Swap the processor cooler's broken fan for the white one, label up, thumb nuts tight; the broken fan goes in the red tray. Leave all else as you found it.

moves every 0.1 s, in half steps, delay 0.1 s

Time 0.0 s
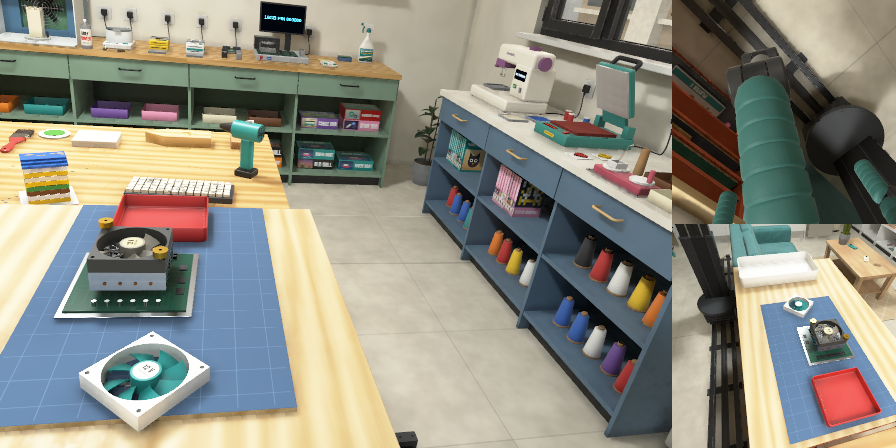C525 R616584360500600499598501519128e624490306

hold
B501500501
B503500503
B507500505
B511500508
B514500511
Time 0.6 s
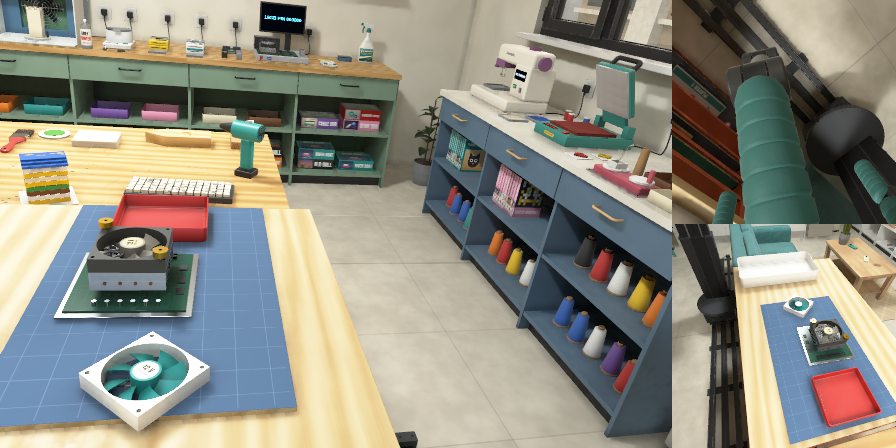C525 R614584362500600500598501520128e622490308

B517500514
B521500517
B525499520
B528498522
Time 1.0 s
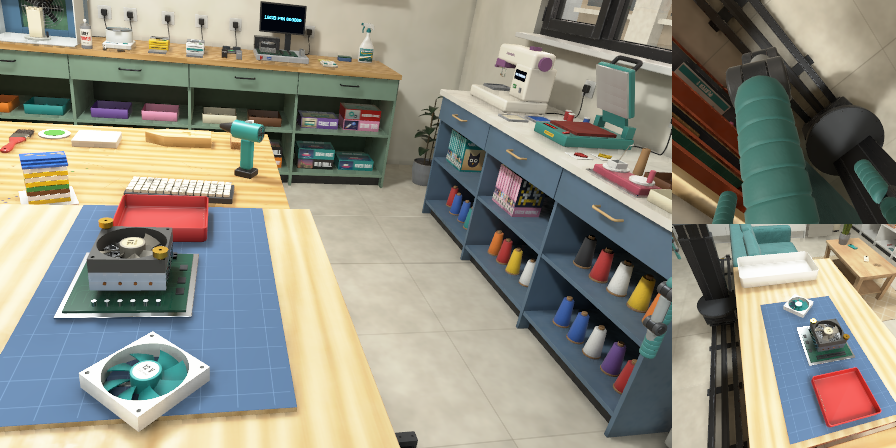C525 R605584369500600500597500525128e615490316

B531498524
B535498527
B539497529
B542495532
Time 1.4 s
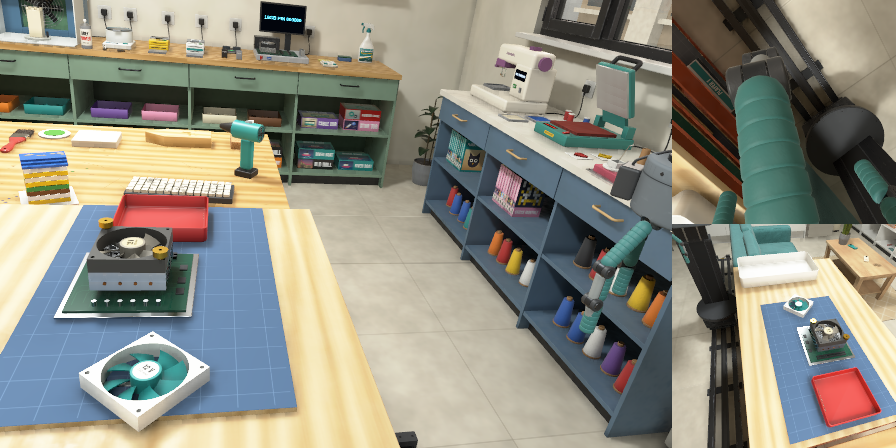C525 R593584378500600499595501531128e607490325

B545493534
B548492536
B551490537
B554488539
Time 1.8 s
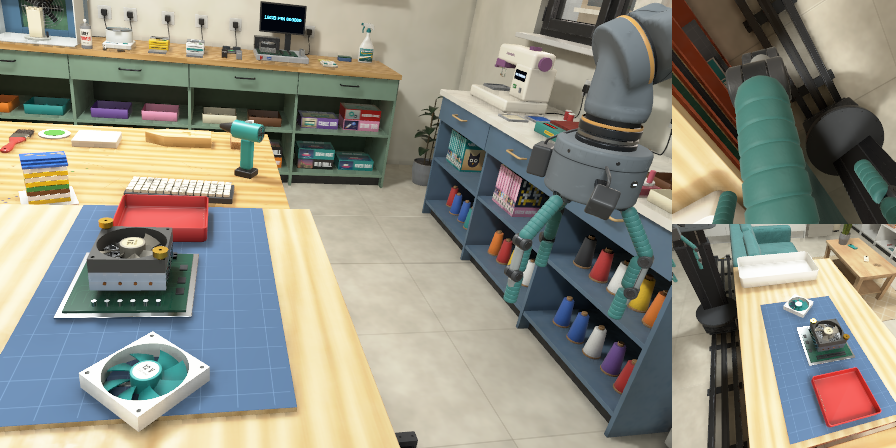C525 R573584392500600499592500540128e593490341

B557486541
B560483543
B562480544
B563478545
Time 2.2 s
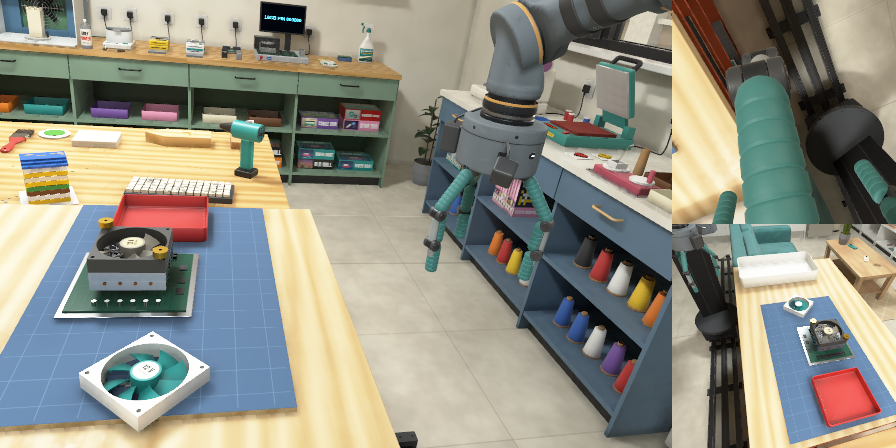C525 R547584411500600499585500553128e572490366

B564475546
B564471547
B565469548
B566466549
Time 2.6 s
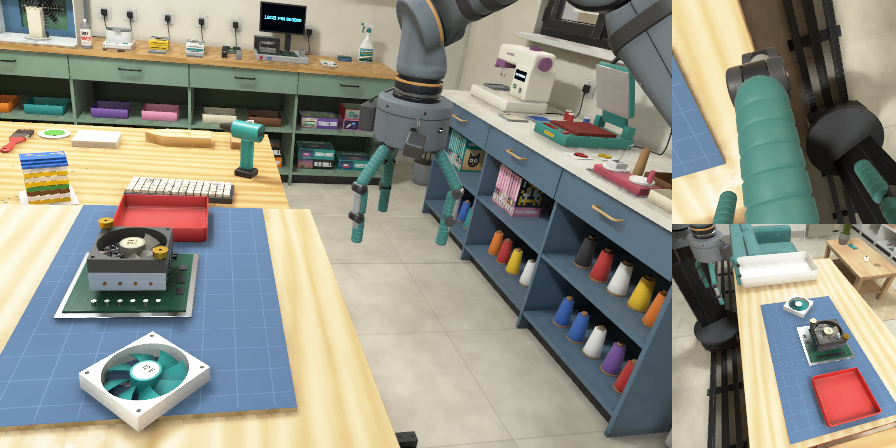C525 R522584429500600499577500564128e553490388

B565463549
B564460550
B563457550
B562455550
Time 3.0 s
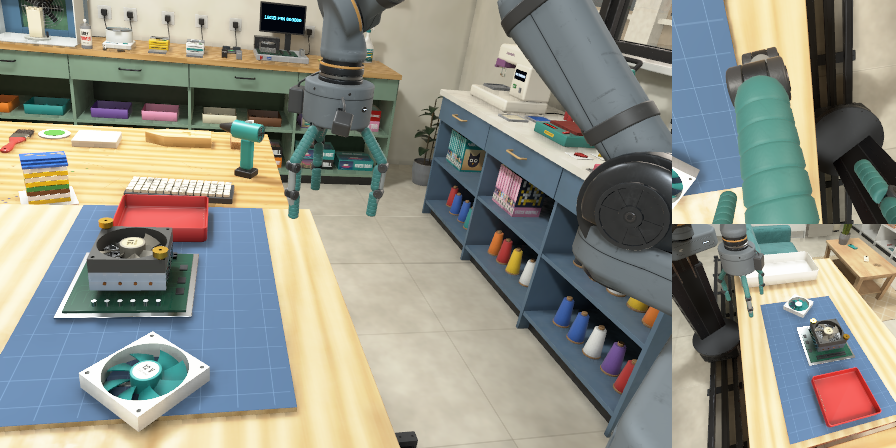C525 R497584445500600499566500575128e535490410

B560453549
B557452549
B554450549
B551449549
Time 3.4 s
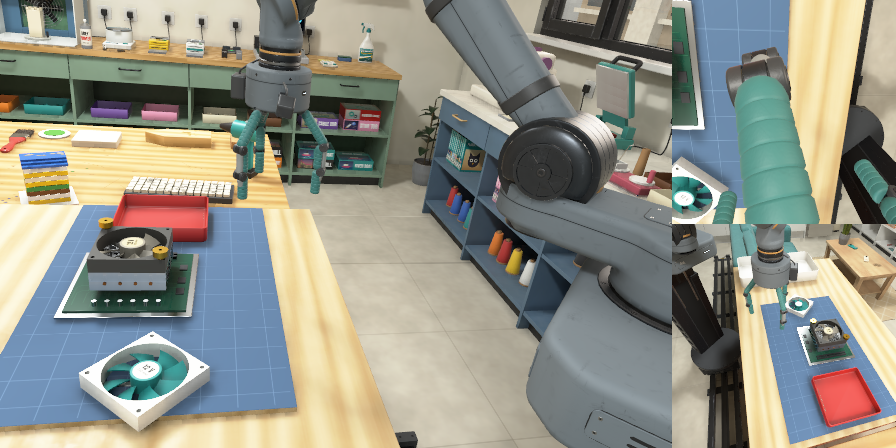C525 R475584459500600499554500584128e518490429

B548449548
B545448546
B542448545
B539449544
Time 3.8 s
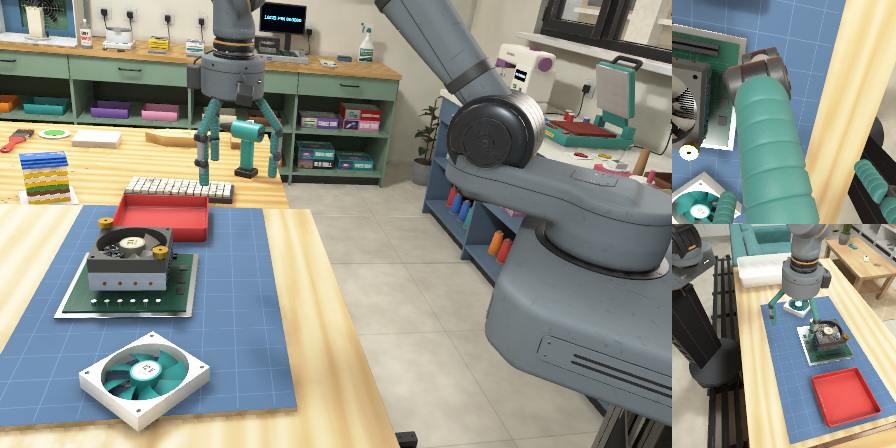C525 R457584469500600499542500591128e504490446

B535450543
B531451541
B528453539
B526455538
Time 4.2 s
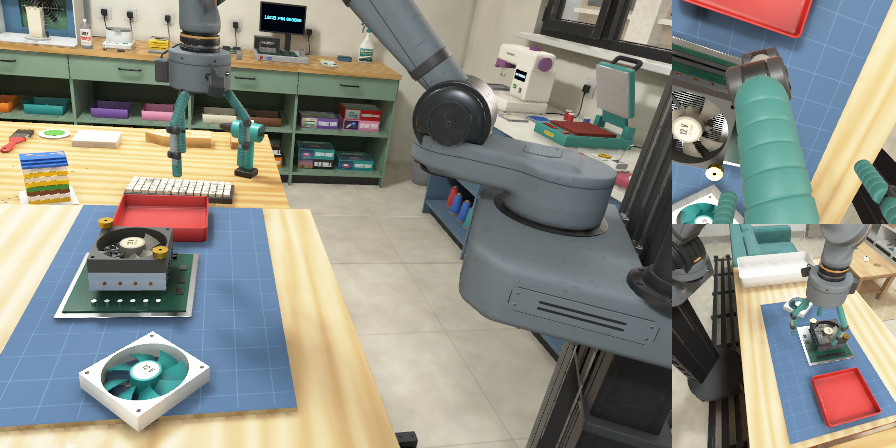C525 R443584476501600499530500595128e494490459

B523457536
B520459534
B518462532
B515465530
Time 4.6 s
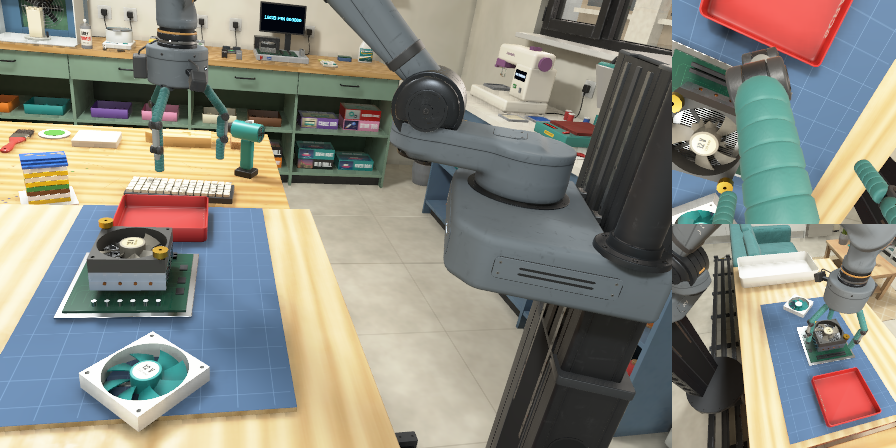C525 R434584480501600499519500598128e487490468

B512467527
B511471524
B510474522
B508477520
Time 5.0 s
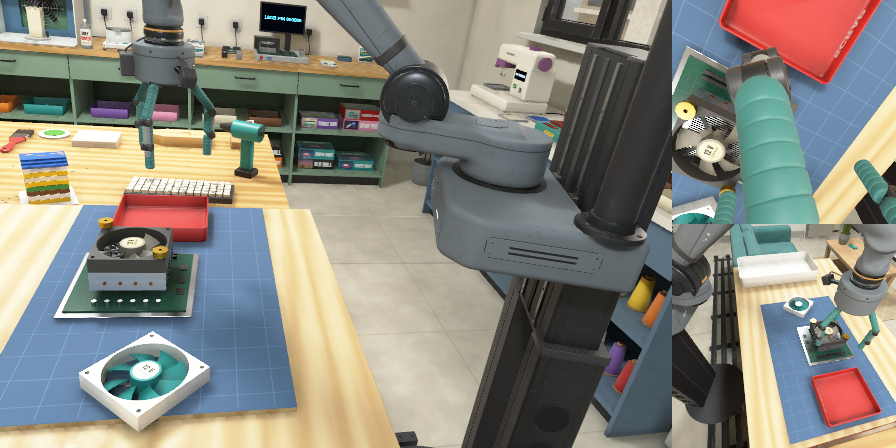C525 R428584482500600499512501599128e482490474

B506480517
B505483514
B504486511
B502490509
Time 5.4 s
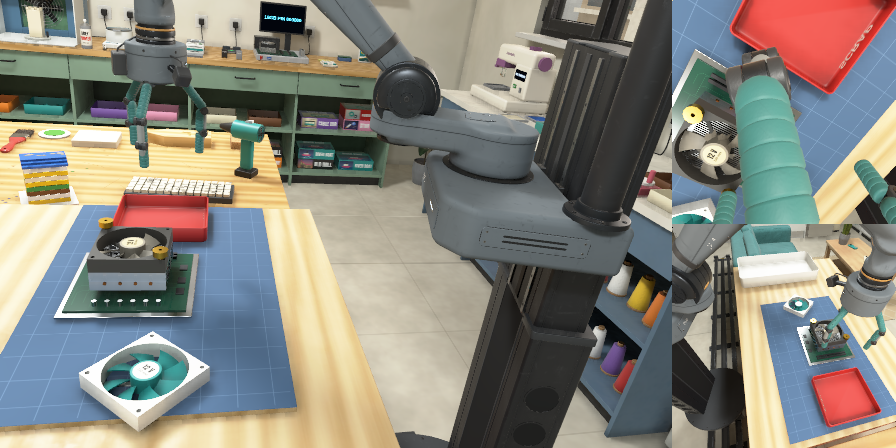C525 R425584483500600499507500600128e480490477

B502493506
B501497503
hold
hold
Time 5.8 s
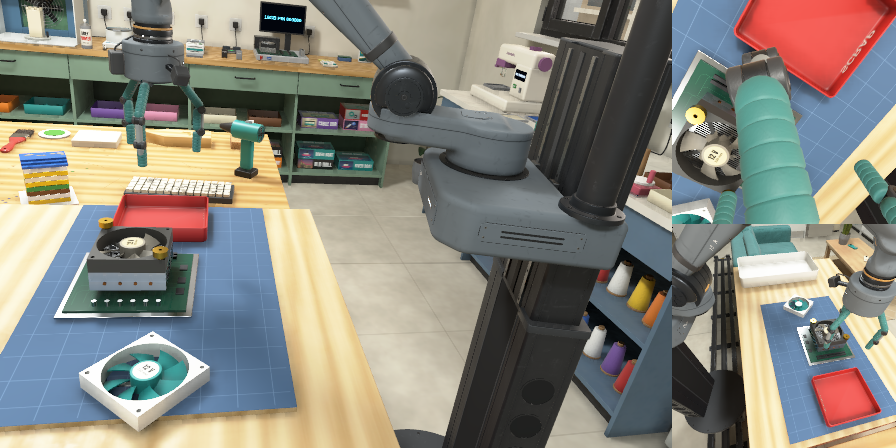C525 R425584483500600499505501600128e480490478

hold
hold
hold
R493504492500528500494
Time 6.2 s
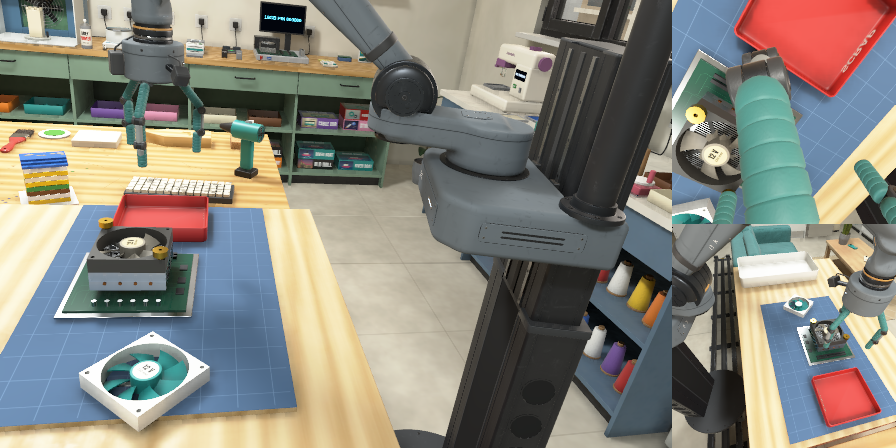C525 R425584483500600499505501600128e480490478

R487508482500558500484
R479512474500584500500
R476516471500600500478
R473516470501606502500
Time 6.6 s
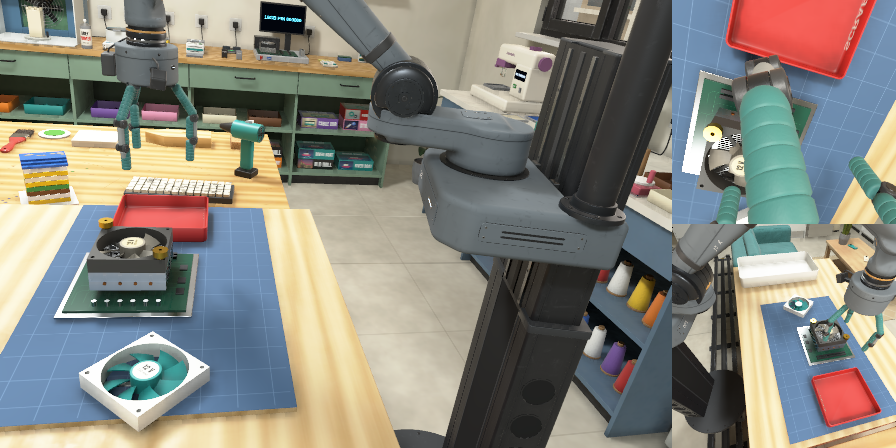C525 R421586479501600499551500586111e476494474

R475516469501606502484
R475514469501606502500
R473514470501608502483
R473516470501608502500
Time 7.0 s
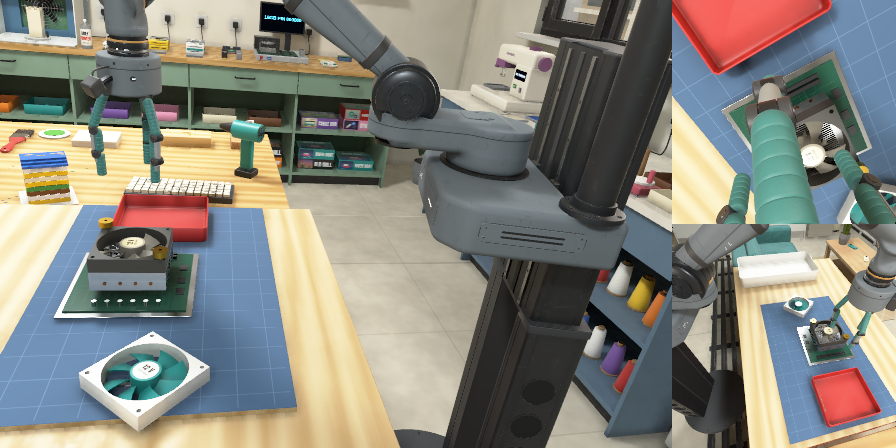C525 R417589473501600499595500532091e473498469

R475516469501608502485
R476518471501606502500
R477520473501606502483
R481524477499608503500
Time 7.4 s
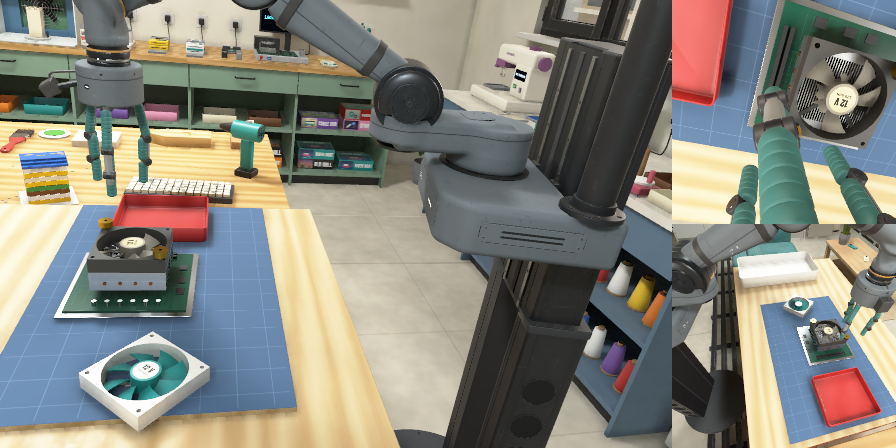C525 R411594466500600500584500445070e467507462

R484526480499608503483
R489530487500608500500
R492532490500604500490
R493530494501590502500
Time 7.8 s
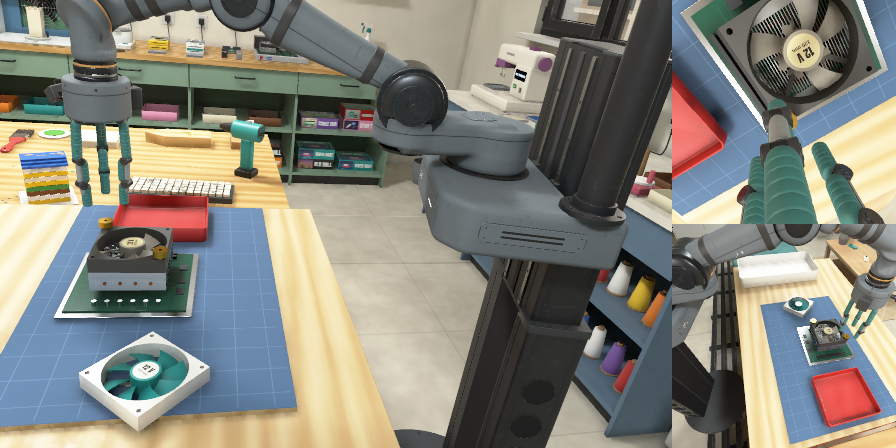C525 R408600462501600500517500402049e465514459

R496524495501570502500
R499514498501540502500
hold
R500500500500502500500
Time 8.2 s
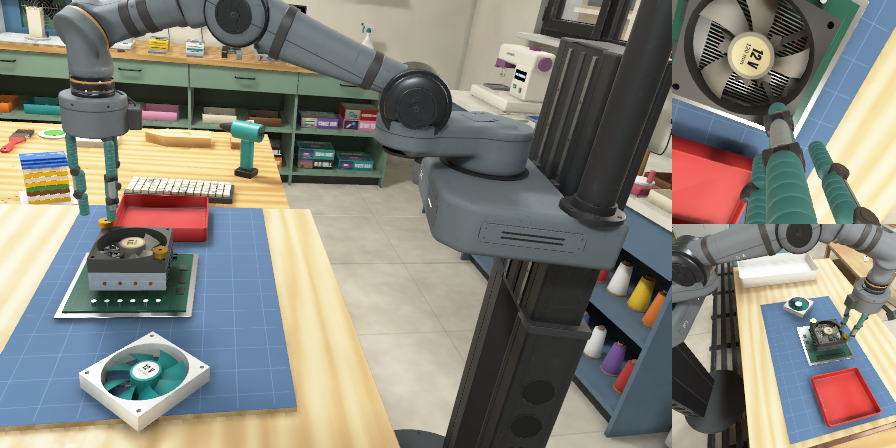C525 R407604461500600500475500403044e465517457

hold
hold
R503510501500494500500
R503518503500492500490
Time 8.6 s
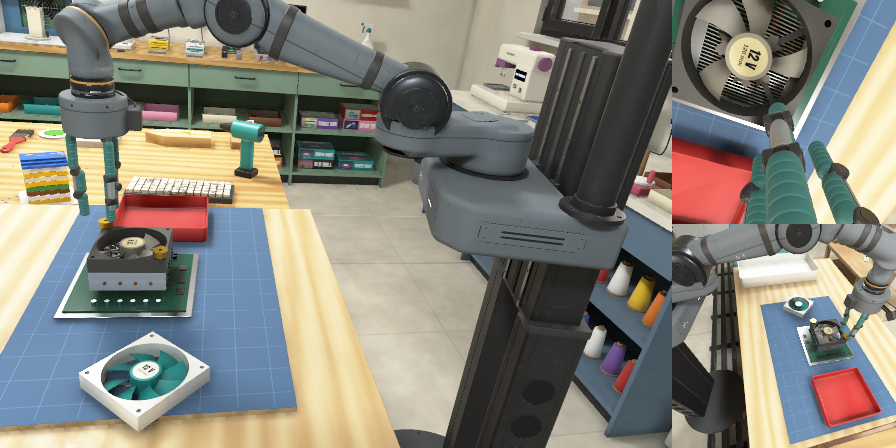C525 R407604461500600500475500403044e465517458

R503524501500494500500
R500524500
R500518500
R500508500500500500484
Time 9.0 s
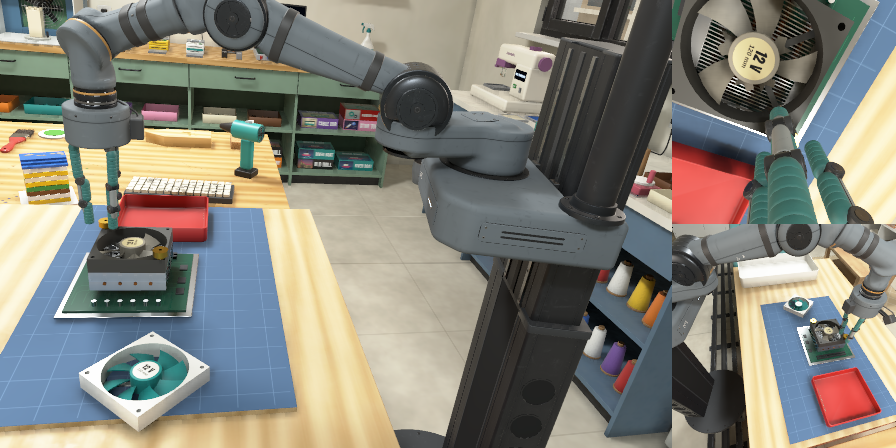C525 R408609461500600500478500402034e464518458

R500504500
hold
hold
hold
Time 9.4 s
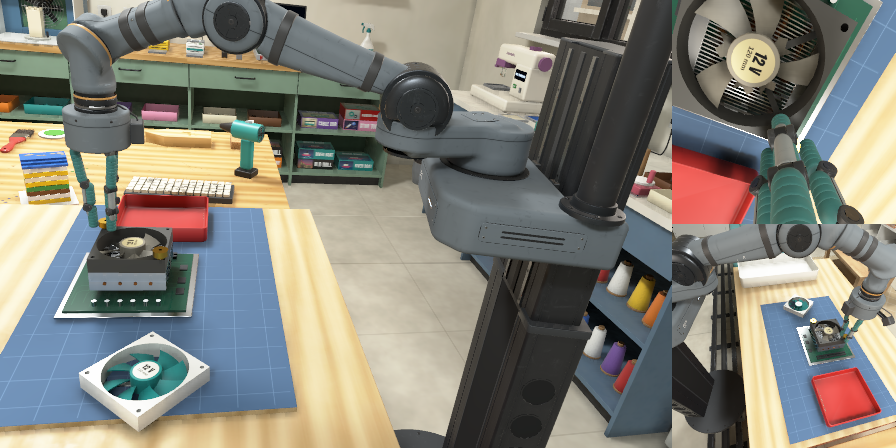C525 R408610461500600500478500402023e464519458

R499500503500500500494
hold
hold
R498500501500452500500
R498500501500404500500
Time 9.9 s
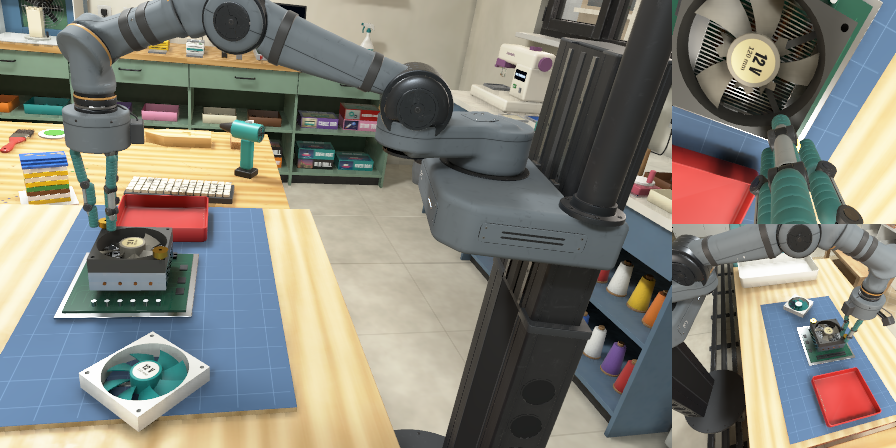C525 R408610461500600500479500402022e464519458

R498500501500386500500
R498500501500384500500
R498500501500382500500
R498500501500382500500
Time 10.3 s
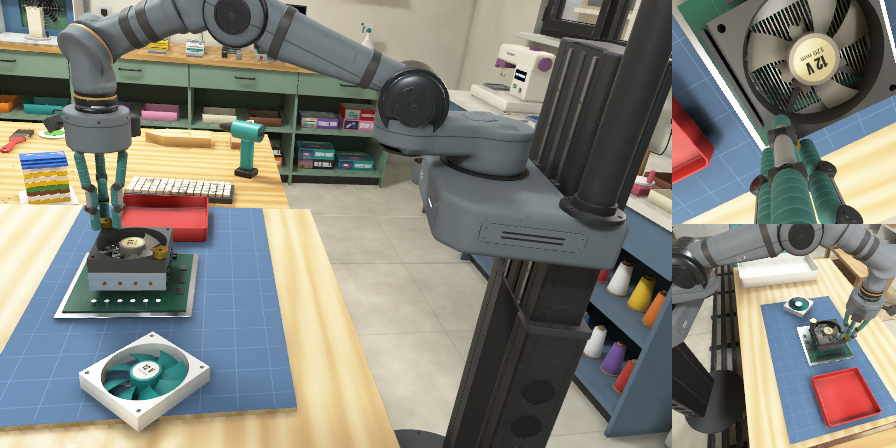C525 R408610461500600500562500421022e463516460

R498500501502384499500
R498500501502384499500
R498500501500384500500
R498500501500384500500
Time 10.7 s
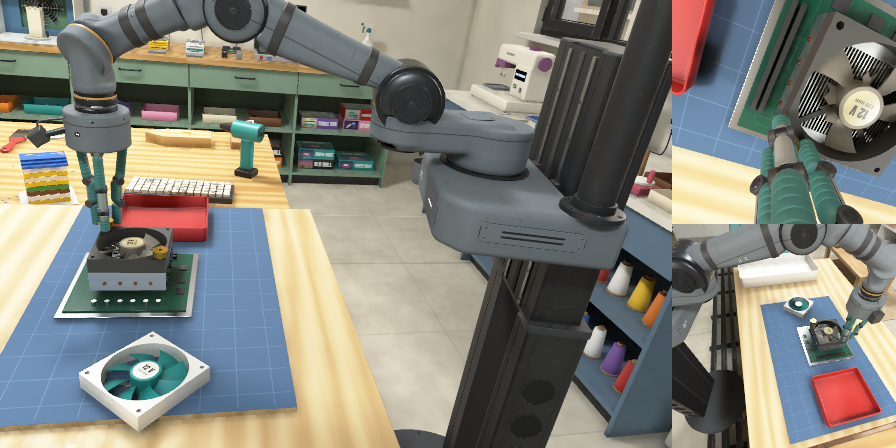C525 R408610461500600500600500496022e463515462

R498500501500384500500
R497500499500384500500
R497500499500384500500
R497500499500384500500
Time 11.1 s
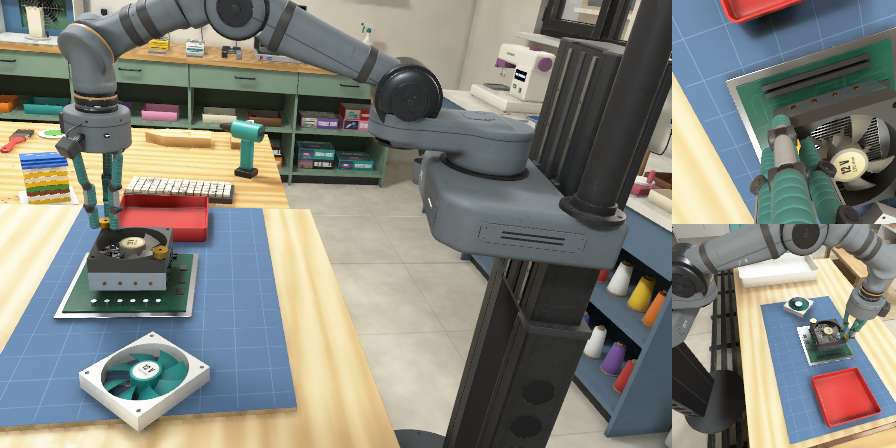C525 R408610462500600500567500574022e463515464

R497500499502384499500
R497500499502384499500
R499500498500384500500
R500500500500384500500
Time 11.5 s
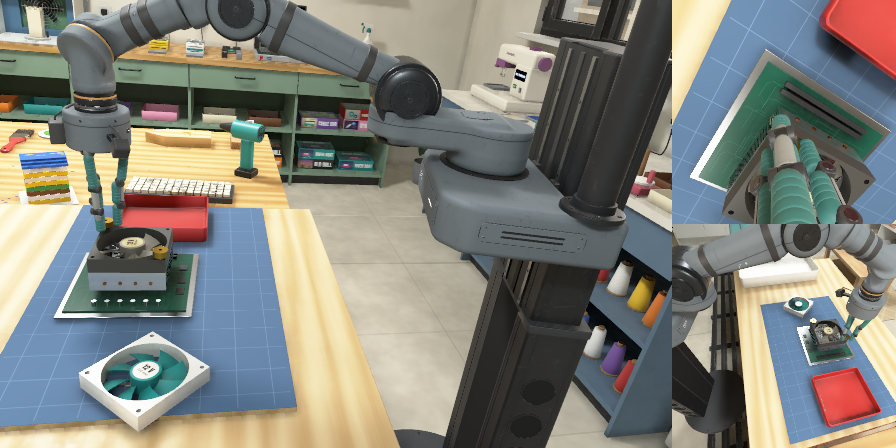C525 R408610462500600500498500600022e463516465

R500500500500384500500
R500500500502386499500
R500500500502386499500
R500500500502384499500
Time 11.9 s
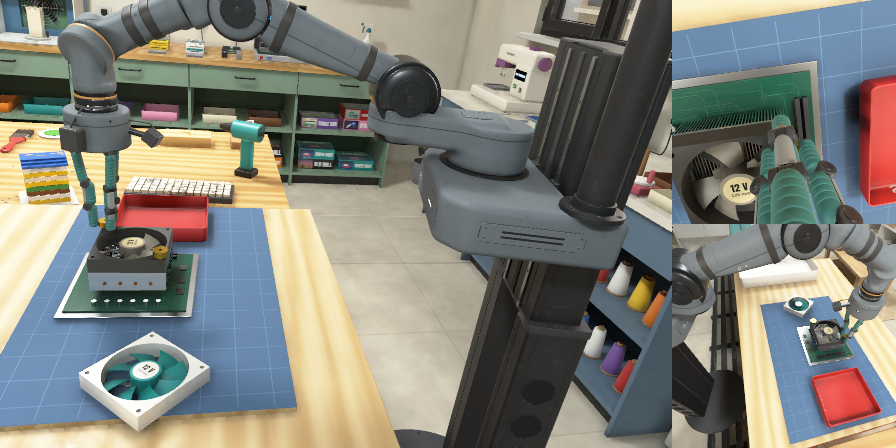C525 R407610461500600500416500554022e463516466

R500500500502384499500
R500500500502384499500
R500500500502384499500
R498500501502384499500
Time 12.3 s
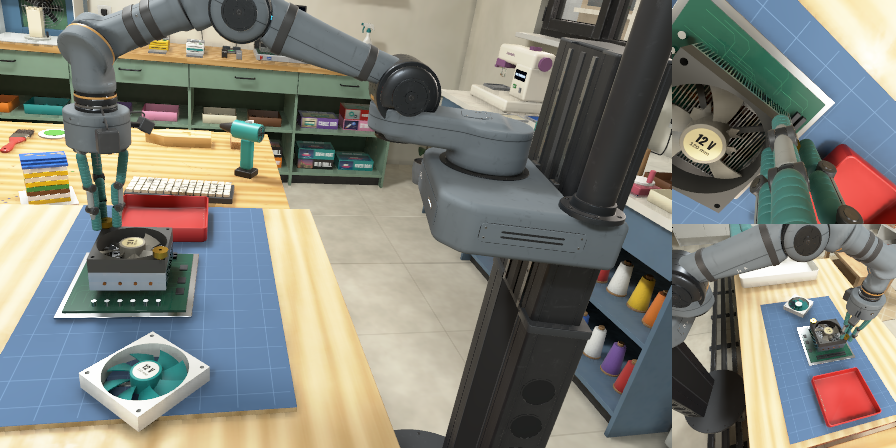C525 R408610461500600500404500471022e463517467

R498500501502384499500
R498500501501394502500
R498500501501434502500
R498500501500476500500
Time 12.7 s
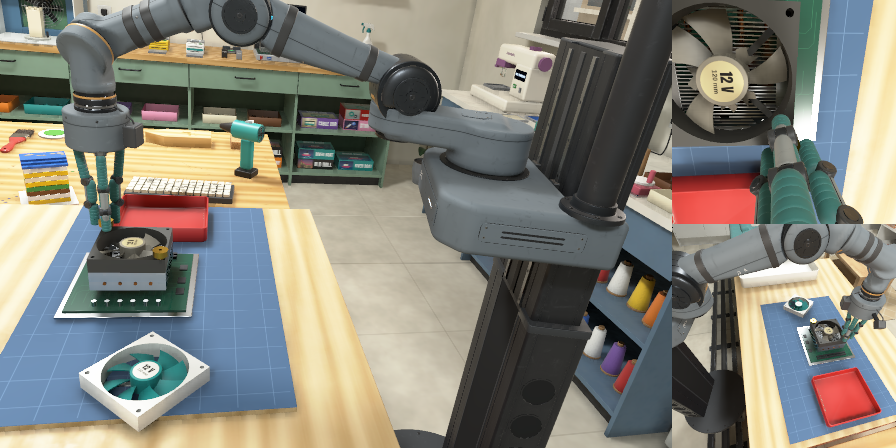C525 R408610461500600500454500411022e463517468

hold
hold
R498500501501510502512
R498500501501526502500
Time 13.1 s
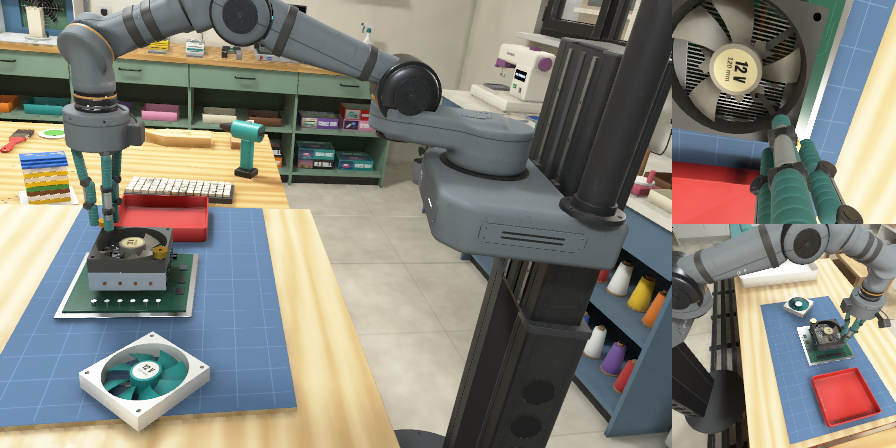C525 R408610461500600500458500409022e463518468

R498500501500564500500
R500500500499600498500
R502500499498616501500
R502500499498620501500
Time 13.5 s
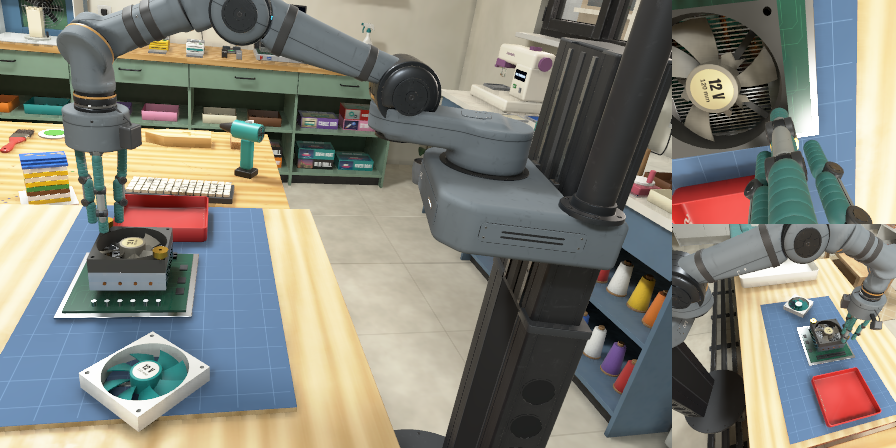C525 R407610462500600500416500445035e463517467

R502500499500620500500
R500500500500620500500
R500500500500620500500
R500500500498620501500
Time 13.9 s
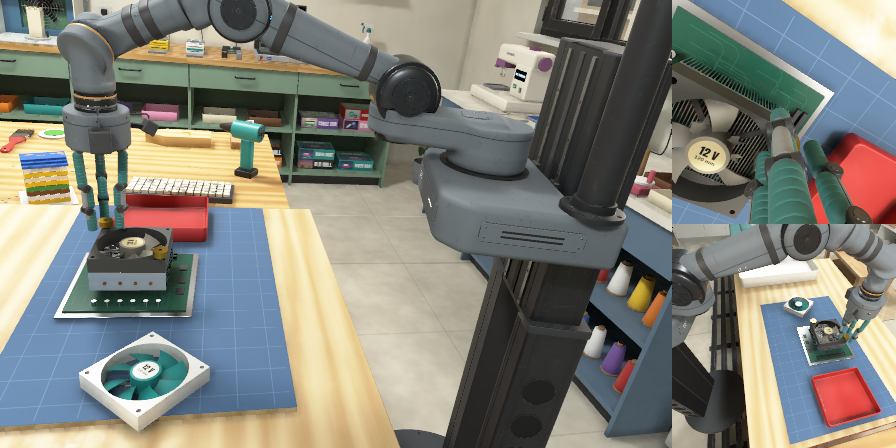C525 R407610461500600500402500521035e463516466

R500500500498618501500
R500500500500618500500
R500500500500620500500
R500500500500620500500
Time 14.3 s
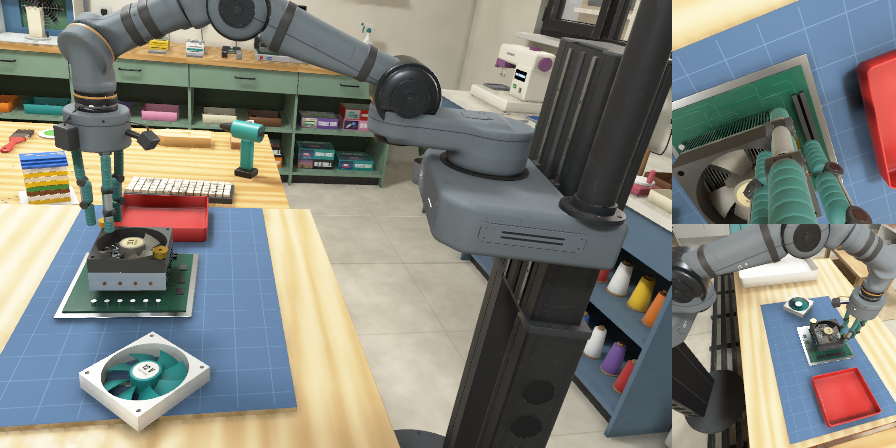C525 R407610461500600500466500594035e463515465

R500500500501620502500
R500500500501620502500
R500500500498618501500
R500500500498618501500
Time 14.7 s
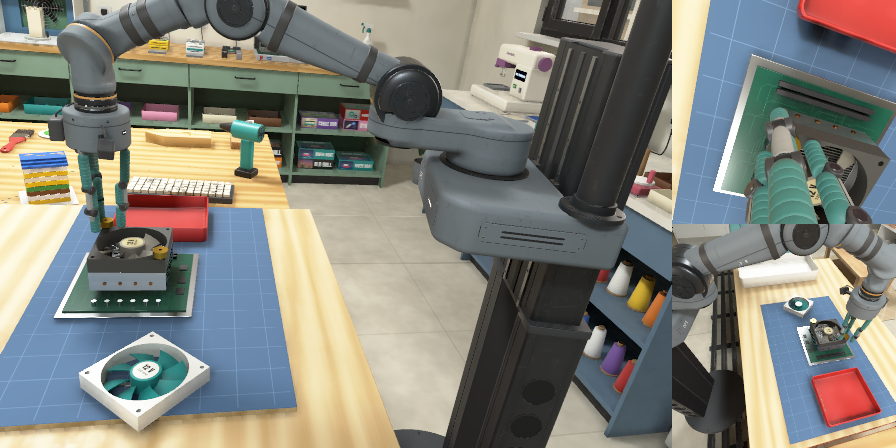C525 R408610461500600500552500585035e463515463

R500500500500620500500
R499500498500620500500
R500500500500620500500
R500500500501620502500
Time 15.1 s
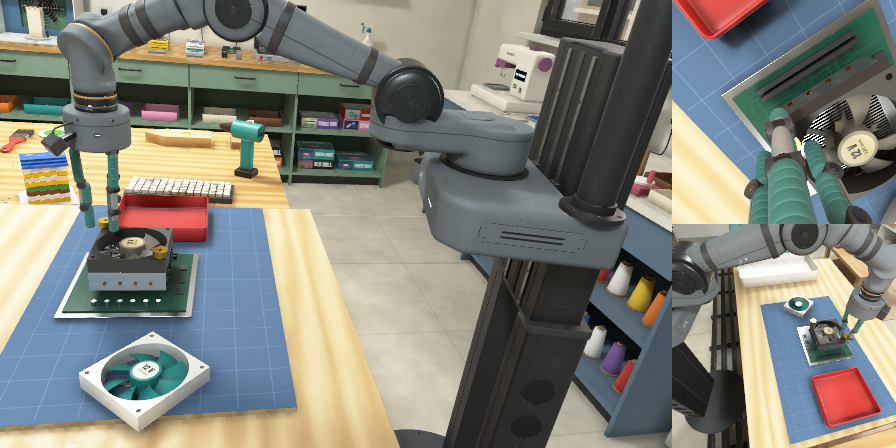C525 R407610461500600499599500512035e463516461

R500500500501618502500
R500500500500608500483
R500500500500560500500
R498500501500500500500
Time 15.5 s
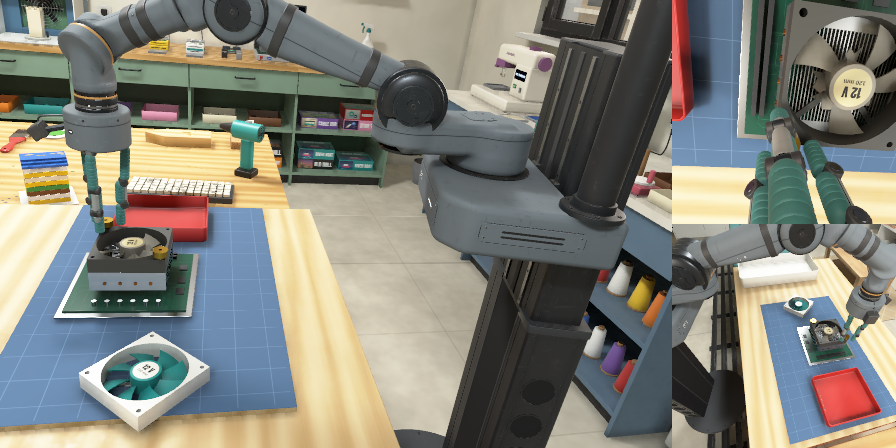C525 R408610461500600500577500436032e464517459

R500500500500440500500
R499500503502400499500
R498500501502384499500
R498500501500380500500
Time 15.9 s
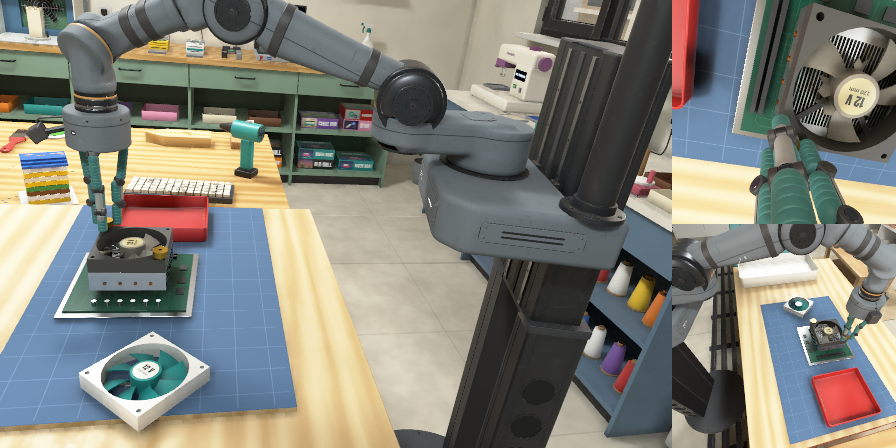C525 R408610461500600500596500471023e463516460

R498500501500380500500
R498500501500380500500
R498500501500380500500
R498500501500380500500
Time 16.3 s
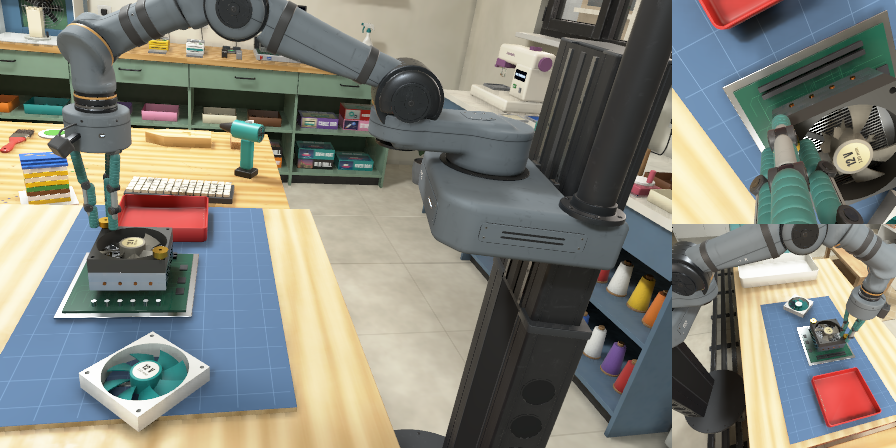C525 R408610461500600500583500556022e463515462

R498500501500380500500
R498500501500380500500
R498500501502380499500
R497500499502380499500
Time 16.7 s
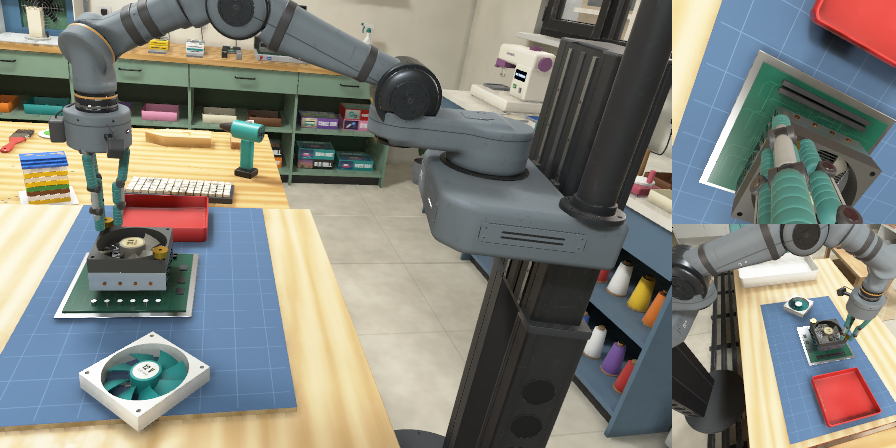C525 R408610462500600500496500600022e463515465

R497500499500380500500
R497500499500380500500
R497500499500380500500
R497500499500380500500
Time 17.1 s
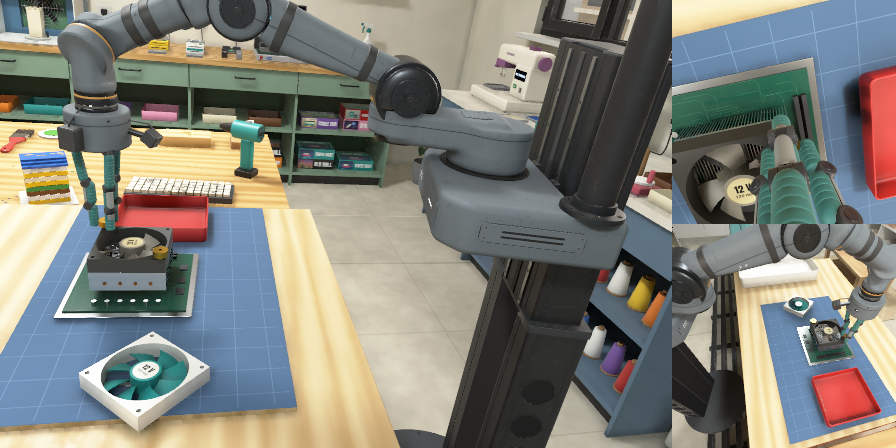C525 R408610462500600500426500568022e463516466

R497500499502380499500
R499500498503382501500
R499500498501382502500
R499500498500380500500
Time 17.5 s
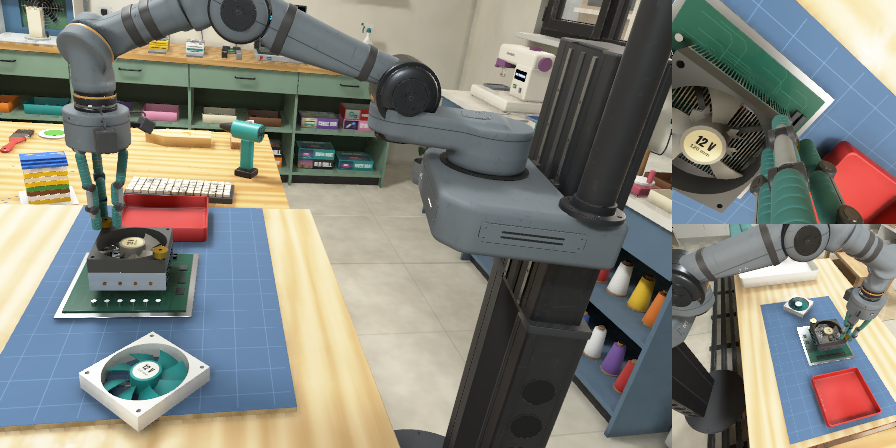C525 R408610462500600500403500474022e463516467

R499500498502380499500
R500500500502388499500
R500500500500430500500
R500500500500474500500
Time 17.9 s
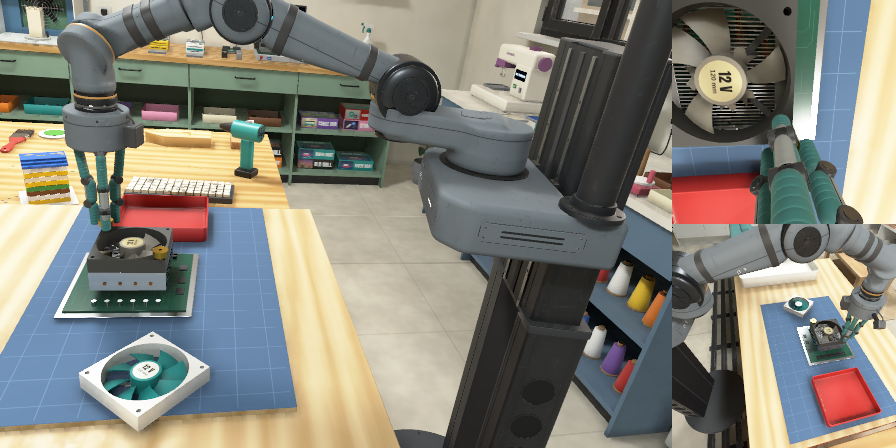C525 R407610462500600500448500415022e463517468

hold
hold
R500500500500510500512
R500500500500526500500
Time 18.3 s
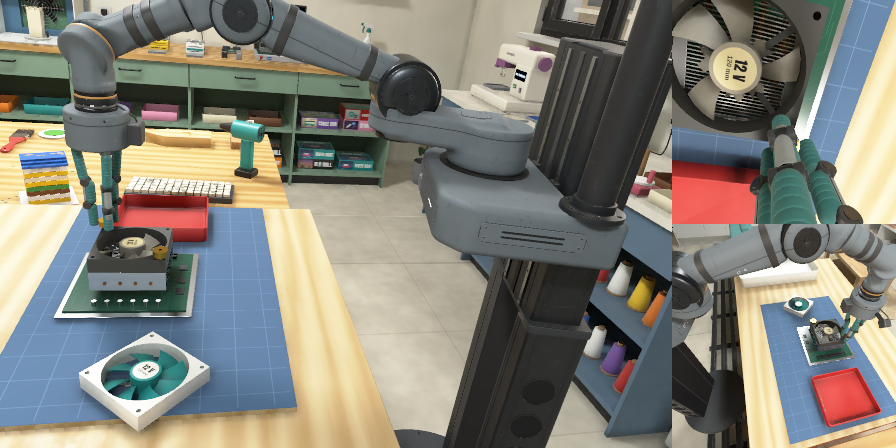C525 R407610461500600500458500409022e463517468

R500500500500564500500
R500500500500600500500
R500500500500616500500
R500500500500620500500
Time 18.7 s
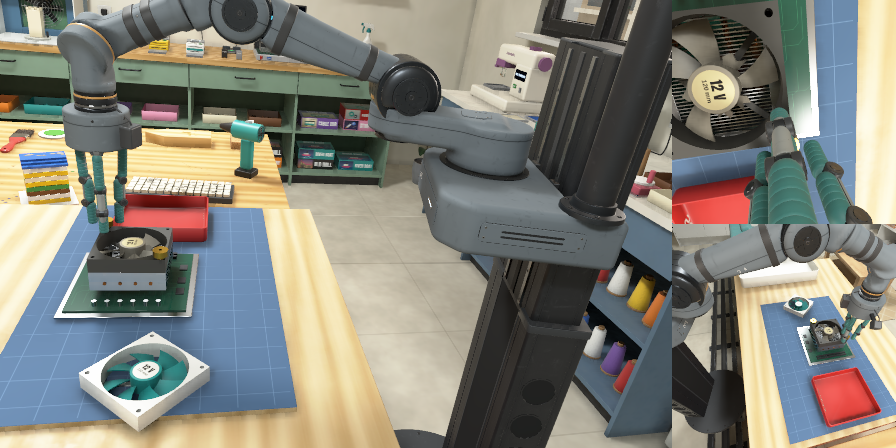C525 R407609461500600500416500445035e463517467

R500500500498620501500
R500500500498620501500
R500500500500620500500
R500500500500620500500
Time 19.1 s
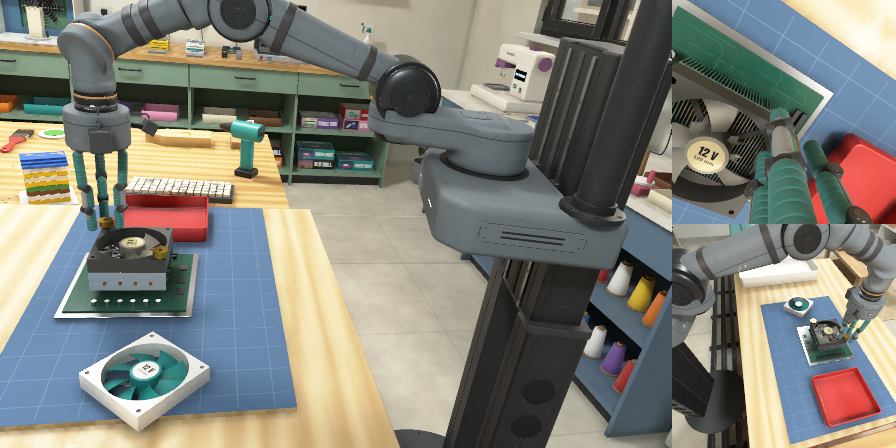C525 R407610461500600500405500532035e463516466

R500500500500620500500
R501500502498620501500
R500500500499618503500e503494503
R500498500500618500500
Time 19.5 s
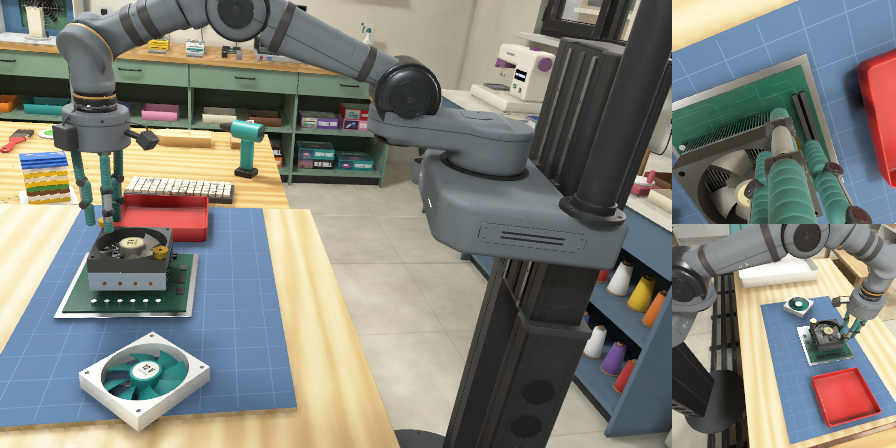C525 R408610462500600500466500594035e463515465

R500498500500620500500
R500500500500620500500
R499500498500620500500
R500500500499620503500
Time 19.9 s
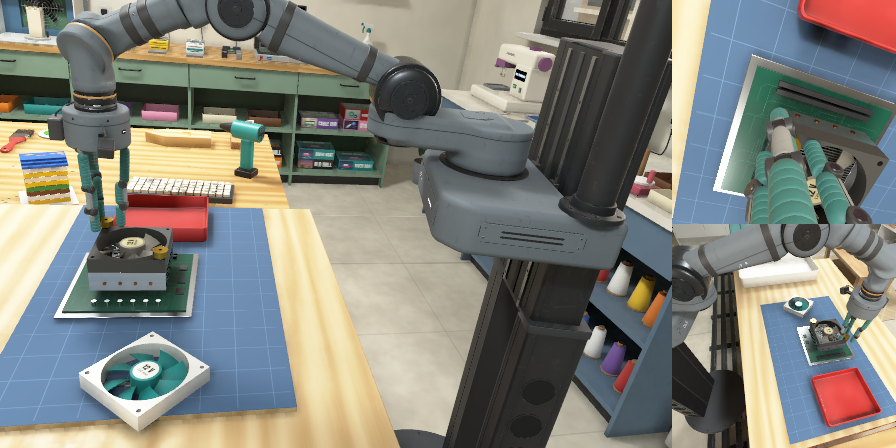C525 R408609461500600500552500585035e463516464

R500500500499620503500
R500500500500618500500
R500500500500618500500
R500502500500620500500
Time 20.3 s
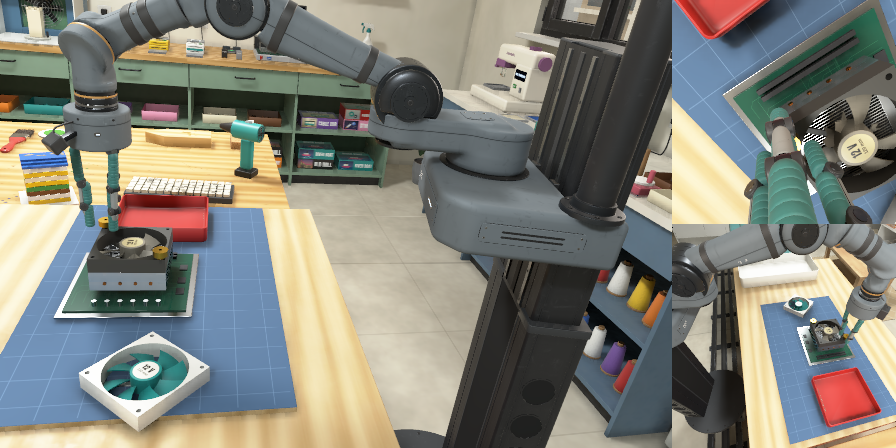C525 R408609461500600500599500513035e463515462

R500500500500620500500
R500500500500610500483
R500500500501560502500
R500500500501500502500
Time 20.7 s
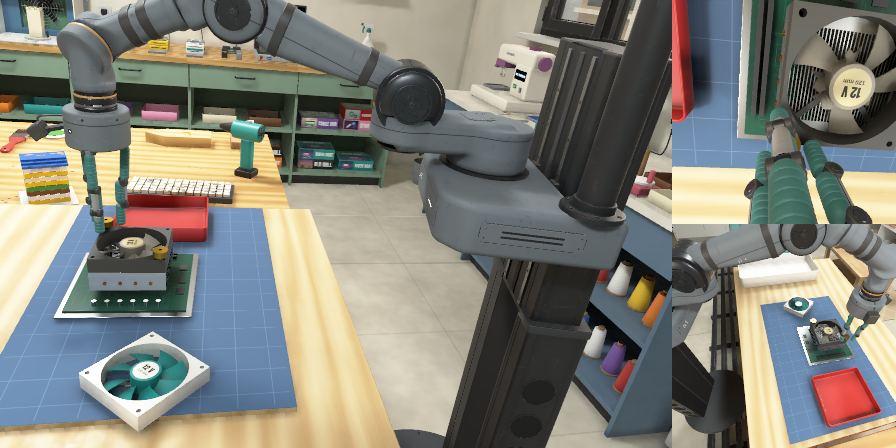C525 R407610461500600500577500436032e463516460

R500498500502440499500
R500498500502400499500
R500498500500382500500
R500498500500380500500
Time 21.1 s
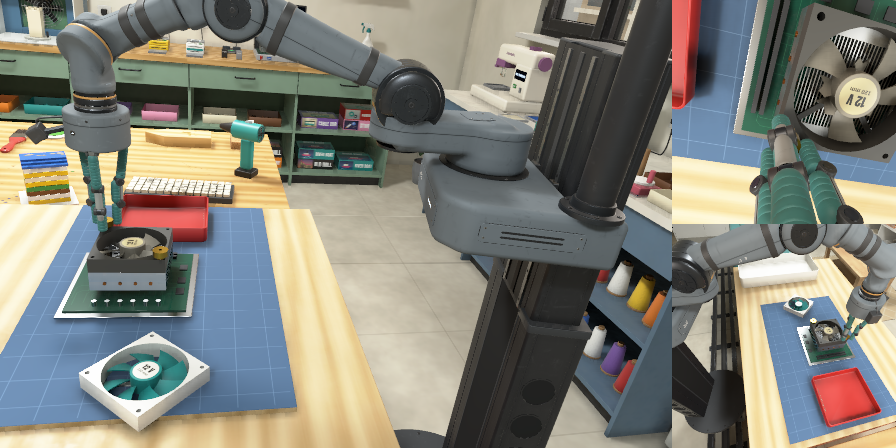C525 R407610461500600500598500481023e463515462

R500498500500380500500
R500498500502380499500
R500498500502380499500
R498498501502380499500
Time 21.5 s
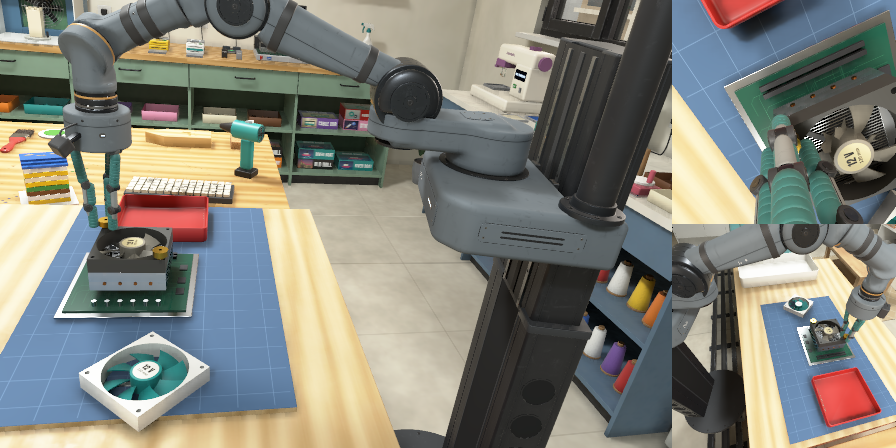C525 R408610461499600500583500556022e463514463

R498498501501380497500
R498498501502380499500
R498498501500380500500
R498498501500380500500
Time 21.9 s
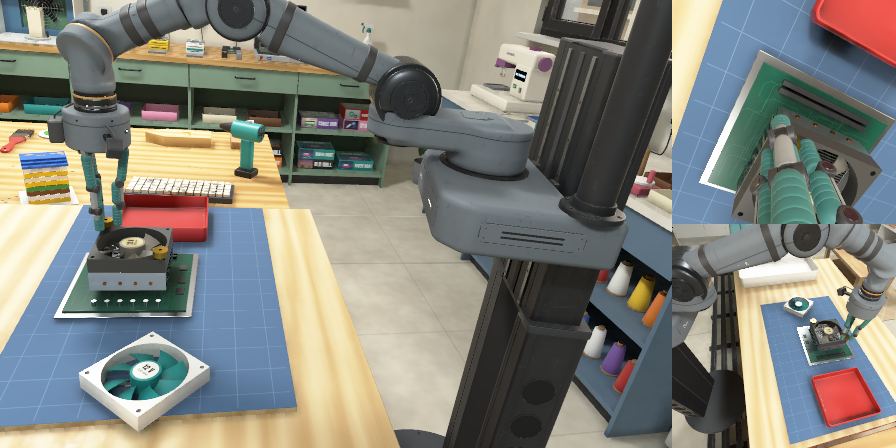C525 R408610461500600500507500600022e463515465

R498498501500382500500
R498498501502382499500
R498498501502380499500
R498498501500380500500
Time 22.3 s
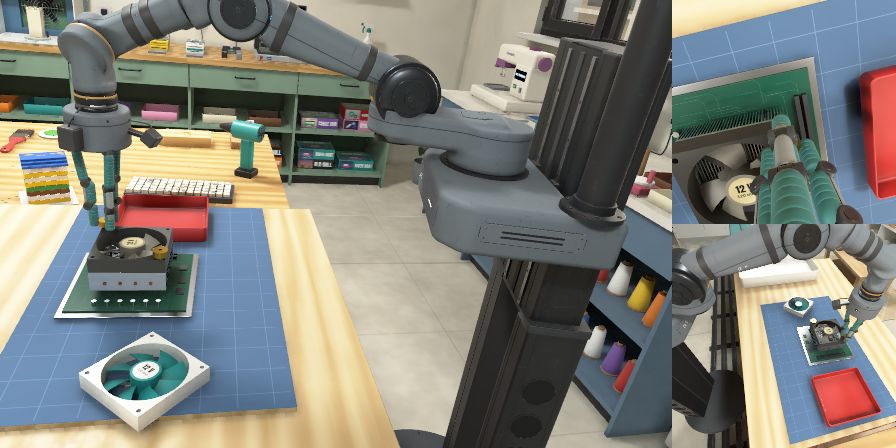C525 R408610461500600500427500568022e463516466

R498498501501380502500
R498498501501380502500
R497498499502380499500
R497498499502380499500
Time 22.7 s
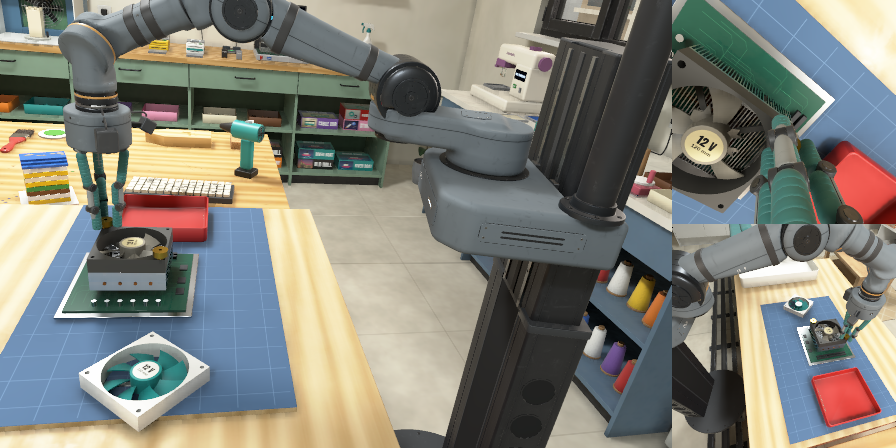C525 R408609462500600500401500485022e463516467

R497498499500380500500
R497498499501388502500
R497498499501430502500
R499500498500474500500
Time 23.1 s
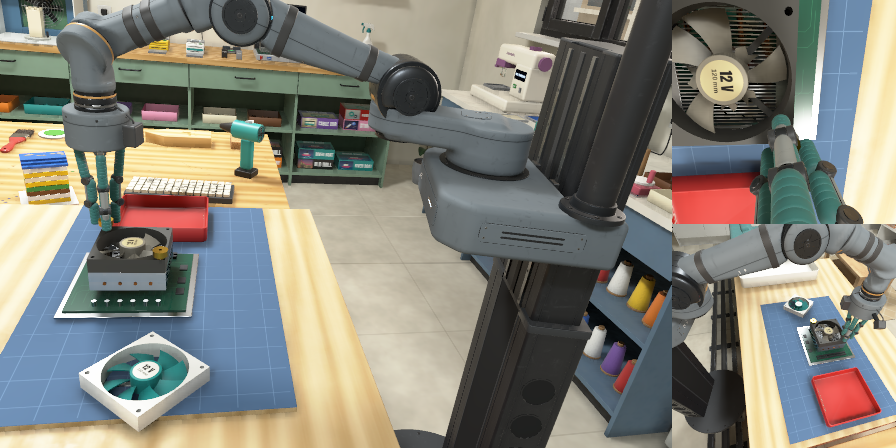C525 R408609462500600500454500411022e463517468

hold
hold
R499500498500512500512
R499500498500528500500
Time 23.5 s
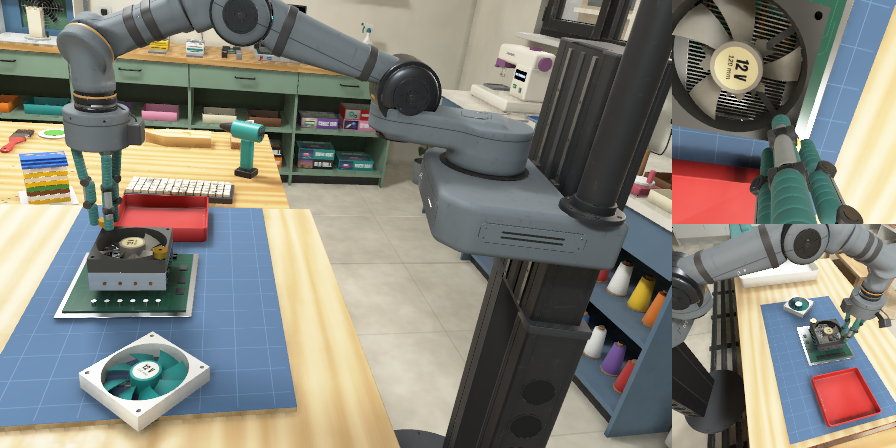C525 R408609462500600500458500409023e463518467

R500500500498564501500
R501500502498600501500
R501500502500616500500
R502500499500620500500
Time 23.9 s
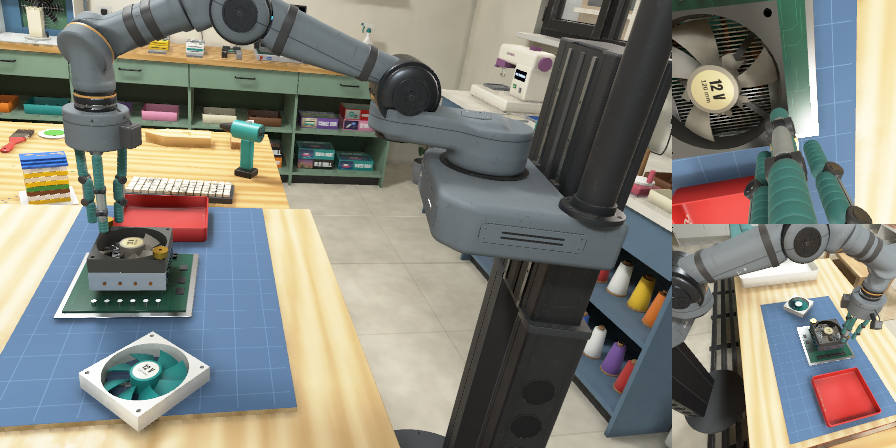C525 R407609462500600500416500445035e463517467

R502500499500620500500
R500500500498620501500
R500500500498620501500
R500500500500620500500
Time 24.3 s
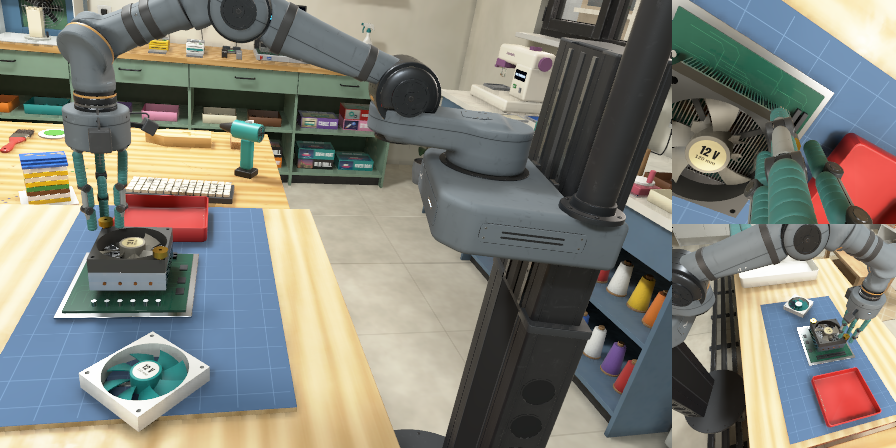C525 R407609461500600500402500521035e463516466

R500500500500620500500
R500500500500618500500
R500500500500618500500
R500500500500620500500
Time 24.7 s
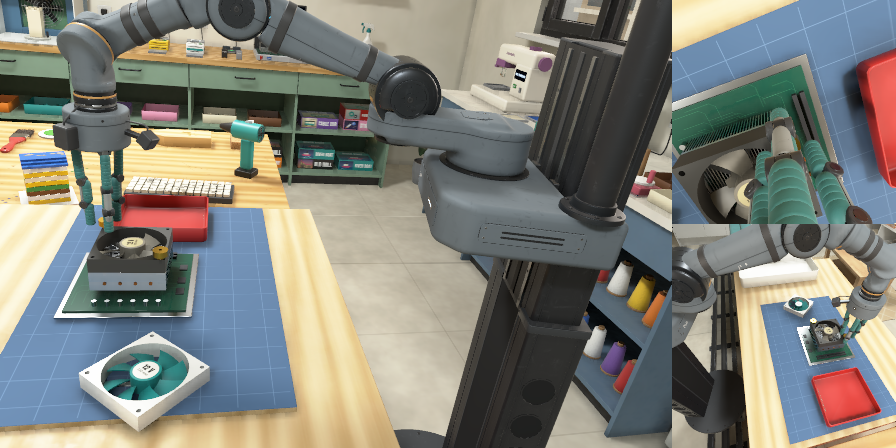C525 R407609461500600500455500589035e463516465

R500500500499620503500
R500500500499620503500
R500498500500620500500
R500500500500620500500
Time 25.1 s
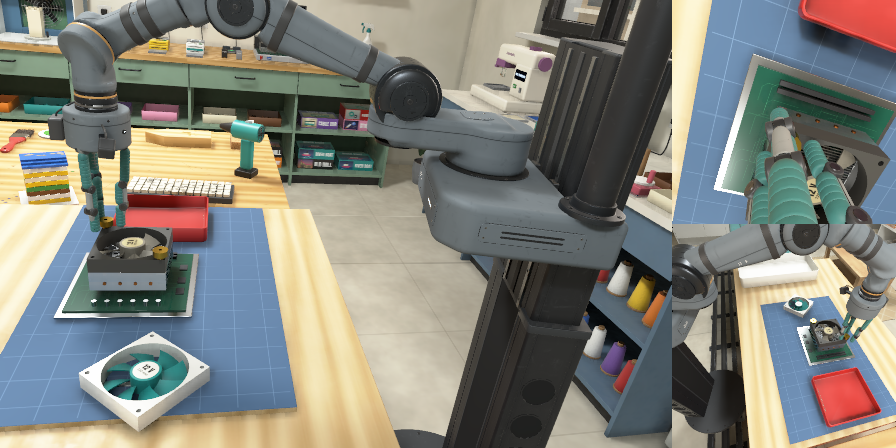C525 R407609462500600500542500591035e463515463

R498502501500618500500
R500500500500618500500
R500500500501620502500e501496497
R500500500501620502500
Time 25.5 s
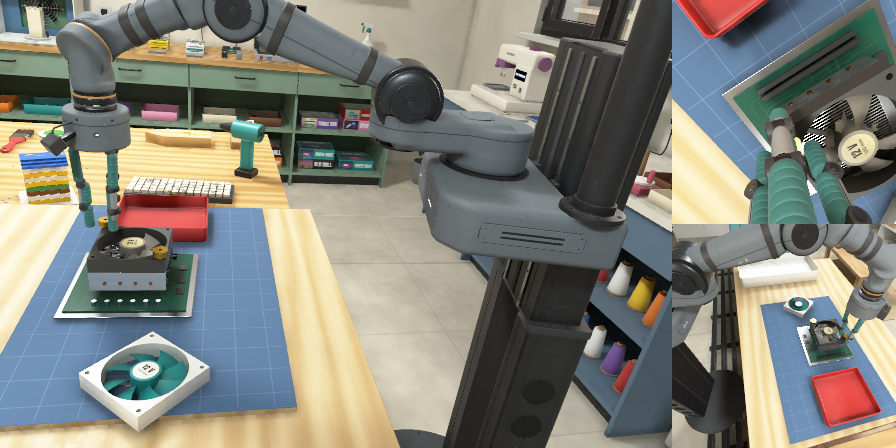C525 R407609462500600500597500524035e463516462

R501500502498620501500
R500500500498610501483
hold
R499498498502500499500
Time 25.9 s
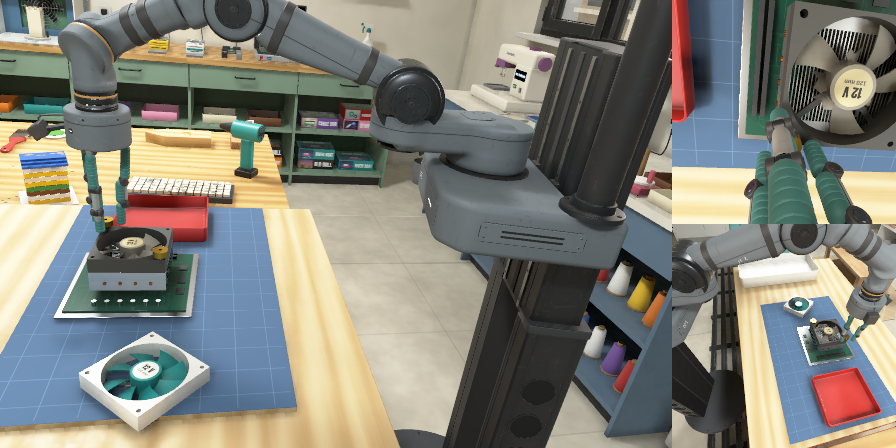C525 R407609462500600499580500441033e463516461

R500500500502442499500
R498498501500400500500
R498498501500382500500
R500498500500380500500
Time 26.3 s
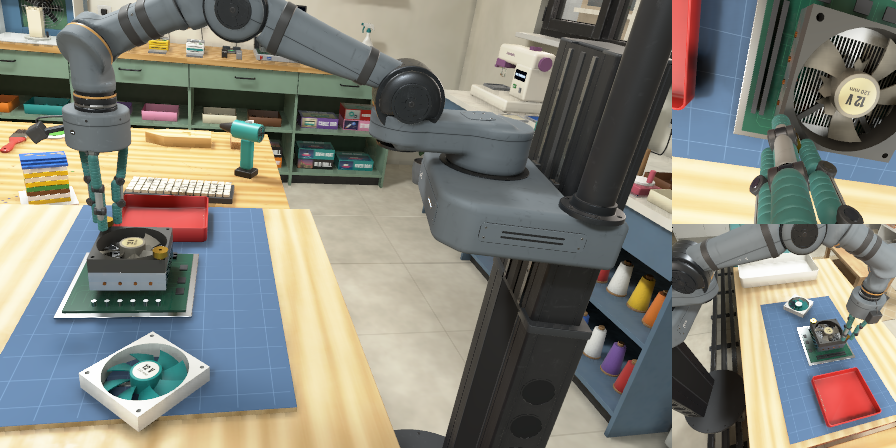C525 R408609462500600500598500481023e463515462

R500498500500380500500
R500498500500380500500
R500498500500380500500
R500498500500380500500
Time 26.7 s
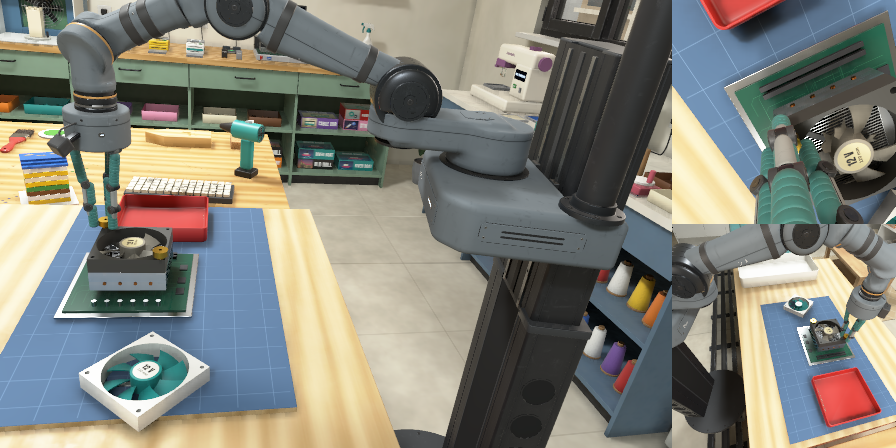C525 R407609461500600500576500565022e463515464

R500498500502380499500
R500498500502380499500
R500498500502380499500
R500498500500380500500
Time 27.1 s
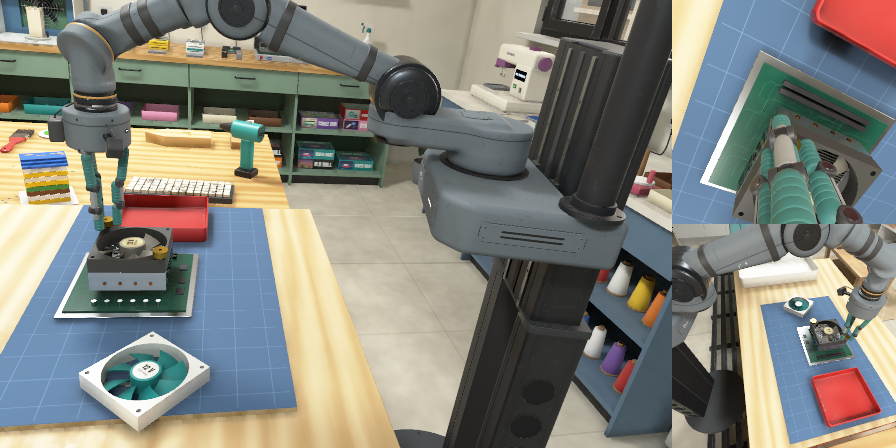C525 R408609461500600500496500600022e463515465

R498498501500380500500
R498498501502380499500
R498498501502380499500
R498498501502380499500
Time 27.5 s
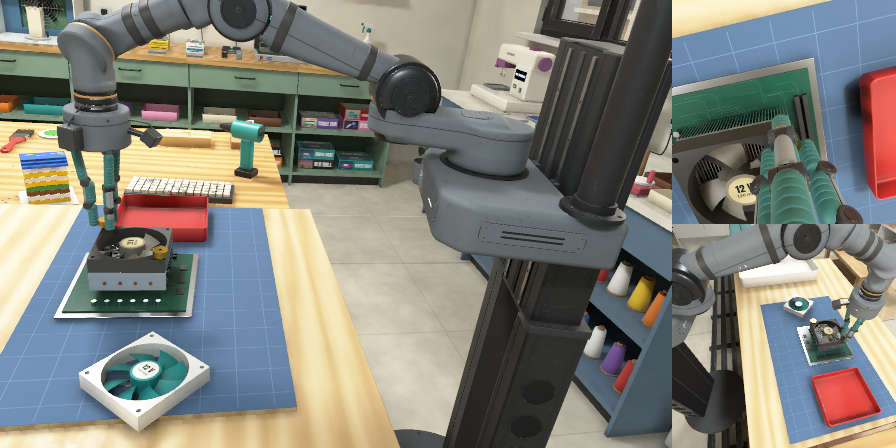C525 R408609461500600500426500568022e463516466

R498498501501380502500
R498498501501380502500
R498498501502380499500
R498498501502382499500
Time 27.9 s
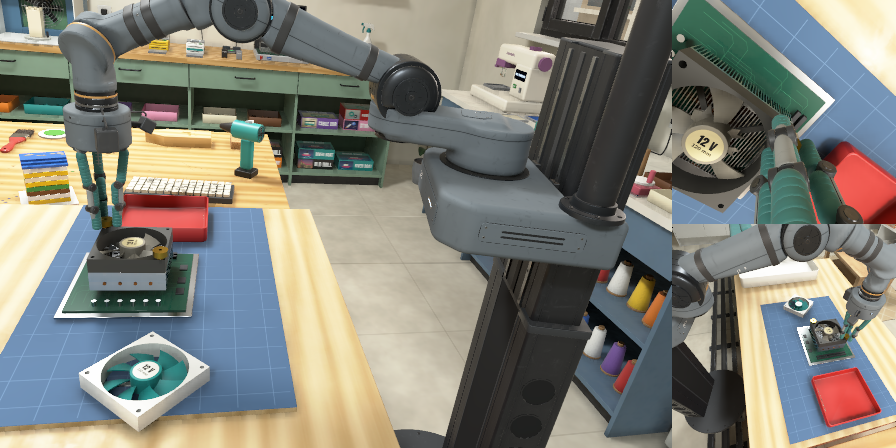C525 R408609461500600499404500474022e463517467

R498498501501382502500
R498498501501388502500
R498500501501430502500
R497500499500474500500
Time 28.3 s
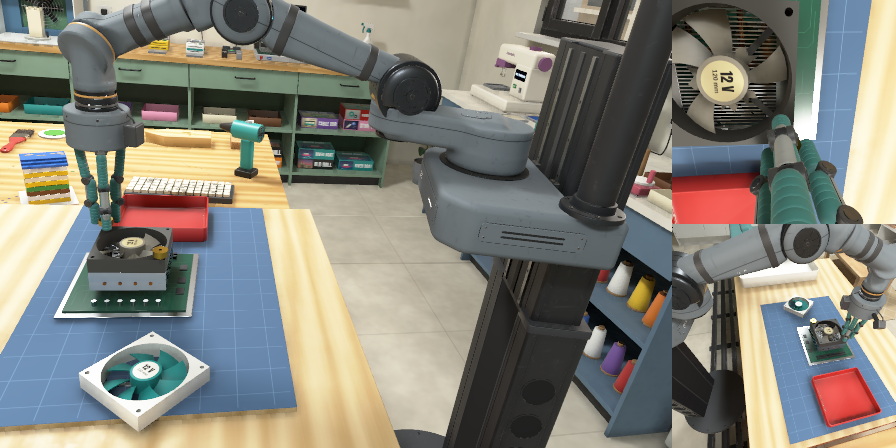C525 R408609462500600500454500411022e464517468

hold
hold
R500500500500500500500
hold
hold
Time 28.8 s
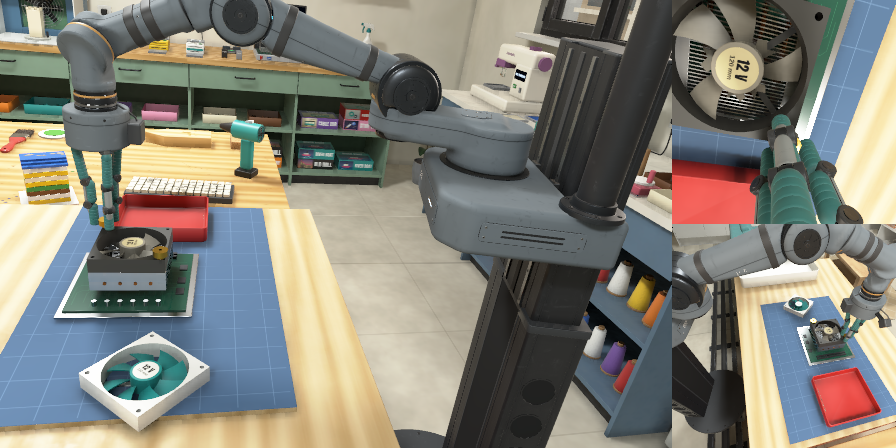C525 R408609462501600500459500409022e463518468

hold
R497500499501512502512
R497500499501528502500
R497500499500564500500
R499500498498600501500
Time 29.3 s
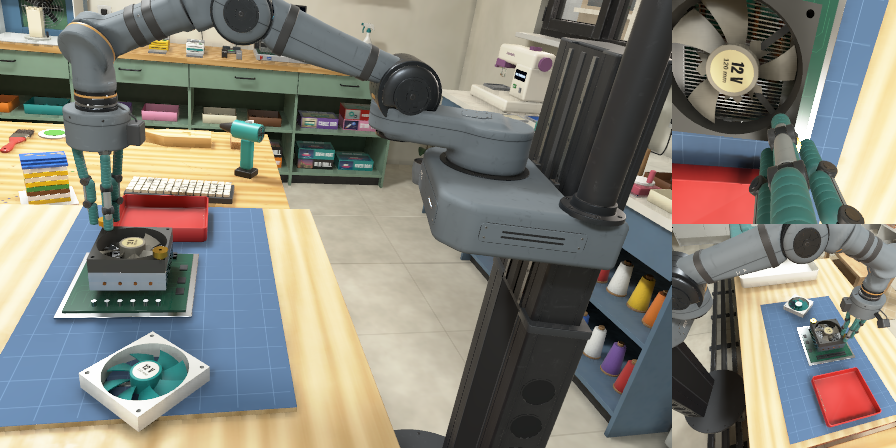C525 R407609462500600500450500413027e464517468

R500500500500616500500
R502498499500620500500
R502500499500620500500
R500502500498620501500
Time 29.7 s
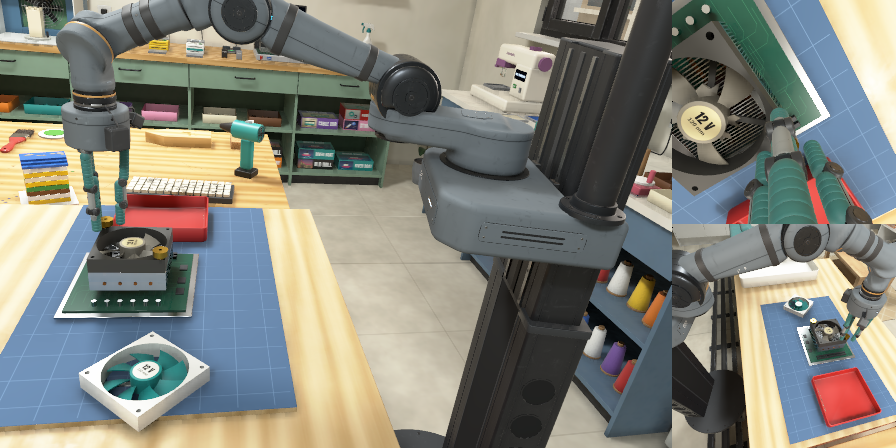C525 R407609461500600500403500476035e463517467

R500502500498620501500
R501500502500620500500
R500498500500618500500
R500500500500618500500
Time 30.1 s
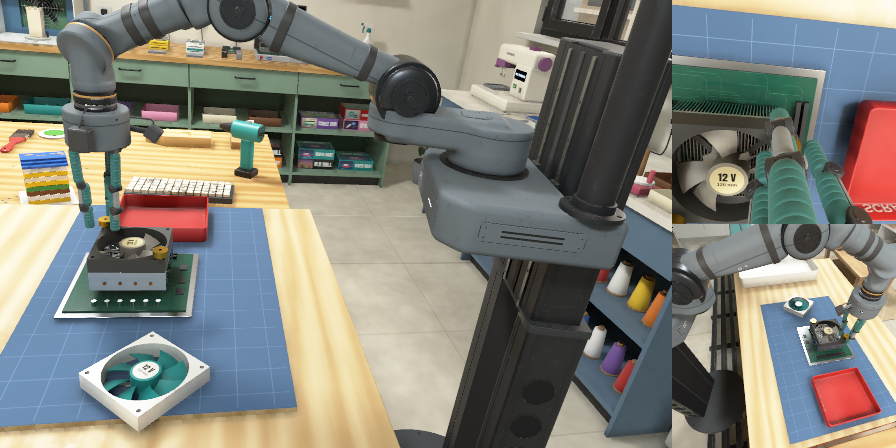C525 R407609462500600500428500570035e463516465

R500500500500620500500
R500500500501620502500
R500500500499620503500
R500500500498620501500
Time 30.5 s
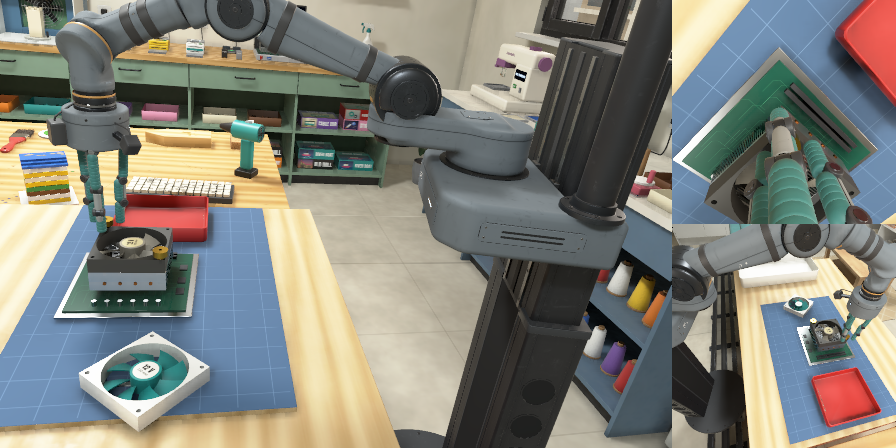C525 R407609461500600500510500600035e463515464

R500500500500620500500
R500500500500618500500
R500500500501618502500
R500500500501620502500
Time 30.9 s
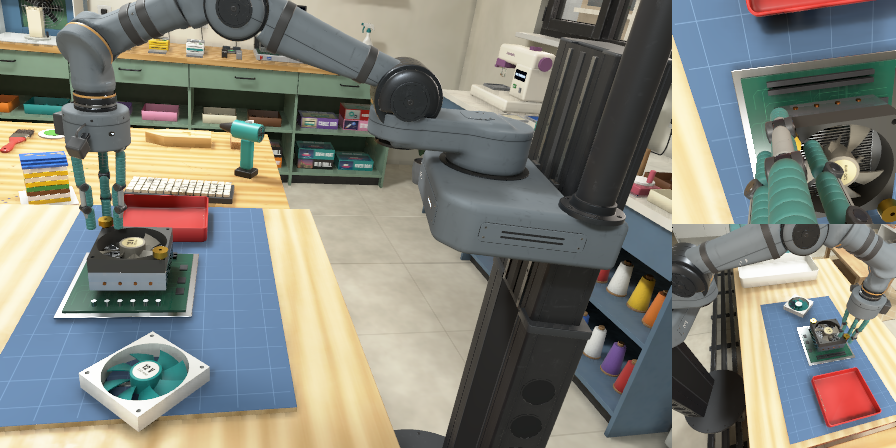C525 R407609461500600500584500554035e463515462

R500500500500620500500
R500500500500620500500
R500500500500620500500
R500500500501608502483
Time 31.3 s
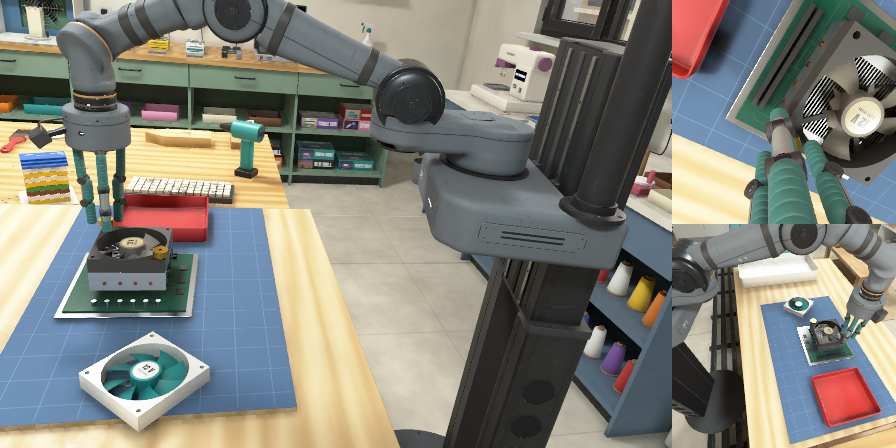C525 R407609461500600500598500479035e463516461

R500500500501560502500
R500500500500500500500
R498498501500440500500
R497498499500400500500
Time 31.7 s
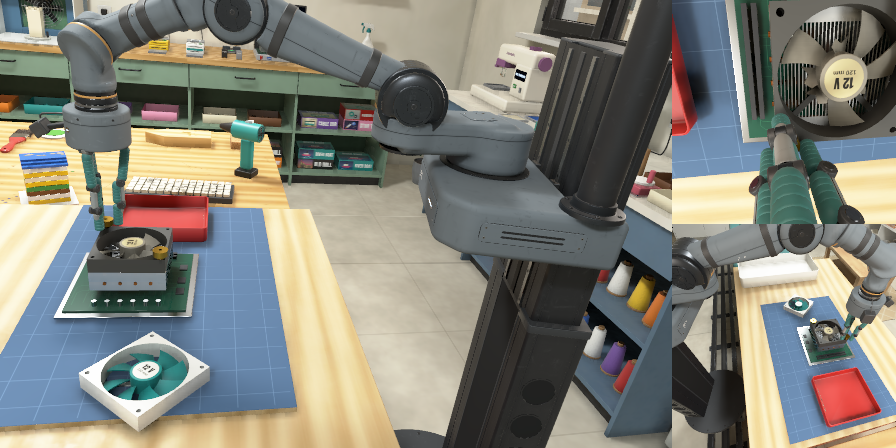C525 R408609461500600500582500443023e463516460

R497498499500382500500
R497498499500378500500
R497498499500378500500
R497498499500380500500
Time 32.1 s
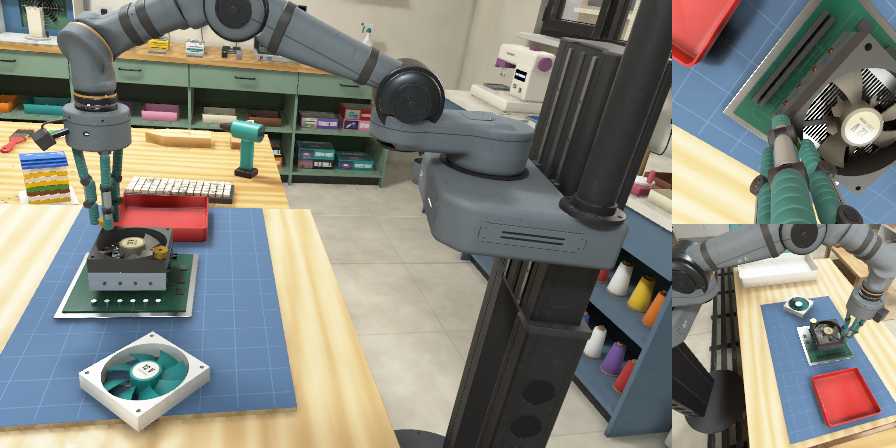C525 R408609462500600500597500526023e463515462

R499498498500380500500
R499496498500380500500
R499496498500380500500
R499496498501380502500
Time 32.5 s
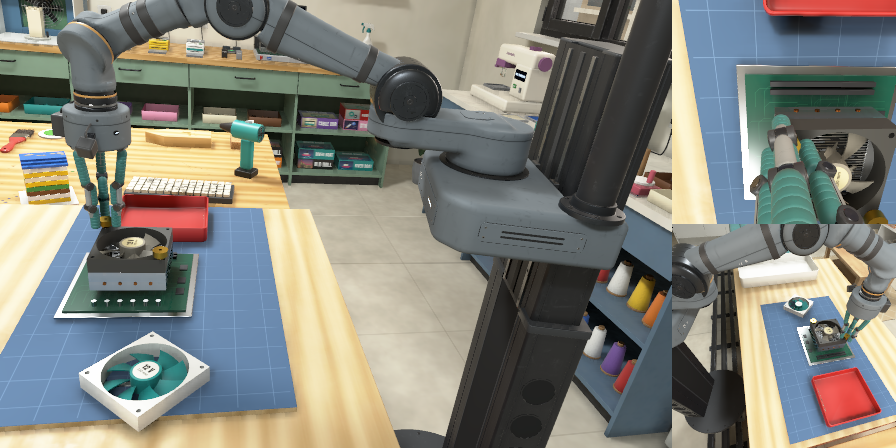C525 R408609462500600500540500592022e463515464

R499496498503380501500
R499496498502380499500
R500496500502380499500
R500496500500380500500
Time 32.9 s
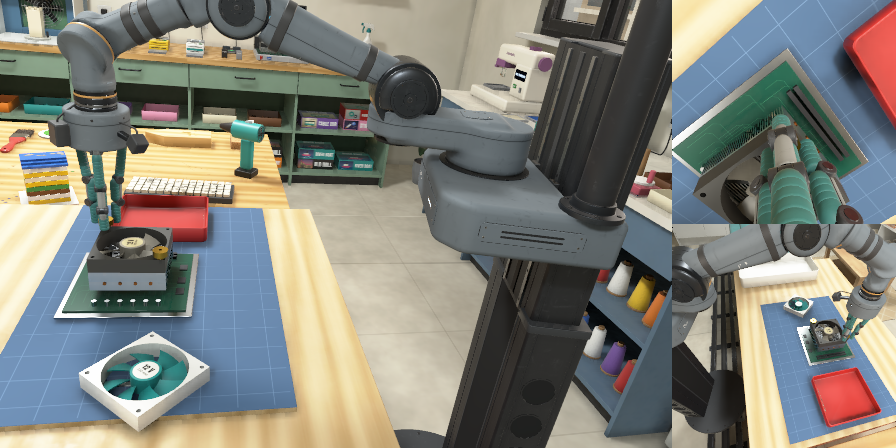C525 R407609461500600500464500593023e463515465

R500496500500380500500
R500494500502380499500
R500494500502380499500
R500494500502380499500
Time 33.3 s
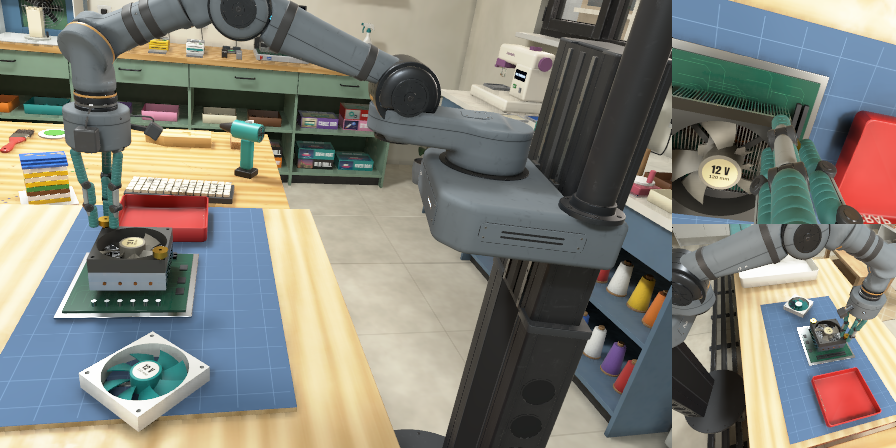C525 R408609461500600500402500518022e463516467

R500494500500380500500
R498494501500380500500
R498494501501382502500
R498494501501390502500
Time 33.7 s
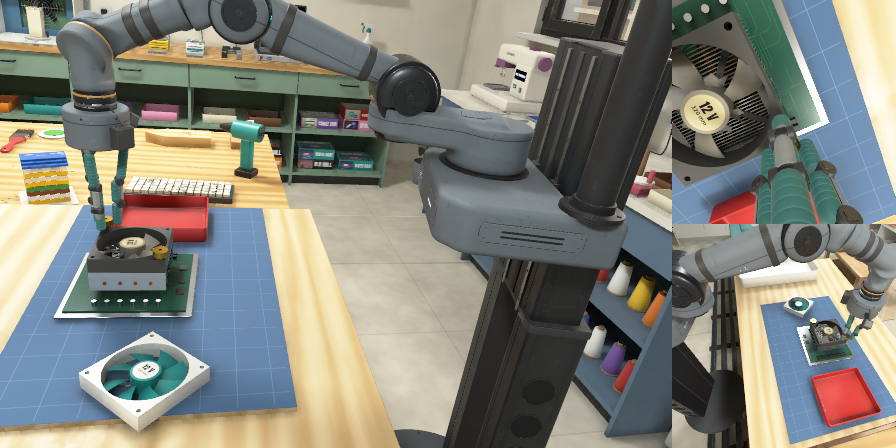C525 R408609461501600500424500435022e463517467

R498496501501430502500
R500502500500474500500
hold
hold
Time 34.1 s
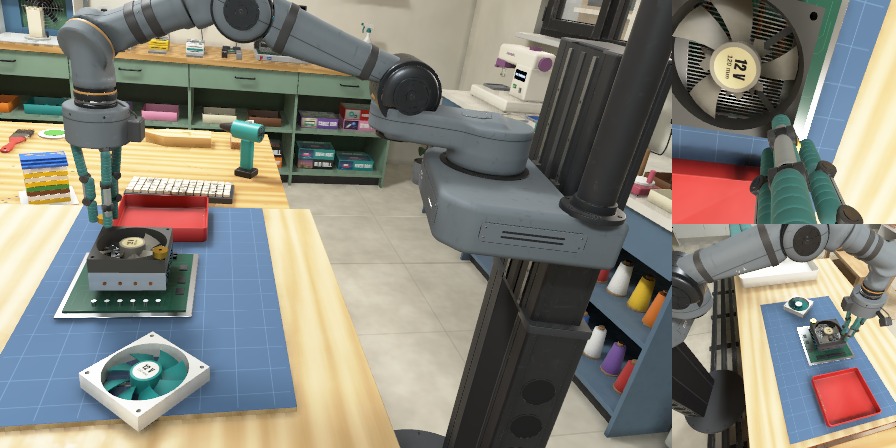C525 R407608461500600500458500409022e464516468

R500490500500504500500
R503480501500512500500
R514472508500532500500
R532472516500554500500
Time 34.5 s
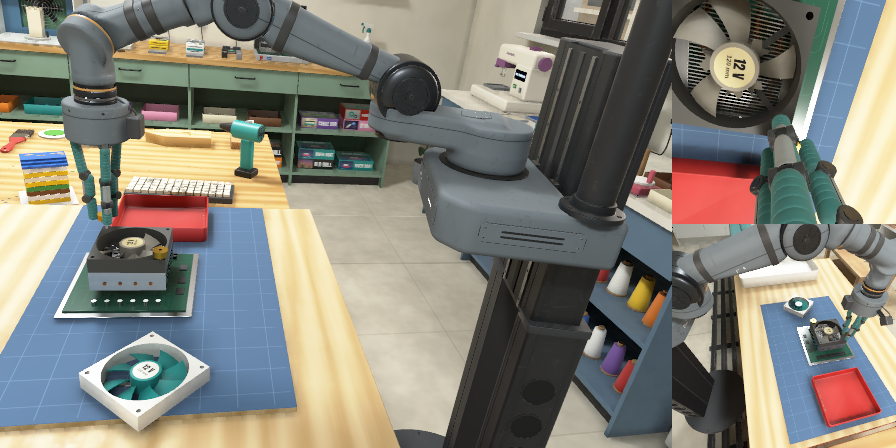C525 R407606461500600500455499411022e464515468

R554482529500572500500
R575494538499586498500
R588500545499596498500
R595500547499602498500
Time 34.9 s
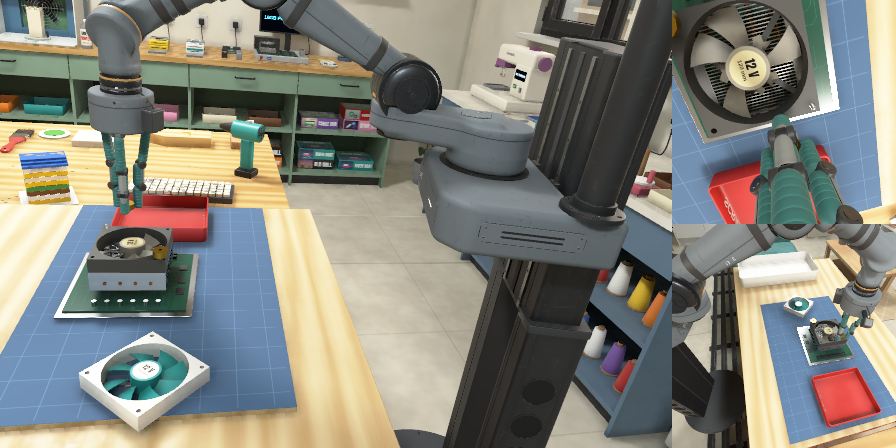C525 R418602467499600500417499445022e472502472

R598500548499604496500
R597502546499604496500e554456539
R589510543499604496500e545466534
R578520541497604499500
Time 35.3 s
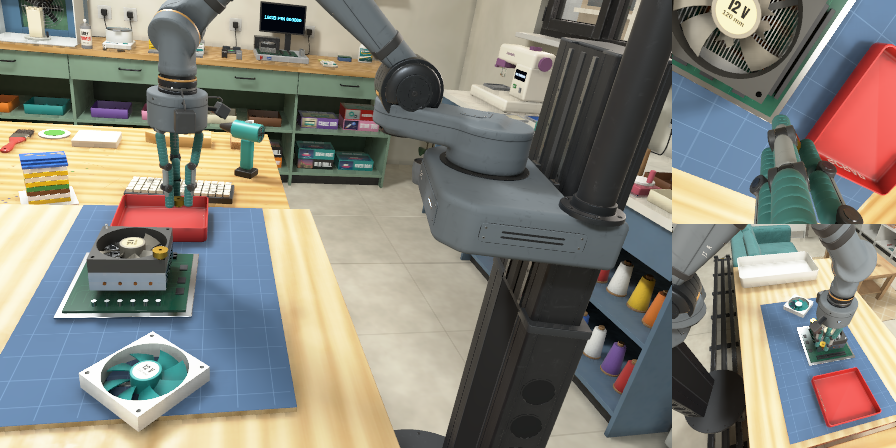C525 R441603478499600500404499528022e486488482

R561538530499604498500
R544556520499602498500
R526576512499602498500
R511586506499598498500
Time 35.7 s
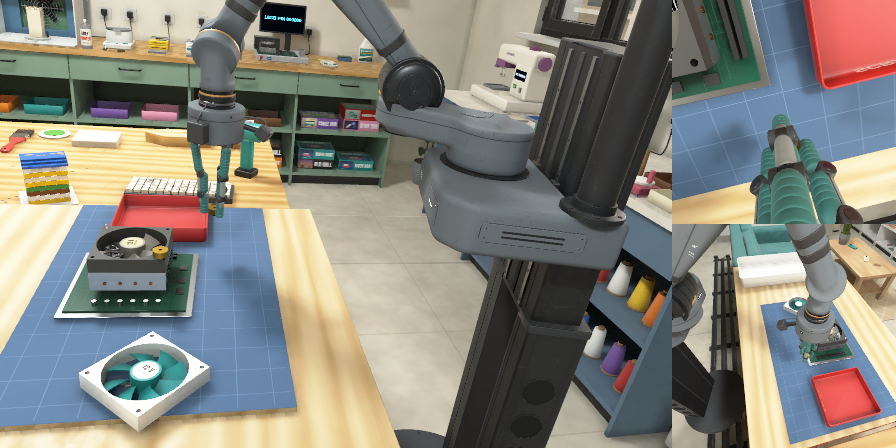C525 R453612484500600500451500587022e484490485

R503580503500584500500
R500564500501564502500
R502544499501536502500
R500530500
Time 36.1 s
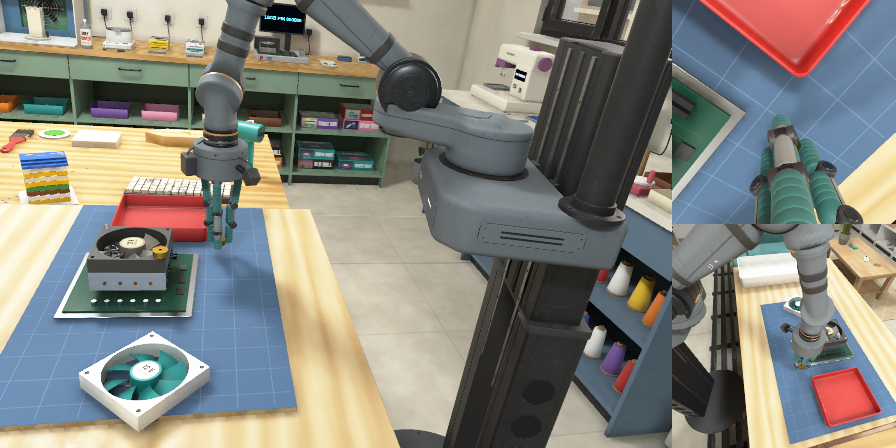C525 R454628485501600500505500600022e475500484

R500518500500502500500
R500508500
R499504498
hold
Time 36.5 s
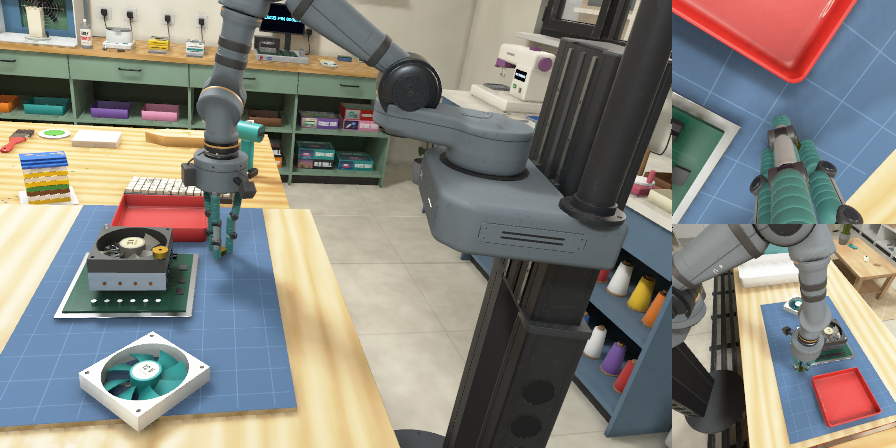C525 R454631485500600500508500600022e473502484

hold
R498500501
hold
hold
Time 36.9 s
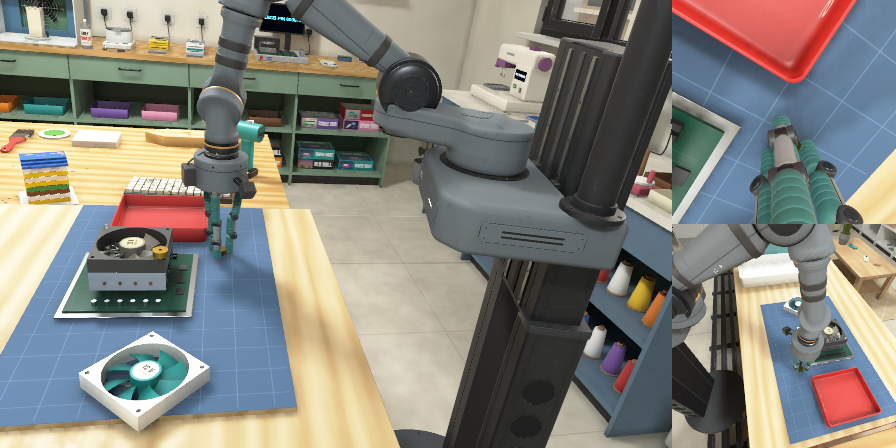C525 R454631485501600500508500600022e473502484

hold
R500500500500500500512
hold
hold
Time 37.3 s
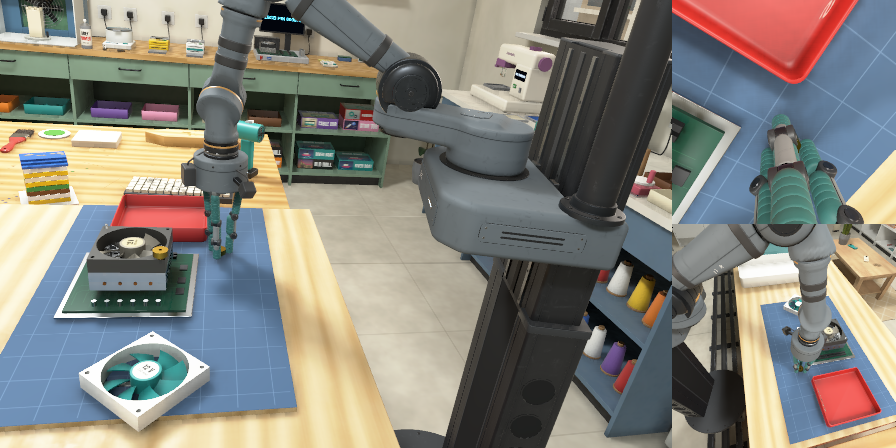C525 R454631485501600500508500600026e473502484

hold
hold
R500494500
R499484498501502502500
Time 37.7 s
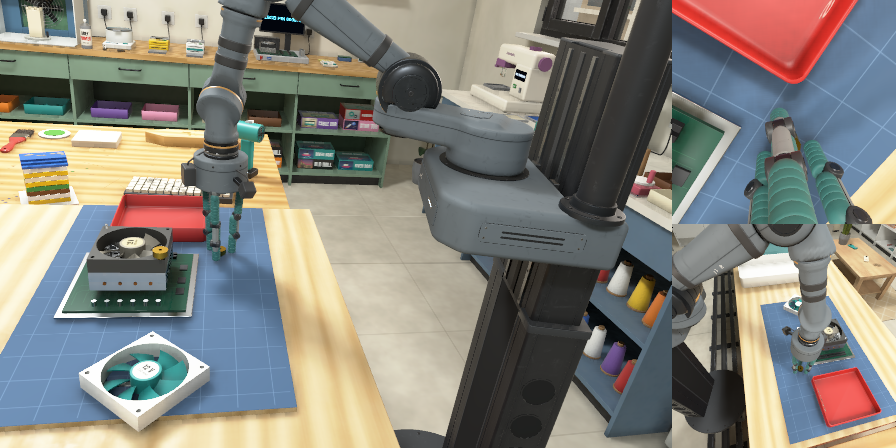C525 R454631485501600500508500600035e474501484

R499460498499526503500
R502434499498560501503
R502418499499586498503
R501412497499598498500
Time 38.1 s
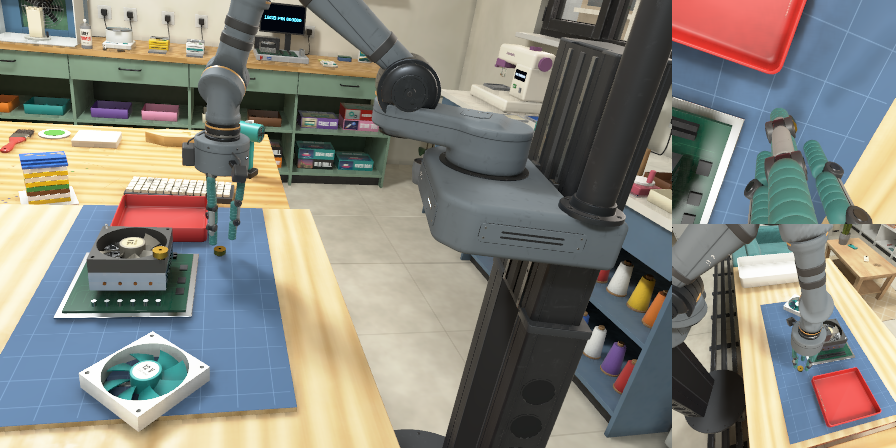C525 R454620485499600500537501593037e478495484

R495418487500604500500
R490430474500606500500
R485448454499604498500
R479466440499604498503
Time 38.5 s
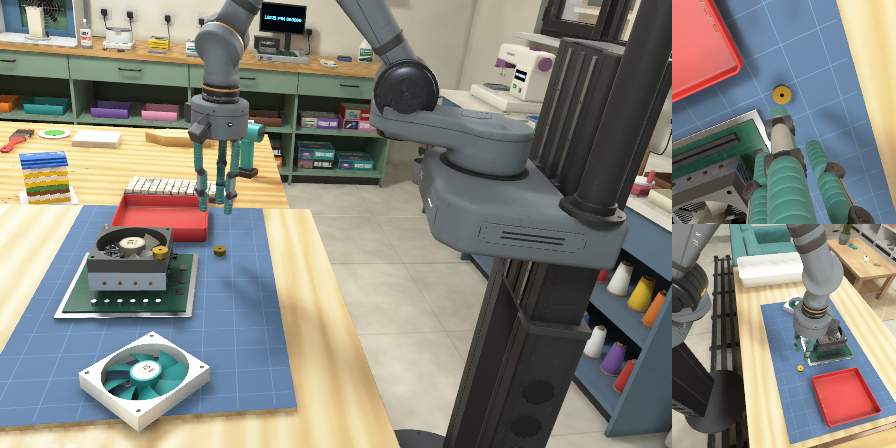C525 R452603479499600499595501532038e489482478

R473482425499604498500
R469492413500604500500
R467498408500604500500
R468500405500604500500
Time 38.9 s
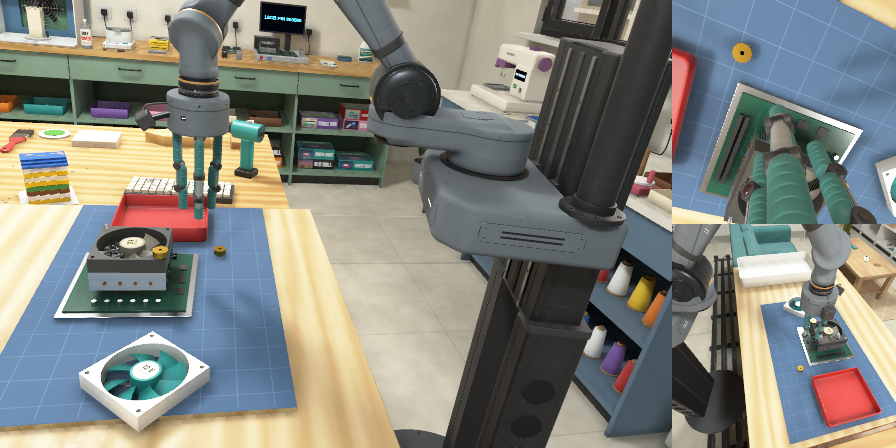C525 R446600464500600500594500465041e488483468

R467500410500602500500
R470500415500596500503
R476502432501580502500
R484506453499560503500
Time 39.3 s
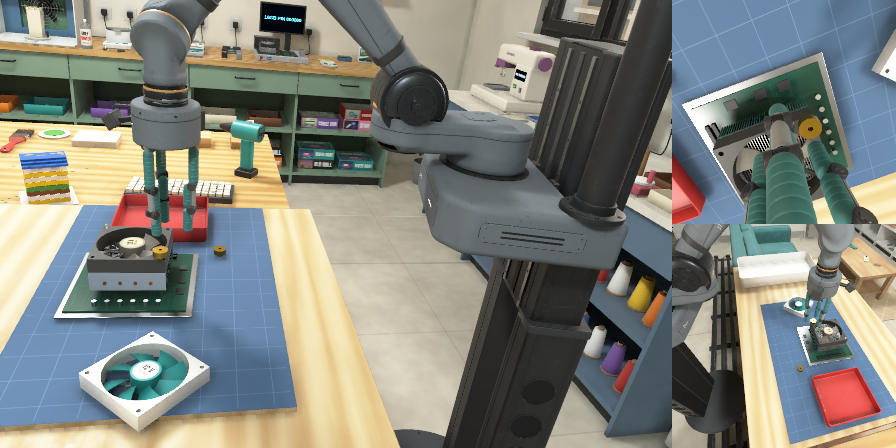C525 R439601444501600500541500409044e483488450

R490510474499544503500
R495516487498532501500
R498514494500518500500
R497506499500508500500
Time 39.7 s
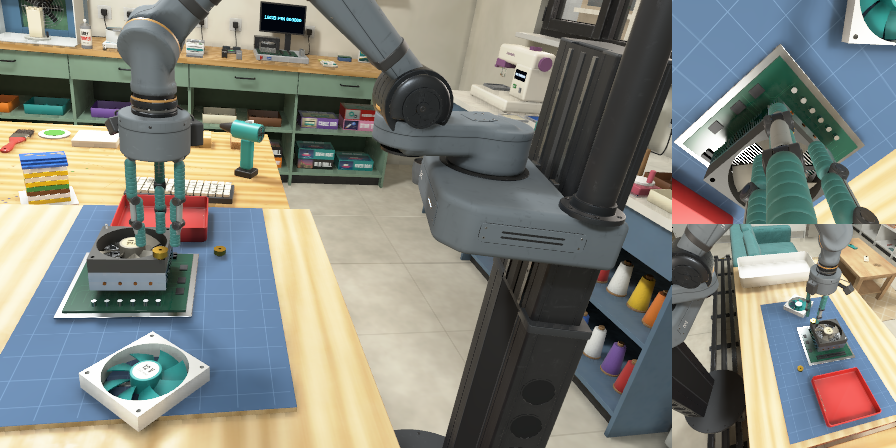C525 R438603440500600500516500401044e481490447

hold
hold
R503510503500494500500
R506520504500492500491
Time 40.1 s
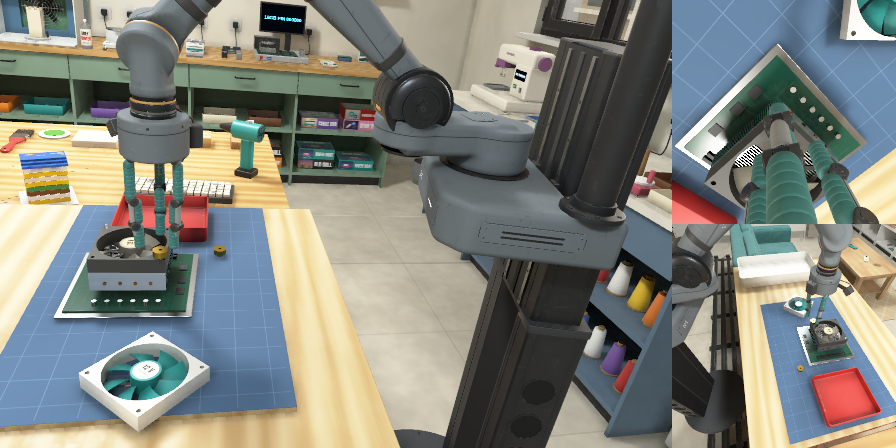C525 R438604440500600500517500401044e481490447

R503526503500494500500
R501526502
R500520500
R500510500500500500483
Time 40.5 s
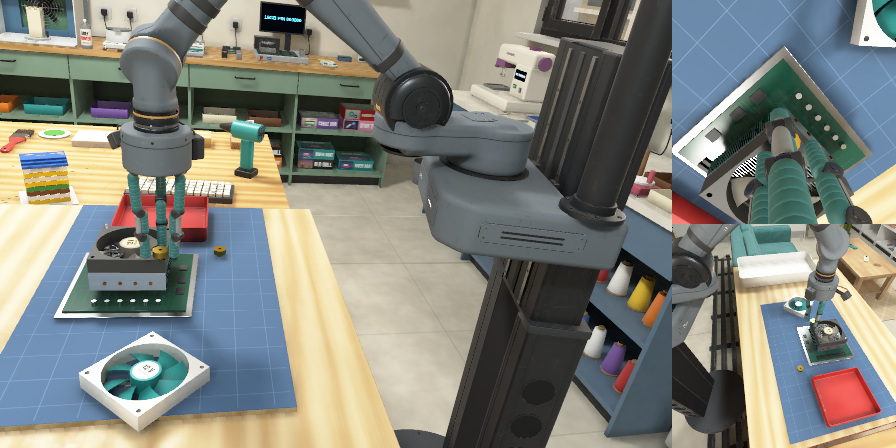C525 R438609440500600500519500402035e479493447

hold
hold
hold
hold
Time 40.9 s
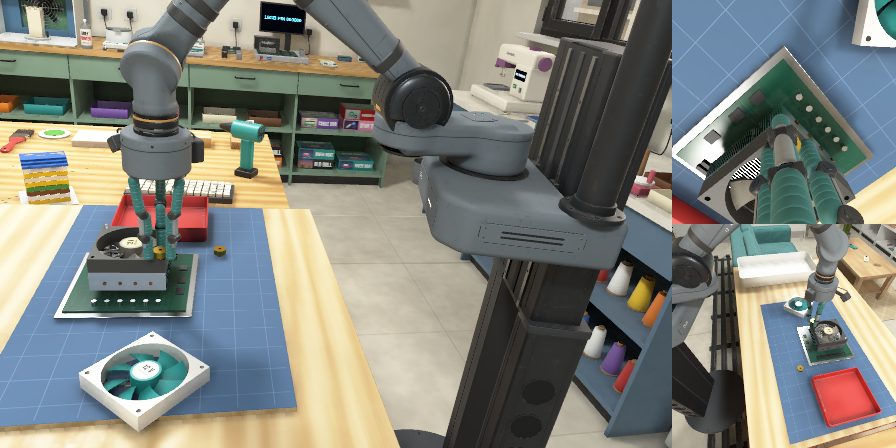C525 R438610440500600500519500402023e478493447

hold
hold
hold
R502500499500452500500
R502500499500404500500
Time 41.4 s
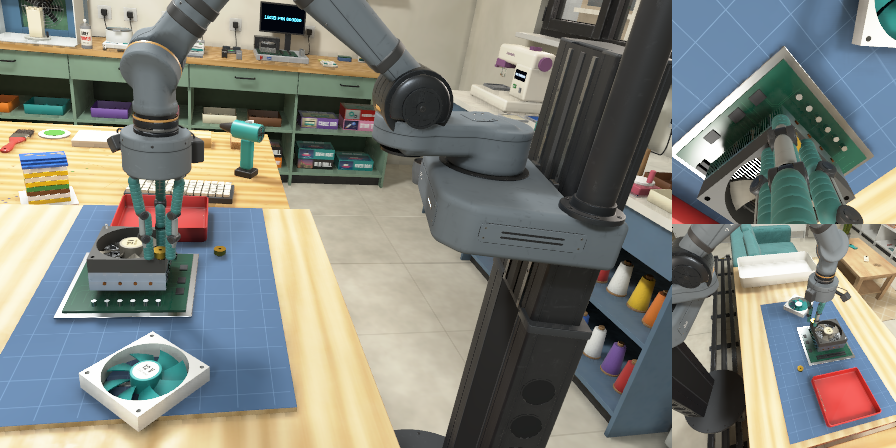C525 R438610440500600500533500405023e478493447

R502500499500386500500
R502500499500384500500
R502500499500384500500
R502500499502384499500
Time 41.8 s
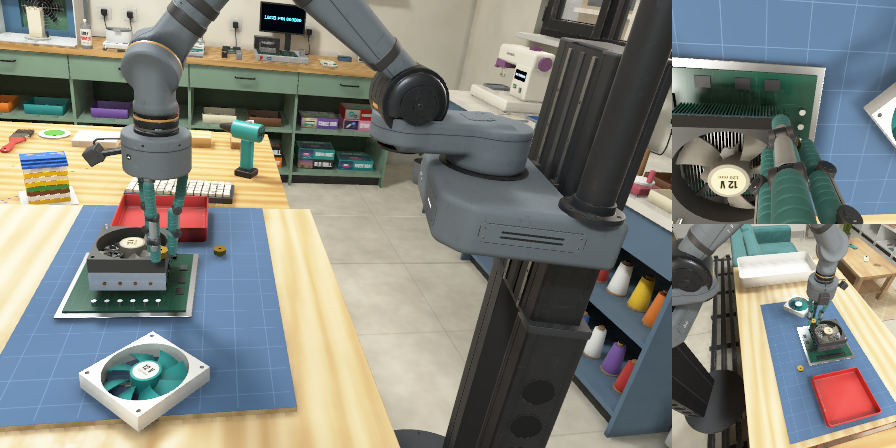C525 R438610440500600500593500464022e478493449

R502500499502386499500
R502500499500386500500
R501500502500384500500
R501500502500384500500
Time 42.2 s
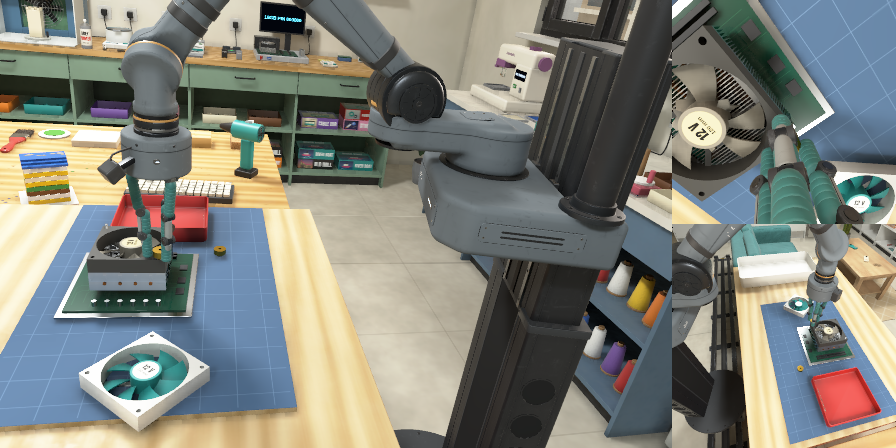C525 R438610440500600500588500547022e478493451

R501500502502384499500
R501500502502384499500
R501500502502386499500
R501500502500386500500
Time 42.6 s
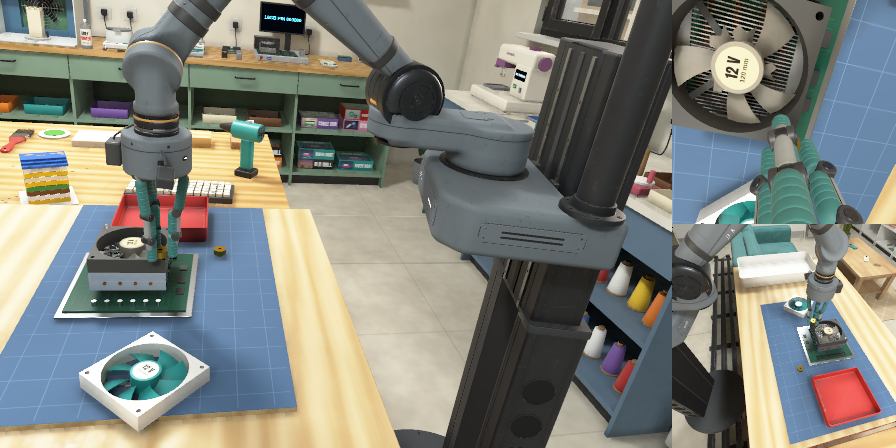C525 R438610440500600500531500595022e478493452

R501500502500384500500
R500500500502384499500
R500498500502384499500
R498498501502384499500
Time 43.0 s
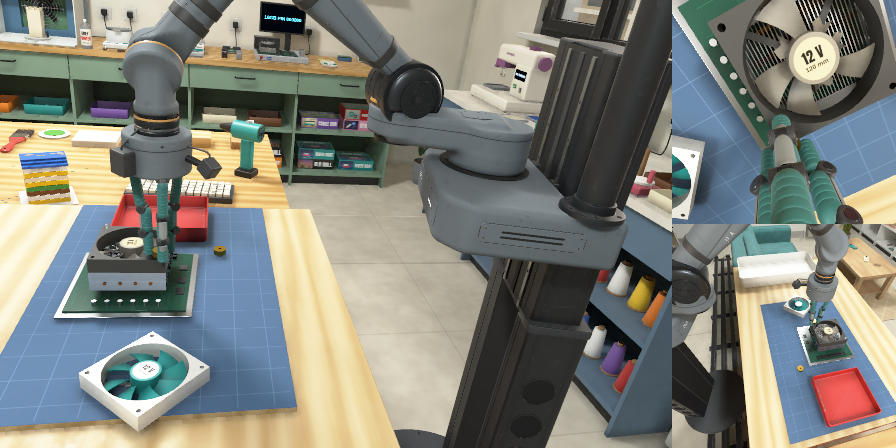C525 R438610440500600500448500585022e478494453

R498498501501384502500
R498500501501384502500
R498500501501384502500
R498498501502384499500
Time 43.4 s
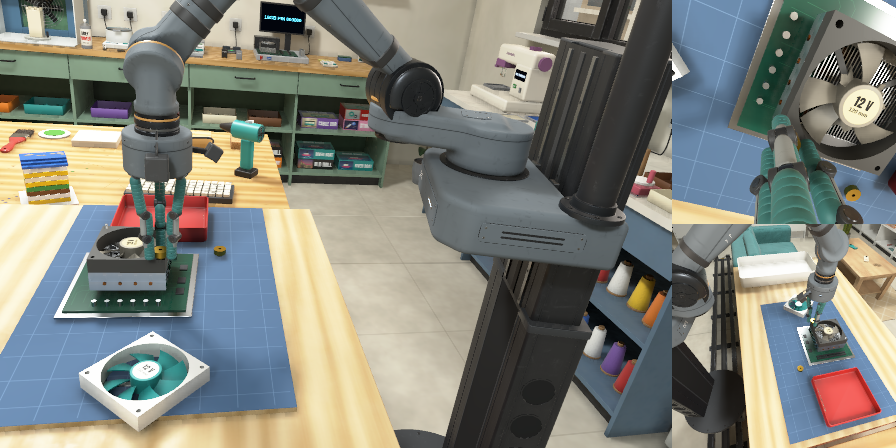C525 R438610440500600499401500515022e479495455

R498498501503384501500
R500498500501386502500
R500498500501386502500
R500500500502384499500
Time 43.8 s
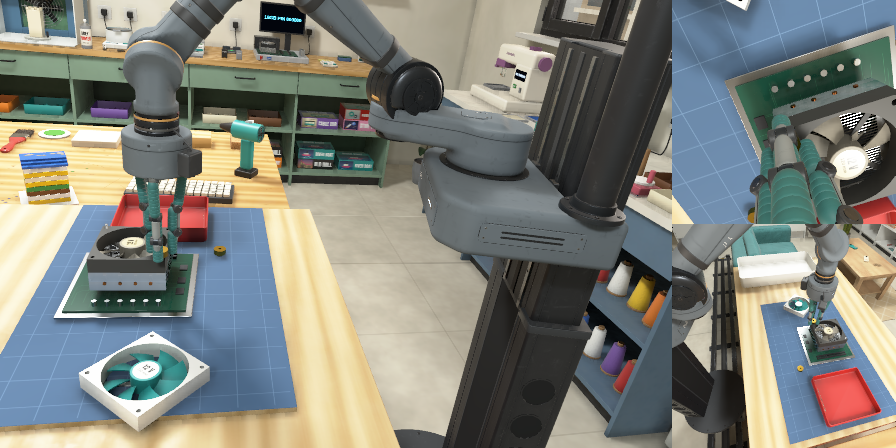C525 R438610440500600500424500435022e479495456

R500498500502384499500
R500498500501392502500
R500500500501432502500
R500500500500476500500
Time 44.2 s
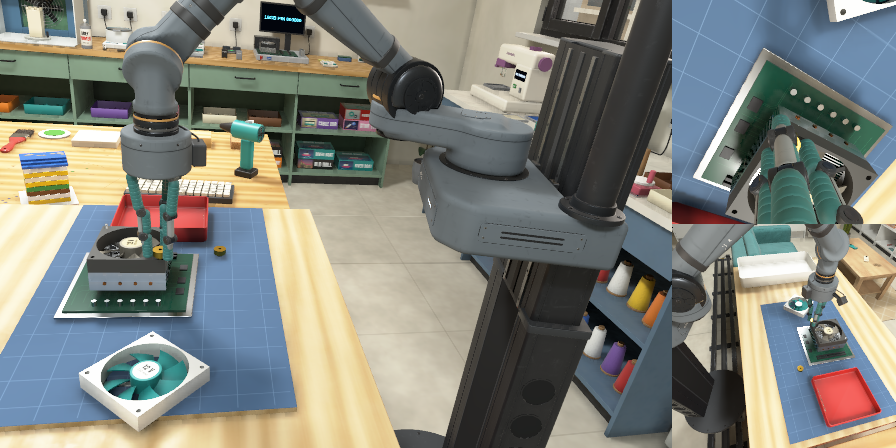C525 R438609440500600500497500400022e479496457

hold
hold
R500500500500510500512
R500500500500526500500
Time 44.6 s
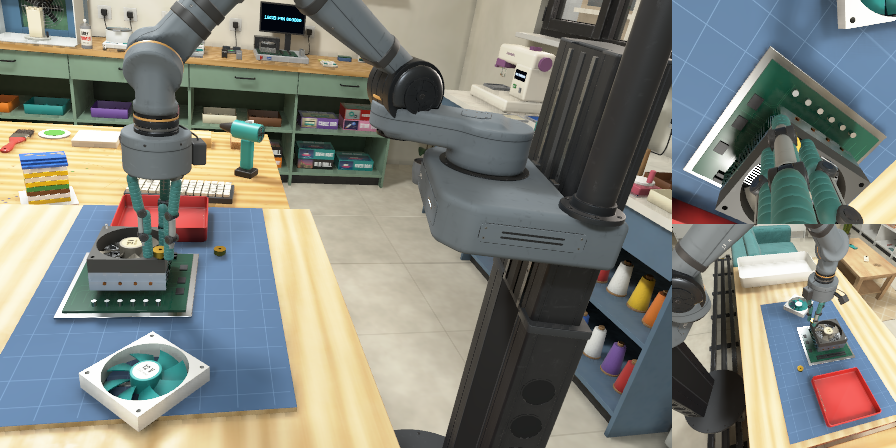C525 R438609440500600500498500400023e479496457

R500500500500564500500
R500500500498600501500
R500500500498616501500
R500500500500620500500
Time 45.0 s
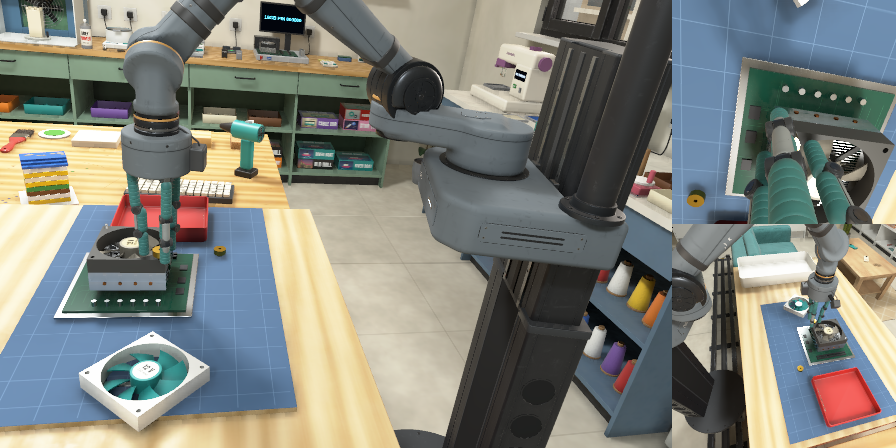C525 R438609440499600500436499423035e479495456

R500500500499620498500
R502500499499620498500
R500500500500618500500
R500500500500618500500e503498501
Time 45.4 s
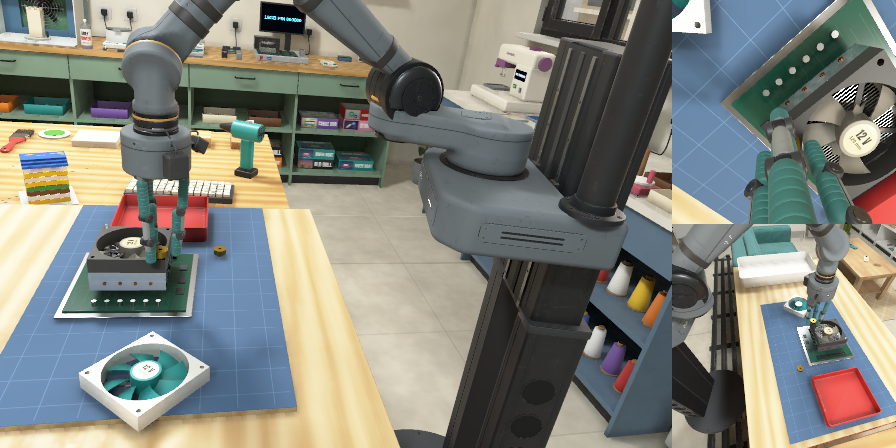C525 R438609440500600500400500501035e479495455

R500500500498620501500
R501500502498620501500
R500500500500620500500
R499500498500620500500
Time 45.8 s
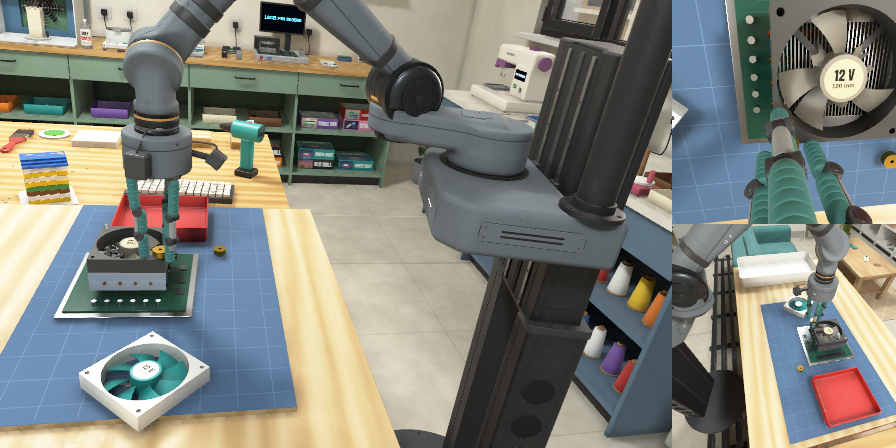C525 R438609441500600500439500579035e478495455

R499500498500620500500
R500500500498618501500
R501500502498618501500
R500500500500620500500
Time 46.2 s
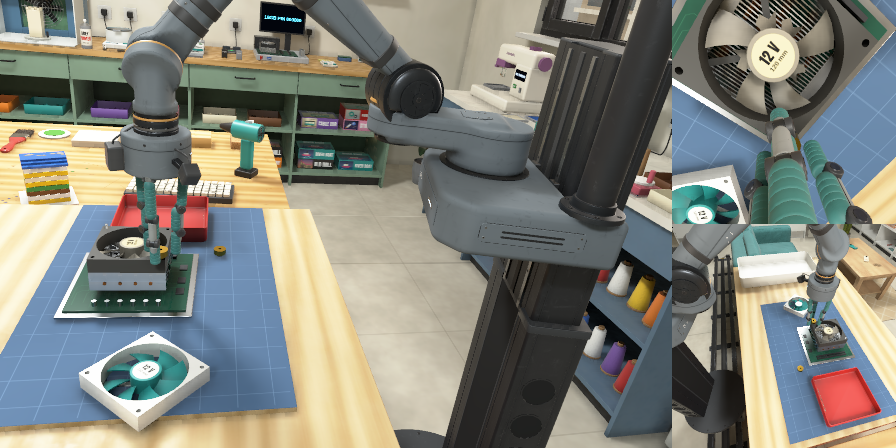C525 R438609441500600499524501597035e478494453

R499500498500620500500
R500500500500620500500
R501500502500620500500
R500500500500618500500
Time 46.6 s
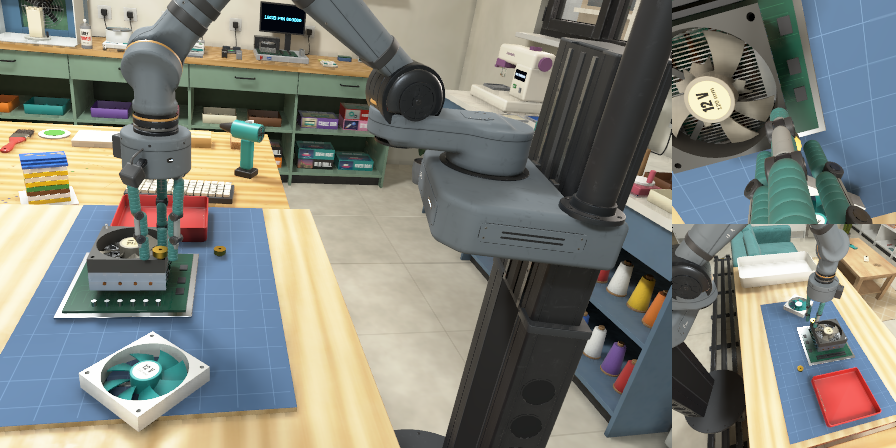C525 R438609441500600500591500542035e478493451

R499500498500618500500
R500500500500610500483
R500500500501560502500
R500500500501500502500
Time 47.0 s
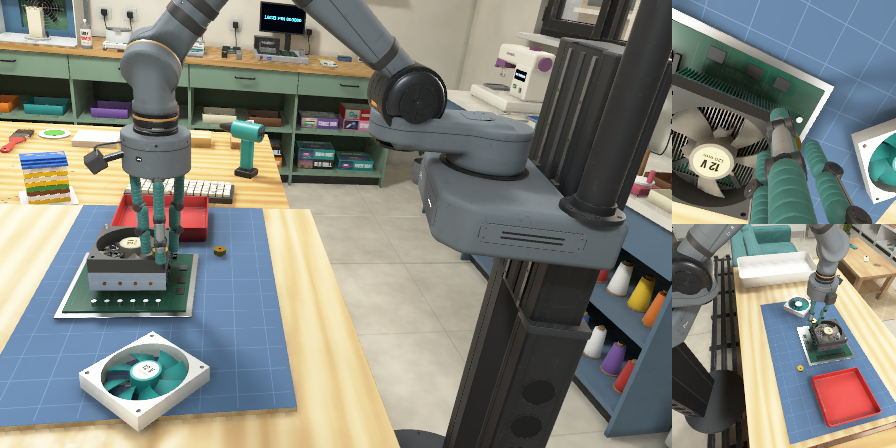C525 R438609440500600500596500472030e478493450

R502500499500442500500
R500500500502400499500
R500498500502382499500
R500498500500380500500
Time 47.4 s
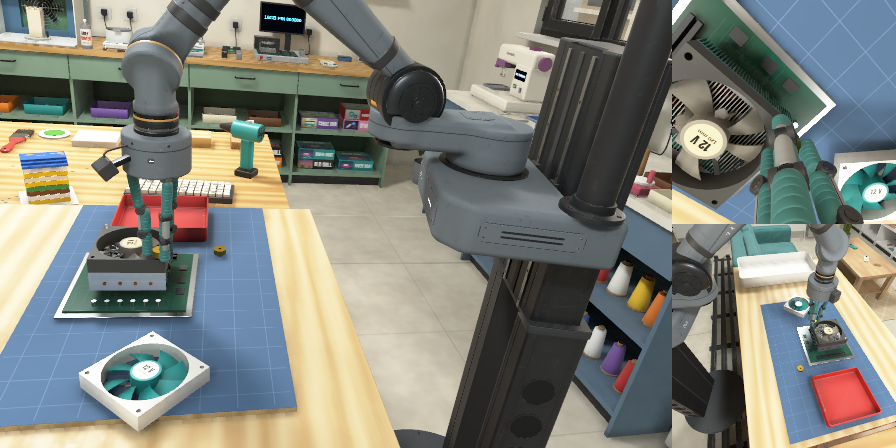C525 R438609440500600500594500534023e478493451

R500498500500380500500
R500498500500380500500
R500498500502380499500
R500498500502380499500
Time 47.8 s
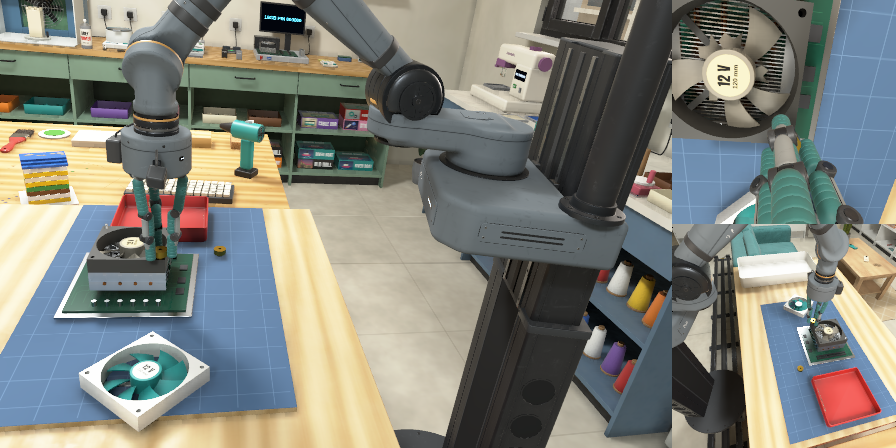C525 R438609440500600500532500595023e478494452

R501498502500380500500
R501498502500380500500
R501498502502380499500
R501498502503382501500
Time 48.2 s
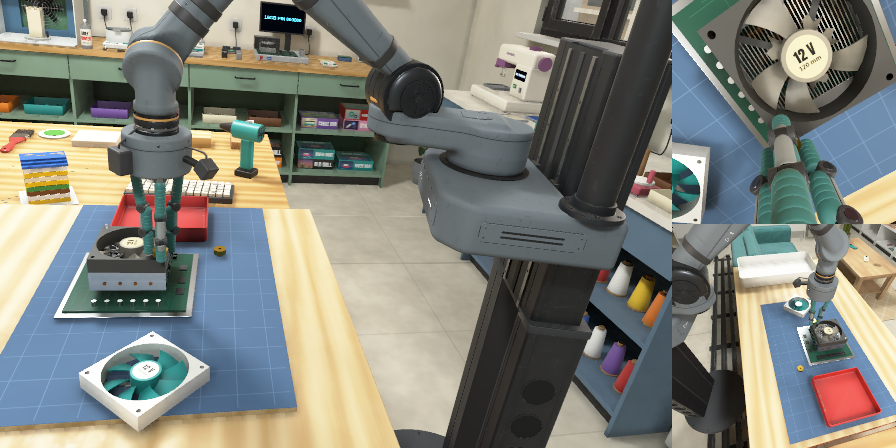C525 R438609440500600500446500584023e478494454

R498498501503382501500
R498498501502380499500
R498498501500380500500
R498498501500380500500
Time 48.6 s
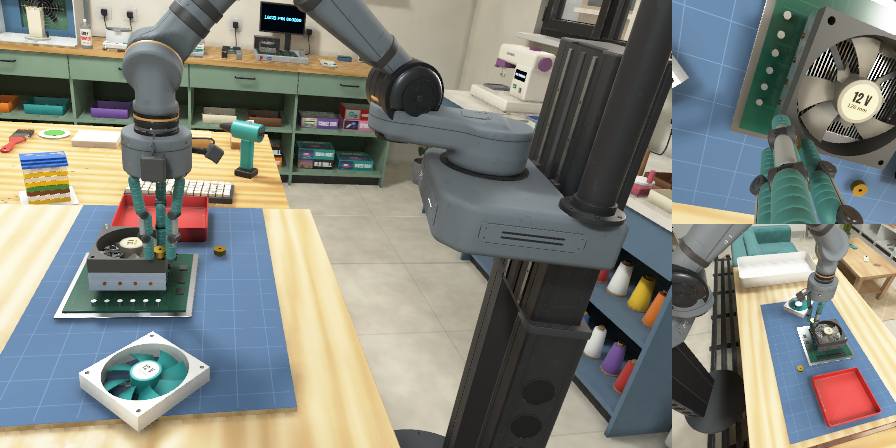C525 R438609440500600500402500522023e479495455

R498498501501380502500
R498498501501380502500
R498498501501380502500
R498498501503380501500
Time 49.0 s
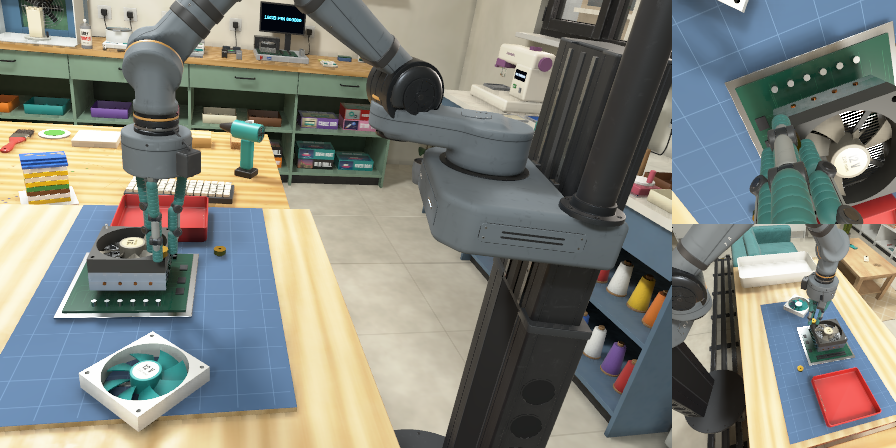C525 R438609440501600499430500429023e479496457

R498498501501380502500
R500498500501388502500
R499498498501430502500
hold
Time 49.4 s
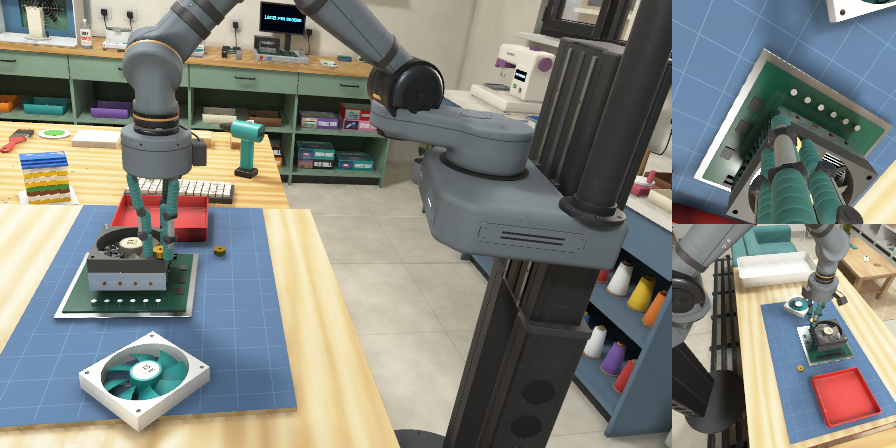C525 R438609440500600500497500400023e479496457

R499498498500496500500
hold
hold
R500498500500510500512
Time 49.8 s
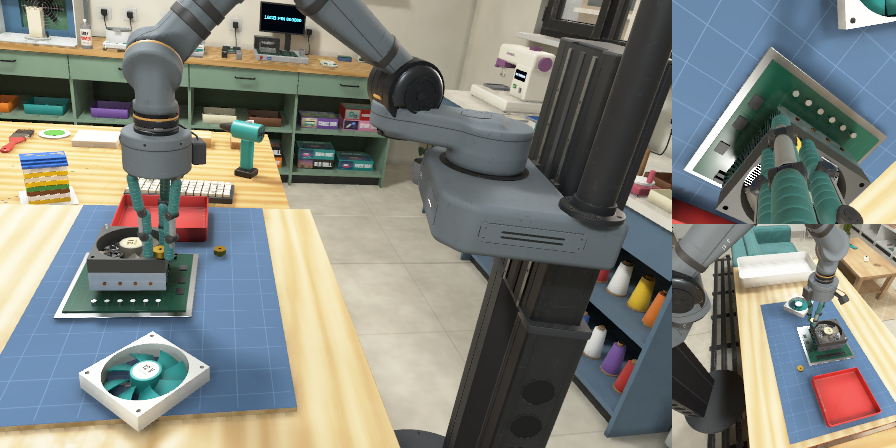C525 R438609440500600500499500400022e479496457

R499498498500526500500
R499500498500564500500
R500502500500600500500
R501502502498616501500
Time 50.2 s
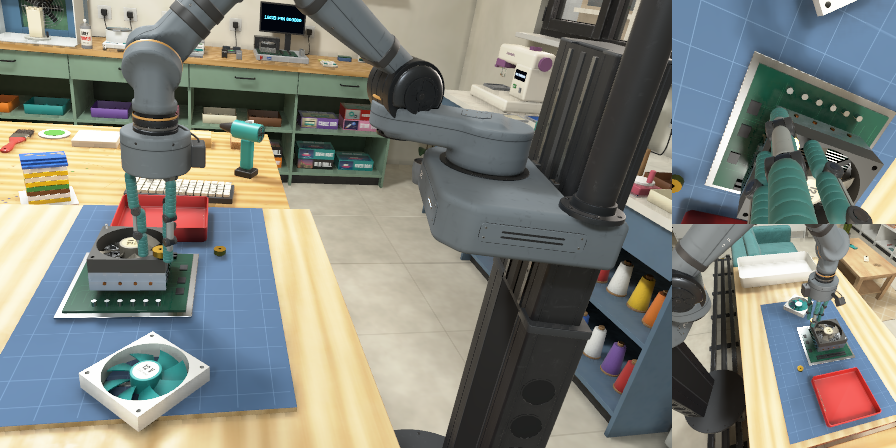C525 R438609440500600500455500411035e479496456

R501500502498620501500
R503500501500620500500
R500500500500620500500
R499500498500620500500
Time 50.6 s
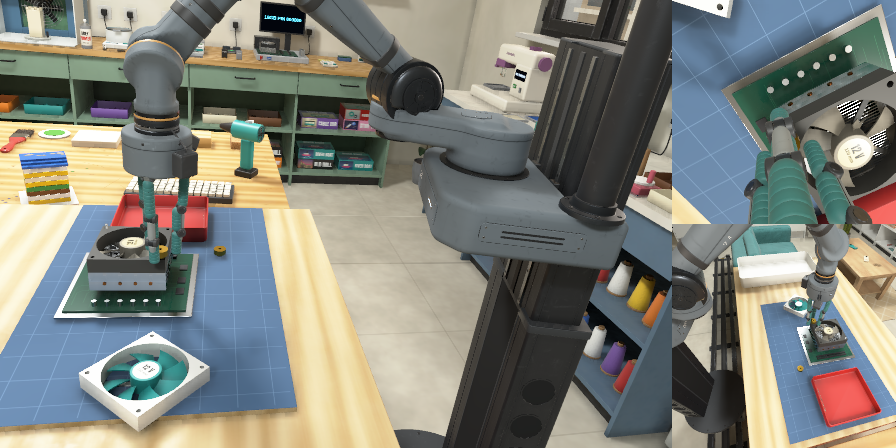C525 R438609440500600500402499479035e479495455

R500500500499620498500
R502500499498618501500
R501500502498618501500
R500500500500620500500
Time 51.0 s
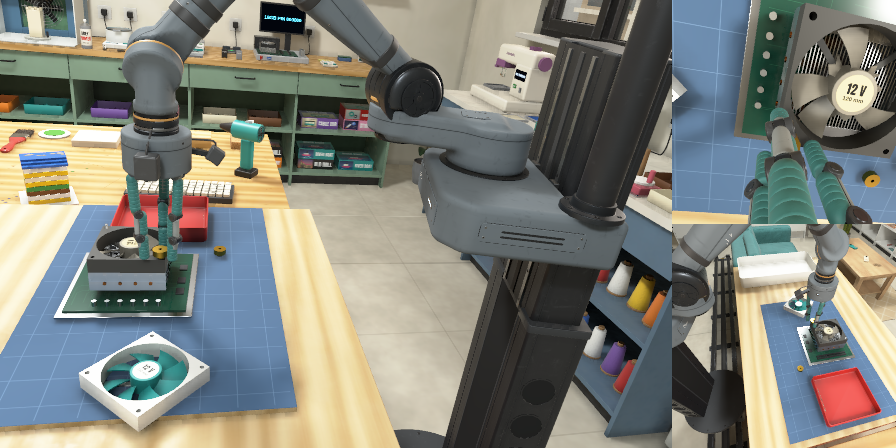C525 R438609440500600500423500563035e479494454

R500500500500620500500
R500500500500620500500
R500500500498620501500
R500500500498620501500e500500500
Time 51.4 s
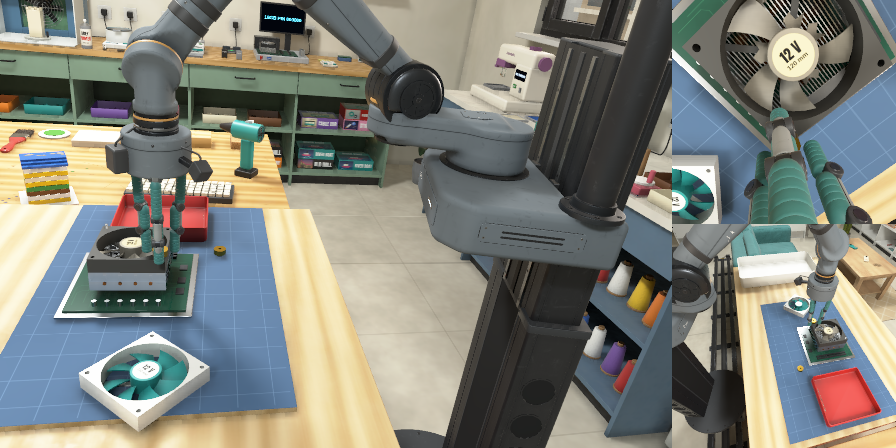C525 R438609440500600500491500600035e478494453

R500500500500618500500
R500500500500618500500
R500500500500620500500
R500500500500620500500
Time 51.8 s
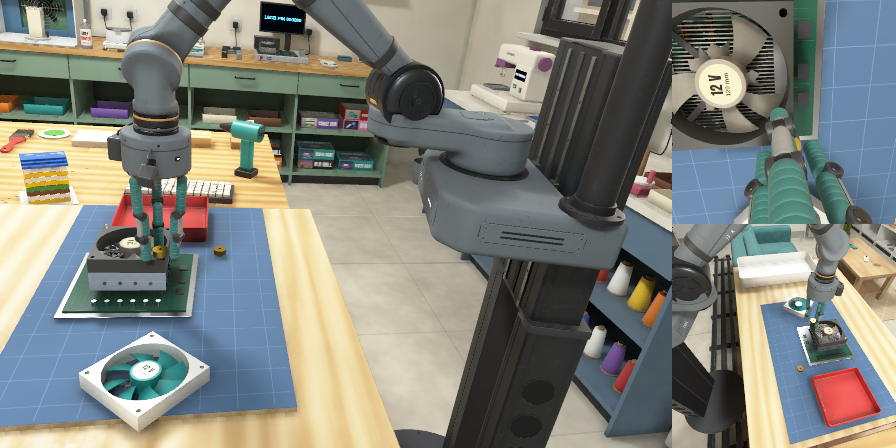C525 R438609440500600500579500561035e478493452

R500500500500620500500
R500500500498620501500
R500500500501610502483
hold
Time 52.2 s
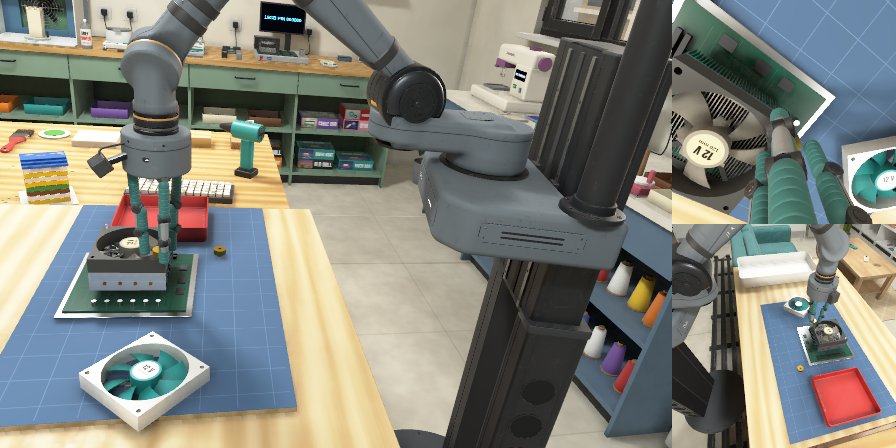C525 R438609440500600500598500478034e478493450

R500500500500500500500
R500500500500440500500
R498498501500400500500
R500498500500382500500
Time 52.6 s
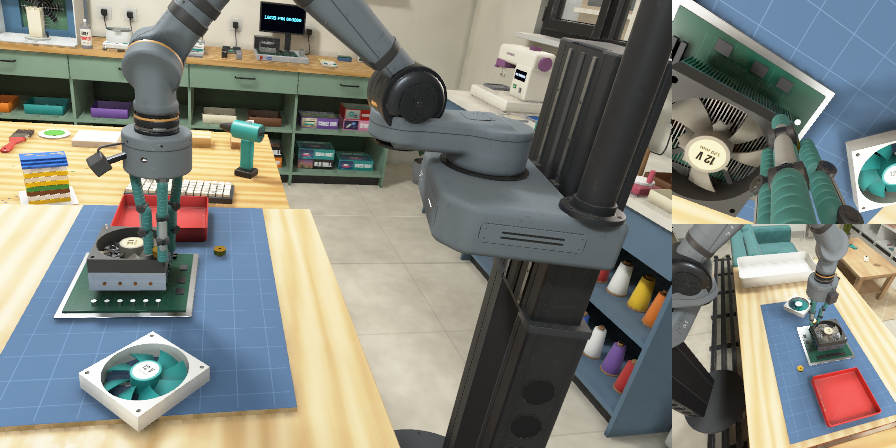C525 R438609440500600500600500501023e478493450

R500498500500380500500
R500498500501380502500
R500498500501380502500
R500498500502380499500
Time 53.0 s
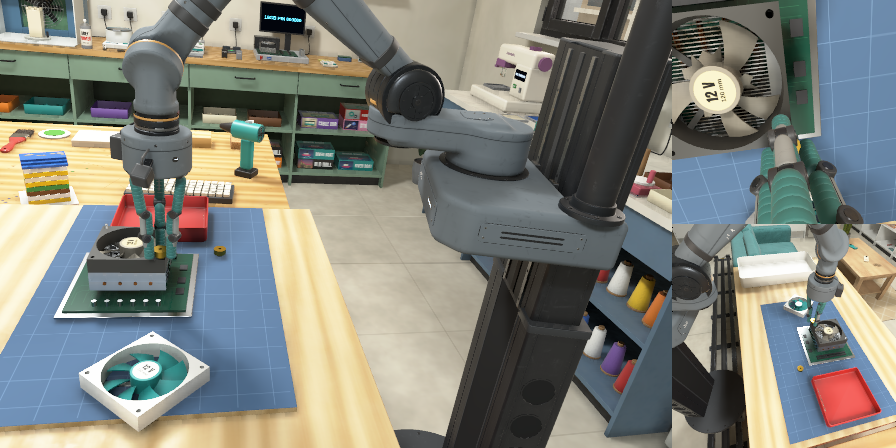C525 R438609440499600500552501585023e478493452

R500498500502380499500
R500498500502380499500
R500498500500380500500
R500498500500380500500
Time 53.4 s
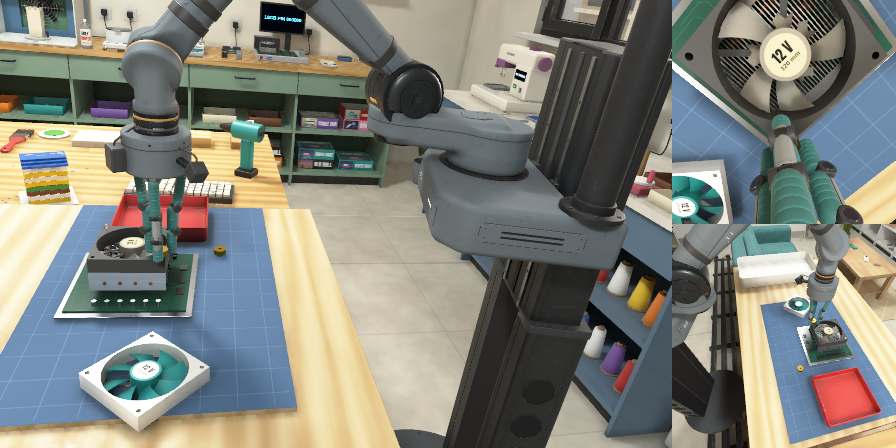C525 R438609440500600500466500594022e478494454

R500498500502382499500
R500498500502382499500
R500498500501380502500
R501498502501380502500
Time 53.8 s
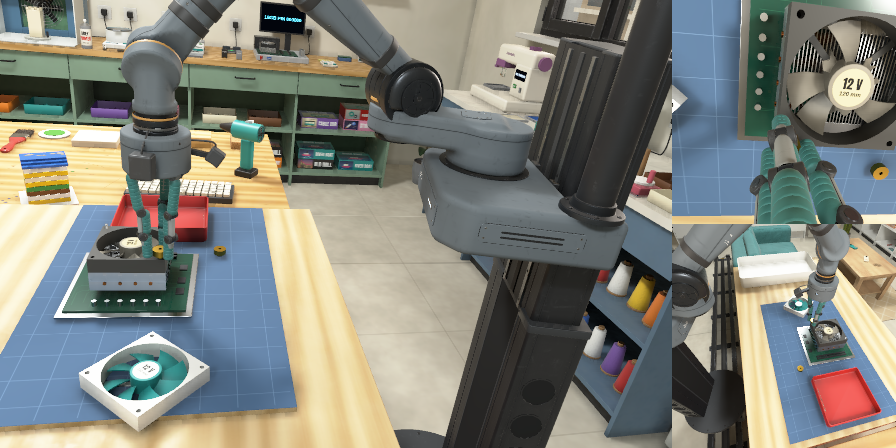C525 R438609440500600500405500532022e479495455

R501498502502380499500
R501498502502380499500
R501498502503380501500
R501498502503380501500
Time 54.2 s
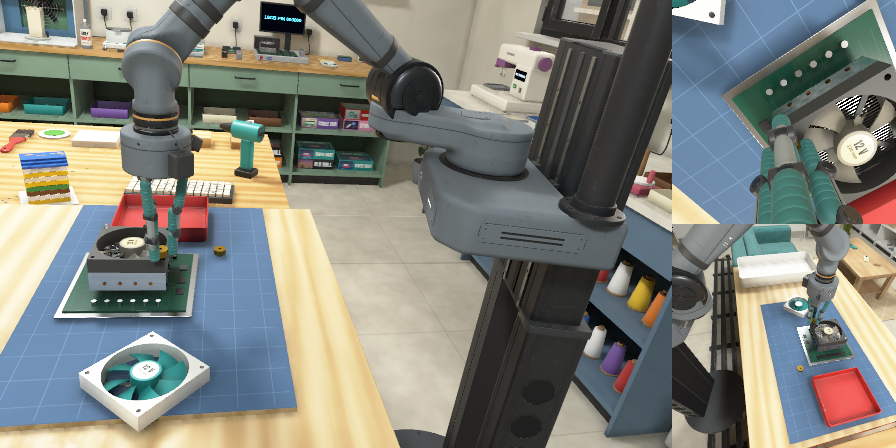C525 R438609440500600500416500446022e479496456

R501498502503380501500
R501498502501380502500
R499498503500388500500
R498498501502430499500
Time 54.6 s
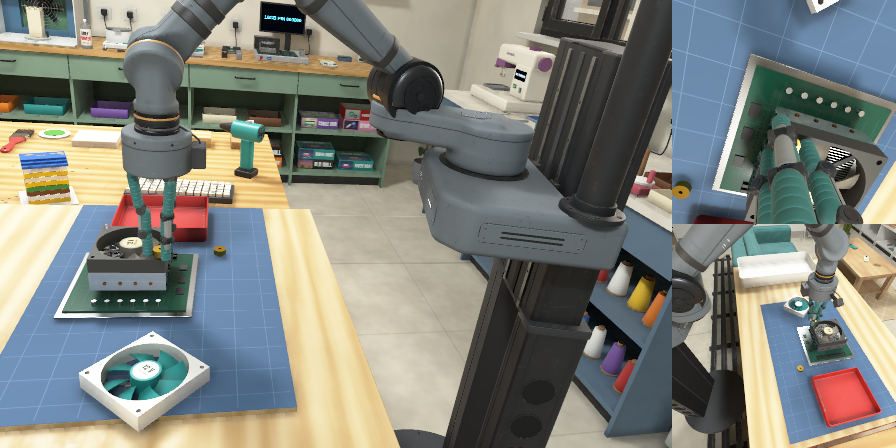C525 R438609440500600499488499401022e479496457

hold
R498498501501496502500
hold
hold
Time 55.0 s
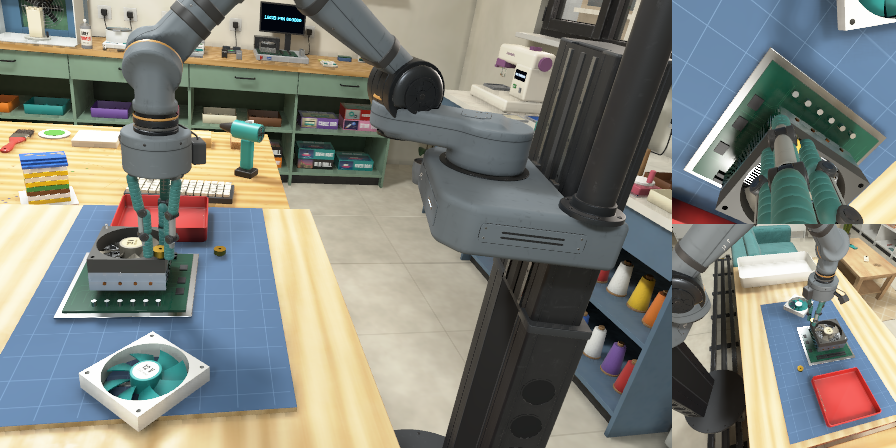C525 R438609440500600500499500400022e479496457

R498498501500510500512
R498498501500528500500
R500500500501566502500
R502502499501600502500
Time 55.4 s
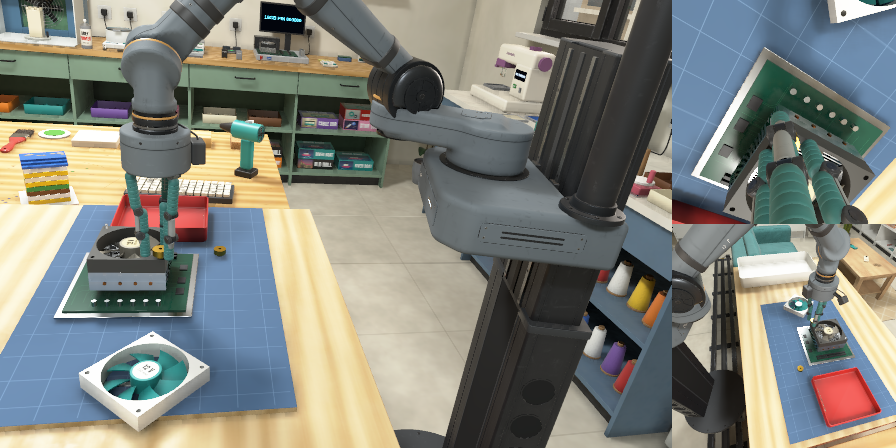C525 R438609440500600500475500403035e479496457

R500500500498616501500
R500500500498620501500
R500500500500620500500
R500500500500618500500
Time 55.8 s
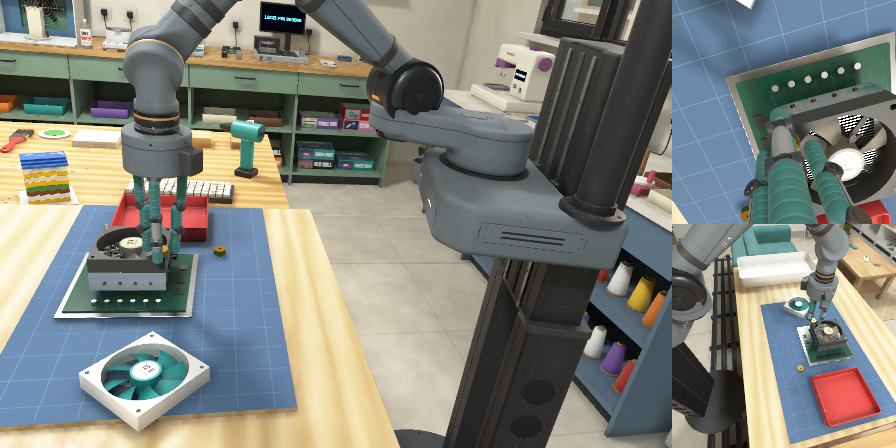C525 R438609440500600500414500448035e479495456

R500500500498620501500
R500500500498620501500
R502500499497620499500
R500500500499620498500
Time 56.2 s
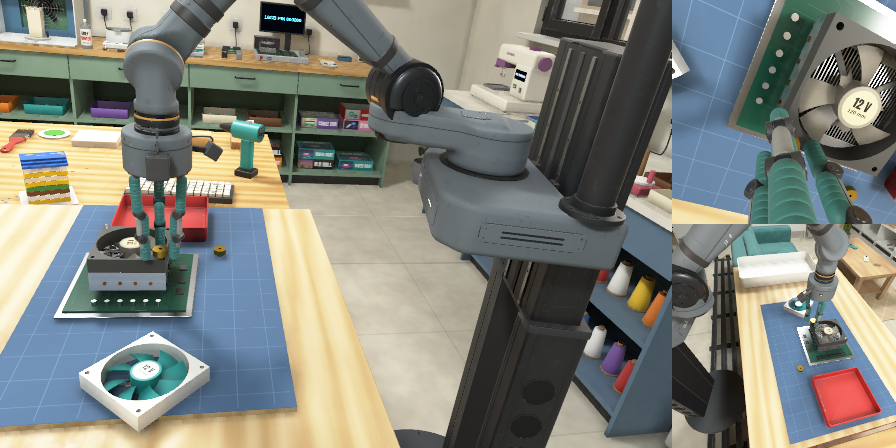C525 R438609440500600500411500545035e479494455

R500500500500620500500
R500500500500618500500
R500500500500618500500
R500500500500620500500
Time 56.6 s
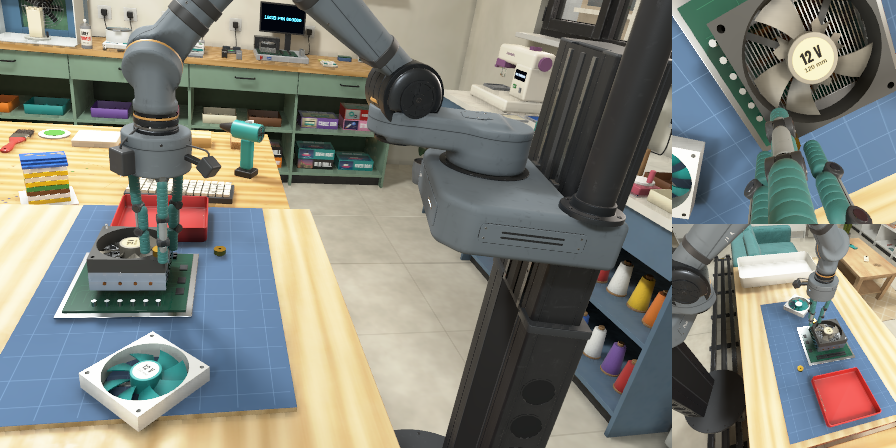C525 R438609440500600500479500598035e478494453

R500500500500620500500e500498500
R500500500498620501500
R501500502499620503500
R500500500500620500500
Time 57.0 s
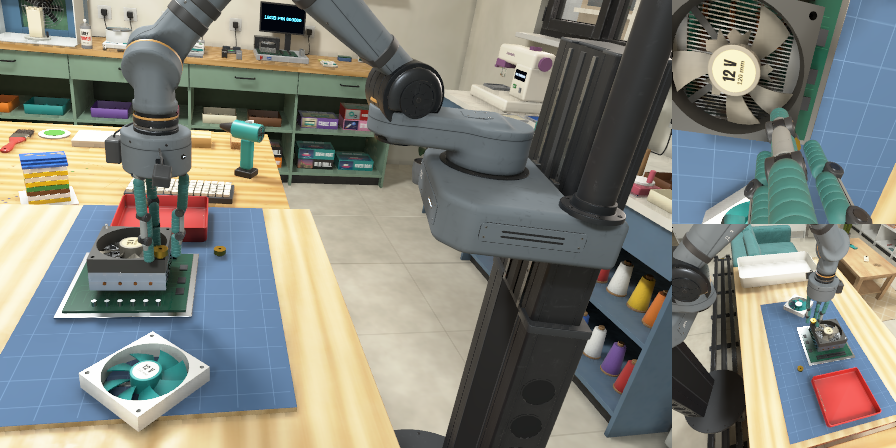C525 R438609441500600500564501577035e478493453

R499500498500618500500
R499500498500618500500
R501500502500620500500
R500500500500610500483
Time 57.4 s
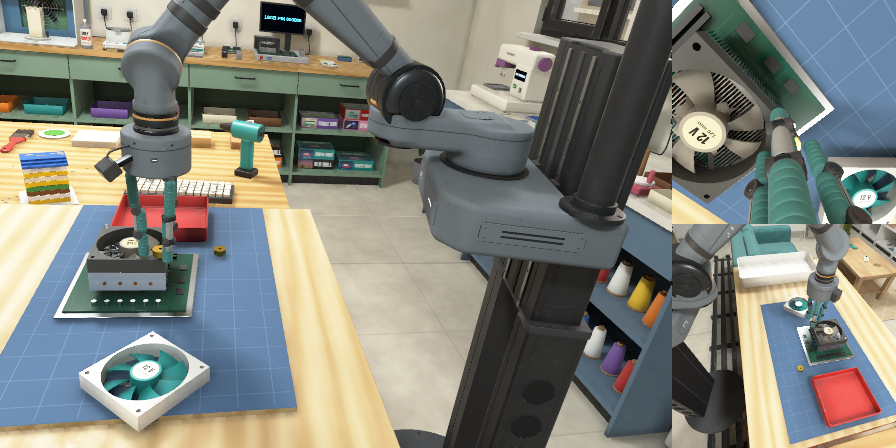C525 R438609440500600500600500498035e478493451

R500500500500560500500
R500500500501500502500
R501500502501440502500
R501500502500400500500
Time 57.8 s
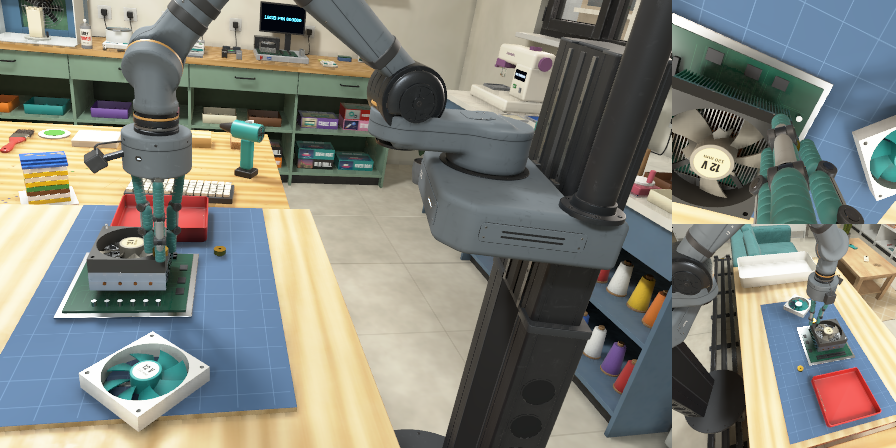C525 R438609440500600500598500482023e478493450

R498500501502382499500
R498498501502378499500
R498498501500378500500
R498498501500380500500
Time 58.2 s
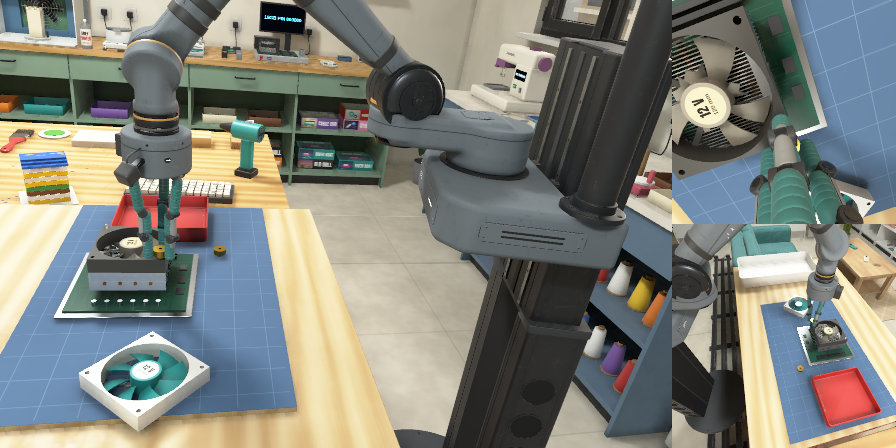C525 R438609440500600500570500571023e478493452

R498498501500380500500
R498498501501380502500
R498498501501380502500
R498498501502378499500
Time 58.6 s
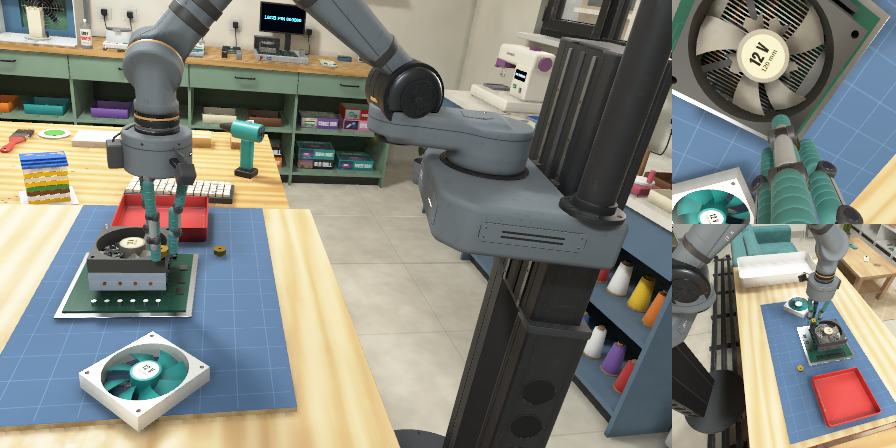C525 R438609440500600500500500600022e478493453

R498498501502380499500
R498498501501380502500
R500498500501380502500
R499498498503380501500
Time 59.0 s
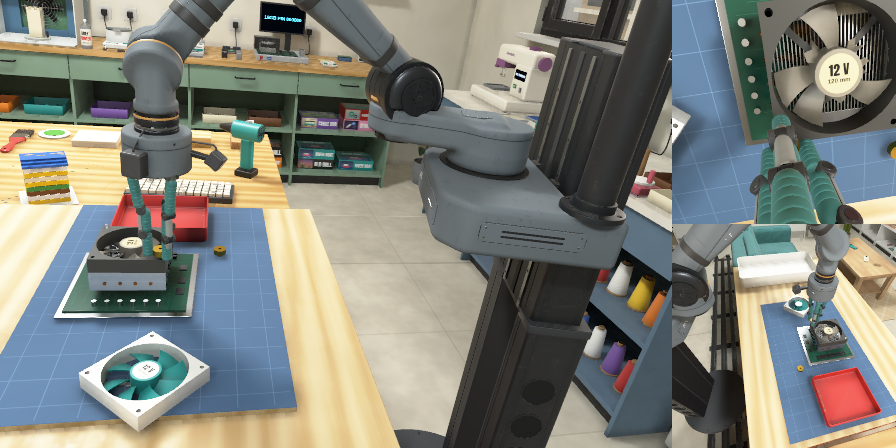C525 R438609440500600500421500562023e479494455

R499498498502380499500
R500498500500380500500
R500498500500380500500
R500498500501380502500
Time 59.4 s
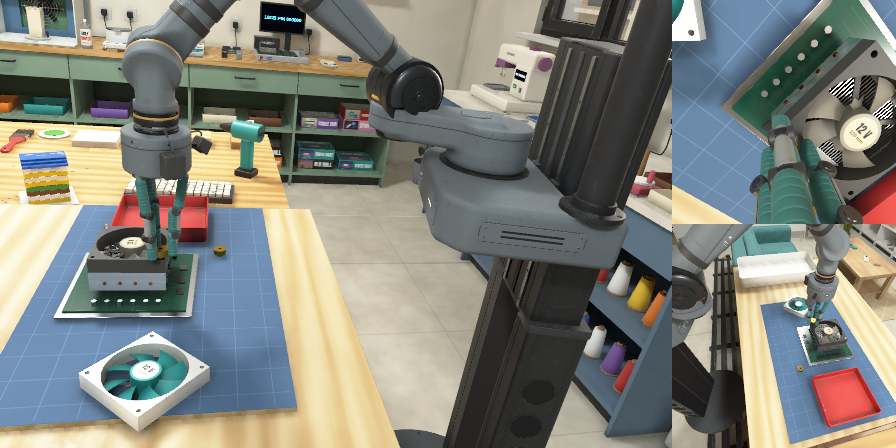C525 R438609440500600500406500466023e479495456

R500498500501380502500
R500498500503380501500
R500498500503380501500
R500498500502390499500
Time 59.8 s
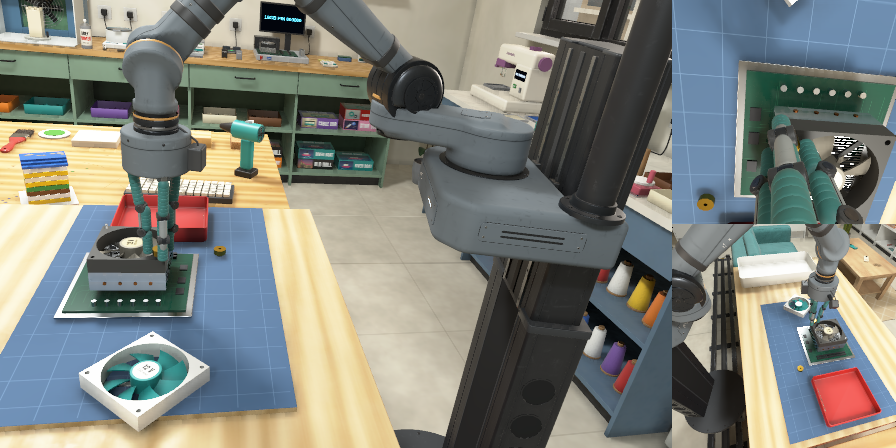C525 R438609440500600500468500405022e479496457

R500500500500432500500
R500500500500474500500
hold
hold
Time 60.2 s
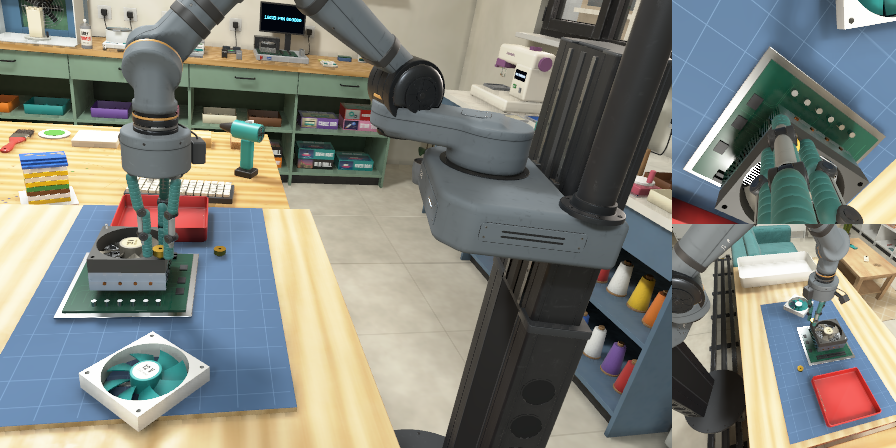C525 R438609440500600500499500400022e479496457

R500500500500510500512
R500500500500526500500
R500500500500564500500
R502500499500600500500
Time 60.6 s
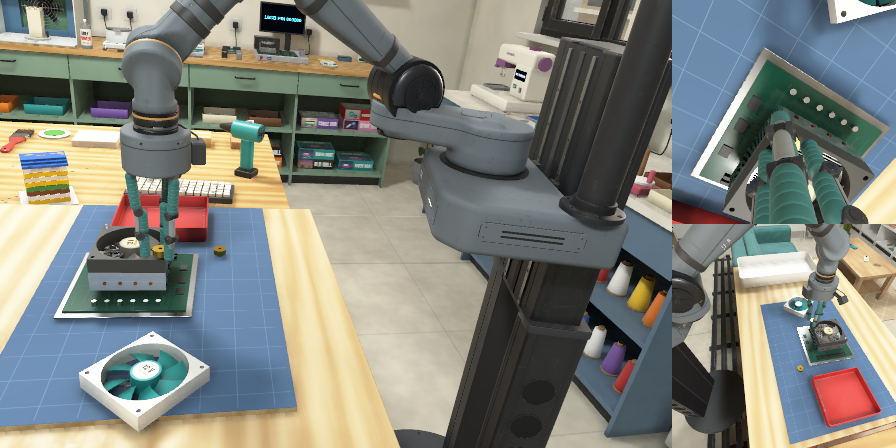C525 R438609440500600500475500403035e479496457

R502500499500616500500
R500500500500620500500
R500500500498620501500
R500500500498620501500
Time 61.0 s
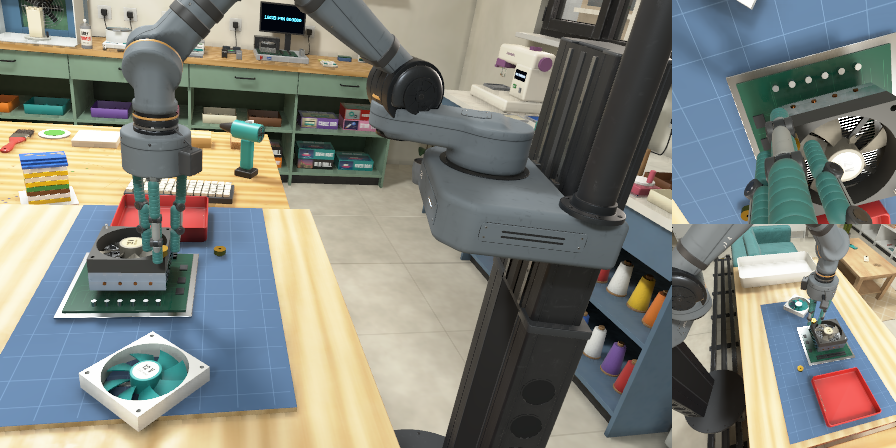C525 R438609440500600500415500448035e479495456

R501500502500620500500
R500500500500620500500
R500500500500620500500
R500500500500620500500
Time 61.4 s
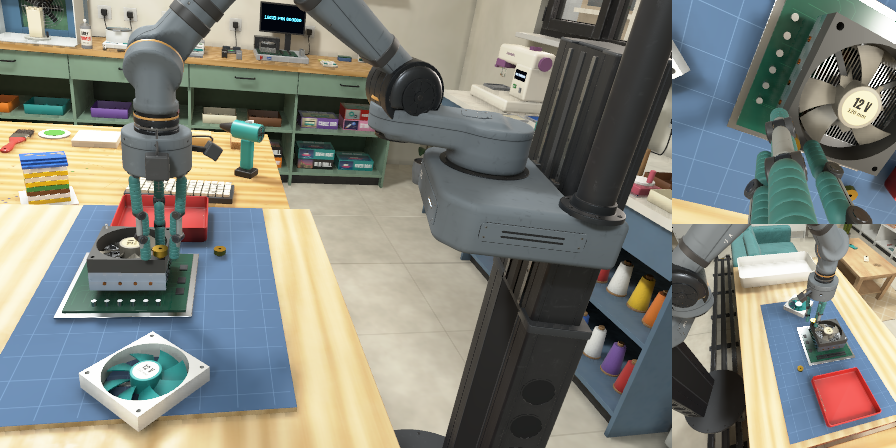C525 R438609440500600500411500545035e479494455

R500500500498618501500
R500500500498618501500
R500498500500620500500
R500500500500620500500e502500499
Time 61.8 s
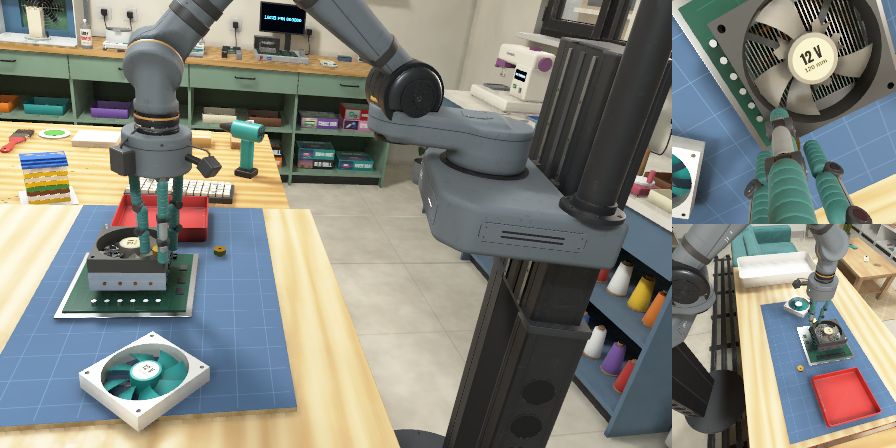C525 R438609440500600500468500595035e478494454

R500500500498620501500
R501500502498620501500
R500500500500620500500
R499500498500618500500
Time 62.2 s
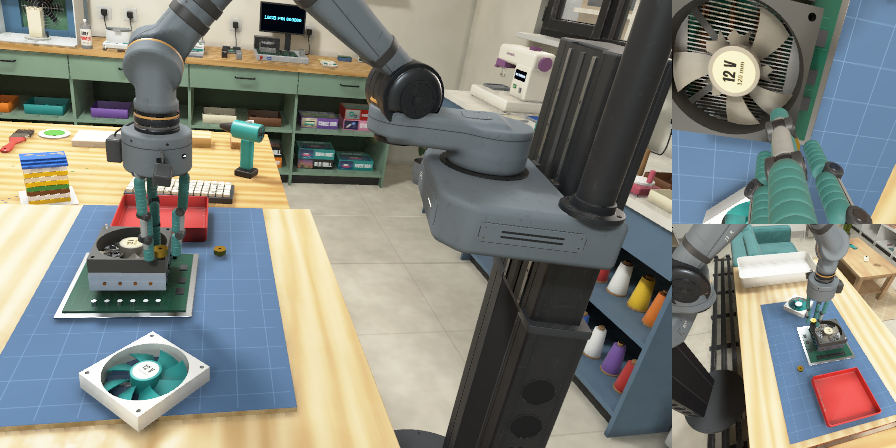C525 R438609440500600500564500577035e478493453

R500500500500618500500
R501500502498620501500
R500500500498620501500
R499500498500610500483
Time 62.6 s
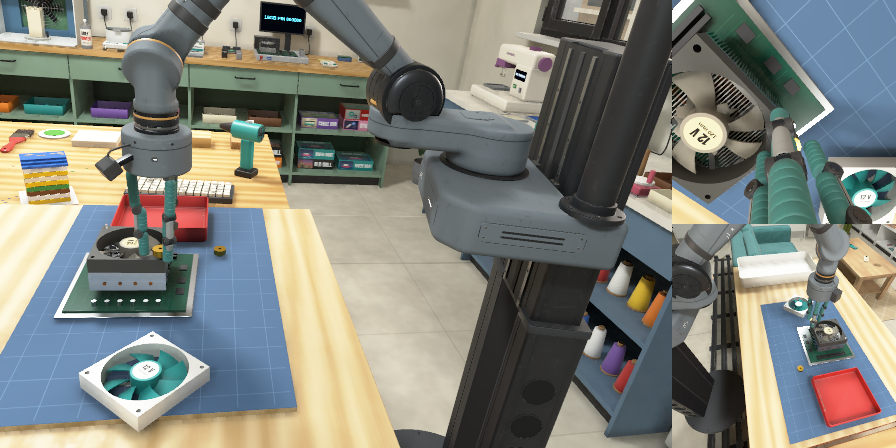C525 R438609441500600499600500498035e478493451

hold
R500500500502500499500
R501498502501442502500
R500498500500400500500
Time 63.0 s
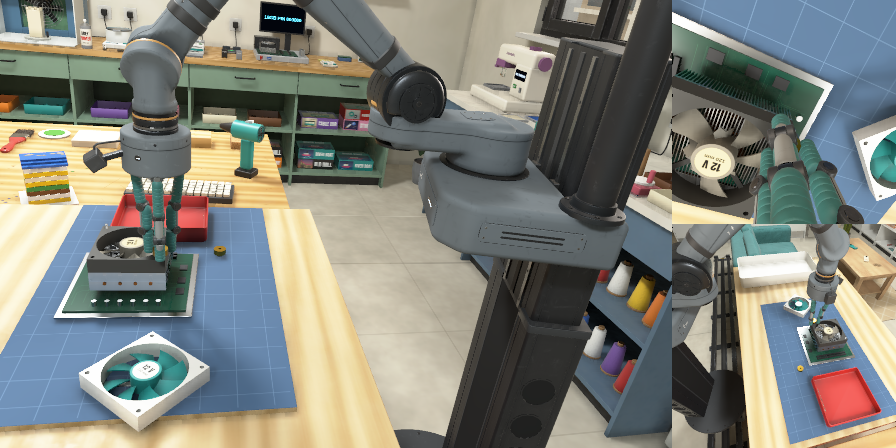C525 R438609440500600500600500490023e478493451

R500498500502382499500
R501498502502380499500
R501498502500380500500
R501498502500380500500
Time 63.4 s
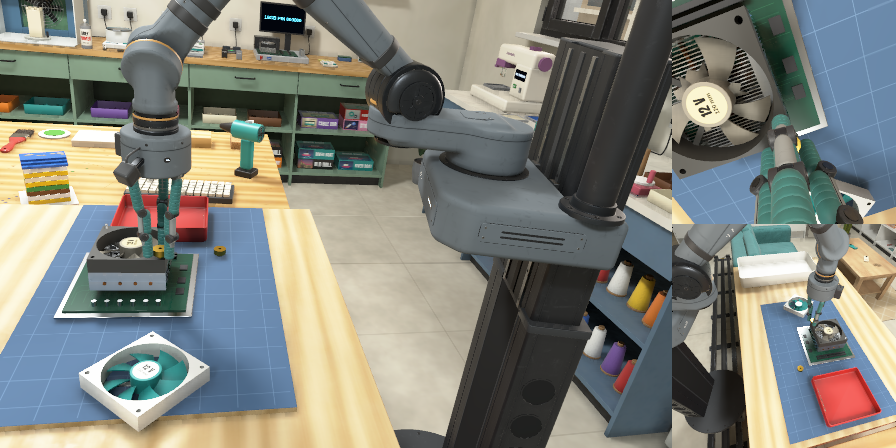C525 R438609440500600500570500571022e478493452

R501498502500380500500
R501496502502380499500
R501496502502380499500
R499496503500380500500
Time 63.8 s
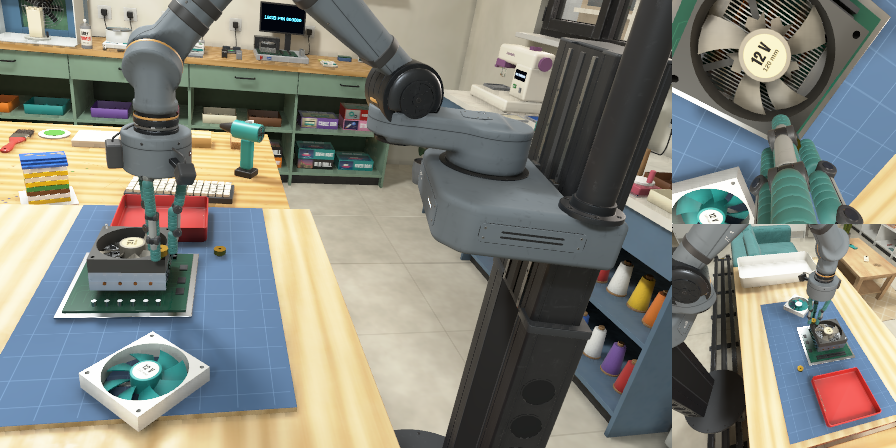C525 R438609440500600500488500599022e479494454

R498496501500380500500
R498496501501382502500
R498496501501382502500
R498496501503380501500
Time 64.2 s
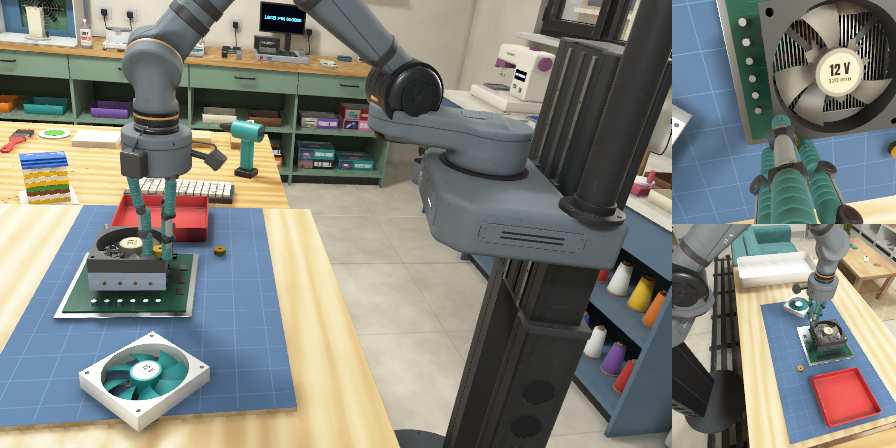C525 R438609440500600499415501553022e479495455

R498494501503380501500
R498494501501380502500
R498494501501380502500
R500494500501380502500
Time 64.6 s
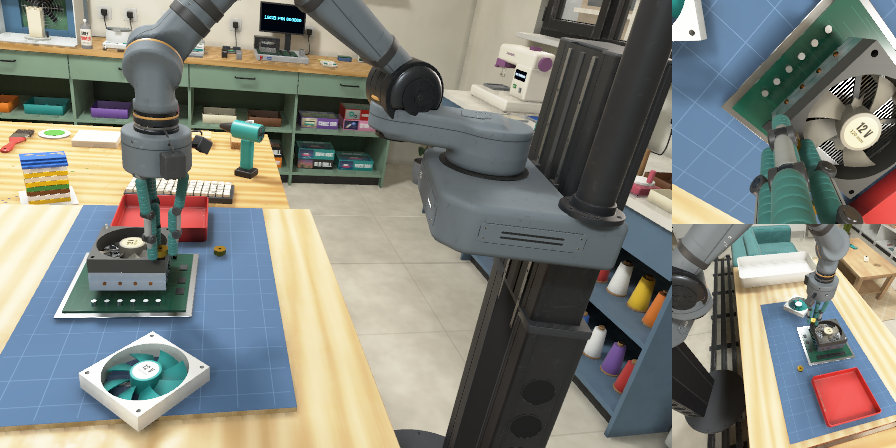C525 R438609440500600500406500466022e479495456

R500494500501380502500
R500494500500380500500
R500494500502380499500
R500494500501388502500
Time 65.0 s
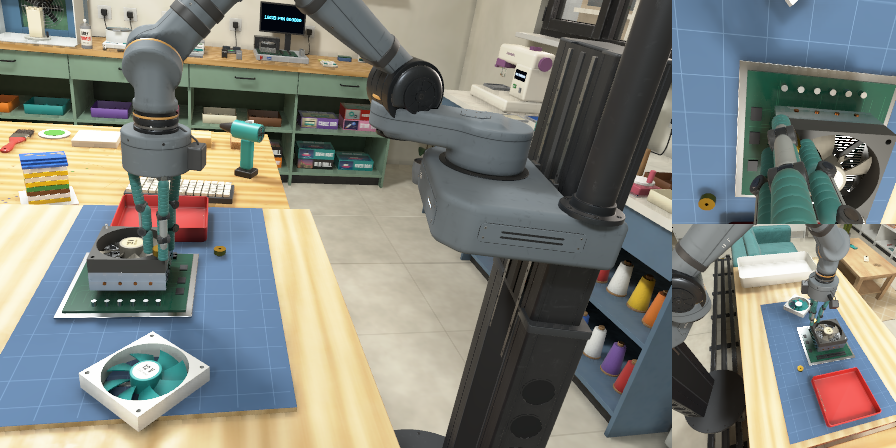C525 R438608440501600500468500405022e480496457

R502498499501430502500
hold
hold
hold
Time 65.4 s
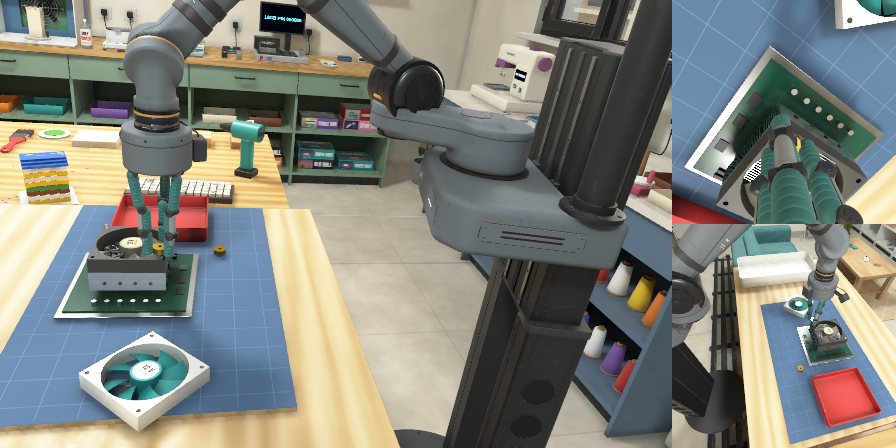C525 R438608440500600500498500400022e480496457

R500486500500504500500
R504474499500512500500
R517472489500530500500
R536478476500550500500
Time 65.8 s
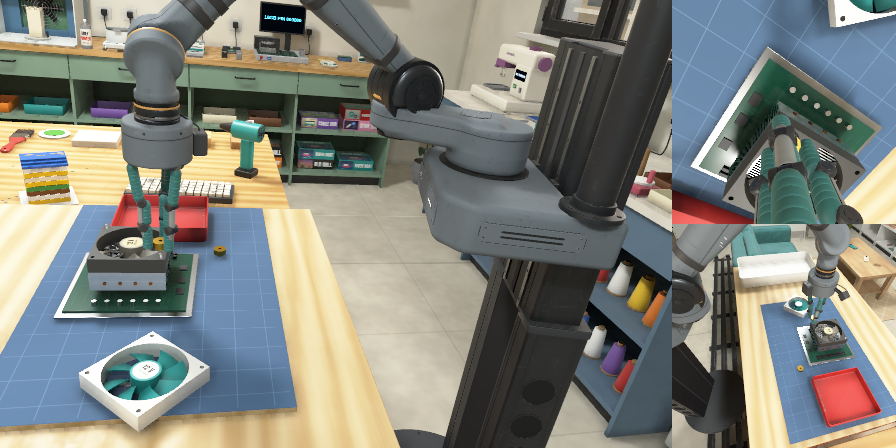C525 R439604439499600500487500401022e483493457

R561488457499568498500
R582500445499584498500
R583520442499596498500
R573542451499604498500
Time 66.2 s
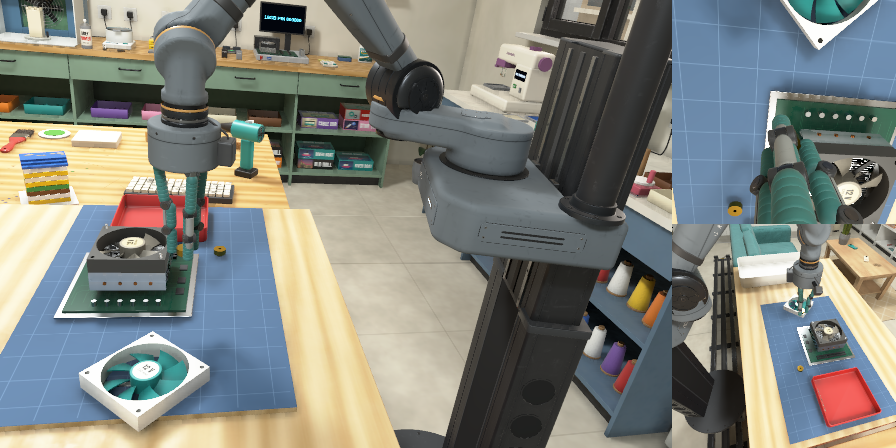C525 R455604429499600500433499426022e490487450

R549572466499608498500
R526594479497604499500
R510594492497588499500e466560472
R502578499498568501500e472556483
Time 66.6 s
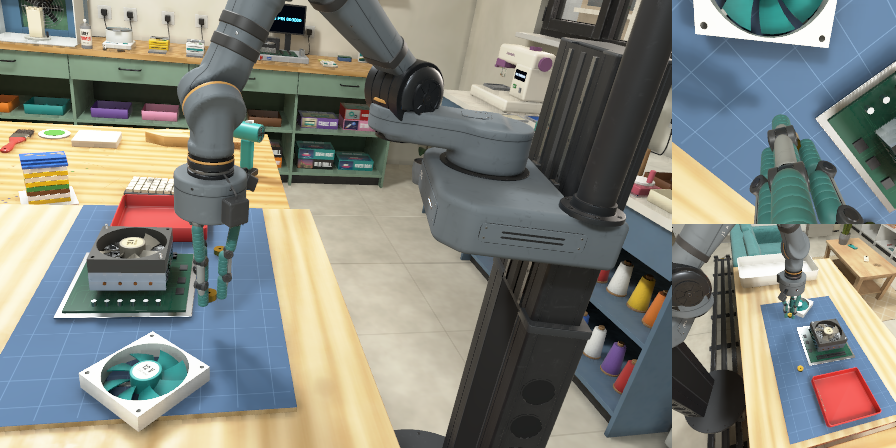C525 R462620424500600501401500483022e487493442

R499554503498540501500e475540486
R498536501498516501500e484528493
R500522500e492518497
R501512502e494510496
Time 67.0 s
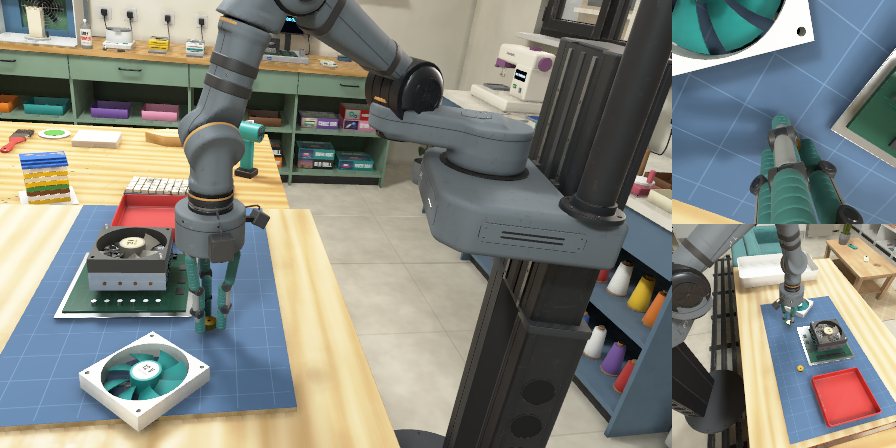C525 R462631424500600500400500509022e482503439

hold
hold
R500500500
hold
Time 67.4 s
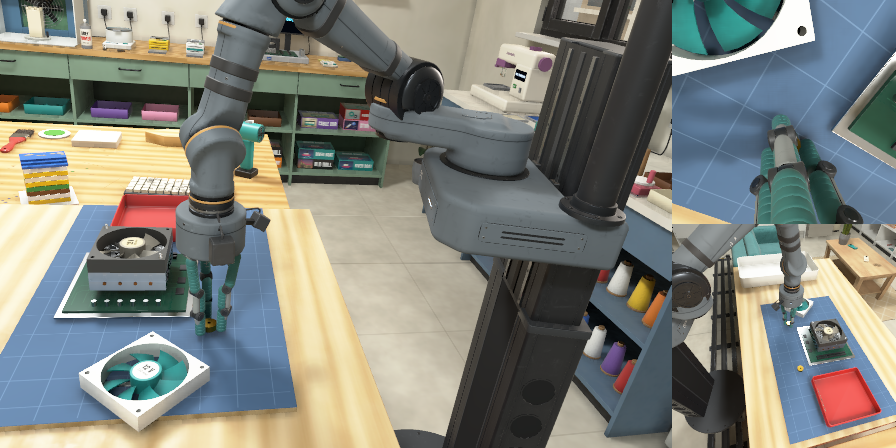C525 R462631424500600500400500509022e482503438

hold
hold
R500500500500500500512
hold
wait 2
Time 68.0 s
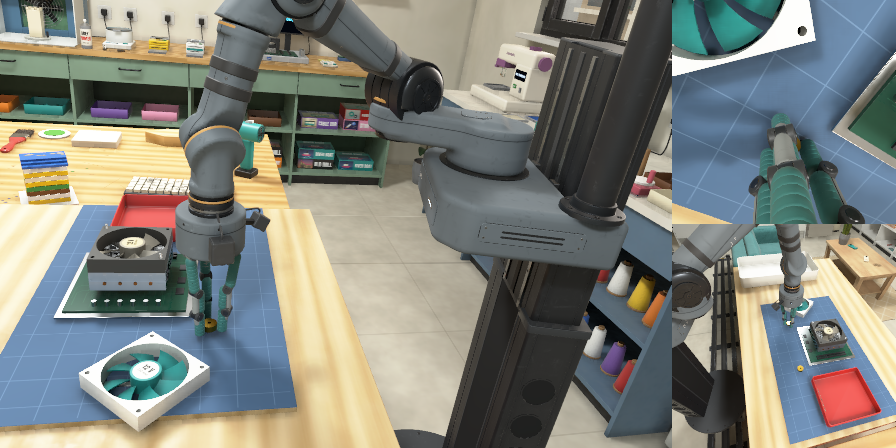C525 R462631424500600500400500509032e482503438

hold
R500492500
R500482500500502500500
R501458502500518500500
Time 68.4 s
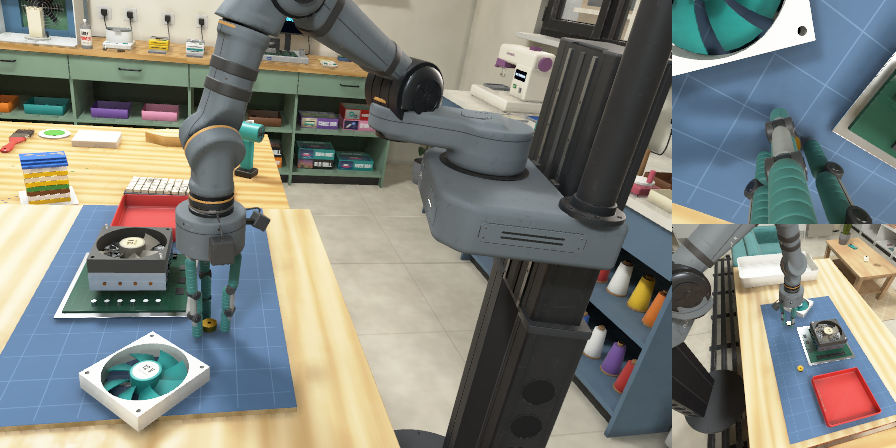C525 R462630424500600500400500509035e482502439

R501434502500536500505
R497412503500554500500
R492398507500568500508
R474406516500574500500
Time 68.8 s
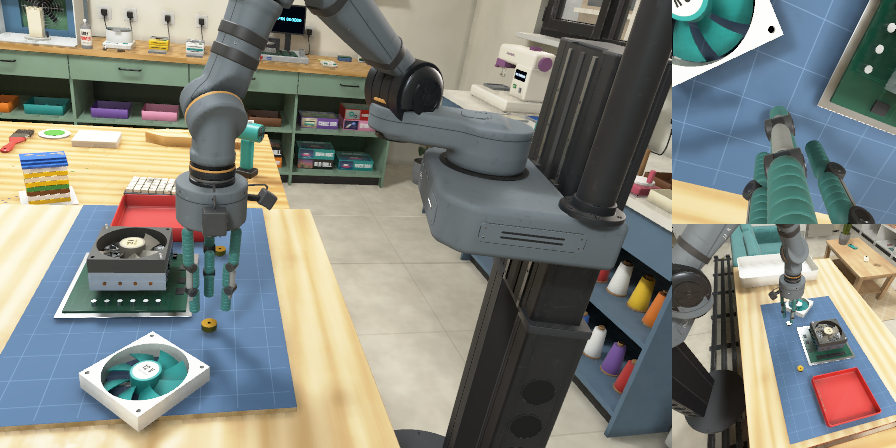C525 R462617424499600500405500533040e487493443

R456428530499576498503
R432456545499578498500
R413480559501576497503
R405494566502574499500
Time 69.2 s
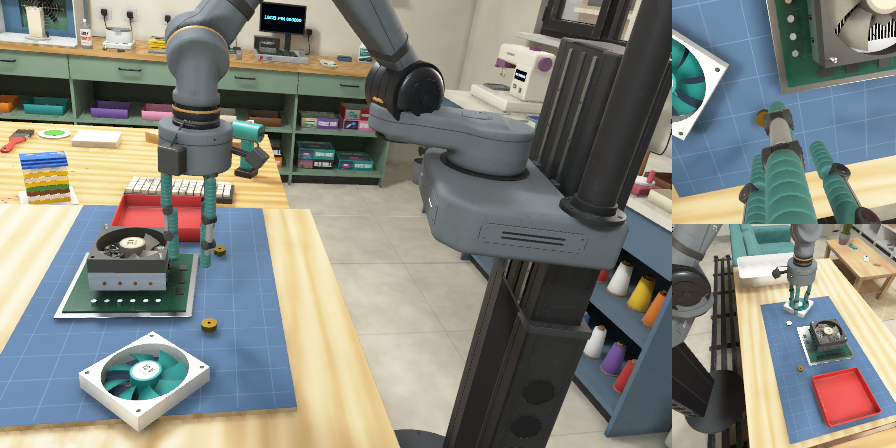C525 R453601430499600499437500578046e490486451

R402500568501572502503
R410500562501564502500
R423500555501556502500
R440502540501544502500
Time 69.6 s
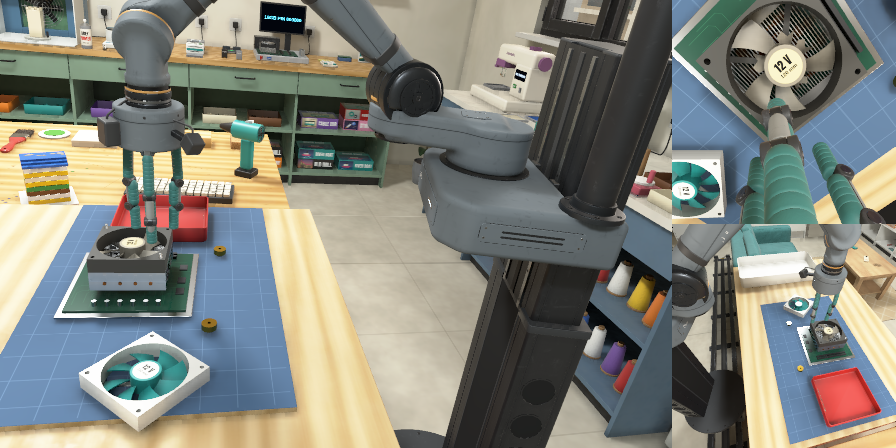C525 R433600444501600500485501599052e479493458

R459506527501532502500
R477512513501522502500
R490516506501516502500
R496512501501510502500
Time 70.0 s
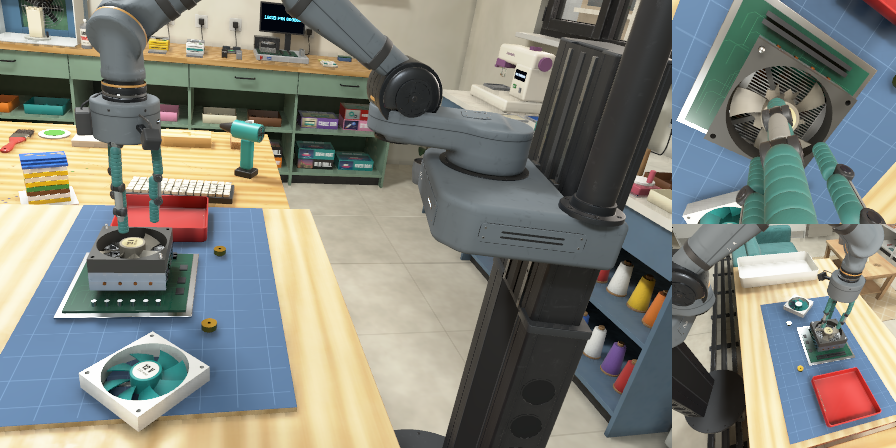C525 R423602451501600500514500599052e473499461

R498506501501504502500
hold
hold
R499512498
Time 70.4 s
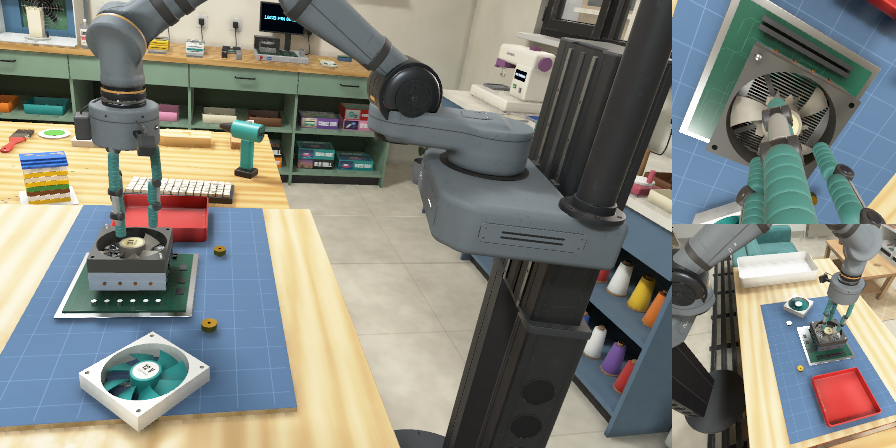C525 R423604451500600500517500599052e473499461

R501526497
R501536497
R500540500
R500530500
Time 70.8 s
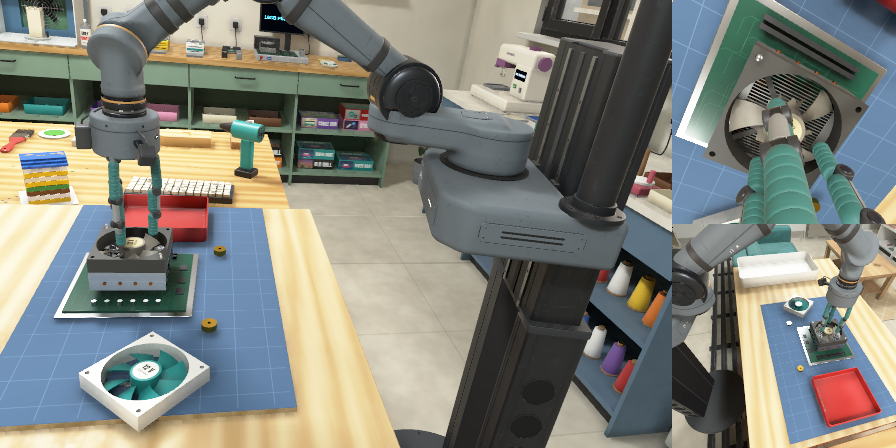C525 R423608451500600500517500599052e471502460

R500514500500500500481
hold
R500500500
hold
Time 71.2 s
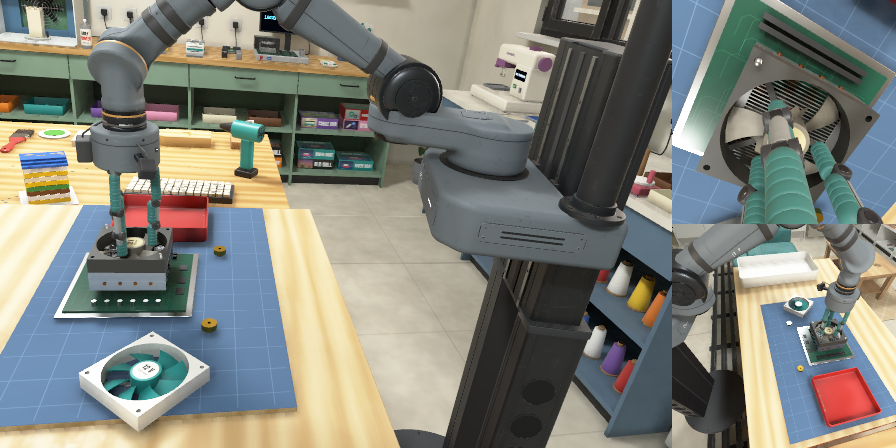C525 R423612451500600500517500599046e470504460

hold
hold
hold
hold
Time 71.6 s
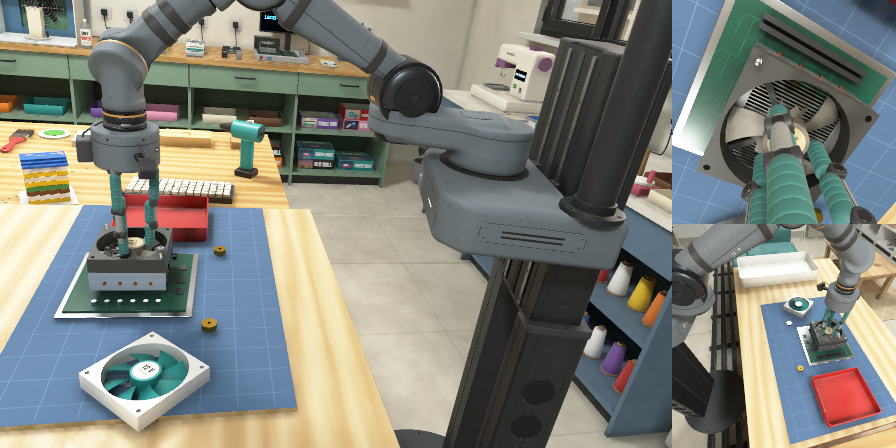C525 R423612451500600500517500599040e470504460

R500500500500500500504
hold
hold
hold
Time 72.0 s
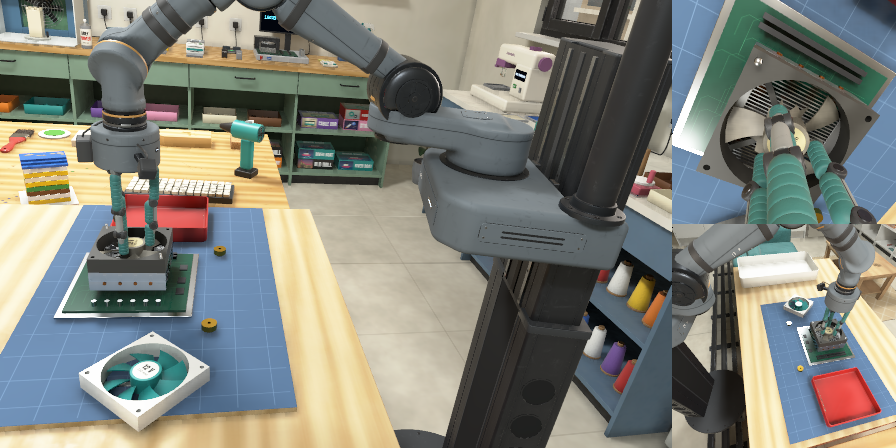C525 R423612451500600500517500599040e470504460

hold
R500488500
R500474500
R500456500
R501446504
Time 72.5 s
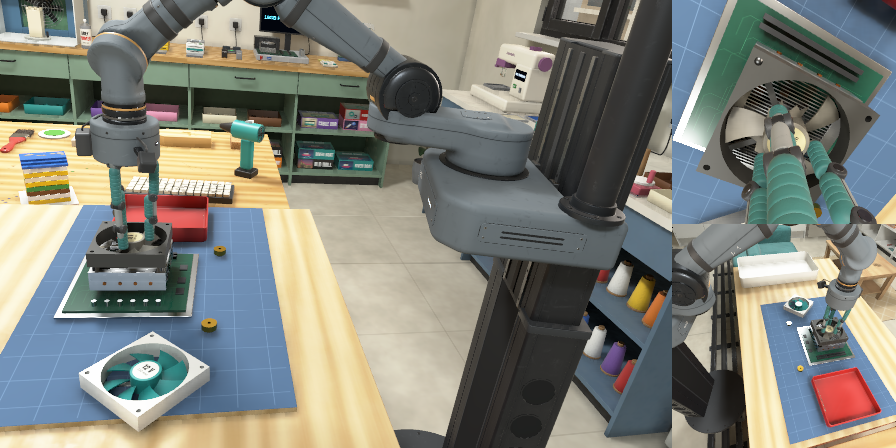C525 R423607451500600500517500599040e472501460

R499448515
R498458533500500500500
R495476564
R490492592500498500500
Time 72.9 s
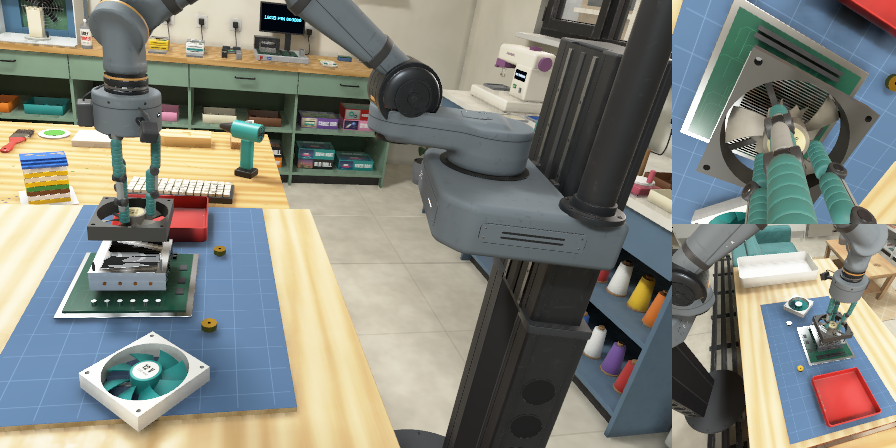C525 R422598458500600500516500599040e474497465

R489500611
R489500622
R490500624
R490500624
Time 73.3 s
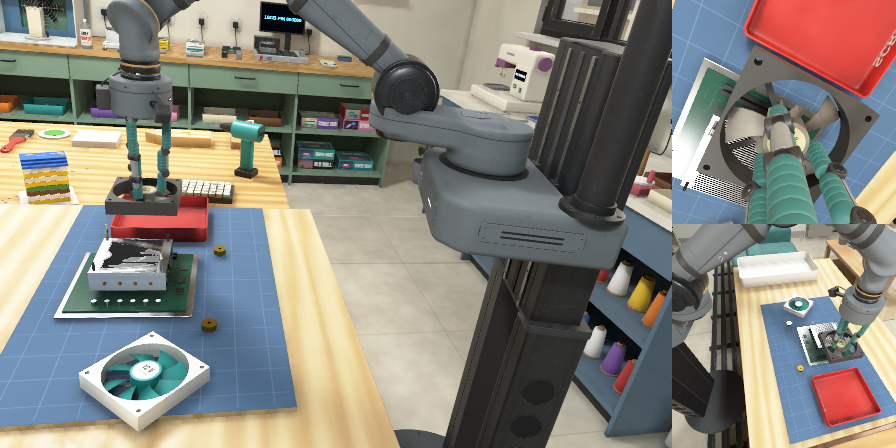C525 R420598483500600500516500599040e474499481

R488502620
R489506611500498500500
R492522586
R493540560
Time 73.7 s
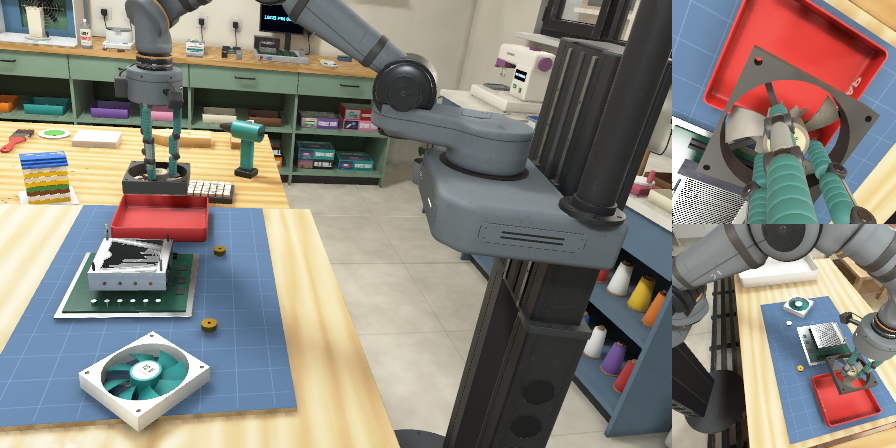C525 R418600505500600499515501599040e472503492

R495560532503500501500
R497572514
R499560503
R500538500501498502500
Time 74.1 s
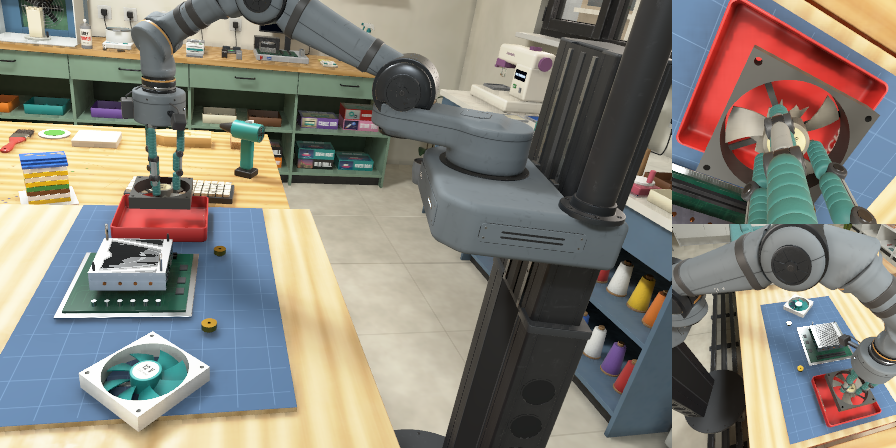C525 R418614511500600500515500599040e469513498

R499516498
hold
hold
R501510502500502500500
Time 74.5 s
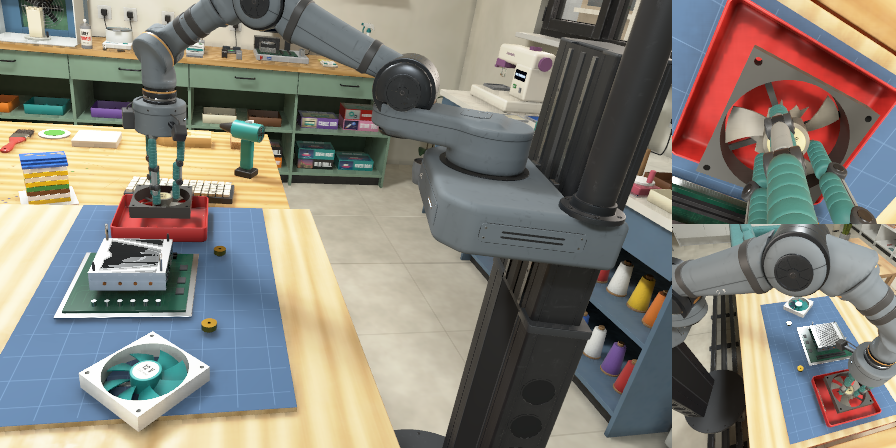C525 R418616511500600500514500599040e468514498

R502522506500504500500
R500536506
R500542504500502500500
R498536501
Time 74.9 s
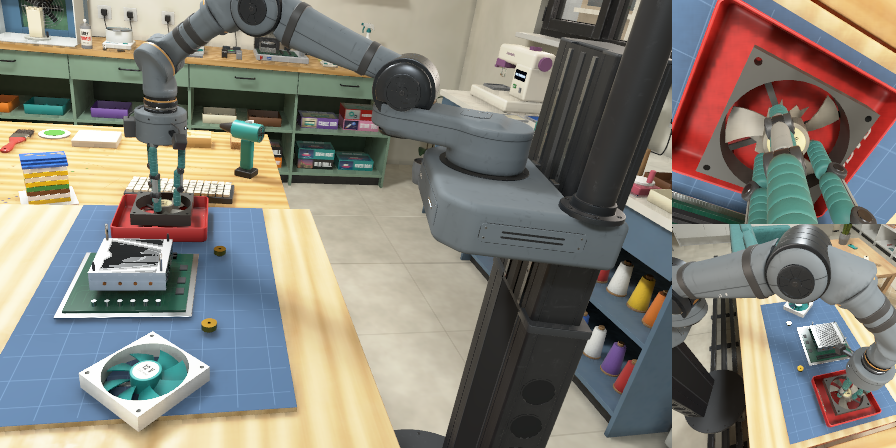C525 R418623512500600500516500599040e467519499

R497522499
R500512500
R500506500
hold
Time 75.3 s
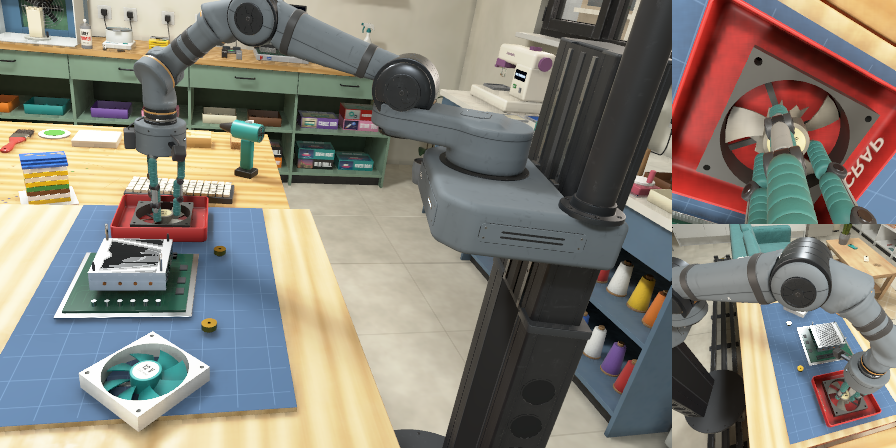C525 R418627512500600500516500599040e466521499

R500502500
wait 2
R500502500500500500510
hold
R500502500
hold
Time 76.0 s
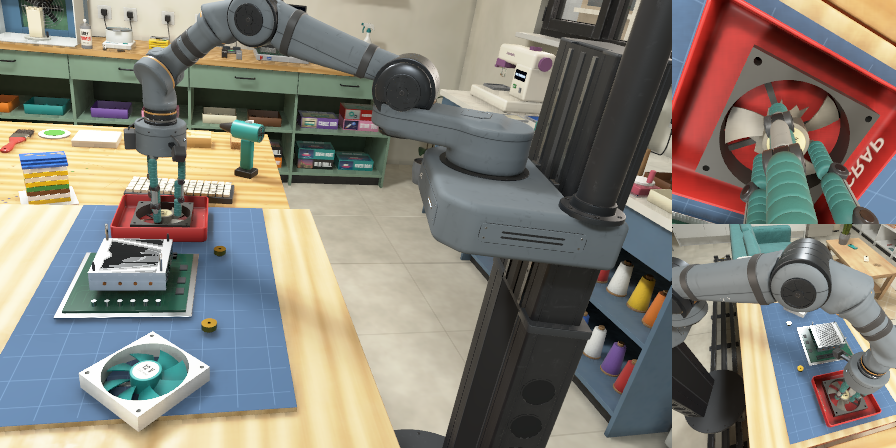C525 R418627512500600500516500599046e466522499

R500492500
R500480500
R502458499500504500500
R502432495500508500500
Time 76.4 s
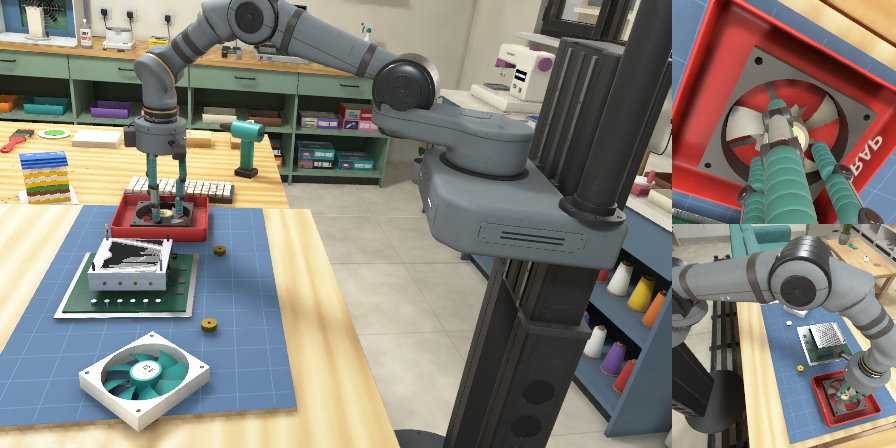C525 R418624512500600500516500599050e467518499

R507414478500514500500
R514412452499518498500
R519428422499520498500
R524456394499520498500
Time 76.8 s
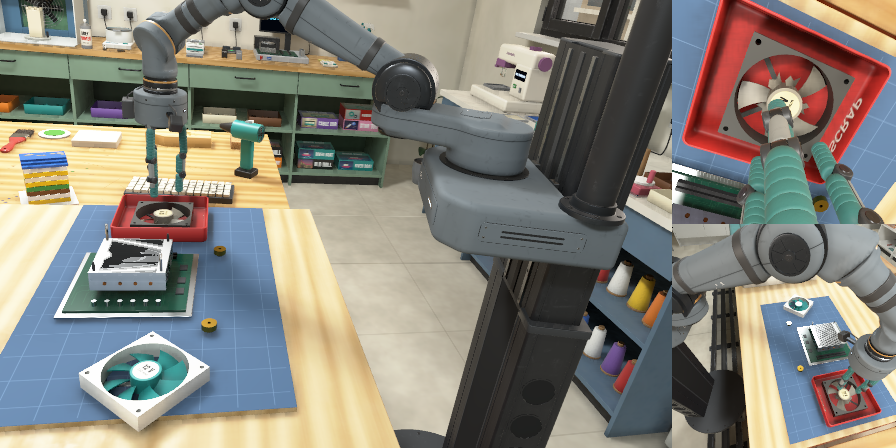C525 R420607505499600500527500596050e472504492

R527480380499518498500
R527494376499518498500
R529498375499516498500
R530500377500516500500e514480430
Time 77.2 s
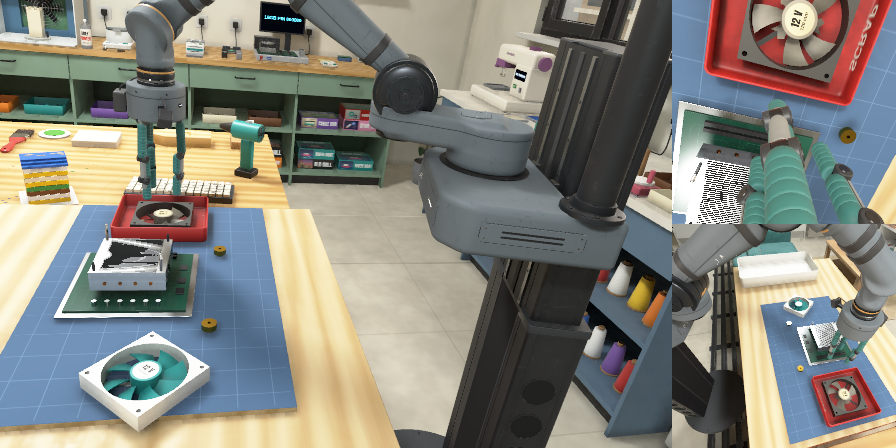C525 R424602483499600500539501592050e475497480

R530500377500516500503
R530500377499516498500
R529500375497516499500
R529500375497518499500
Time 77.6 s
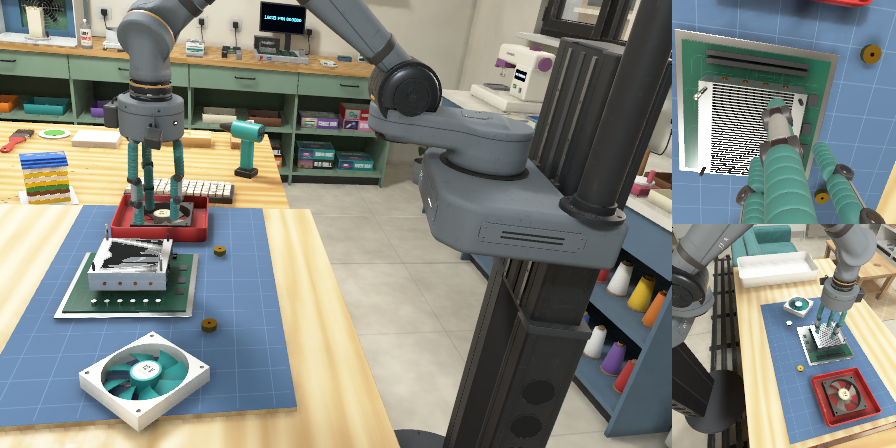C525 R431602457500600500550500587053e478493464

R530500377500518500500
R529500380500516500500
R528500378500516500500
R528500378497516499500
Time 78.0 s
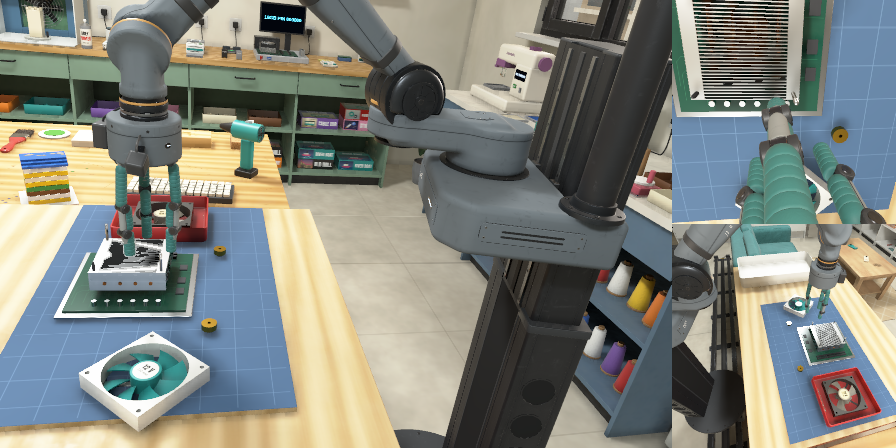C525 R437602430500600500561500579053e481492447

R528502378498516501500
R528508384498516501500
R524518401500516500500
R517530427500514500500
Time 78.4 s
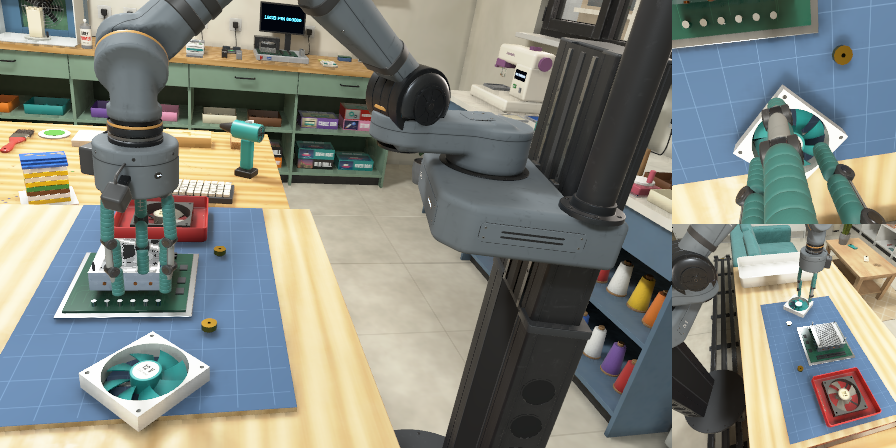C525 R443603404500600500570500571053e484495429

R511546451498512501500
R507562467498512501500
R505562479498510501500
R500548489498508501500
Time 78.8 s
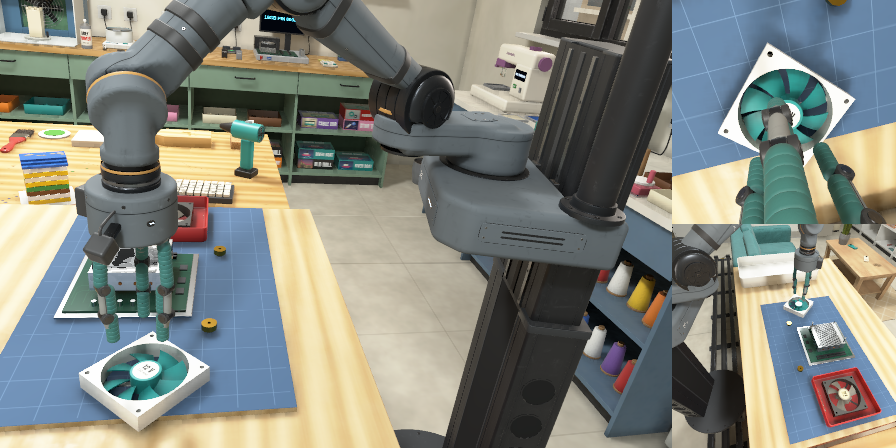C525 R446614391500600501578499563053e482504417

R499526496
R500508500
hold
hold
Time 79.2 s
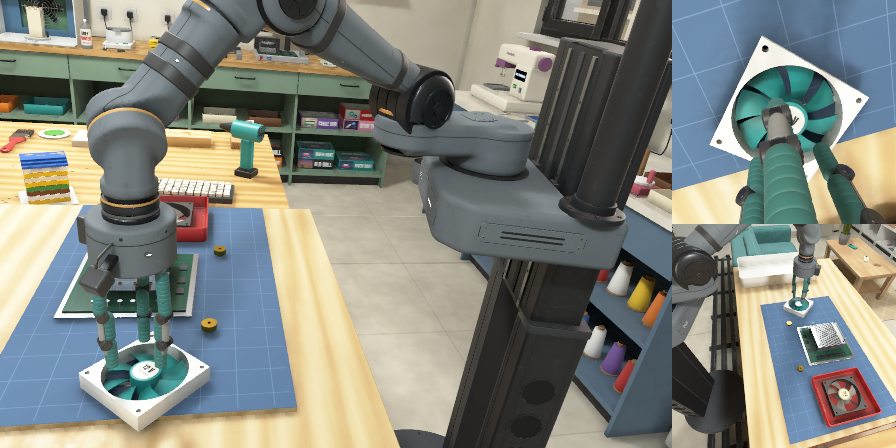C525 R446619390500600500580500560053e481506417

hold
R504512505
R507524508500500500497
R507536506
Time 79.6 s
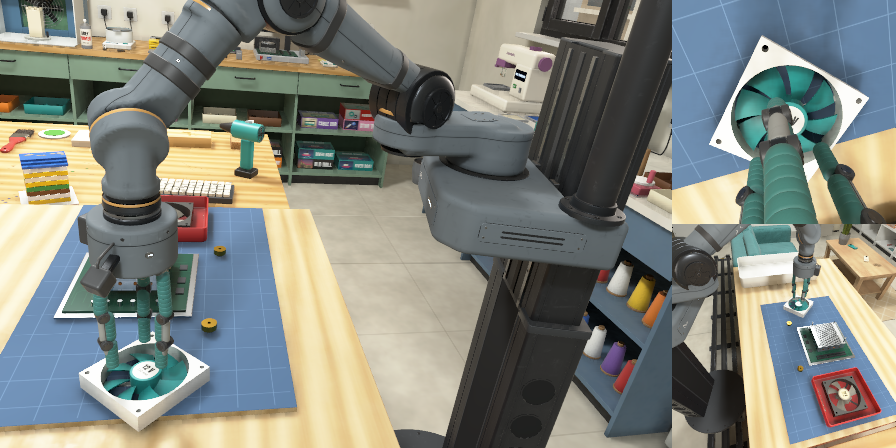C525 R447621391500600500580500561053e481507417

R503540503
R503530501
R500514500500500500483
hold
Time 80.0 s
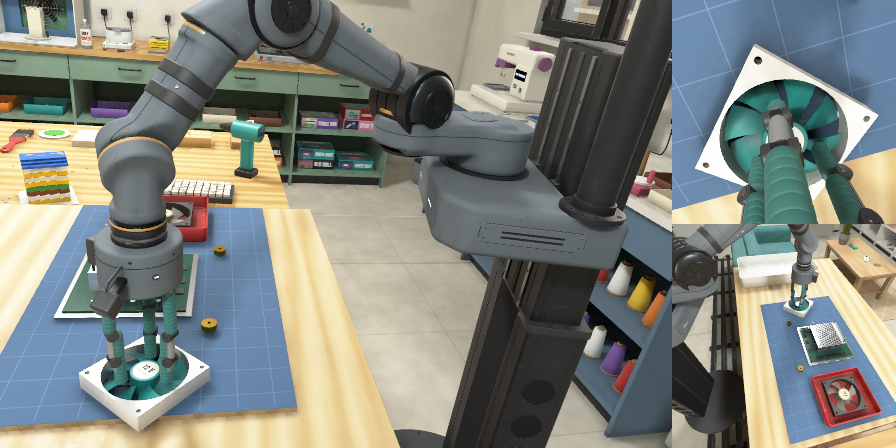C525 R447628391500600500580500560049e479511415

hold
hold
hold
hold
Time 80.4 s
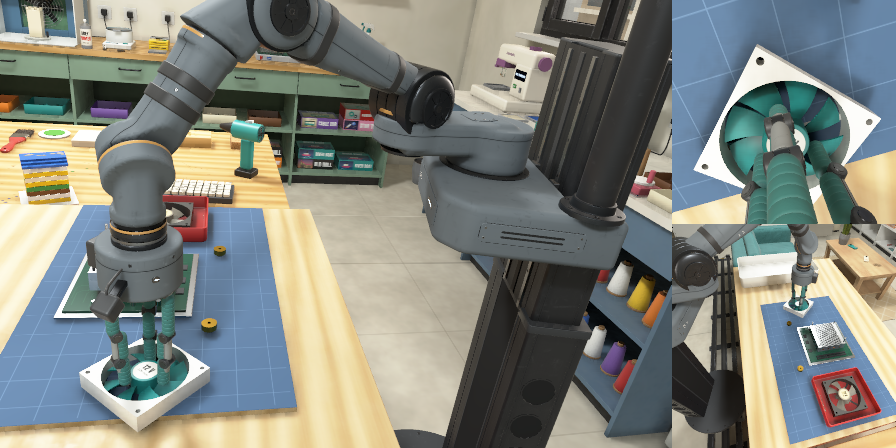C525 R447628391500600500580500560041e479511415

hold
R500500500498500501504
hold
hold
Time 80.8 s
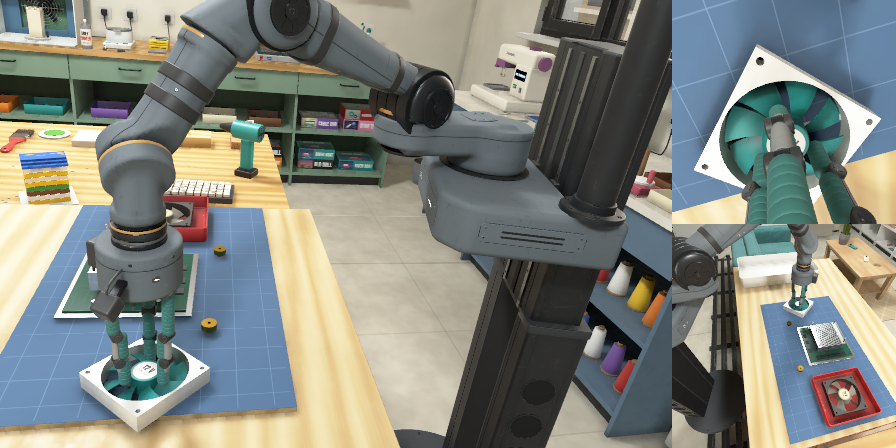C525 R447628391500600500580500560040e479511416

R500500500
hold
hold
R500488500
R500474500500498500500
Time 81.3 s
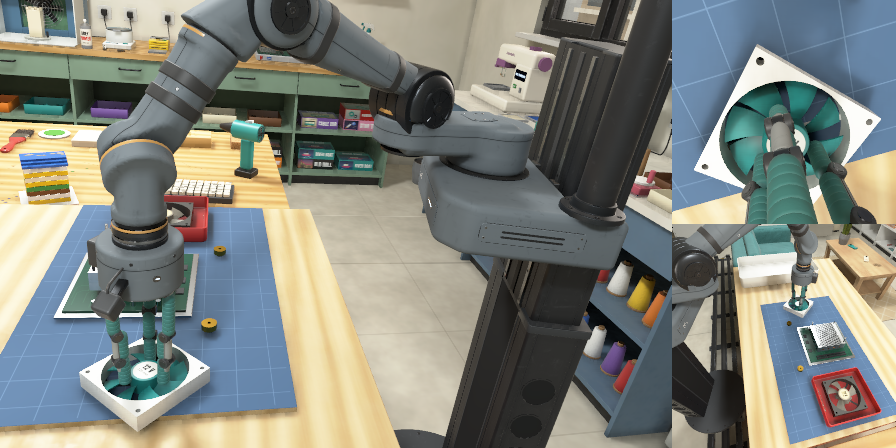C525 R447627391500600500580501560040e480510416

R501448502500492500500
R499424503502484499500
R496406512502476499500
R489400528502472499500
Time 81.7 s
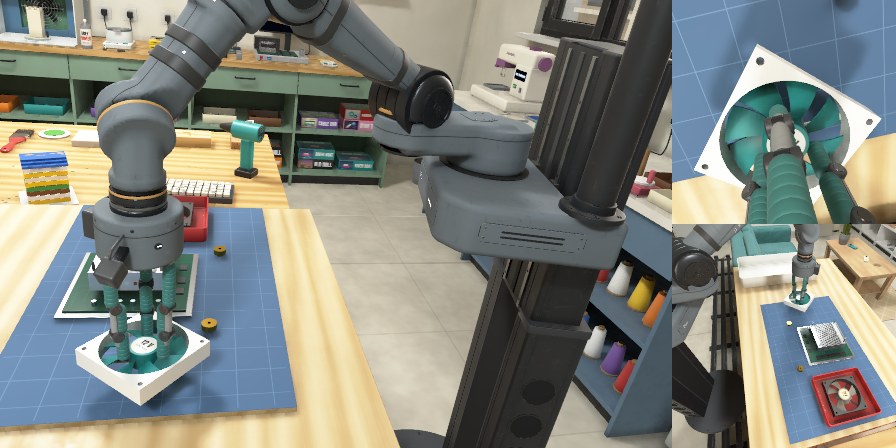C525 R447615392499600500574501567040e482504418

R480416553499470498500
R469440576501468497500
R460468597502470499500
R453486606502472499500
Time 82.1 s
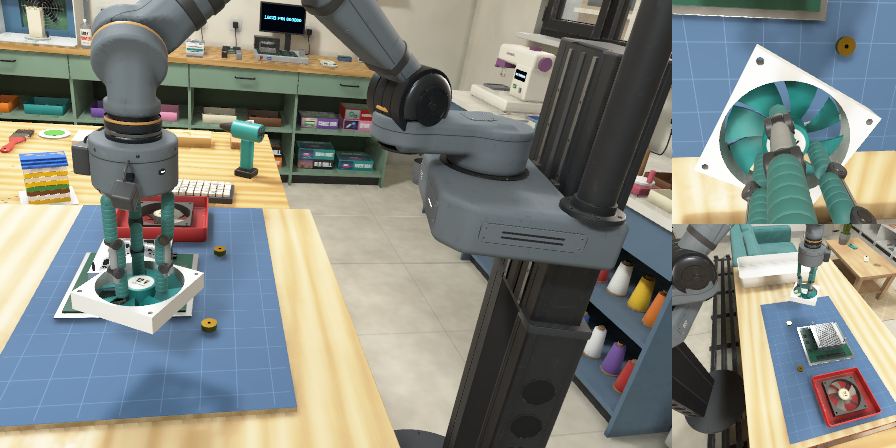C525 R441599407499600500554500584040e484493433

R453496612500474500500
R453498612500474500500
R454500610502474499500
R455500607502474499500
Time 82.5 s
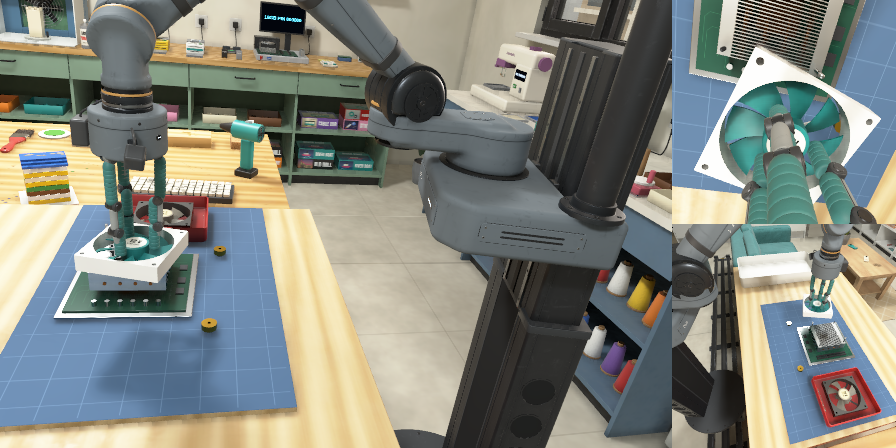C525 R432598428500600499539500592040e480493444

R459502595500476500500
R466502579501480502500
R478506554501486502500
R486514531501490502500
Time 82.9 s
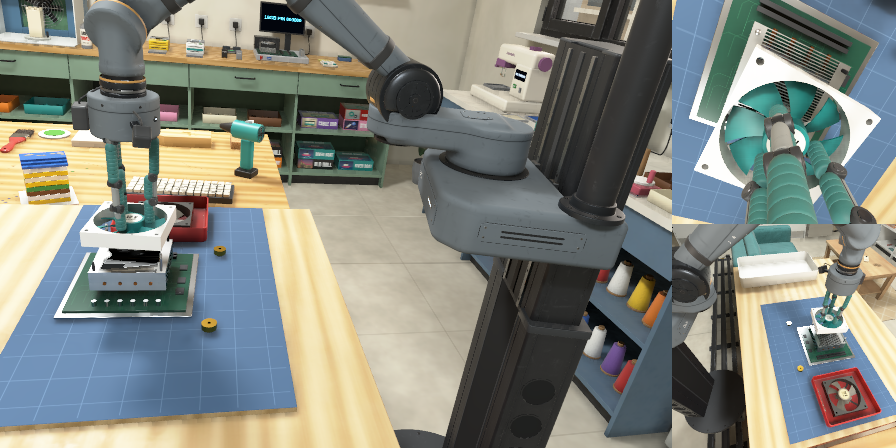C525 R424599447500600500523500597040e475496457

R491520516503492501500
R497522508502492499500
R499514503
hold
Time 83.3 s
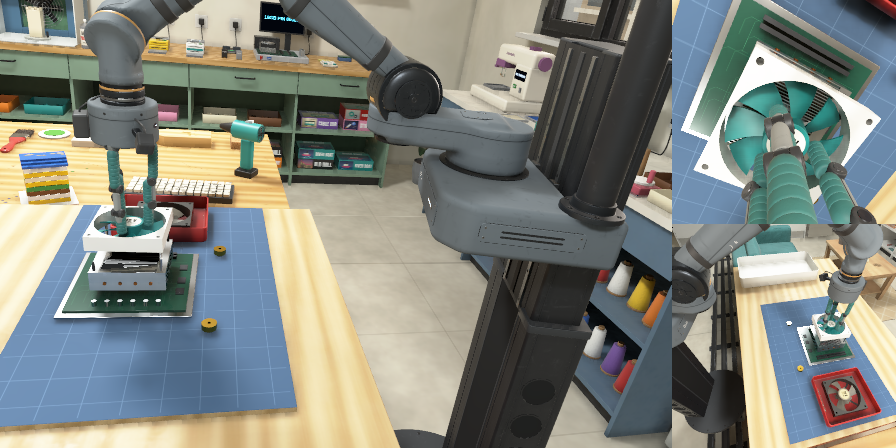C525 R423603451500600500517500599040e473499459

hold
hold
hold
R502504499500498500500
R503506501500496500500
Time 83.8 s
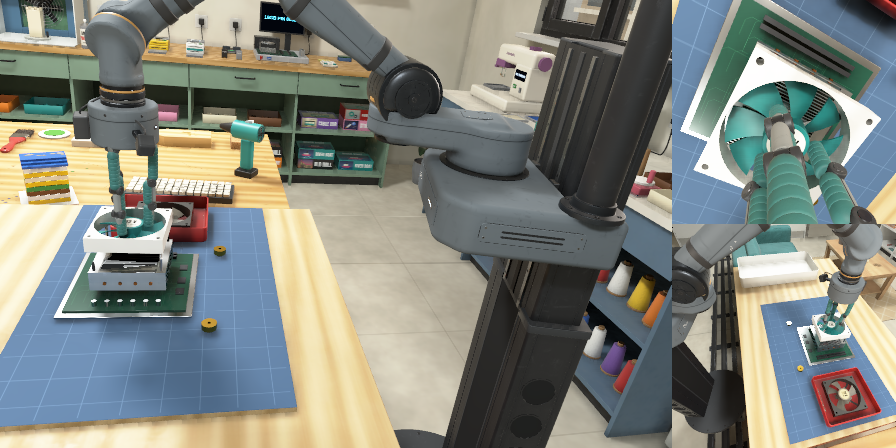C525 R423603451500600500517500599040e473499460

R503510501
R502510499
R500510500
R500510500
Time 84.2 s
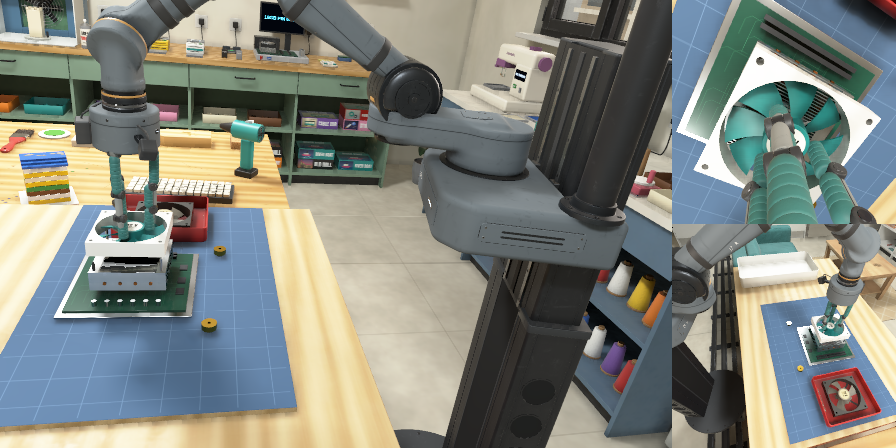C525 R423605451500600500515500599040e472500459

R500510500
R500510500
R500510500
R500512500
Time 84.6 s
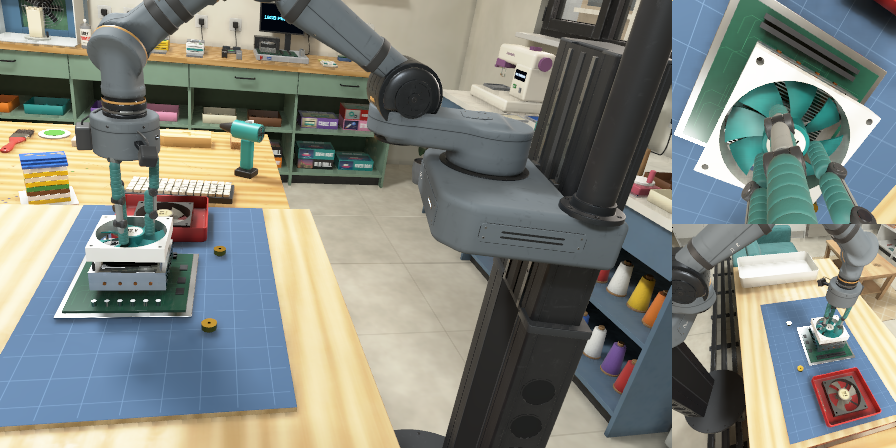C525 R423608451500600500515500599040e471501459

R500512500
R500510500
R500510500
R502510499
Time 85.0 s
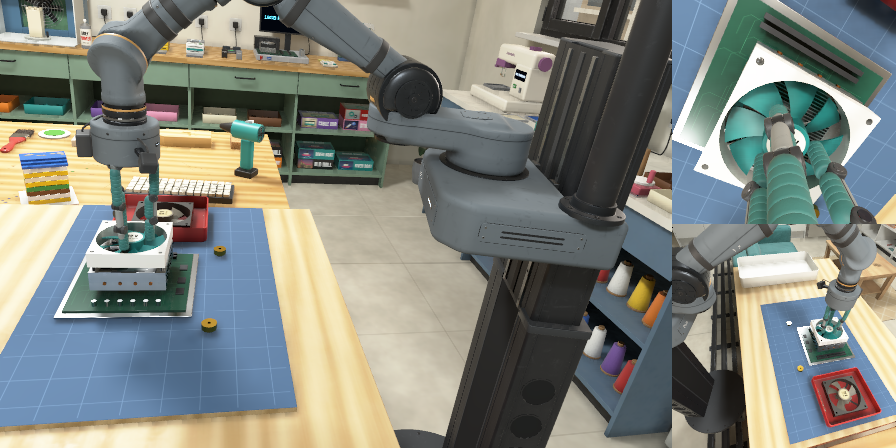C525 R423610451500600500515500599040e470502459

R502510499
R500510500
R500508500
R500498500
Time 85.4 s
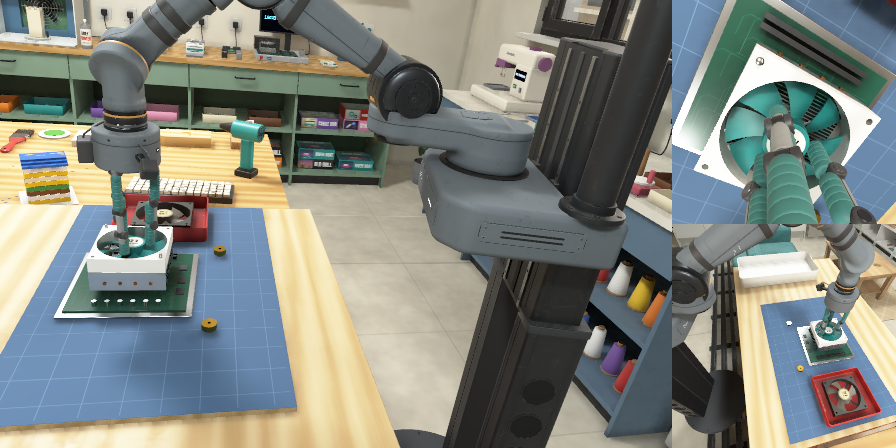C525 R423613451500600500515500599040e470504459

hold
hold
hold
hold
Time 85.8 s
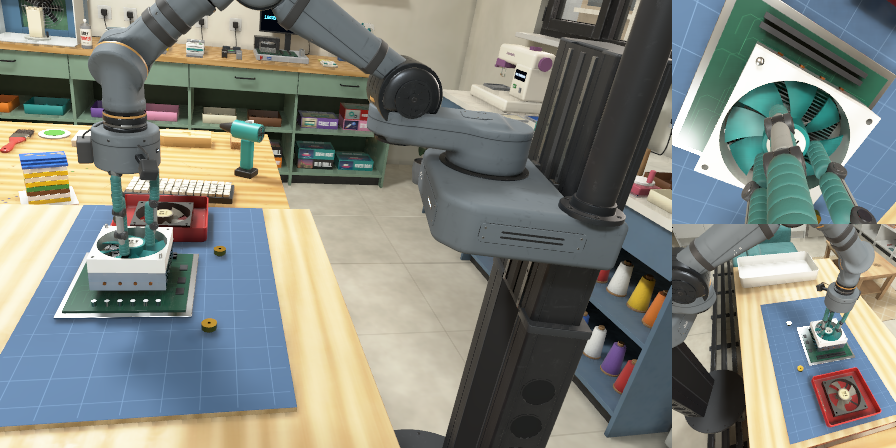C525 R423613451500600500515500599040e470503459

hold
R500500500500500500510
hold
hold
hold
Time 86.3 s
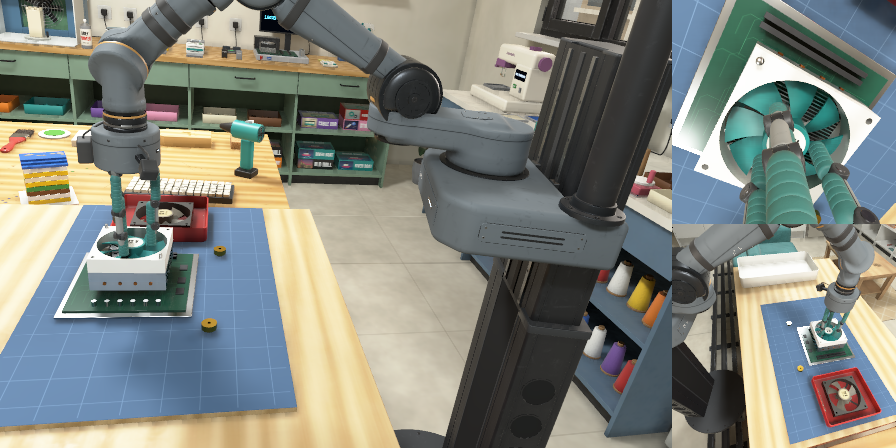C525 R423613451500600500515500599048e470503459

hold
R500490500
R500478500500498500500
R506462504500486500500
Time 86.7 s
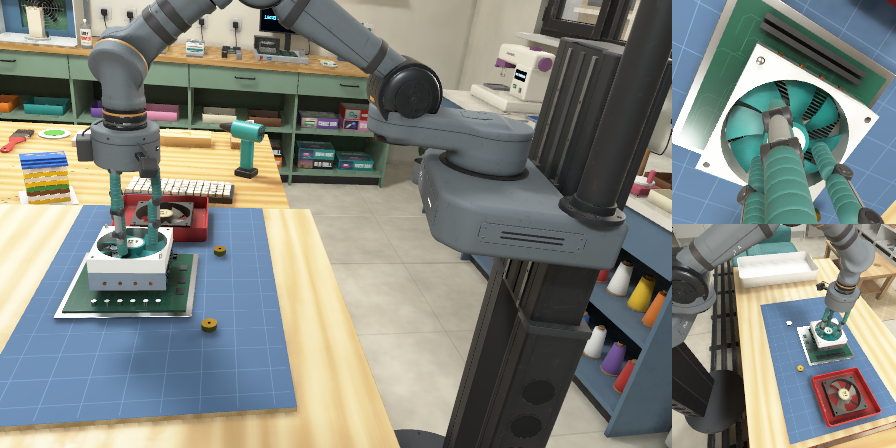C525 R423610451500600500515500599050e471502459

R511450511500472500500
R527458530500460500500
R548478552499454498497
R565494576499450498500
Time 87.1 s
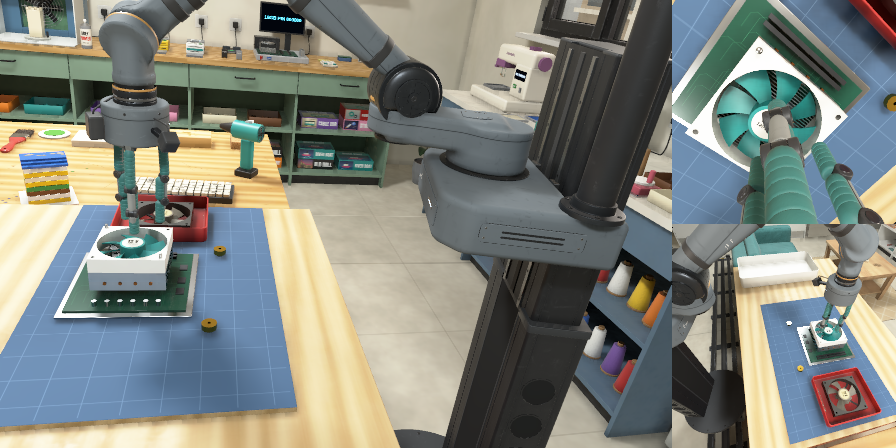C525 R429602457499600500487500599049e477494465

R577500588499444498500
R583504593502438499500
R584510590501434497500
R569530574501434497500
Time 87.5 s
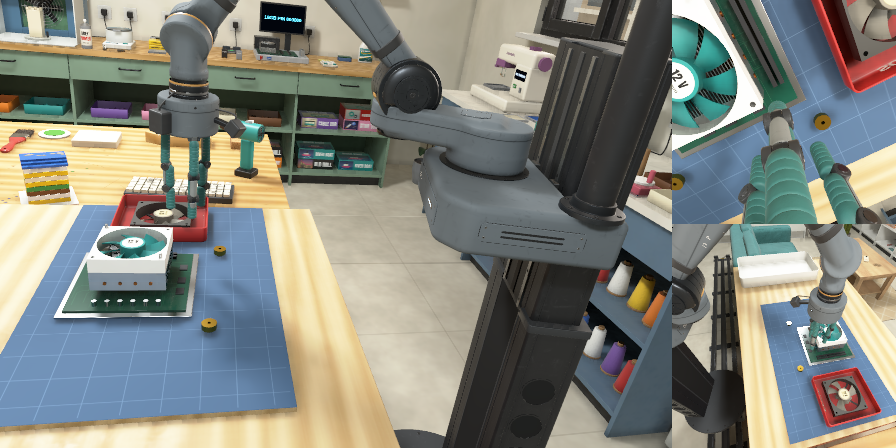C525 R444603474499600500450499587047e485487475

R549556556501436497497
R530576533501442497500
R514586514499448498500
R506572504499460498500
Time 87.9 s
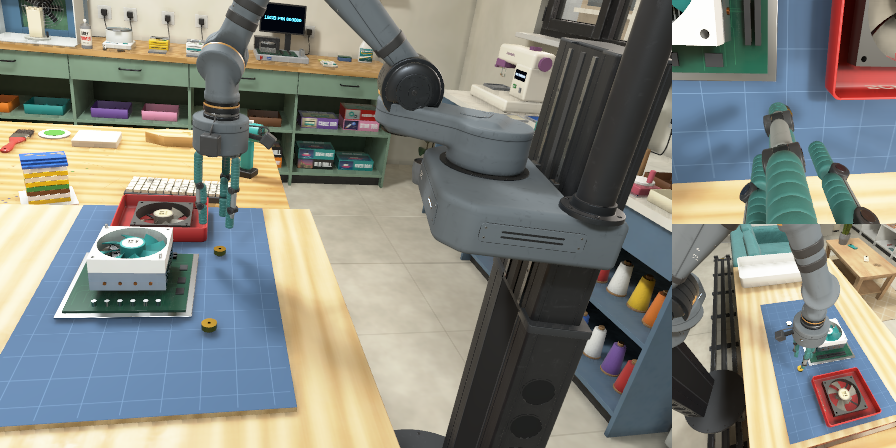C525 R454616484500600500417500556044e485489484

R501548502500474500500
R500524500501488502500
hold
hold
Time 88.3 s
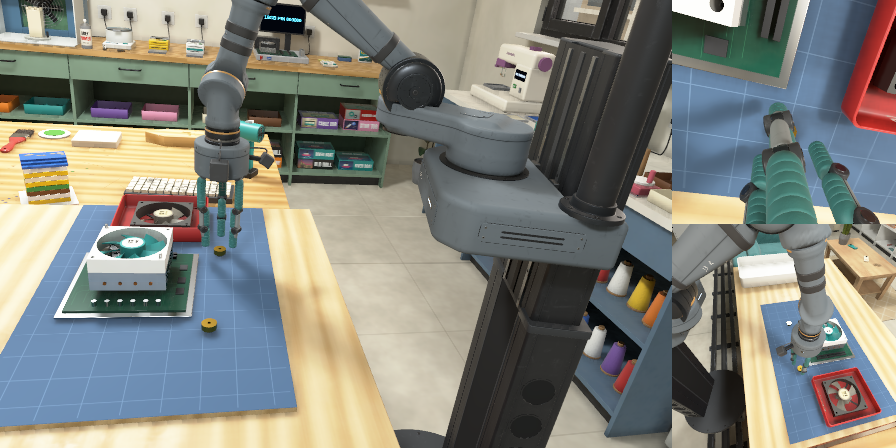C525 R454625485500600500409500541044e478497485

R500508500
R500520500500500500490
R500526500
R500526500
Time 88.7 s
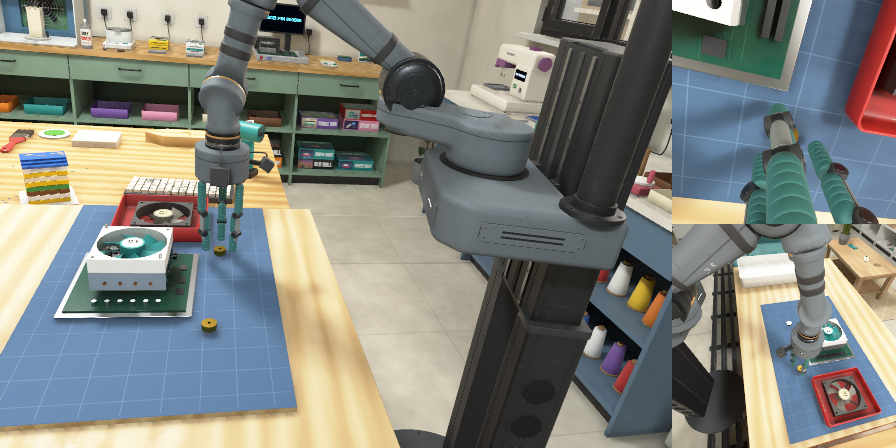C525 R454628485500600500409500541040e477498485

R500520500
R500510500500500500483
hold
R500500500
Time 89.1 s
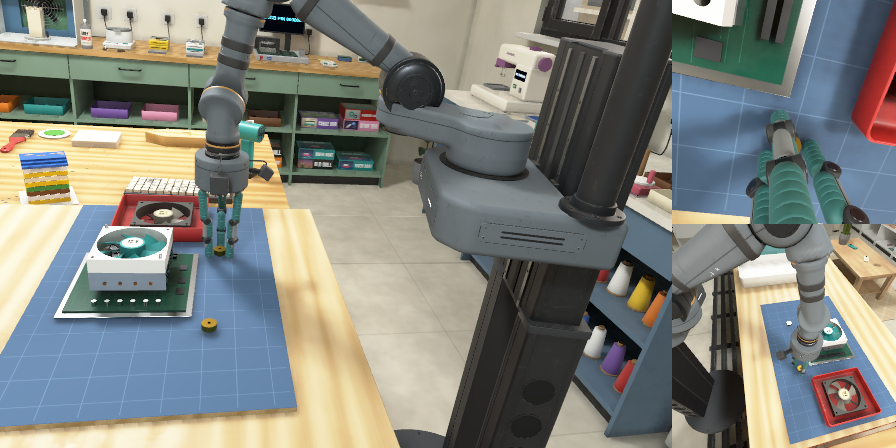C525 R454631485500600500409500541024e475502485

hold
hold
hold
hold
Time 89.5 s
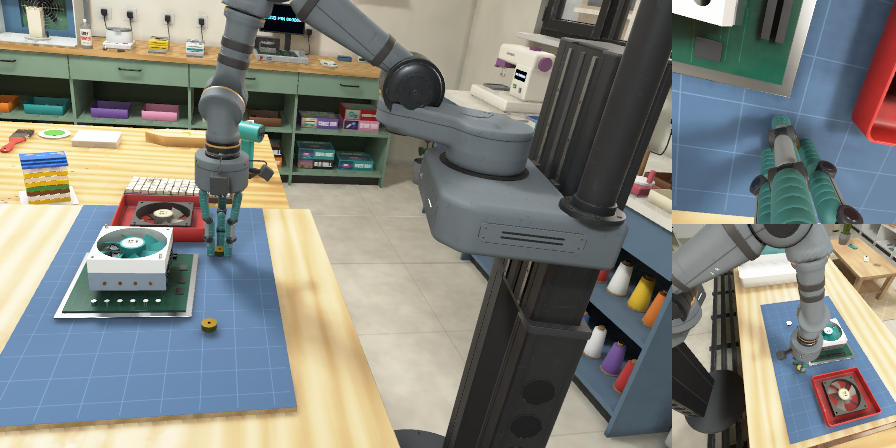C525 R454631485500600500409500541022e475502485

hold
R500488500
R500474500
R500460500
R500448500500498500500
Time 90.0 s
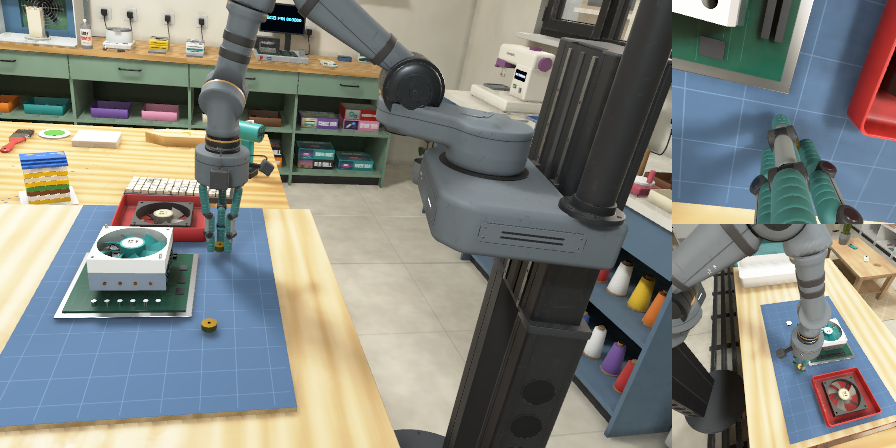C525 R454626485499600500409500541022e478498485

R503436501502486499500
R500428500501472497500
R490422495499458498500
R474422488500448500500
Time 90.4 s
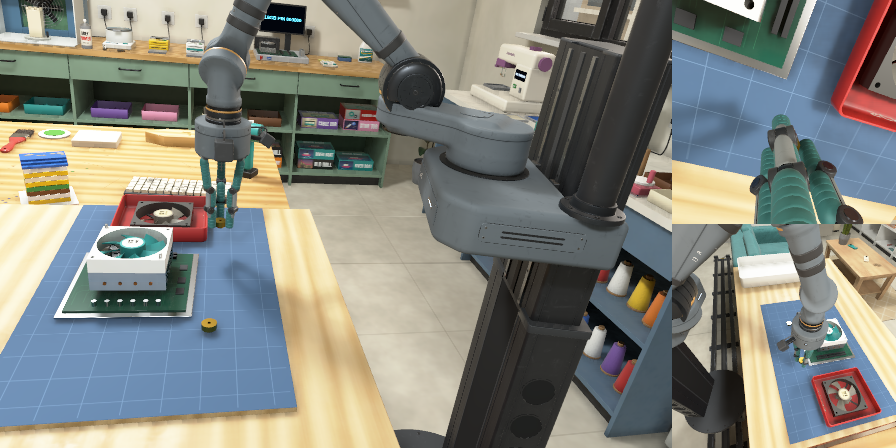C525 R453611484500600500402500522022e487488485

R450442476502444499500
R425466462501442497500
R406488450502442499500
R394498447501440502500
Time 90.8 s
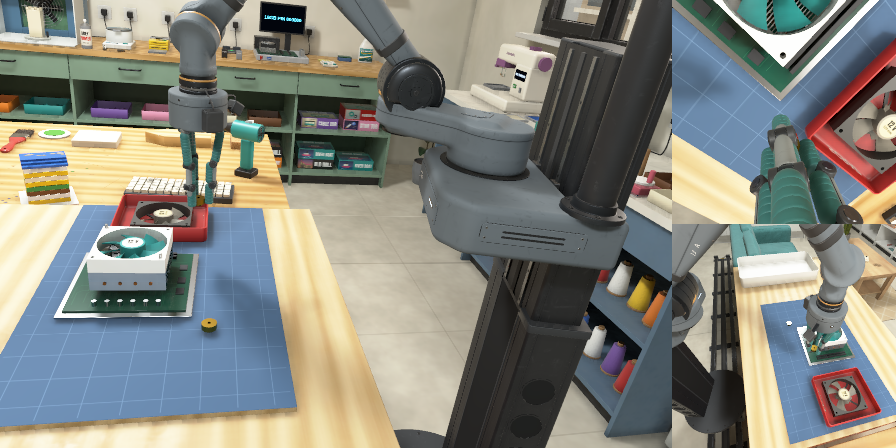C525 R439602477501600500402501480022e483490480

R391500445501440502500
R394500447499442503500
R405502453499448503500
R420502460501456504500
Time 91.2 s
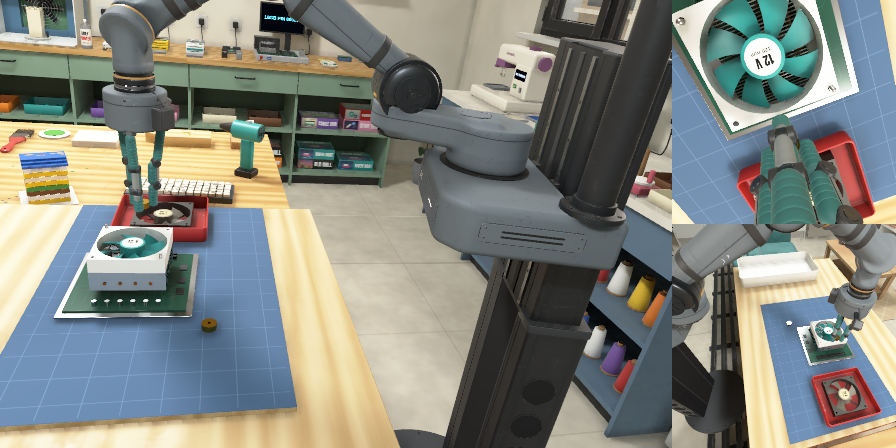C525 R419602467501600500417501444022e473501474

R444508472501466504500
R466514483499474503500
R480520493499482503500
R490522497501486502500
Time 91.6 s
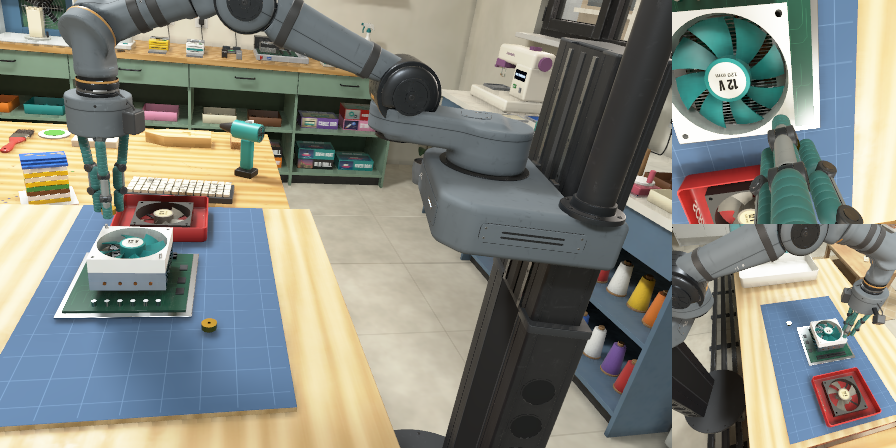C525 R408605462501600500434500425022e464514468

R497514497
R499504498500496500500
hold
hold
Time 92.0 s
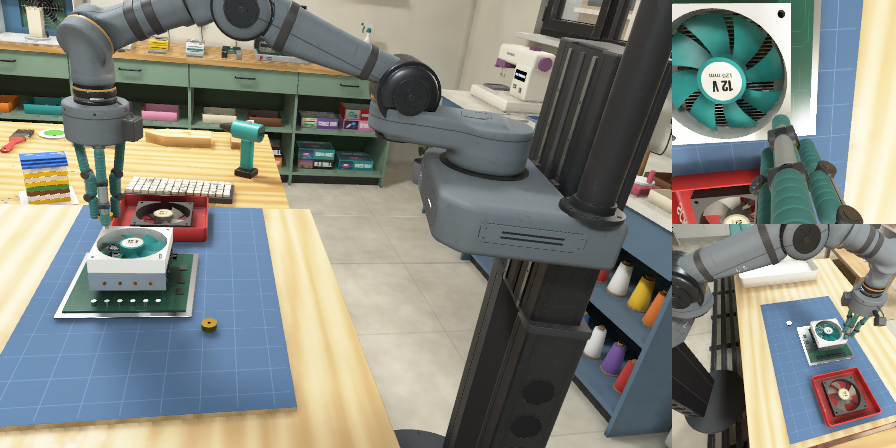C525 R408607461500600500437500422022e464515467

hold
R500504500
R501508502
R501510502
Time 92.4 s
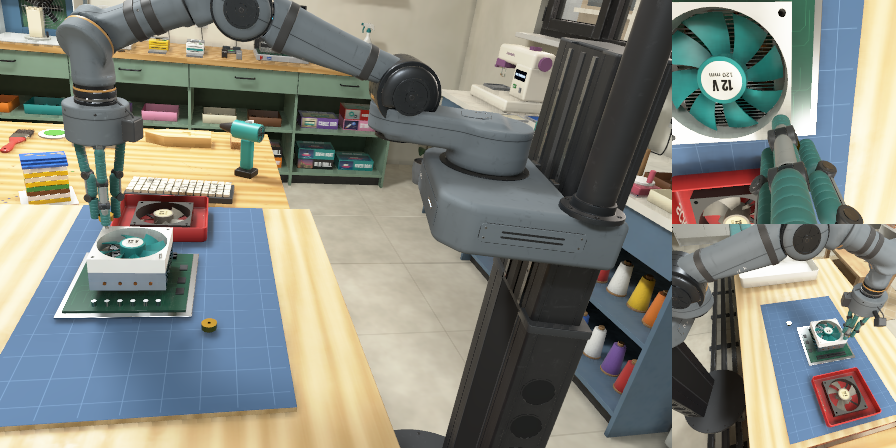C525 R408607462500600500437500422022e464516467

R500510500
R500512500
R500512500
R500500500
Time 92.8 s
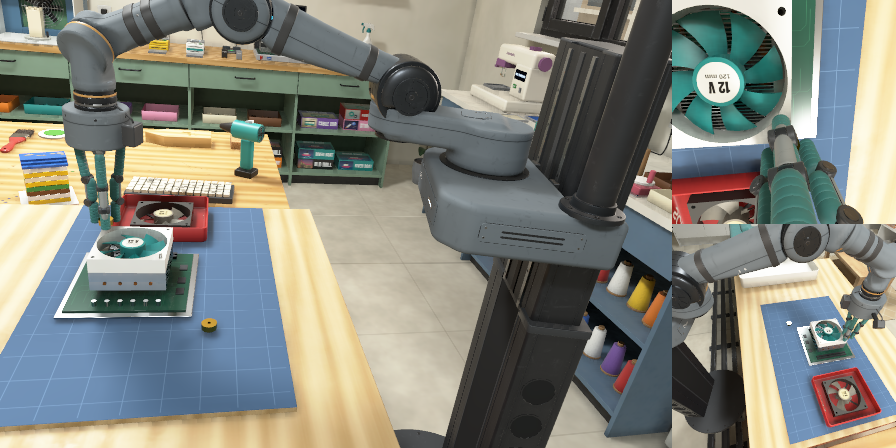C525 R407609462500600500437500422022e463517467

hold
hold
hold
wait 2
R502500499500550500500
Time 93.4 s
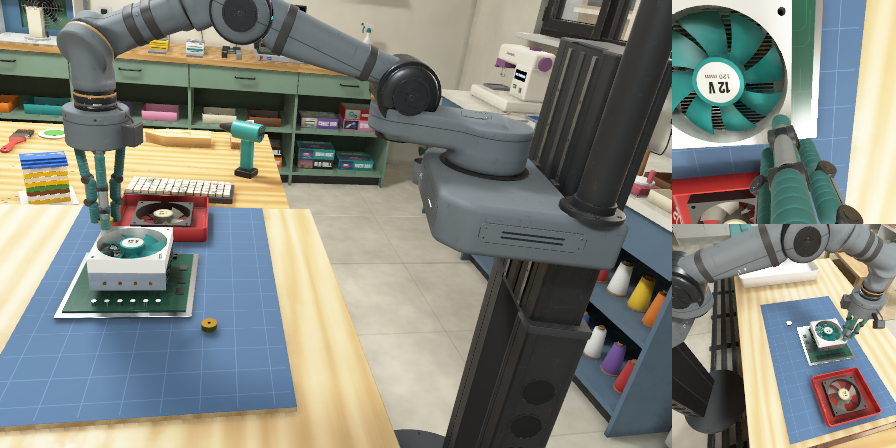C525 R407609462500600500437500422022e463517467

R502500499500600500500
R502500499498620501500
R500500500498620501500
R500500500500620500500
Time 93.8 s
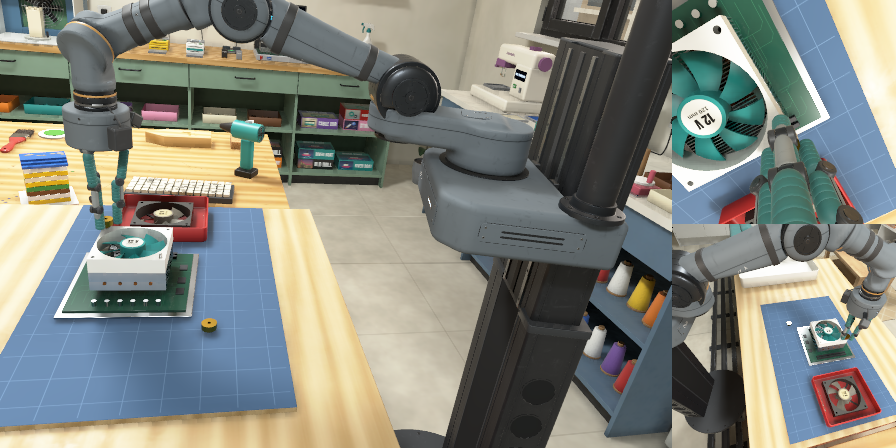C525 R408609462500600500404500471022e463516467

R500500500500620500500
R500500500498620501500
R500500500498620501500
R500500500498618501500
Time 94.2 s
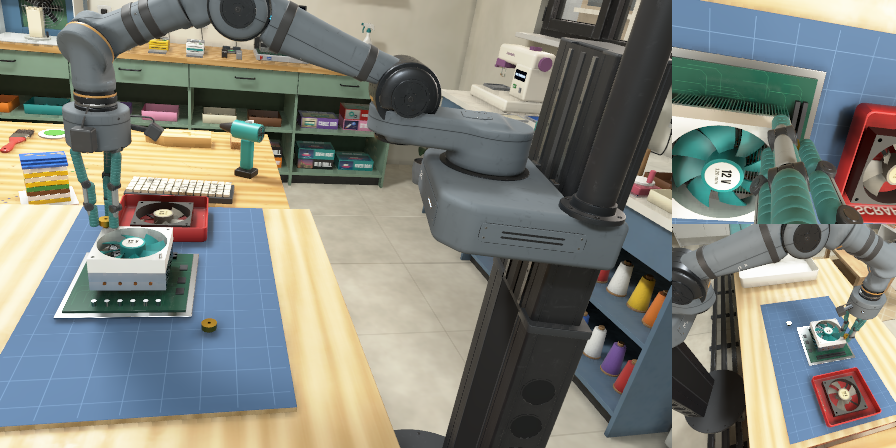C525 R408609462500600500425500566022e463515465

R500500500498618501500
R500500500498620501500
R498500501499620503500
R498500501499620503500
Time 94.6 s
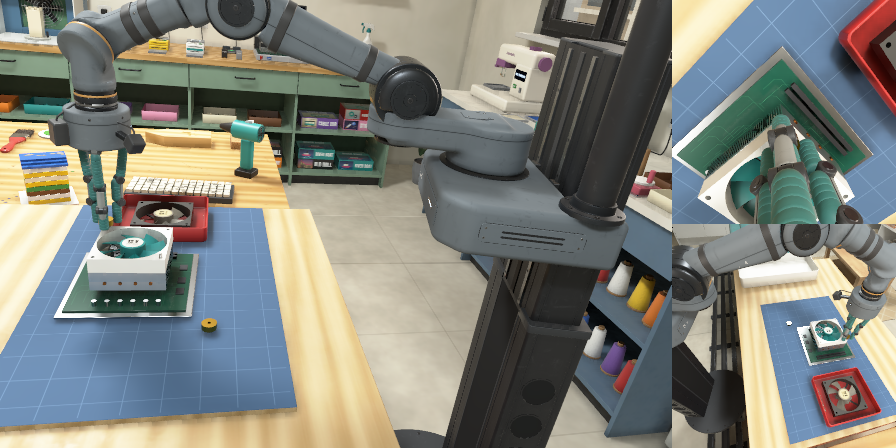C525 R408609462500600500493500600022e463515464

R498500501498620501500
R498502501498620501500
R498502501500618500500
R498502501500618500500
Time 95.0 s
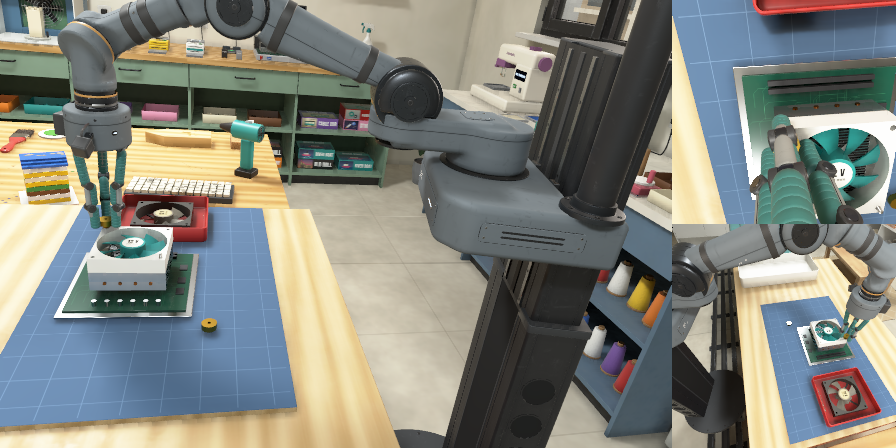C525 R408609461500600499581500559022e463515462

R499502503501620502500
R499502503501620502500
R499502503498620501500
R499502503498620501500
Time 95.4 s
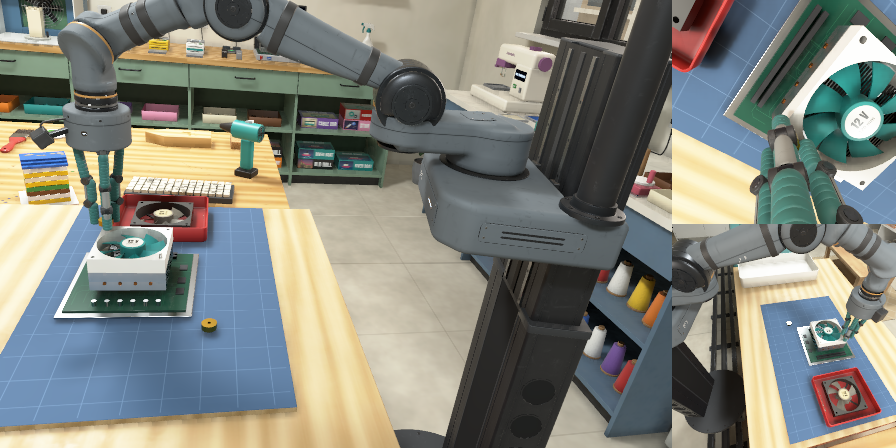C525 R408609461500600500597500474022e463516460

R501502502500620500500
R501502502500620500500
R501502502500618500500
R501502502500614500500
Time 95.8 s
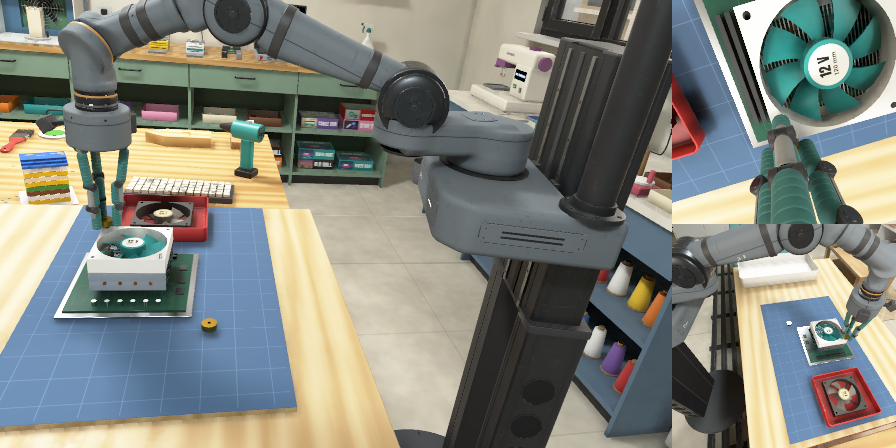C525 R407609461499600499550500413022e464517459

R501502502500602500500
R501502502500562500500
hold
hold
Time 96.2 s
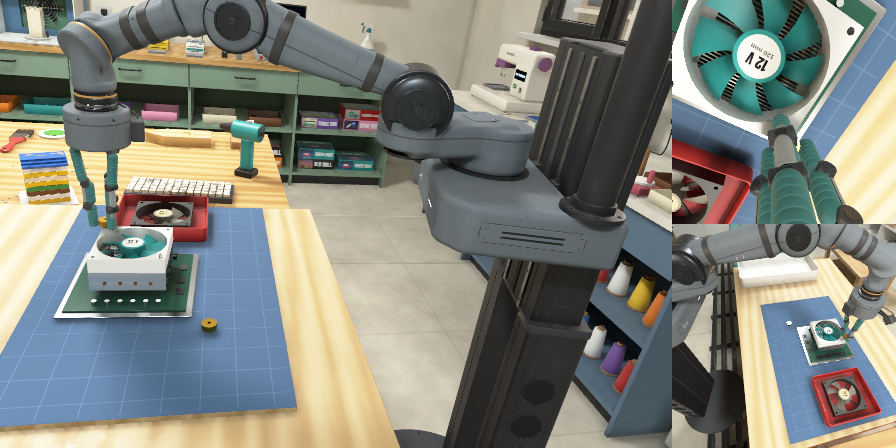C525 R407609461500600500482500402022e464519457

R501502502500500500500
hold
R501502502500498500512
R501500502500490500500
R500498500500474500500
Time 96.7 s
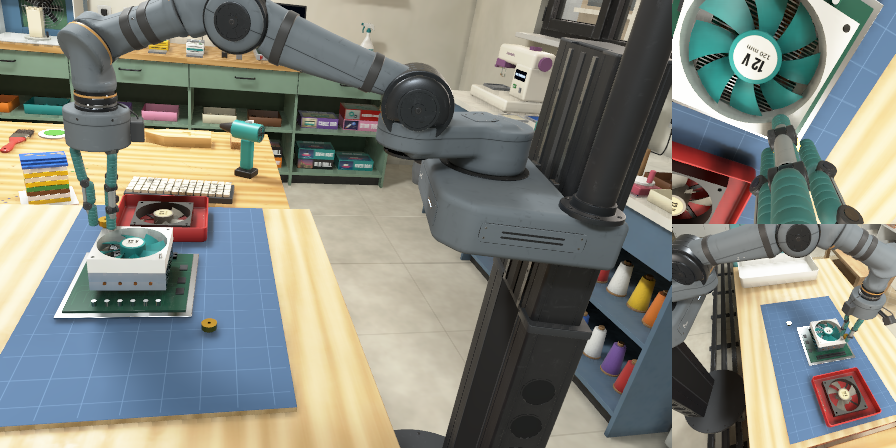C525 R408609462500600500482500402028e464519458

R499498498500438500500
R501500497499400498500
R499500498500384500500
R498500501500380500500
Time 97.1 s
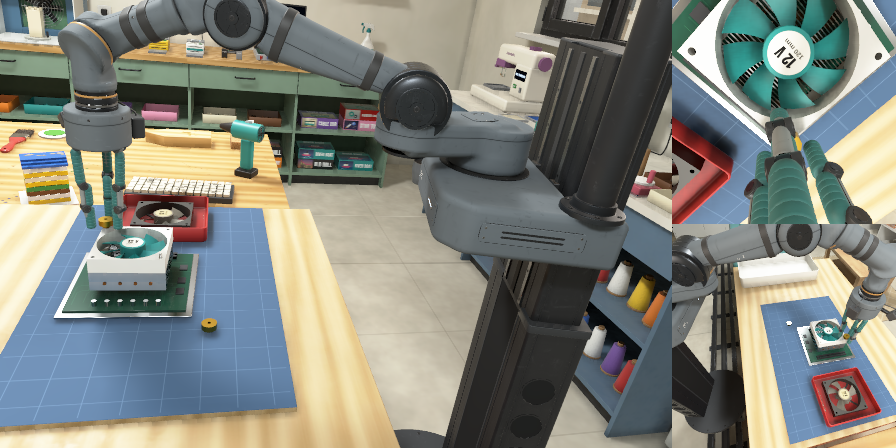C525 R408609462500600500536500407035e464517459

R500498500500380500500
R500500500502380499500
R499500498500380500500
R500500500500380500500
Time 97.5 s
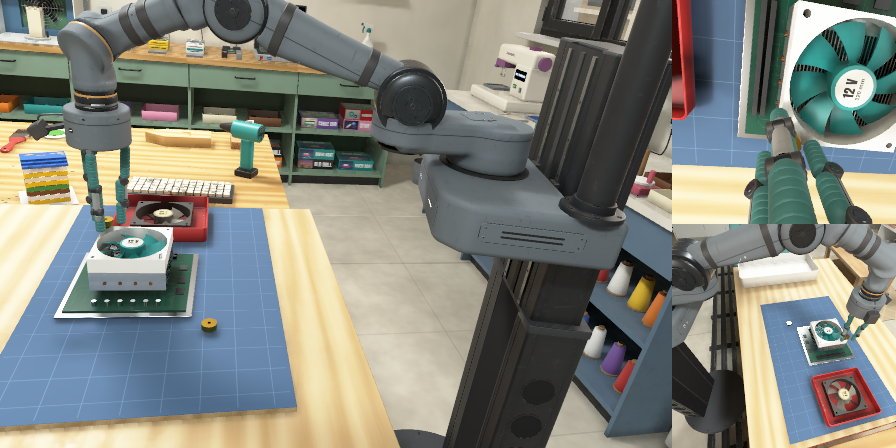C525 R407609462500600500596500471035e463516461

R501500502500382500500
R500500500500382500500
R500500500499380498500
R500500500501380497500
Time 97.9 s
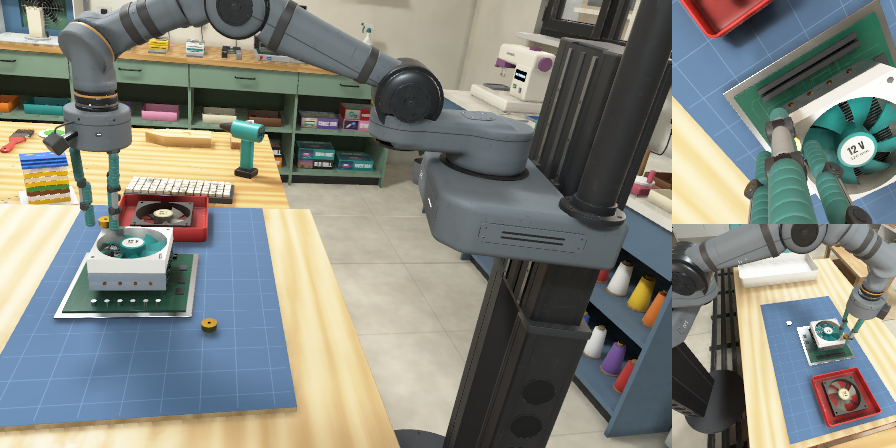C525 R408609462500600500583500556035e463515463

R500500500500380500500
R500500500500380500500
R500500500500382500500
R500500500500382500500
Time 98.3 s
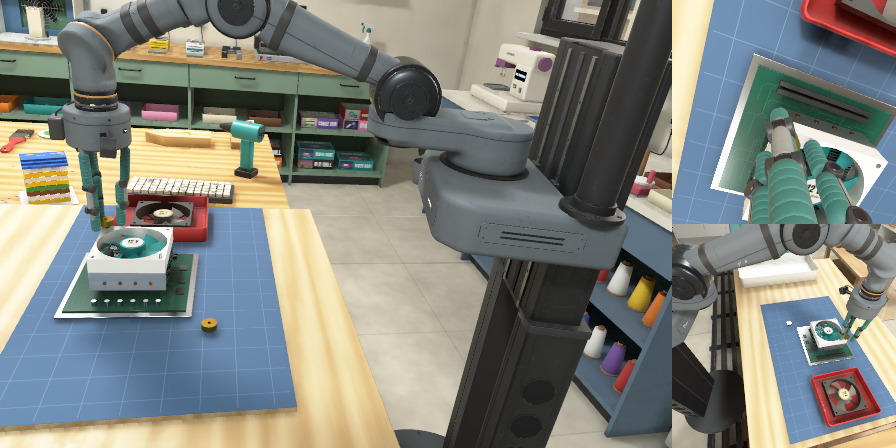C525 R408609462500600500507500600035e463515465

R500500500502380499500
R500500500501380497500
R500500500501380497500
R500502500500382500500
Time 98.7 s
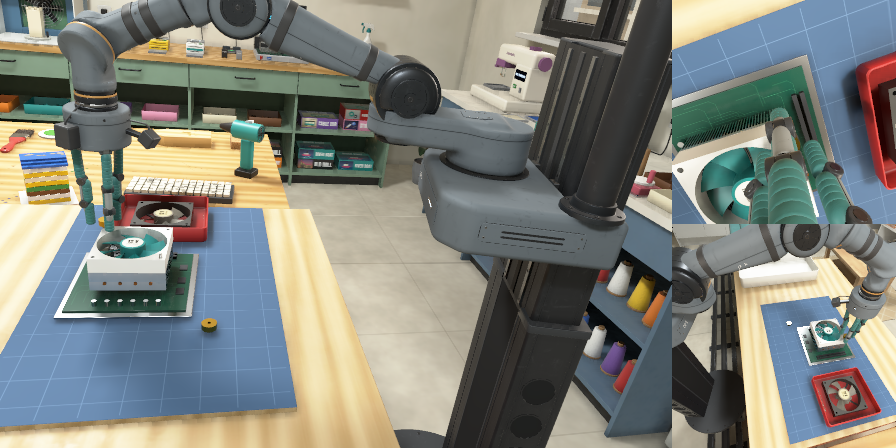C525 R408609462500600500427500568035e463516466

R500500500500382500500
R501500502500390500483
R500500500500440500500
R500500500500500500500
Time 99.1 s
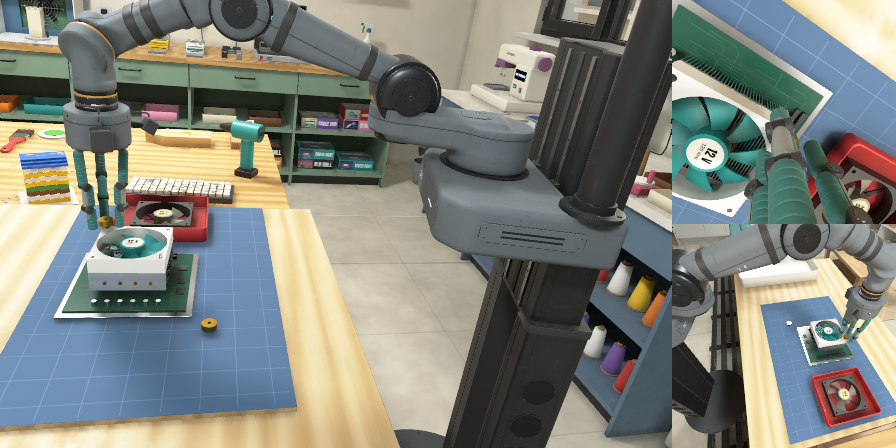C525 R408609462500600500400499493030e463516467

R499500498500558500500
R500500500500600500500
R500500500500618500500
R500500500498620501500
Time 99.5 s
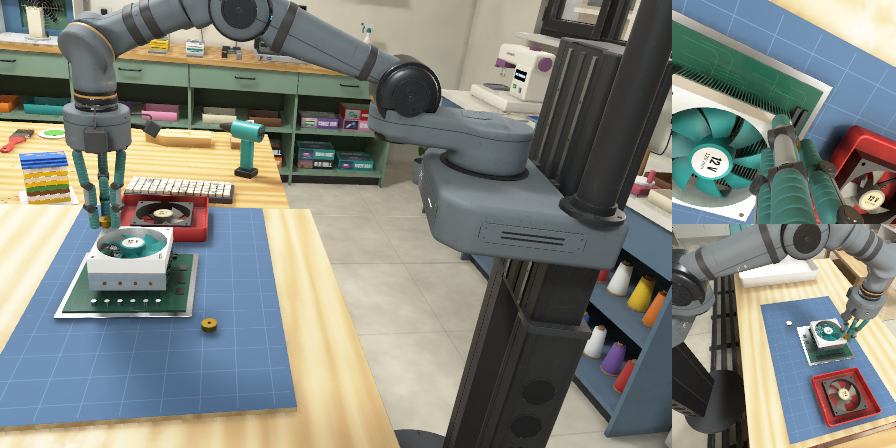C525 R408609461500600500409500542023e463516466

R500500500498620501500
R500500500498620501500
R500500500498620501500
R500500500498620501500
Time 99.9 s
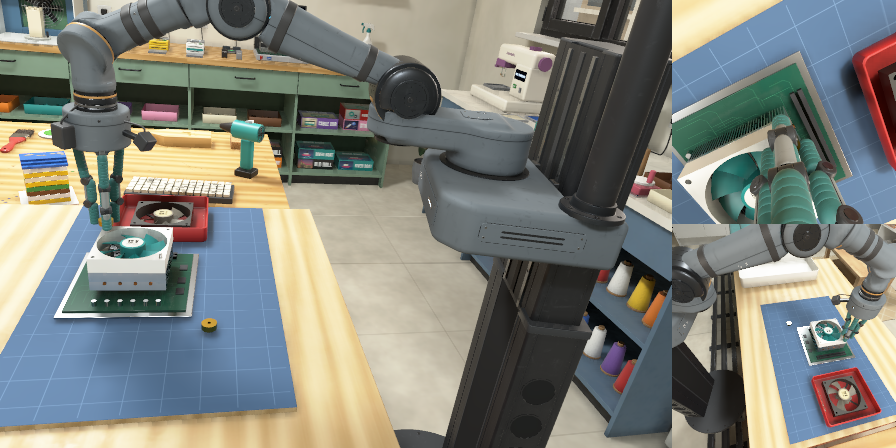C525 R408609462500600500477500597022e463515465

R500500500500620500500
R500500500500620500500
R500500500498620501500
R500500500499618503500
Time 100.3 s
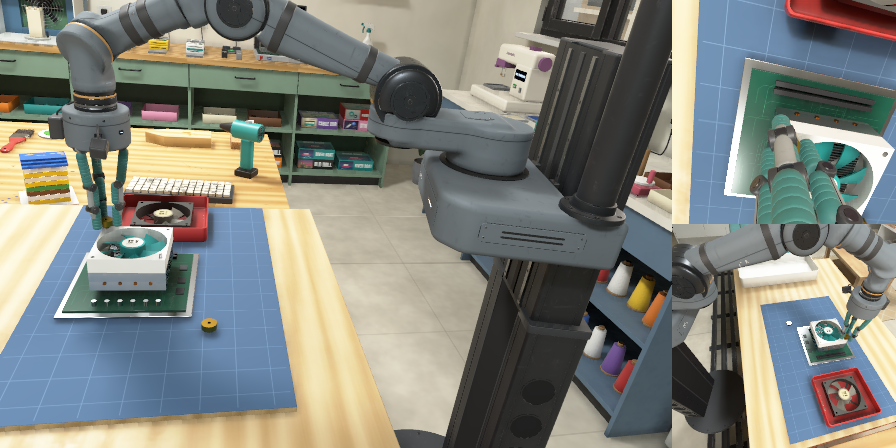C525 R408609462500600500562500579022e463515463

R500500500501618502500
R500500500500620500500
R500500500500620500500
R498500501500620500500
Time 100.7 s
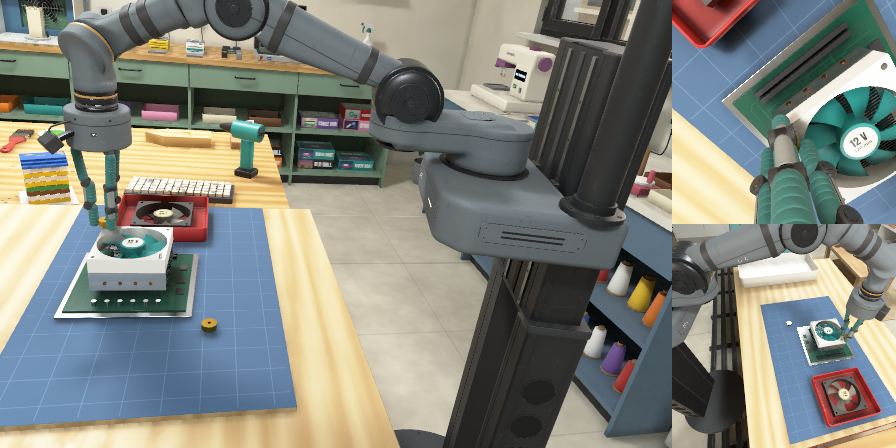C525 R408609462500600500600500501022e463515461

R498500501500620500500
R498502501501620502500
R498502501501620502500
R498502501499620503500
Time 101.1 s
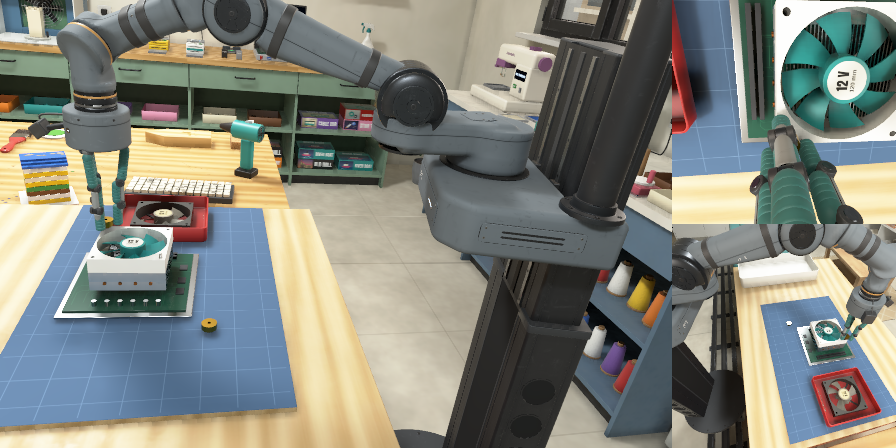C525 R408609461500600500563500422022e464517459

R498502501498620501500
R499502503500610500500
R499502503500570500500
hold
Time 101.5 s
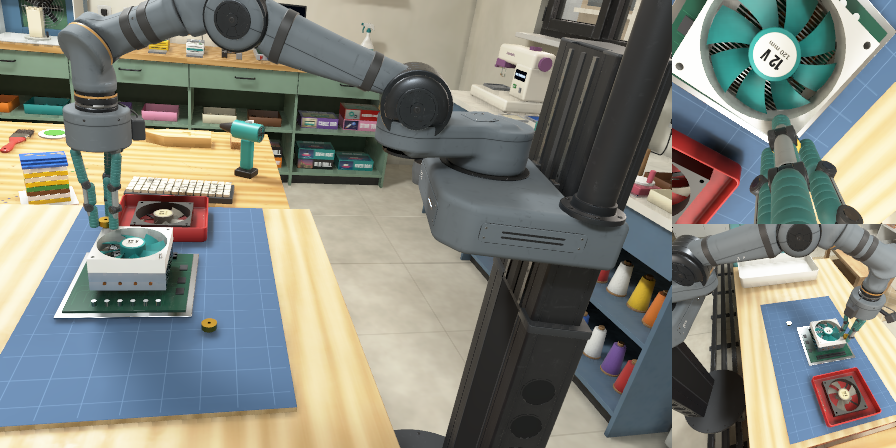C525 R408609461500600500492500400022e464519458

hold
hold
R499500503500490500512
R499498503500474500500
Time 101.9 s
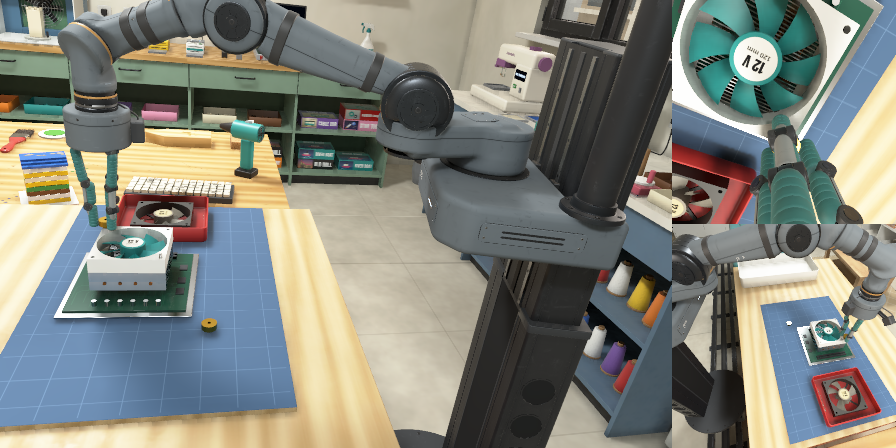C525 R408609461500600500482500402023e464519458

R501498502502436499500
R501500497502400499500
R499500498500384500500
R499500498500380500500
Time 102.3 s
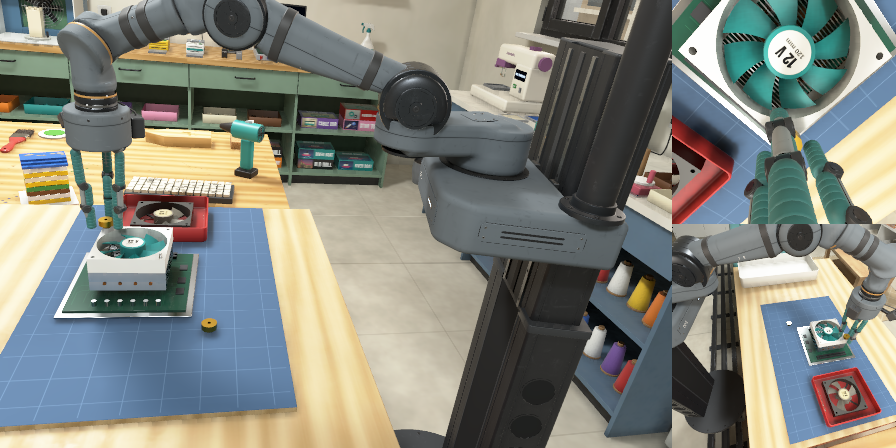C525 R408609462500600500536500407035e464517459

R500500500500380500500
R500500500500380500500
R500500500499380498500
R500500500499380498500
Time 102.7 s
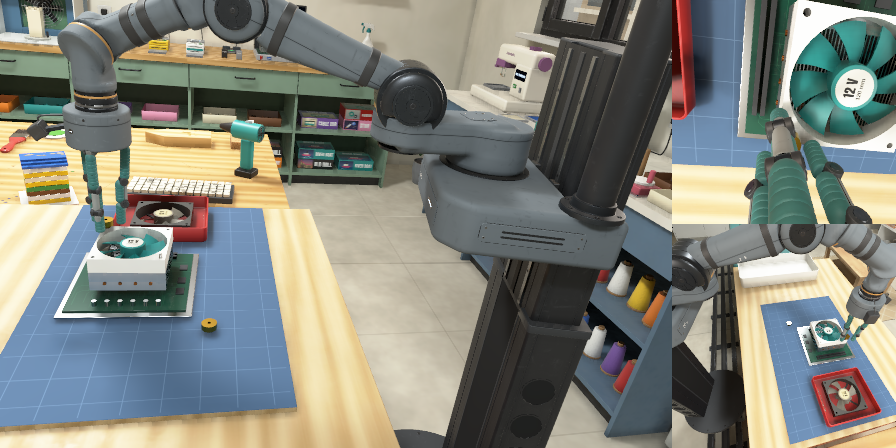C525 R408609462500600500596500470035e463516461

R500500500500380500500
R500500500500382500500
R500500500500382500500
R501500502500380500500
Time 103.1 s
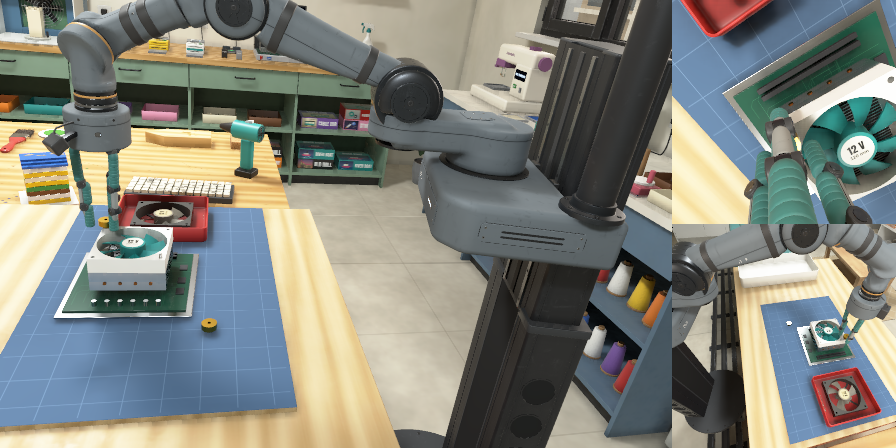C525 R408609461500600500588500547035e463515462

R500500500500380500500
R500500500500380500500
R500500500502380499500
R500500500501382497500
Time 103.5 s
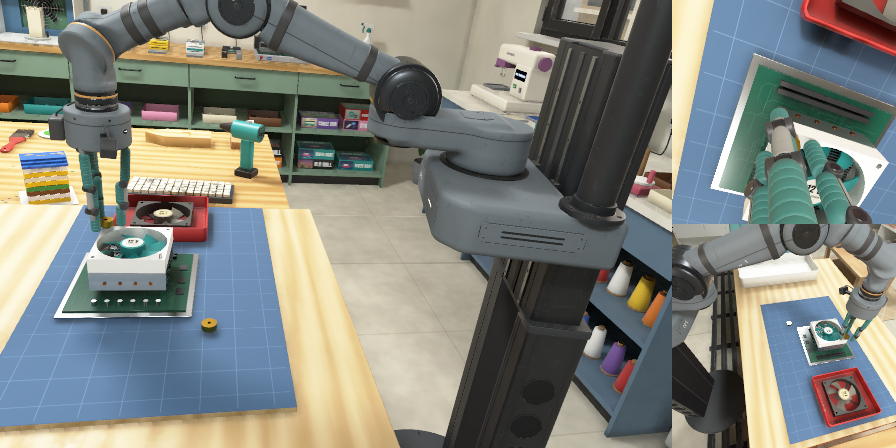C525 R408609462499600500507500600035e463514465

R500500500501382497500
R500500500500380500500
R500500500500380500500
R500500500500380500500
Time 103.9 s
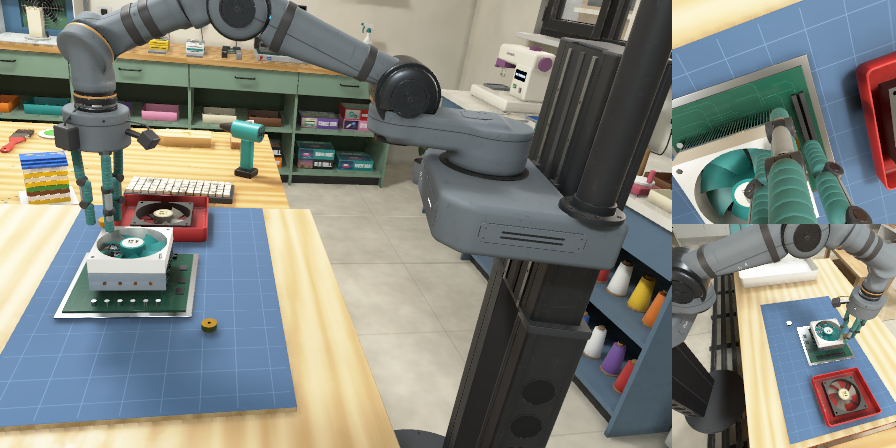C525 R408609462500600500427500568035e463515466

R500500500502380499500
R500500500502392499483
R500500500499440498500
R500500500499500498500
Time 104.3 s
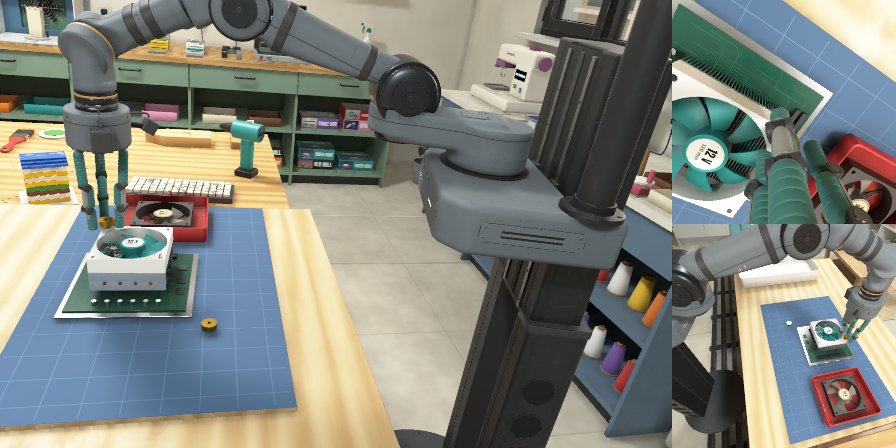C525 R408609461500600500400500493030e463516467

R500500500500560500500
R498500501501600502500
R498500501499618503500
R498500501498614501500
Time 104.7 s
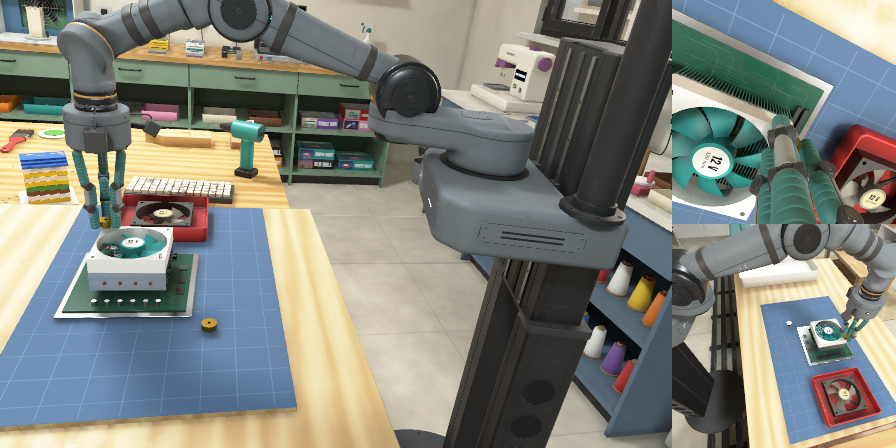C525 R408609461500600500409500542023e463515466

R498500501500586500500
R499500503500556500500
R499500503500544500500
R499500503500540500500
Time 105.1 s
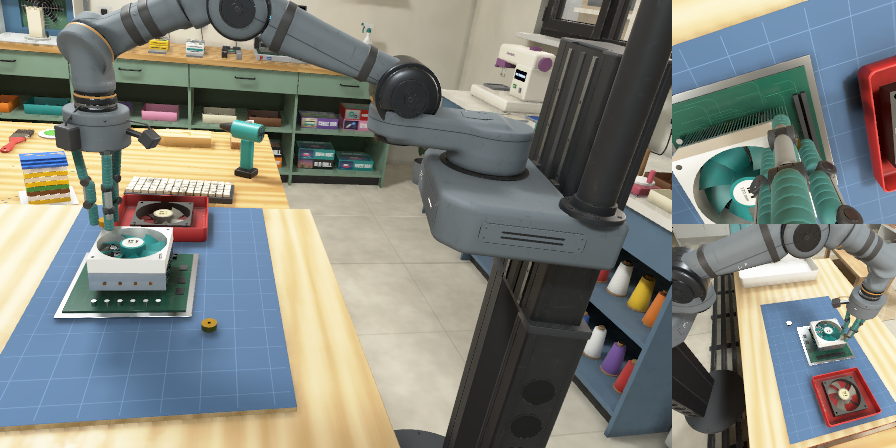C525 R408609461500600500444500583023e463515465

R499500503500540500500
R499500503500544500500
R499500503500572500500
R499500503501602502500
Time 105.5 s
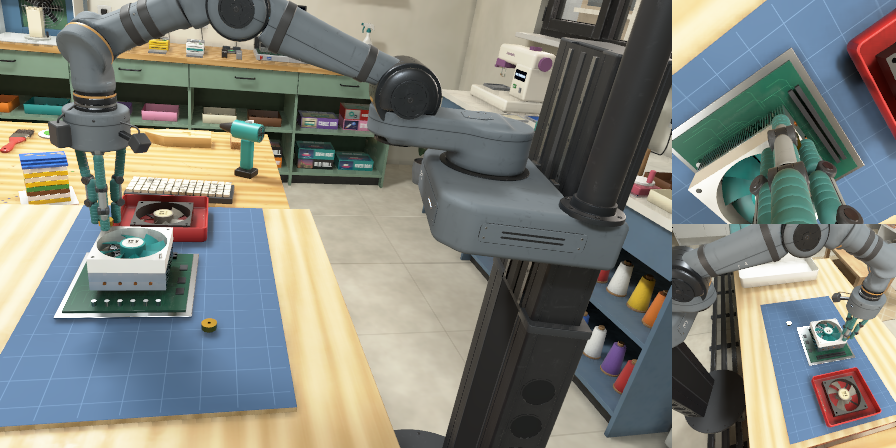C525 R408609461500600500473500596023e463516465

R501500502501616502500
R501500502498620501500
R501500502498620501500
R501500502500620500500
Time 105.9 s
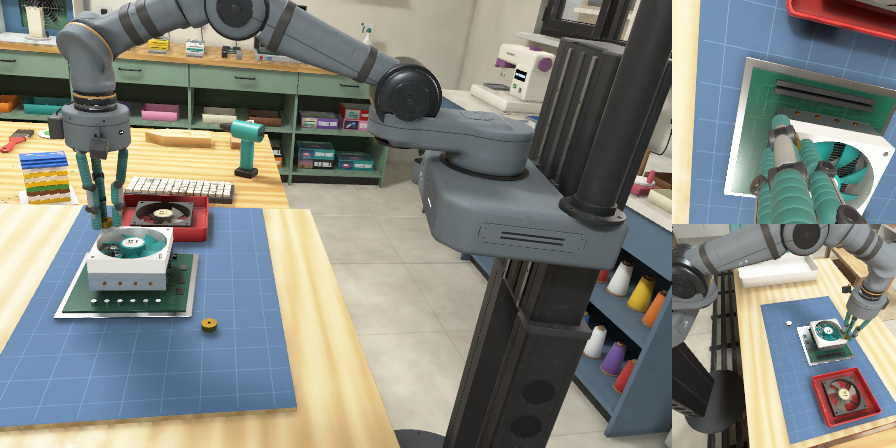C525 R407609461500600499561500579023e463515463

R501500502500620500500
R501500502500620500500
R501500502500620500500
R500500500500620500500
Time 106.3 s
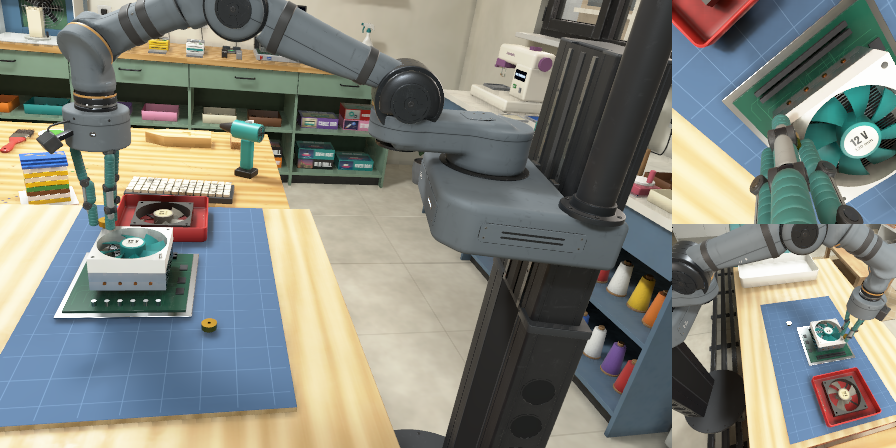C525 R407609462500600500600500501022e463516461

R500500500500620500500
R500500500500618500500
R500500500500618500500
R500500500501620502500
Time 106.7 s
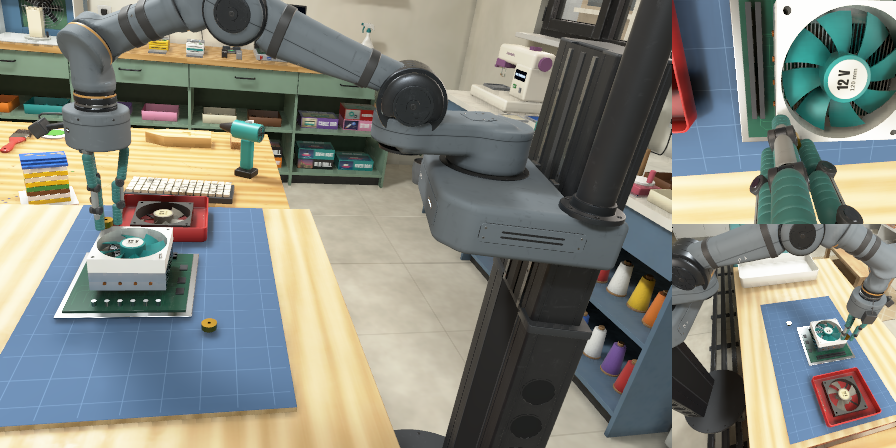C525 R407609462500600500572500430022e463517460

R500500500501620502500
R500500500500612500500
R500500500500570500500
hold
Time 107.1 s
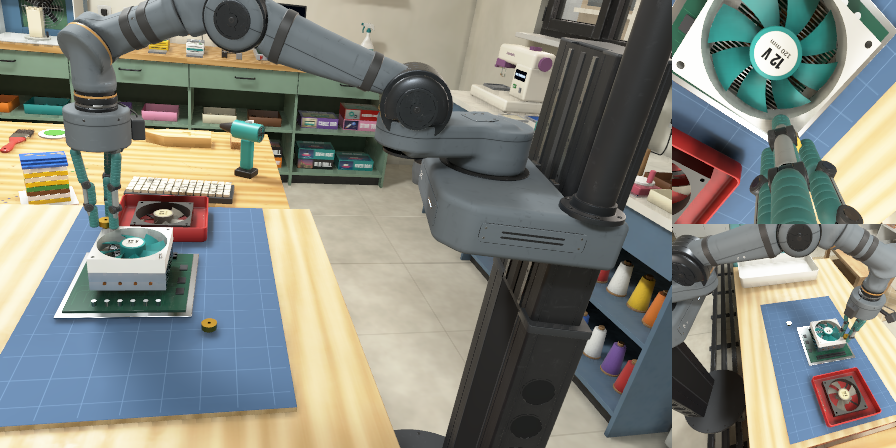C525 R408609462500600500485500401023e464519458

R500500500500504500500
hold
hold
R500500500500490500512
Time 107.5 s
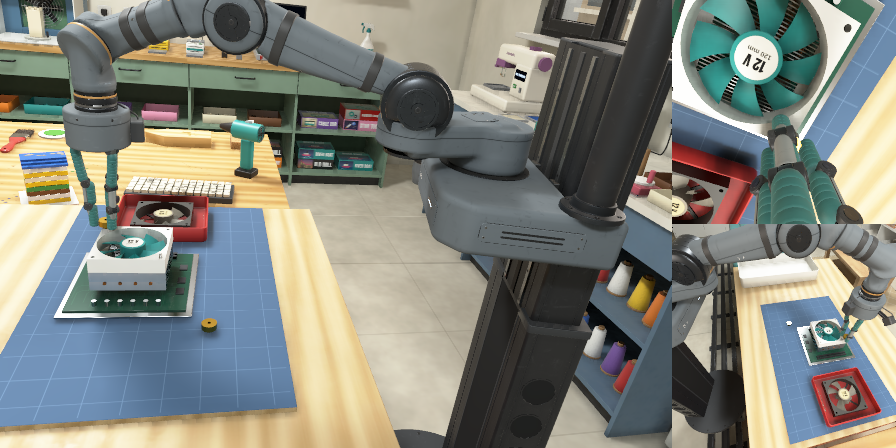C525 R408609462500600500481500402023e464519458

R500500500500474500500
R500500500500436500500
R500500500500400500500
R500500500500384500500
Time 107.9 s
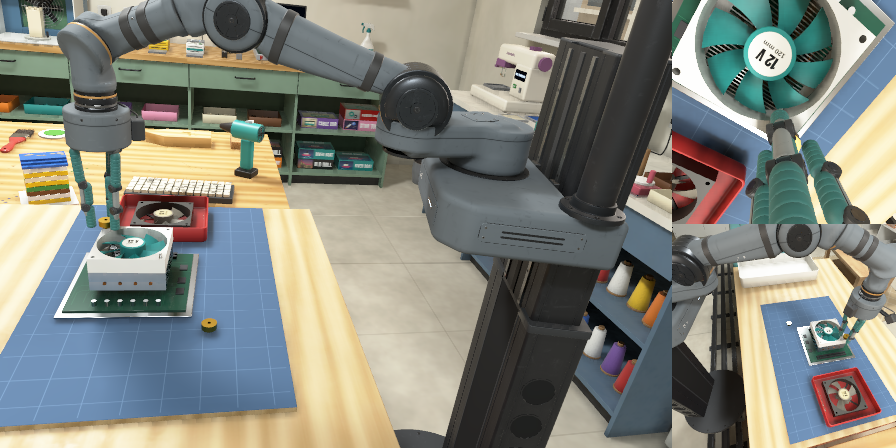C525 R408609462500600500515500401035e464518458

R500500500500380500500
R500500500500380500500
R500500500500380500500
R500500500500380500500
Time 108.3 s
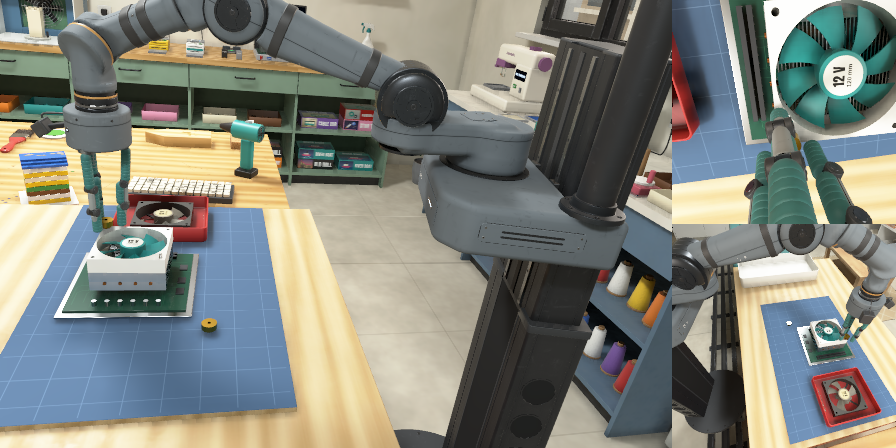C525 R408609462500600500587500450035e463516460

R500500500500380500500
R498500501502382499500
R500500500502382499500
R500500500499380498500
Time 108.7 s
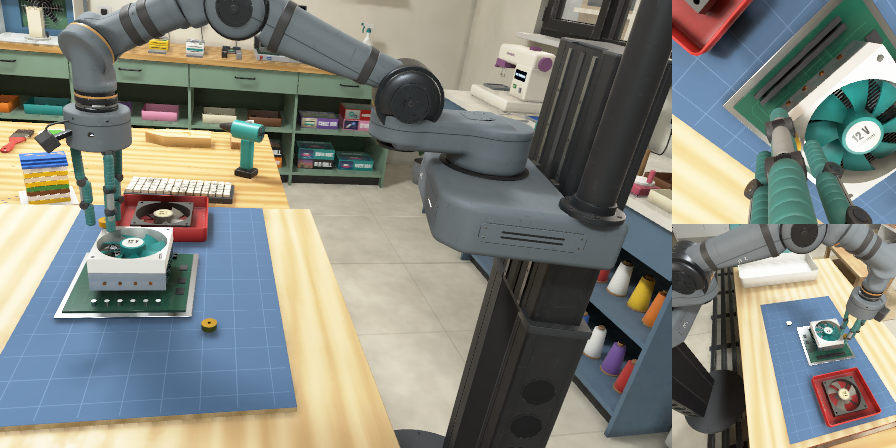C525 R407609462500600501593500536035e463515462

R500500500499380498500
R500500500500380500500
R500500500500380500500
R500500500499382498500
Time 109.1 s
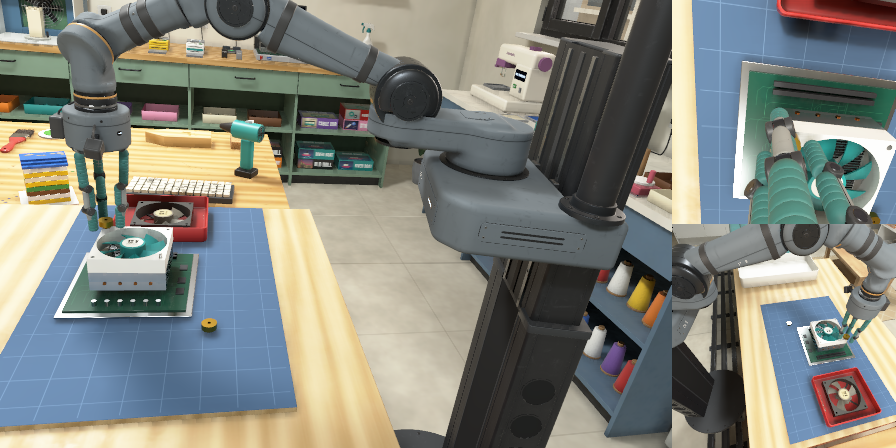C525 R407609462500600500540500592035e463515464

R500500500501382497500
R500500500500380500500
R500500500500380500500
R501500502500382500500
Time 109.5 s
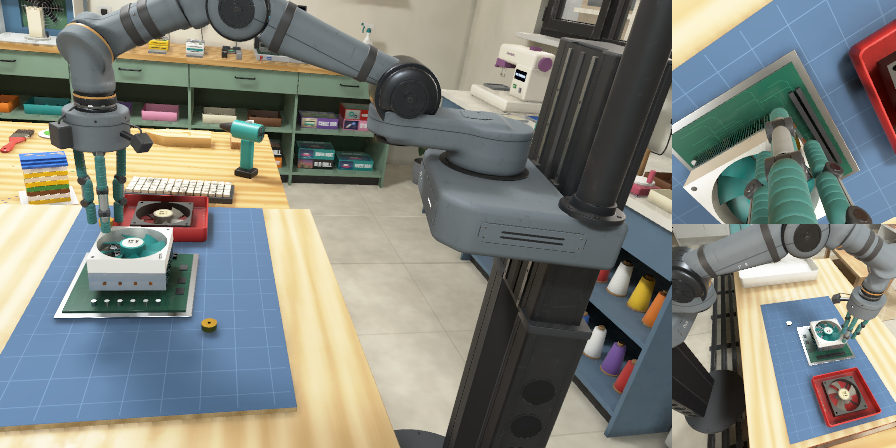C525 R407609462500600500443500583035e463515466

R500500500500382500500
R499500498502380499500
R500500500502390499483
R502500499500440500500
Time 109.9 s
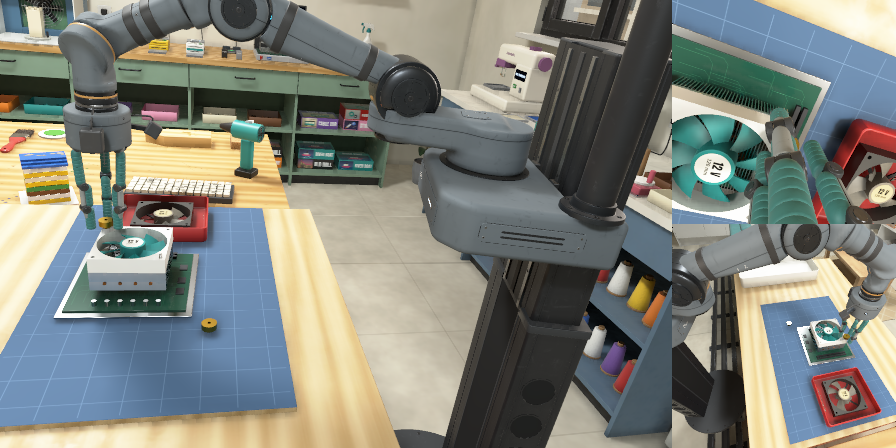C525 R407609461500600500400500508035e463516467

R501500502500500500500
R500500500500558500500
R500500500500600500500
R500500500498618501500
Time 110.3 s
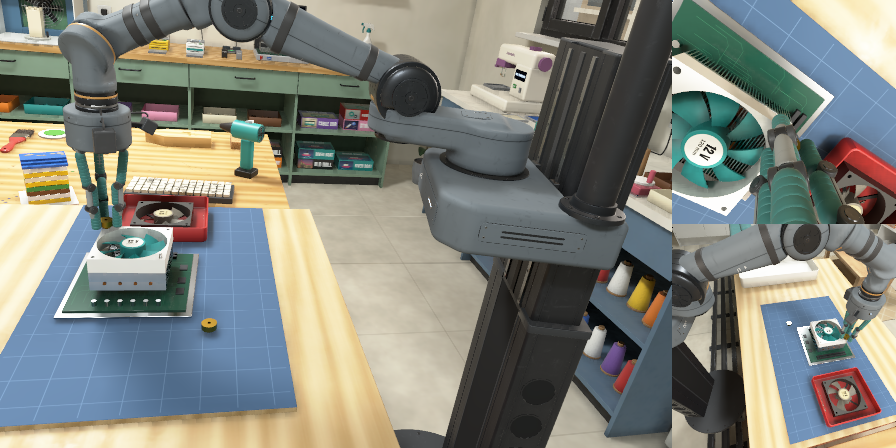C525 R408609462500600500401500511023e463516467

R500500500498620501500
R498500501498620501500
R498500501498620501500
R498500501498620501500
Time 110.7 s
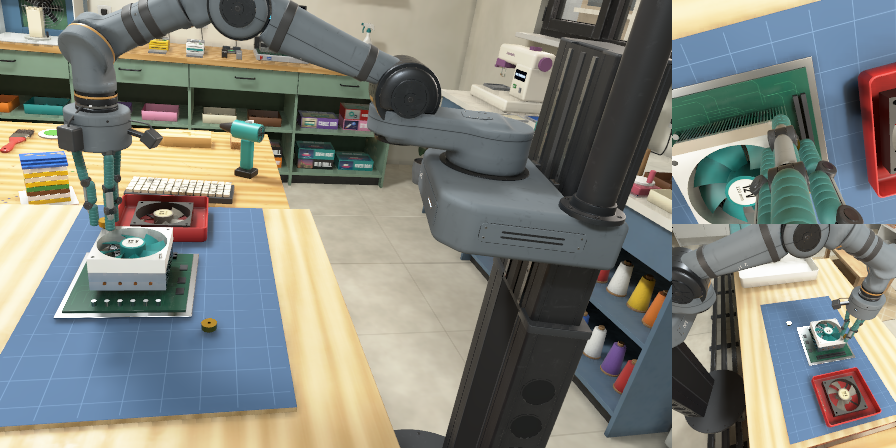C525 R408610462500600500455500589023e463515465

R498500501498620501500
R498500501500620500500
R498500501500620500500
R498500501501620502500
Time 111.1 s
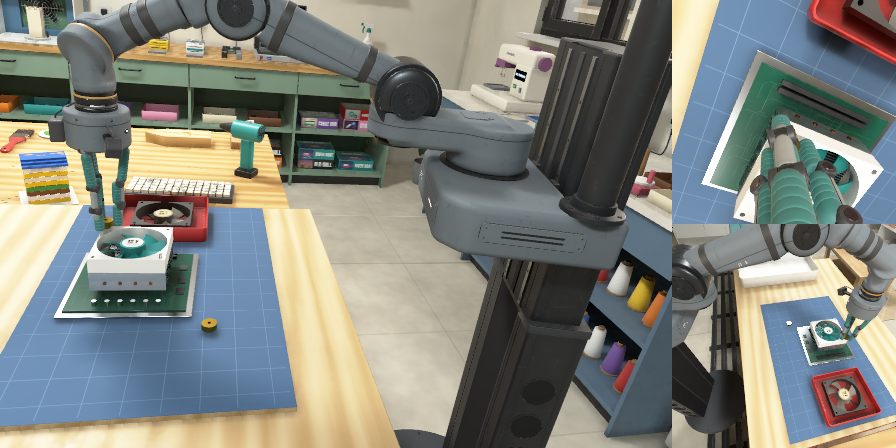C525 R408610461501600500532500595022e463515464

R498500501501618502500
R498500501501618502500
R499500503501620502500
R499500503501620502500
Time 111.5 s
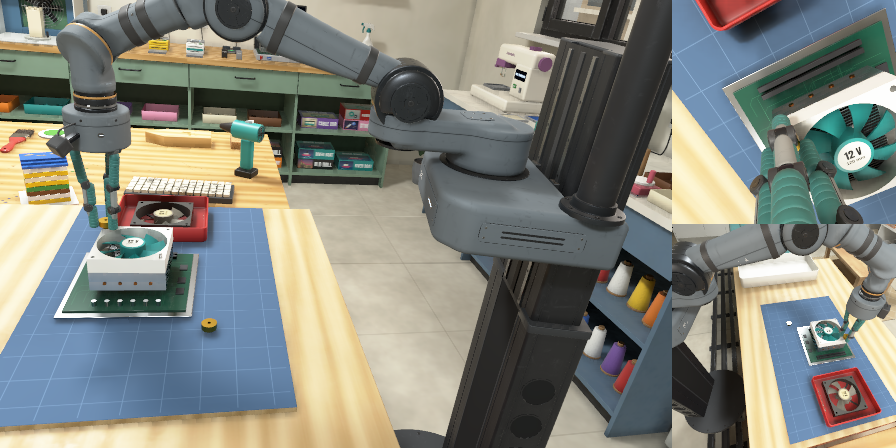C525 R408610461500600500597500524022e463516461

R499500503501620502500
R499500503501620502500
R501500502500620500500
R501500502500620500500
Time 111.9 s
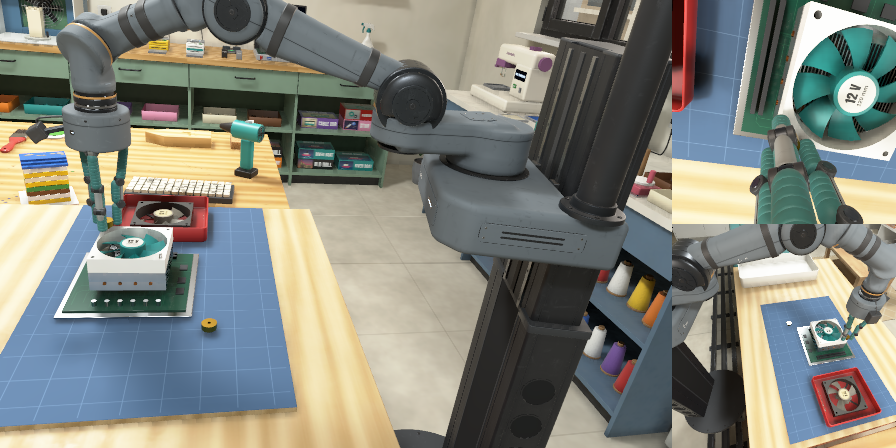C525 R408610461500600500585500448022e463516460

R501500502501620502500
R501500502501620502500
R501500502500612500500
R501500502500570500500
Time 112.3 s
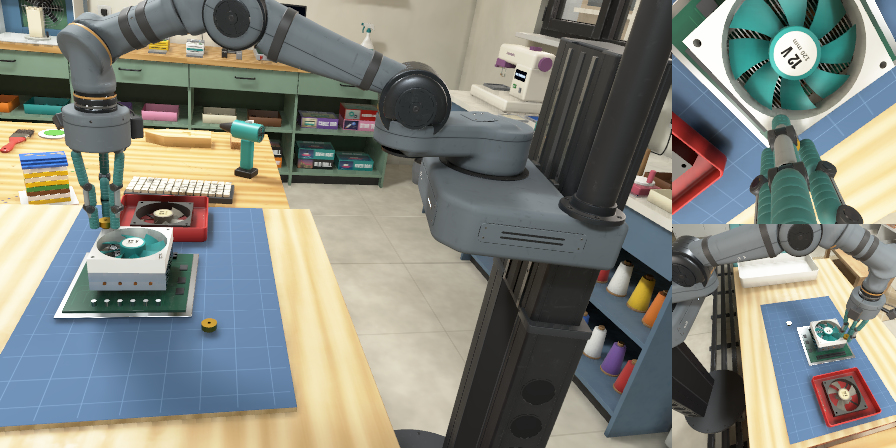C525 R407610461500600500512500401023e464518458

R501500502500524500500
hold
hold
R501500502500490500512
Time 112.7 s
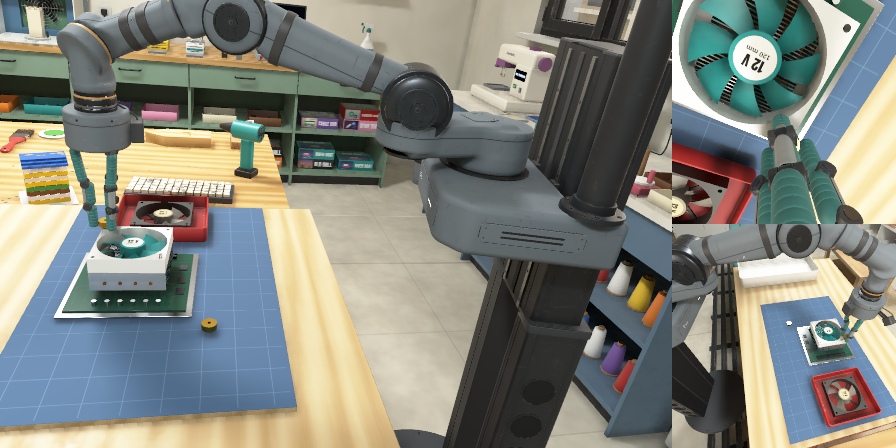C525 R407610461500600500481500402022e464519458

R501500502500474500500
R501500502500436500500
R501500497500402500500
R501500497500386500500
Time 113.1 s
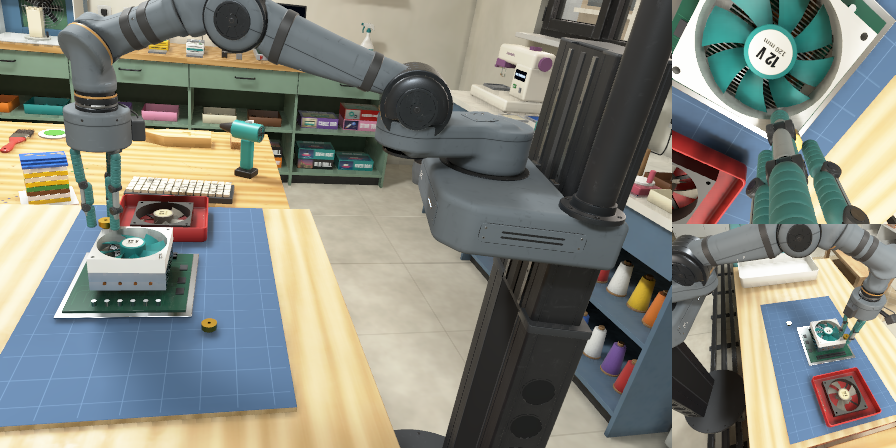C525 R408610462500600500514500401035e464518459

R499500498500384500500
R500500500502384499500
R500500500502384499500
R499500498499384498500
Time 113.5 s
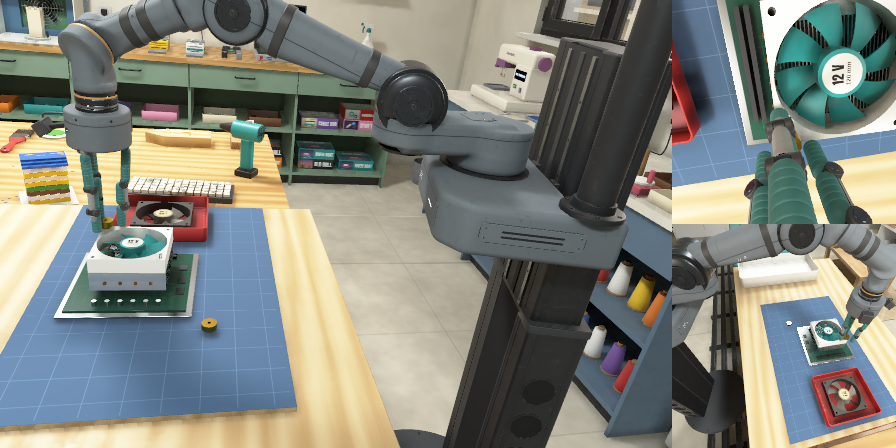C525 R408610462500600500585500447035e463516460

R499500498499384498500
R500500500500384500500
R500500500500384500500
R500498500500384500500
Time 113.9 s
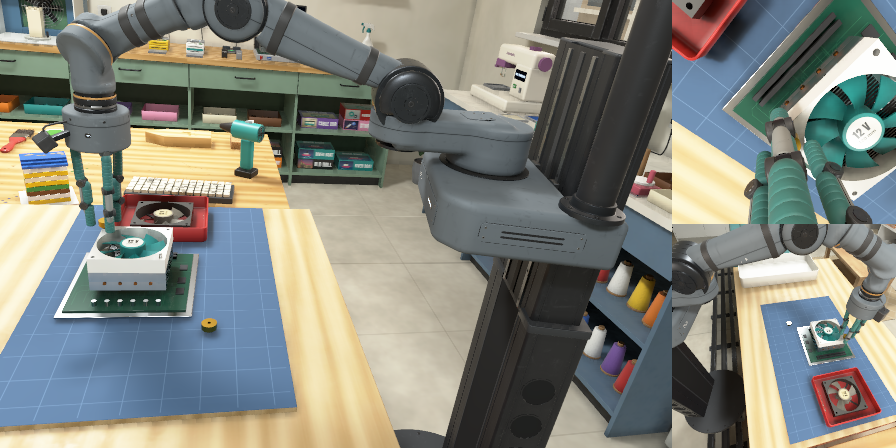C525 R408610462500600500595500531035e463515462

R500500500499384498500
R500500500499384498500
R500500500500384500500
R500500500500384500500
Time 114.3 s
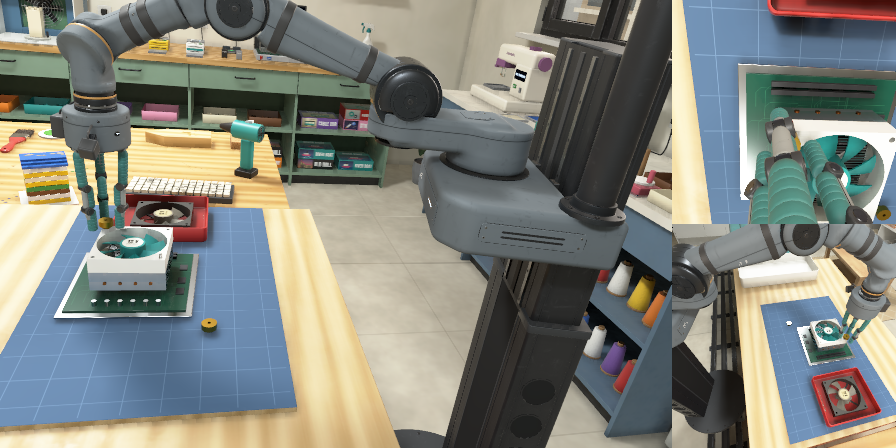C525 R407610462500600500537500593035e463515464

R501500502500386500500
R500500500500386500500
R500500500502384499500
R500500500501384497500
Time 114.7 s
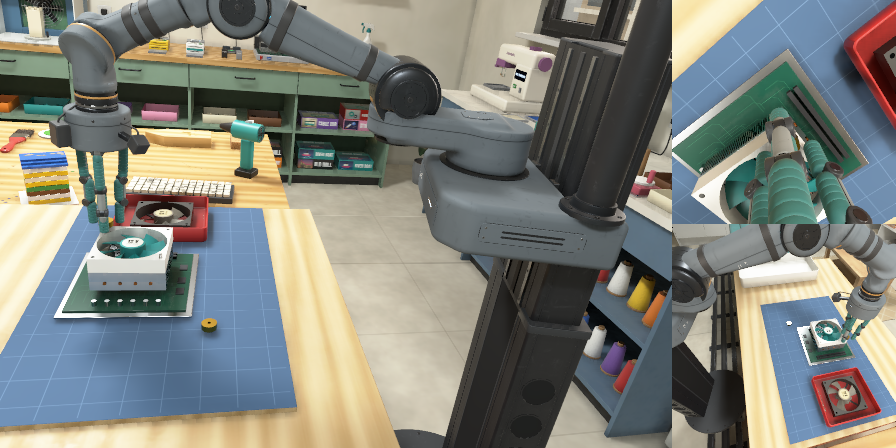C525 R407609462499600500454500589035e463515465

R500502500501384497500
R500500500500384500500
R500500500500384500500
R500500500500384500500
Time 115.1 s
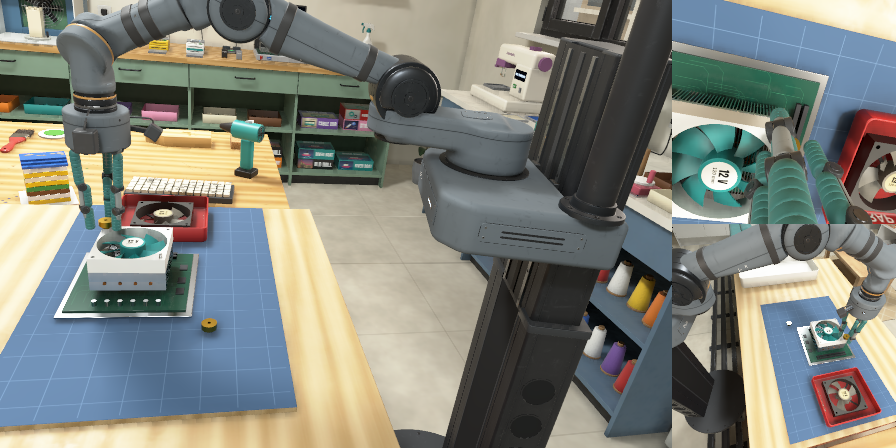C525 R407610461500600500405500532035e463516466

R500500500502384499500
R500500500502384499500
R500500500500392500500
R500500500500432500500
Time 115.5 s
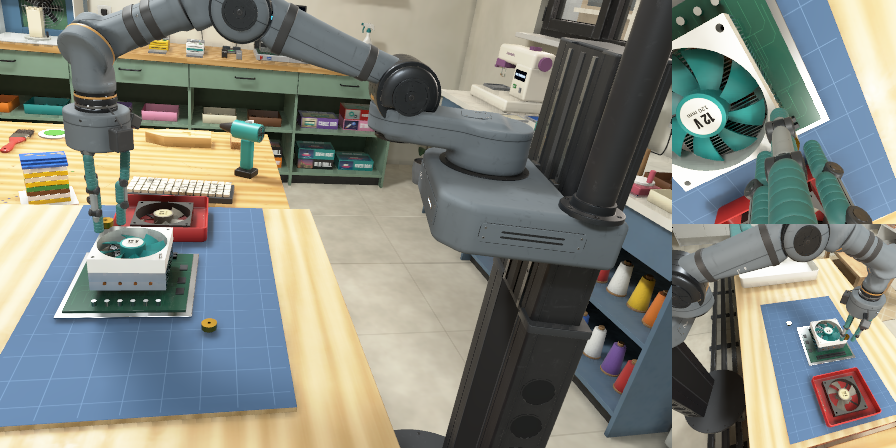C525 R408610461500600500421500439035e463517467

hold
hold
hold
R500500500500504500483
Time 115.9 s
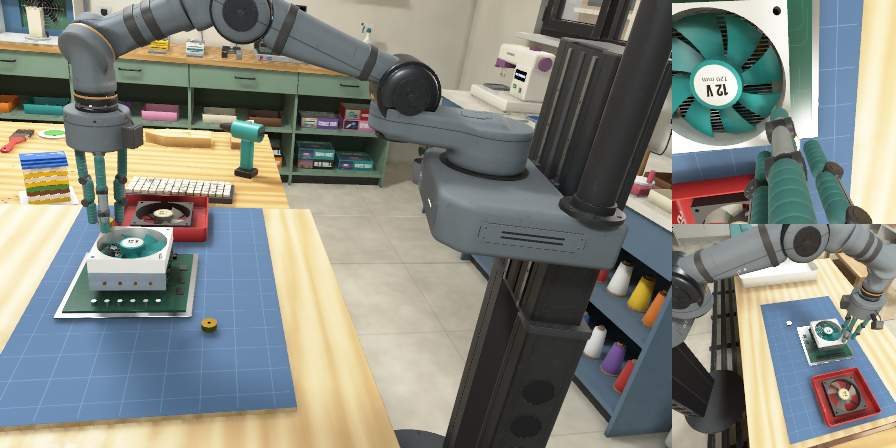C525 R408610462500600500434500425035e463517467

R500500500500516500500
R500500500500556500500
R500500500500596500500
R500500500498616501500
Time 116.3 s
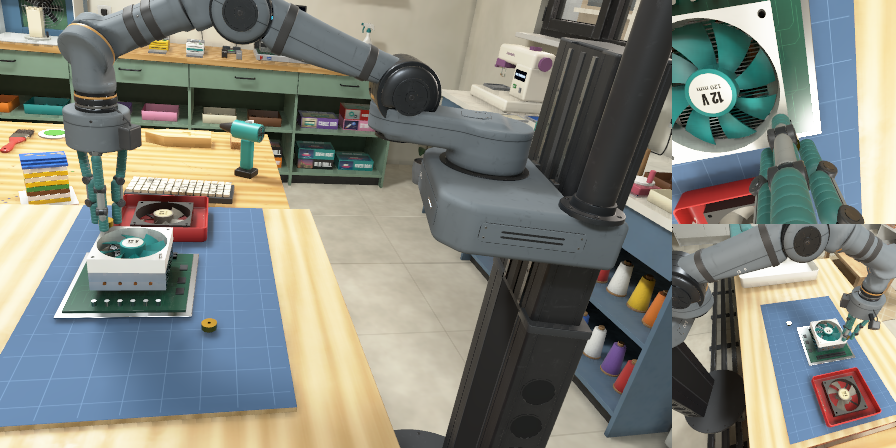C525 R408610462500600500415500447023e463517467

R500500500498620501500
R500500500498620501500
R500500500500620500500
R500500500498620501500
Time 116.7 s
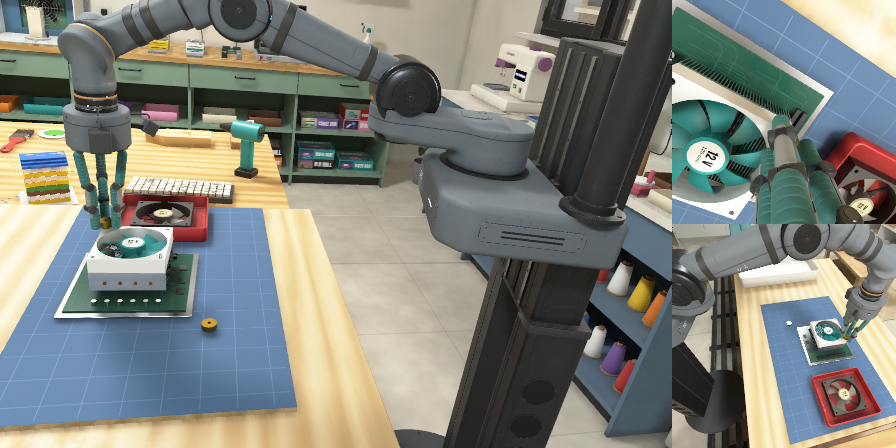C525 R408610462500600500402500522023e463516466

R500500500498620501500
R500500500498620501500
R500500500498620501500
R500500500498620501500
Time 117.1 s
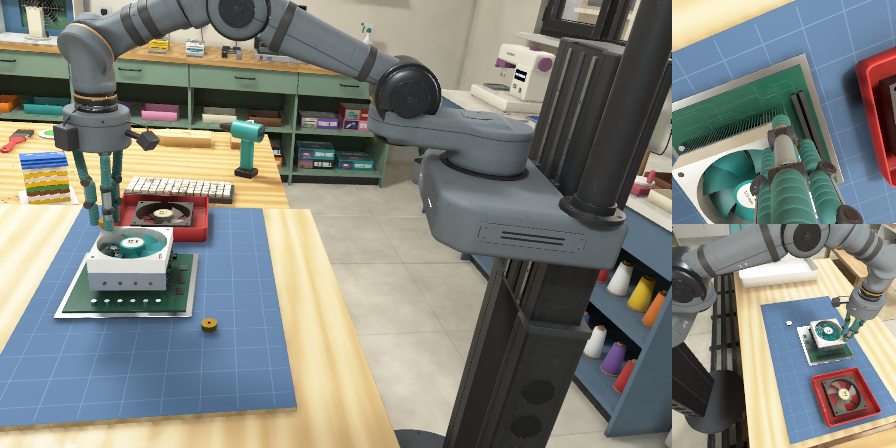C525 R408610462500600500467500594022e463515465

R500500500498620501500
R500500500500620500500
R498500501501614502500
R498500501501586502500
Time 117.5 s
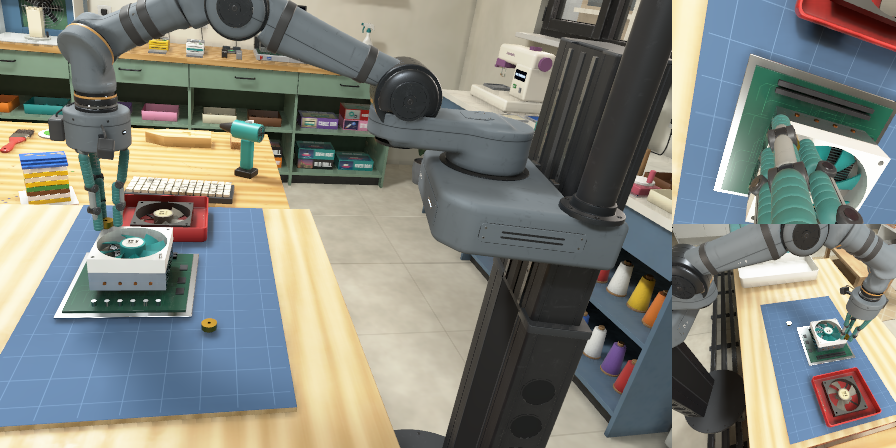C525 R408610462500600500544500590022e463515463

R498500501500556500500
R498500501500542500500
R498500501501540502500
R498500501501540502500
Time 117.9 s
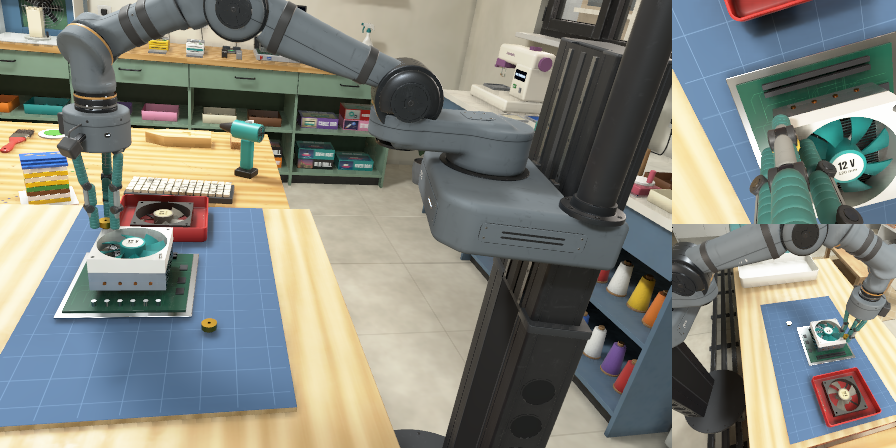C525 R408610461500600500584500554022e463515462

R498500501500544500500
R498500501500572500500
R498500501501602502500
R498500501501616502500
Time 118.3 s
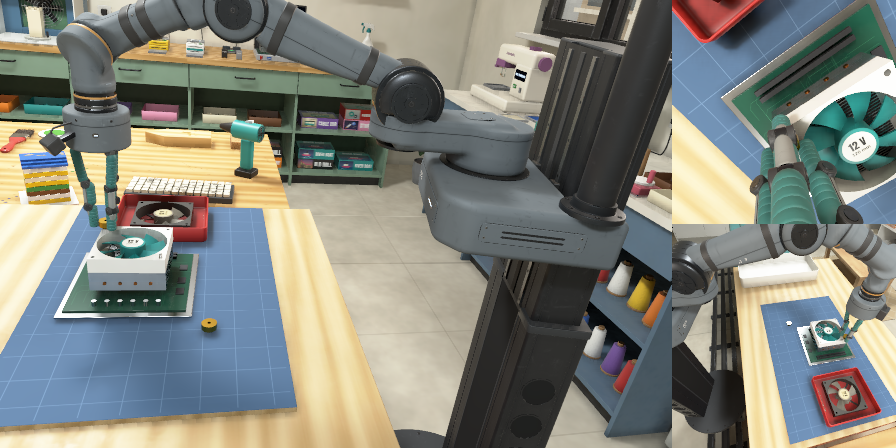C525 R408610461501600500598500521022e463516461

R498500501501616502500
R499500503501598502500
R499500503501576502500
R499500503500566500500
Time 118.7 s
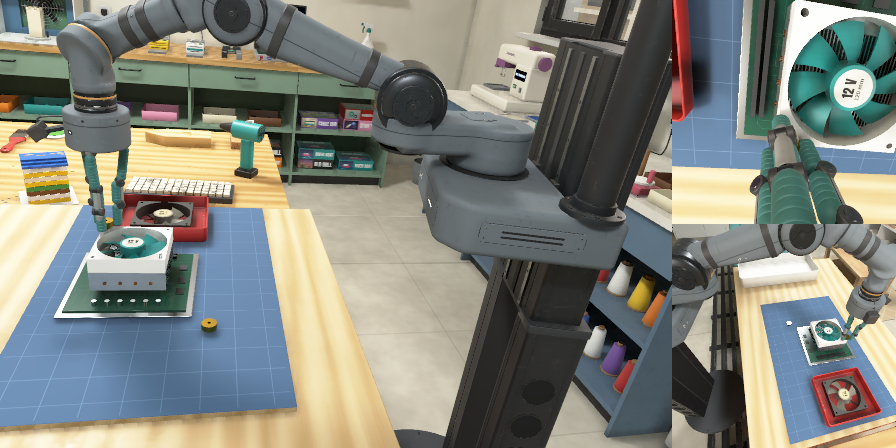C525 R408610461500600500582500443022e463517460

R499500503500562500500
R500500500500494500500
hold
hold
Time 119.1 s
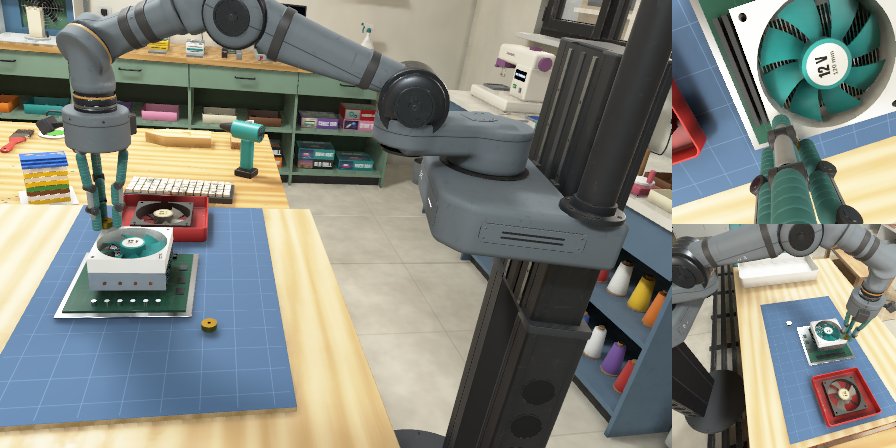C525 R408610461500600500567500426022e463517459

hold
hold
R501500502500506500490
R501500502500516500500
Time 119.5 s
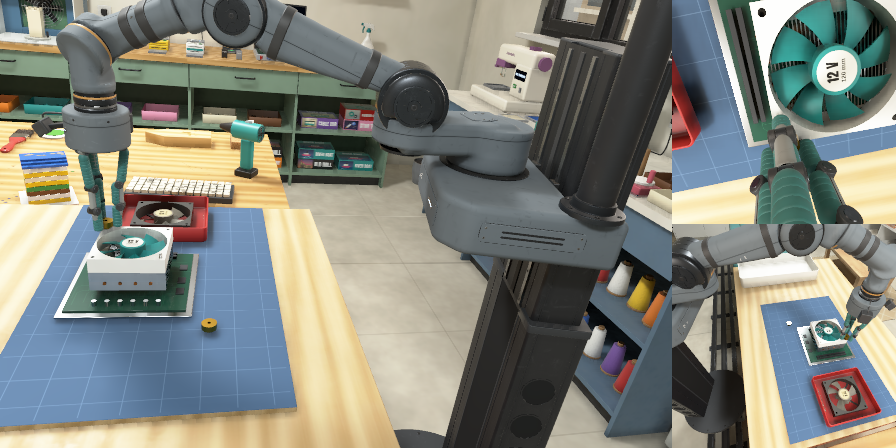C525 R408610461500600500567500425022e463517459

R500500500500528500500
R500500500500534500500
R500500500500534500500
R501500502500532500500
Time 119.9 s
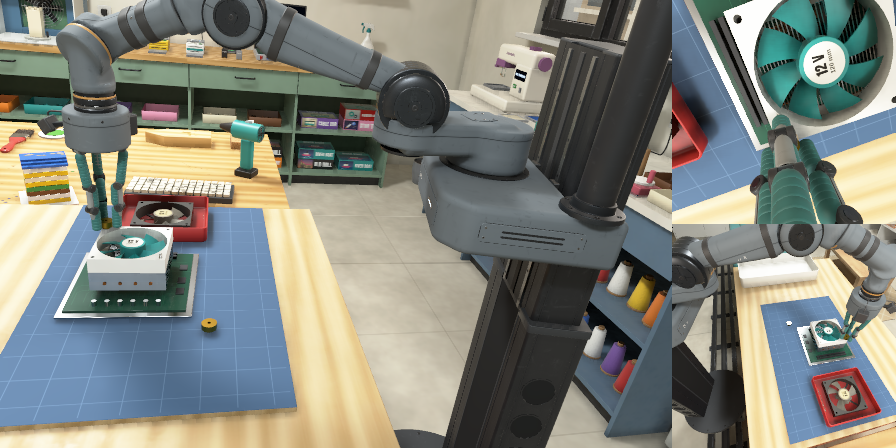C525 R408610461500600500549500413022e463518459

R501500502500524500500
R501500502500516500500
R500500500500512500500
R500500500500498500500
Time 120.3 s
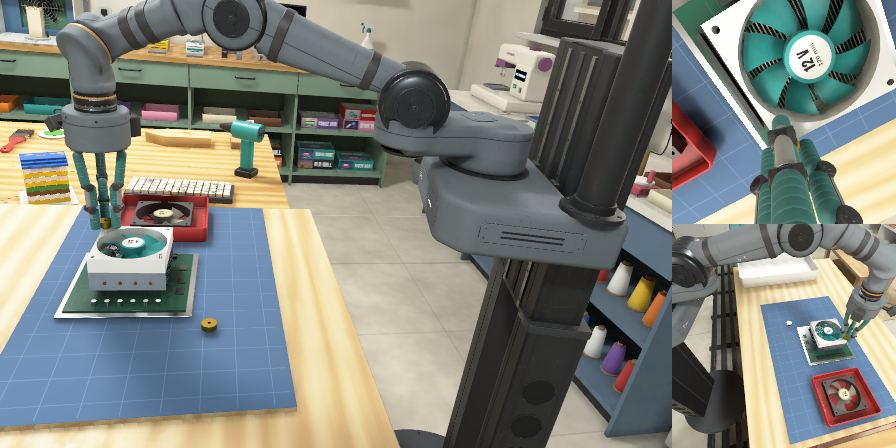C525 R408610461500600500538500408022e464518459

hold
hold
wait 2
R500500500500498500512
hold
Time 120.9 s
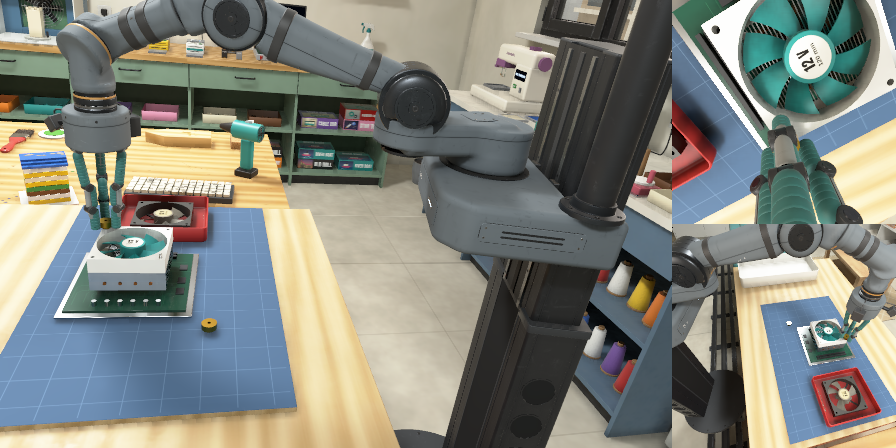C525 R408610461500600500539499408022e464518459

hold
hold
R500500500
hold
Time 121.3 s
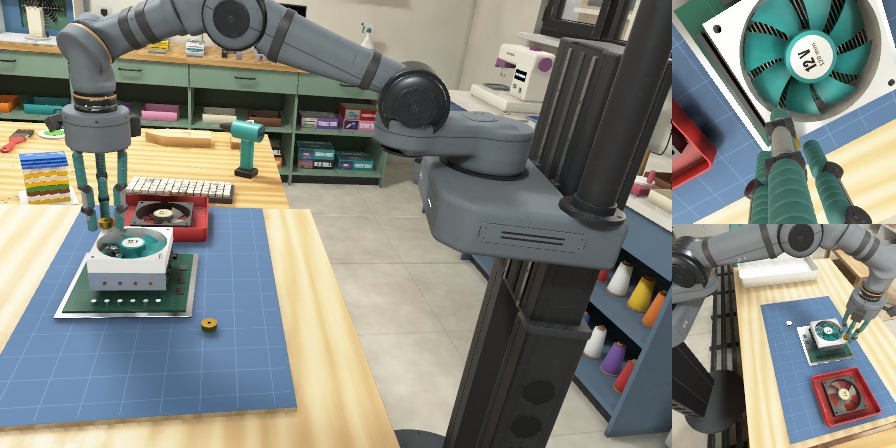C525 R408610461500600500540499408034e464518459

R500496500
R500486500
R503474497500492500500
R514466491500470500500
R529468480501446502503
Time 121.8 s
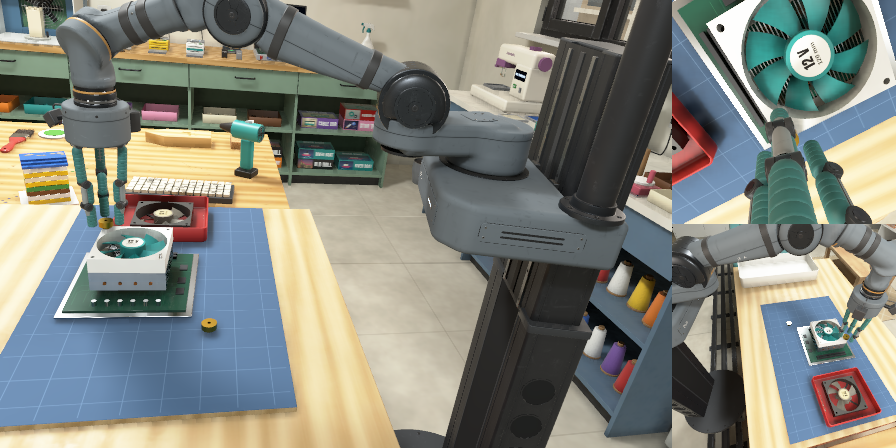C525 R408607461500600500542499409034e464516459

R551480465500430500503
R574492452502418499500
R589500442502408499500
R597500435501400497500
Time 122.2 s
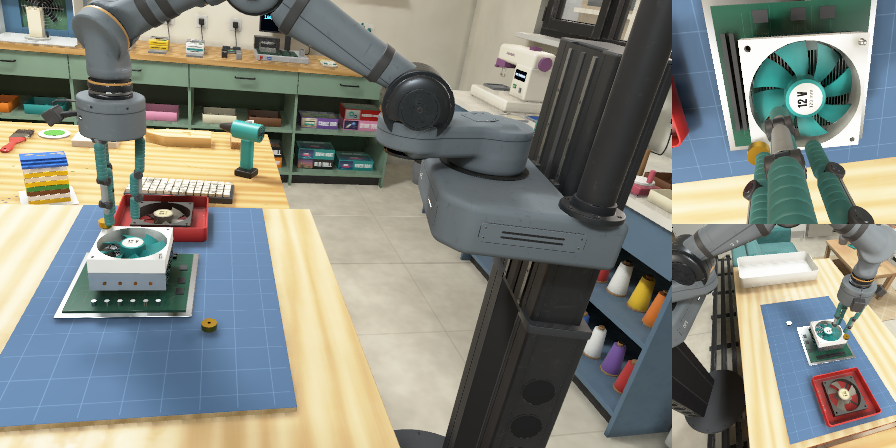C525 R420602453499600500585501448037e475499451

R602500435501398497500
R602502435501398497503
R602502435501398497500
R597504435500398496504
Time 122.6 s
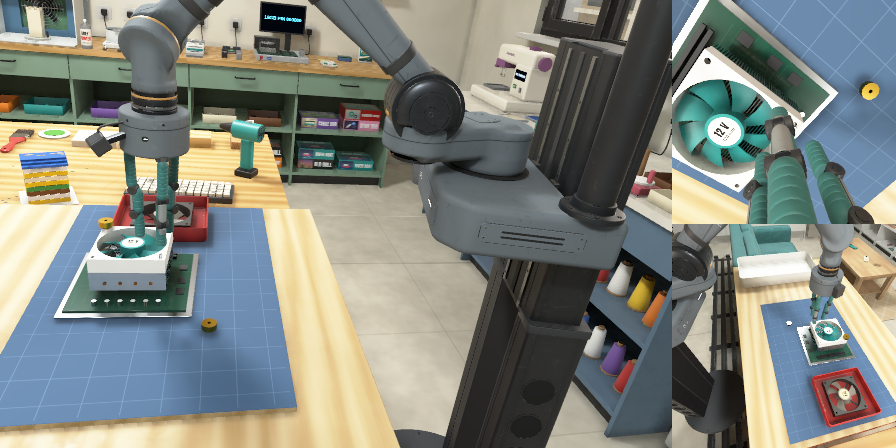C525 R441602439498600500598502521040e488487441

R587514443502398495500
R574530452501400497500
R553552465501402497500
R534568478501408497500
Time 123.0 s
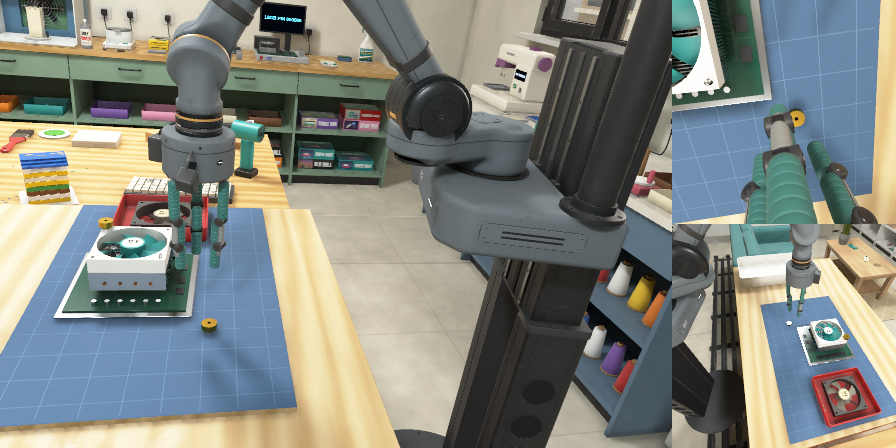C525 R459607427499600500556501583042e492485434

R517576489499416498500
R505572496499430498500
R502552499499452498500
R500530500498472501500
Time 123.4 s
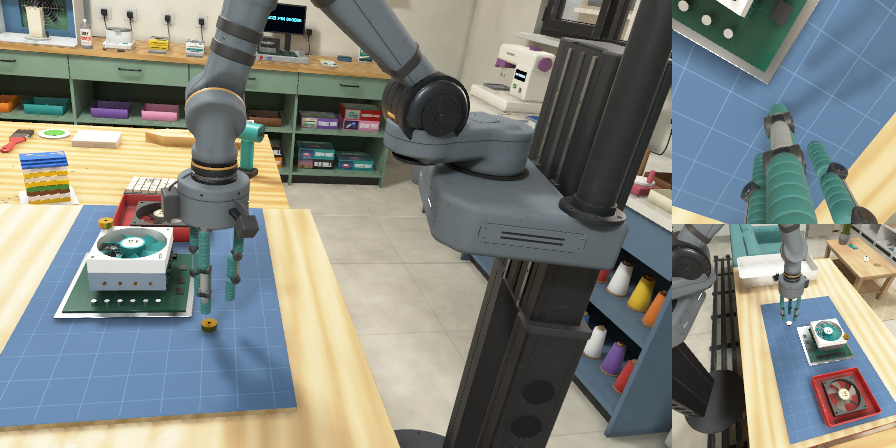C525 R462621425500600501505499600042e484492431

R500512500498488501500
hold
R500500500
hold
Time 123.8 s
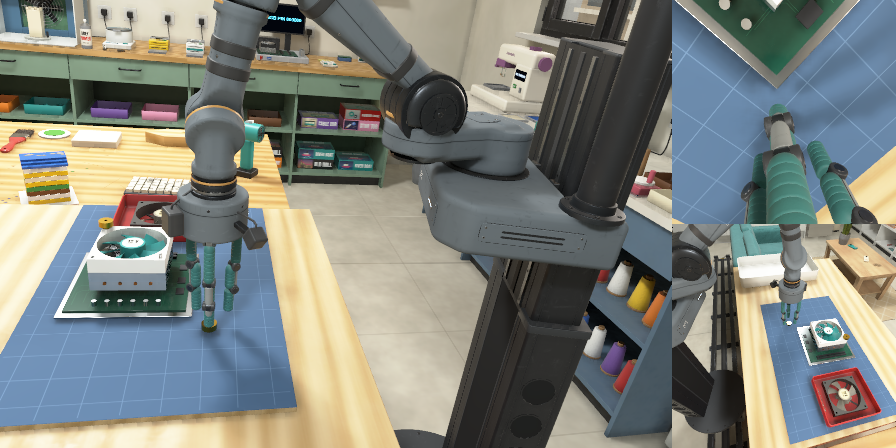C525 R462625425500600500492500600042e482495431

R499504498
R499512496
R497520493500500500493
R496526495
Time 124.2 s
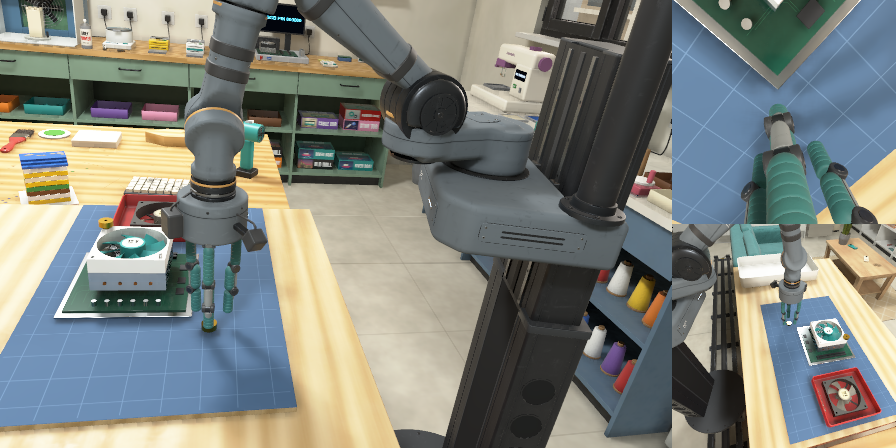C525 R462627424500600500492500600042e480497430

R497526497
R500518500
R500508500500500500483
R500502500
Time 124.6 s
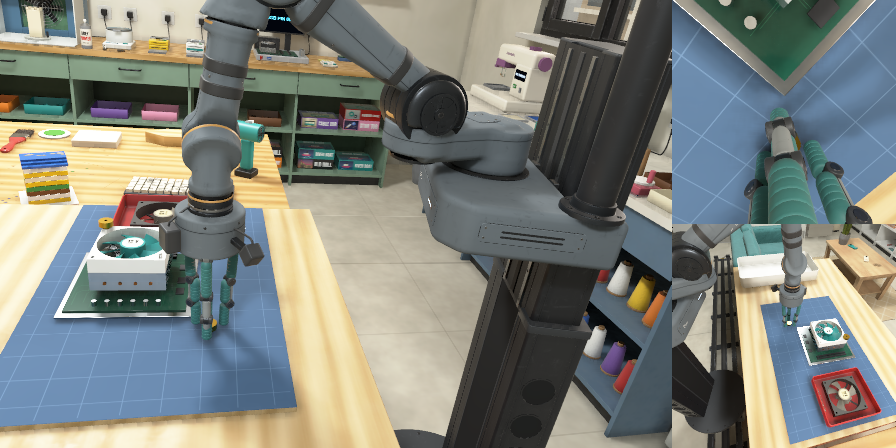C525 R462631424500600500492500600034e478501429

hold
hold
hold
R500500500500500500494
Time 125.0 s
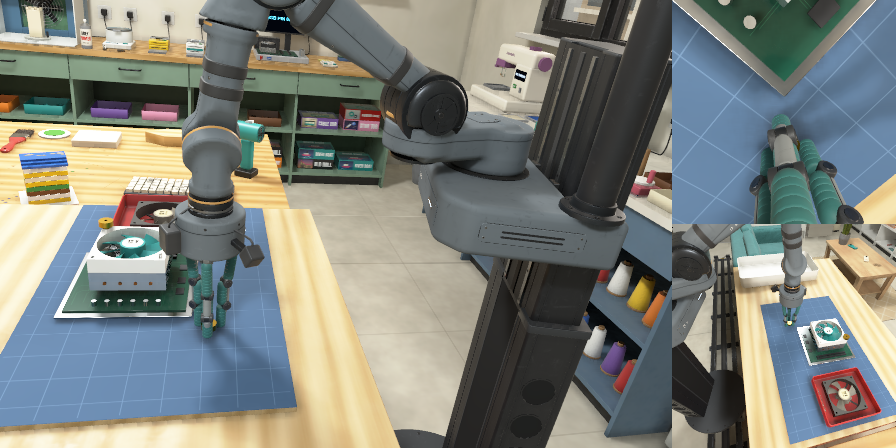C525 R462631424500600500492500600023e478501429

hold
hold
R500488500
R500474500
R501460502
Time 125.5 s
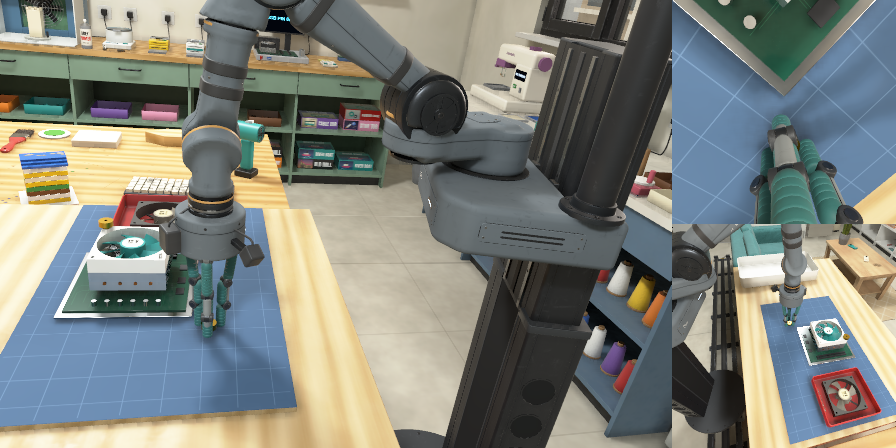C525 R462630424500600500492500600022e479498430

R503450501500494500500
R500440500502464499500
R500436500502430499500
R499438503502406499500
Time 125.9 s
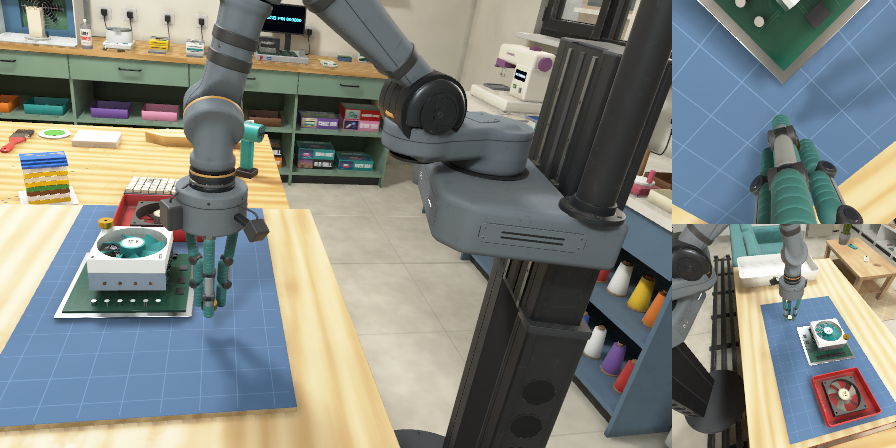C525 R462620424499600500481500598022e485492431

R496442506501398497500
R486450509501396497500
R478458515499394498500
R468470523500394500500
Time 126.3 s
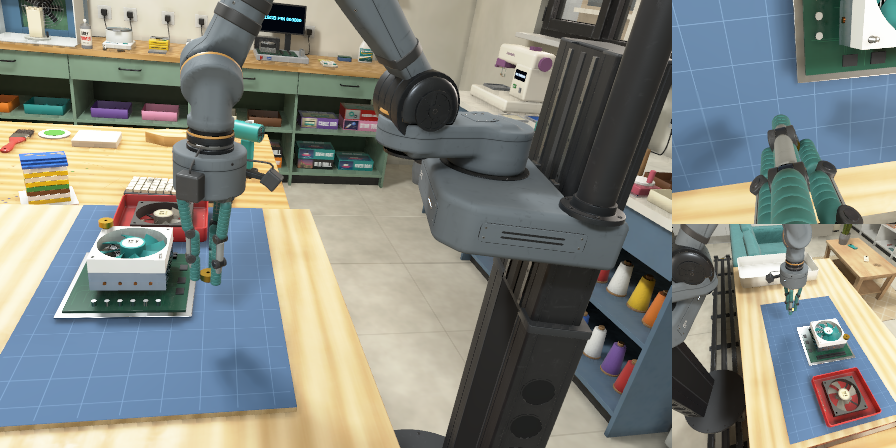C525 R460606425500600500415500552022e492483439

R459482528500394500500
R453492533502394499500
R446496538502394499500
R444500539500394500500
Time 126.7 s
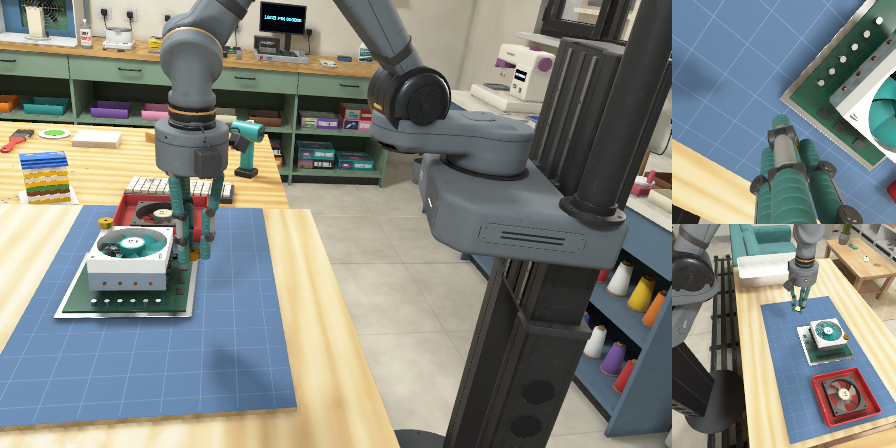C525 R451602432500600500403500475022e487485446

R446502538500396500500
R455506532501404502500
R466512524501416502500
R479518512501432502500
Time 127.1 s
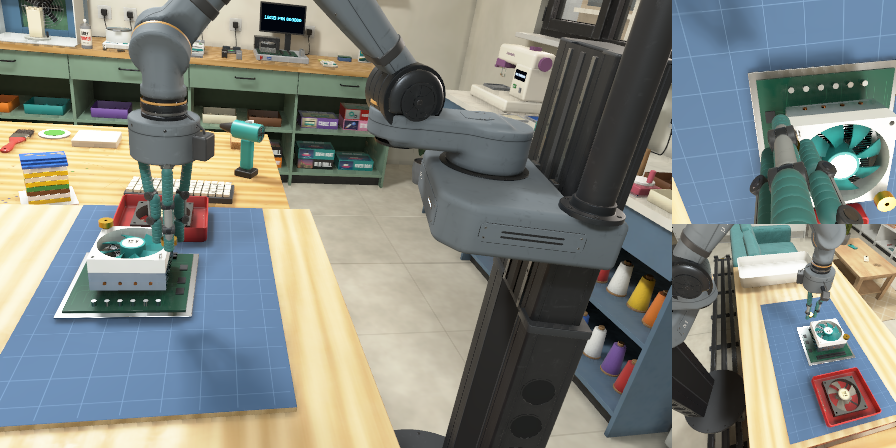C525 R440603439500600500445500416022e481490452

R491522505500448500500
R496514501498472501500
hold
hold
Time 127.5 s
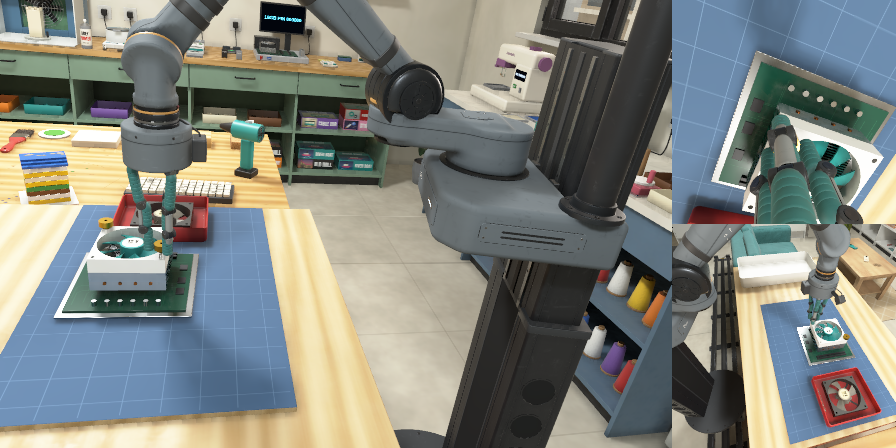C525 R438607440500600500474500404022e479492453

R502500499
hold
R500504500
R499506498
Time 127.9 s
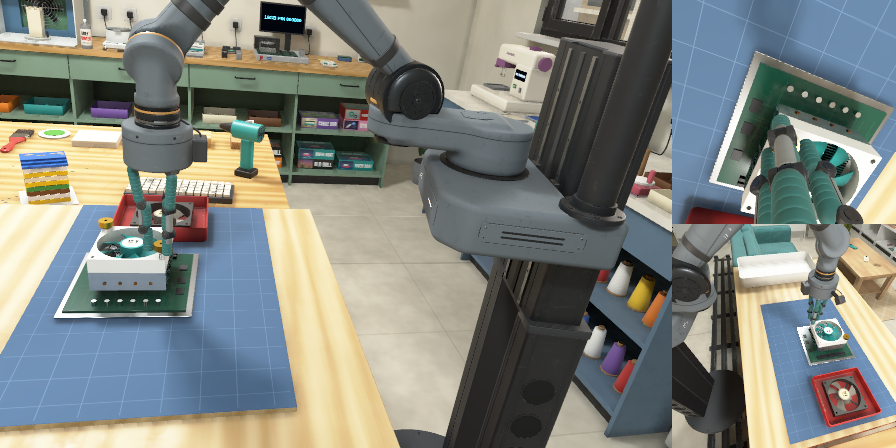C525 R438607440500600500473500404022e479492453

R499508498
R499508498
R500512500
R500500500
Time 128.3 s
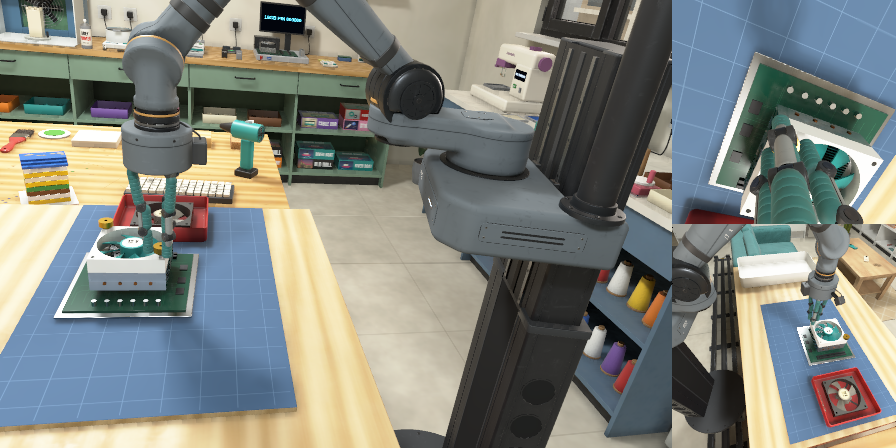C525 R438608440500600500473499404022e479493453

hold
hold
hold
hold
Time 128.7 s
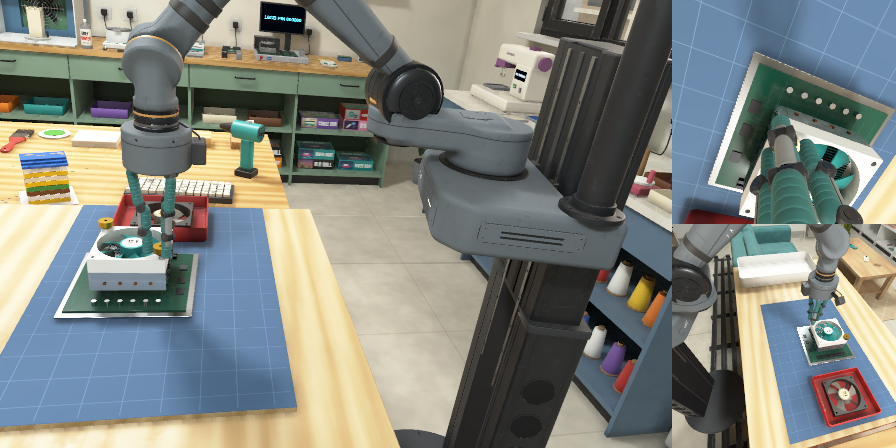C525 R438608440500600500473500404022e479493453

hold
hold
R497502499
hold
R497504497
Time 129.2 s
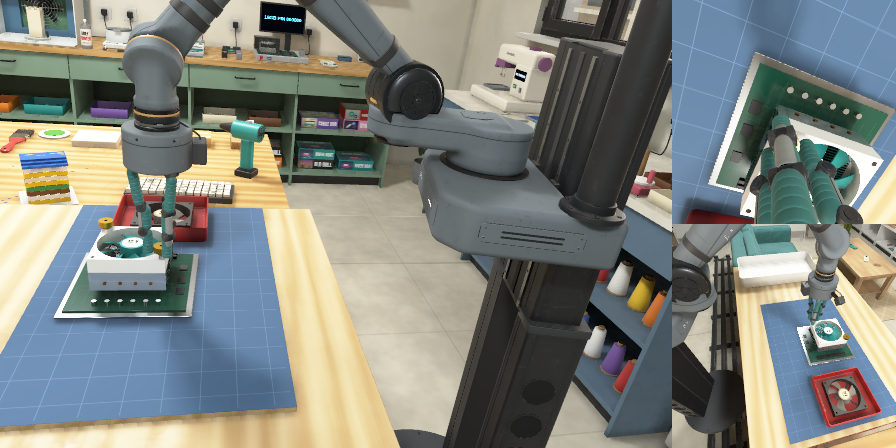C525 R438608440500600500473500404022e479493453

hold
R501500497
R504498499
hold
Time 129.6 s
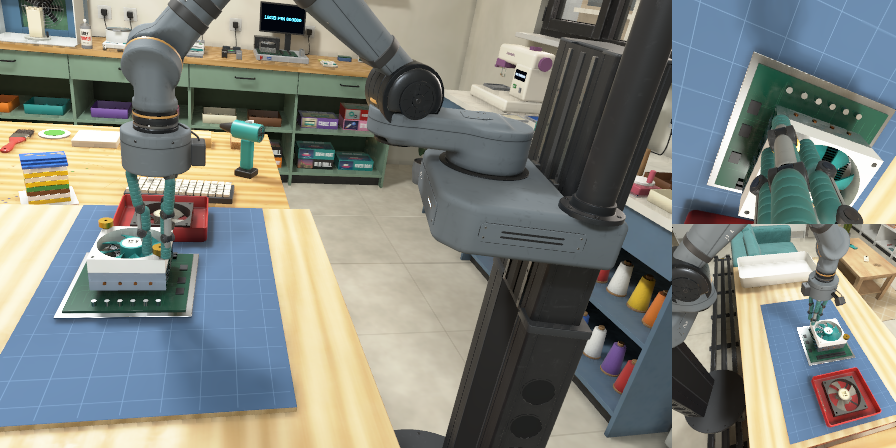C525 R438608440500600500473500404022e479493453

R503500501
hold
R501500502
hold
R498500501
hold
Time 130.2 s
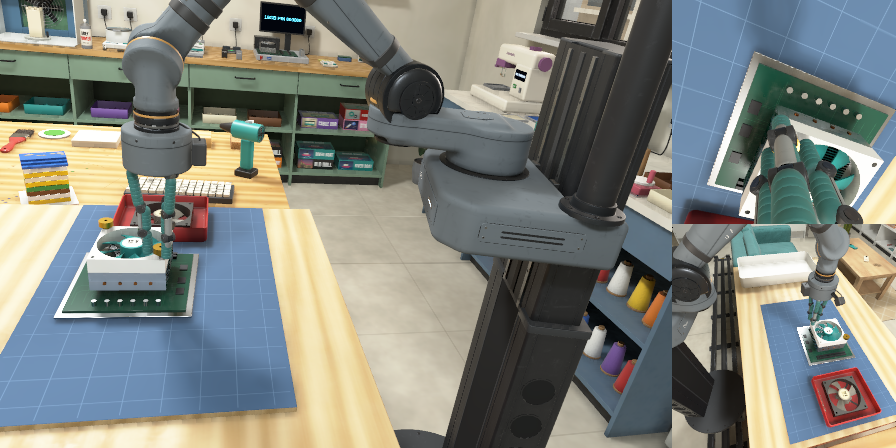C525 R438608440500600500473500404022e479493453

R499500498
hold
R502500499
hold
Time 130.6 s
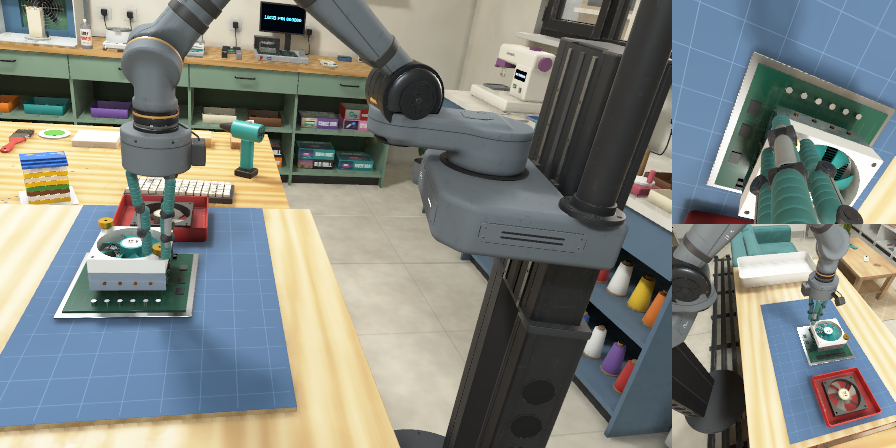C525 R438608440500600500473500404022e479493453

hold
R500502500
R500504500
R502506499
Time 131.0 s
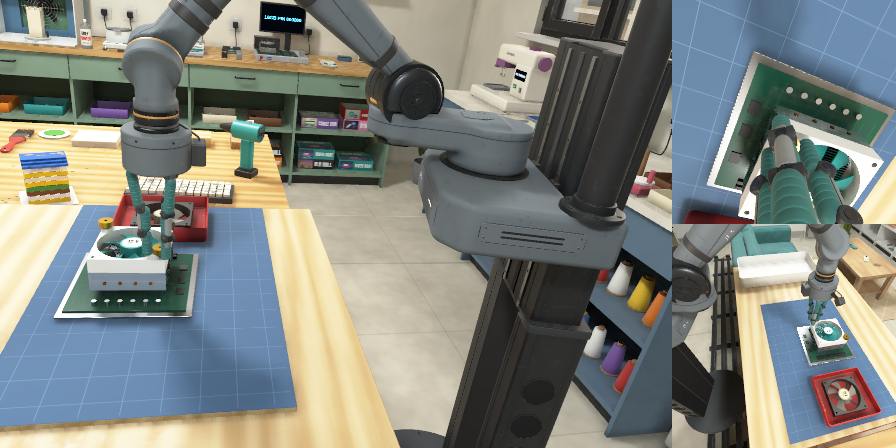C525 R438609440500600500473500404022e479493453

R502506499
R500500500
hold
hold
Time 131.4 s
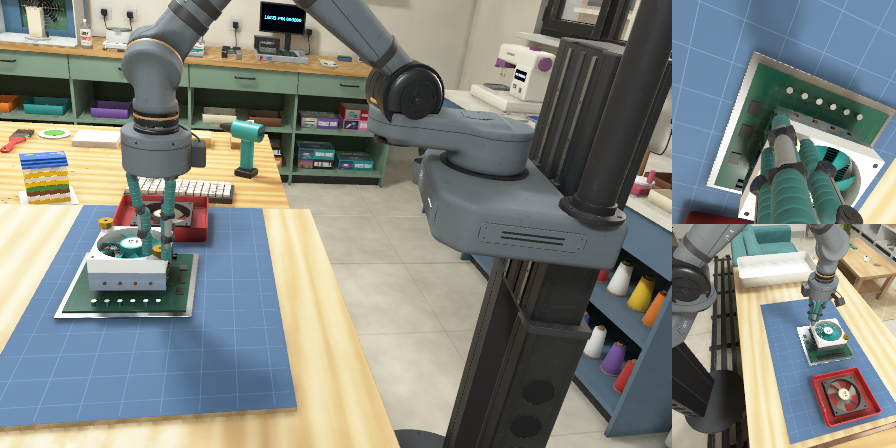C525 R438609440500600500473500404022e478493453

hold
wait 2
R502500499500548500500
R502500499500598500500
R502500499500618500500
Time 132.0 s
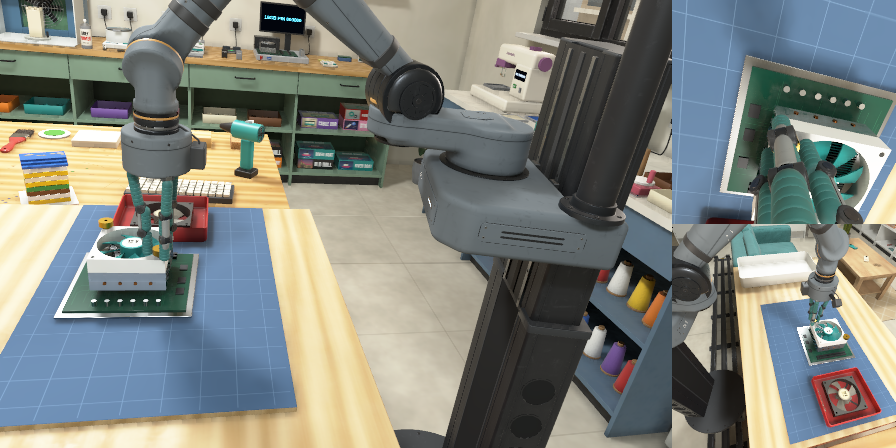C525 R438609440500600500441500419022e478493452

R502500499500620500500
R502500499500620500500
R502500499498620501500
R501500497498620501500
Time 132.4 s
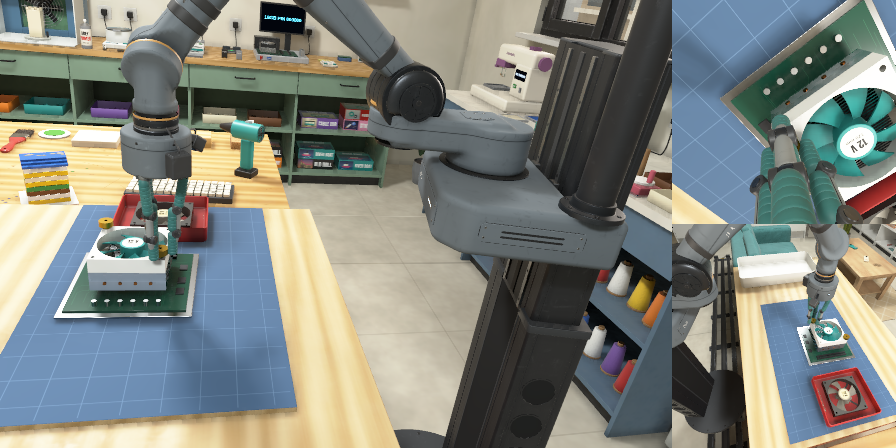C525 R438609440500600501401500484022e478493451

R501500497498620501500
R501500497498620501500
R501500497498620501500
R499500498498620501500
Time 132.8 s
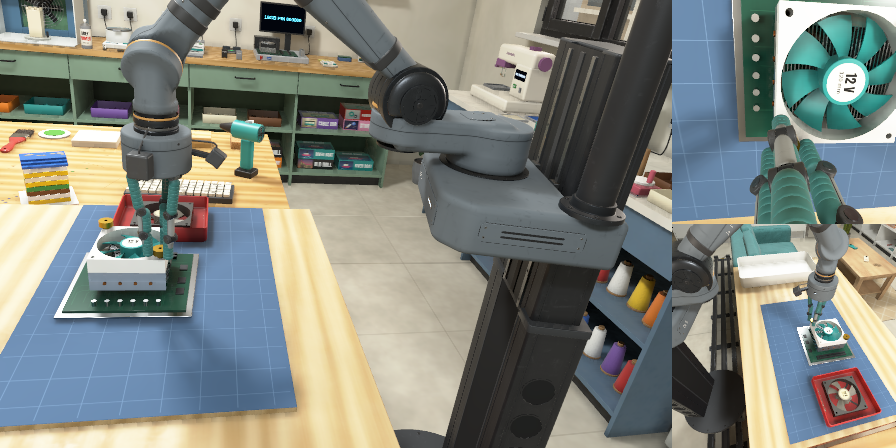C525 R438609440500600501434499575022e478492448

R499500498498620501500
R499500498498620501500
R499500498498620501500
R500500500499620503500
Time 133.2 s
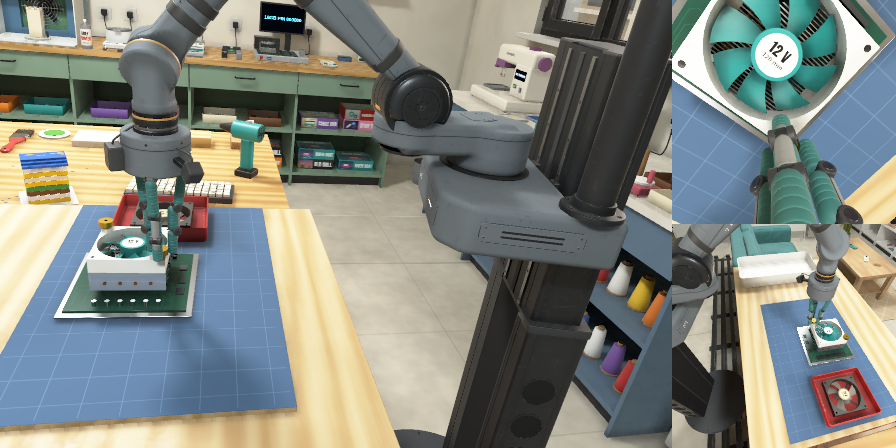C525 R438609440501600500507499600022e478493447

R500502500499618503500
R500502500499618503500
R500502500500620500500
R500502500500620500500
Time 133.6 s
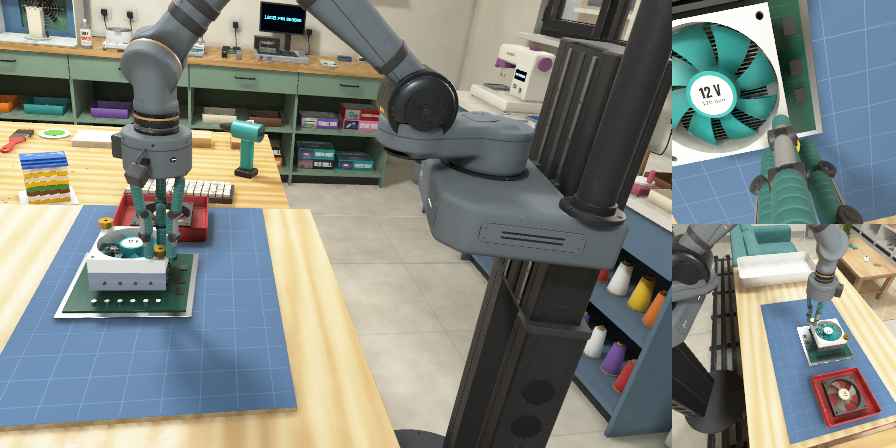C525 R438609440500600500588500547022e479493445

R500502500498620501500
R501502502498620501500
R501502502500620500500
R501502502500620500500
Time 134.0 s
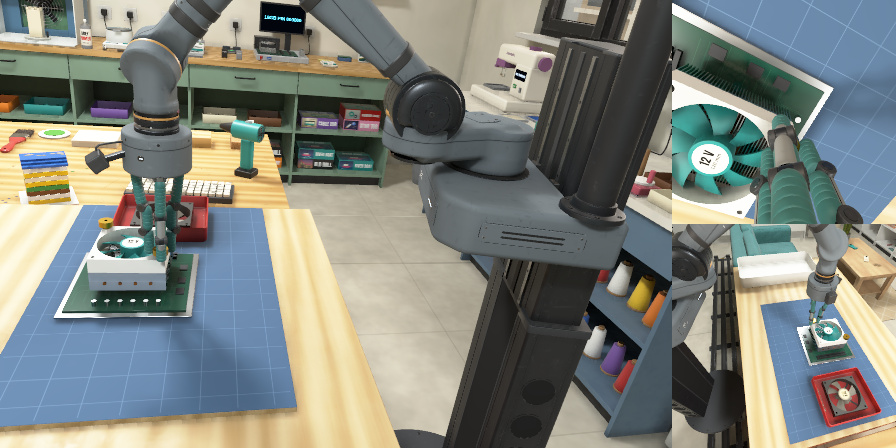C525 R438609440500600500592500460022e481494443

R501502502500620500500
R501502502500618500500
R501502502500608500500
R501502502500568500500
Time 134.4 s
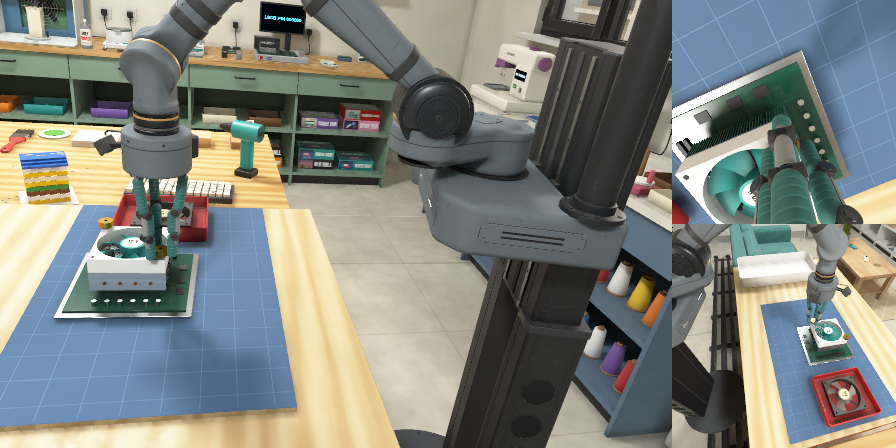C525 R438609440500600500538500408022e482495442

hold
R501502502500504500500
hold
hold
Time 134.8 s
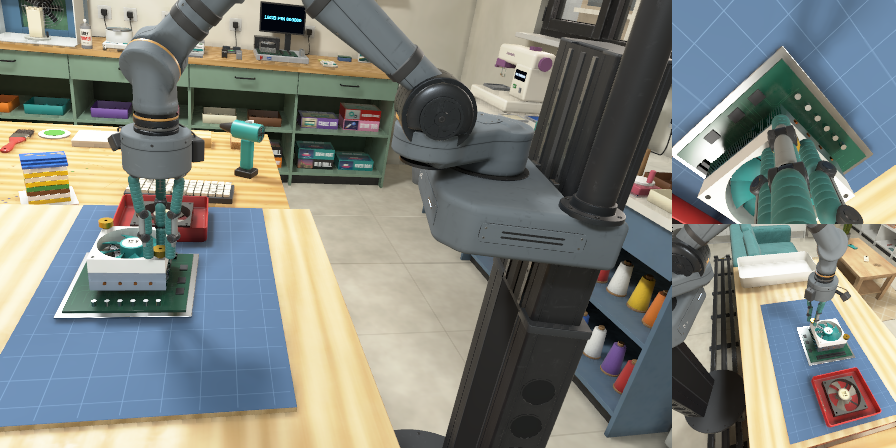C525 R438609440500600500518500402022e482496441

R501500502500488500512
R501500502500472500500
R501500502500436500500
R500498500500400500500
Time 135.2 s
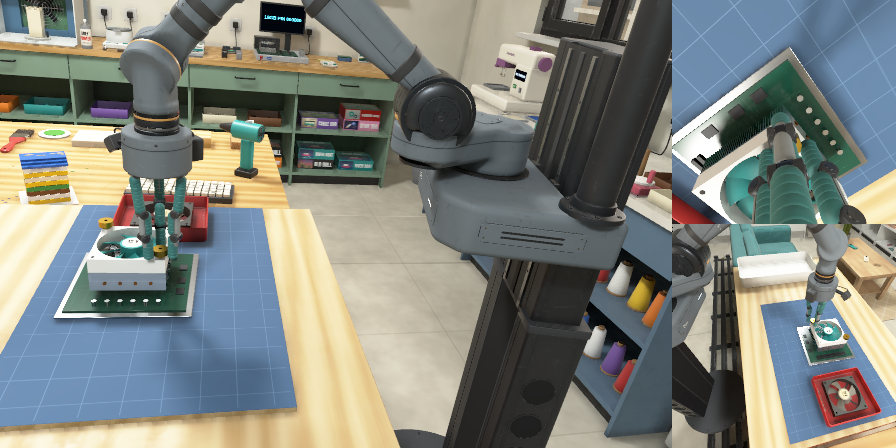C525 R438609440500600500541500409034e482495442

R500498500502382499500
R500500500502380499500
R500500500500380500500
R500500500500382500500
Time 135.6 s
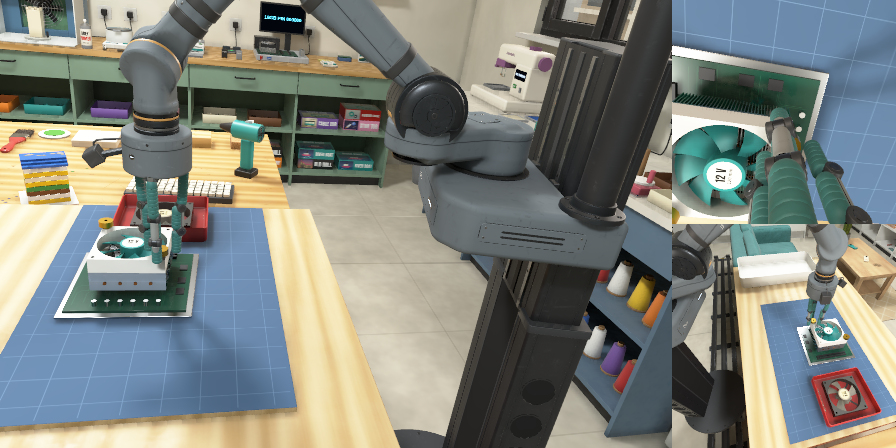C525 R438609440500600501593500464035e481494443

R500500500500382500500
R500500500499380498500
R500500500499380498500
R498500501500380500500
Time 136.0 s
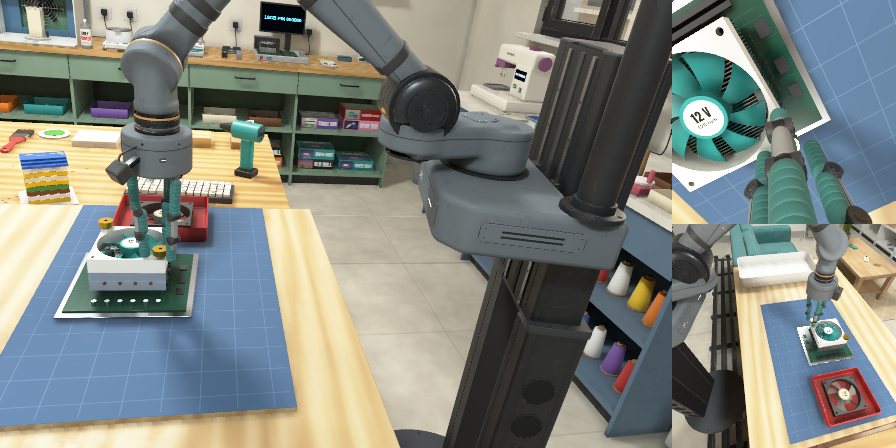C525 R438609440500600500586500550035e480493445

R500500500500380500500
R500500500500382500500
R500500500500382500500
R500500500502380499500
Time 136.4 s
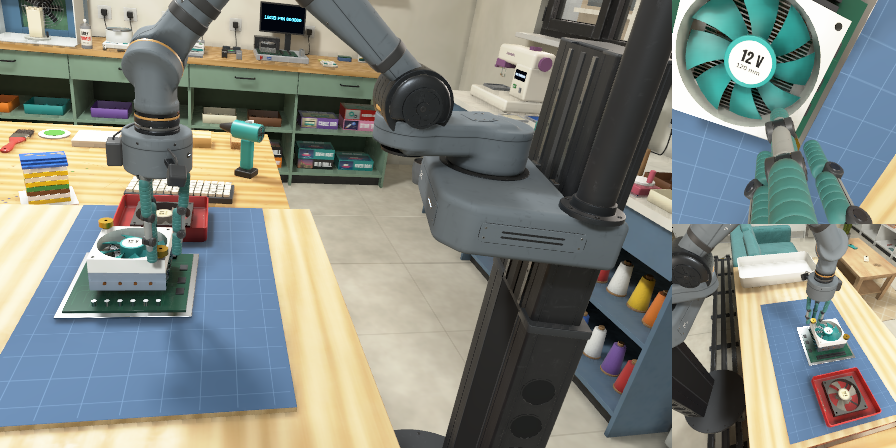C525 R438609440499600500504500600035e479492447

R499500498502380499500
R499500498499380498500
R500500500499382498500
R501500502500382500500
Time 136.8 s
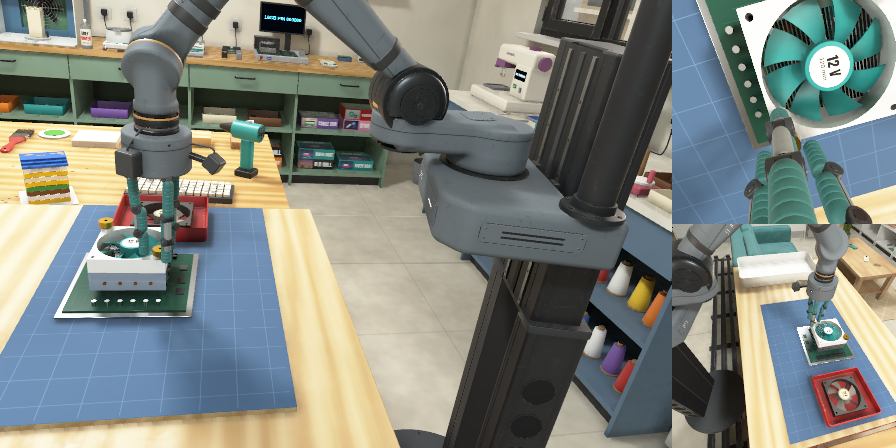C525 R438609440500600500432500573035e478492449

R500500500500380500500
R500500500502380499500
R500500500502380499500
R500500500500390500483
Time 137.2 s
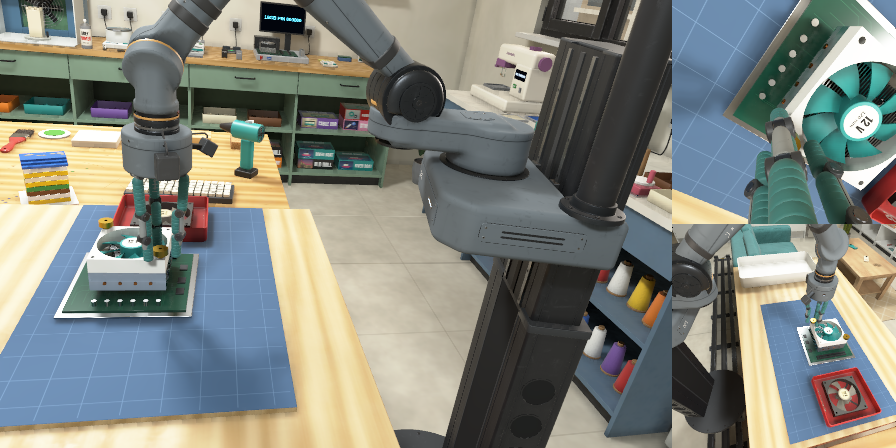C525 R438609440500600500402500481035e478493451

R500500500500440500500
R500500500500500500500
R499500498500560500500
R500502500500602500500e499498485
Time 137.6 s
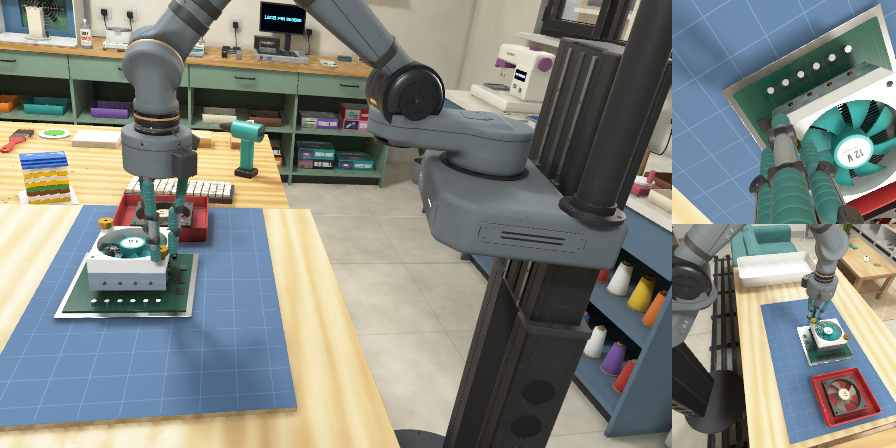C525 R438609440500600500404500473023e478493451

R501502502498618501500
R501502502498620501500
R501502502497620499500
R501502502497620499500
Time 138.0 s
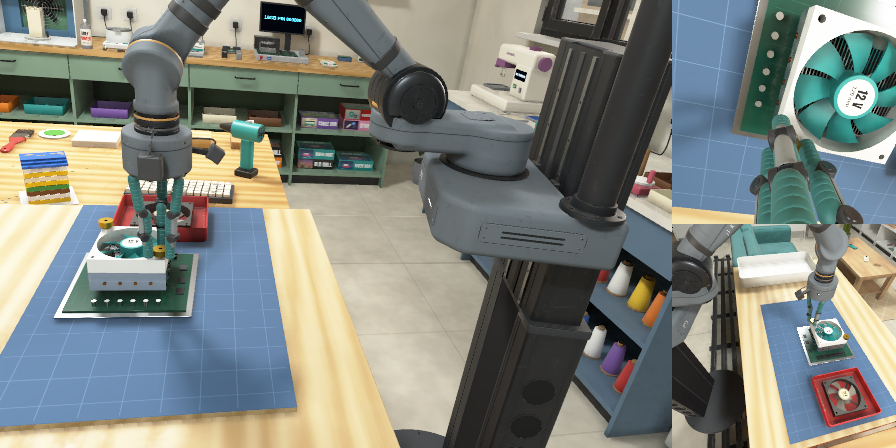C525 R438609440500600500419500558022e478492449

R501502502500620500500
R501502502500620500500
R501502502500620500500
R503502501500618500500
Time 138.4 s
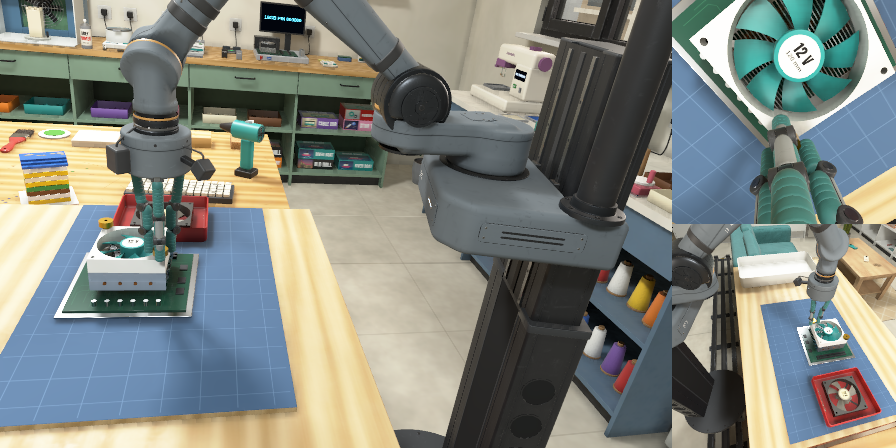C525 R438609440500600500495500600022e479493447

R503502501498618501500
R503502501498620501500
R503502501500620500500
R502502499500620500500
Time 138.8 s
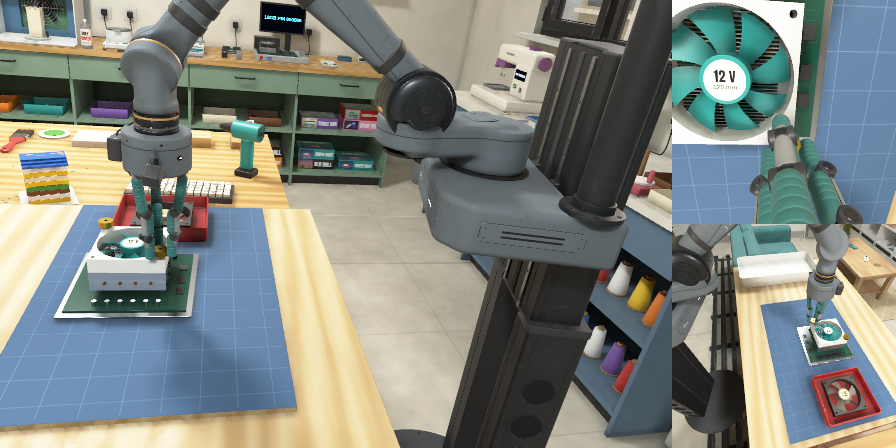C525 R438609440500600500575500566022e479493445

R502502499500620500500
R500502500500620500500
R500502500498620501500
R500502500498620501500
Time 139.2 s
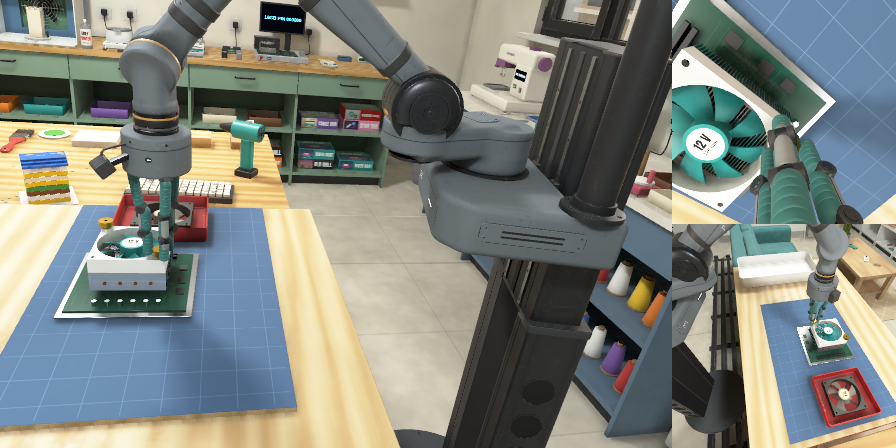C525 R438609440500600500600500494022e480494444

R500502500500620500500
R500502500500618500500
R500502500500618500500
R500502500500612500500
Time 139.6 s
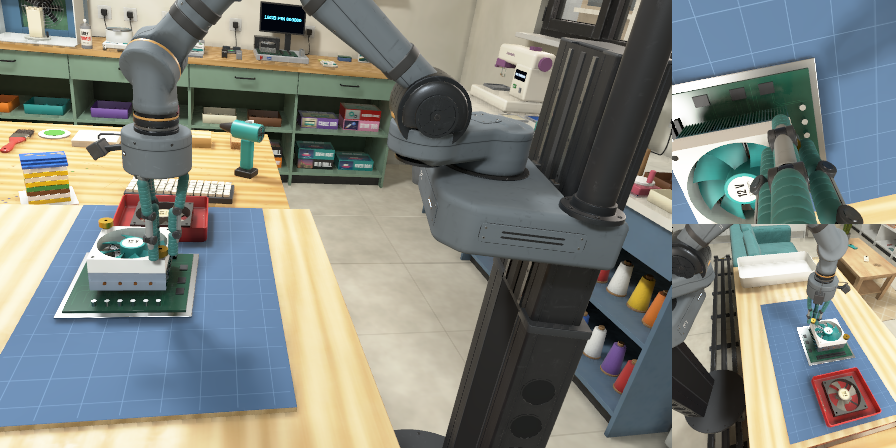C525 R438609440500600500548500412023e481495442

R500502500500570500500
R500502500500524500500
R501502502500504500500
hold
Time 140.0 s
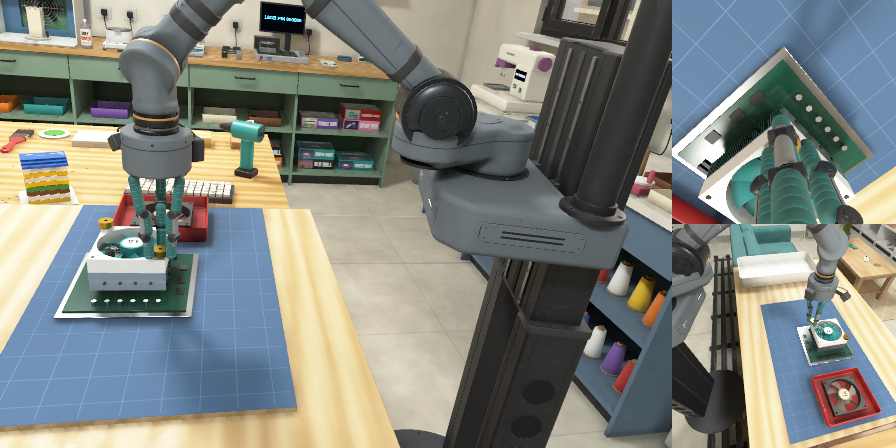C525 R438609440500600500519500402023e482496441

R501502502500498500512
R500502500500490500500
R500500500500474500500
R500498500501436502500
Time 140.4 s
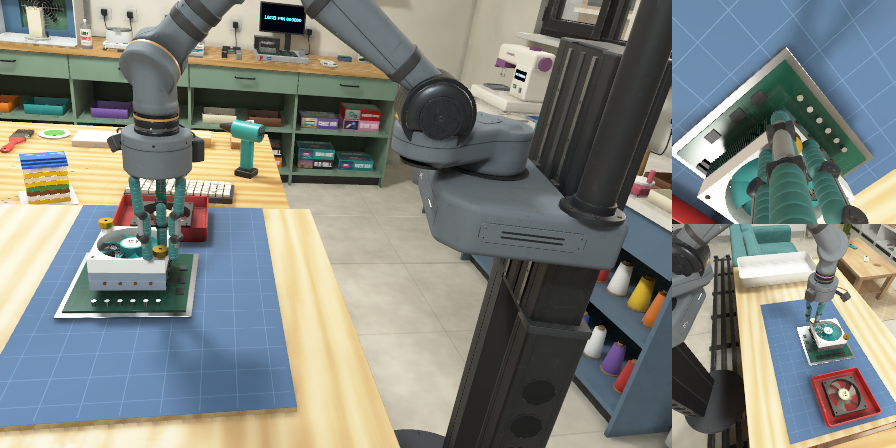C525 R438609440500600500527500404035e482496442

R500498500501400502500
R498500501500384500500
R498500501502380499500
R497500499502380499500
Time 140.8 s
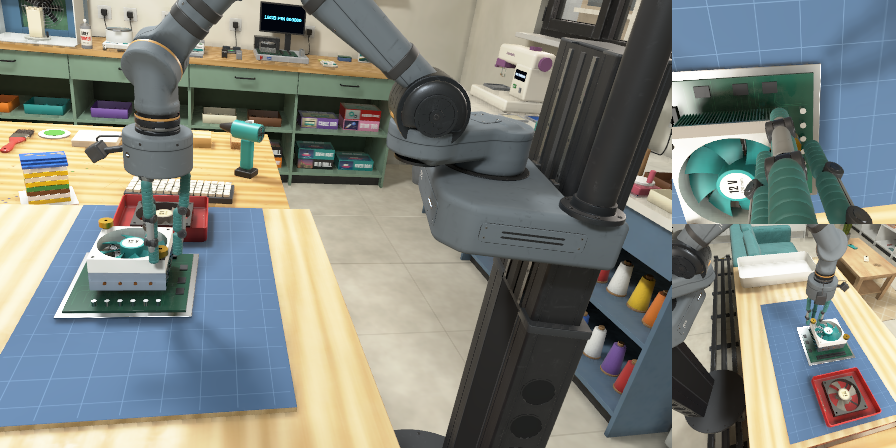C525 R438609440500600500582500443035e481494443

R499500498500380500500
R500500500499380498500
R501500502499380498500
R500500500500382500500
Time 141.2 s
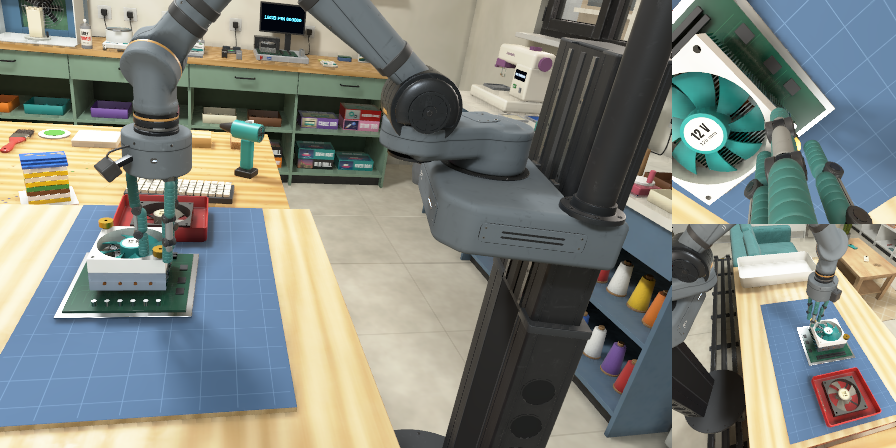C525 R438609440500600500591500541035e480493445

R500500500500382500500
R500500500500380500500
R500500500499380498500
R500500500501380497500
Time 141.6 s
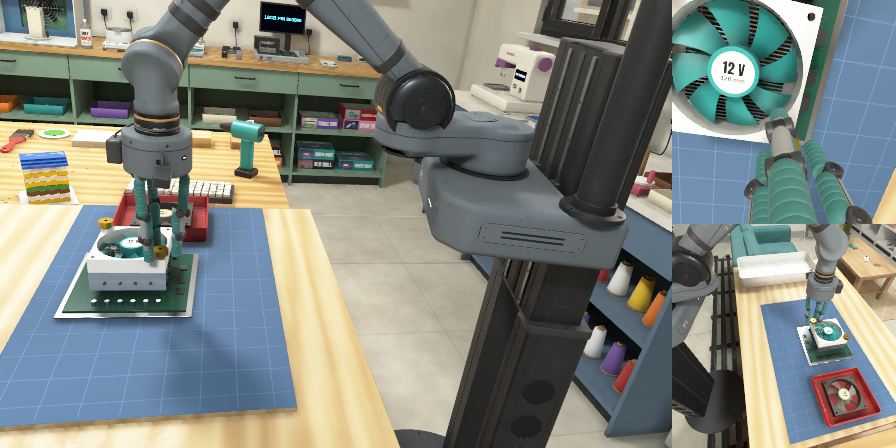C525 R438609440500600500525500597035e479493447

R500500500500382500500
R500500500500382500500
R500500500500380500500
R500500500500380500500
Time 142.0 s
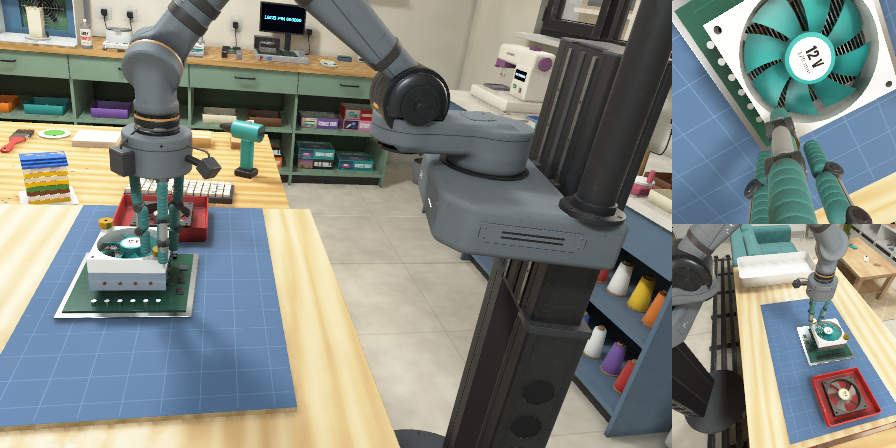C525 R438609440500600500450500587035e478492448

R500500500502380499500
R500500500502380499500
R500500500499382498500
R500500500499382498500
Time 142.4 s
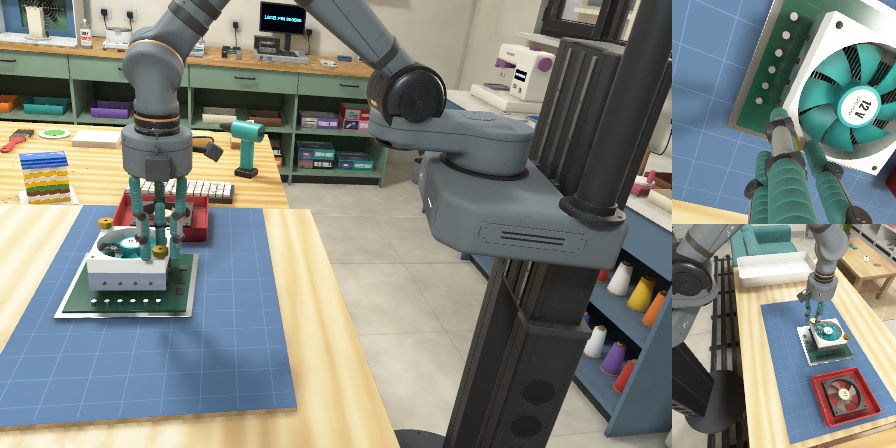C525 R438609440500600500401499514035e478493450

R500500500500390500483
R500500500500440500500
R500500500500500500500
R499500498500560500500
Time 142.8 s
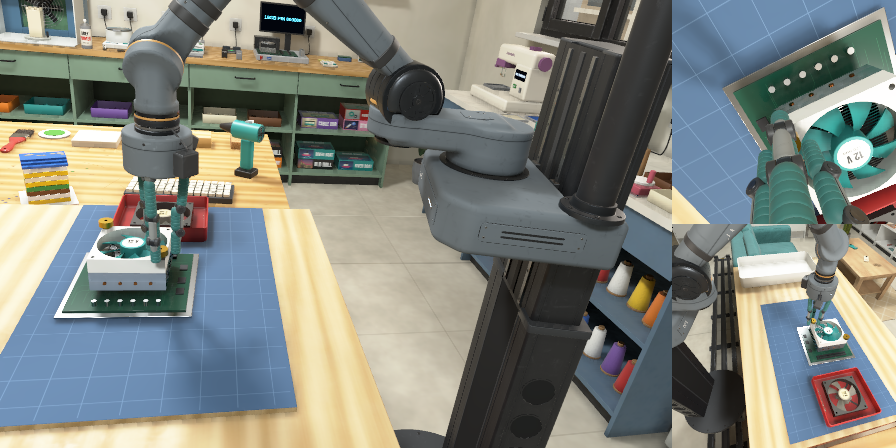C525 R438609440500600500409500460024e478493452

R500500500500600500500
R500500500500616500500
R500500500500620500500e501498485
R500500500498620501500
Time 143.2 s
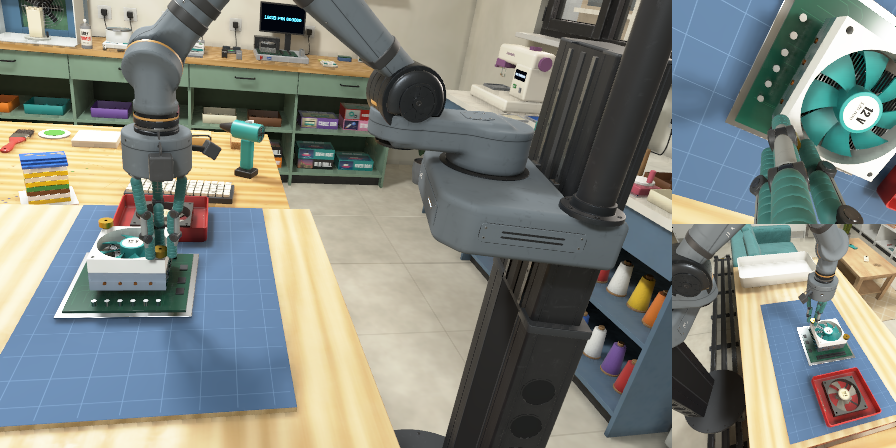C525 R438609440500600500404500528023e478493451

R500500500498620501500
R500500500498620501500
R500500500500620500500
R500500500500620500500
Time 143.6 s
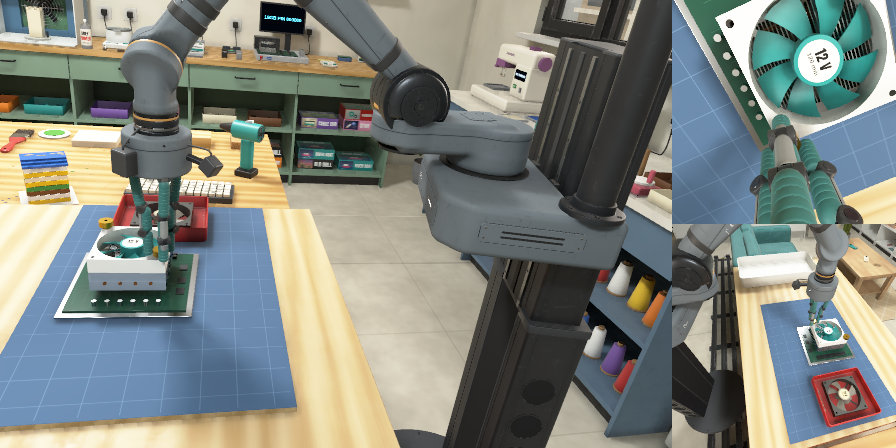C525 R438609440500600500473500596022e478493447

R501500502498620501500
R501500502498620501500
R501500502500620500500
R501500502500618500500
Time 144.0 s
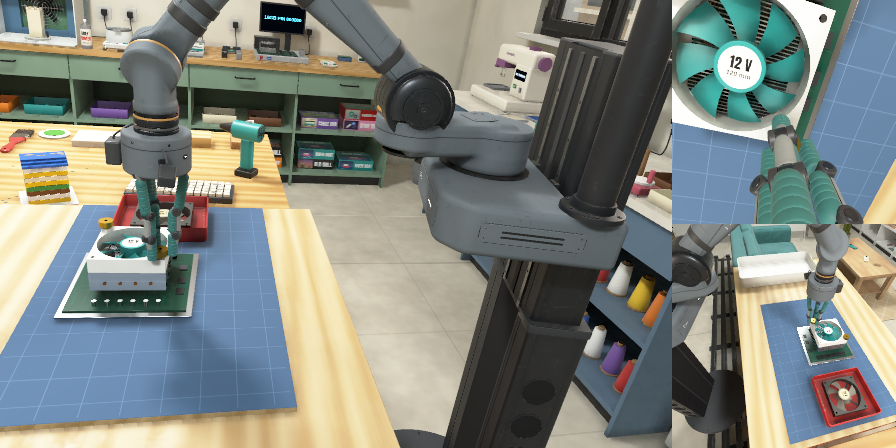C525 R438609440500600500549500587023e479493446

R501500502500618500500
R501500502500620500500
R501500502500620500500
R501500502500620500500
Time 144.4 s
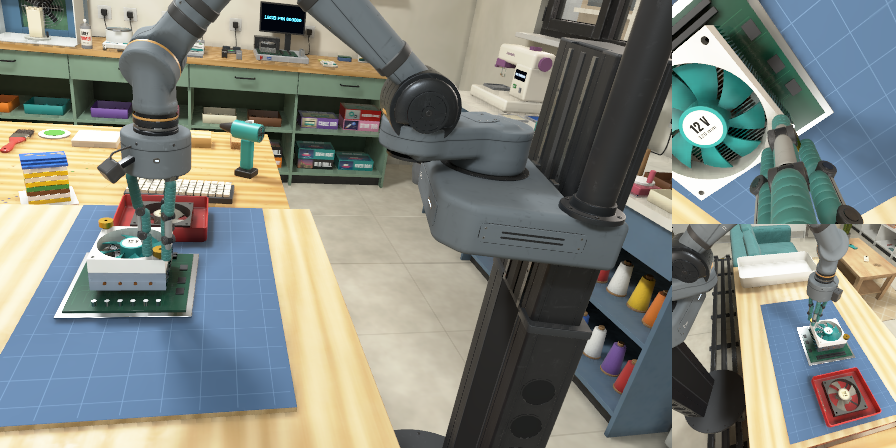C525 R438609440500600500599500516022e480494444

R501500502500620500500
R503500501500620500500
R503500501500620500500
R503500501500620500500
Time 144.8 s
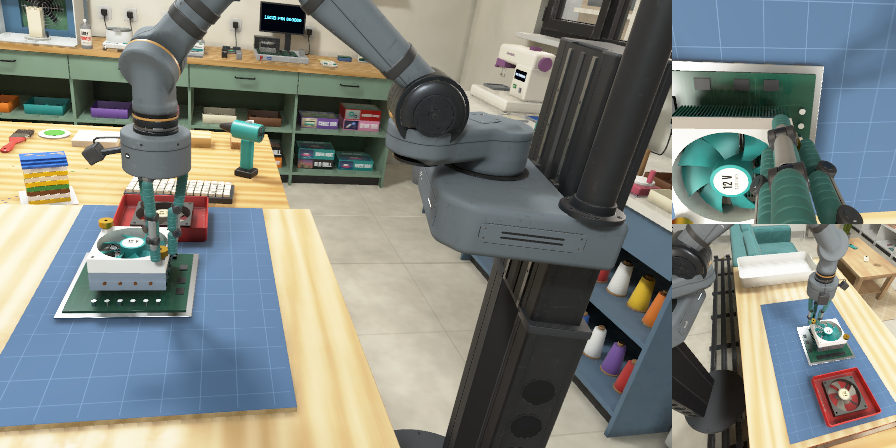C525 R438609440500600500574500433022e481495443

R503500501500610500500
R503500501500570500500
hold
hold
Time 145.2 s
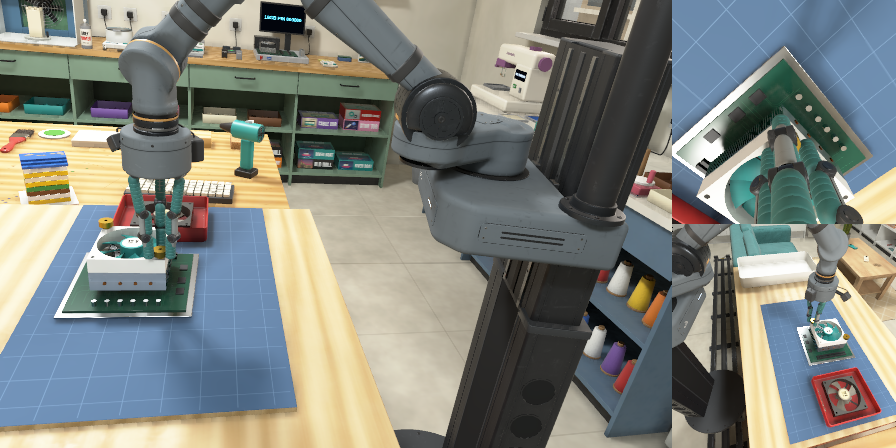C525 R438609440500600500519500402022e482496441

hold
R503500501500490500512
R503500501500474500500
R503500501500436500500
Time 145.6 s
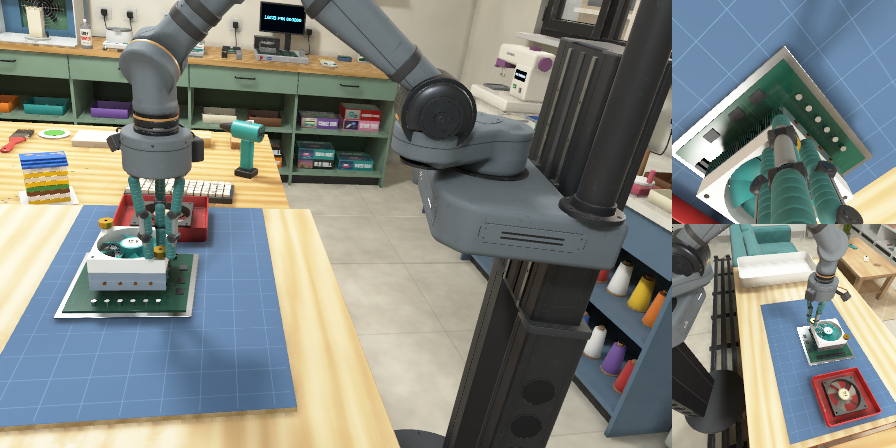C525 R438609440500600500526500404026e482496442

R499500498500398500500
R497500499502382499500
R500500500502380499500
R500500500500380500500
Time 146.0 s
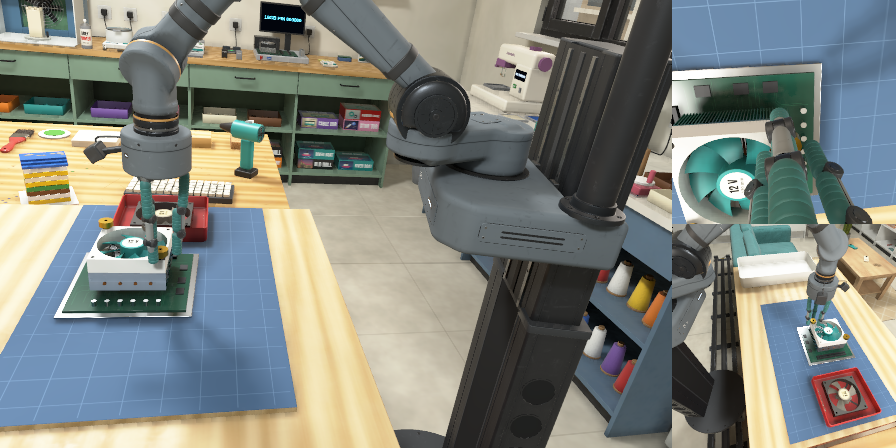C525 R438609440500600501583500444035e481495442

R500500500500380500500
R500500500500380500500
R499500498499380498500
R500500500499382498500
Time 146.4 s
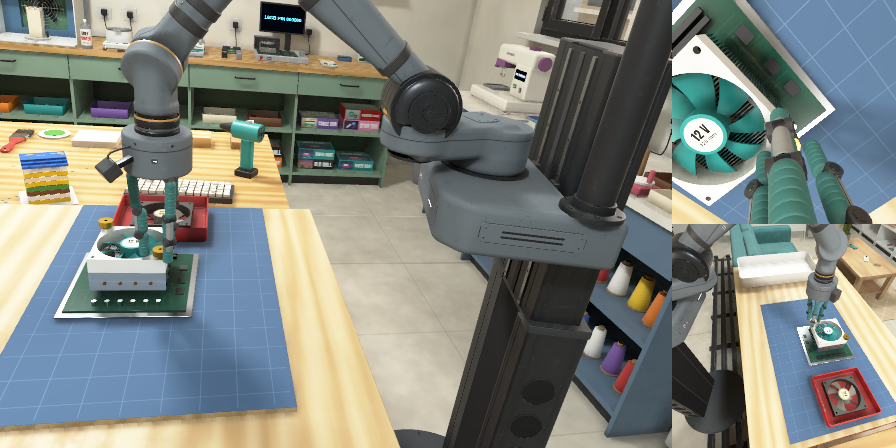C525 R438609440500600500595500530035e480493444

R500500500500382500500
R500500500500380500500
R500500500500380500500
R500500500499382498500
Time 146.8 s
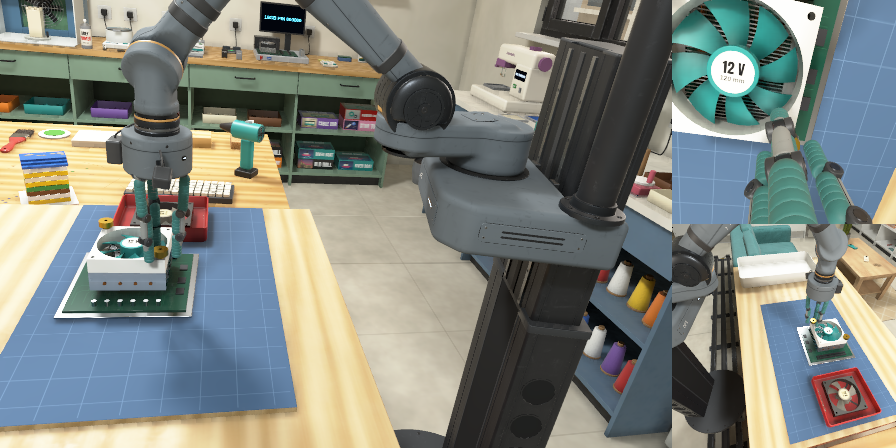C525 R438609440499600500525500597035e479493447

R500500500501382497500
R500500500500380500500
R500500500500380500500
R500500500500380500500
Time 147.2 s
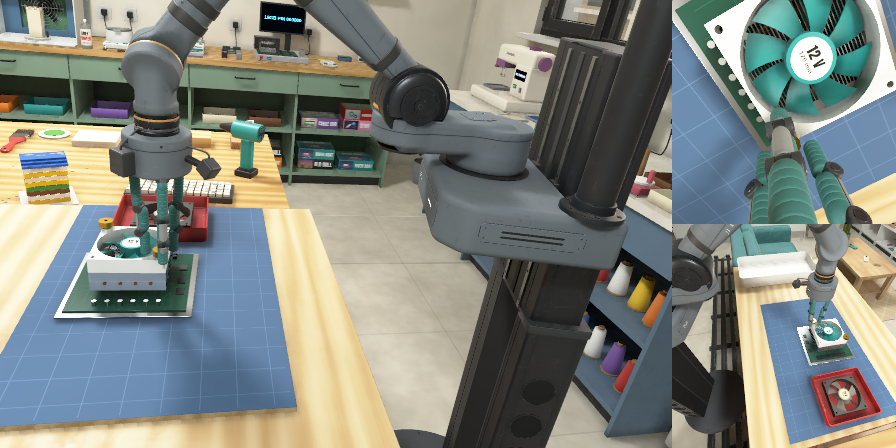C525 R438609440500600500440500580035e478492449

R498500501500380500500
R500500500502382499500
R500500500502382499500
R500500500501380497500
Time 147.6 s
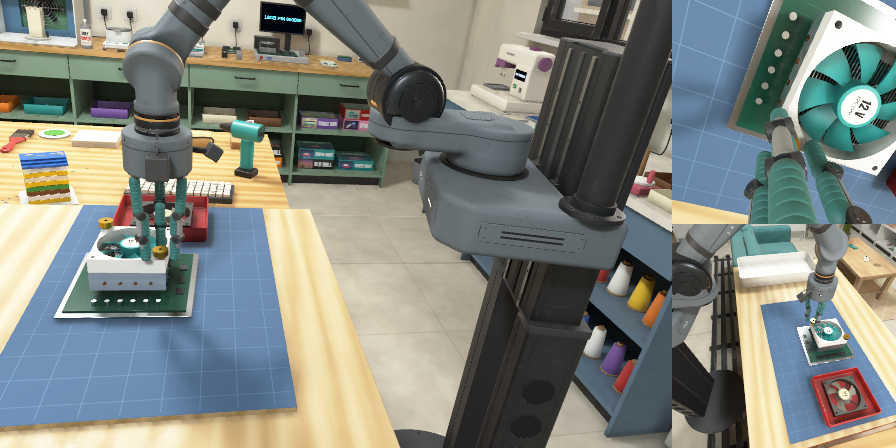C525 R438609440499600500400499504035e478493451

R500500500499390498483
R500500500500440500500
R500500500500500500500
R499500498500558500500
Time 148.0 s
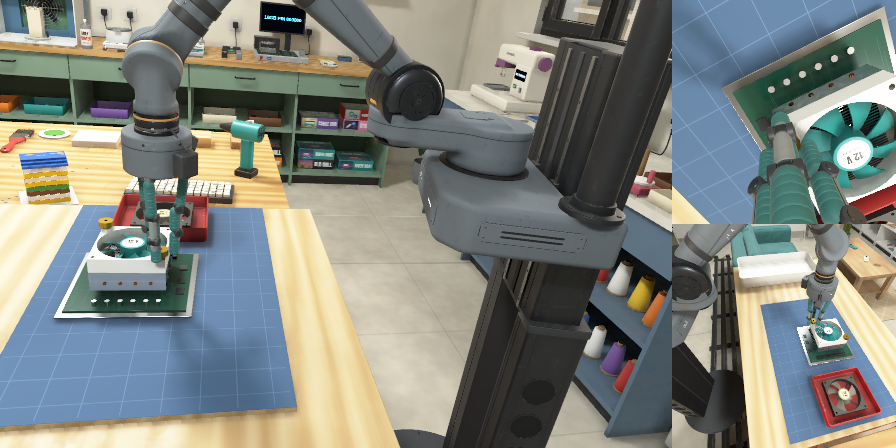C525 R438609440500600500409500459024e478493452

R502500499498600501500
R502500499498618501500
R502500499498620501500e501498485
R502500499499620498500
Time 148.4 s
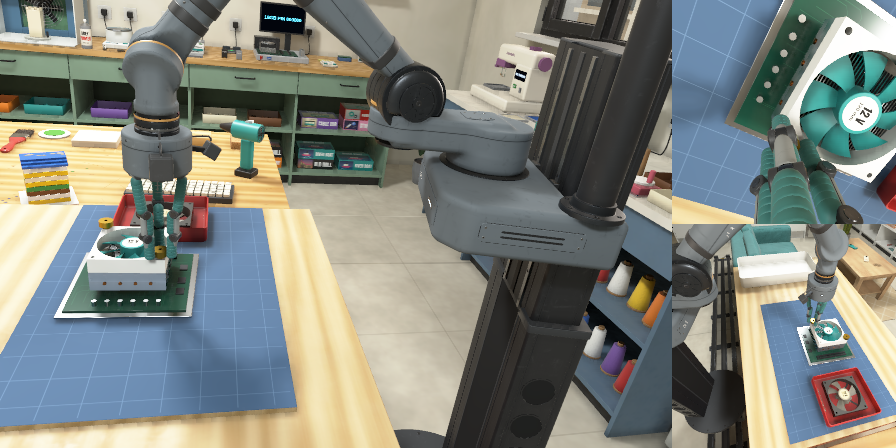C525 R438609440500600500408500538022e478493449

R500500500499620498500
R500500500498620501500
R500500500499620503500
R500500500498620501500
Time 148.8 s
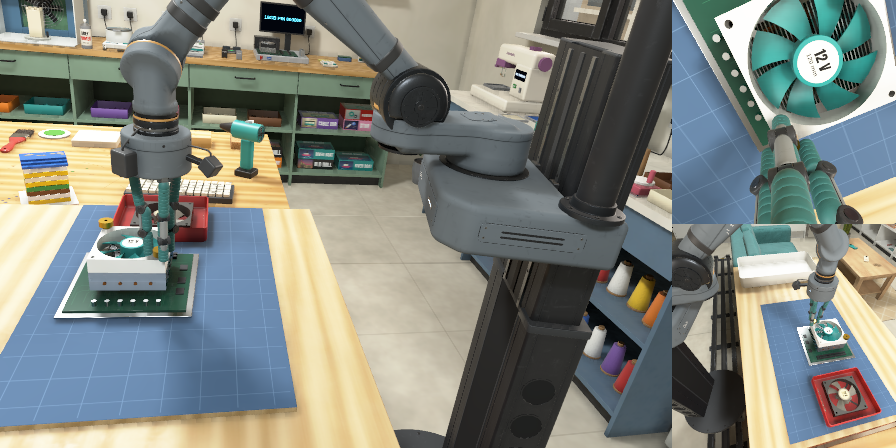C525 R438609440500600500473500596022e478493447

R500500500498620501500
R500500500500620500500
R500500500500620500500
R500500500500618500500
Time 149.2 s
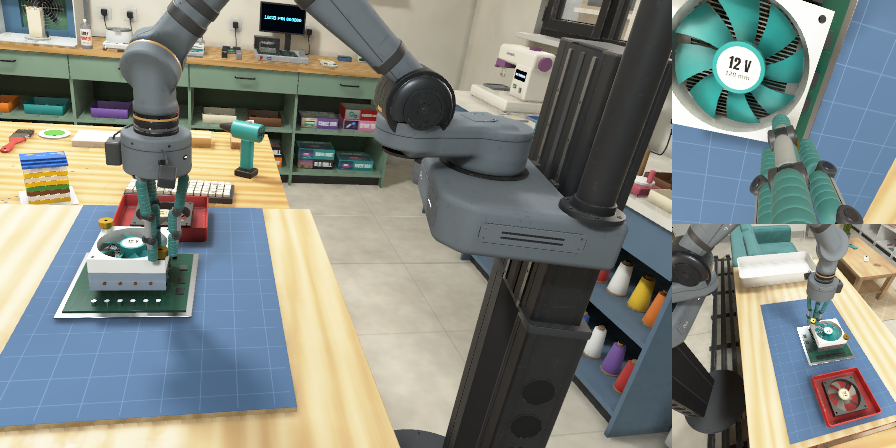C525 R438609440500600500558500581022e479493446

R500500500501618502500
R500500500501620502500
R501500502498620501500
R501500502498620501500
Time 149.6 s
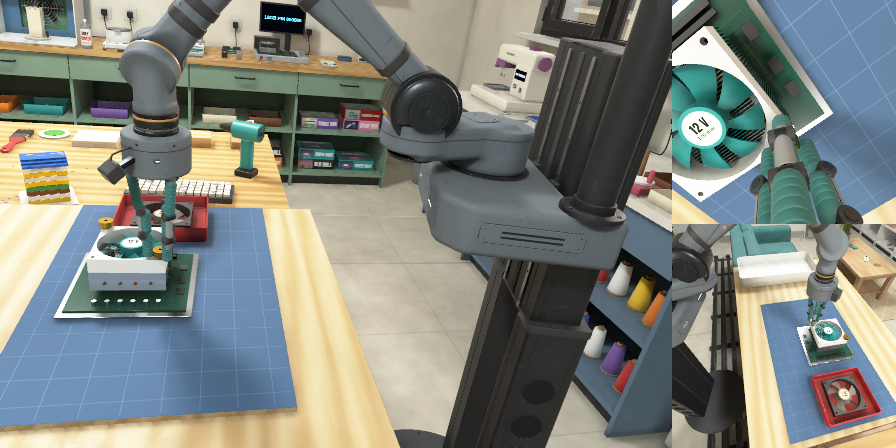C525 R438609440500600500600500505023e480494444

R501500502500620500500
R501500502500620500500
R501500502500620500500
R501500502500620500500
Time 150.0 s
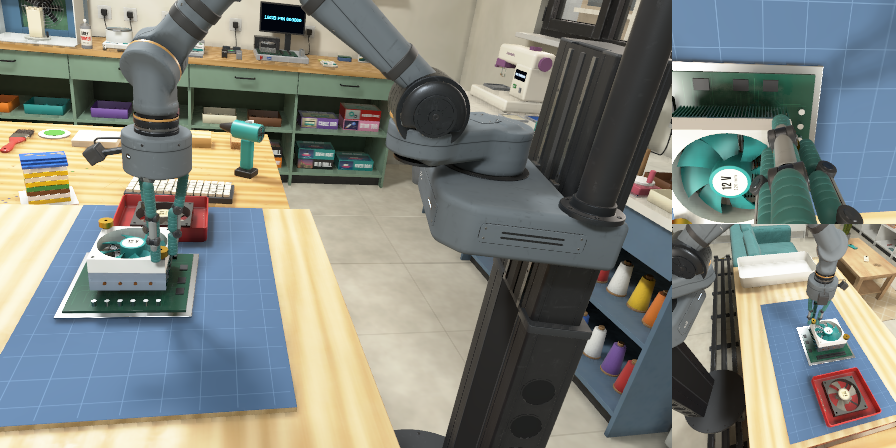C525 R438610440500600500566500425022e481495442

R501500502500612500500
R501500502500570500500
hold
hold
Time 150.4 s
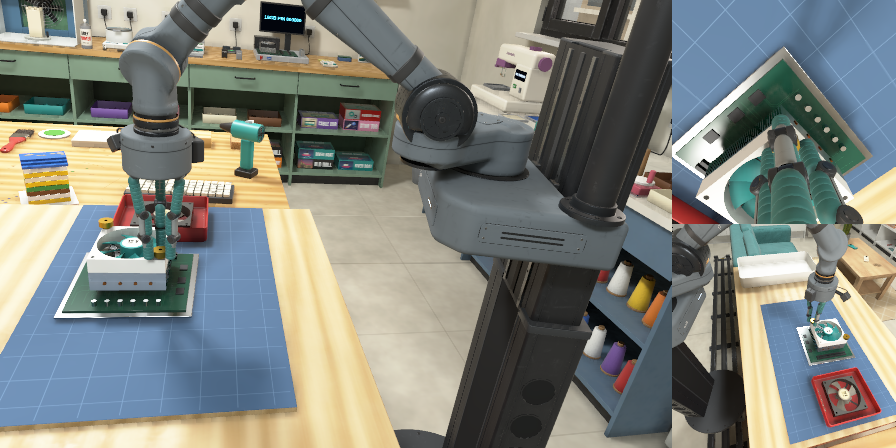C525 R438610440500600500519500402022e482496441

R501500502500500500500
hold
R501500502500498500512
R501500502500490500500
R501500502500474500500
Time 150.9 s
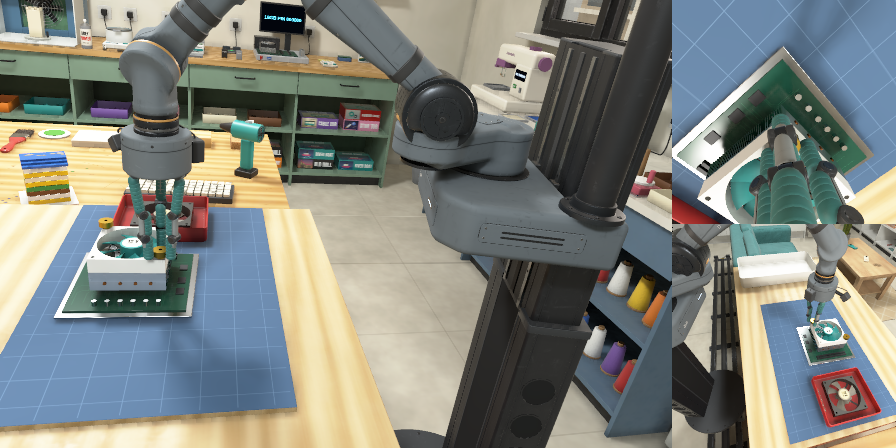C525 R438610440500600500521500402029e482496441

R500500500500438500500
R499500498502402499500
R499500498502386499500
R500500500500386500500
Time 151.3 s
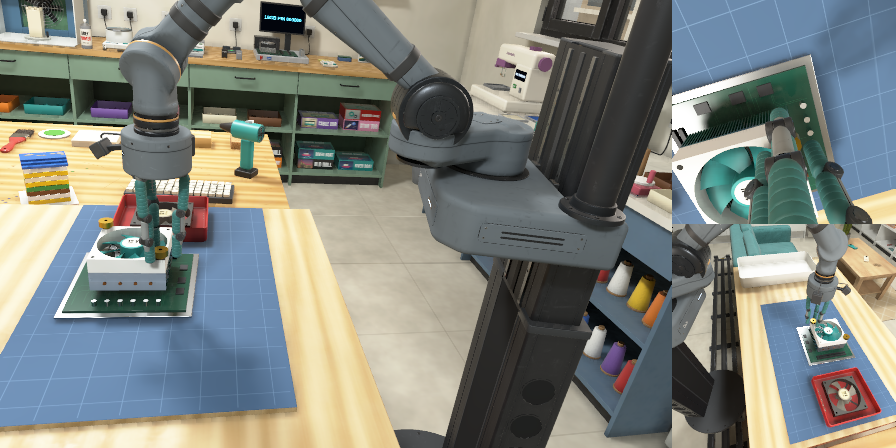C525 R438610440500600501575500434035e481495442

R500500500500386500500
R500500500500384500500
R500500500499384498500
R500500500499386498500
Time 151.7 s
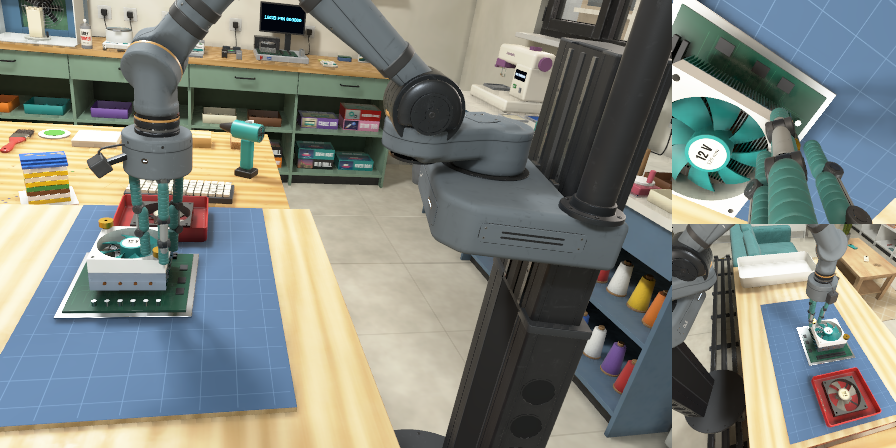C525 R438610440500600500599500514035e480494444

R500500500500386500500
R500500500500386500500
R500500500500386500500
R500500500500384500500
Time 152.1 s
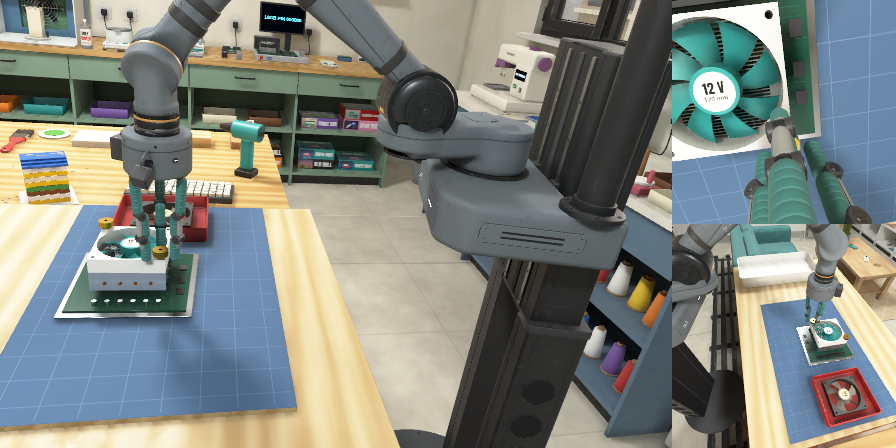C525 R438610440500600500554500584035e479493446

R500500500499384498500
R500500500501386497500
R500500500502386499500
R500500500500386500500
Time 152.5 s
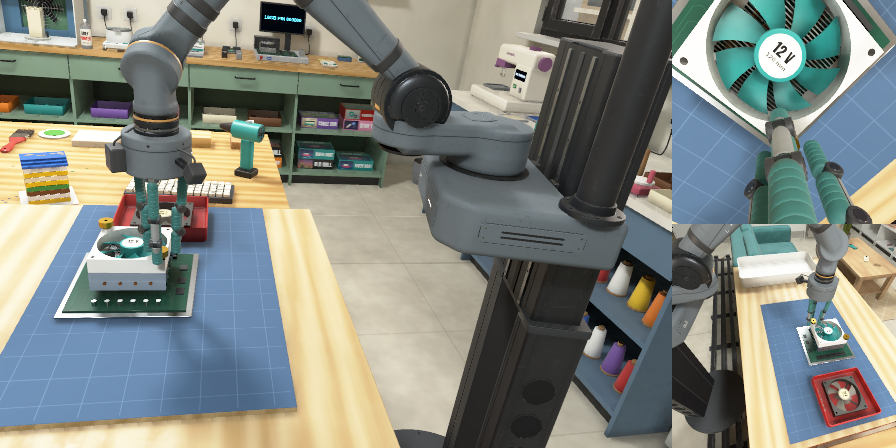C525 R438610440500600501471499596035e478493448

R500500500500384500500
R500500500499384498500
R500500500499386498500
R500500500500386500500
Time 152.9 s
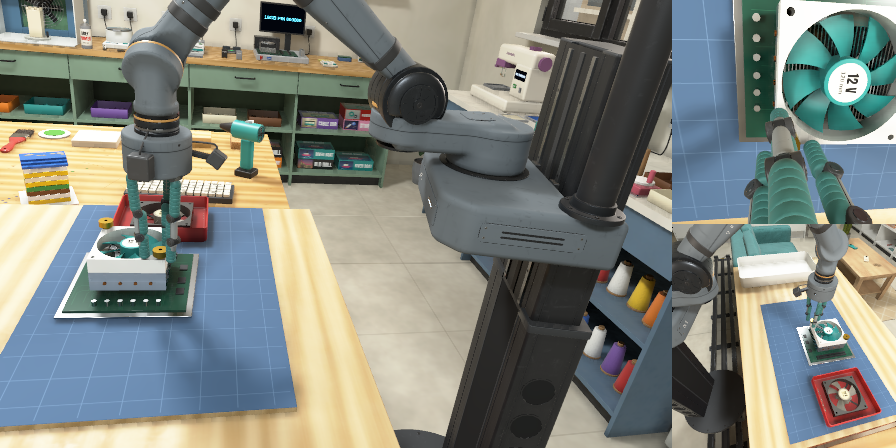C525 R438610440500600500408500540035e478493450

R500500500500384500500
R500500500502384499500
R500500500502386499500
R499500498500386500500
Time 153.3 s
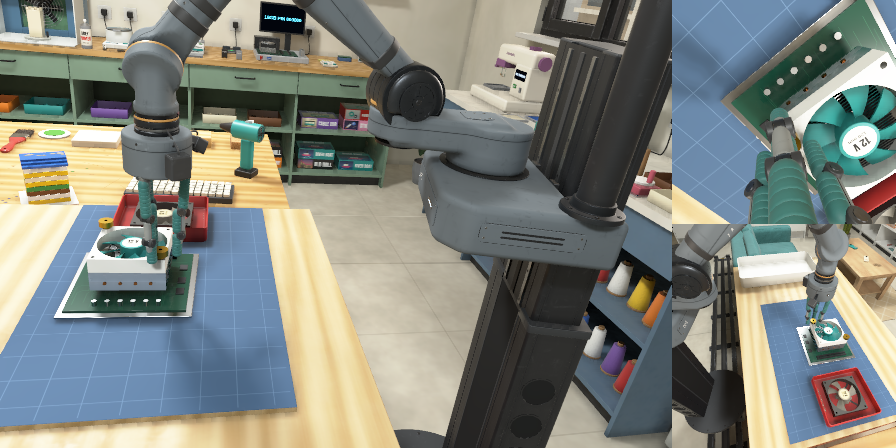C525 R438610440500600500406500466035e478493451

R500500500500386500500
R500500500500392500500
R500500500500432500500
R500500500500476500500
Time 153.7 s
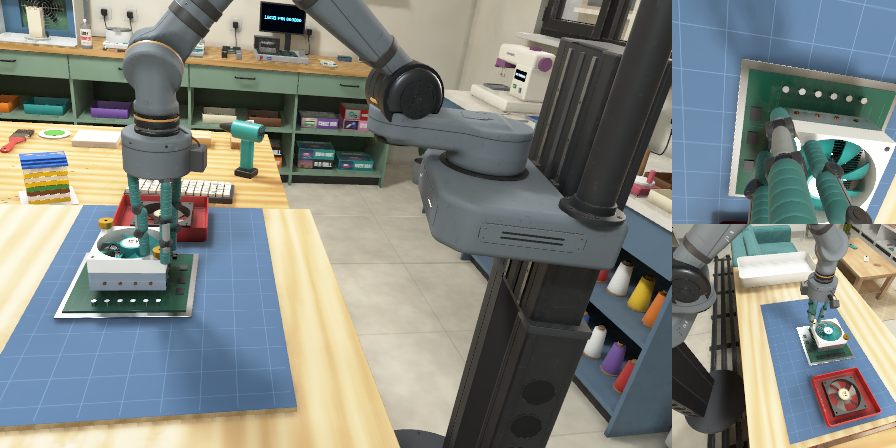C525 R438609440500600500461500408035e478494453

hold
hold
R500500500500506500483
R500500500500516500500
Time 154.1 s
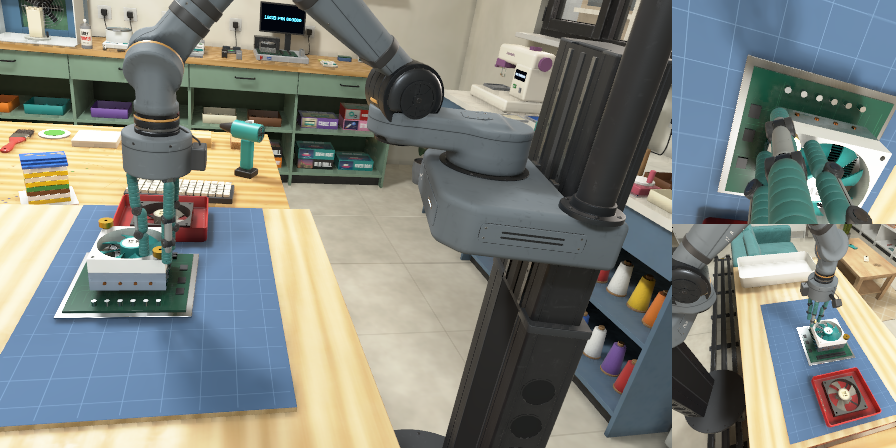C525 R438609440500600500462500407035e478494453

R500500500500556500500
R500500500500596500500
R500500500500616500500
R500500500498620501500e499496485
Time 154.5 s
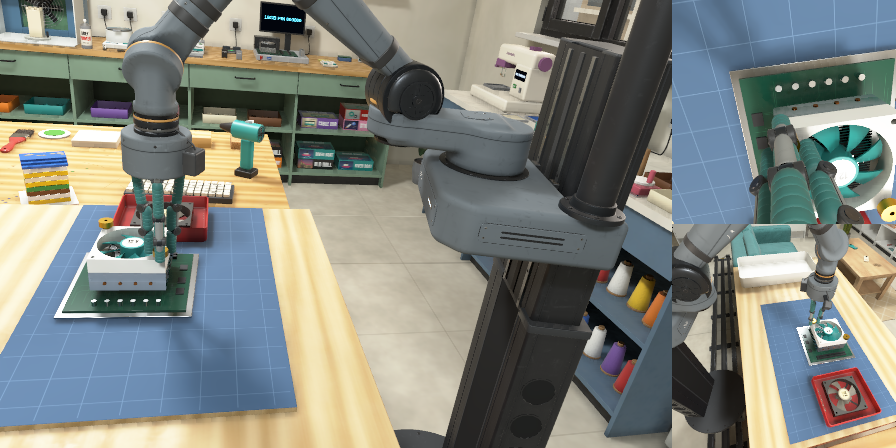C525 R438609440500600500415500447023e478493452

R501500502498620501500
R500500500500614500500
R500500500500586500500
R502500499498556501500
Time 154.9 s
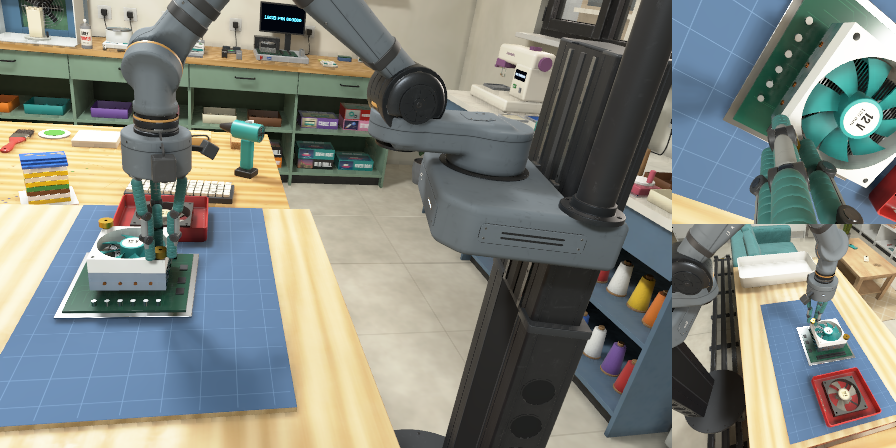C525 R438610440500600501403500523023e478493449

R502500499498542501500
R502500499500540500500
R502500499499540498500
R502500499499546498500
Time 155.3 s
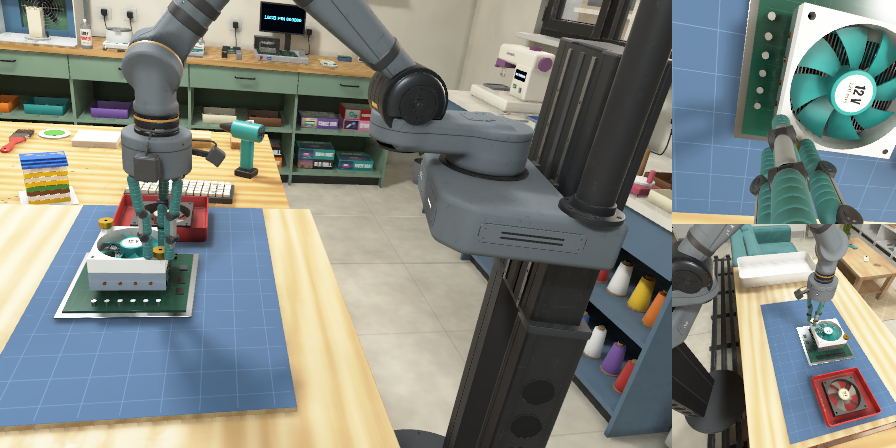C525 R438610440500600500413499549023e478493449

R502500499500572500500
R502500499500602500500
R502500499498616501500
R500500500498620501500
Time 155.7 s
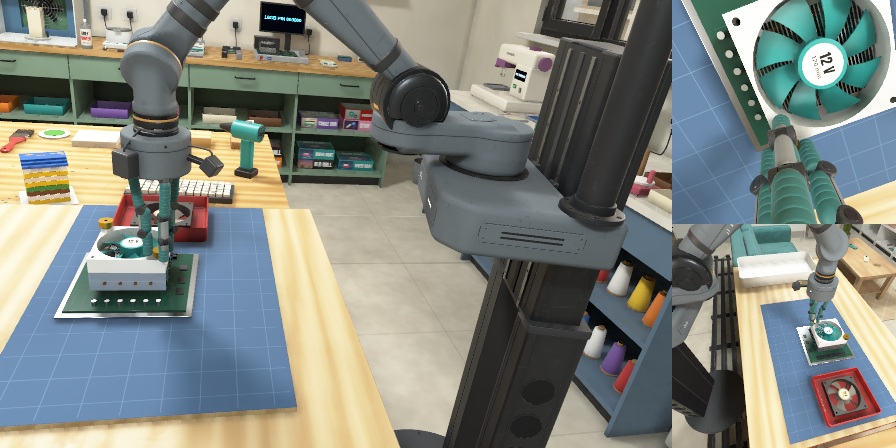C525 R438610440500600500457500590022e478493448

R500500500498620501500
R500500500498620501500
R500500500498620501500
R500500500500620500500
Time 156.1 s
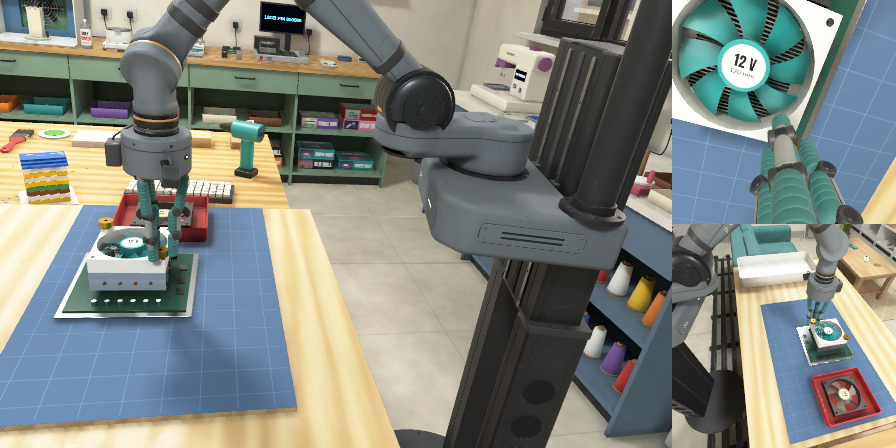C525 R438610440500600500554500584022e479493446

R500500500500620500500
R500500500500616500500
R500500500501596502500
R500500500501576502500
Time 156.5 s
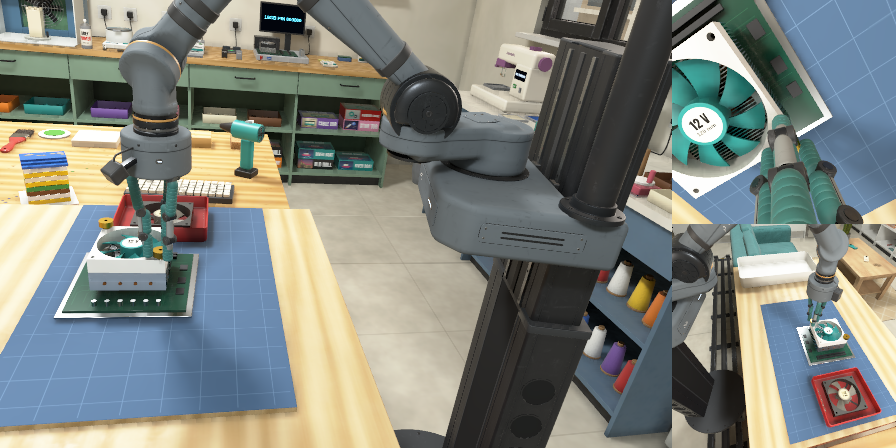C525 R438610440500600500597500525022e480494444

R500500500500566500500
R500500500500564500500
R500500500498564501500
R500500500498562501500
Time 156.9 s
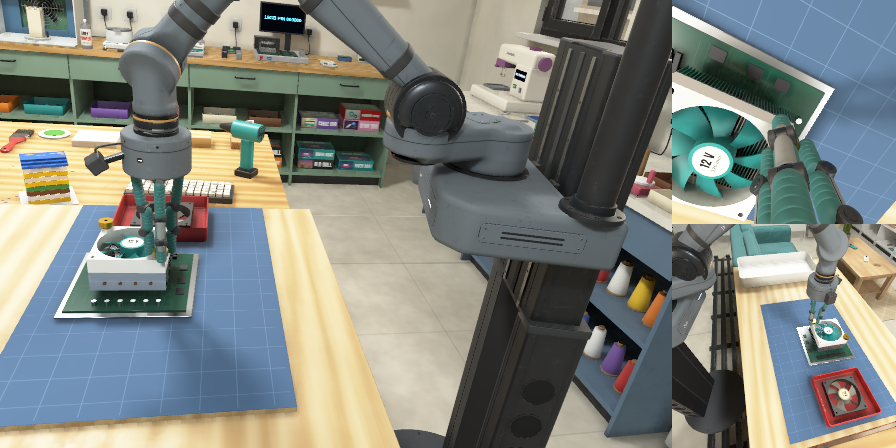C525 R438610440500600500595500469022e480494443

R501500502500548500500
R501500502500532500500
R500500500500486500500
hold
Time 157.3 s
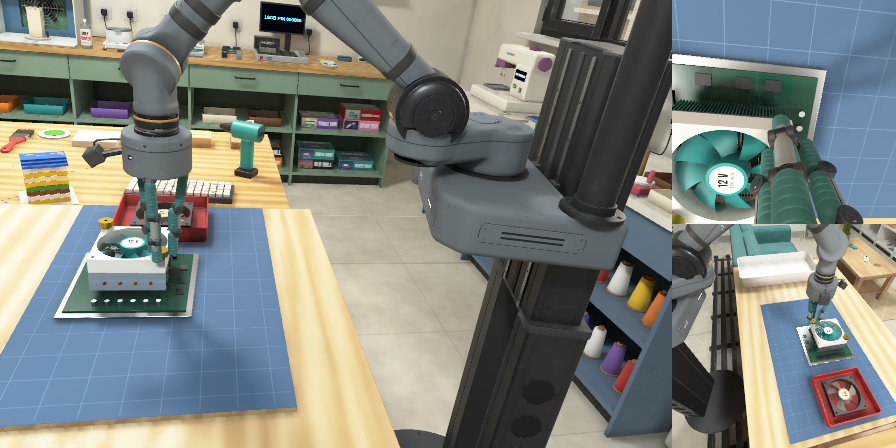C525 R438610440500600500588500453023e481495443

hold
hold
hold
R500500500500506500490
R500500500500514500500
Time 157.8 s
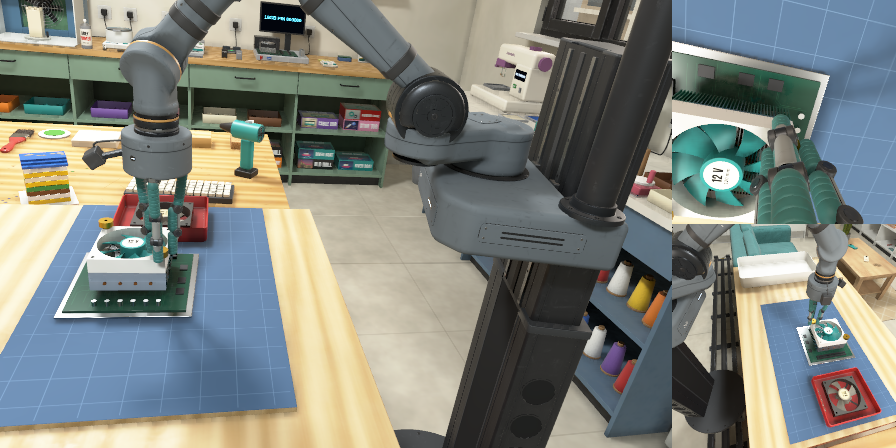C525 R438610440500600500590500457022e481495443

R500500500500526500500
R500500500500534500500
R500500500500528500500
R500500500500518500500
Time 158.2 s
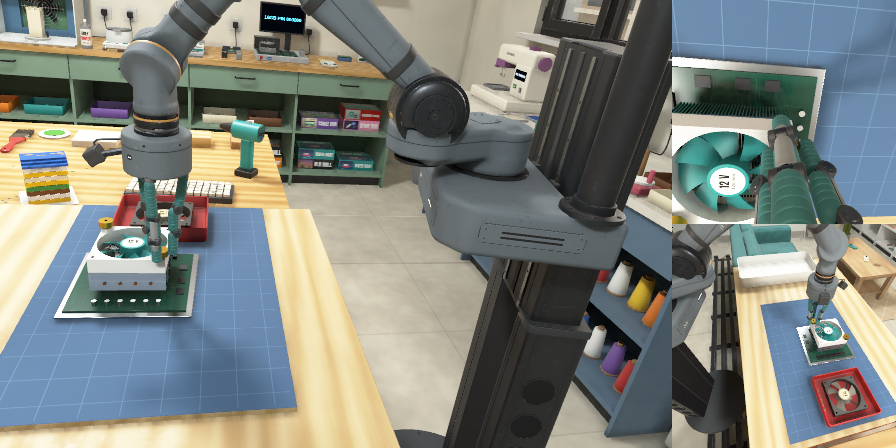C525 R438610440500600500581500441022e481495442

R500500500500512500500
R500500500500512500500
R500500500500512500500
R500500500500512500500
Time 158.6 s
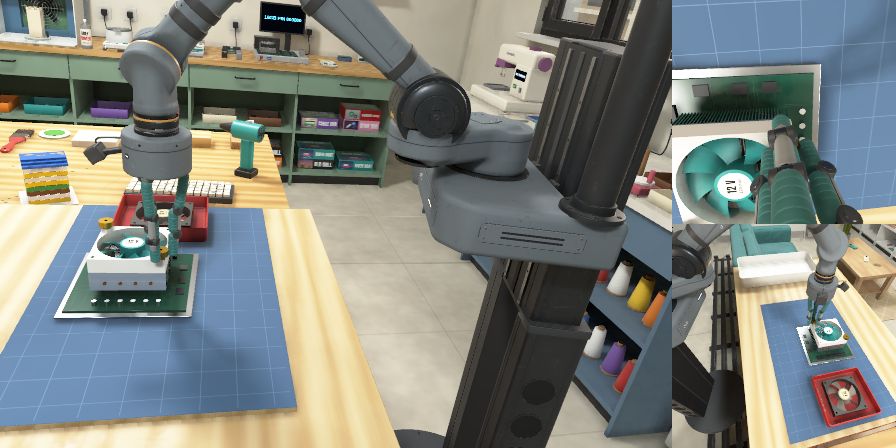C525 R438610440500600500576500435022e481495442

R500500500500498500500
hold
hold
hold
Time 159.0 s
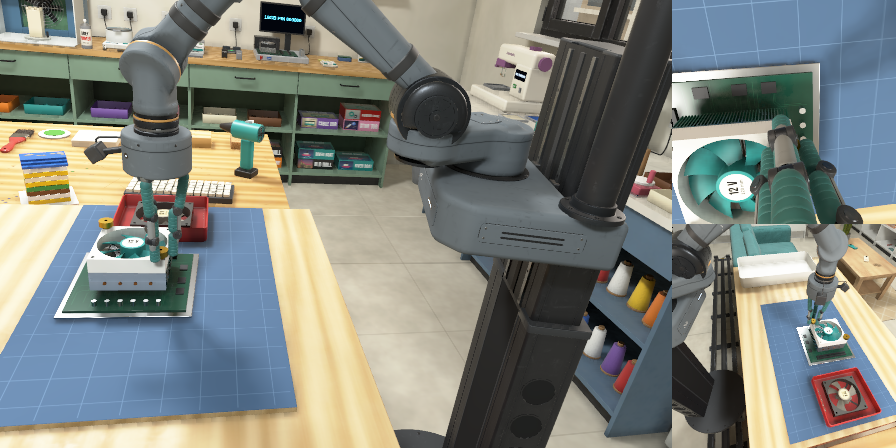C525 R438610440500600500575500434022e481495442

hold
R500500500500498500512
hold
hold
hold
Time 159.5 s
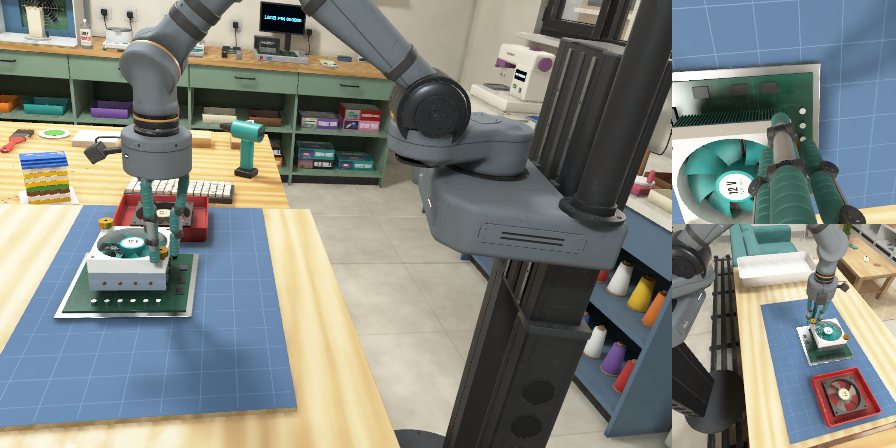C525 R438610440500600500575500434034e481495442

R500496500
R500484500
R500468500500492500512
R503450501500470500500
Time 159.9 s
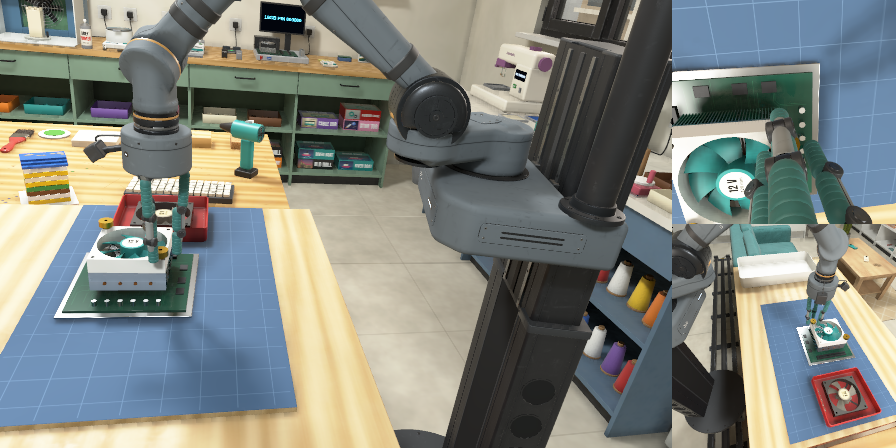C525 R438607440500600500576500435034e483493443

R507440502500450500525
R512438504500440500500
R519438504502438499526
R527440504502438499500
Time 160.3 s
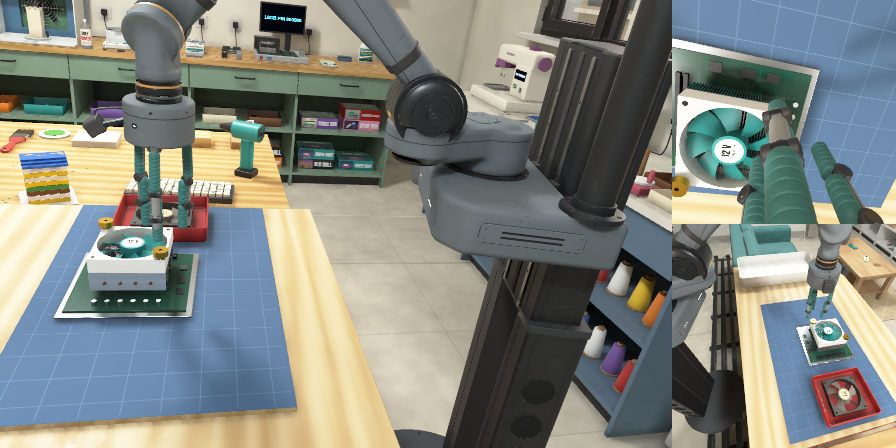C525 R440594441499600500595500468059e490485444

R532442505501436497521
R537444507501438497500
R537450507499442498513
R530462506499456498500
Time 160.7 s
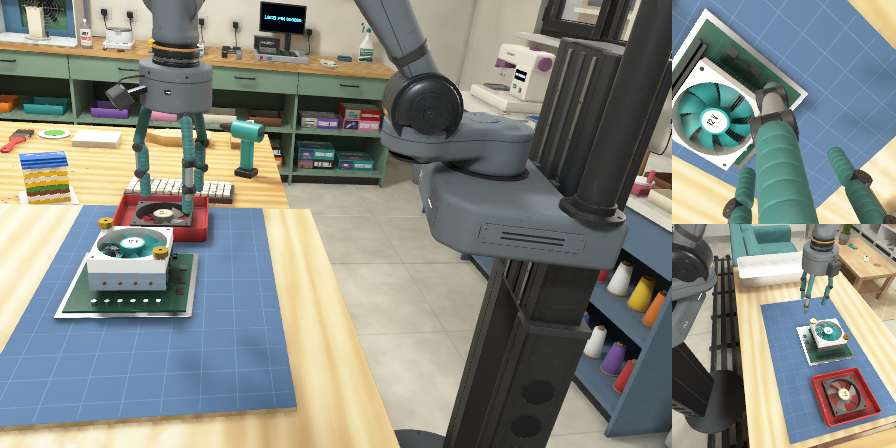C525 R447582442499600500599501514085e500477446

R519476504499470498500
R507490502501486497500
hold
R500500500
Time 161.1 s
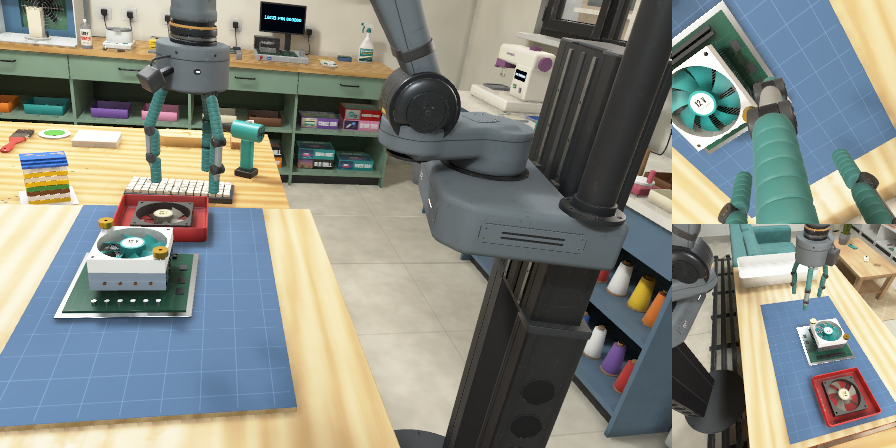C525 R451577442499600500594501533090e503476447

hold
hold
hold
hold
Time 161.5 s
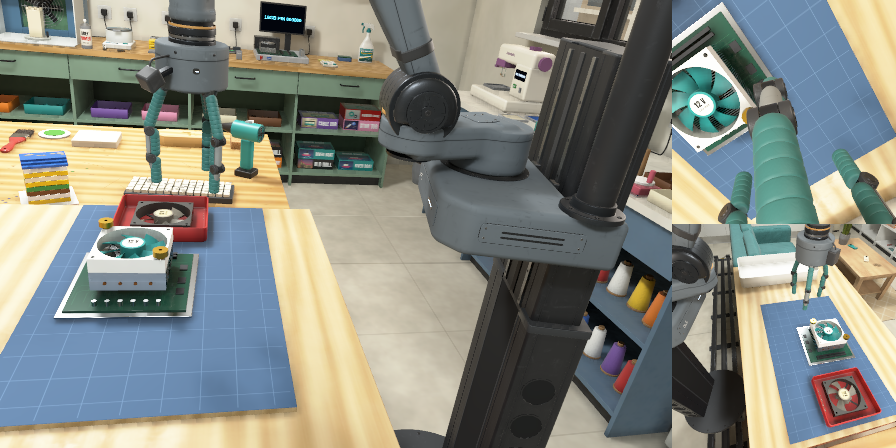C525 R451577442500600500595500532090e503476447

hold
hold
hold
hold
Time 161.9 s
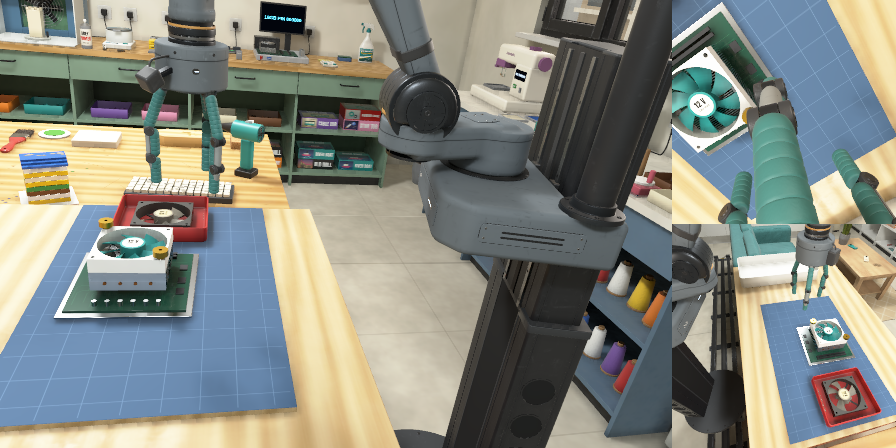C525 R451577442500600500595500532090e503476447

hold
hold
hold
hold
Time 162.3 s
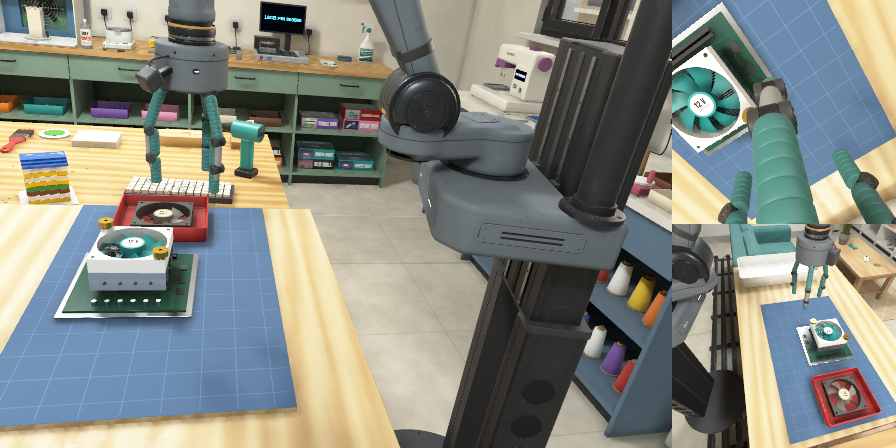C525 R451577442500600500595500532090e503476447

done
